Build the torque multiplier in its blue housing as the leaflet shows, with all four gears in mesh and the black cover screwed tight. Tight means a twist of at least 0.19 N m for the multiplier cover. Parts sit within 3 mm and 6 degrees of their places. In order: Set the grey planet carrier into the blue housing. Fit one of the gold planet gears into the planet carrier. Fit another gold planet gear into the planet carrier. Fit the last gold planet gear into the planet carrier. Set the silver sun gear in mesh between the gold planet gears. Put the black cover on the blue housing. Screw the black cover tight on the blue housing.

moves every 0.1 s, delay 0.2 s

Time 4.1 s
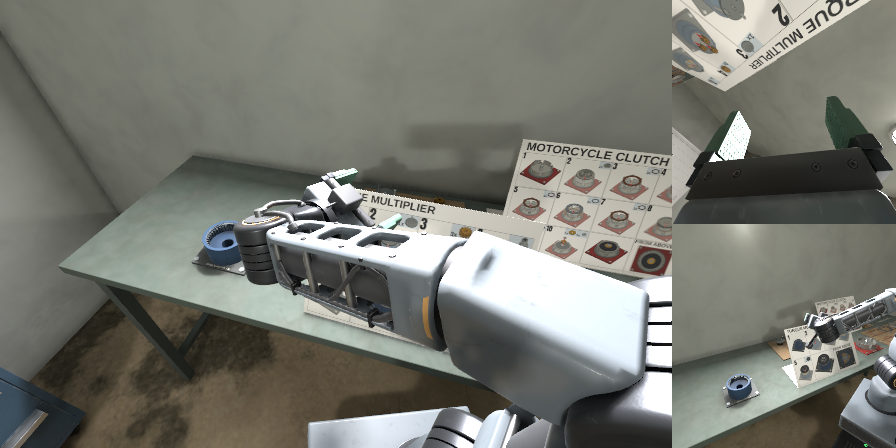C543 R518576345569521570437469571094e546538260

hold
R500498500
R500493500e500493500
R500487500e500486500
R500481500e500480500
R500476500e501479499
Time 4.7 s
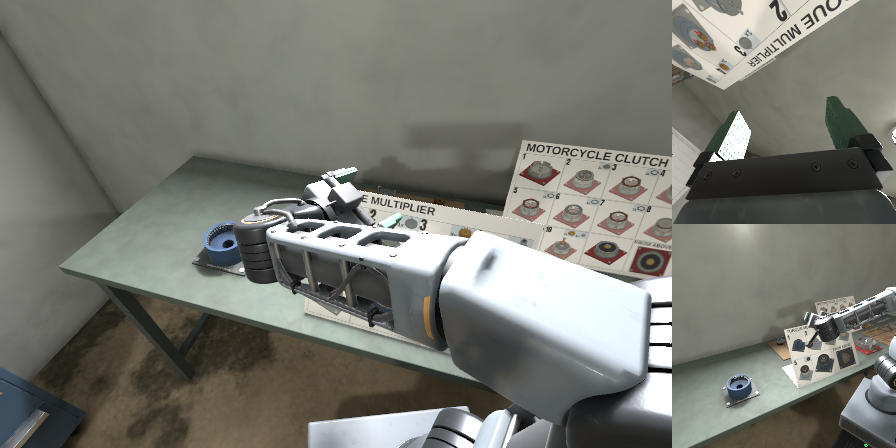C543 R518575345569521570437469571094e546539260

R500474500e501479499
R501477500e501479499
R500478500e500479500
R500478500e500479500
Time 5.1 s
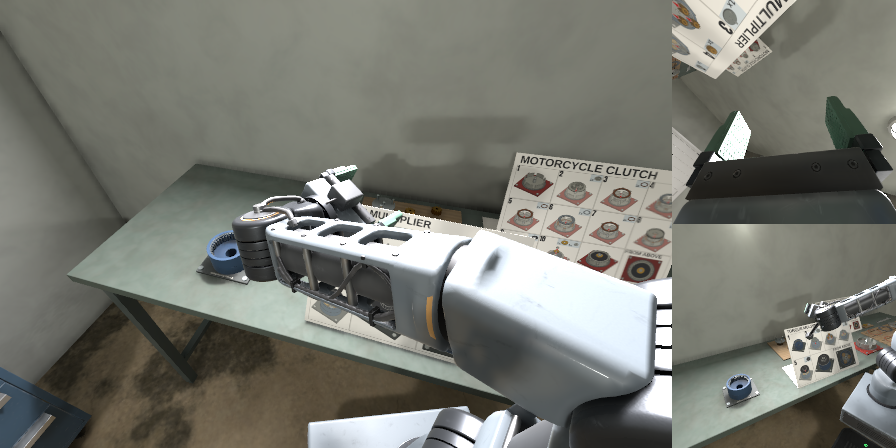C543 R518574345569521570437469571094e547538259

R500480500e500479500
R500479500e500479500
R500479500e500479500
R500480500e500479500
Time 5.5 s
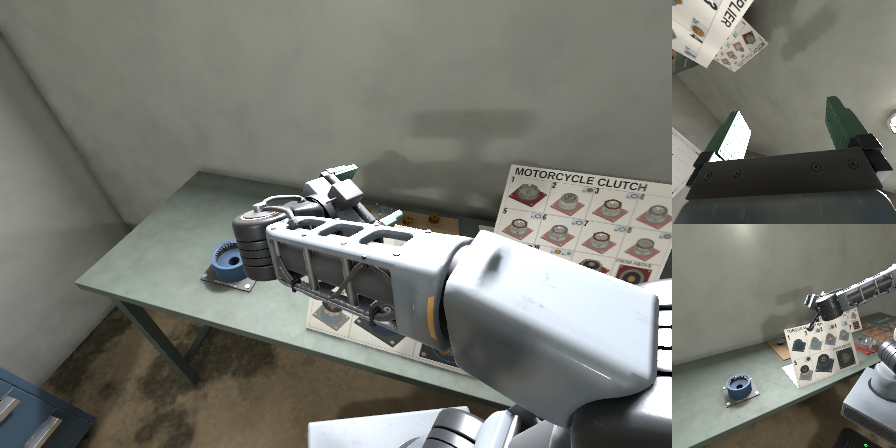C543 R518574345569521570437469571094e547539259

R500480500e500479500
R500480500e500479500
R500479500e500479500
R500481500e499479500
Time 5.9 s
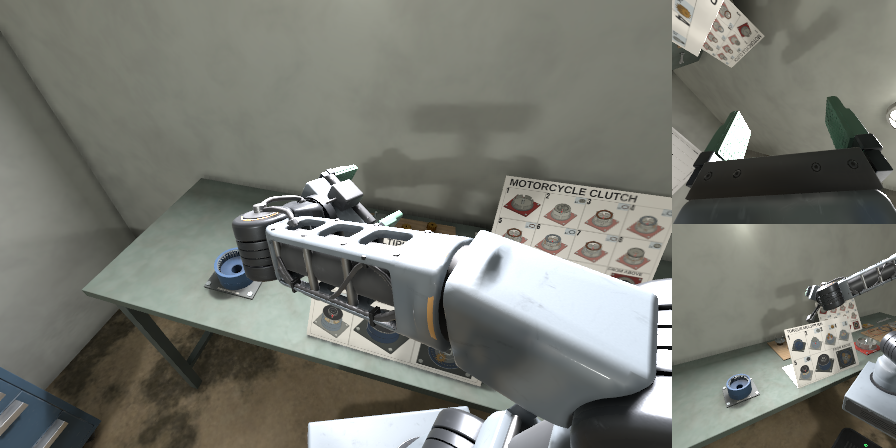C543 R518574345569521570437469571094e547539259

R500485501e498479501
R500492501e498486501
R501498500
hold
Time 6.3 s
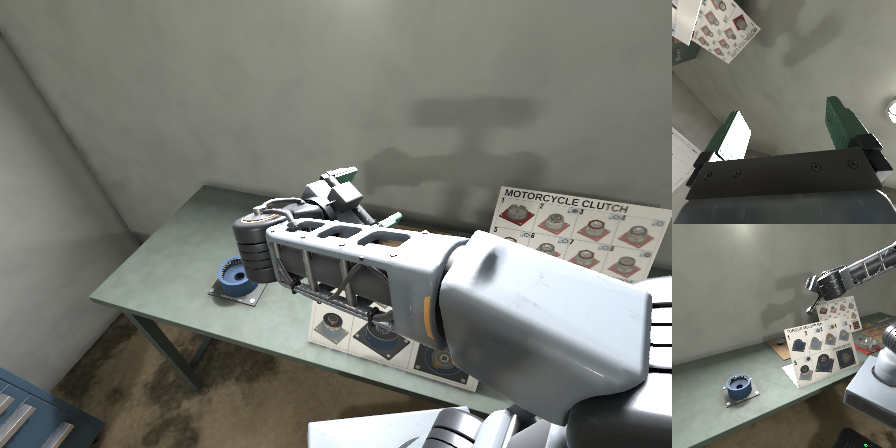C543 R518576345569521570437469571094e546538260

hold
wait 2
B500500502
B500500509
B500500519
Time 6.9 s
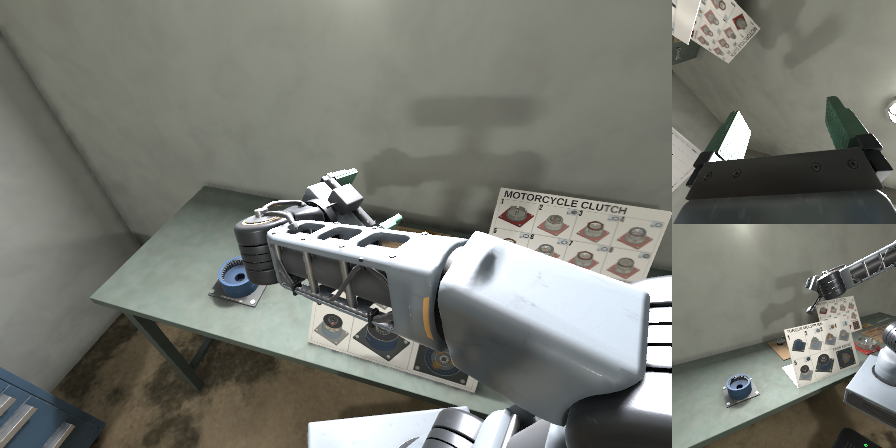C543 R518576345569521570437469571094e546538259

B500500530
R499499500 B500500539
B500500548
R499500500 B500500555
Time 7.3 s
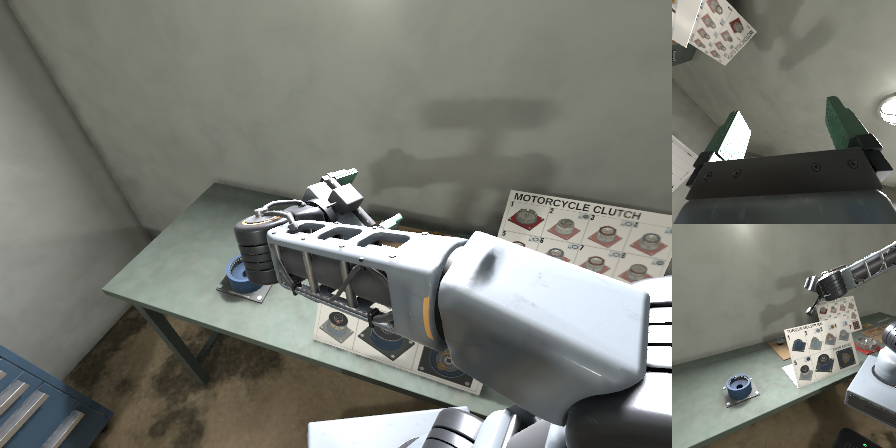C543 R518576345569521570437469571094e546538260

B500500562
B500500568
B500500573
R500500499 B500500578
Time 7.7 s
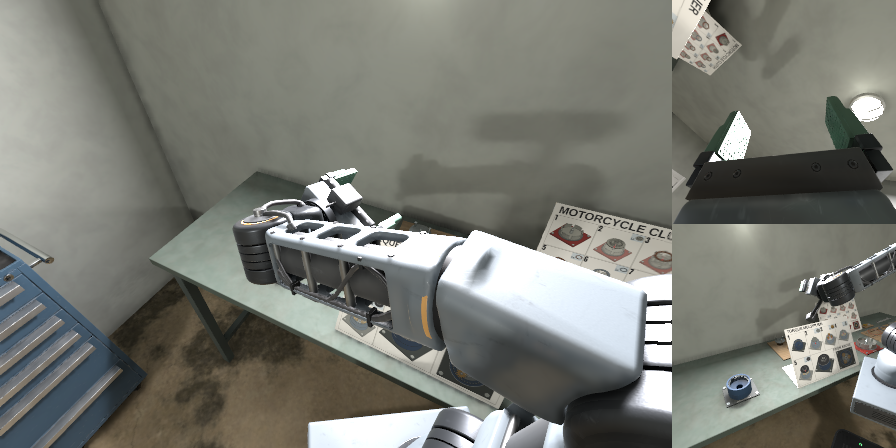C543 R518576345569521570437469571094e546538260

B500500580
B500500582
B500500583
B500500583
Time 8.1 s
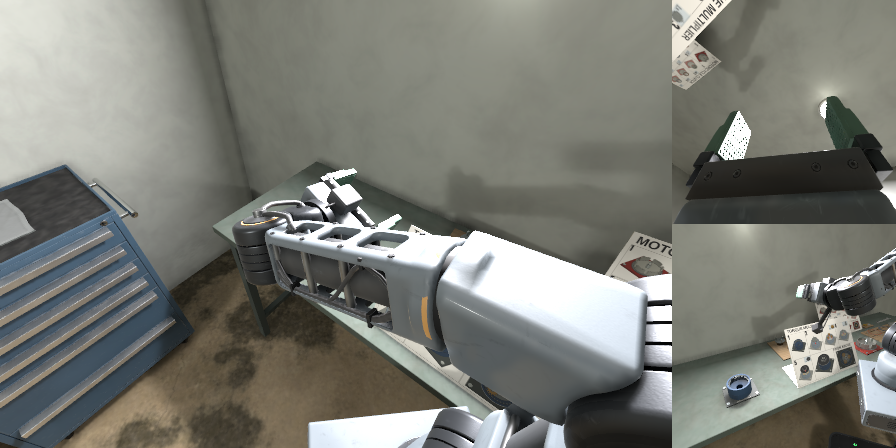C543 R518576344569521570437469571094e546538260

B500500580
B500500577
B500500573
B500500567
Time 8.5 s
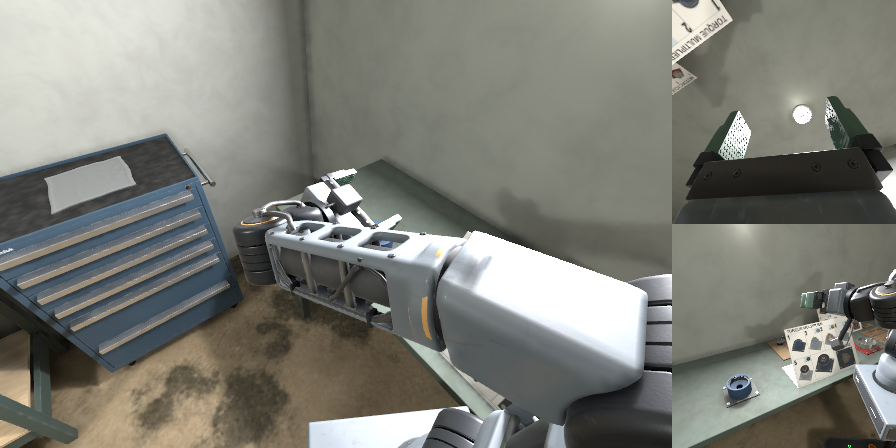C543 R518576344569521570437469571094e546538260

B500500561
B500500553
B500500545
B500500536
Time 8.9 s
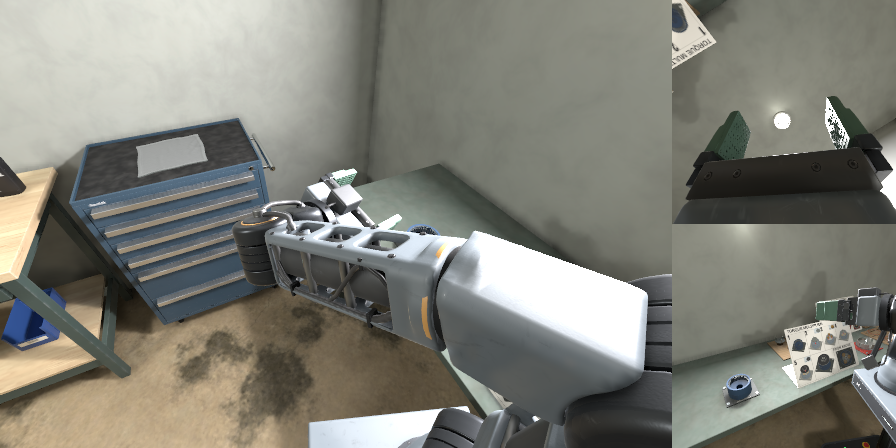C543 R518576344569521570437469571094e546538260

R501500501 B500500527
B500500517
B501500509
B508500511
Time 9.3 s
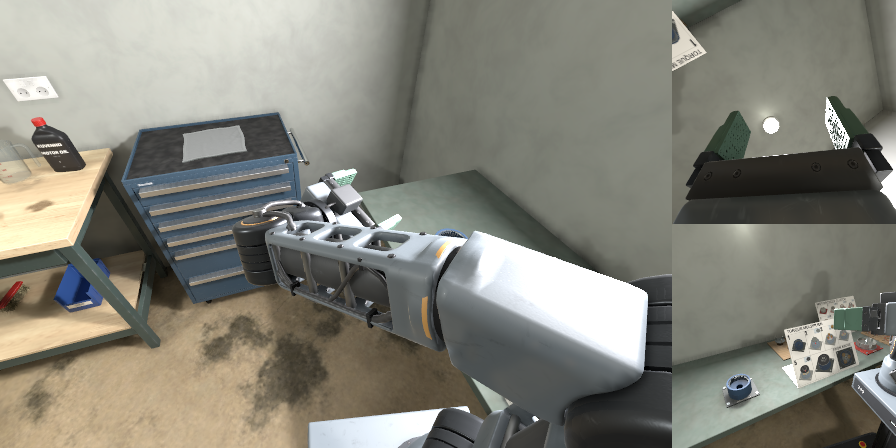C543 R518576345569521570437469571094e546538260

B521500526
B534501543
B540502553
B538502549
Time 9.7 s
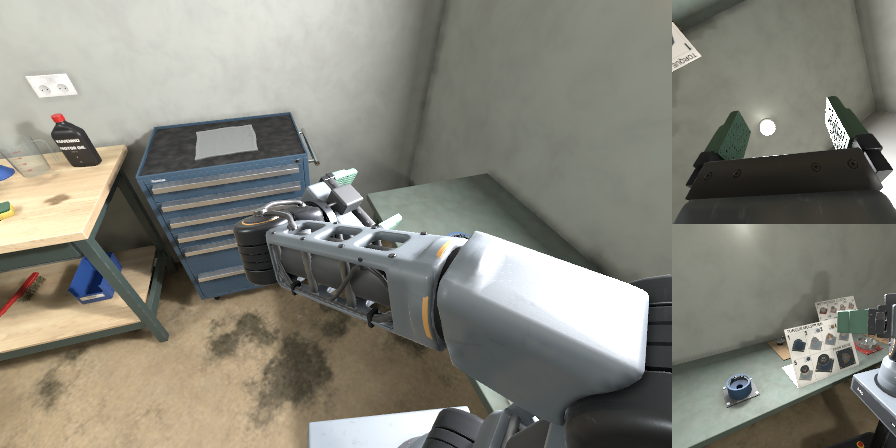C543 R518576345568521570437469571094e546538260

B527501533
hold
R501499498 B502500496
B500500487
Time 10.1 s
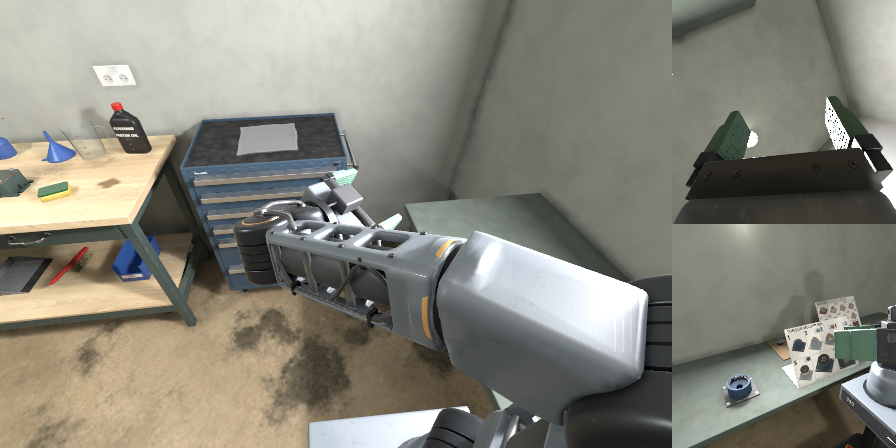C543 R518576344569521570437470571094e546538259

B501500481
B502500474
R501500499 B503500468
B504500462
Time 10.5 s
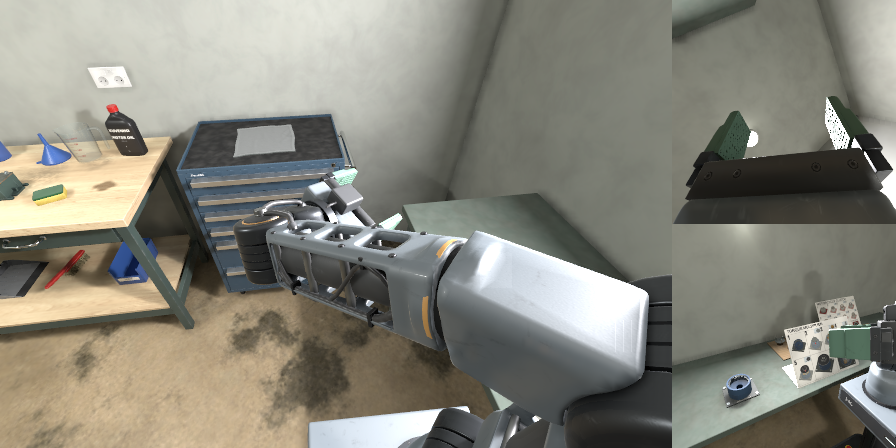C543 R518576345569521570437469571094e546538260

R501500501 B504500456
B505500450
B505500444
B506500439
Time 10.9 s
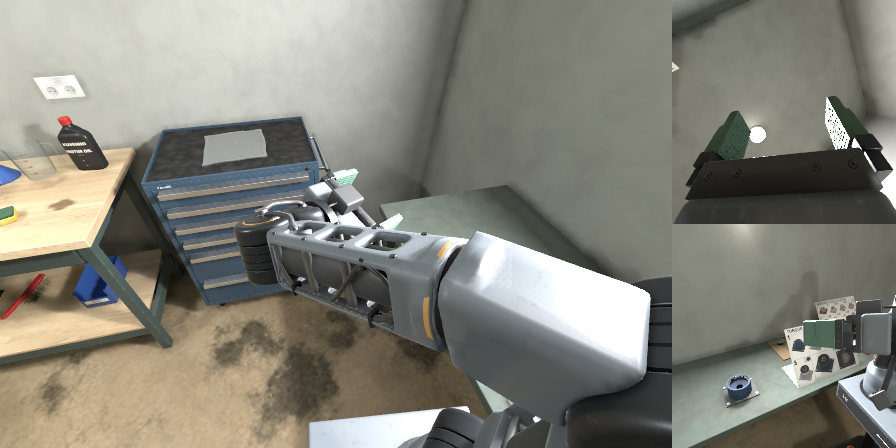C543 R518576345569521570437469571094e547538260

B506500433
B507500429
B507500426
B507500422
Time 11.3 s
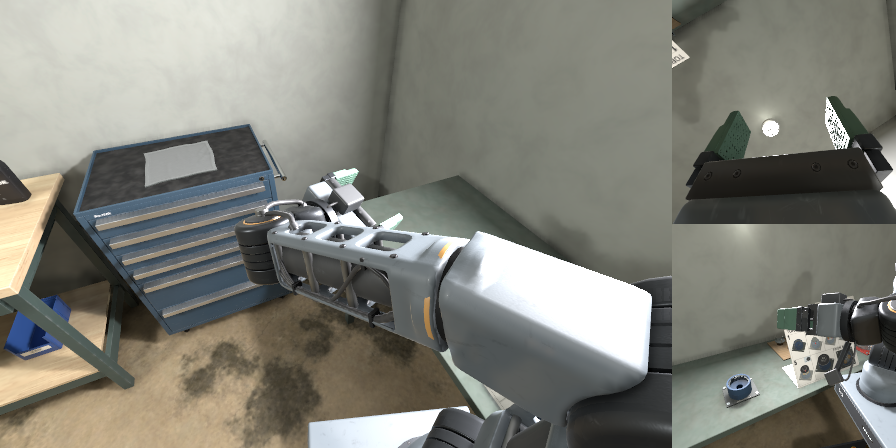C543 R518576345569521570437469571094e547538260

R501500501 B507499418
R501500500 B508499416
B508499415
B508499414
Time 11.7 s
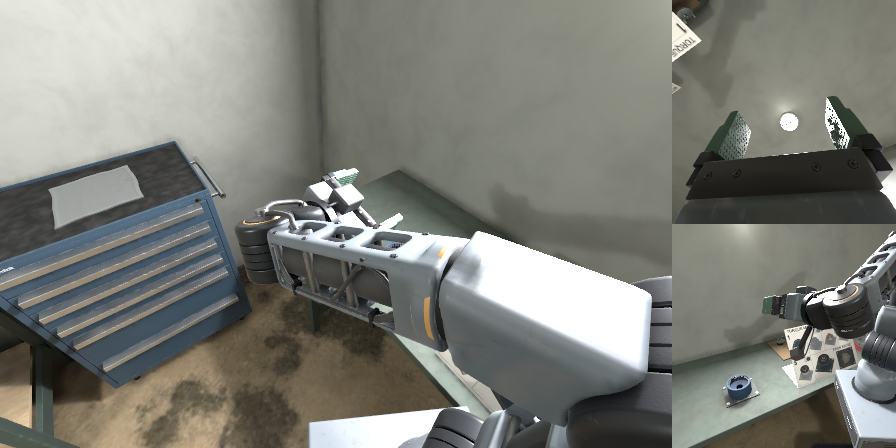C543 R518576345569521570437469571094e546538259

B508499412
B508499413
B508499413
B508499415
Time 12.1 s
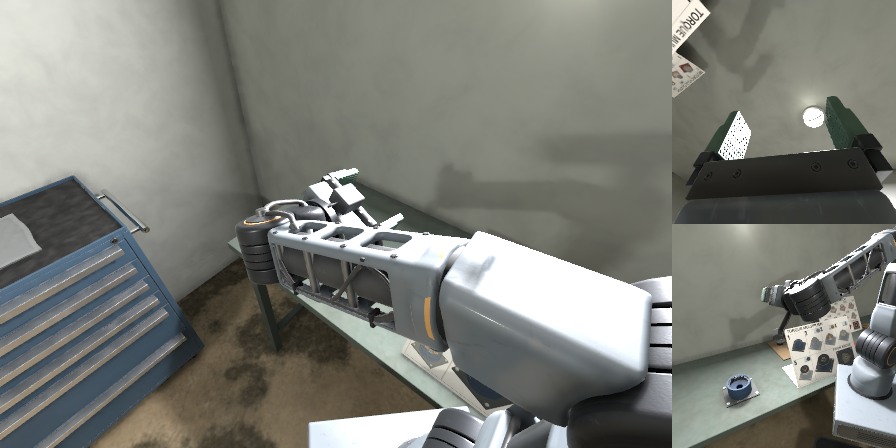C543 R518576345569521570437469571094e547538260

B508499417
B508499419
B507499421
B507499425
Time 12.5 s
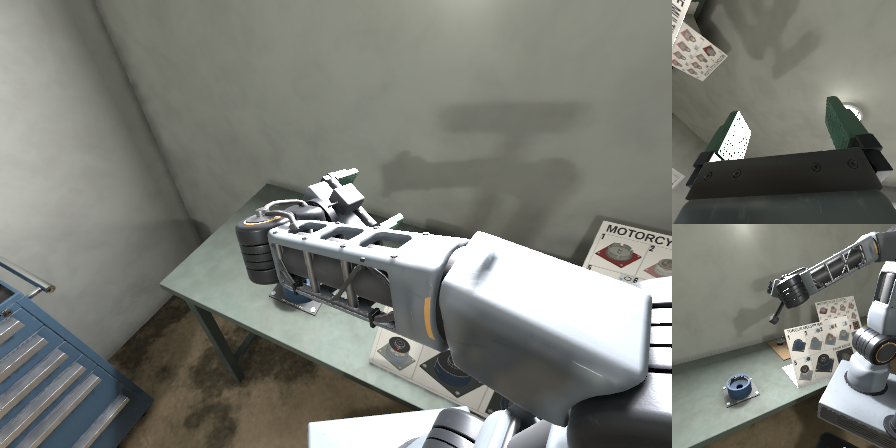C543 R518576345569521570437469571094e546538259

B507499430
B506500435
B505500440
B505500444
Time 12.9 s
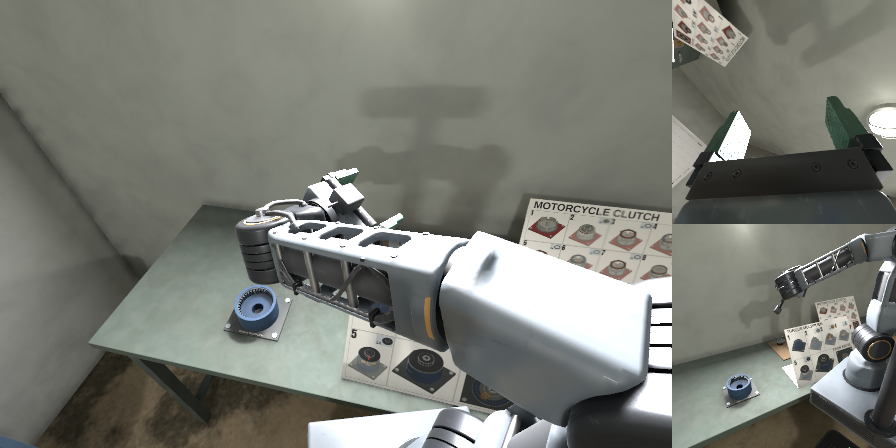C543 R518576345569521570437469571094e547538259

B505500449
B504500455
B503500462
R499499499 B503500469
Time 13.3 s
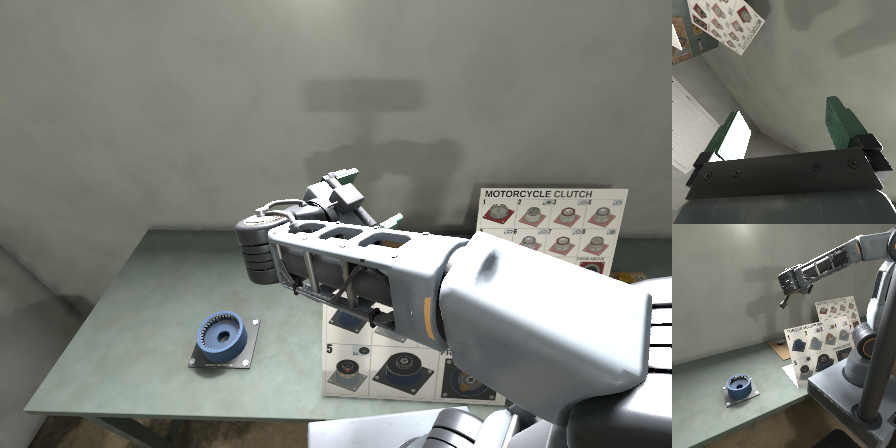C543 R518576345569521570437469571094e546538259

B502500476
B502500482
B501500489
hold
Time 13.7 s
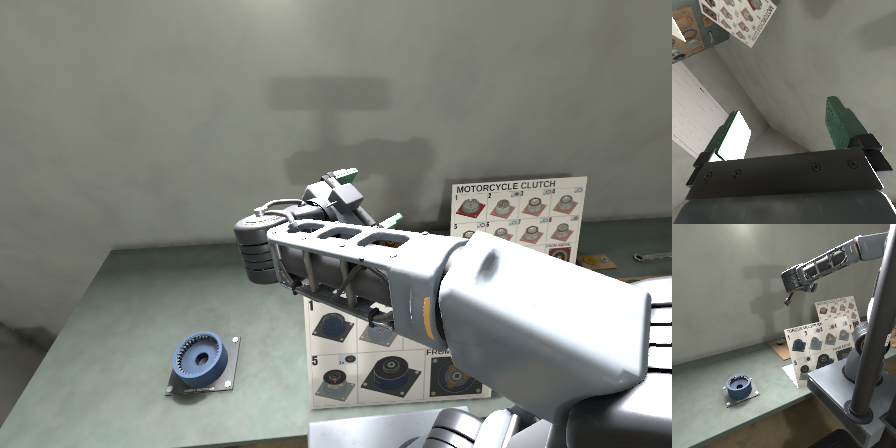C543 R518576345569521570437469571094e546538259

hold
R500501501500500501460 B500500500
R499509506500502504460
R498519513499503509460
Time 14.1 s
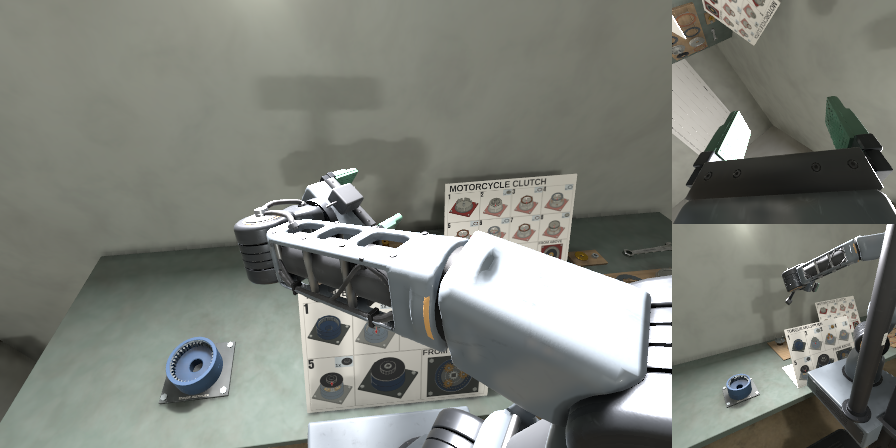C543 R518576345568521570437469571094e546538260

R497527519499504513500
R497532522499505516460
R497535524498506517460
R496537526498506518460
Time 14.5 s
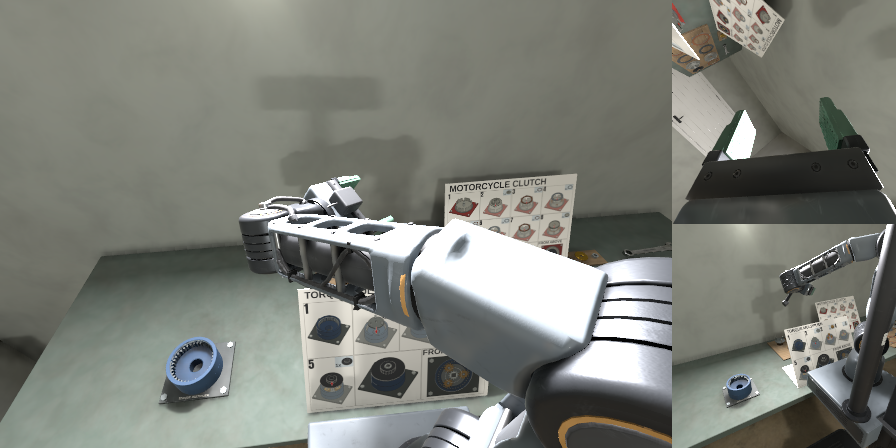C543 R517586352568534565448460575067e540538265

R496537525498506518460
R495537525498506518467
R495536525499506518500
R495536525499506518500
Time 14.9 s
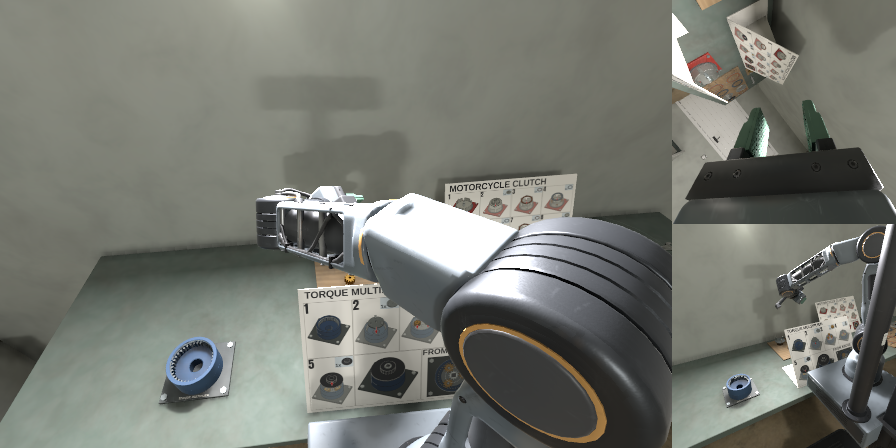C543 R515602363563553557468451581031e532539275

R495536525498505518500
R495536525498505518500
R495536525499506518500
R495536525499506519500
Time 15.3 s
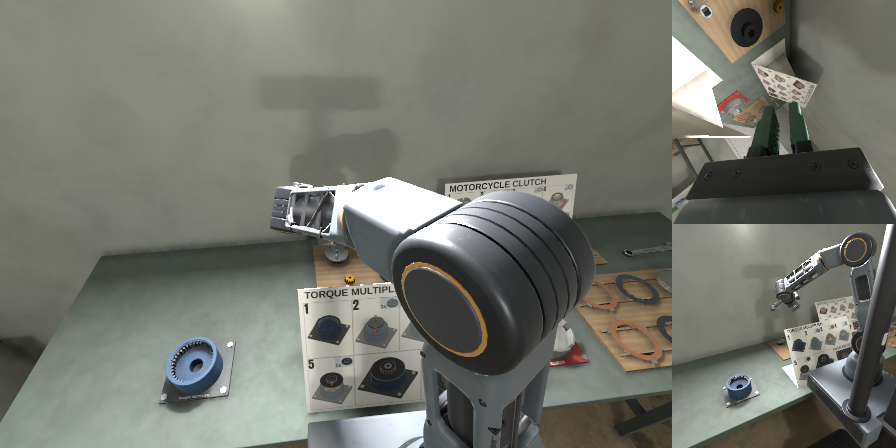C543 R513618373552569550489447584016e528542286

R495535525499506519500
R495535525498506518500
R494536526498506518500
R494535526499505518500
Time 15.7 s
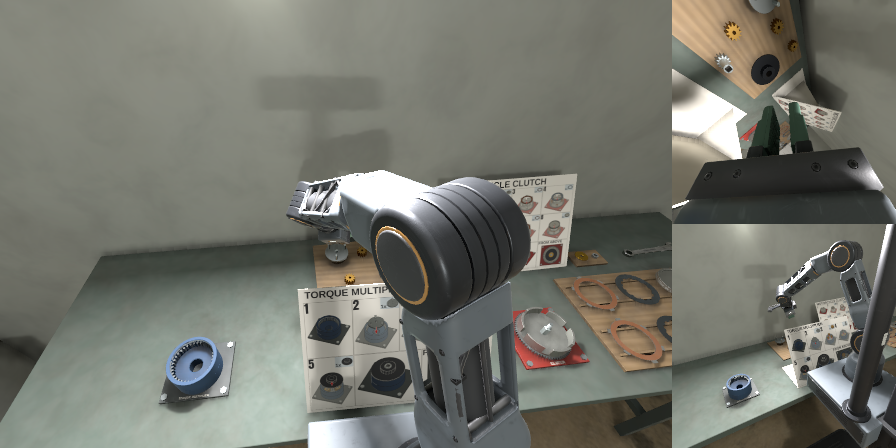C543 R511631383538581545509448585016e525548297

R494535525499505518500
R494535525499506518500
R494535525498506518500
R494534525498505518500
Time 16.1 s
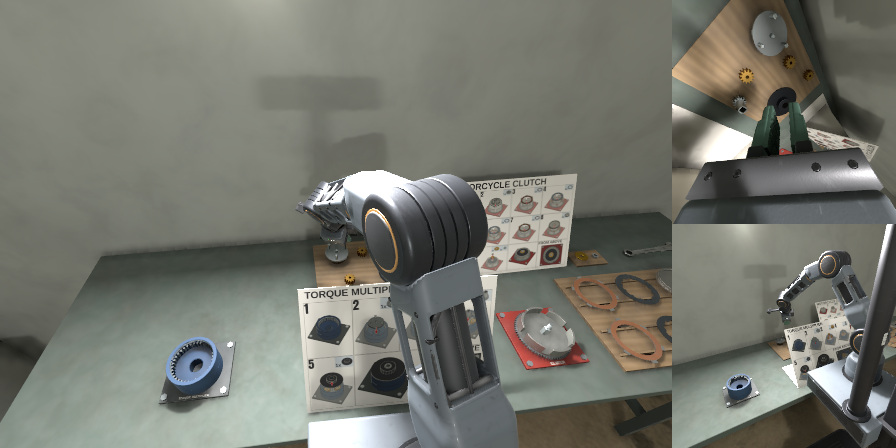C543 R508648395517590540532457584016e525556310

R495532523499505517500
R495528521499505515500
R496522517499504512500
R497516512500502509500
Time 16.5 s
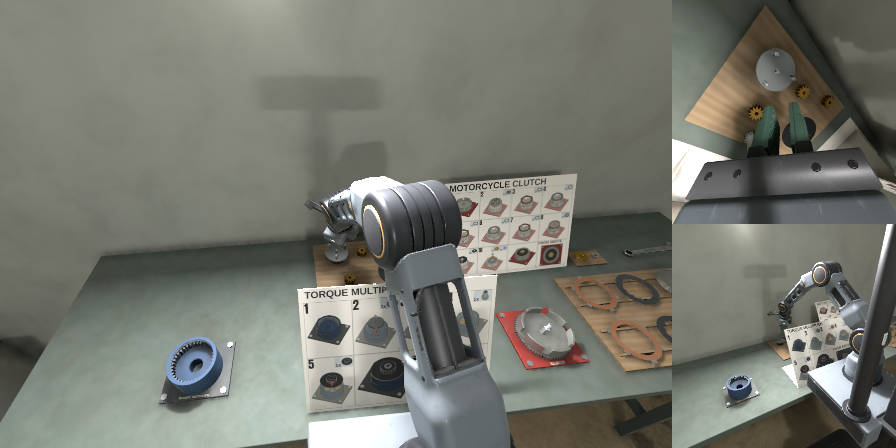C543 R506661404499593537547468582016e526566321

R498509506500501505500
hold
hold
hold
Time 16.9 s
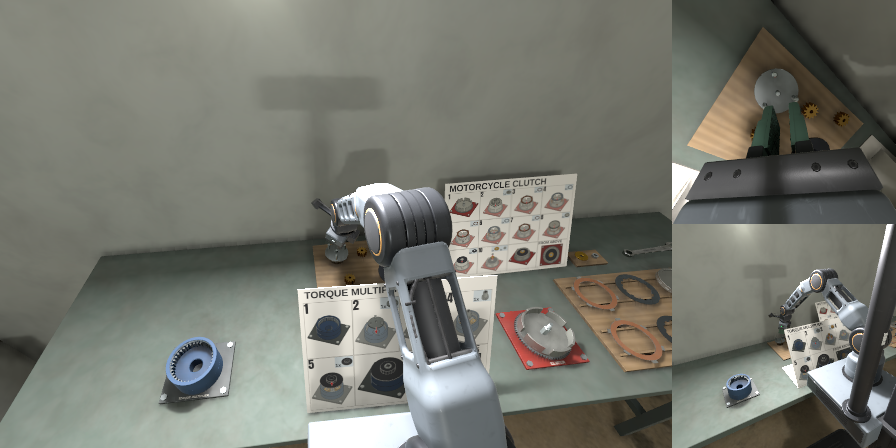C543 R505667409490593537553474580016e527570324

R499505502496500499500
R498510504492500498500
R497513506488501497500
R497513506486501497500
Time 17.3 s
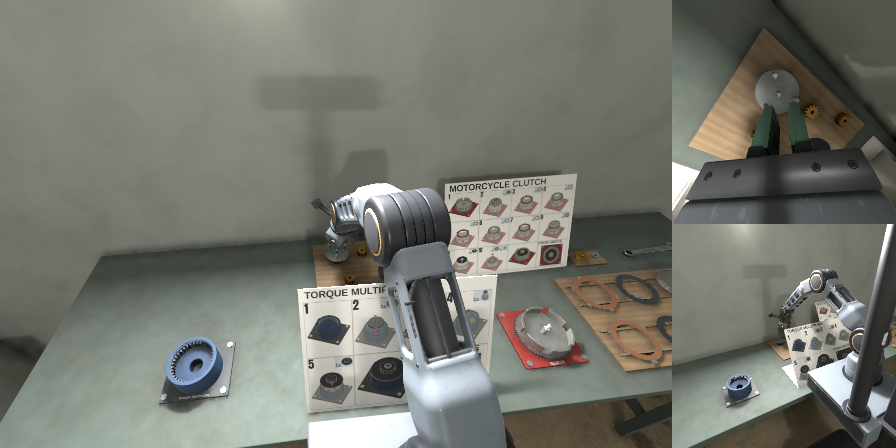C543 R504668409491594533553476581016e526573326

R498513504485501496500
R498513503485500496500
R498513502487500497500
R499513502490500498500
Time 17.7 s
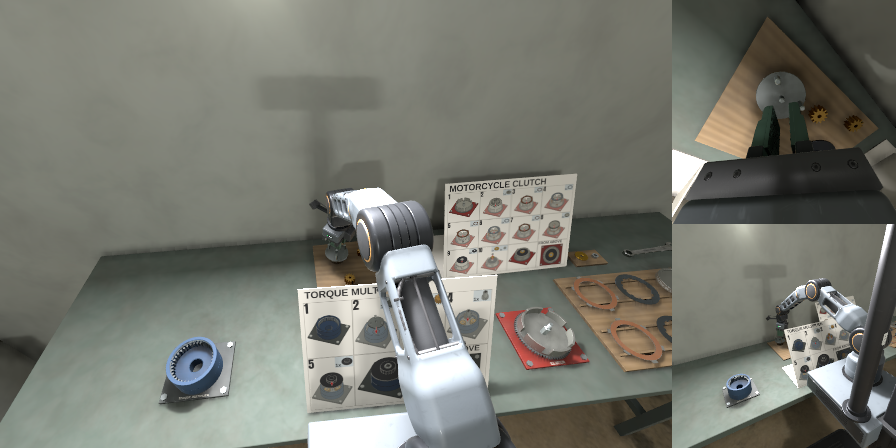C543 R503673411497599513553491584016e524586333

R500515501494501498500
R500517500
R500516500499500500500
R500511500
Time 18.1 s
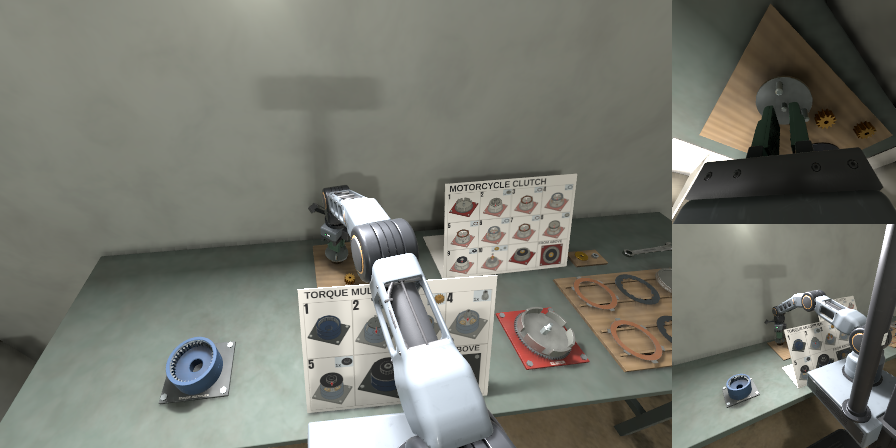C543 R503680412500600500553500585016e523597336

R501506500
R500502500
hold
R500500500500500500484
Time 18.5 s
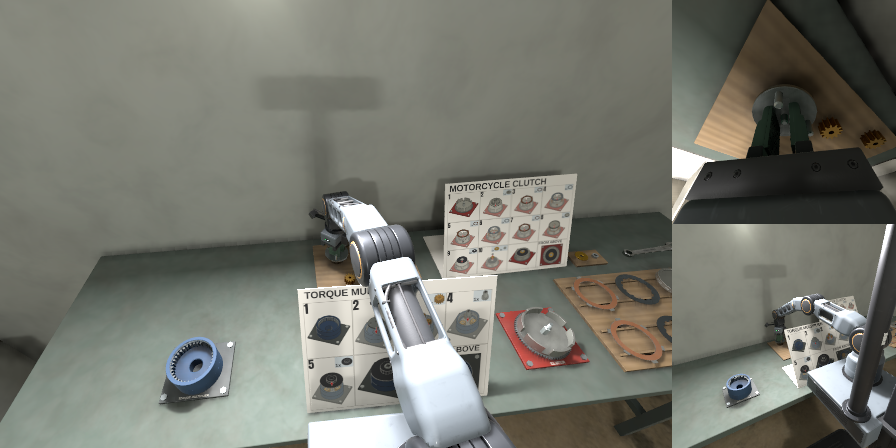C543 R503684412500600500553500585016e523599337

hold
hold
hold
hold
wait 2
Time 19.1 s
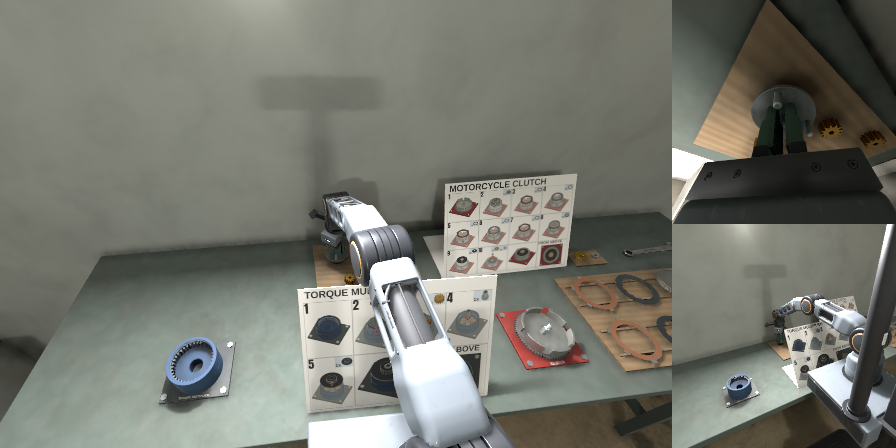C543 R503684412500600500553500585008e523599337

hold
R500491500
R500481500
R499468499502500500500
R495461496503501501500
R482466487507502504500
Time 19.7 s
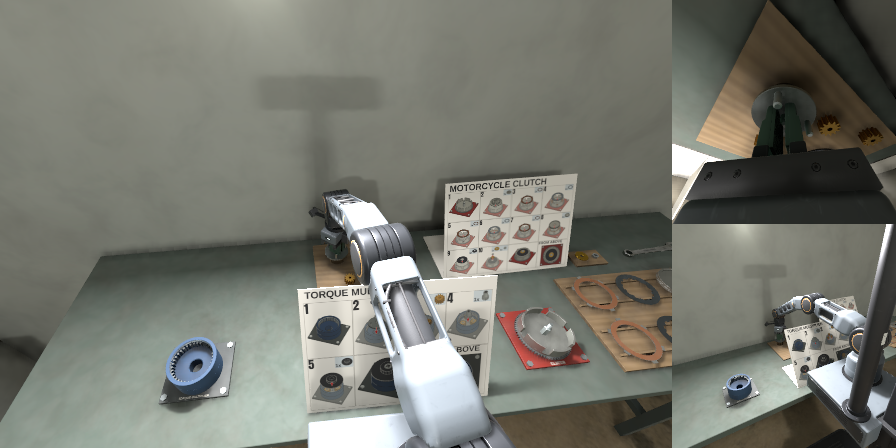C543 R503679411500600500553500585009e523594335

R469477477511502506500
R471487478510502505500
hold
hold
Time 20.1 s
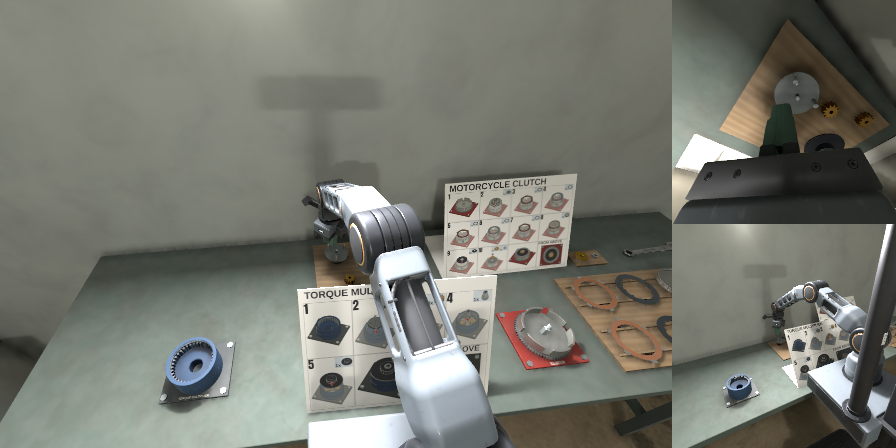C543 R494666405494599512556493583000e521576327

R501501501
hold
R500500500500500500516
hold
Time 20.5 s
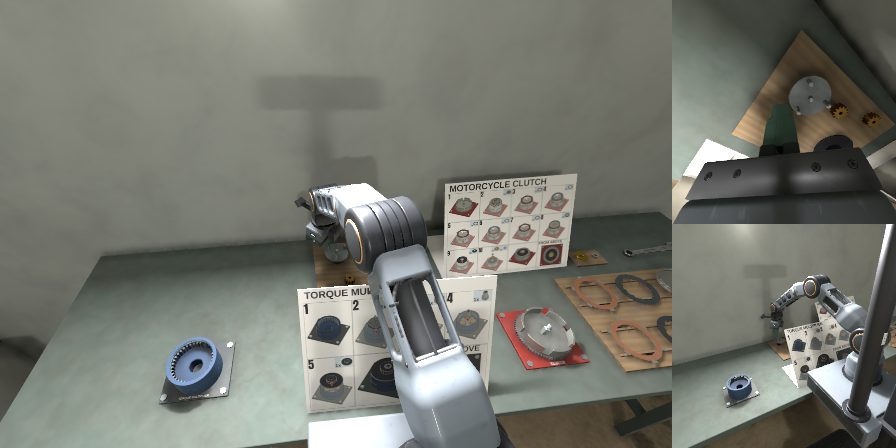C543 R492666404493599514556492582000e520576326

hold
hold
hold
hold
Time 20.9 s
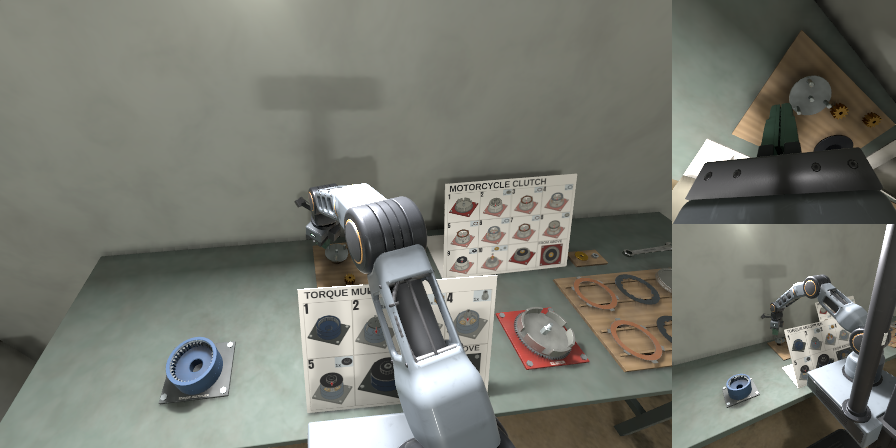C543 R492666404493599514556492582009e521576326

R501500500
R507505504498500499500
R514511510496499498500
R519518515493499497500
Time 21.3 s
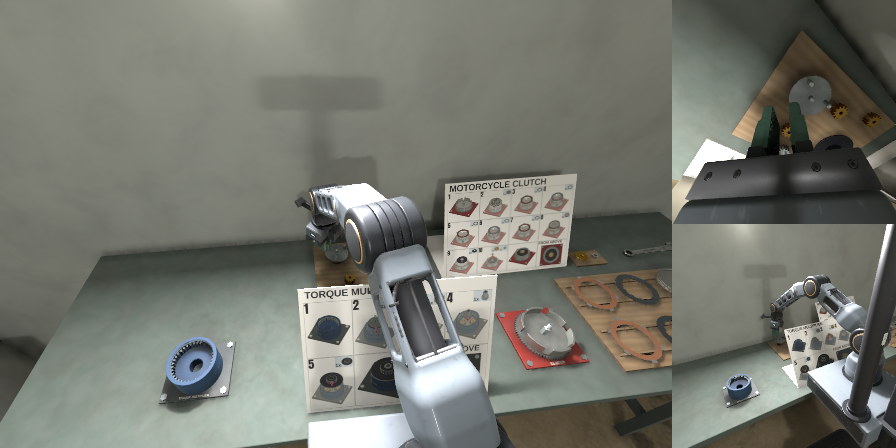C543 R493666404493599514556492582016e521577327

R520521515492499496500
R518522512493499496500
R512520508495499497500
R506519505497499499500
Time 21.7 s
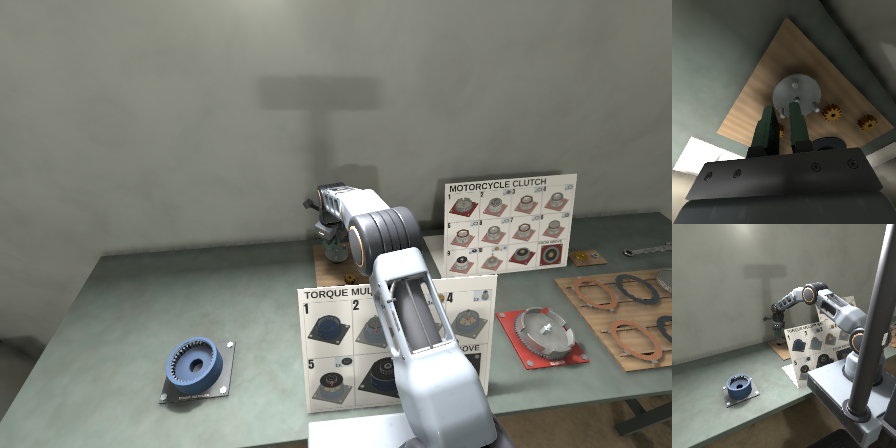C543 R501675410499600503555498584016e523590334

R502518502
R500515500500500500500
R500511500
hold
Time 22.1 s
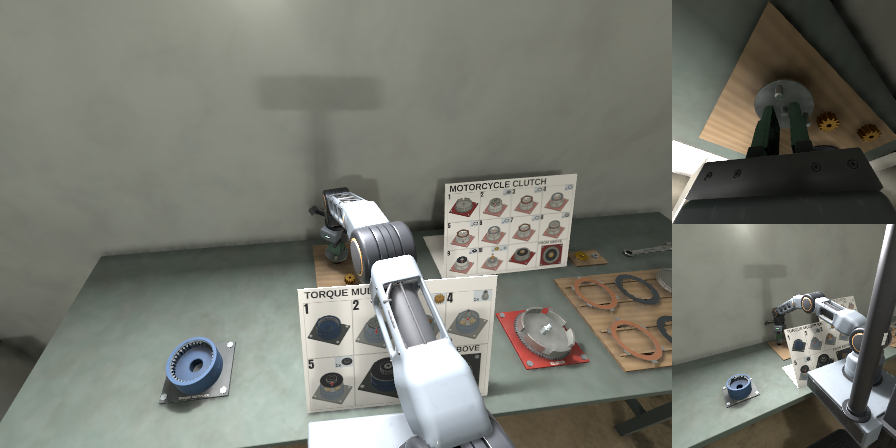C543 R503682411500600500554500584016e523598337

R500502500
R500500499500500500484
hold
hold
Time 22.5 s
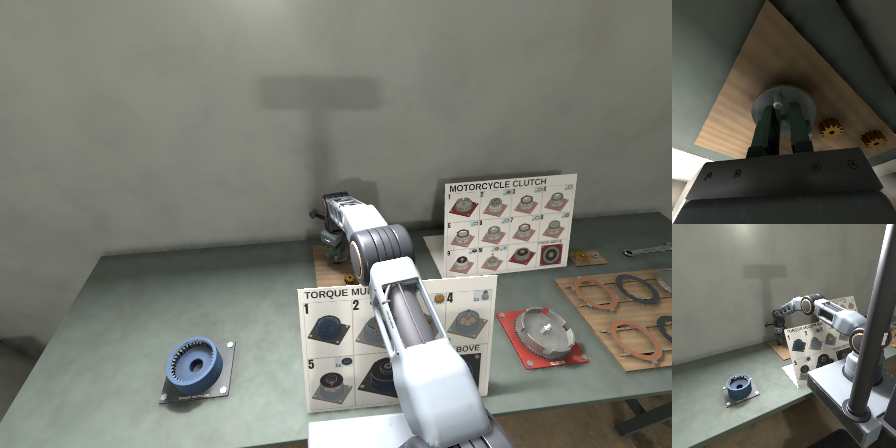C543 R503684412500600500554500584016e523599337

hold
hold
hold
hold
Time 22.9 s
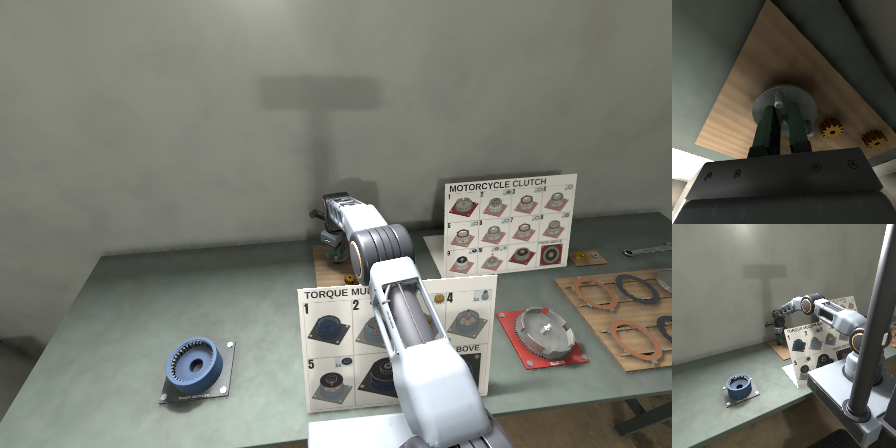C543 R503684411500600500554500584008e523599337

hold
R500493500
R500486500
R500481500
R500480500
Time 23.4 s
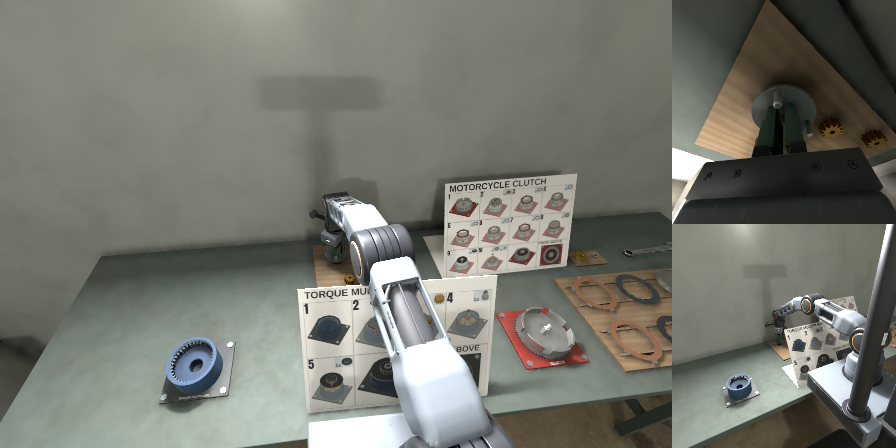C543 R503681411500600500554500584008e523597336

R500479500
R500478500
R499474499501501500500
R495470496503501501500
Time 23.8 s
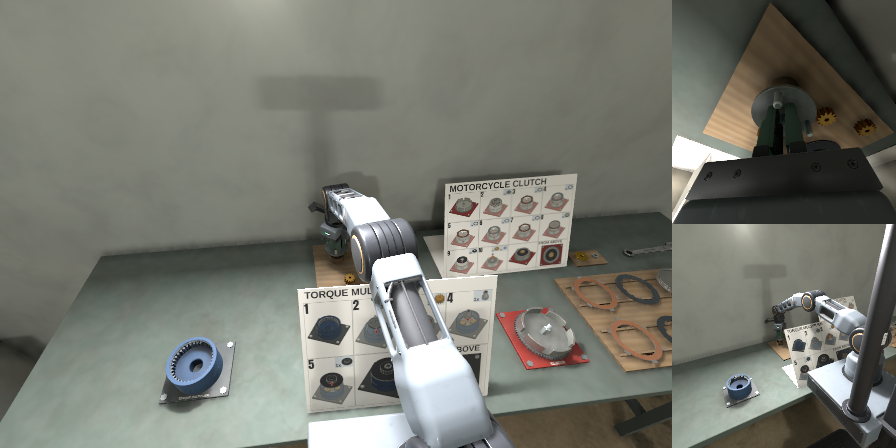C543 R503673411500600500554500584008e523592335

R482472487507501504500
R469478476511502506500
R460486472514503507500
R455492472515504508500
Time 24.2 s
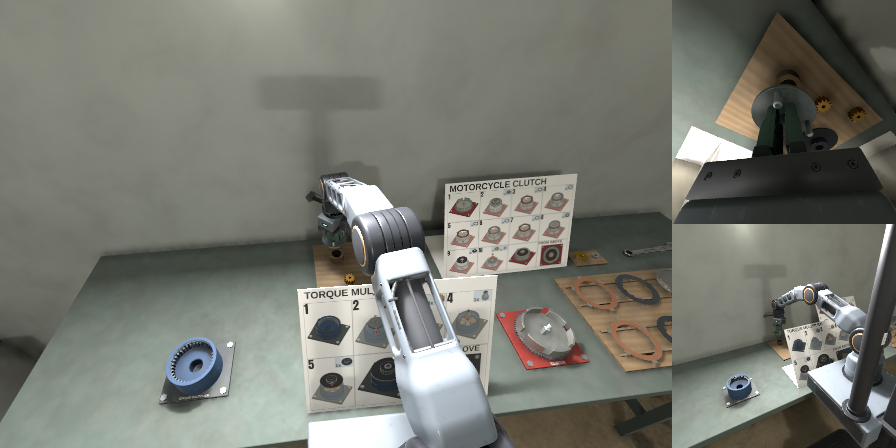C543 R496663406495599510556495583008e522578328

R453496475514504509500
R451496476511503509500
R451497476506503508500
R451497475501504506500
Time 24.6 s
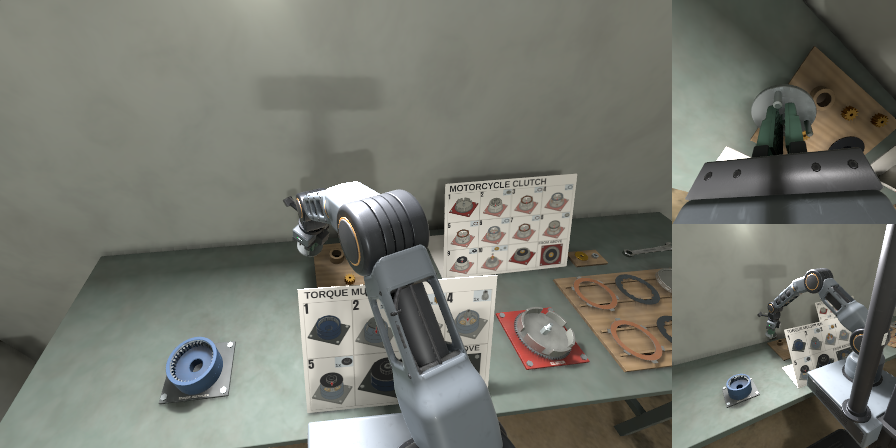C543 R479661396486595528561486578008e516566317

R451497474498504505500
R452497472497504505500
R456497468496504505500
R458497465496504505500
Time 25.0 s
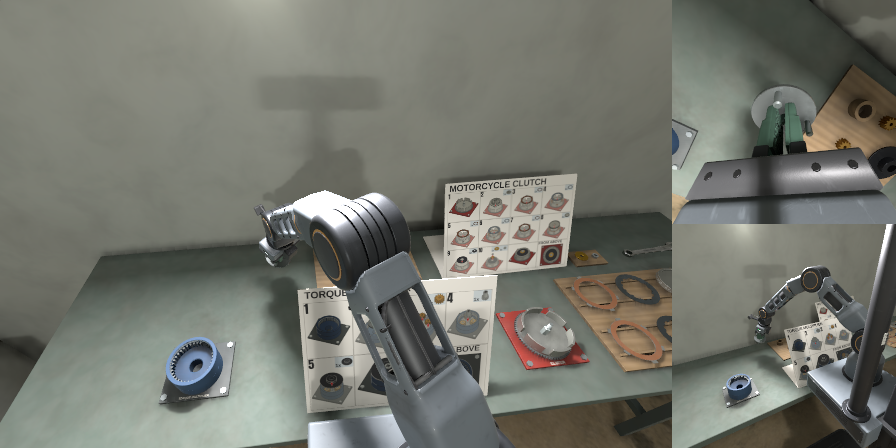C543 R458660385479593531567490574008e507566311

R460497462496503505500
R462497460496503505500
R466497457496504505500
R469498454495504503500
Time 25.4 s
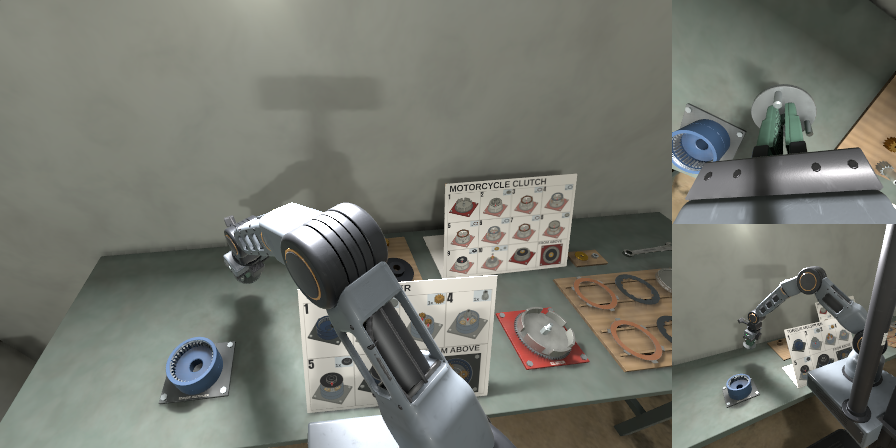C543 R438659367474593526572500570008e501565305

R473499452493504499500
R476500451491504494500
R479501450489504490500
R482503449488503488500
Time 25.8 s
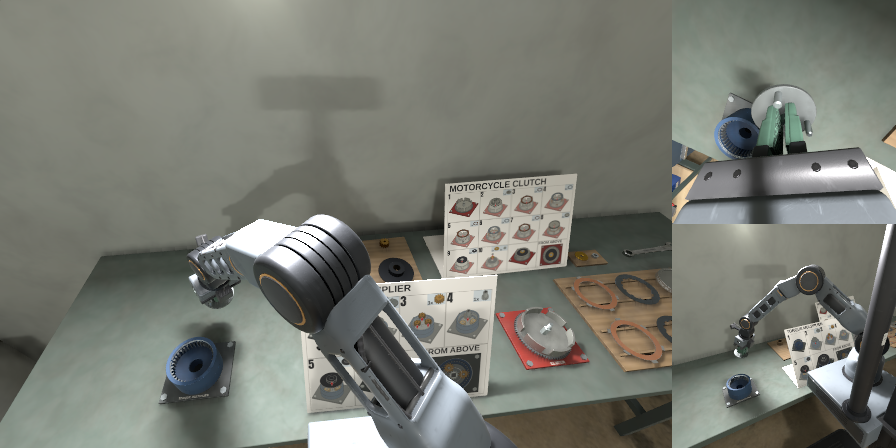C543 R426659347477596519576506565008e495564297

R484505452489503488500
R487507458491503489500
R491510468493502492500
R495512479495501495500
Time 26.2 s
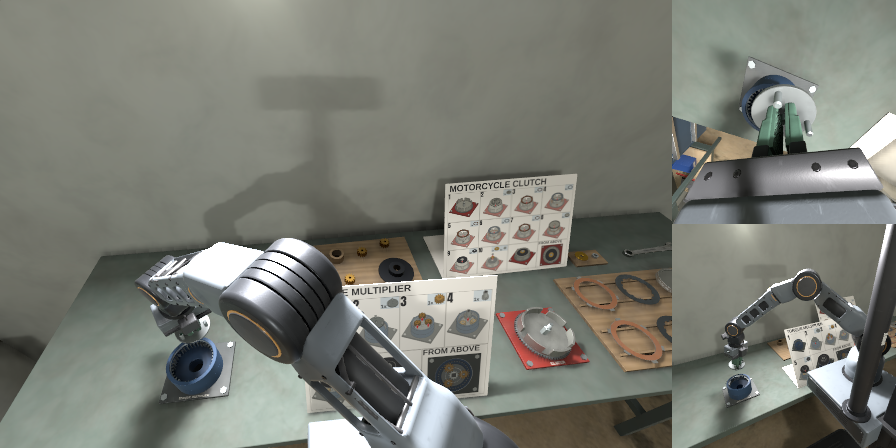C543 R419661327495600504580501560008e487568291

R498507490
R500502497
hold
hold
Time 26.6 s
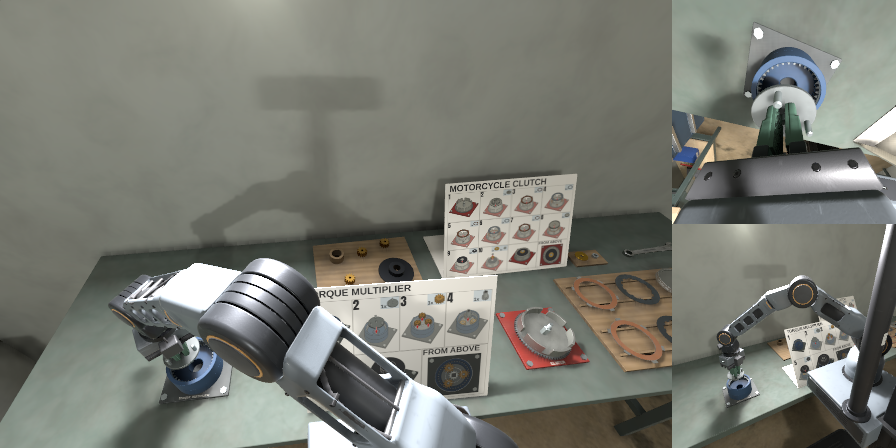C543 R418665321500600500580500559008e484571290

R502507501
R505515502
R505520502
R503520501
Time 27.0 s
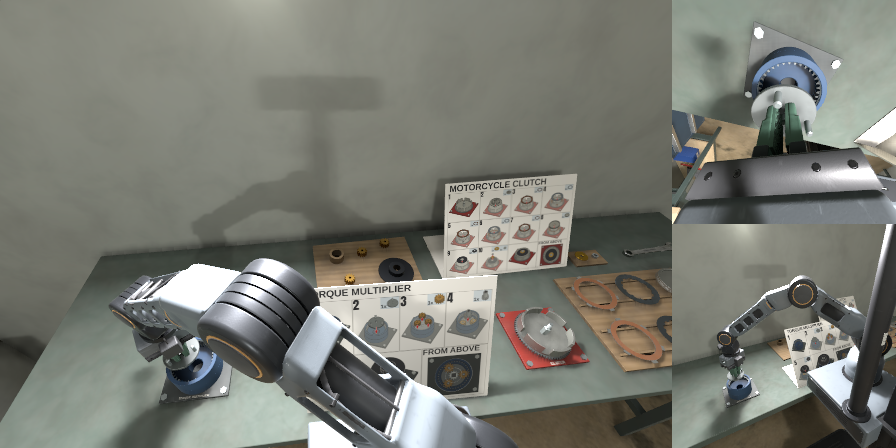C543 R418667321500600500580500559008e484572291

R502519500
R501517500
R500514500
R500511500
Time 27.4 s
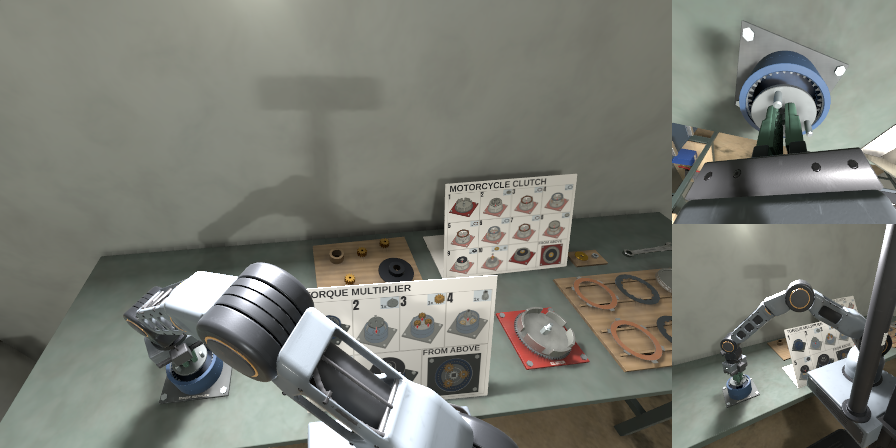C543 R420677322500600500580500559008e482576292

R500505500
hold
hold
R501499500
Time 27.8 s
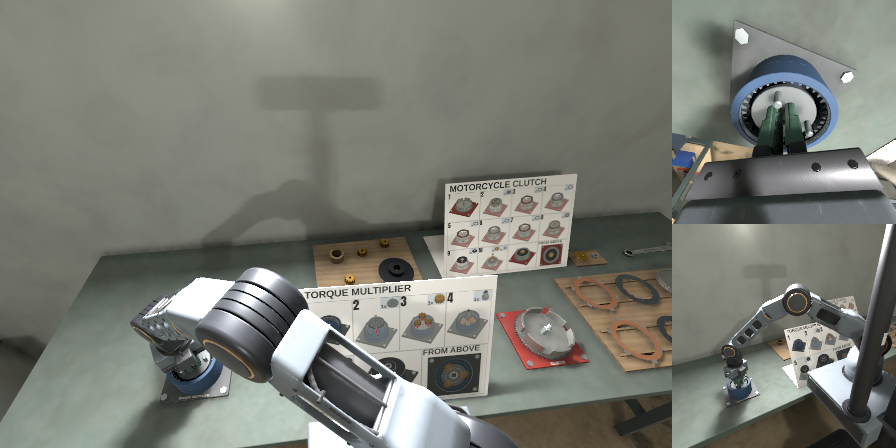C543 R420680322500600500580500559008e481578293

hold
R500502500
R500506500
R500508500
R500507500500500500510
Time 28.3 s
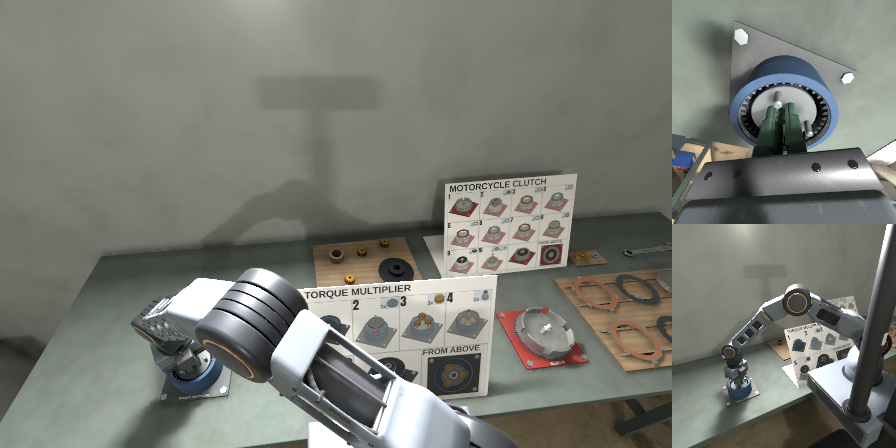C543 R420682322500600500580500559008e480579293

R500504500500500500508
hold
hold
hold
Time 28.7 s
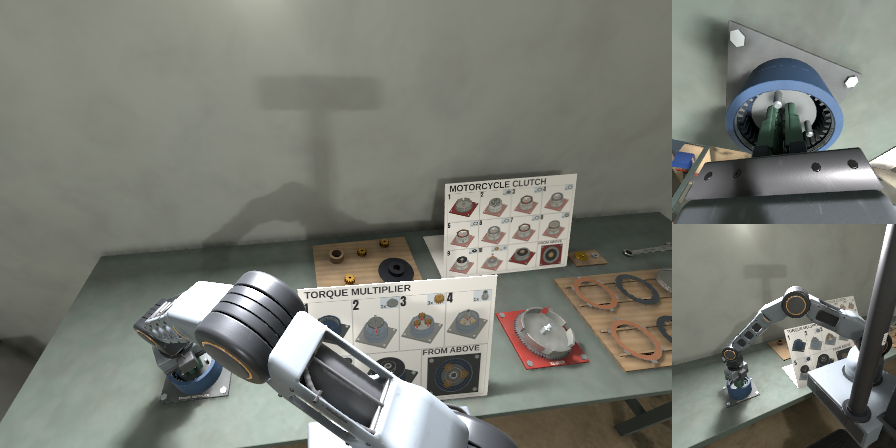C543 R420684322500600500580500559016e479581293

hold
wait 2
R501490500
R501477500
R500464502501500502500
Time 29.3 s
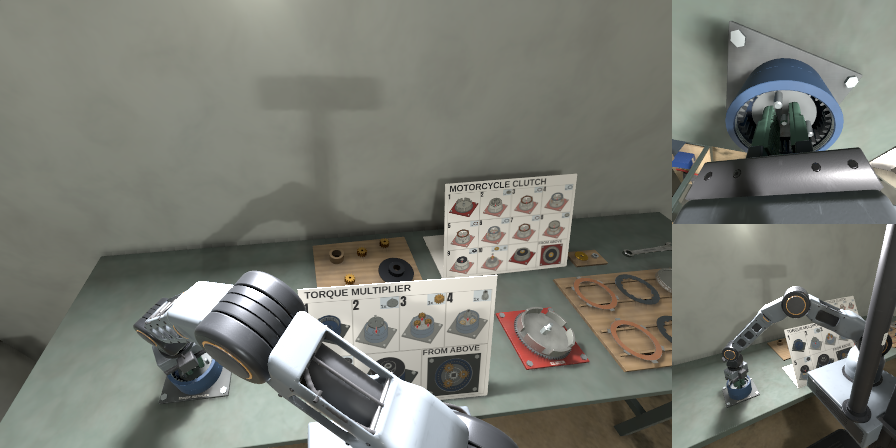C543 R420681322500600500580500559016e480580293

R501458506503501504528
R505457518506502508500
R509460531508504512500
R514468541509504514500
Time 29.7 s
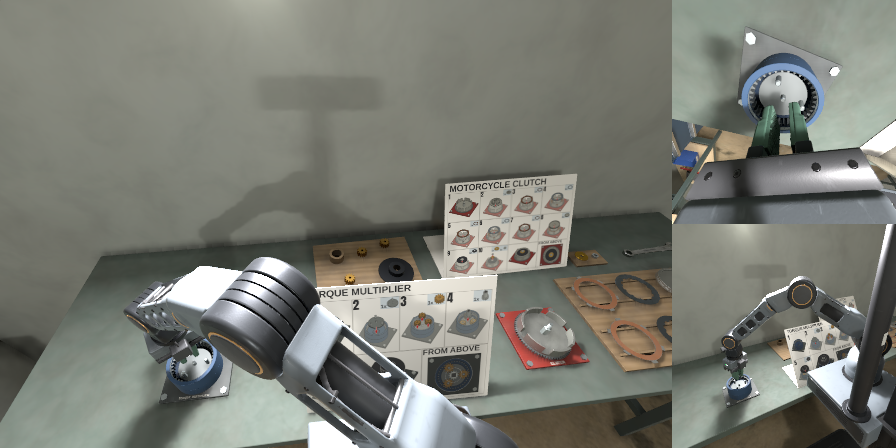C543 R421664327491599506582504558016e487569291

R517475546509504514500
R519482549509505511500
R522487550507506508500
R525492549505506505500
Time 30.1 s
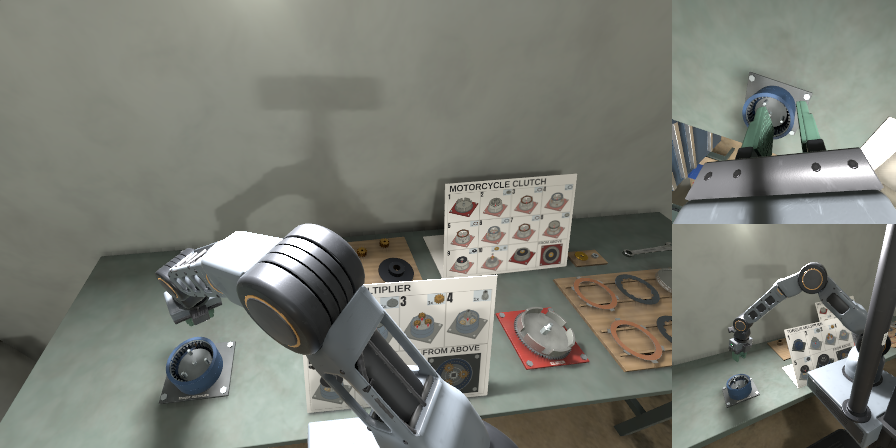C543 R427655344475595518584512554041e497560295

R528494548503506501500
R530497547502506499500
R532499545502507499500
R535501543502507499500
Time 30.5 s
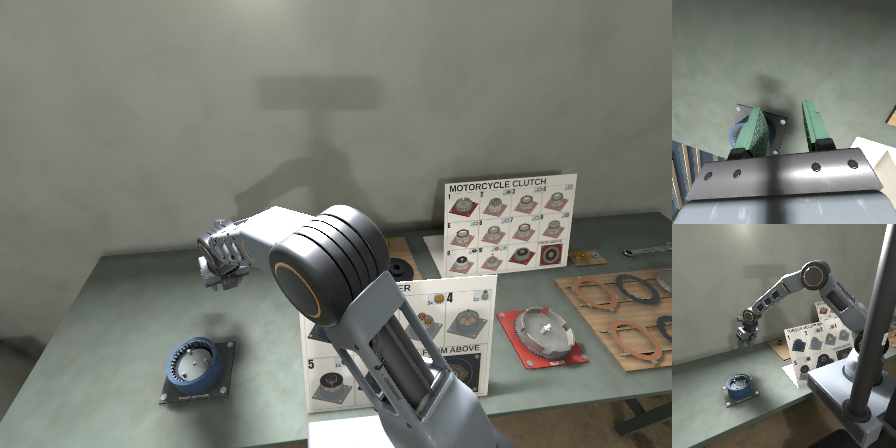C543 R440652367474593526588512546044e503561302

R537503541501507499500
R539506538501507499500
R542508535501507498500
R544509532502507498500
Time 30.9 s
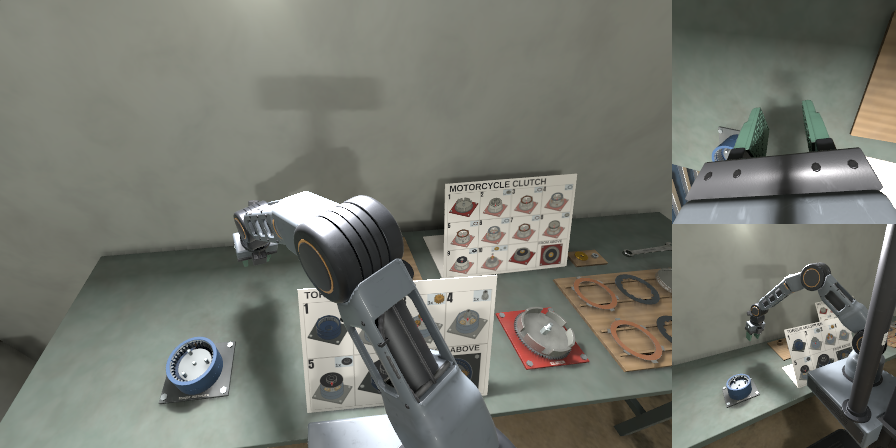C543 R454653383477593529592510538044e508563309

R546511529501507499500
R548514525501507499500
R549514522501507499500
R550514519501507498500
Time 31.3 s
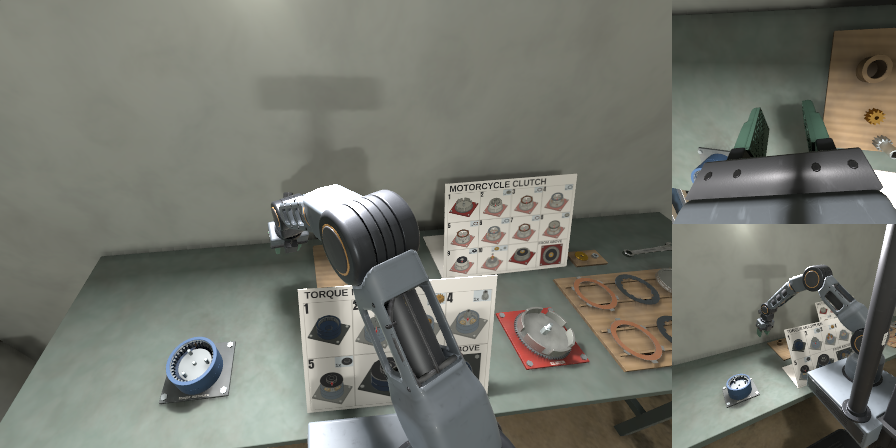C543 R476659396483593533596508527044e515565316

R550515517500507498500
R550516515500507498500
R551516514501506498500
R552515514501506498500
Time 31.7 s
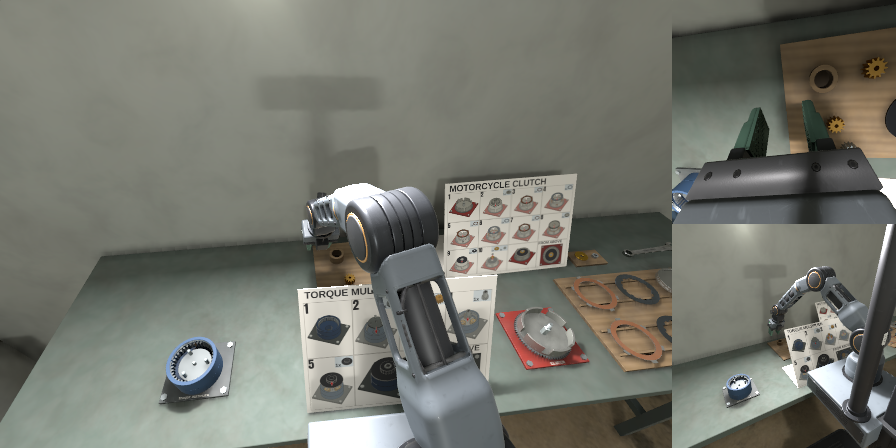C543 R497665404489593535598506517044e523568321

R552516514500506498500
R551516515499506498500
R551516516497506498500
R549515519495506498500
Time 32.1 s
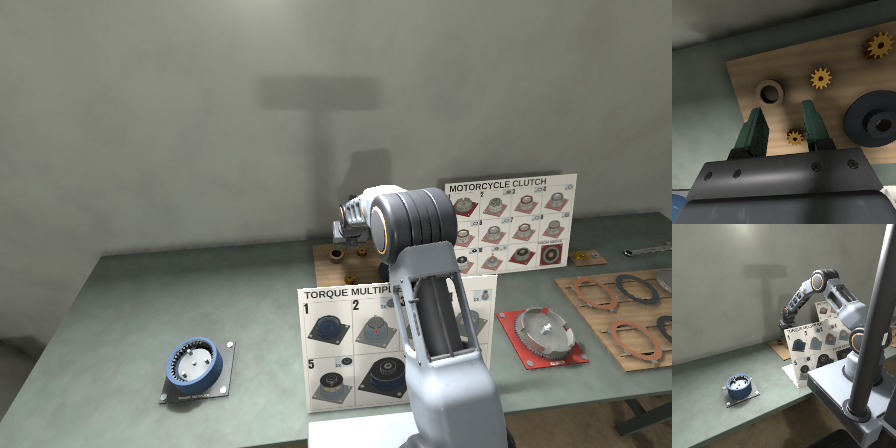C543 R519672410494594535600503509044e531572326

R548515520495505498500
R543515521495504498500
R537515521496504498500
R526516516497503499500
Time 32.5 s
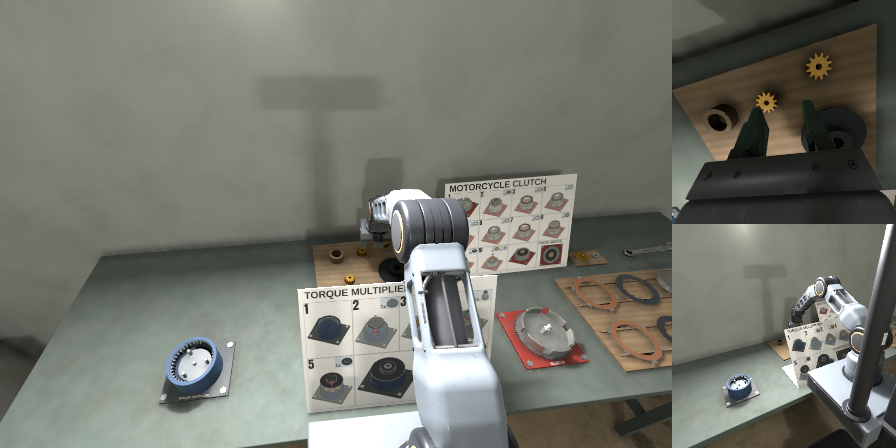C543 R536678418498596529600501502044e540582333

R516516510499502499500
R507510505
hold
R500499500500500500500
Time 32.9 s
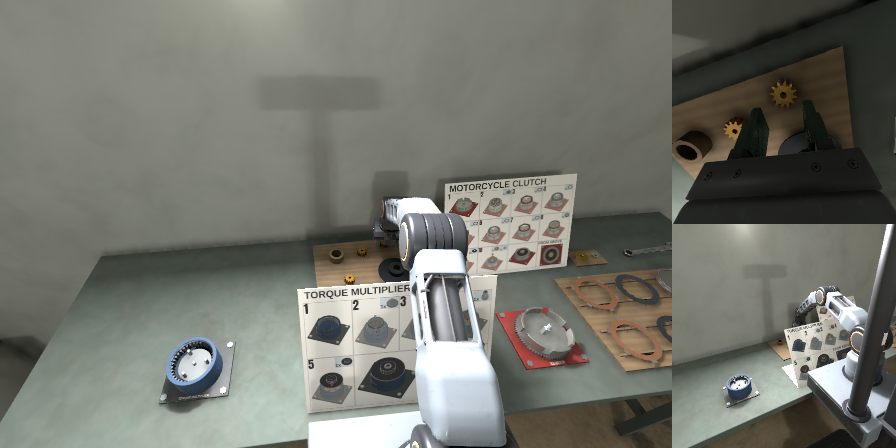C543 R544684423500597526600500499044e543592337

hold
R500500500
R500502501
R500507505500502500500
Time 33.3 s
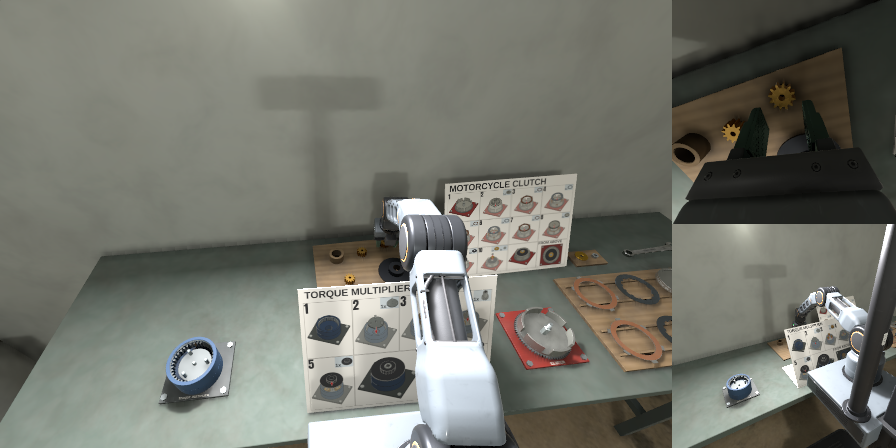C543 R544684423500597526600500499044e543592337

R500513509500503500500
R500515507500502500500
R500512503
R500506500
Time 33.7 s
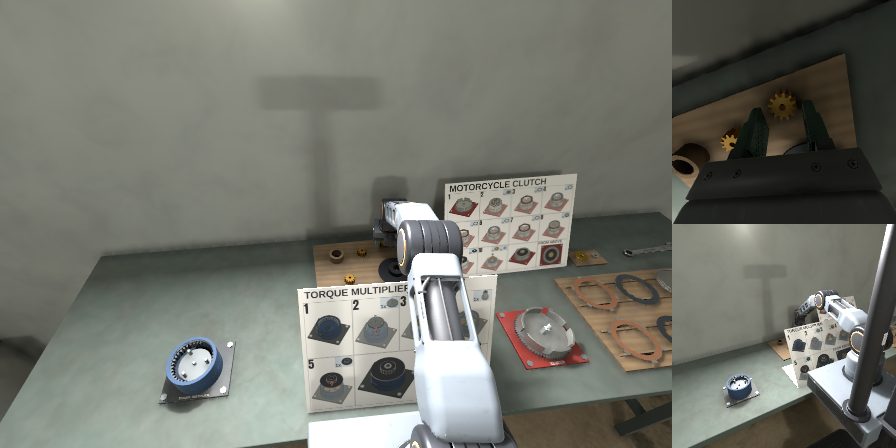C543 R544689425501597526600500496044e543598339

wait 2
R500499500500500500460
R500500500500500500460
R500500500500500500460
hold
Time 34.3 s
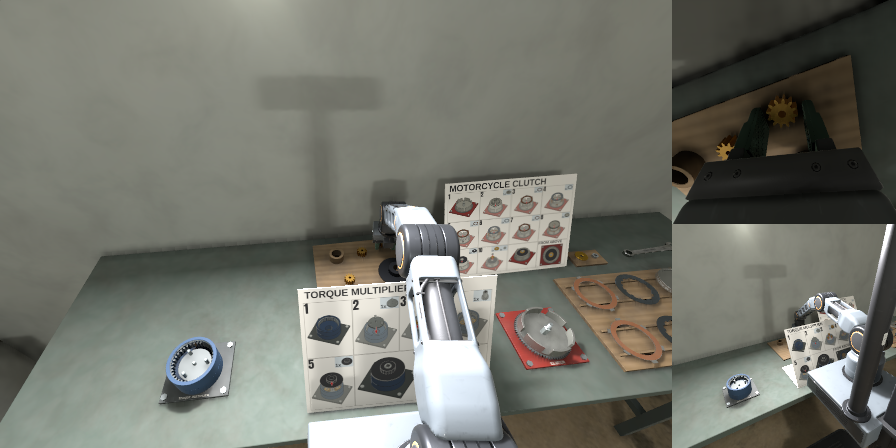C543 R544690426501597526600500496044e543599339

R500500500500500500465
hold
hold
hold
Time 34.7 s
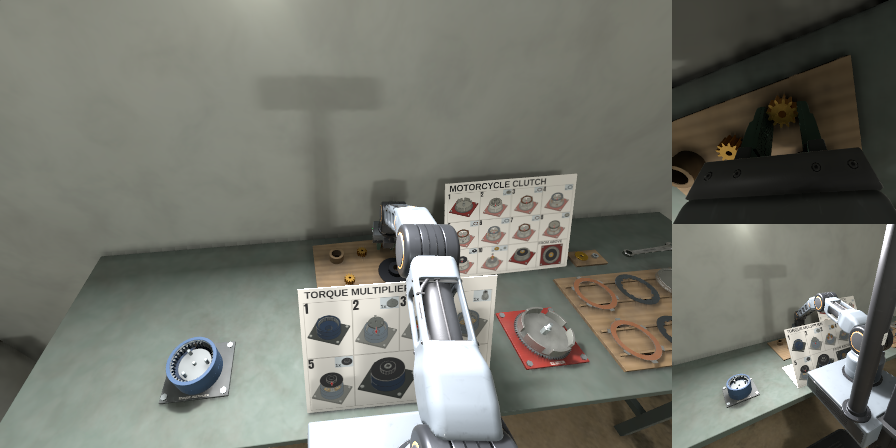C543 R544690426501597526600500496033e543599339

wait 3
R499490499
R497480498501499500500
R487472492503498501500
R475472484503497501500
R462477479504495501500
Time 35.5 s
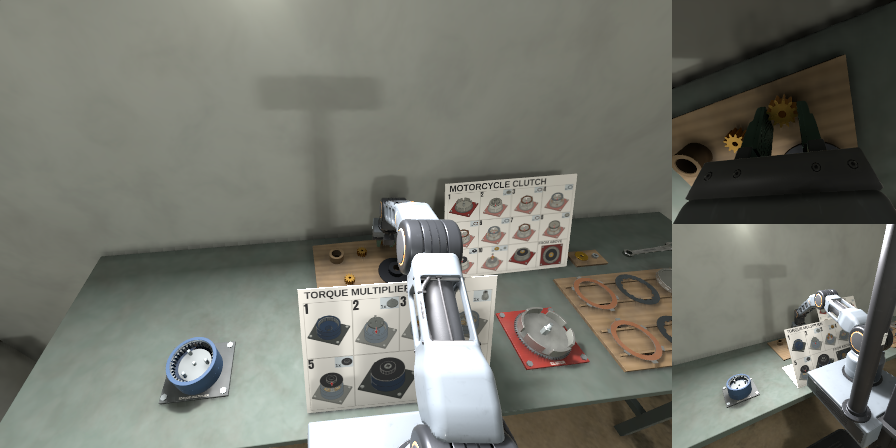C543 R540682423500596528600501498033e542592337

R453484477505494502500
R448490478506494503500
R445492480505494503500
R444494481502494502500
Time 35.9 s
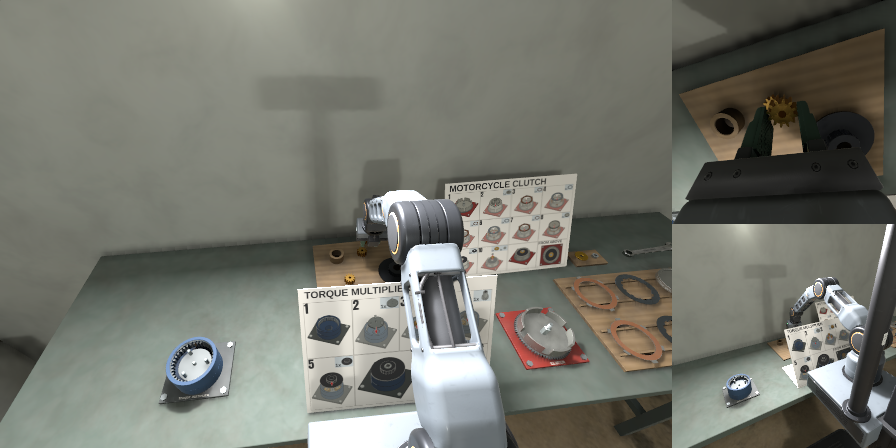C543 R520675414494593536600503507033e534577330

R443495483500493502500
R444496485500493502500
R444496485500492502500
R444495484500492501500
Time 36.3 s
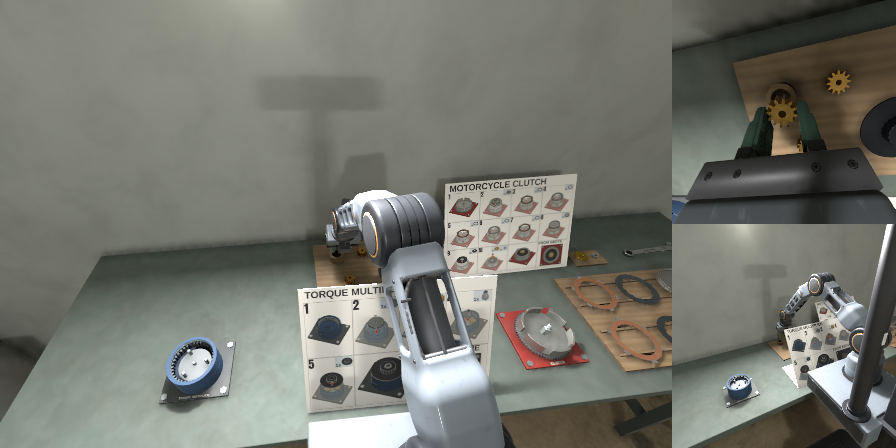C543 R496673406489593536598506517033e524574326

R444494483499492501500
R445495481499492502500
R446495478500492502500
R448495474500492501500
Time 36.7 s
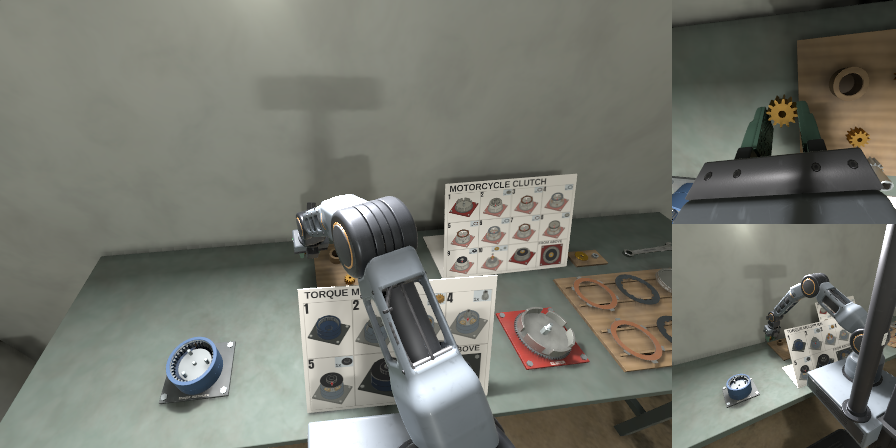C543 R473671398483593533596508528033e514574322

R450495470499492501500
R453496467499492502500
R455496463499492502500
R458496459499492501500
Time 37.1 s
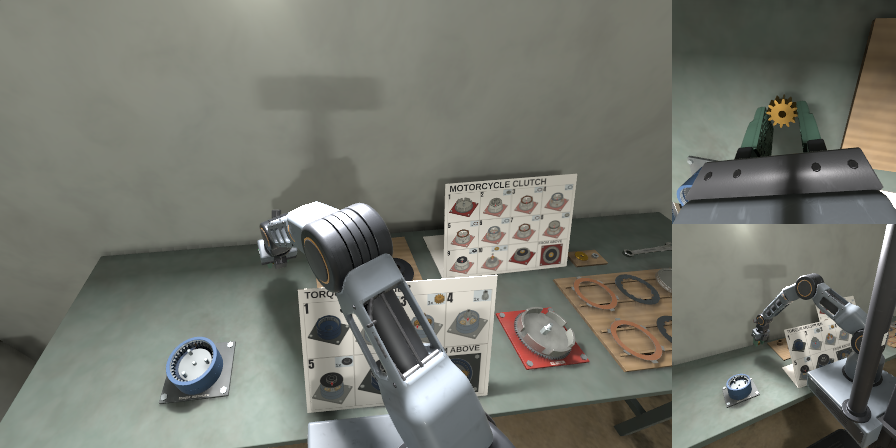C543 R452670385477593530592510539033e505573316

R461496457499493501500
R463496455498493501500
R466496453498493501500
R469498451499493499500
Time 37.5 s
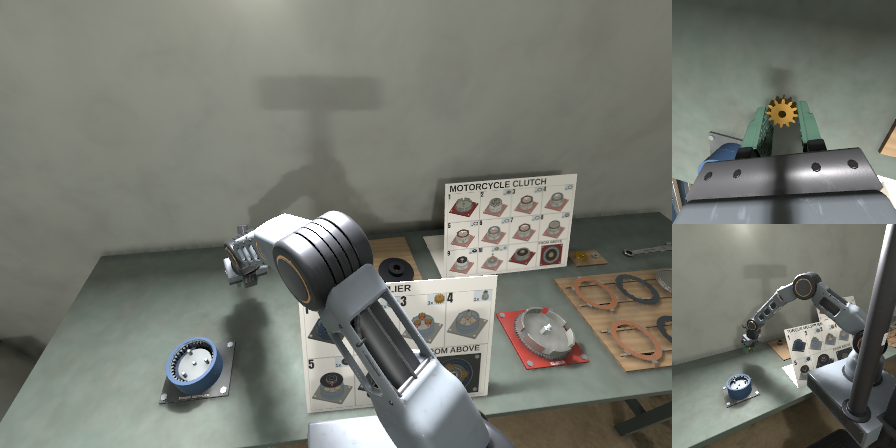C543 R435668366474593526587511548033e498570308

R471498449499494497500
R474499448499495495500
R477501448499495493500
R479504451500495493500
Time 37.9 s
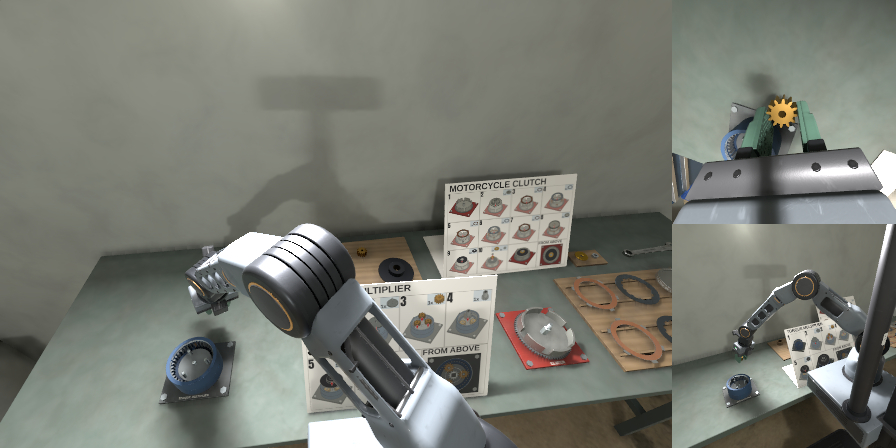C543 R425667347476594523583508555033e492567298

R482507456499496494500
R487511467499498495500
R492512477499498497500
R496508489
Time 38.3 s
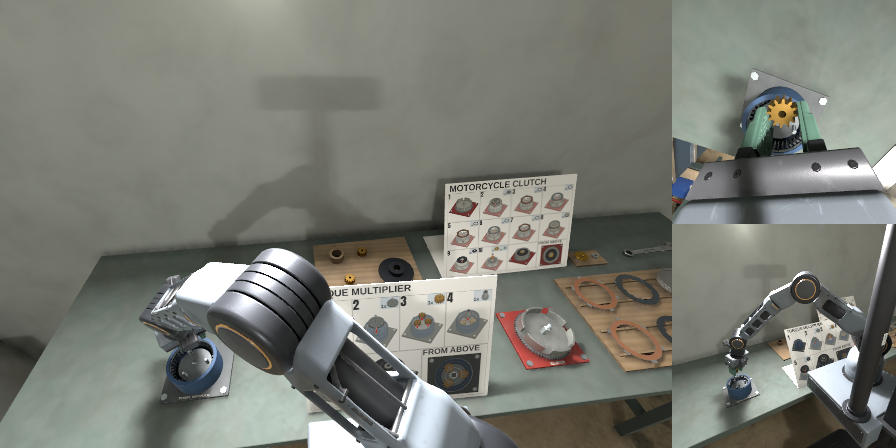C543 R417671328484596521580500559033e486569290

hold
R501500500
hold
R500500500
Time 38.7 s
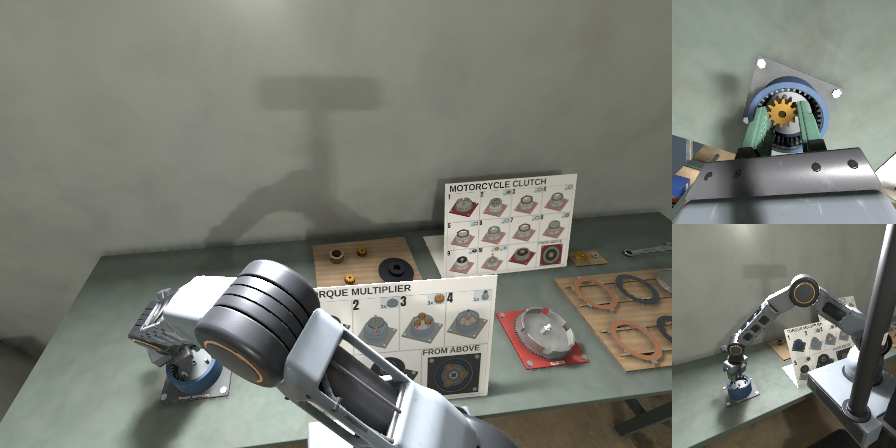C543 R417673326484597521580500560033e484570289

R500504502
R499508502
R499510502
R500509501
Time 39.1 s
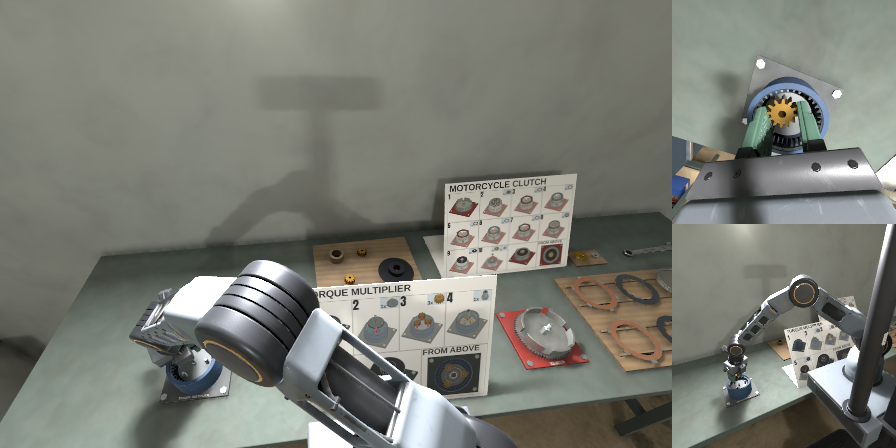C543 R417674326484597520580500560033e484571289

R501509500
R501509500
R500506500
R500502500
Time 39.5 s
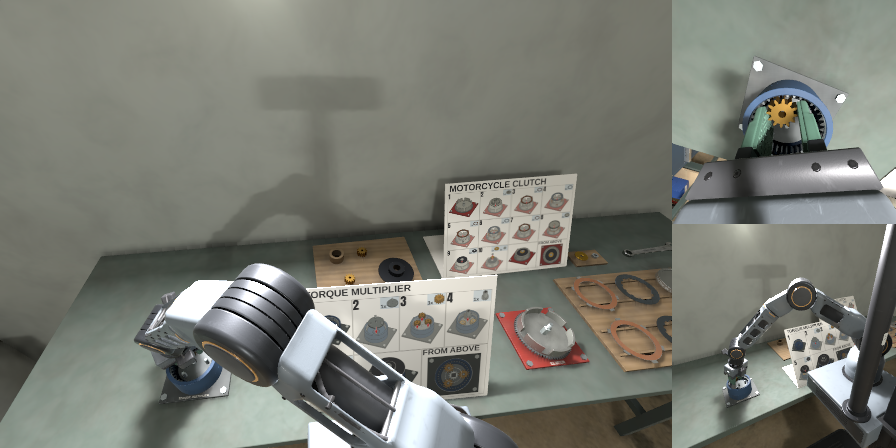C543 R417679326484597521580500560033e482574290

hold
hold
R500502500
R500504500500501500510
R500503500500501500504
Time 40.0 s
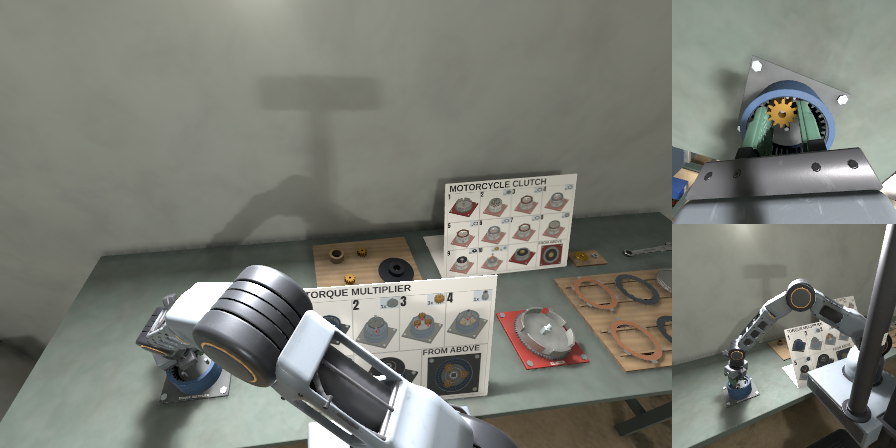C543 R416679326484597521580500560033e482574290

hold
hold
R500499500
hold
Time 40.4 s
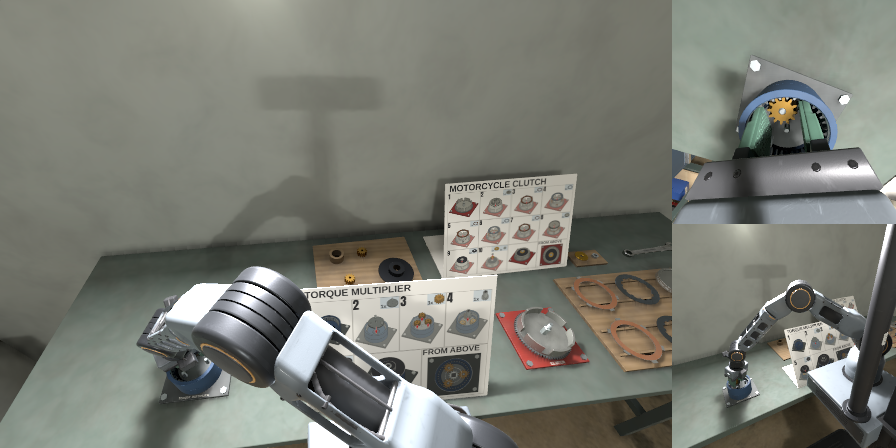C543 R417680326484597521580500560039e482575290

hold
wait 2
R500489500
R500476501
R501464504500499501500
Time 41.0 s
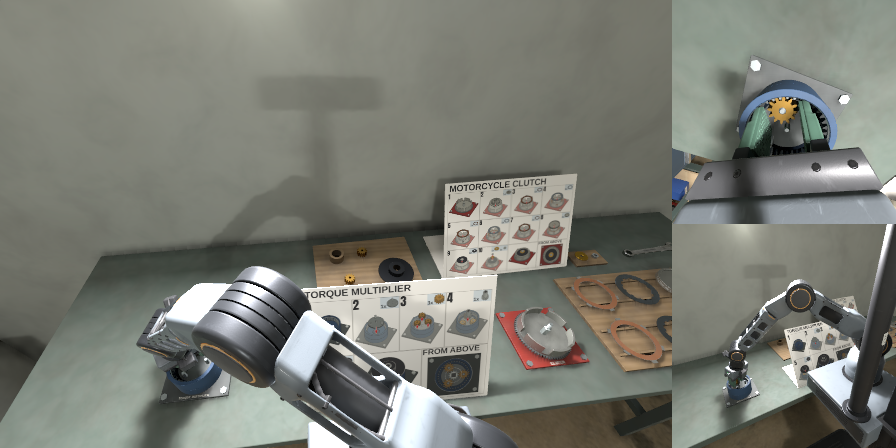C543 R417680326484597521580500560037e482574290

R504459510500499503508
R508458523501498505500
R512463535501498506500
R515472545501498506500
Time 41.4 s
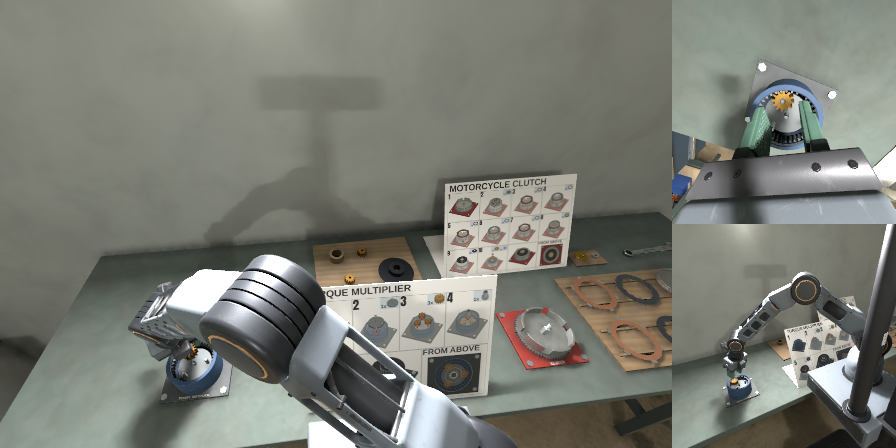C543 R418662331480596521579503561037e490565290

R518479549502497505500
R521485550503497503500
R523489550504498501500
R526494550504499499500
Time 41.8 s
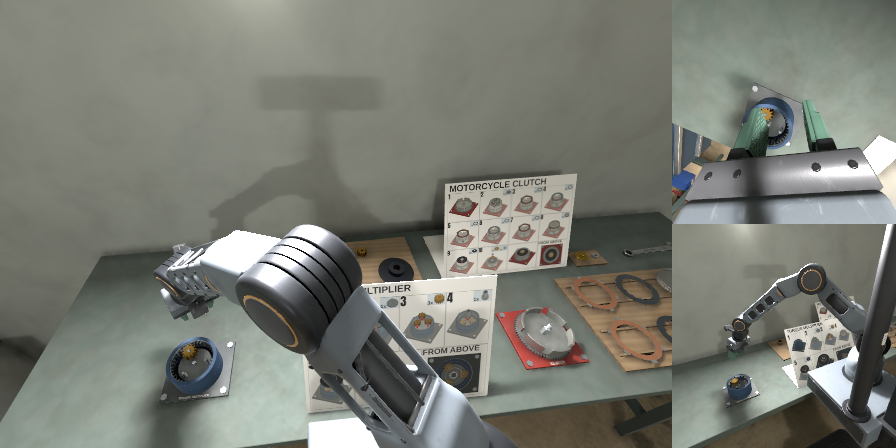C543 R425653351472593522576508564045e497562297

R529497549504499497500
R532500547504499497500
R535502545504498497500
R538505542504498496500
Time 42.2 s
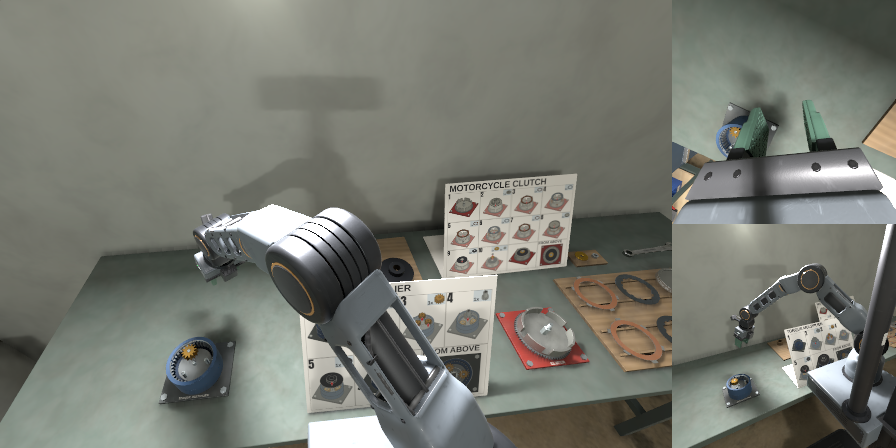C543 R437651372474593527575502566045e502564305

R540508538503499496500
R543511534503499496500
R546512530503499496500
R549515525503498495500
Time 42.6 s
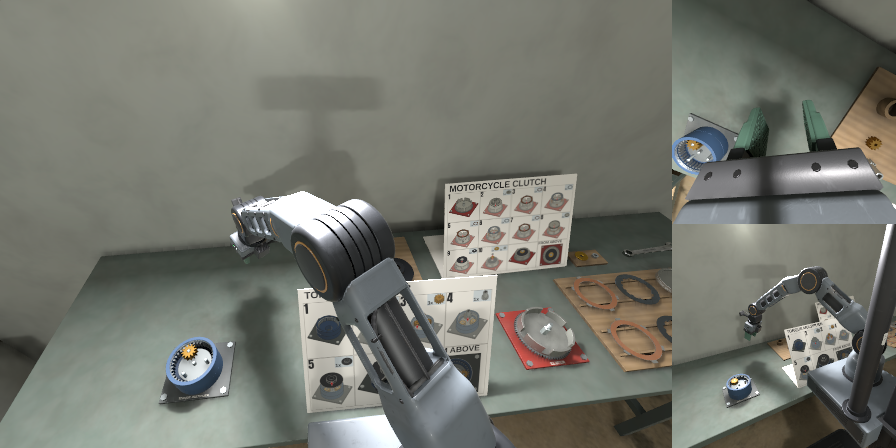C543 R454654389478593530573495568045e508567313

R550516521503498495500
R552517518502498495500
R552518515502499496500
R552518513502499496500
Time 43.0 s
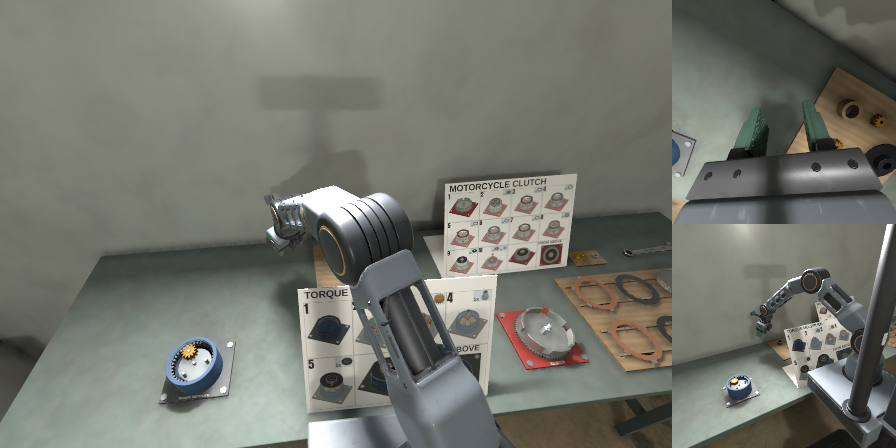C543 R475661398483593533570488570045e515568318

R552518512501499495500
R553518512496498494500
R552519512491498494500
R552519514486498494500
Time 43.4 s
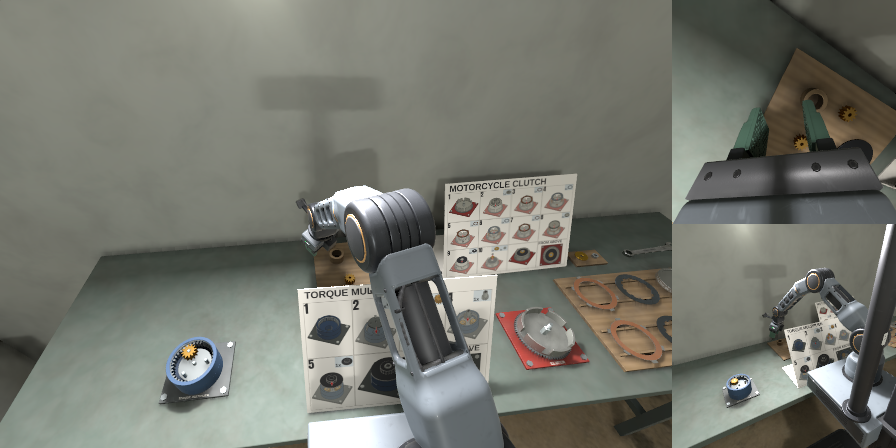C543 R494668403488593534568483571045e523570323

R550518516484499494500
R545518518484499494500
R538518518486499495500
R527518514490499496500
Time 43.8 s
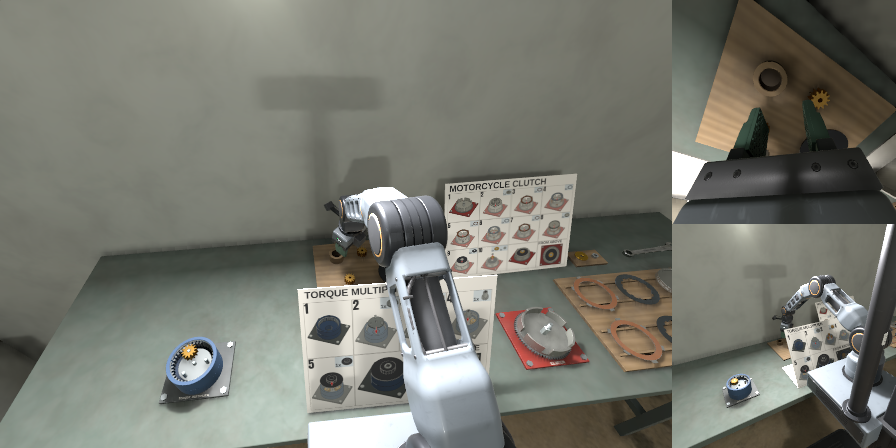C543 R516675410495599514565493576045e532584333

R517516510494499497500
R508510505
hold
R500500500500500500500
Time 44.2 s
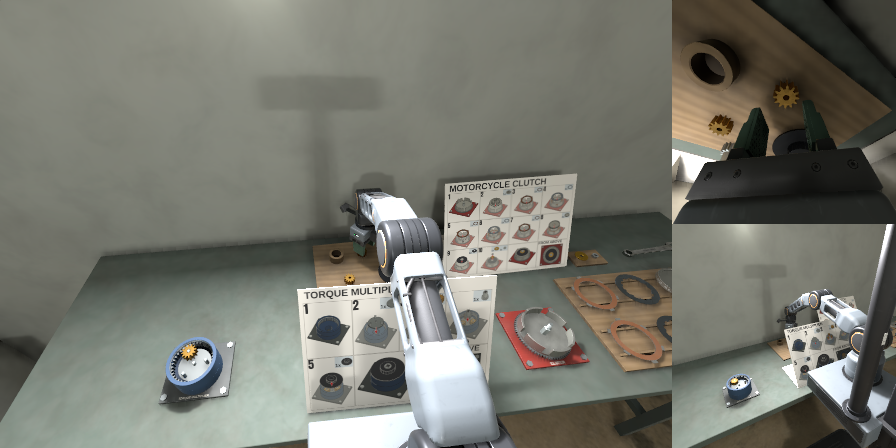C543 R526683415500600500563500577045e535598339

hold
hold
hold
hold
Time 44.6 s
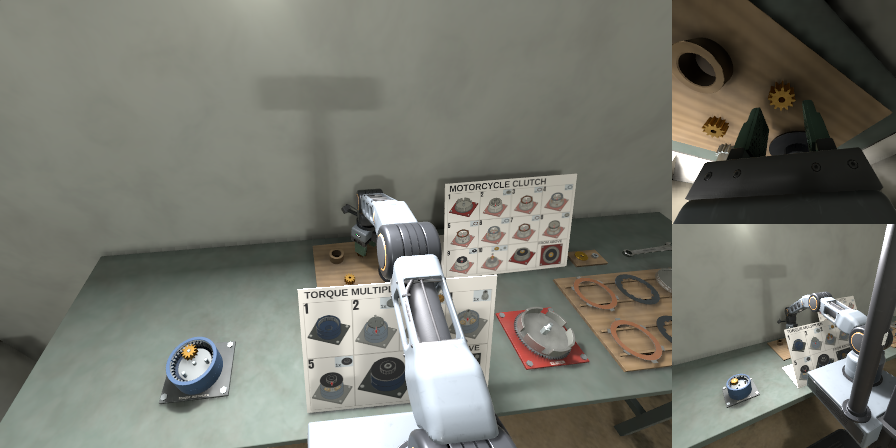C543 R526683415500600500563500577045e535598339

R499507501
R499515501
R499516500
R500511500
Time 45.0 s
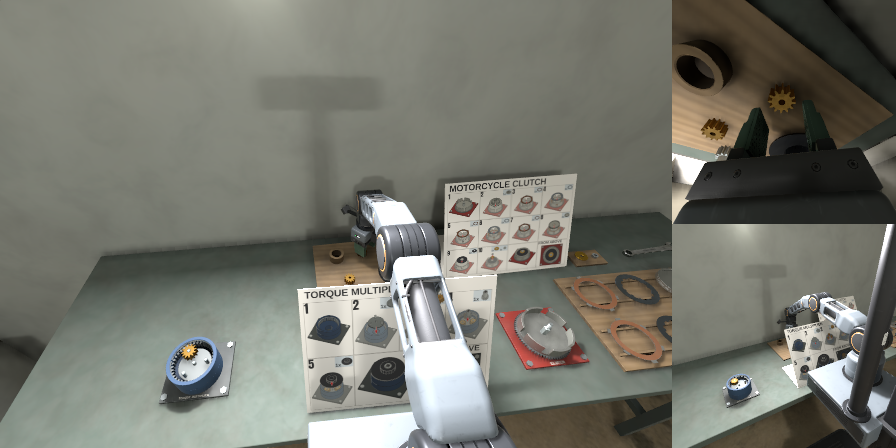C543 R526687416500600500563500577045e535600339

R500505500
hold
hold
R500500500500500500460
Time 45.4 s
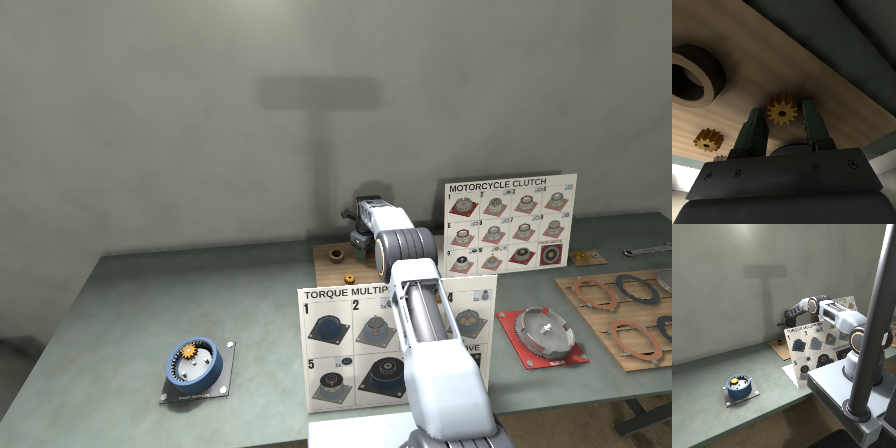C543 R526689416500600500563500577045e534602340

R501500500500500500460
R501500500500500500460
hold
R500499500500500500461
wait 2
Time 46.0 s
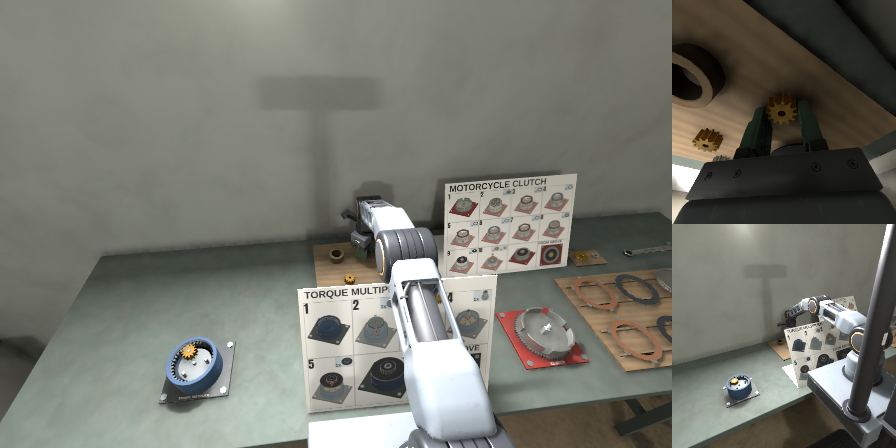C543 R526689416500600500563500577033e535602340

R500500500
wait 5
R499491500501499500500
R498481499503498501500
R492472495506495501500
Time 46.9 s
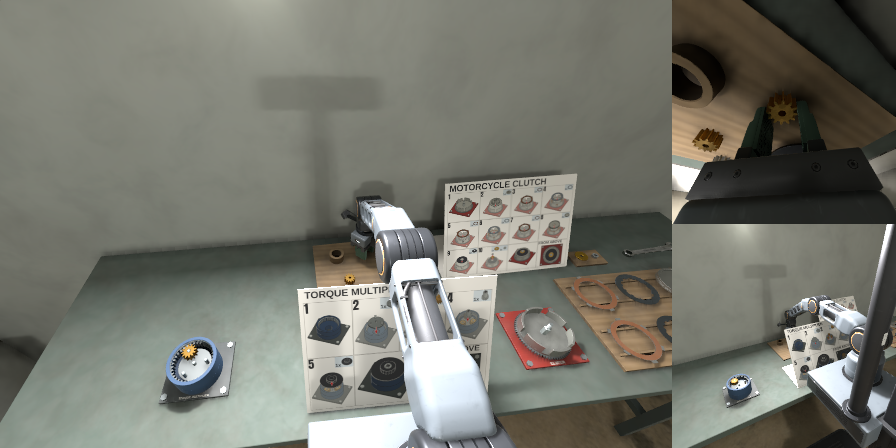C543 R526688415500600500563500578033e534601339

R485469489509492501500
R476472484512489502500
R470477480513488502500
R467483478513488502500
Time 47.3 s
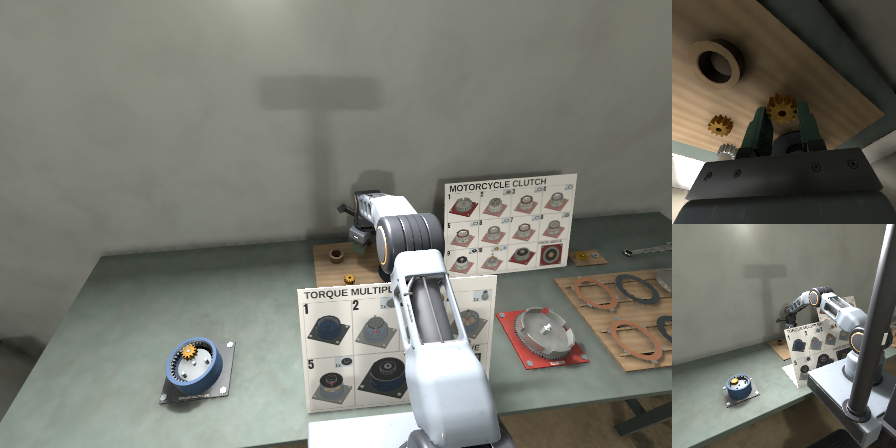C543 R520676412497599513554490583033e532583333

R465488477513487501500
R463492477512485500500
R460494476509484499500
R457496474505483499500
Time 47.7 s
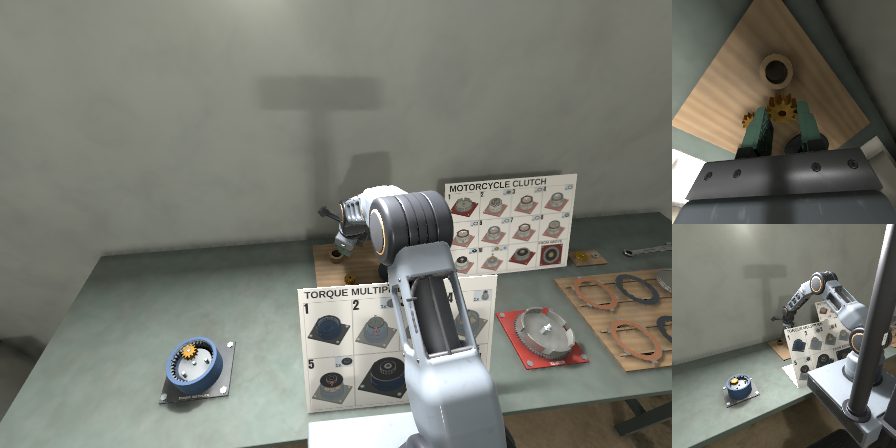C543 R505671402491595531537474589033e527569323

R456497473502482498500
R457497473501482497500
R457497474501481497500
R458498474501481497500
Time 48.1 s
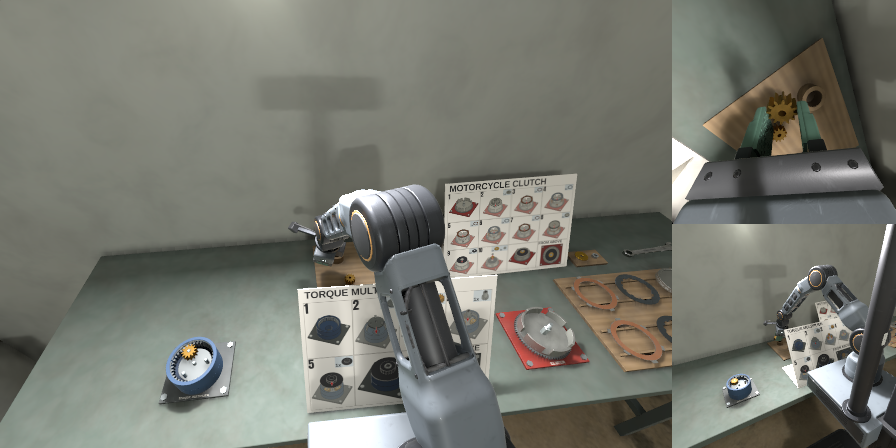C543 R489669392486593533516469594033e519564317

R458498474501481497500
R459497473501481497500
R461497473501481497500
R461498472502482498500
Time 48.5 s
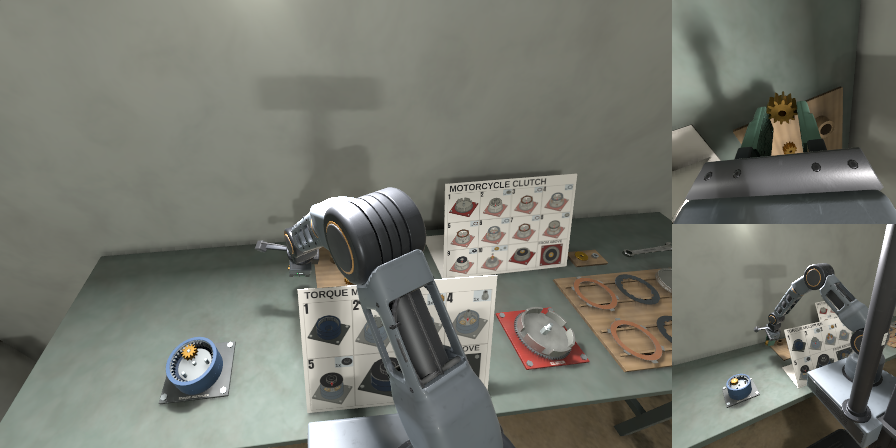C543 R472668380482593531488467594033e512563312

R462498471502482498500
R462497469502481498500
R463497468502481498500
R463498465502481498500
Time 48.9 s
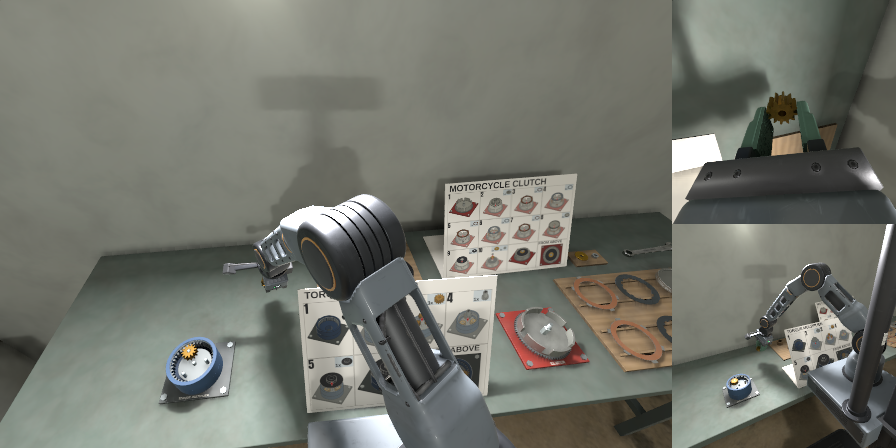C543 R453667367477593527458465584033e505562306

R464498464502482497500
R465498462501482496500
R467498461499483495500
R471499462497484492500
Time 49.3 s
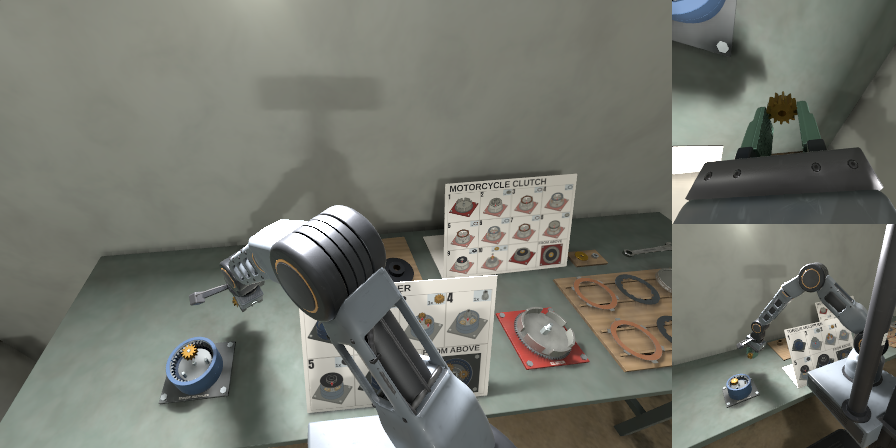C543 R438666351474594523436466568033e499562300

R474499463496485490500
R477500463494487488500
R478502463493488488500
R479505463493489489500
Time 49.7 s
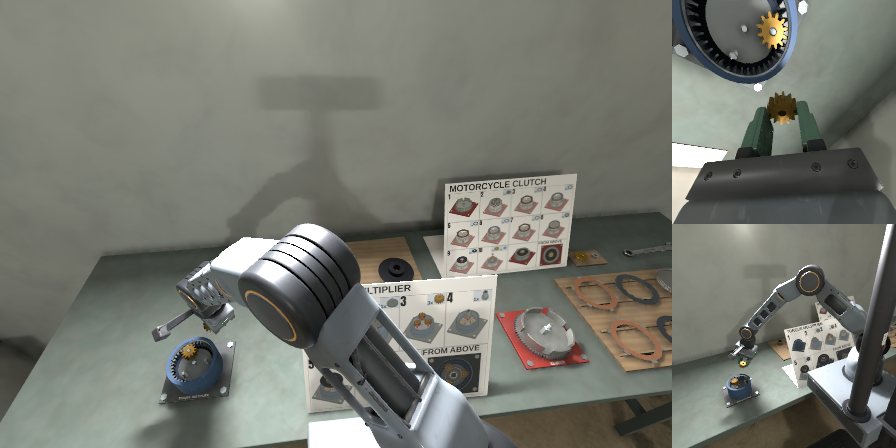C543 R427666335484598513418480554033e492565294

R481507466493490490500
R487511474495492493500
R491513482496494495500
R496509491
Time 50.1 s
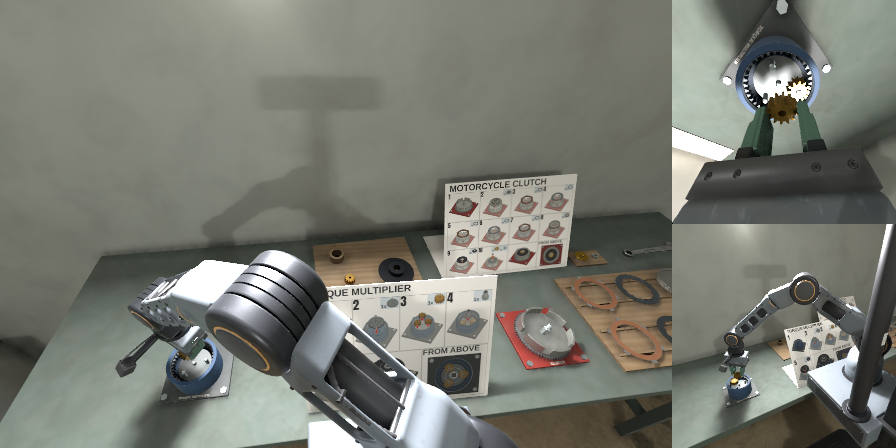C543 R419669322497600503410496543033e484572290

hold
hold
hold
hold
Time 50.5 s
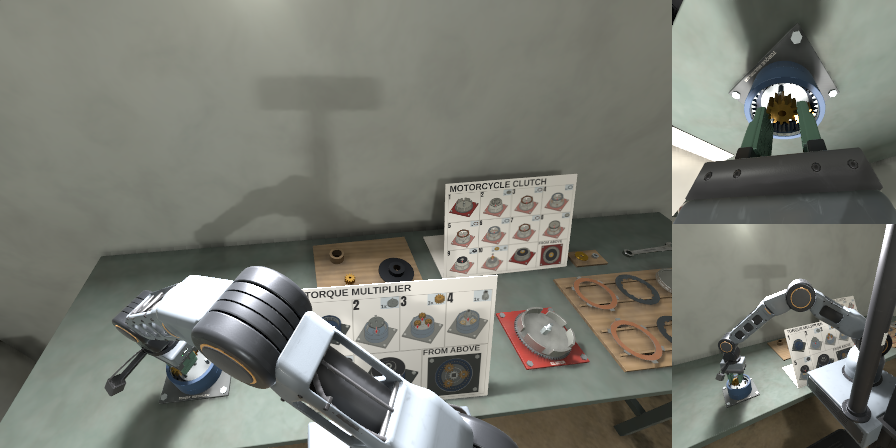C543 R418672318500600500408500539033e482574290

hold
R500503499
R499507498
R499510498
R500510499
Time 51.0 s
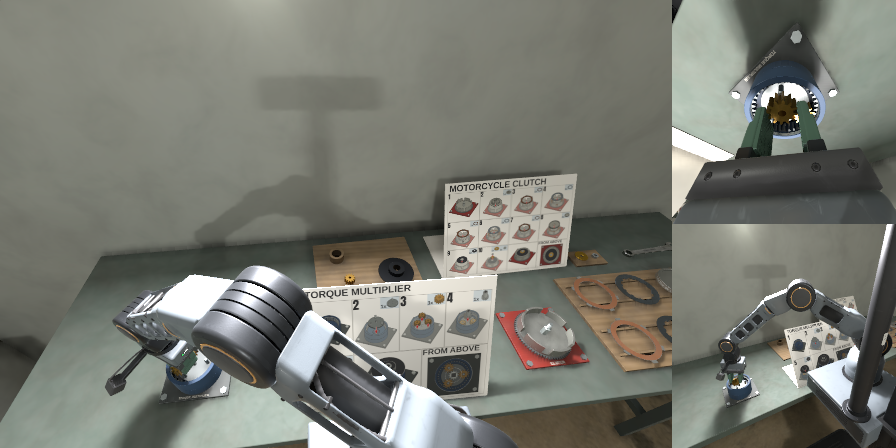C543 R418673318500600500408500539033e482575290

R500509500
R500509500
hold
R500502500
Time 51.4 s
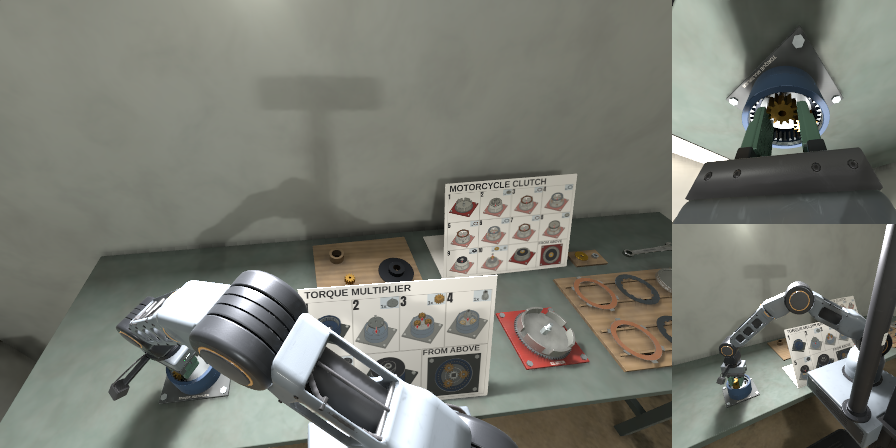C543 R418677318500600500408500539033e480577290

hold
hold
R500502500
R500503500500500500510
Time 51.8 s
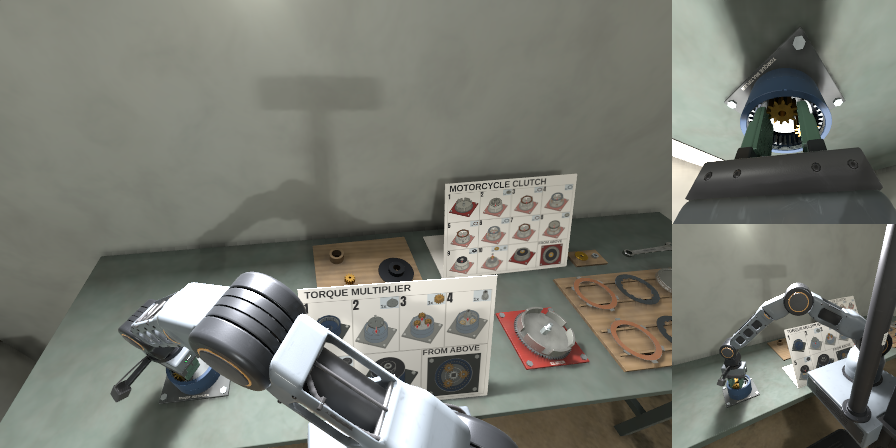C543 R418678318500600500408500539033e480577290

R500503500500500500504
hold
hold
hold
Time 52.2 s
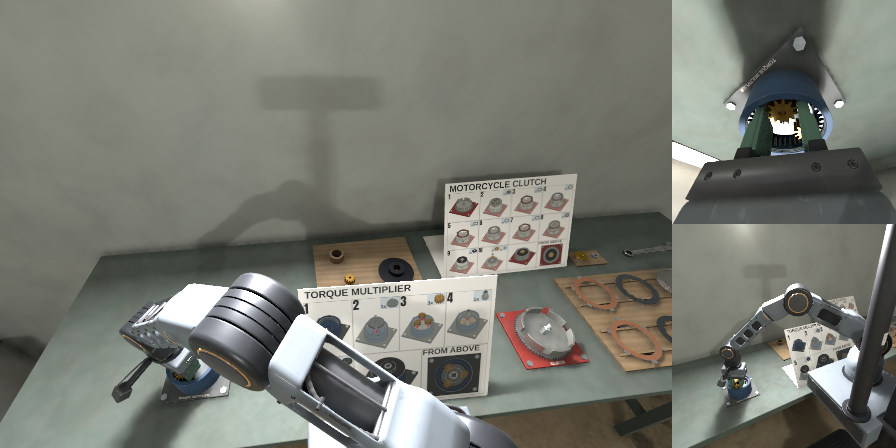C543 R418679318500600500408500539041e480578291

R500500500
hold
hold
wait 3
R500488500500500500508
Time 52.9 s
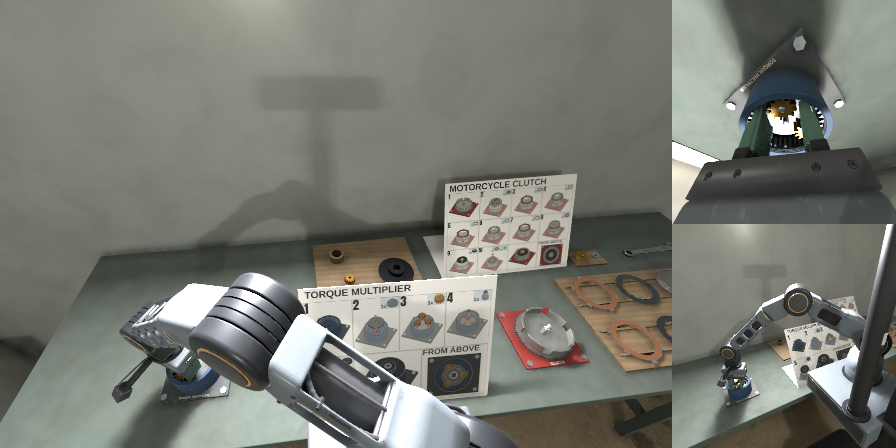C543 R418679318500600500408500539037e480578291

R502477503501501501500
R508473515503504504500
R515477529505508508500
R520486539507510511500
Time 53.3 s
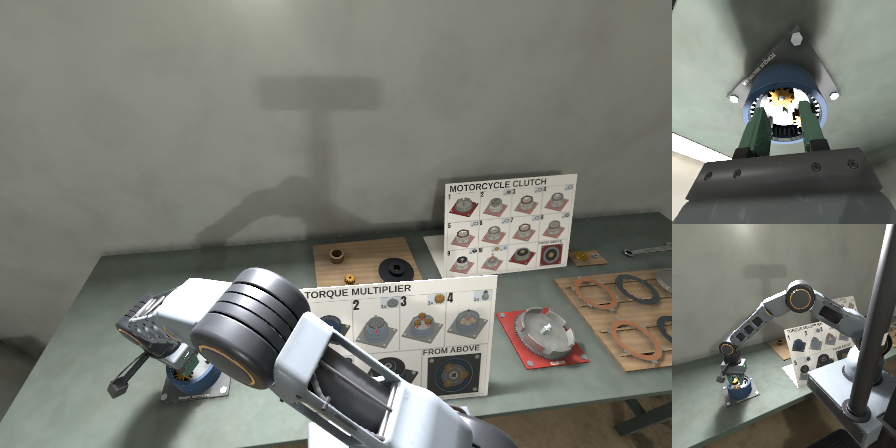C543 R420670322496600503410495543045e483572290

R524494543508511513500
R525499543508512513500
R526501543507513513500
R529502544505514511500
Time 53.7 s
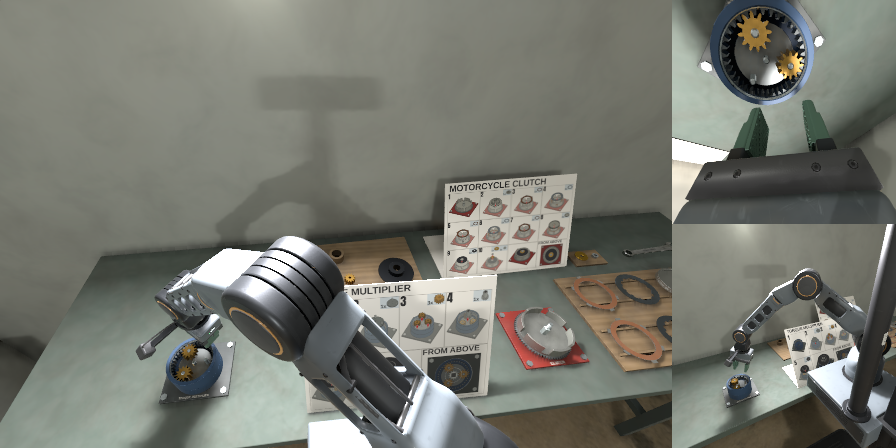C543 R429668340479596516421473556045e493565295

R533503545502516508500
R536503545500517504500
R538504544499518502500
R541504542499518502500
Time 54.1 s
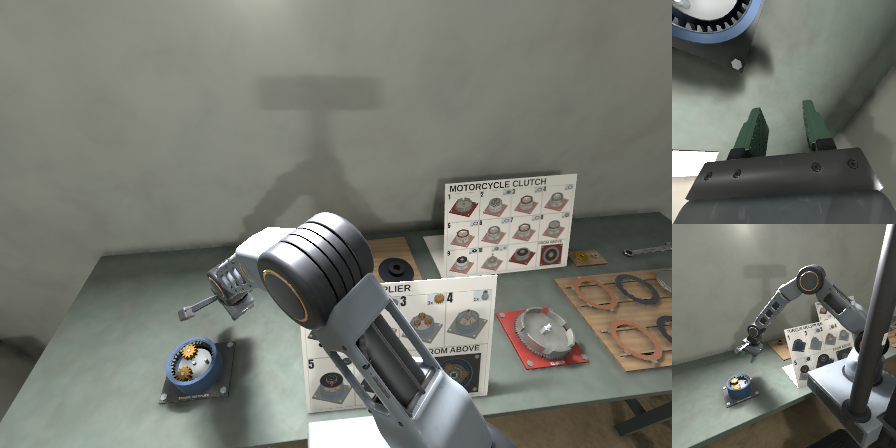C543 R441669357474593524438465570045e500564303

R543504540499518502500
R545504538499518501500
R546504536499519501500
R549504532499519502500
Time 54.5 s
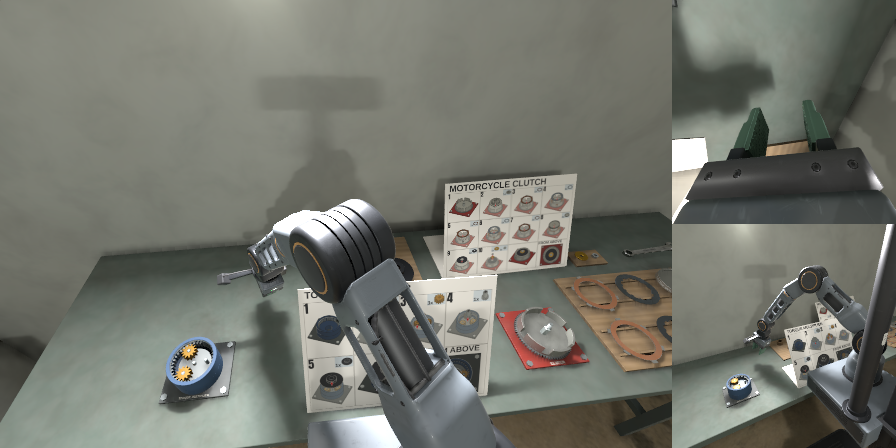C543 R462671376479593529462465586045e507565311

R550504528498517501500
R551505523493516499500
R551506518489515498500
R550507512486513496500
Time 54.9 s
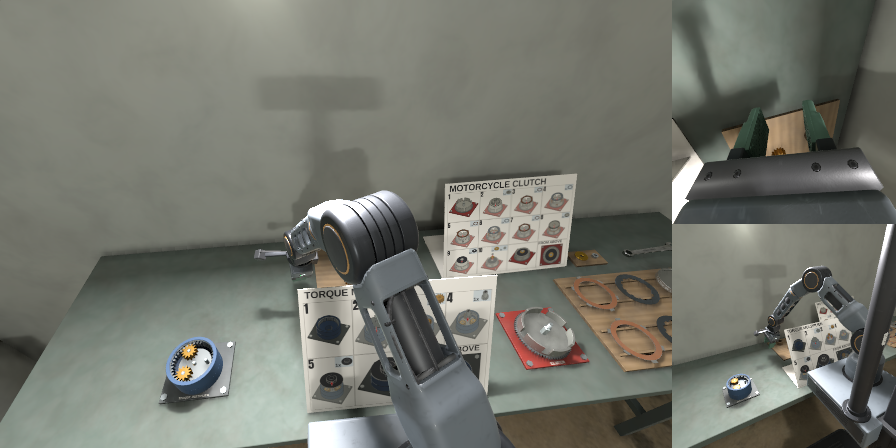C543 R480673387485595528483469594045e515567317

R548507507486512495500
R546511503486511494500
R542515500487510494500
R531518498490508496500
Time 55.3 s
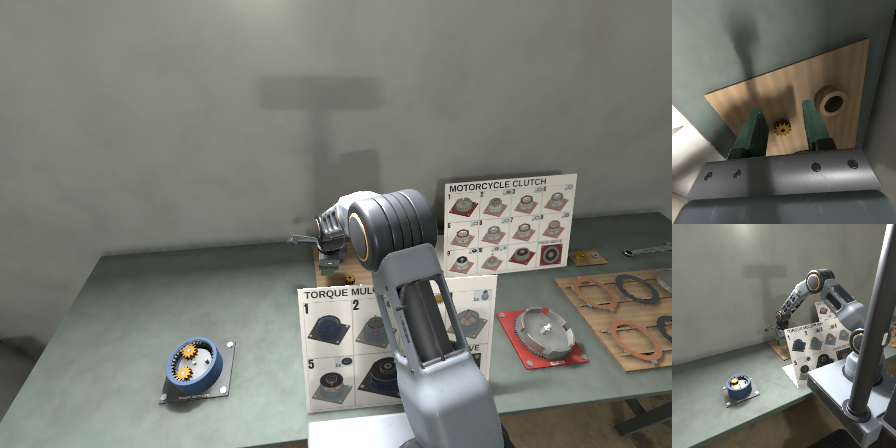C543 R501676390495599510500489599045e523571324

R518519498494505497500
R508512499
R502504499499501499500
R500500500
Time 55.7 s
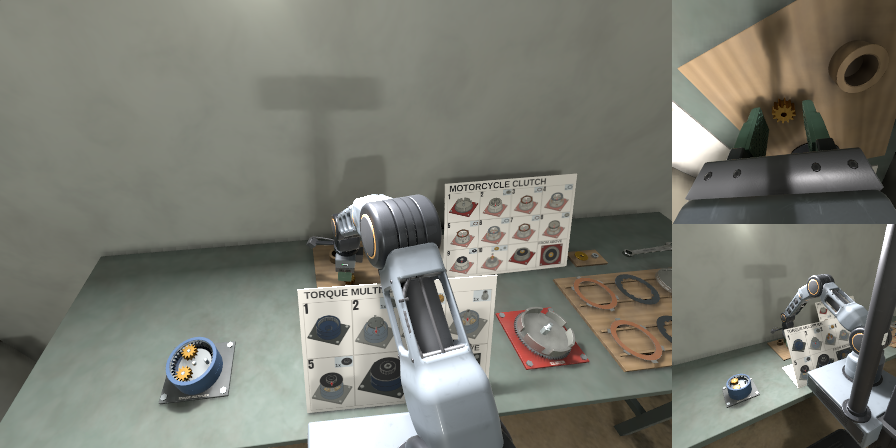C543 R510683390500600500508500600045e526576328

hold
R499501500
R500507499
R500514498
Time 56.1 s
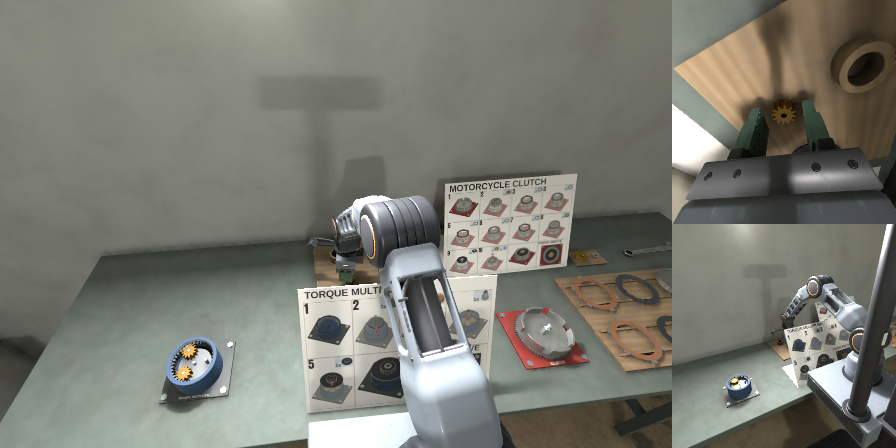C543 R510683390500600500508500600045e526577328

R500515499
R500510500
R500505500
hold
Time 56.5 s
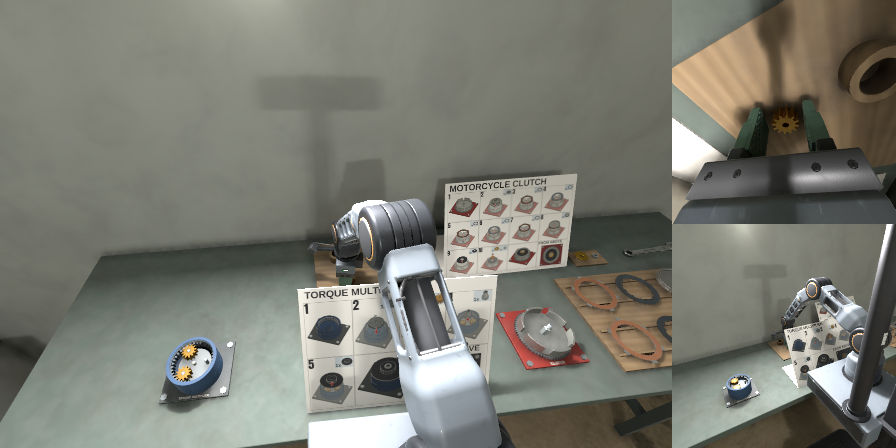C543 R510689389500600500508500600045e525580330

hold
R500500500500500500460
R500500500500500500460
R500500500500500500460
R500500500500500500460
R500500500500500500466
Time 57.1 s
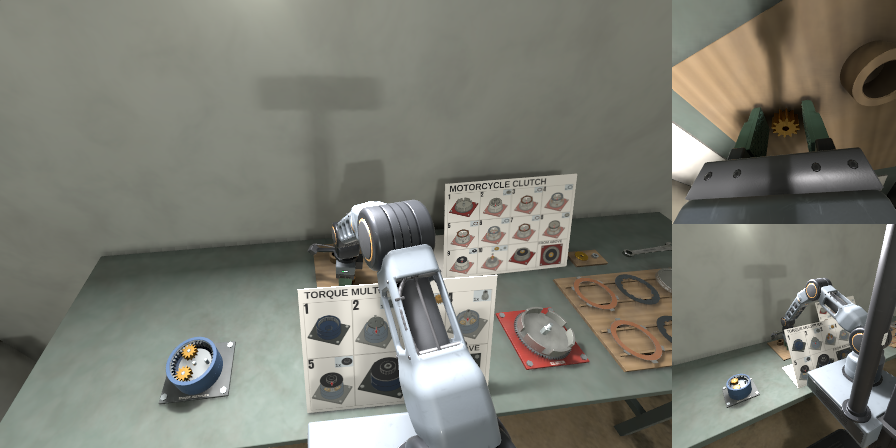C543 R510689389500600500508500600034e525580330

hold
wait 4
R499491500501500501500
R497481498502500501500
R487475493505499502500
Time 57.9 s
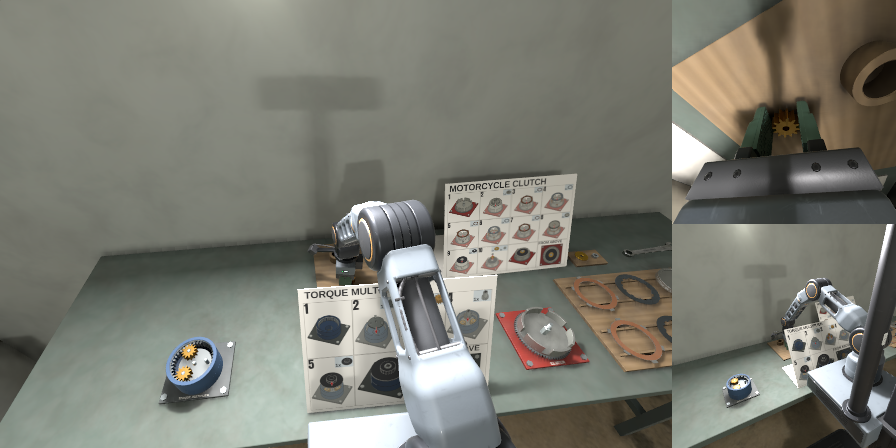C543 R510688389500600500508500600033e526579330

R475474488508499504500
R462476487512499506500
R453479488515498507500
R448481492515497508500
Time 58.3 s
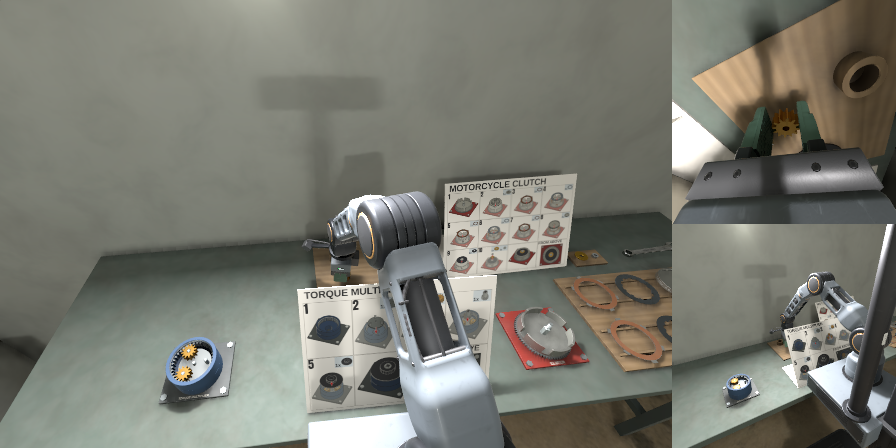C543 R503678386495599510508491599033e523568322

R446481497513497508500
R446482499509497506500
R446483498504497504500
R446484495501497503500
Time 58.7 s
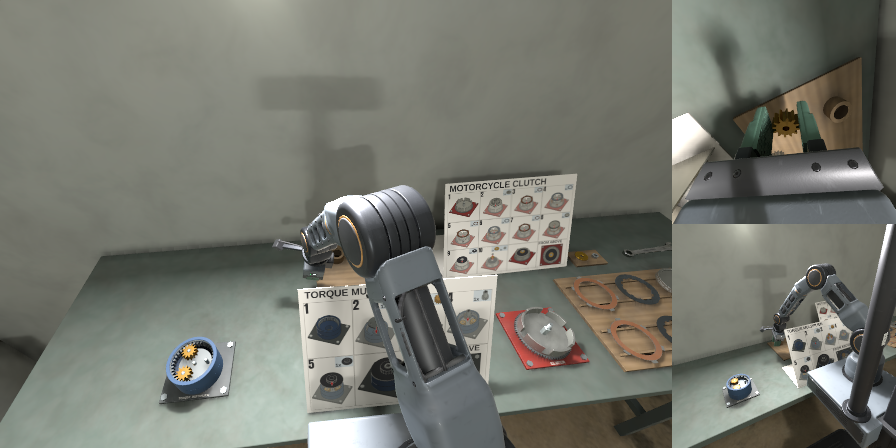C543 R478670383483594530506470595033e515564314

R447485491500497503500
R449487484499496503500
R451489477498496503500
R455491469498496503500
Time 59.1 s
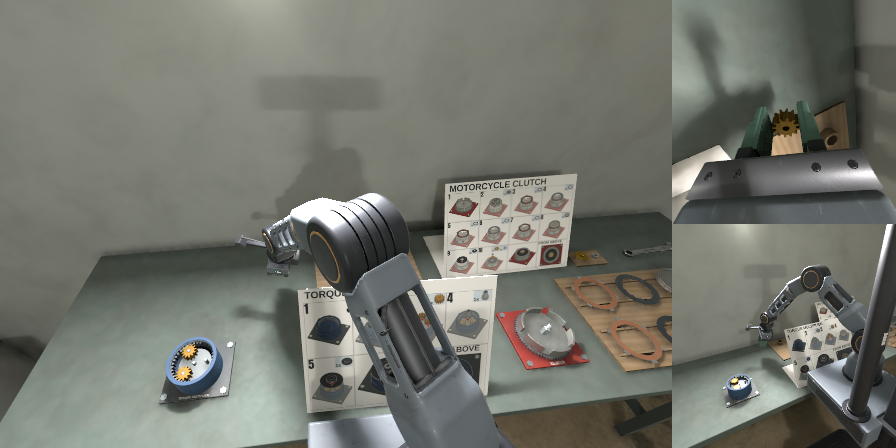C543 R455663379478593529502470595033e507565310

R459493463498497503500
R465495457498497502500
R469498454497497501500
R474501451495497497500
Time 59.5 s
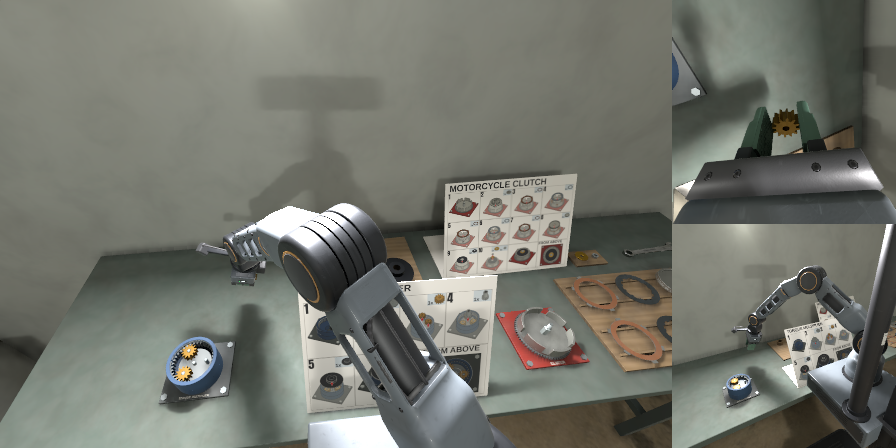C543 R439661366474593526499473596033e500564303

R478503449492497493500
R482506447490497489500
R484510448489498487500
R487514452489498487500
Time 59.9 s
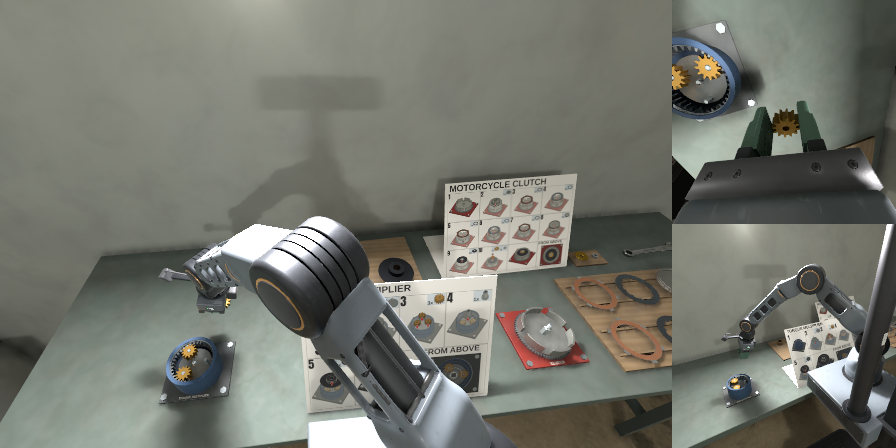C543 R429661345479596517494481598033e494564296

R490518458491498489500
R494519471493499492500
R497519483495499495500
R499512493
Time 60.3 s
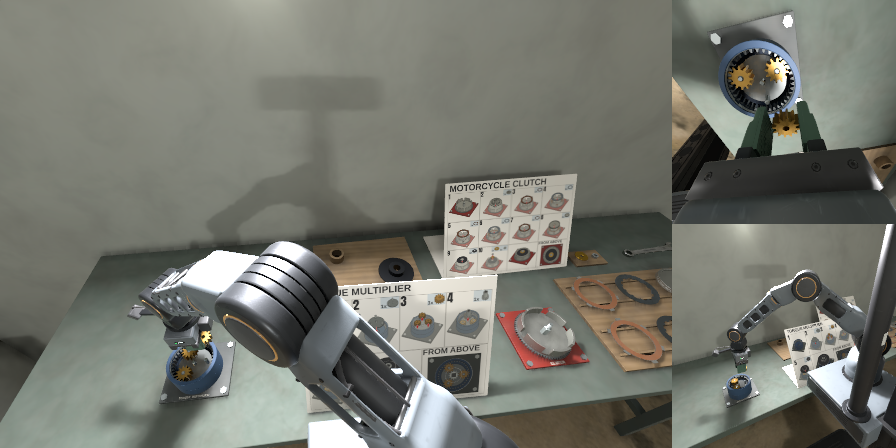C543 R424668325497600503489496599033e486569292

R500504498500500499500
hold
hold
hold
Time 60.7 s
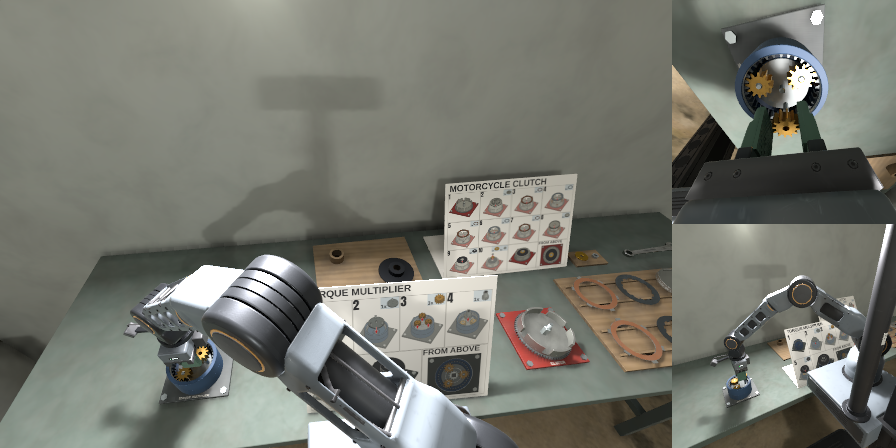C543 R423672322500600500488500599033e485572292

hold
R501503501
R502508501
R502510501
R501510500
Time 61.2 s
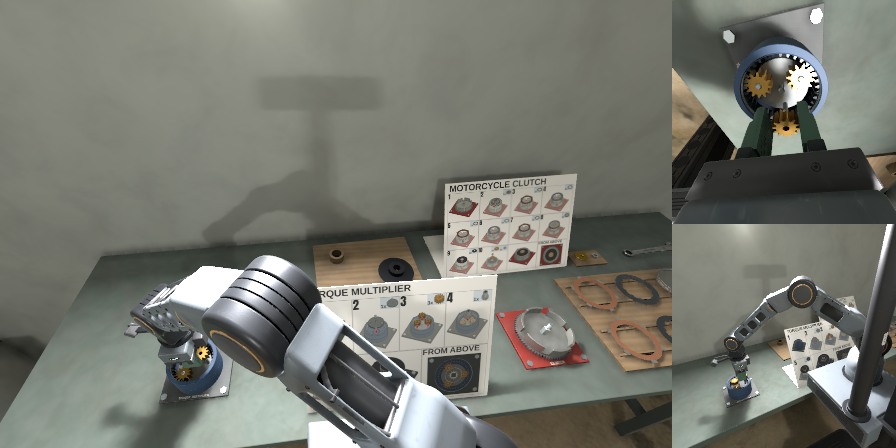C543 R424673322500600501488499599033e484572292

R500509500
R500508500
R500506500
hold
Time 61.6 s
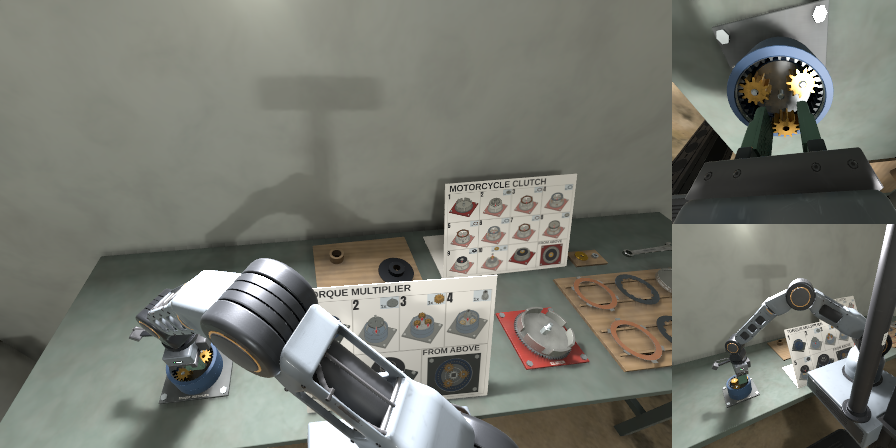C543 R424678322500600501488500599033e483574293

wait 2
R500501500
R500503500500500500510
R500502500500500500504
hold
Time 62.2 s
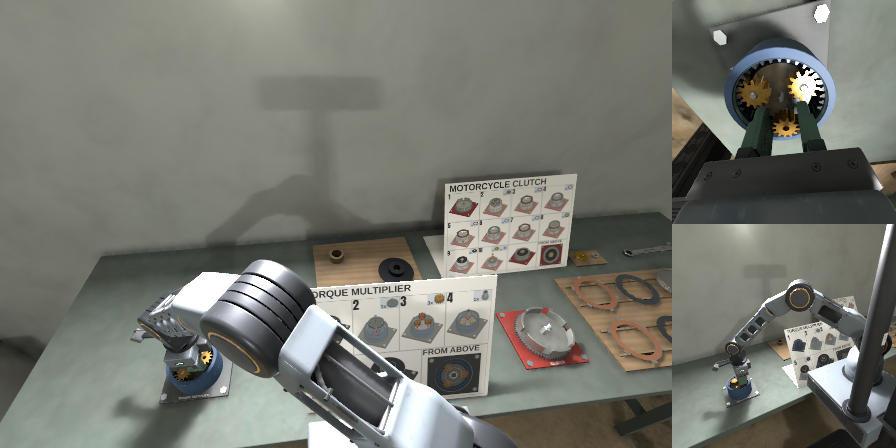C543 R424679322500600501488499599033e483575293

hold
hold
hold
hold
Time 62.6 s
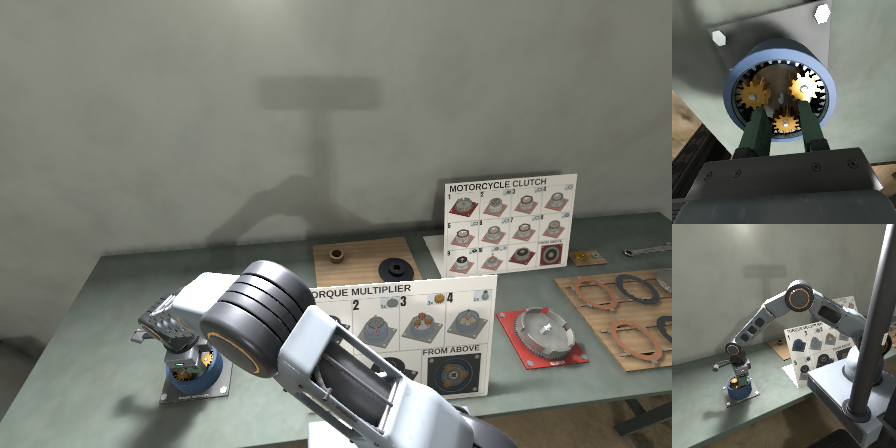C543 R424679322500600501488499599037e483575293

hold
R500490500
R501478501500500501497
R501465504502500504500
R502458508504500507500
R504455517507500511500
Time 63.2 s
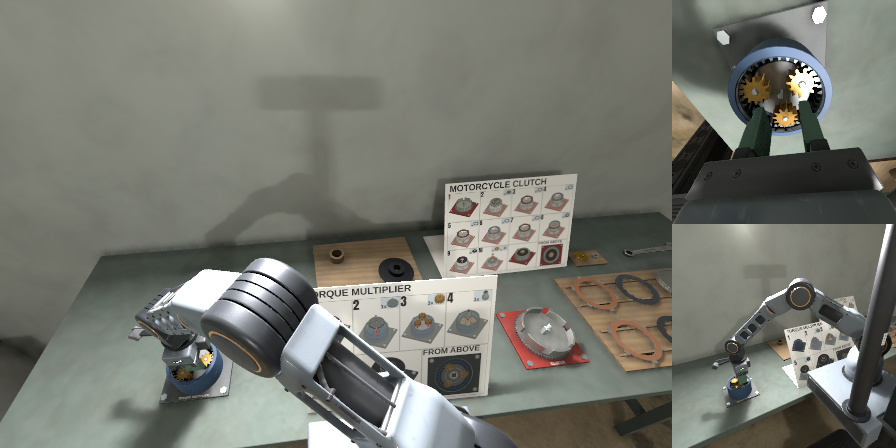C543 R424671323498600502488498599037e486570292

R507456527509501513500
R511459536510501514500
R515465541510501512500
R519472543508501508500
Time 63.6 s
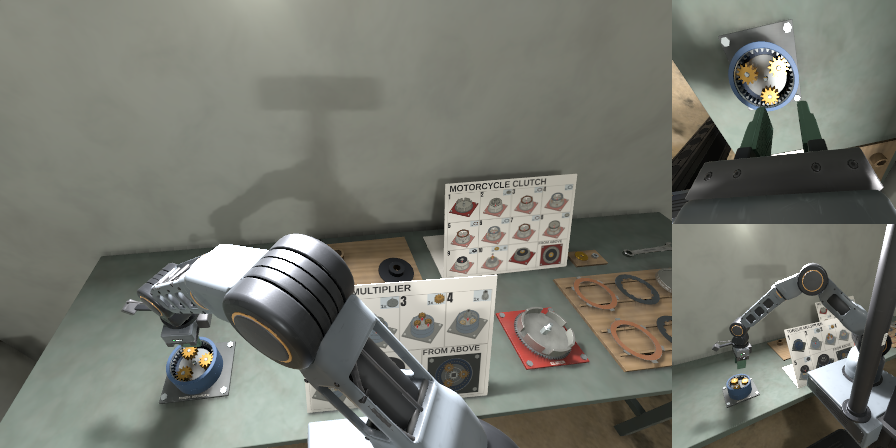C543 R426654332482598512490486599034e498558290

R522476544506501504500
R526480544504501501500
R530483544503501499500
R535487541503502497500
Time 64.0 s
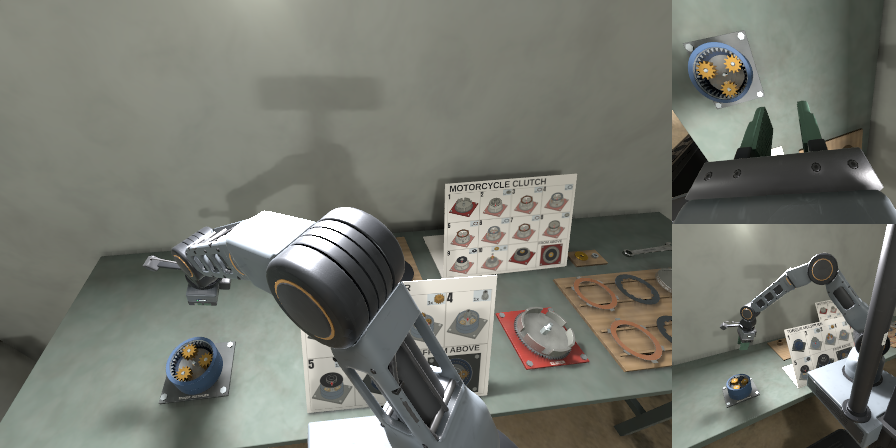C543 R436641352472593523494475597034e506554293

R539490537503502497500
R544494532503502497500
R548498526502502497500
R551501519502502496500
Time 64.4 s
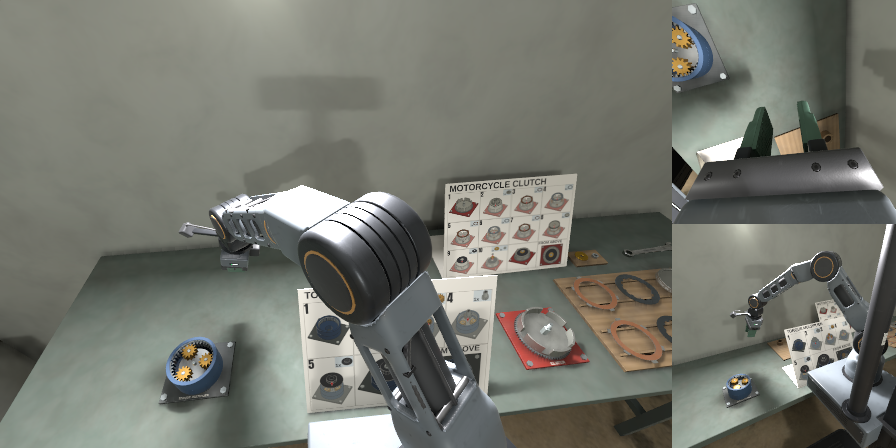C543 R449637367475593526495472596034e513552297

R553504512502501496500
R553506505501501496500
R554508500501502496500
R554510497501502496500
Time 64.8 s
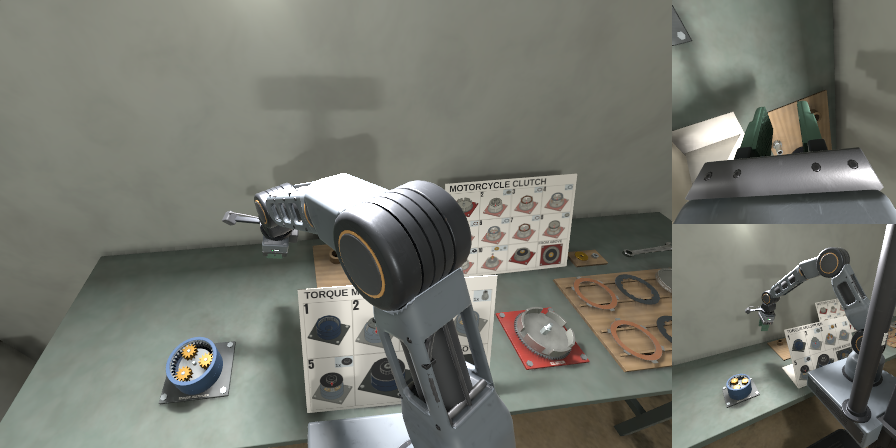C543 R474638374481594529495469595034e522549297

R554512495500501496500
R553515495500501496500
R552517496499501497500
R549520498495501501500
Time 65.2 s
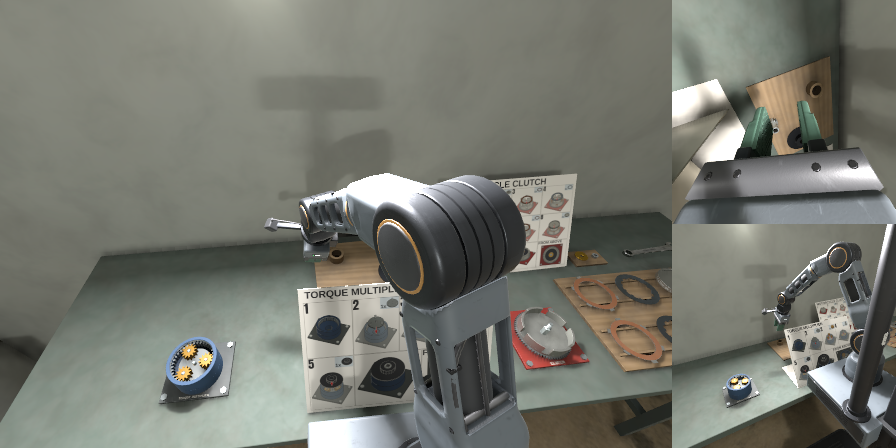C543 R494643373486594530495469595034e529546295

R547525500490500504500
R542530503487499507500
R537534505485498509500
R527537505486498510500
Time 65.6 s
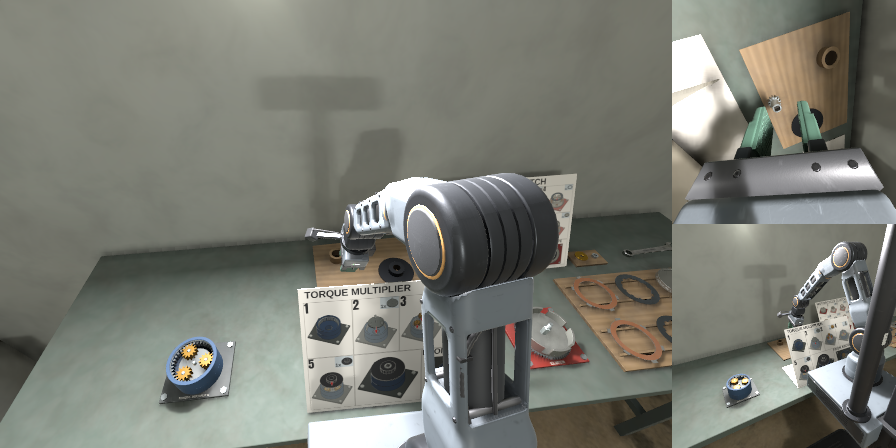C543 R515652373483596521497478597034e536548302

R519538505488498509500
R510532503492498506500
R504524501495499504500
R501513500497500502500
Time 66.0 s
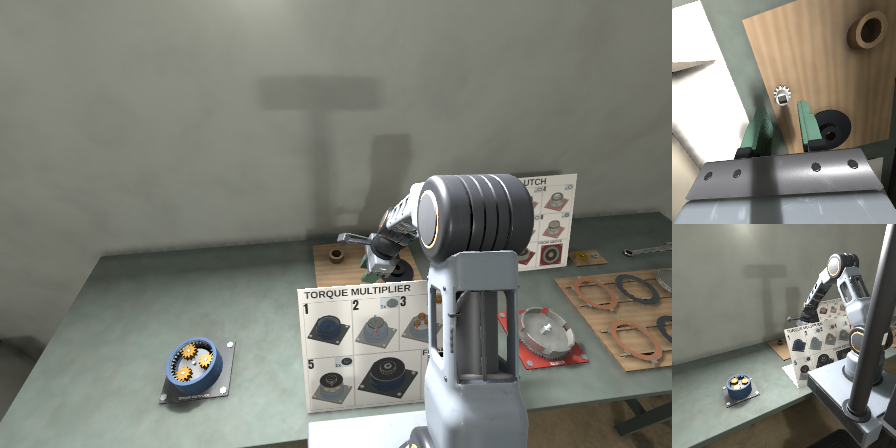C543 R525669375469595501495498600034e542559316

hold
R500500500
hold
R499501499
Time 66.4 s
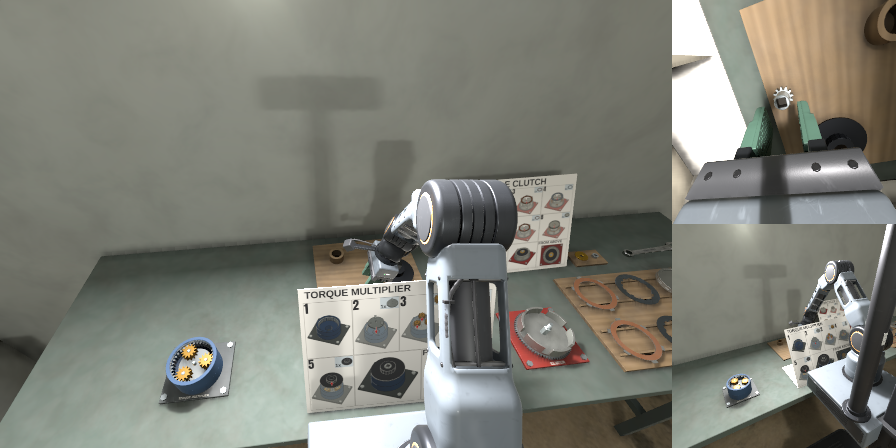C543 R526672375467594498495500600034e542562319

R495508498
R492516497
R493520498
R497519500
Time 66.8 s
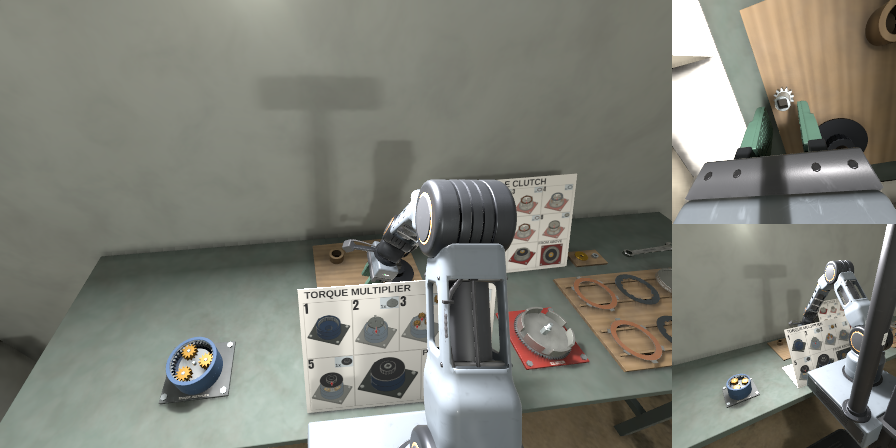C543 R524675374467595498495500600034e542563321

R500515500
R500511500
hold
hold
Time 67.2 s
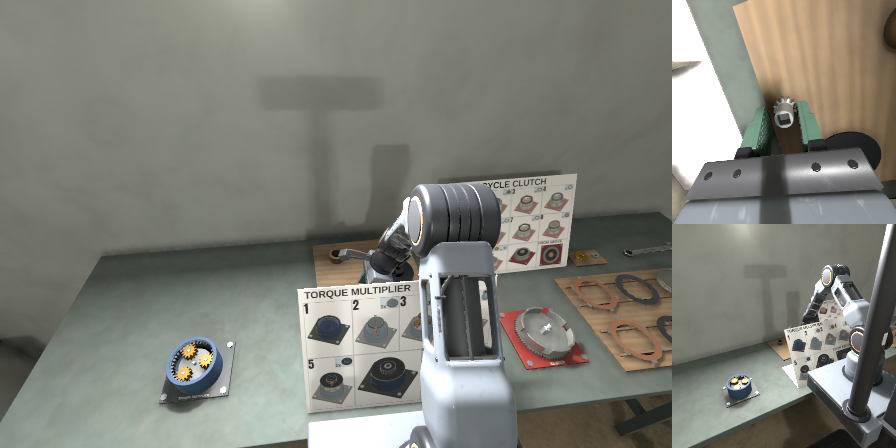C543 R523682374467595498495500600034e541567324

R500500500
R500500500500500500467
hold
hold
hold
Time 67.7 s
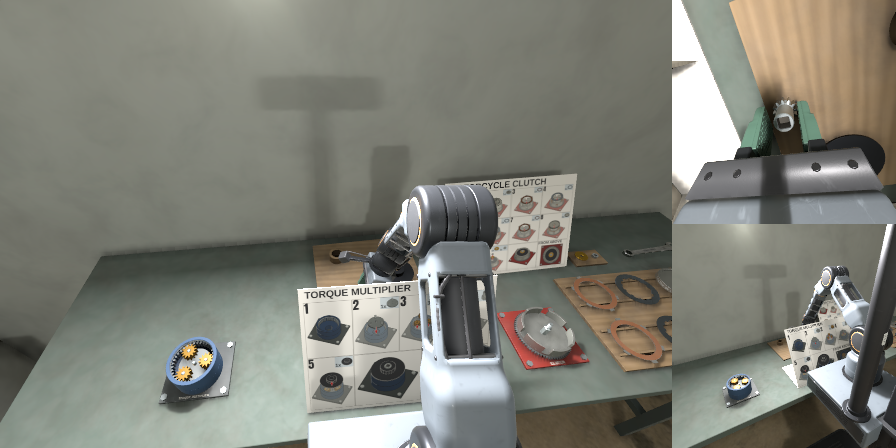C543 R523683374467595498495500600034e541567324

hold
hold
hold
hold
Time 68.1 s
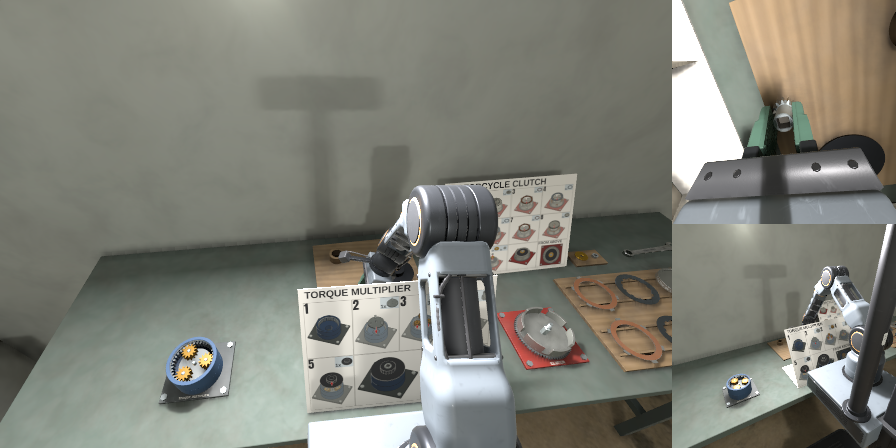C543 R523683374467595498495500600022e541567324

R500491500501500499500
R500480500503500498500
R500467500506501496500
R499459500509502493500
R496454500512502490500
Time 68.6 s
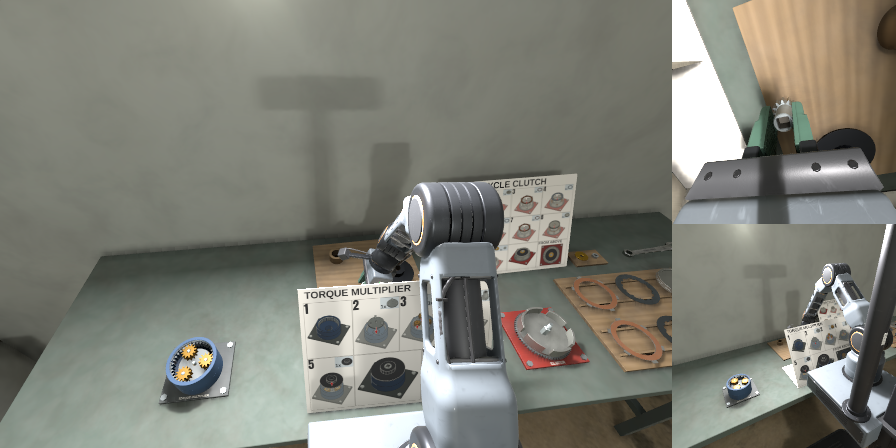C543 R523675374470595503496496600022e540561319

R492451498514502489500
R486449497515502489500
R479450496513502491500
R470455496509501495500
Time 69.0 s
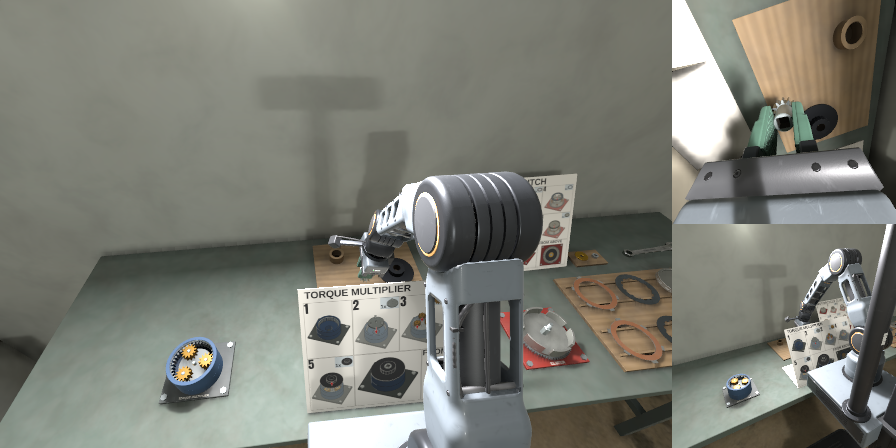C543 R519652373488596525497474597022e537548301

R463461496
R456468497501500502500
R450476500500500504500
R446485503499499505500
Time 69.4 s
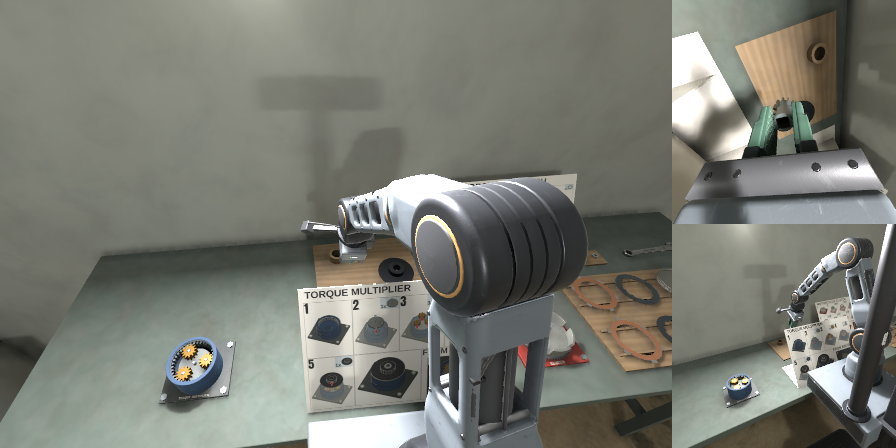C543 R502636372489594531497469595022e533543290

R444492505499499504500
R443498506499499504500
R443503504500499505500
R443506501499499505500
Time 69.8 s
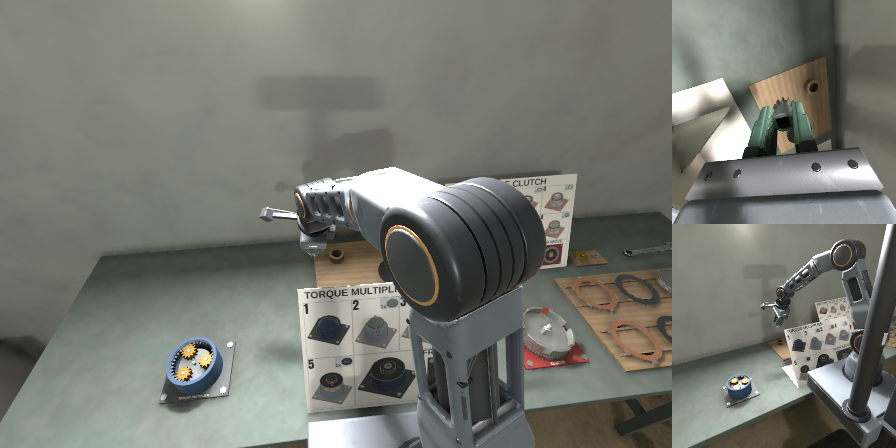C543 R481633373484594530497470595022e526546293

R444509496499499504500
R445511490499499504500
R447512483499499504500
R451513475498499504500
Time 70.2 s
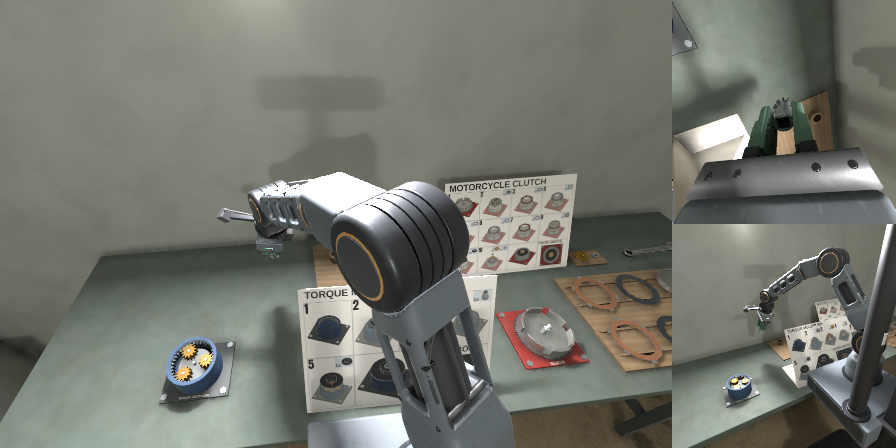C543 R455637370478593528498471596022e515551298

R455515469497499504500
R460516464497499504500
R465516459497499503500
R469517455494498503500
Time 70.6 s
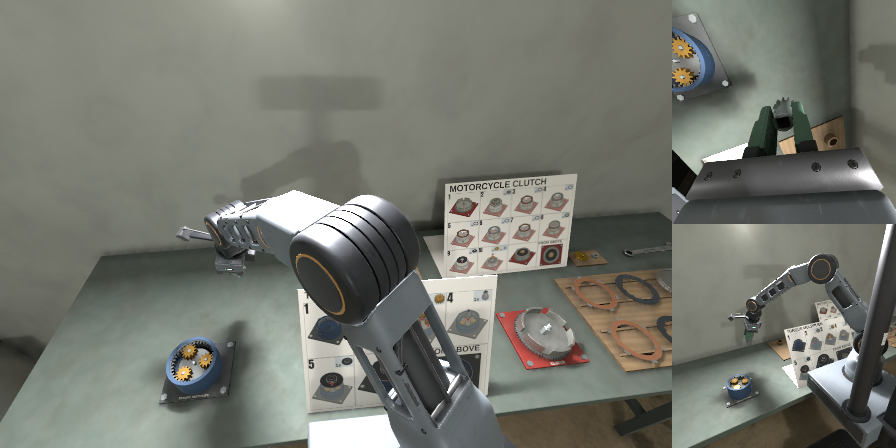C543 R436644356473593524498474597022e506555296

R472518453492498503500
R475521452489498502500
R478523452488498502500
R482526456489498502500
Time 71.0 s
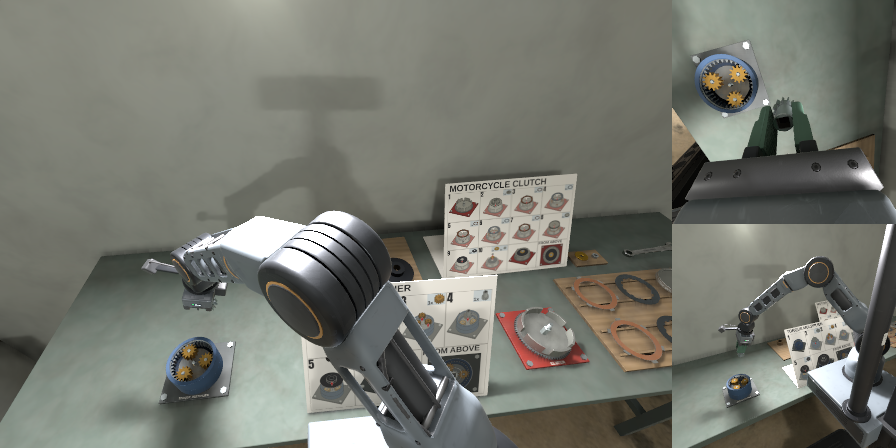C543 R424652336470595512496487599022e500557292

R487527463490498502500
R492526475492498501500
R496522487495499501500
R499513495
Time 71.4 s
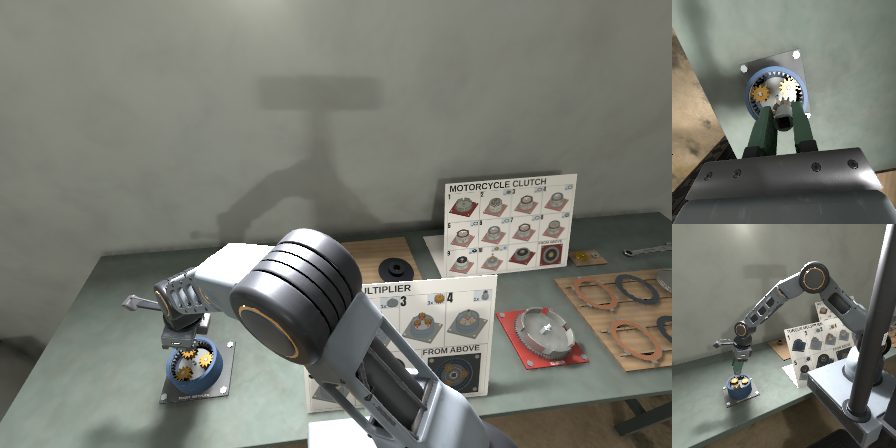C543 R420662323468595500494498600022e494562291

hold
hold
hold
hold
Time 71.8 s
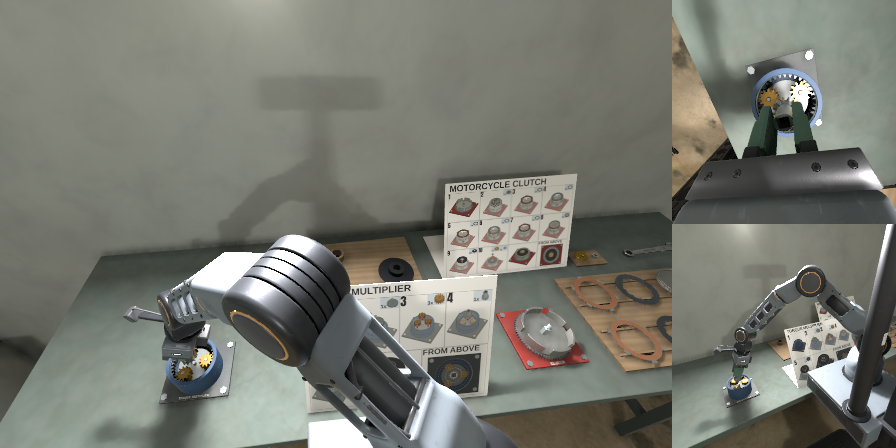C543 R419665322467594498494500600022e492563291

hold
R500505500500501500500
R500510501
R500512500500501500500
R500510500
R501510500
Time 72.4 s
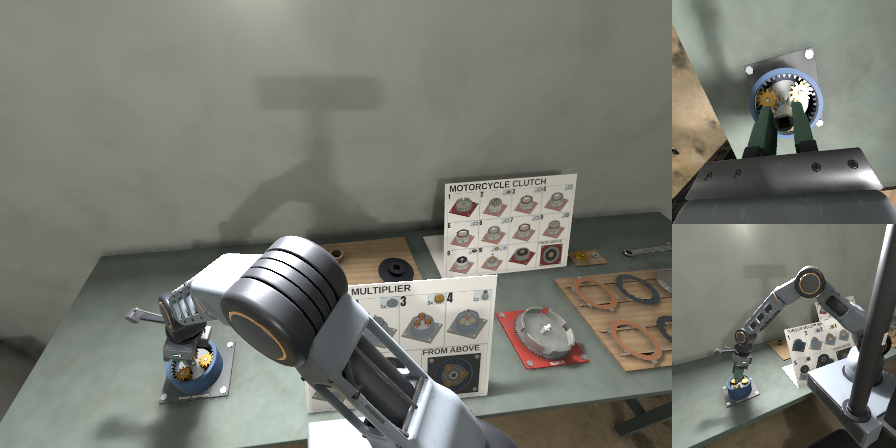C543 R419668322467595498495500600022e491565292

R500509500
R500506500
R500502500
hold
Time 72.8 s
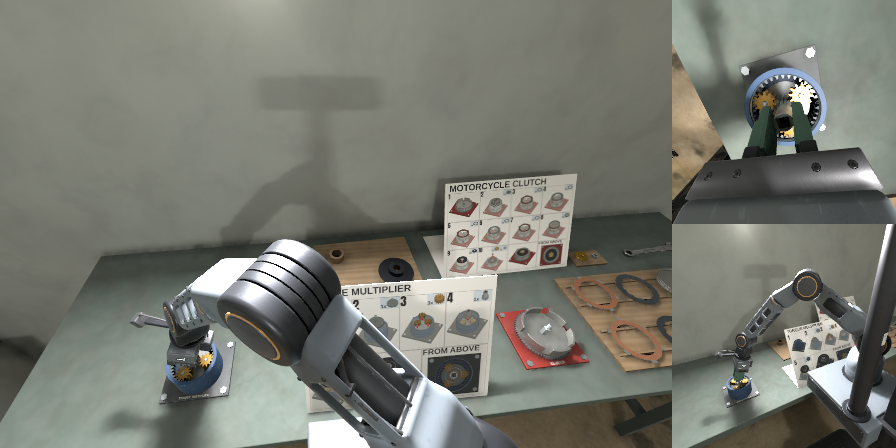C543 R419673322467595499496500600022e489567293

hold
R500503500
R500507500500500500512
R500506500
hold
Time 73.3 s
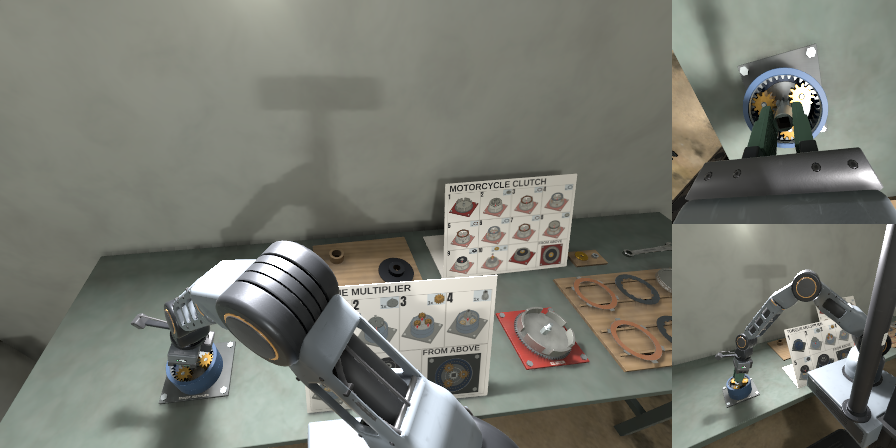C543 R419674322467595499496500600022e489568293

hold
hold
hold
hold
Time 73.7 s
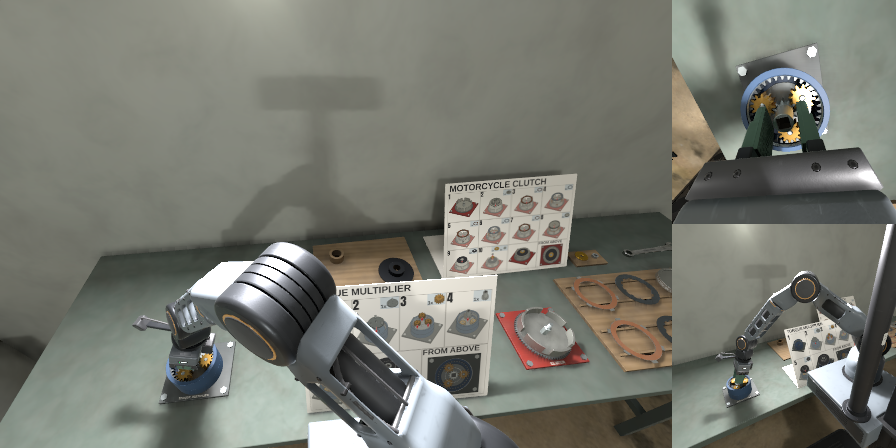C543 R419675322467595499496500600034e488568293

hold
R501489500
R501476501
R501463503502500500500
R503457507504501500530
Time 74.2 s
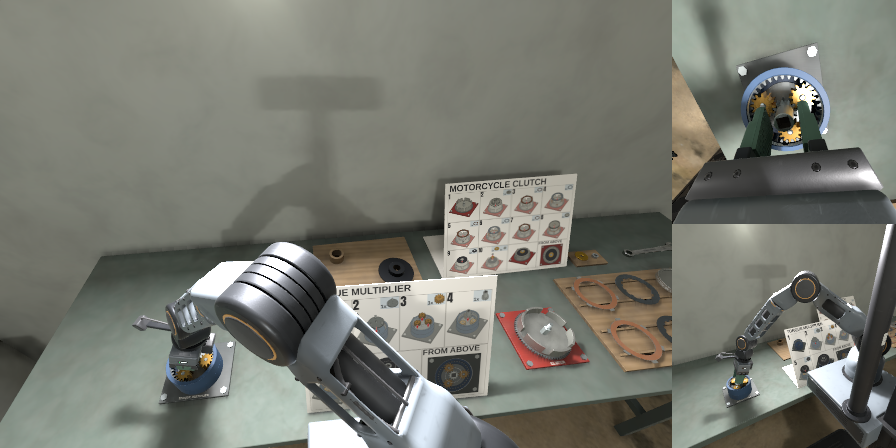C543 R419670322467594499496500600034e490565292

R508454518507502499500
R513456529509502498500
R518464538510503498500
R521472543511503498500
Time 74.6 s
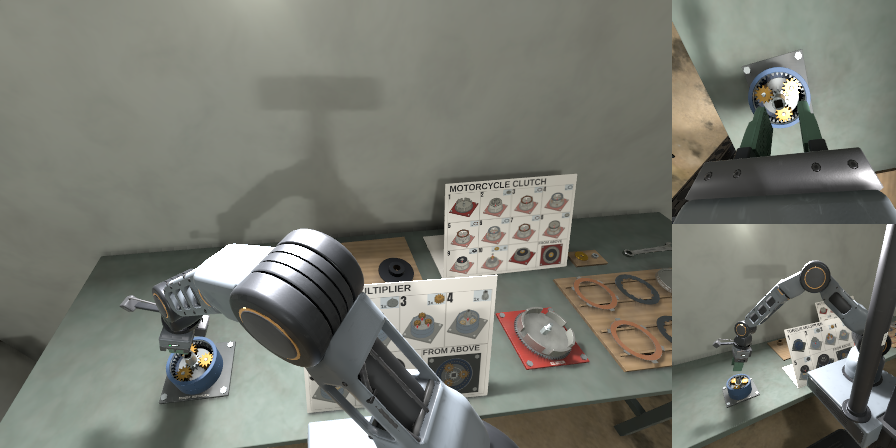C543 R422651329468595508497491600047e498557289

R524479547509502498500
R527484548507502498500
R531490548505502497500
R534494545504502497500
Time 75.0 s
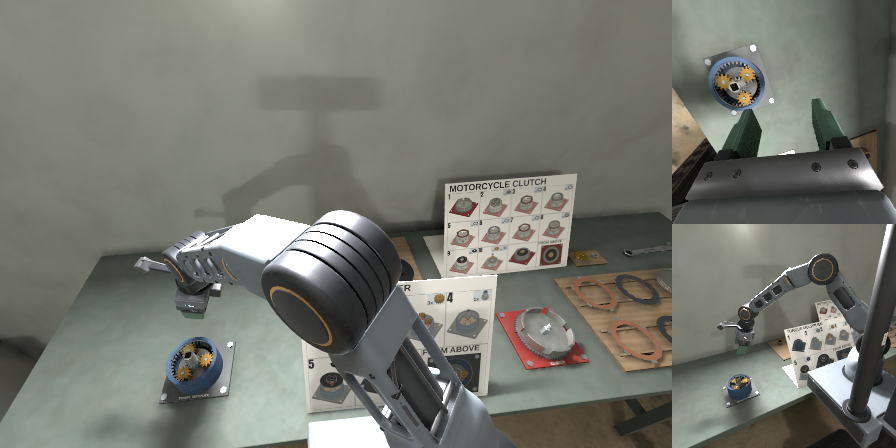C543 R430642346471594520500479598064e505554293

R537498543503502497500
R540502541503502497500
R542506537503502497500
R545508532503502497500
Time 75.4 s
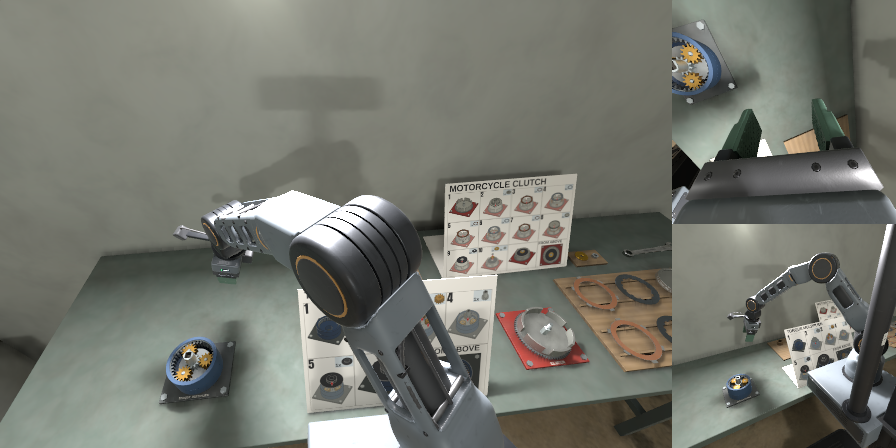C543 R447641367476593526502473596064e510554299

R548511528502502497500
R549513524502501497500
R550516519502501496500
R552517515502502496500
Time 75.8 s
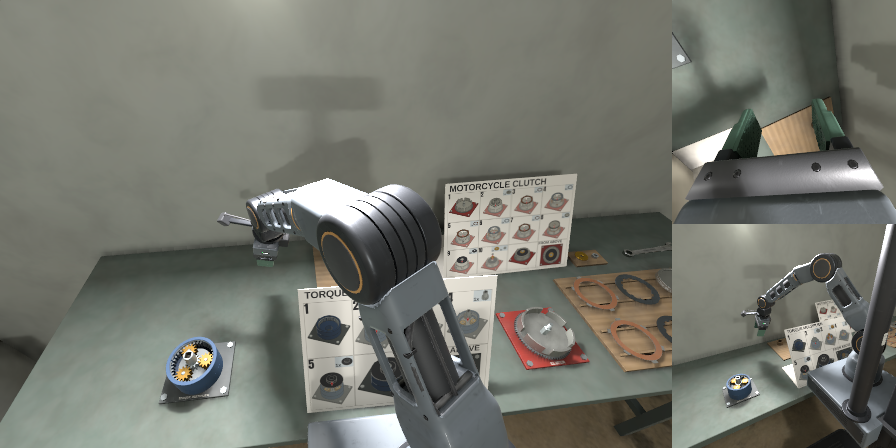C543 R465644379480593530503470595064e516555304

R553518511501502496500
R553520508501502496500
R553520506501502496500
R552520504501502496500
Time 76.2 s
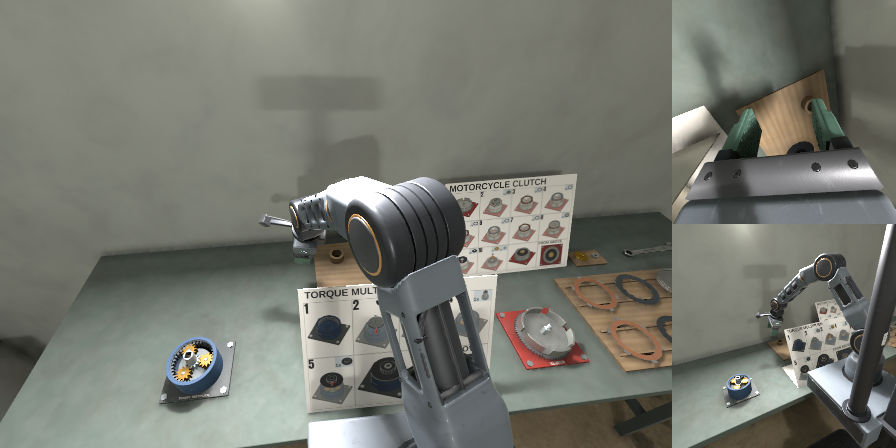C543 R489653385486594532503468595064e523554307

R553520503501502496500
R553520503500501496500
R553519505500501496500
R553520506501502496500
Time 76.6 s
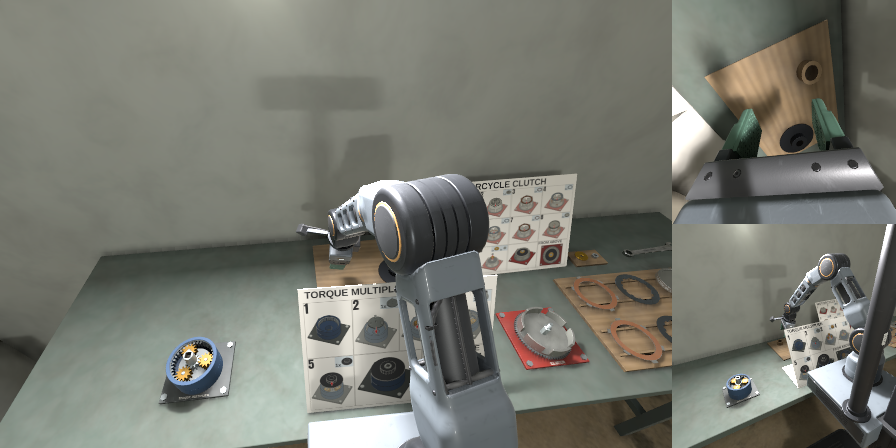C543 R509660387491594533504467594064e531555311

R552520508501502496500
R551519510501502496500
R548517513501501496500
R543516514501501496500
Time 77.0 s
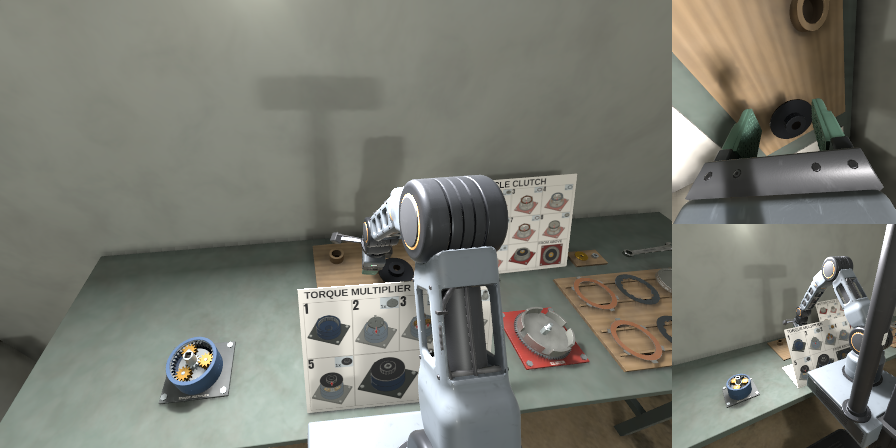C543 R532669390497594534504466594064e539560317

R533512513
R524509511500501498500
R512504506
R504502502
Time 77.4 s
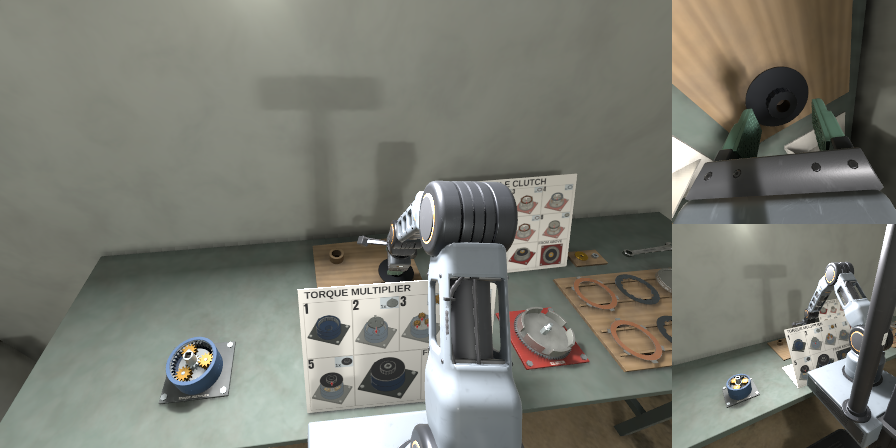C543 R548675396501594535504465594064e546565322

hold
hold
R500504501496500500500
R500508502491500501500
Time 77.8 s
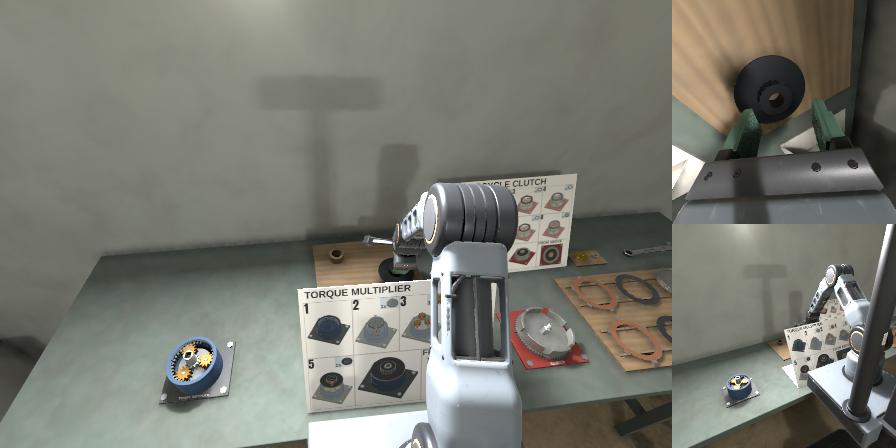C543 R550676397502594535504465594064e546566323

R500511502487500501500
R500512501485500501500
R500512500484500501500
R500512500485500501500
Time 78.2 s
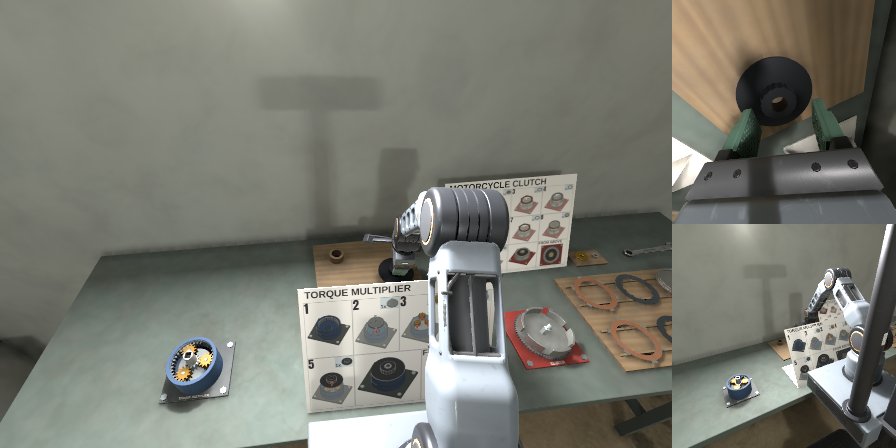C543 R550681397501599516504484599064e546572327

R501511500489500500500
R500511500493500500500
R500512500496500500500
R500512500
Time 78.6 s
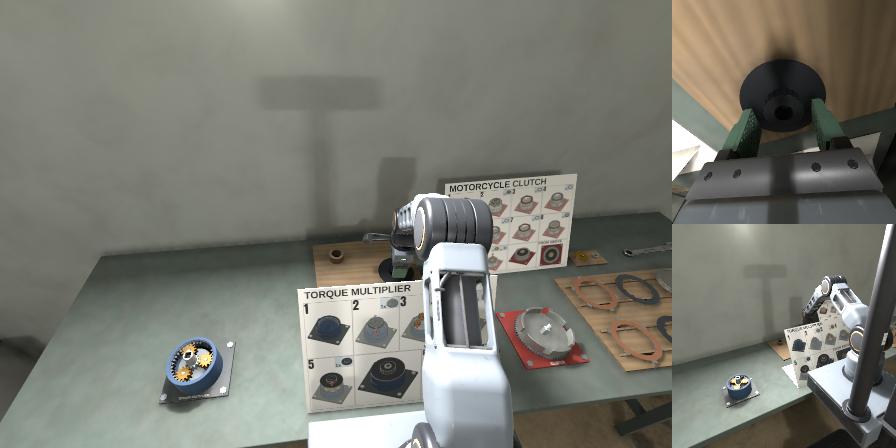C543 R550686397500600501504499600064e547580332

R500507500
R500502500
hold
R500500500500500500460
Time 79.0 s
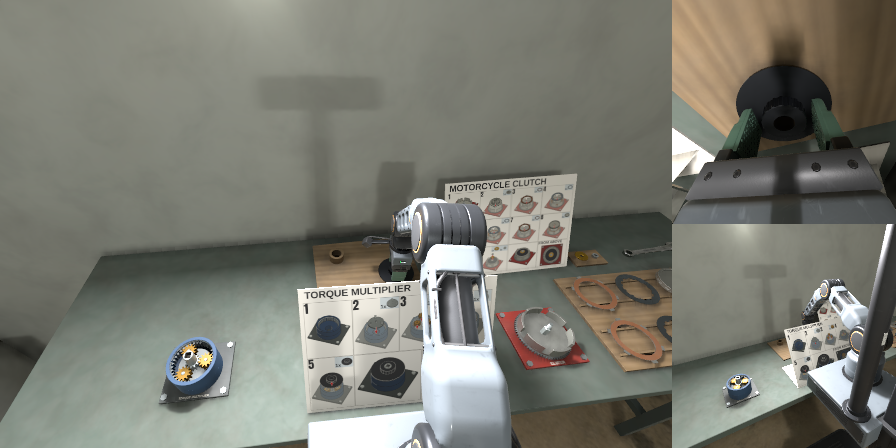C543 R550688397500600500504500600064e547582334

R500499500500500500460
R500500500500500500460
R500500500500500500460
R500500500500500500460
R500500500500500500490
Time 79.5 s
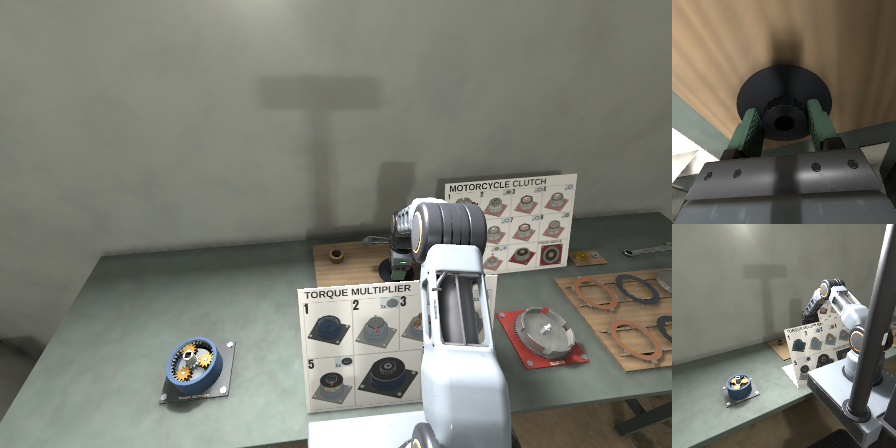C543 R550688397500600500504500600050e547582333

R500500500500500500490
R500500500500500500490
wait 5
R499491500501499500500
R497480501503498500500
R487472505506495501500
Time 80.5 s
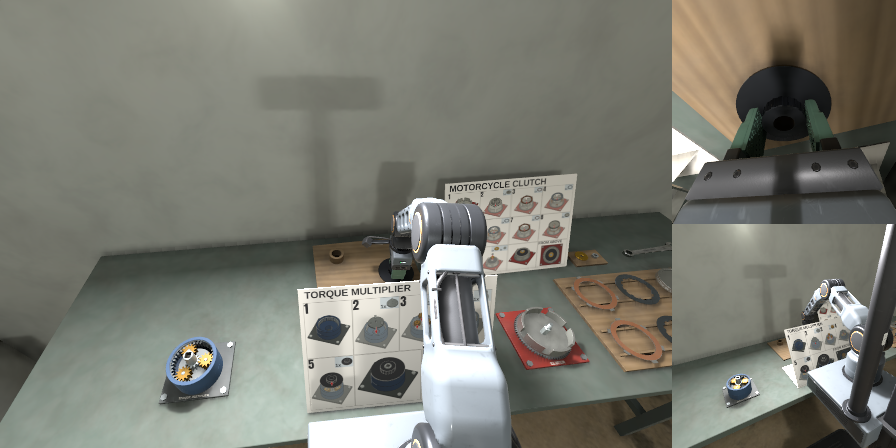C543 R550687397500600500504500600050e546582333

R475470508510492501500
R464474510513489501500
R458480509515488500500
R455486507515488500500
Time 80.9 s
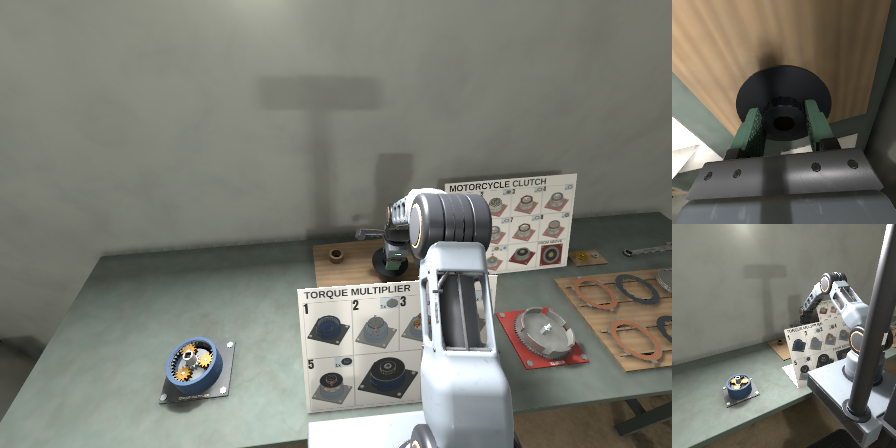C543 R540676400498599514493486599050e542572328

R453489505514487500500
R450490501511485499500
R447490497508483498500
R445490492504482497500
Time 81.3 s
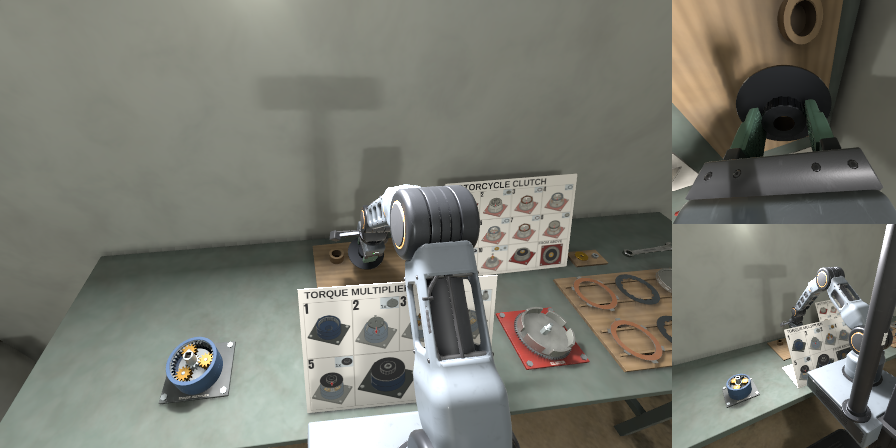C543 R517671402494594534470466589050e533567323

R445491488502481497500
R446491485501481497500
R448491482501481498500
R451491479501480498500
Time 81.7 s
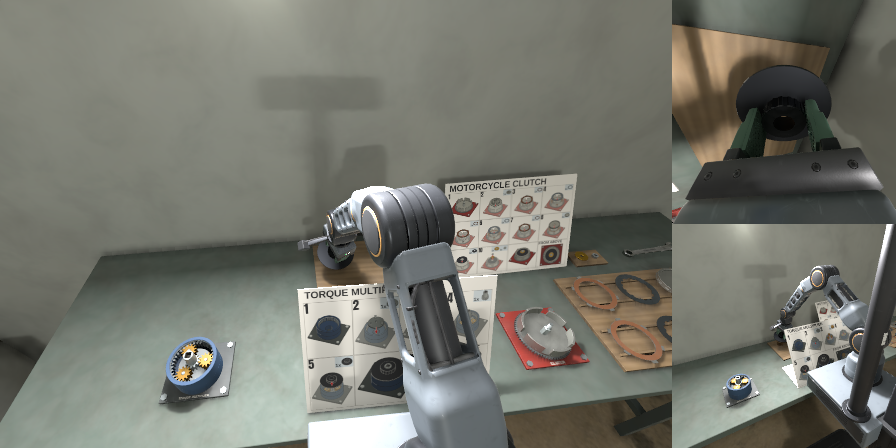C543 R494667396488593534446465576050e523565319

R453492476501480497500
R454493473501481497500
R455493472501481497500
R457492469502480497500
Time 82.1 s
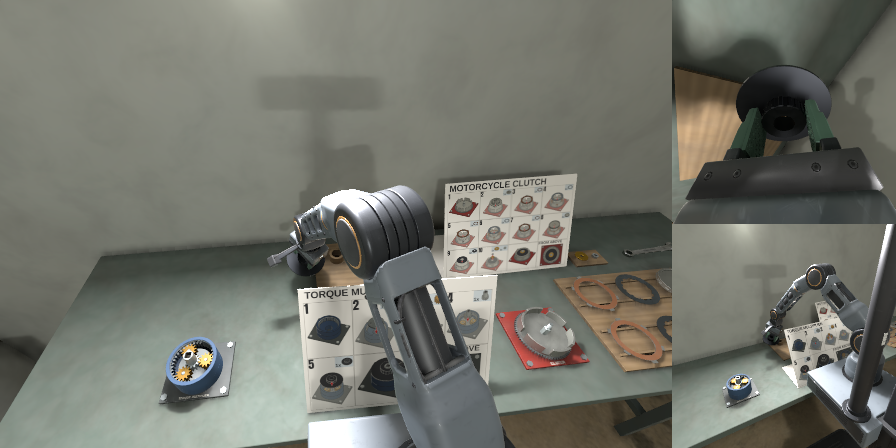C543 R474664386483593531425467557050e516563314

R459492468502480497500
R460492466502481498500
R460493464501481498500
R461493461501481498500
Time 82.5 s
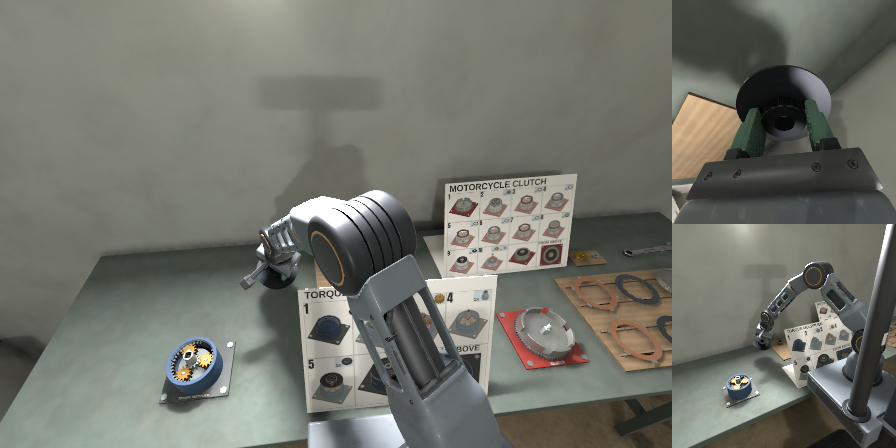C543 R459662374478593529412469535050e509561307

R461493459502481497500
R462493458502481497500
R463495457500481497500
R467496458497484494500
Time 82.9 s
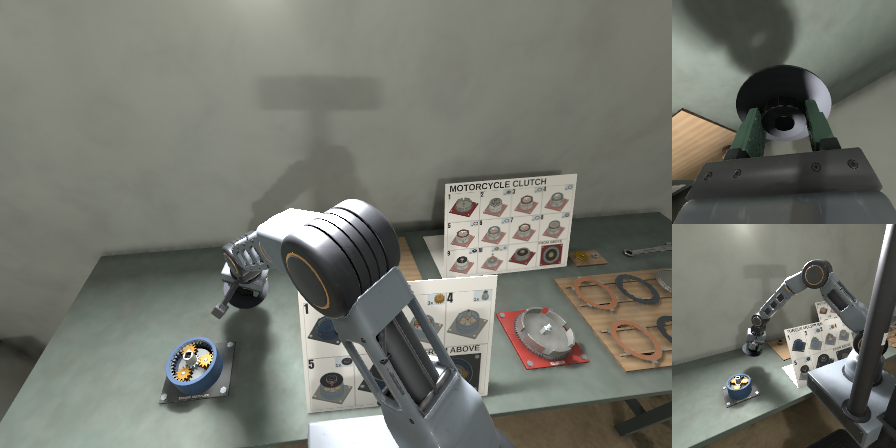C543 R440659354475594524404473504050e503559299

R471498459495485490500
R474500460494487488500
R475502461493488487500
R477505462492489488500
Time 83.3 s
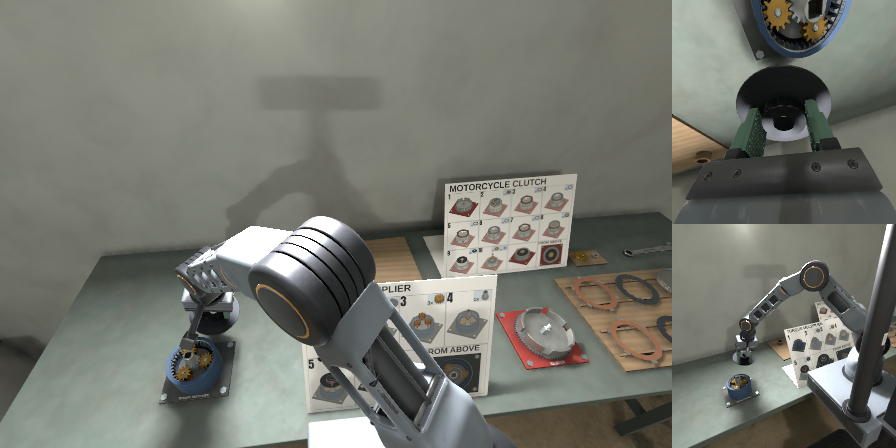C543 R429658338483598514402485486050e496561294

R479509464493490490500
R485514473494492492500
R491515483496494495500
R496510493498497498500
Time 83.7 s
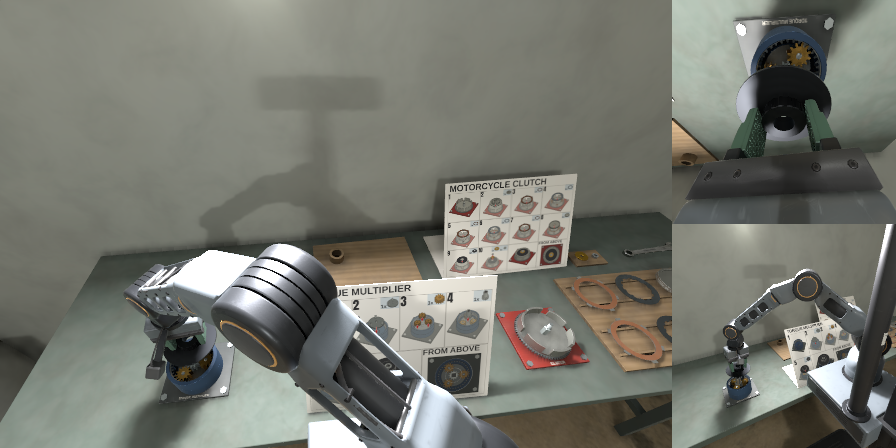C543 R421662324498600502404498473050e487568291

R499503498
hold
hold
R501504500
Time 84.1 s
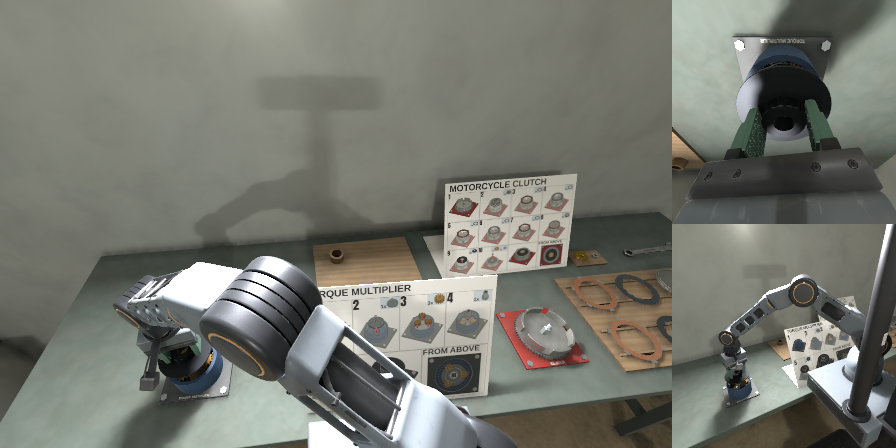C543 R419665322500600500405500470050e485571291

R501510500
R501513500
R500512500
R501512500
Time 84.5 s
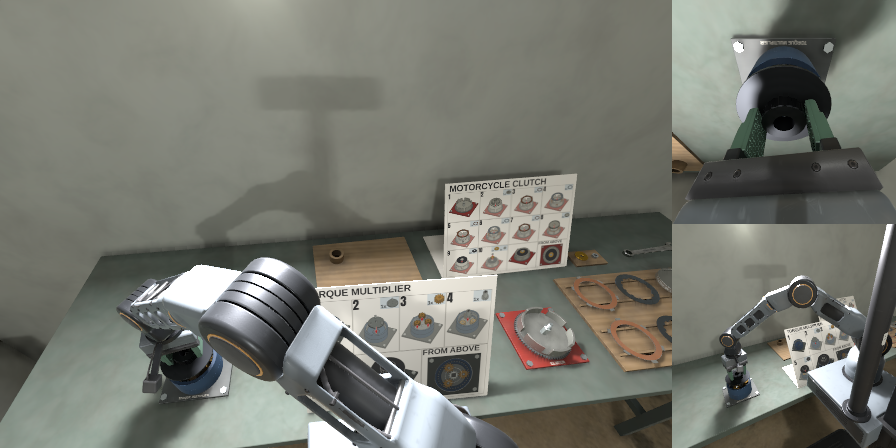C543 R420669322499600500405500470050e484572291

R500511500
R500507500
hold
hold
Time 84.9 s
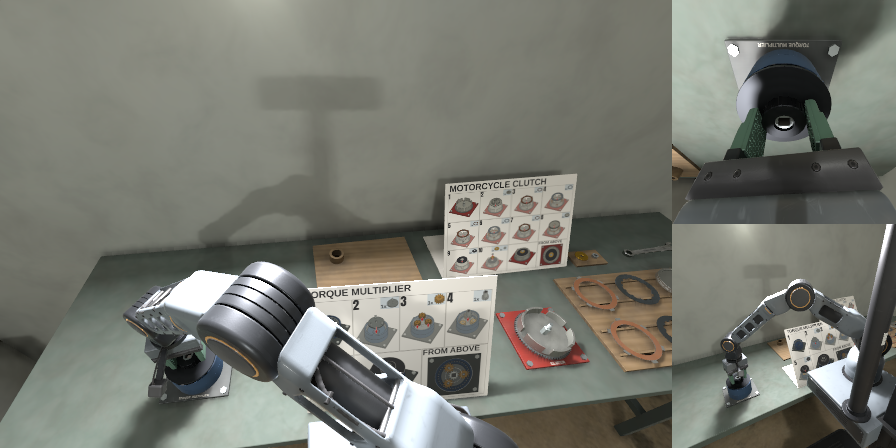C543 R420674322500600500405500470050e483575292

R500500500499522500500
R500500500499544500500
R500500500499554501500
R500500500500555501500
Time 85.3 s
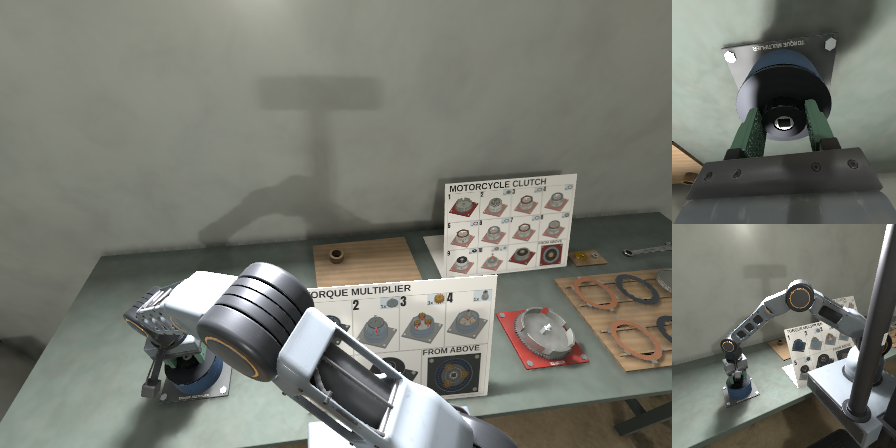C543 R420674322500600500400500501050e482575292

R500500500500554501500
R500500500500554501500
R500500500500554501500
R500500500500555501500
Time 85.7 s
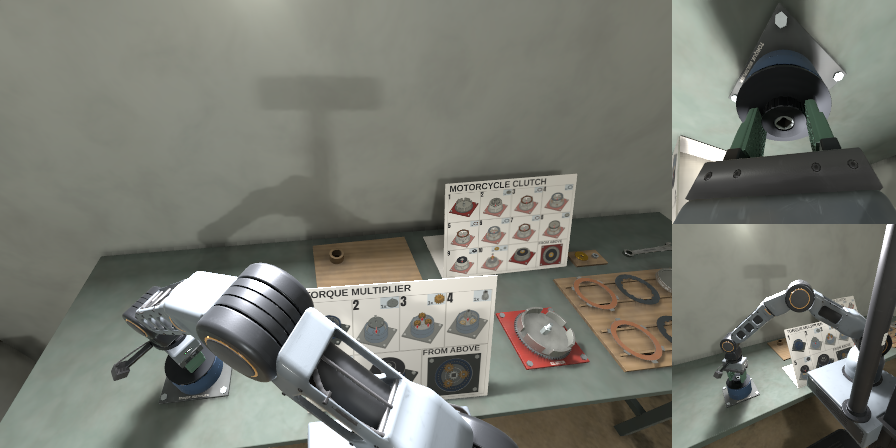C543 R420674322501600500431500573050e482575292

R500500500500555501500
R500500500500555501500
R500500500500555501500
R500500500500554501500
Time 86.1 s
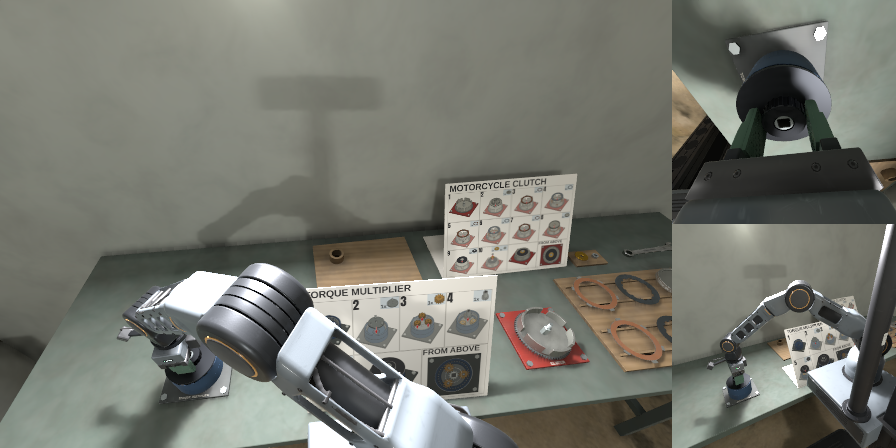C543 R420674322500600500515500599050e482575292

R500500500500554501500
R500500500500555501500
R500500500499555501500
R500500499499555501500
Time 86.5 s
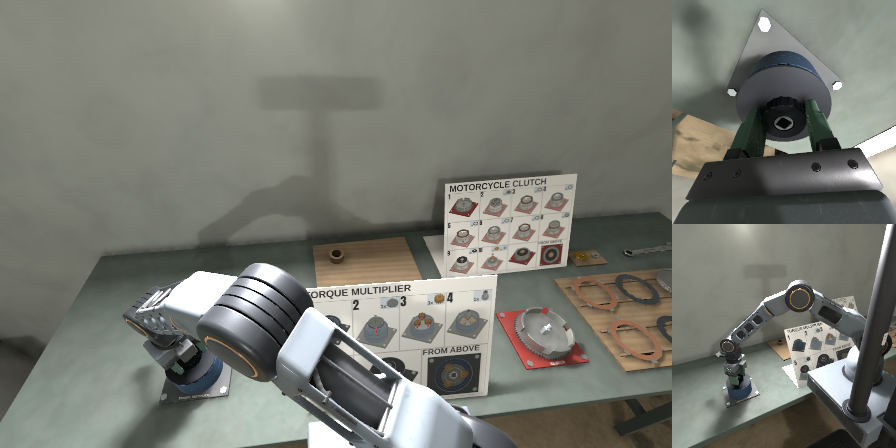C543 R420674322500600501575499566050e482575292

R500500499499555502500
R500500499500555502500
R500500500500555502500
R500500500500554502500
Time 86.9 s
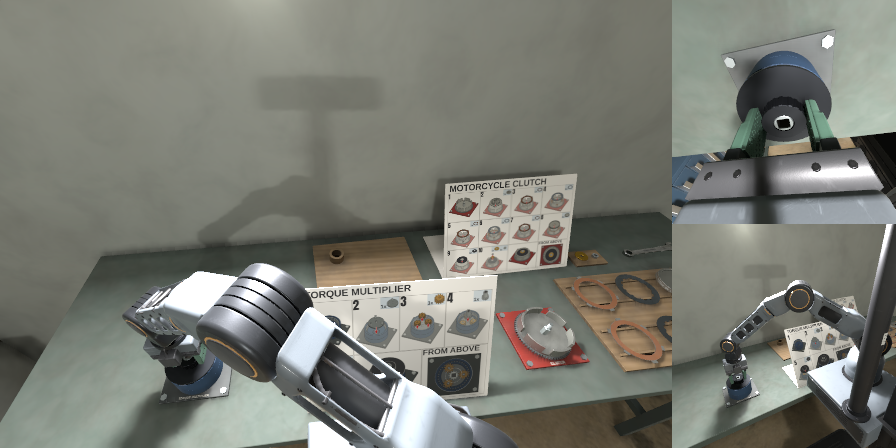C543 R420674322501600500600499491050e482575292

R500500500500555502500
R500500500500555502500
R500500500500555501500
R500500500500555501500
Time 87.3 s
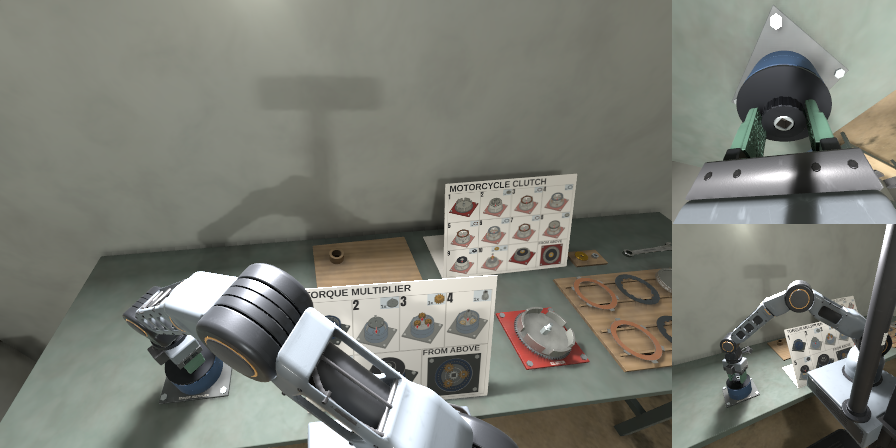C543 R420674322501600500562499422050e482575292

R500500500500555501500
R500500500500550501500
R500500500500532501500
hold
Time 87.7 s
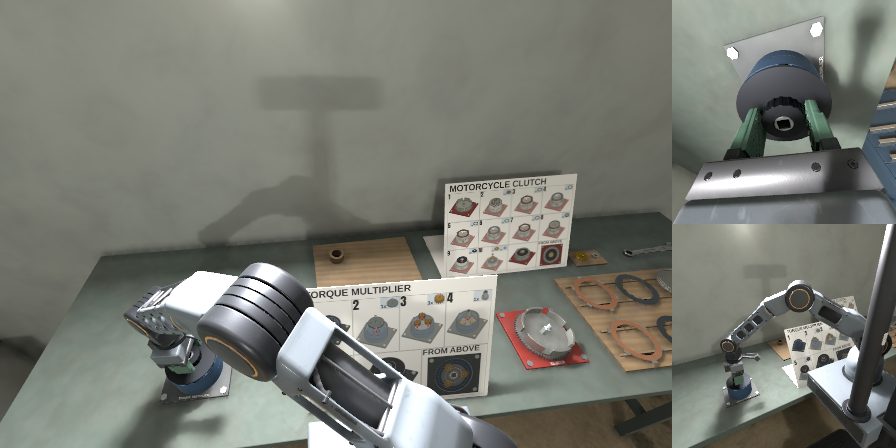C543 R420674322500600500483500402050e482575292

R500500500500502500500
hold
hold
R500501500500500500510
R500501500500500500506
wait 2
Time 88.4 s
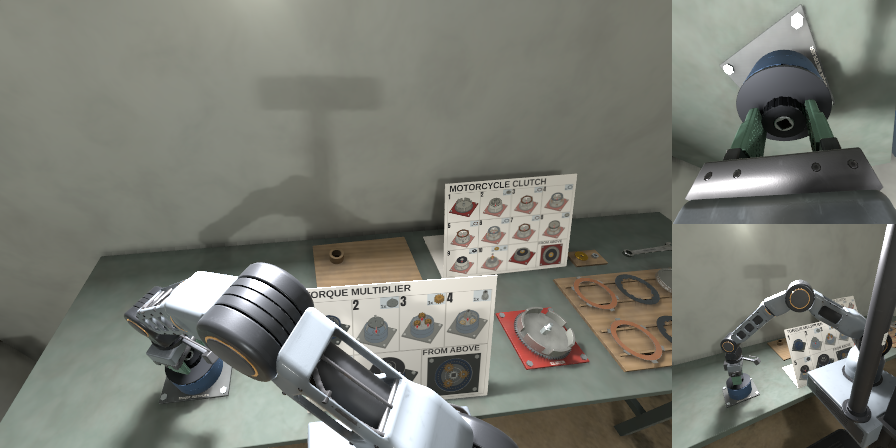C543 R420674322500600500478500402050e482575292

hold
hold
R500499500500496500500
R500499500500478500500
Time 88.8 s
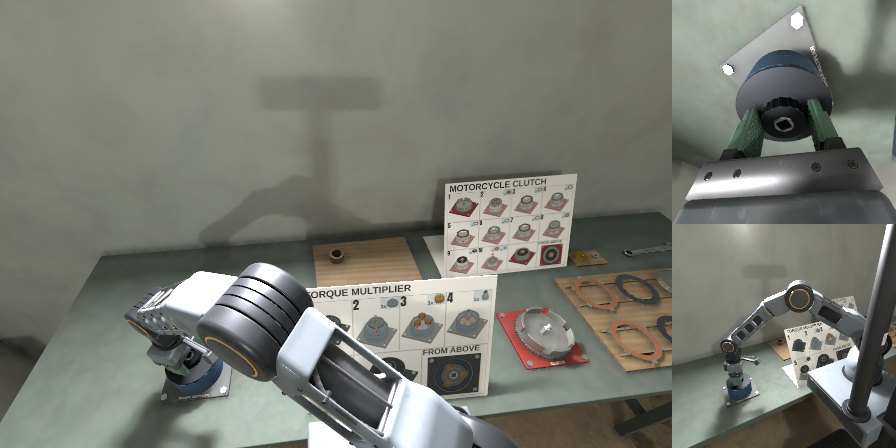C543 R420674322500600500478500402056e482575292

R500500500500459500500
R501500500501449499500
R501500500501447499500
R500500500500446500500
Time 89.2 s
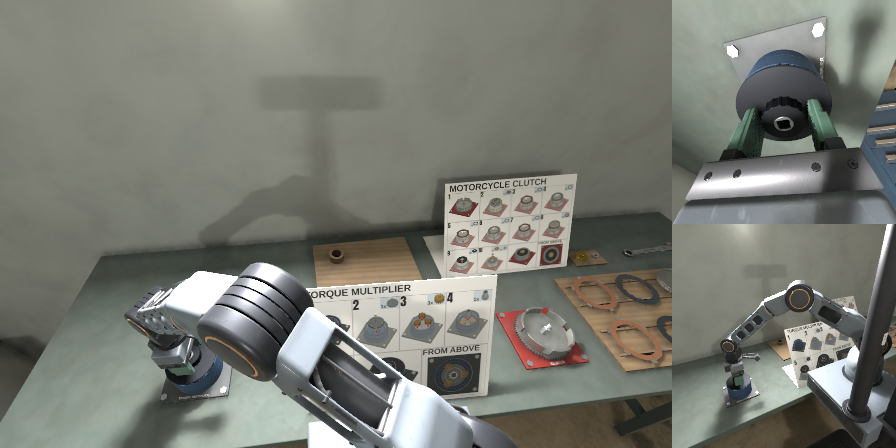C543 R420674322500600500537500407056e482575292

R500500500500446500500
R500500500500447499500
R500500500500447499500
R500500500500446500500
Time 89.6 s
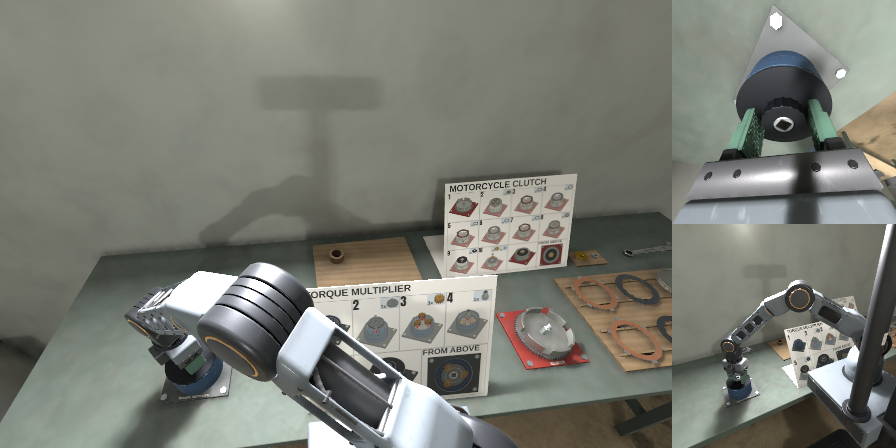C543 R420674322500600500588500452056e482575292

R500500500501446500500
R500499500501447500500
R500500500500447499500
R501500500500447499500
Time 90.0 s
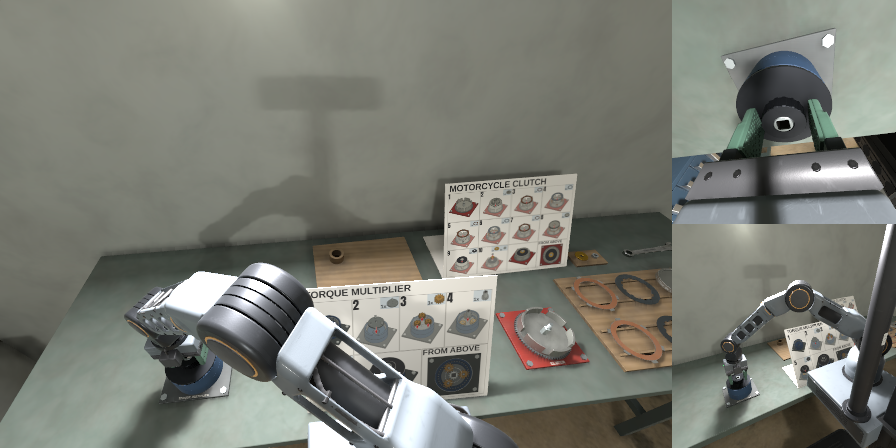C543 R420674322500600500592500538056e482575292

R501500500500447499500
R500499500500447500500
R500500500500446500500
R500500500501447500500
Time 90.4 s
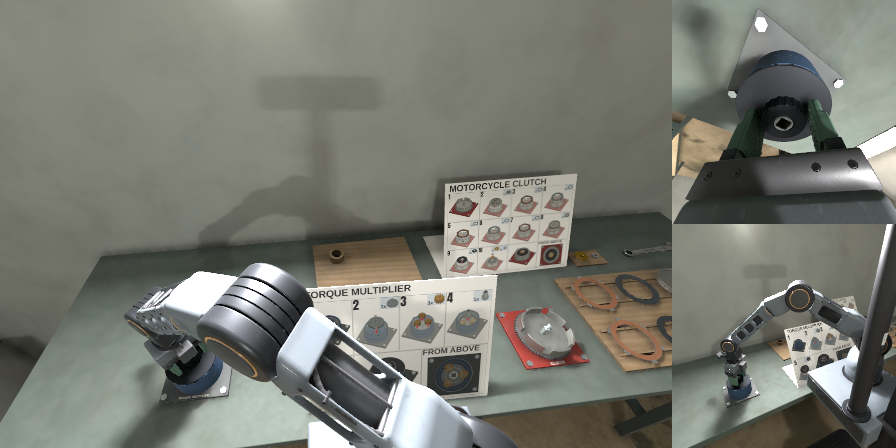C543 R420674322500600500547500588056e482575292

R500500500501447500500
R500500500500452499500
R500500500500460499500
R500500500500477500500
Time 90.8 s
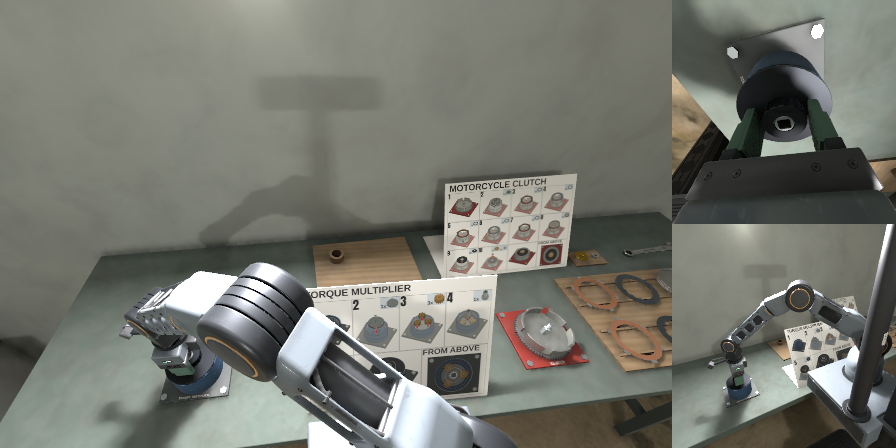C543 R420674322500600500467500595056e482575292

hold
R500500500500499500500
R500500500500500500460
R500500500500500500460
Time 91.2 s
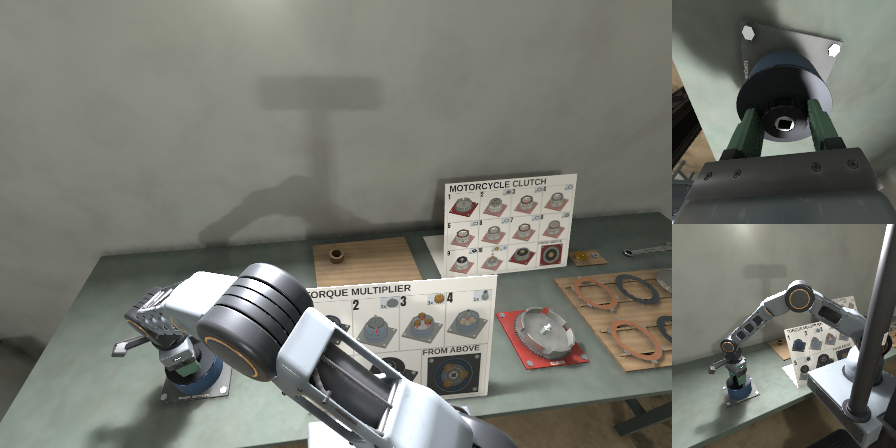C543 R420675322500600500455500589056e482575292

R500499500500500500460
R500499500500500500460
R501500500500500500490
R501500500500500500490
R501500500500504500490
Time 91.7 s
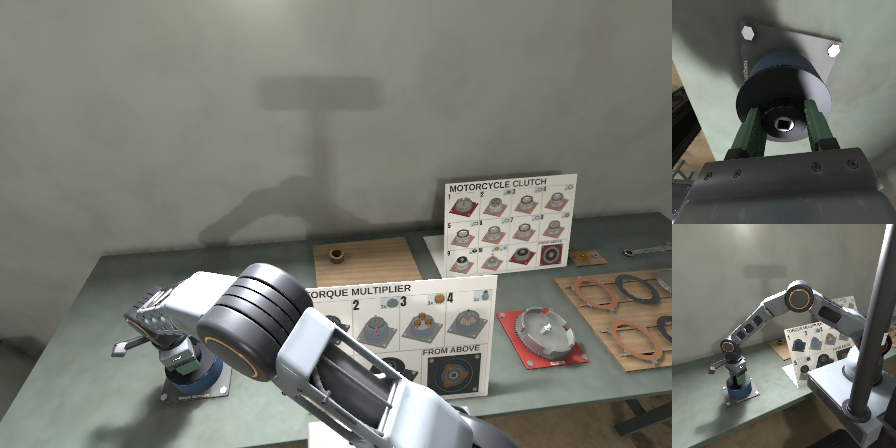C543 R420674322500600500454500589049e482575292

R501500500500522500500
R501500500500540500500
R501500500500550500500
R501500500500552501500
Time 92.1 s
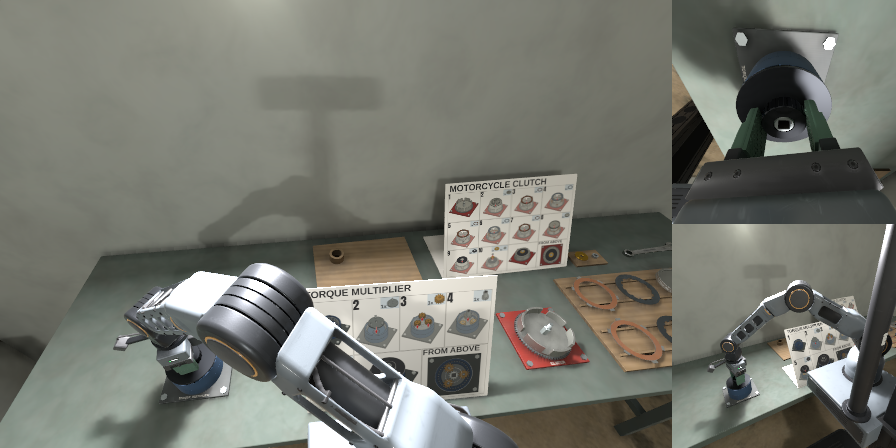C543 R420674322500600500483500599049e482575292

R501500500500552501500
R501500499499552500500
R501500499499552500500
R501500499499552501500
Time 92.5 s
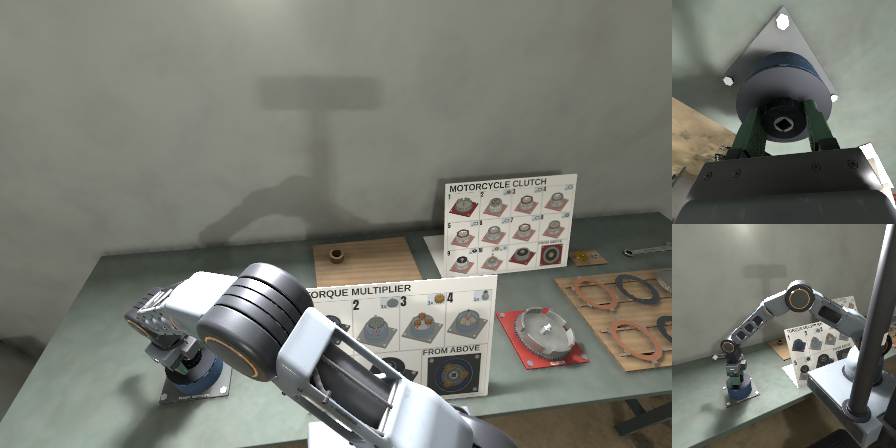C543 R420675322500600500556500583049e482575292

R500500499499552501500
R500500499499552501500
R500500499499552501500
R500500500500552501500
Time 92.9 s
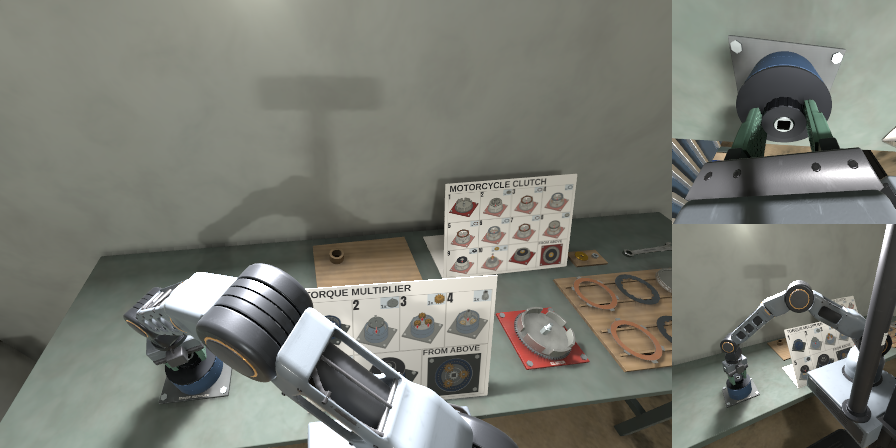C543 R420675322501600500598499521048e482576292

R500500500500552501500
R500500500500552502500
R500500500500552502500
R500500500500552502500
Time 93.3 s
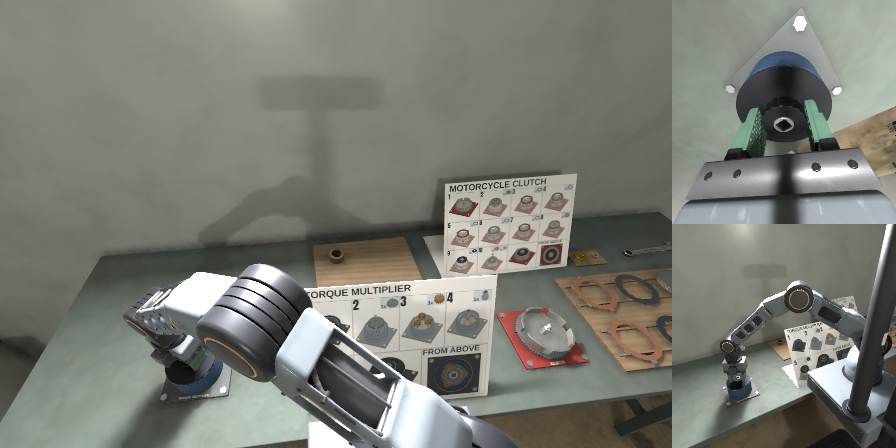C543 R420675322501600500579499439049e482576292

R500500500501551501500
R500500500501552501500
R500500500501552501500
R500500500501548501500
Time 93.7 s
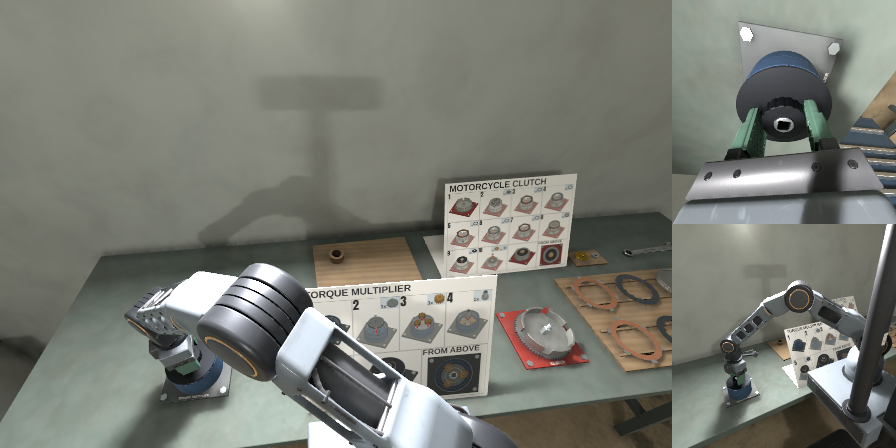C543 R420675322500600499515499401048e482576292

R500500500501531501500
hold
R500500500500502500500
hold
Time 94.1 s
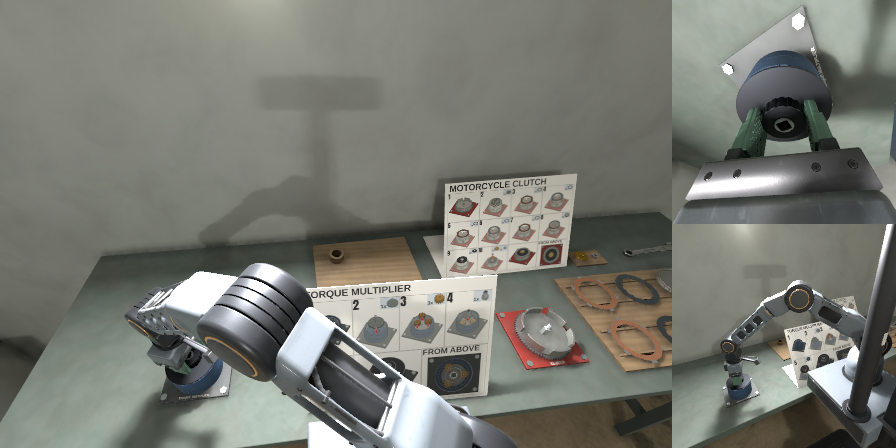C543 R420675322500600500478500402048e482575292

hold
R500500500500500500510
R500500500500500500508
hold
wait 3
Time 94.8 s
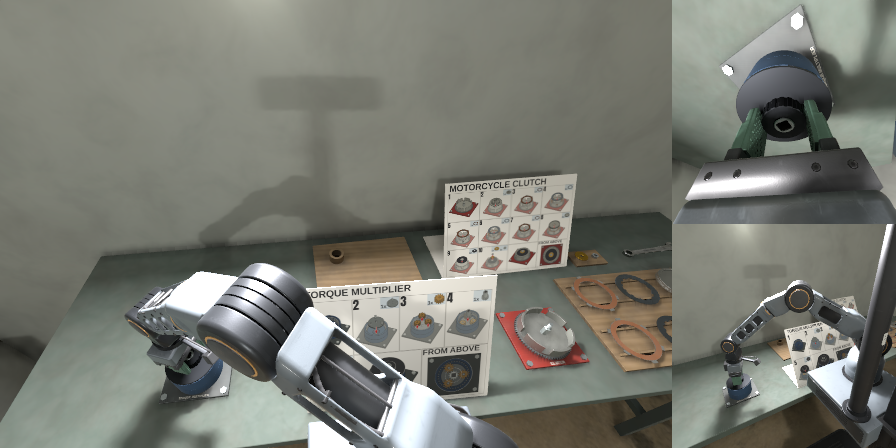C543 R420675322500600500478500402053e482575292

R500500500500496500500
R500500500500478500500
R500499500501459500500
R500499500501449500500
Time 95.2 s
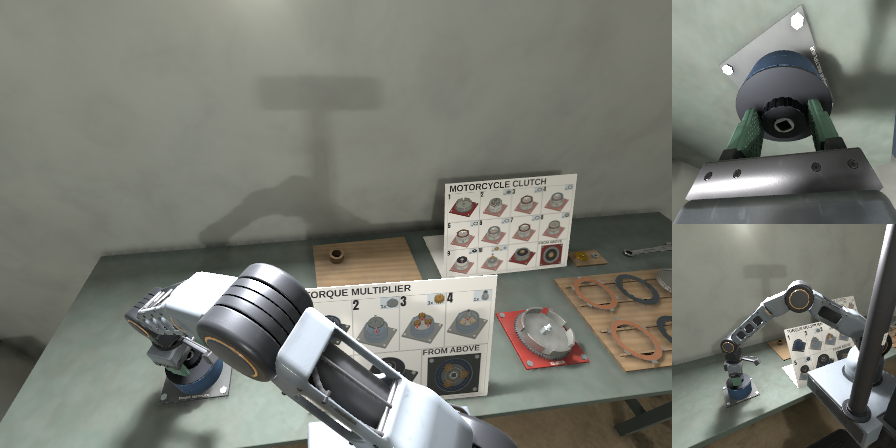C543 R420675322500600500491500400056e482576292

R500500500500448499500
R501500500500447499500
R501500500500447500500
R500500500500447500500
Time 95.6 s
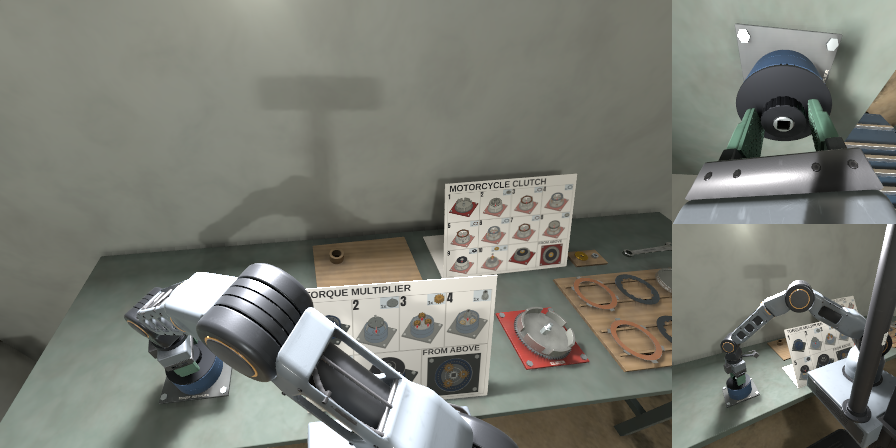C543 R420675322500600500562500421056e482575292

R500500500501447499500
R500500500501447499500
R500499500500447500500
R500500500500447500500
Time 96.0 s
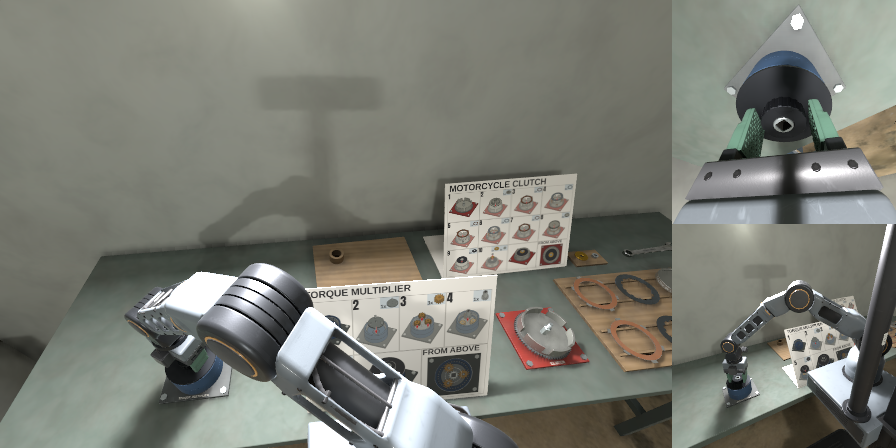C543 R420675322500600500599500488056e482575292

R500500500500447500500
R500500500500447499500
R501500500501447499500
R500500500501447500500
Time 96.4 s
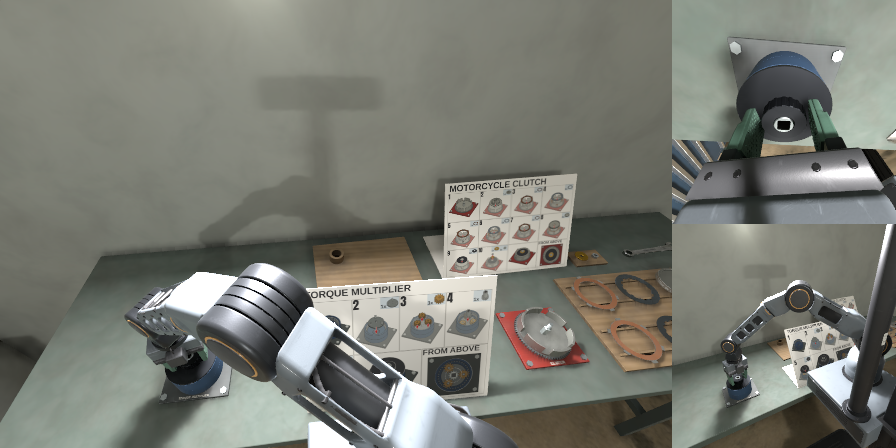C543 R420675322500600500579500561056e482575292

R500500500500447500500
R500500500500447499500
R500500500501447499500
R500499500501447500500
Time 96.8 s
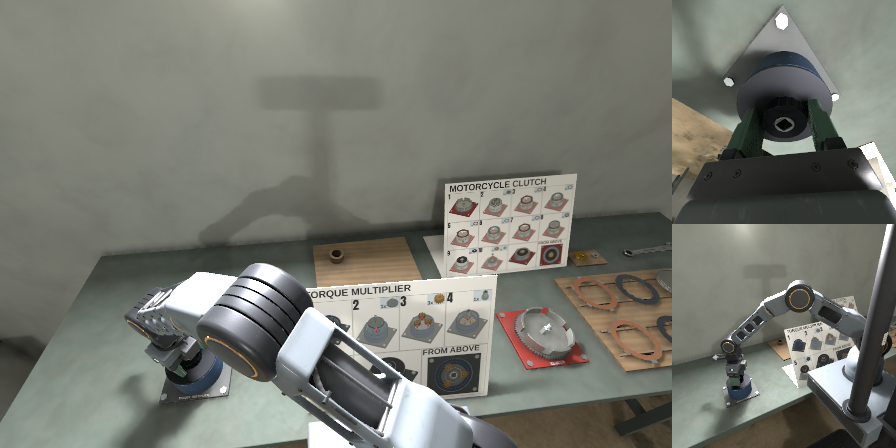C543 R420675322500600500513500599056e482575292

R501499500500449500500
R501500500500454499500
R500500500500461499500
R500500500500476500500
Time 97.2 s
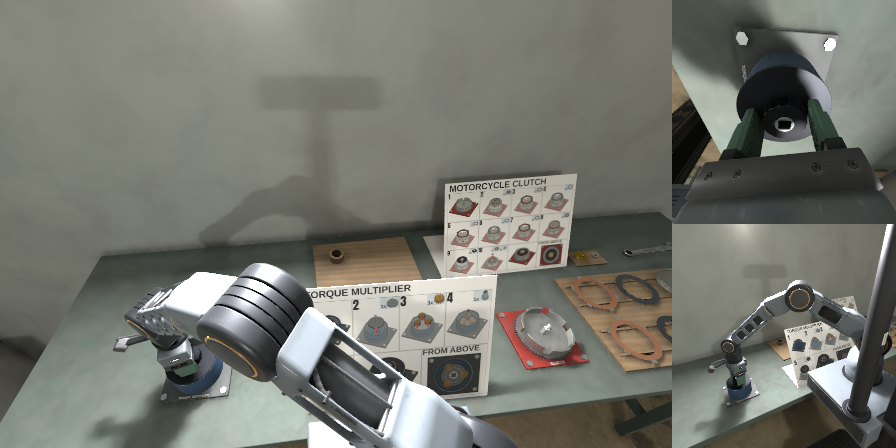C543 R420675322500600500449500586056e482575292

hold
hold
R500500500500500500460
R500500500500500500460
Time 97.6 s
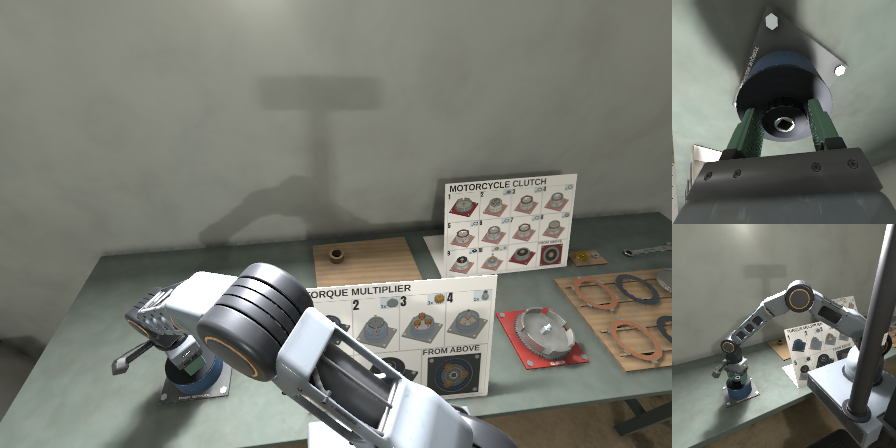C543 R420675322500600500426500568056e482575292

R500500500500500500460
R500500500500500500460
R500500500500500500490
R500500500500500500490
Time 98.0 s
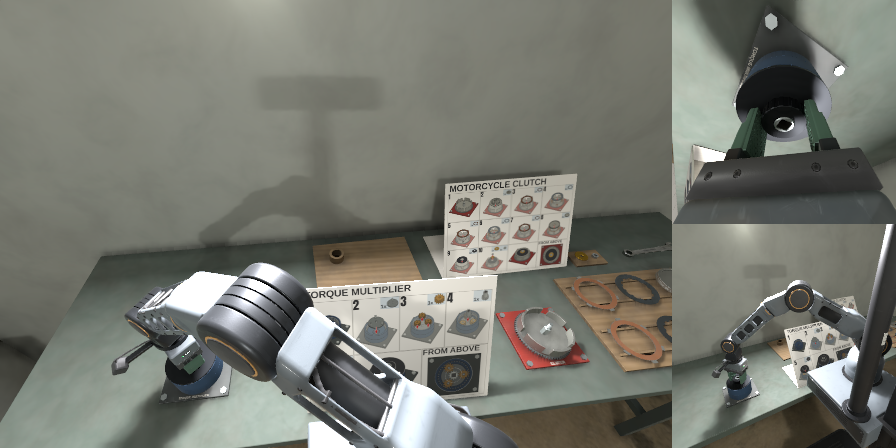C543 R420675322500600500426500568049e482575292

R500500500500504500490
R500500500500523500500
R500500500500543500500
R500500500500552500500
R500500500500554501500
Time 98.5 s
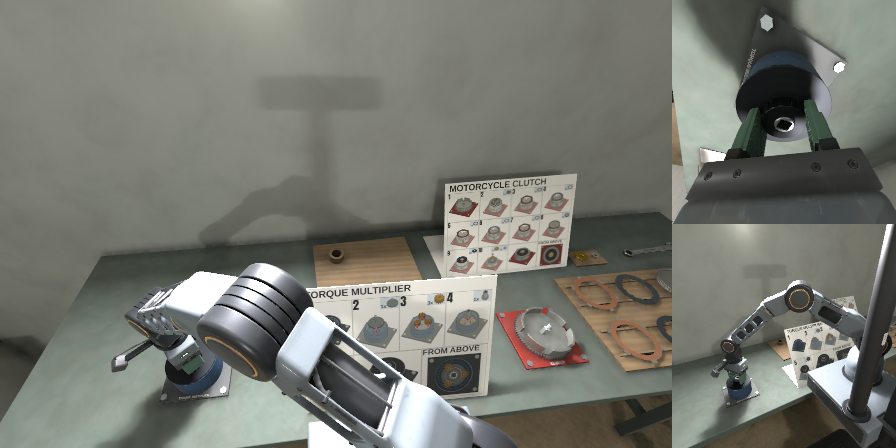C543 R420675322500600500452500588049e482575292

R500500500500555501500
R500500500500556501500
R500500500500555501500
R500500500500554501500
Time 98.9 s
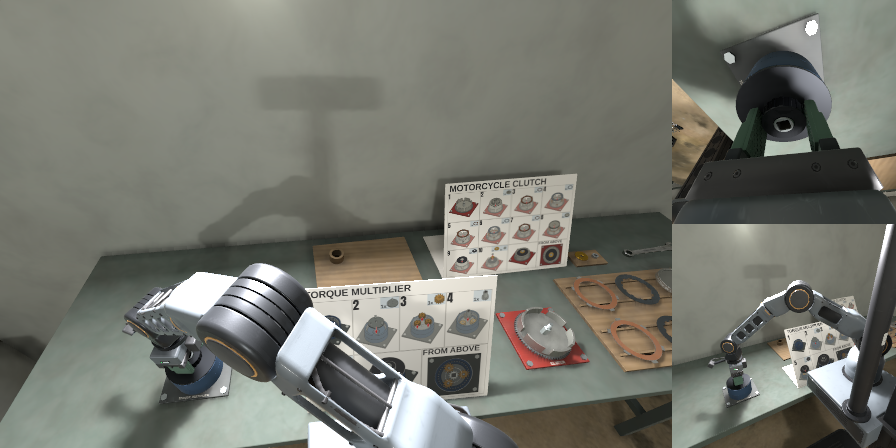C543 R420675322500600500520500598049e482576292

R500500500499554501500
R500500500499555501500
R500500500500555502500
R500500500500555502500
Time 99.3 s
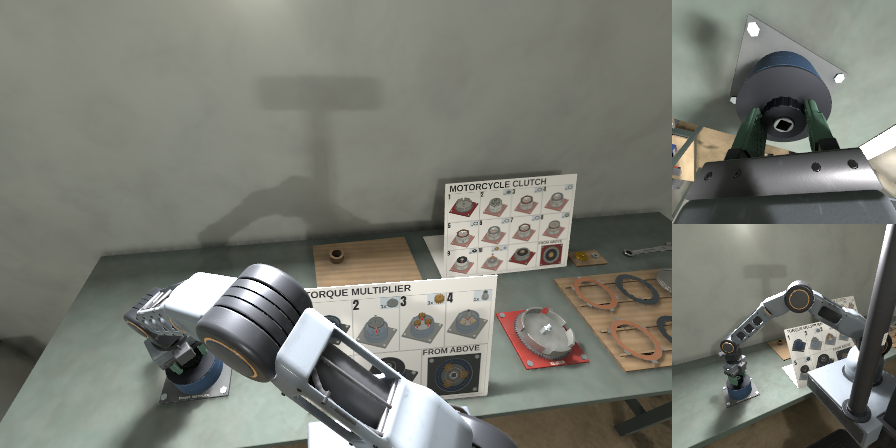C543 R420675322501600500585499553049e482576292

R500500500499555502500
R500500500499555502500
R500500500500555502500
R500500500500555502500
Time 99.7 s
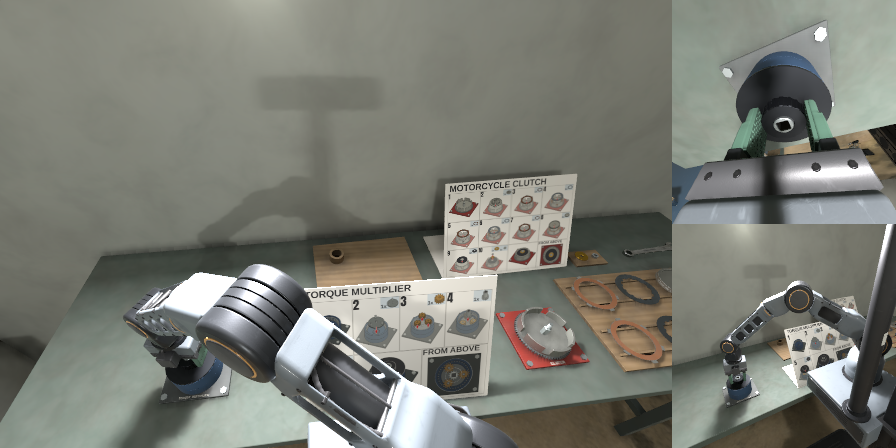C543 R420675322501600500594499466049e482576292

R500500500500555502500
R500500500500551502500
R500500500501533501500
R500500500501514501500
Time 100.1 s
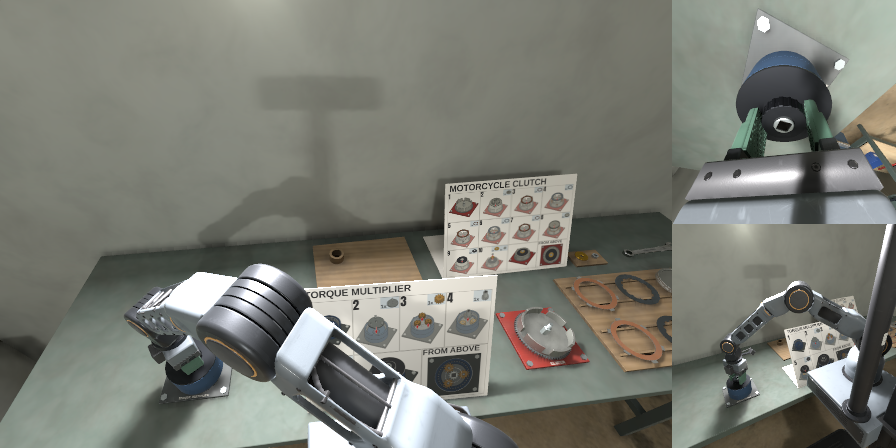C543 R420675322501600499543499410049e482576292

hold
hold
R501500500500502500512
hold
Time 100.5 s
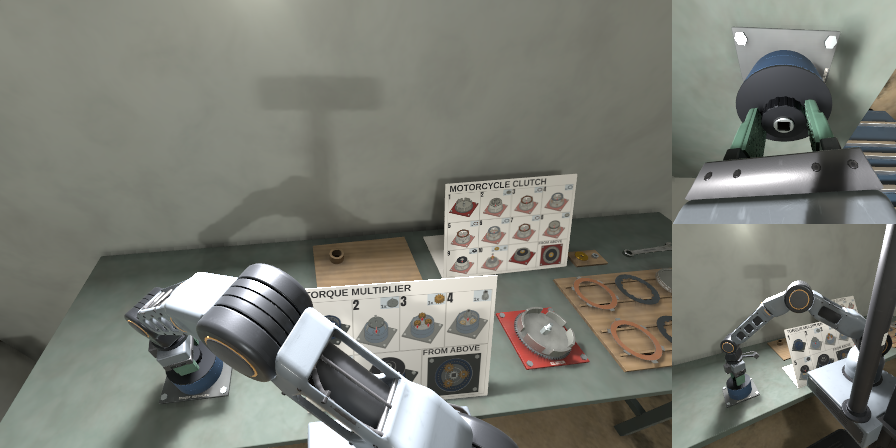C543 R420675322500600500532500405050e482576292

hold
hold
hold
hold
R500494500501500500518
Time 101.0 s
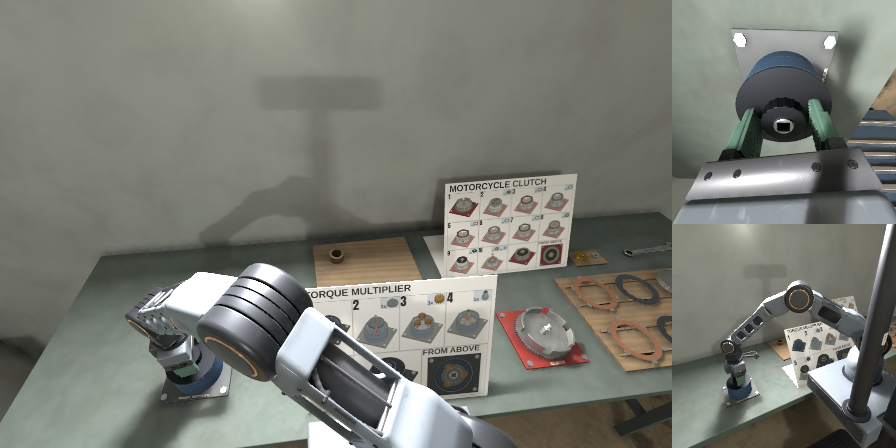C543 R420675322500600500531500405062e482576292

R500484500
R501475499501497502500
R503472498502492505500
R506473497504488508500
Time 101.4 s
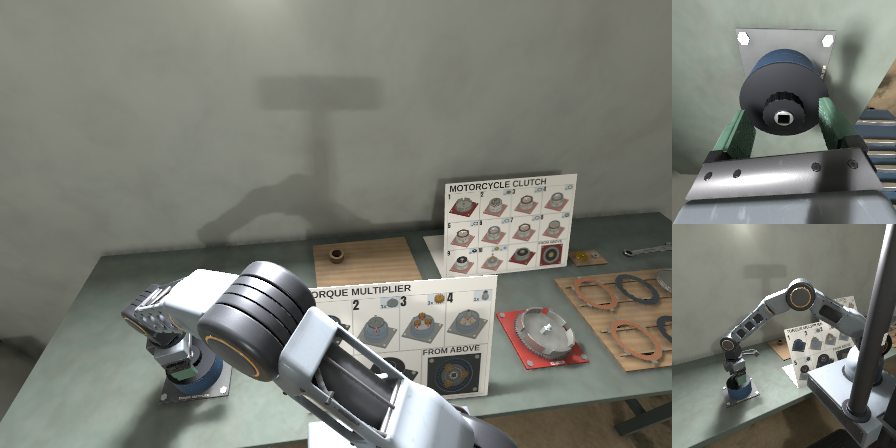C543 R420669322499600501533501406080e484572291

R510475496506487509500
R512478494507486509500
R514480493507485508500
R515482492507486507500
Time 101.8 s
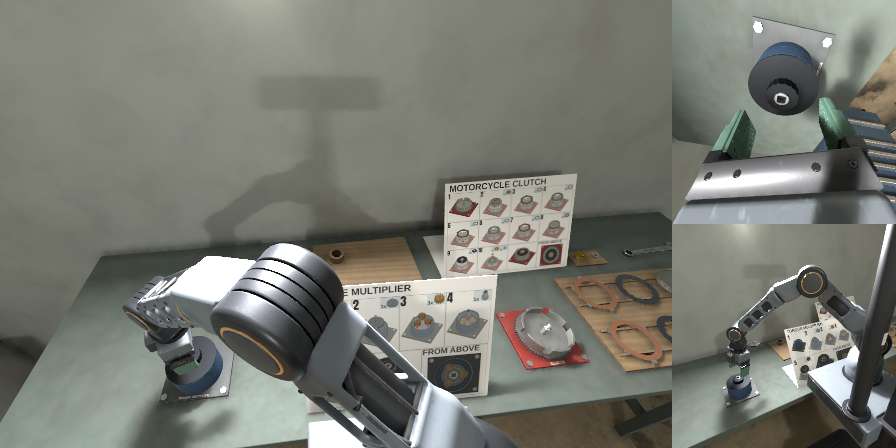C543 R423659320485599507549513414080e493560287

R515484493506488507500
R514487493505491506500
R513489494504493504500
R509492495503495502500
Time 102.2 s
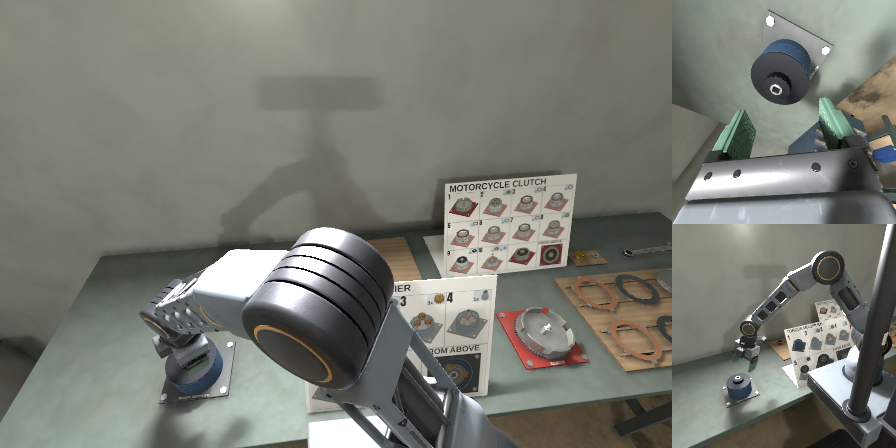C543 R430652317473596512561527426080e503551282

hold
R501500500
hold
hold
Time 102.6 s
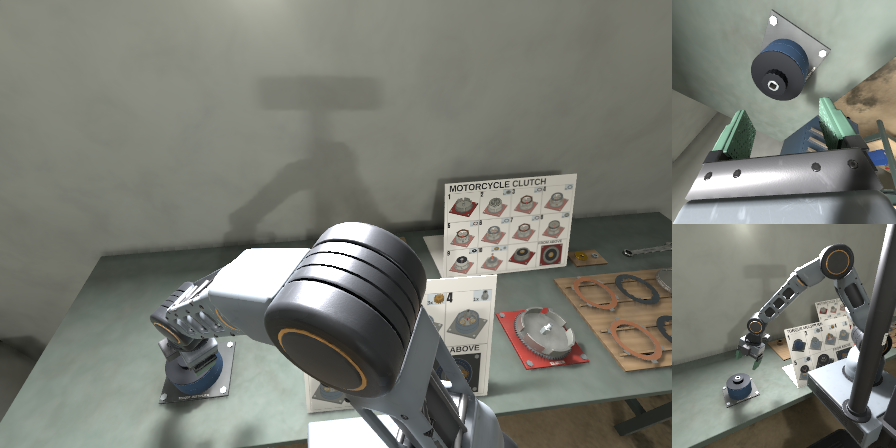C543 R432650316471595514564530429080e506549280

hold
hold
hold
hold
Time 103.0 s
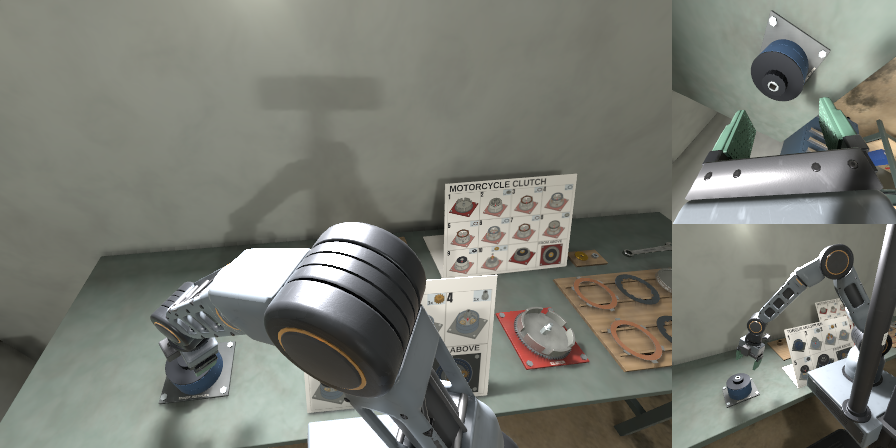C543 R432650316471595514564530429080e506549280

hold
hold
hold
hold
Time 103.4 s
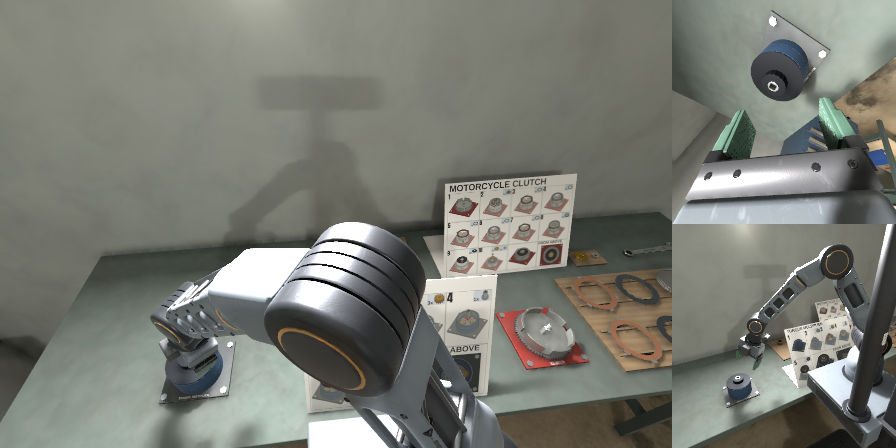C543 R432650316471595514564530429080e506549280

done
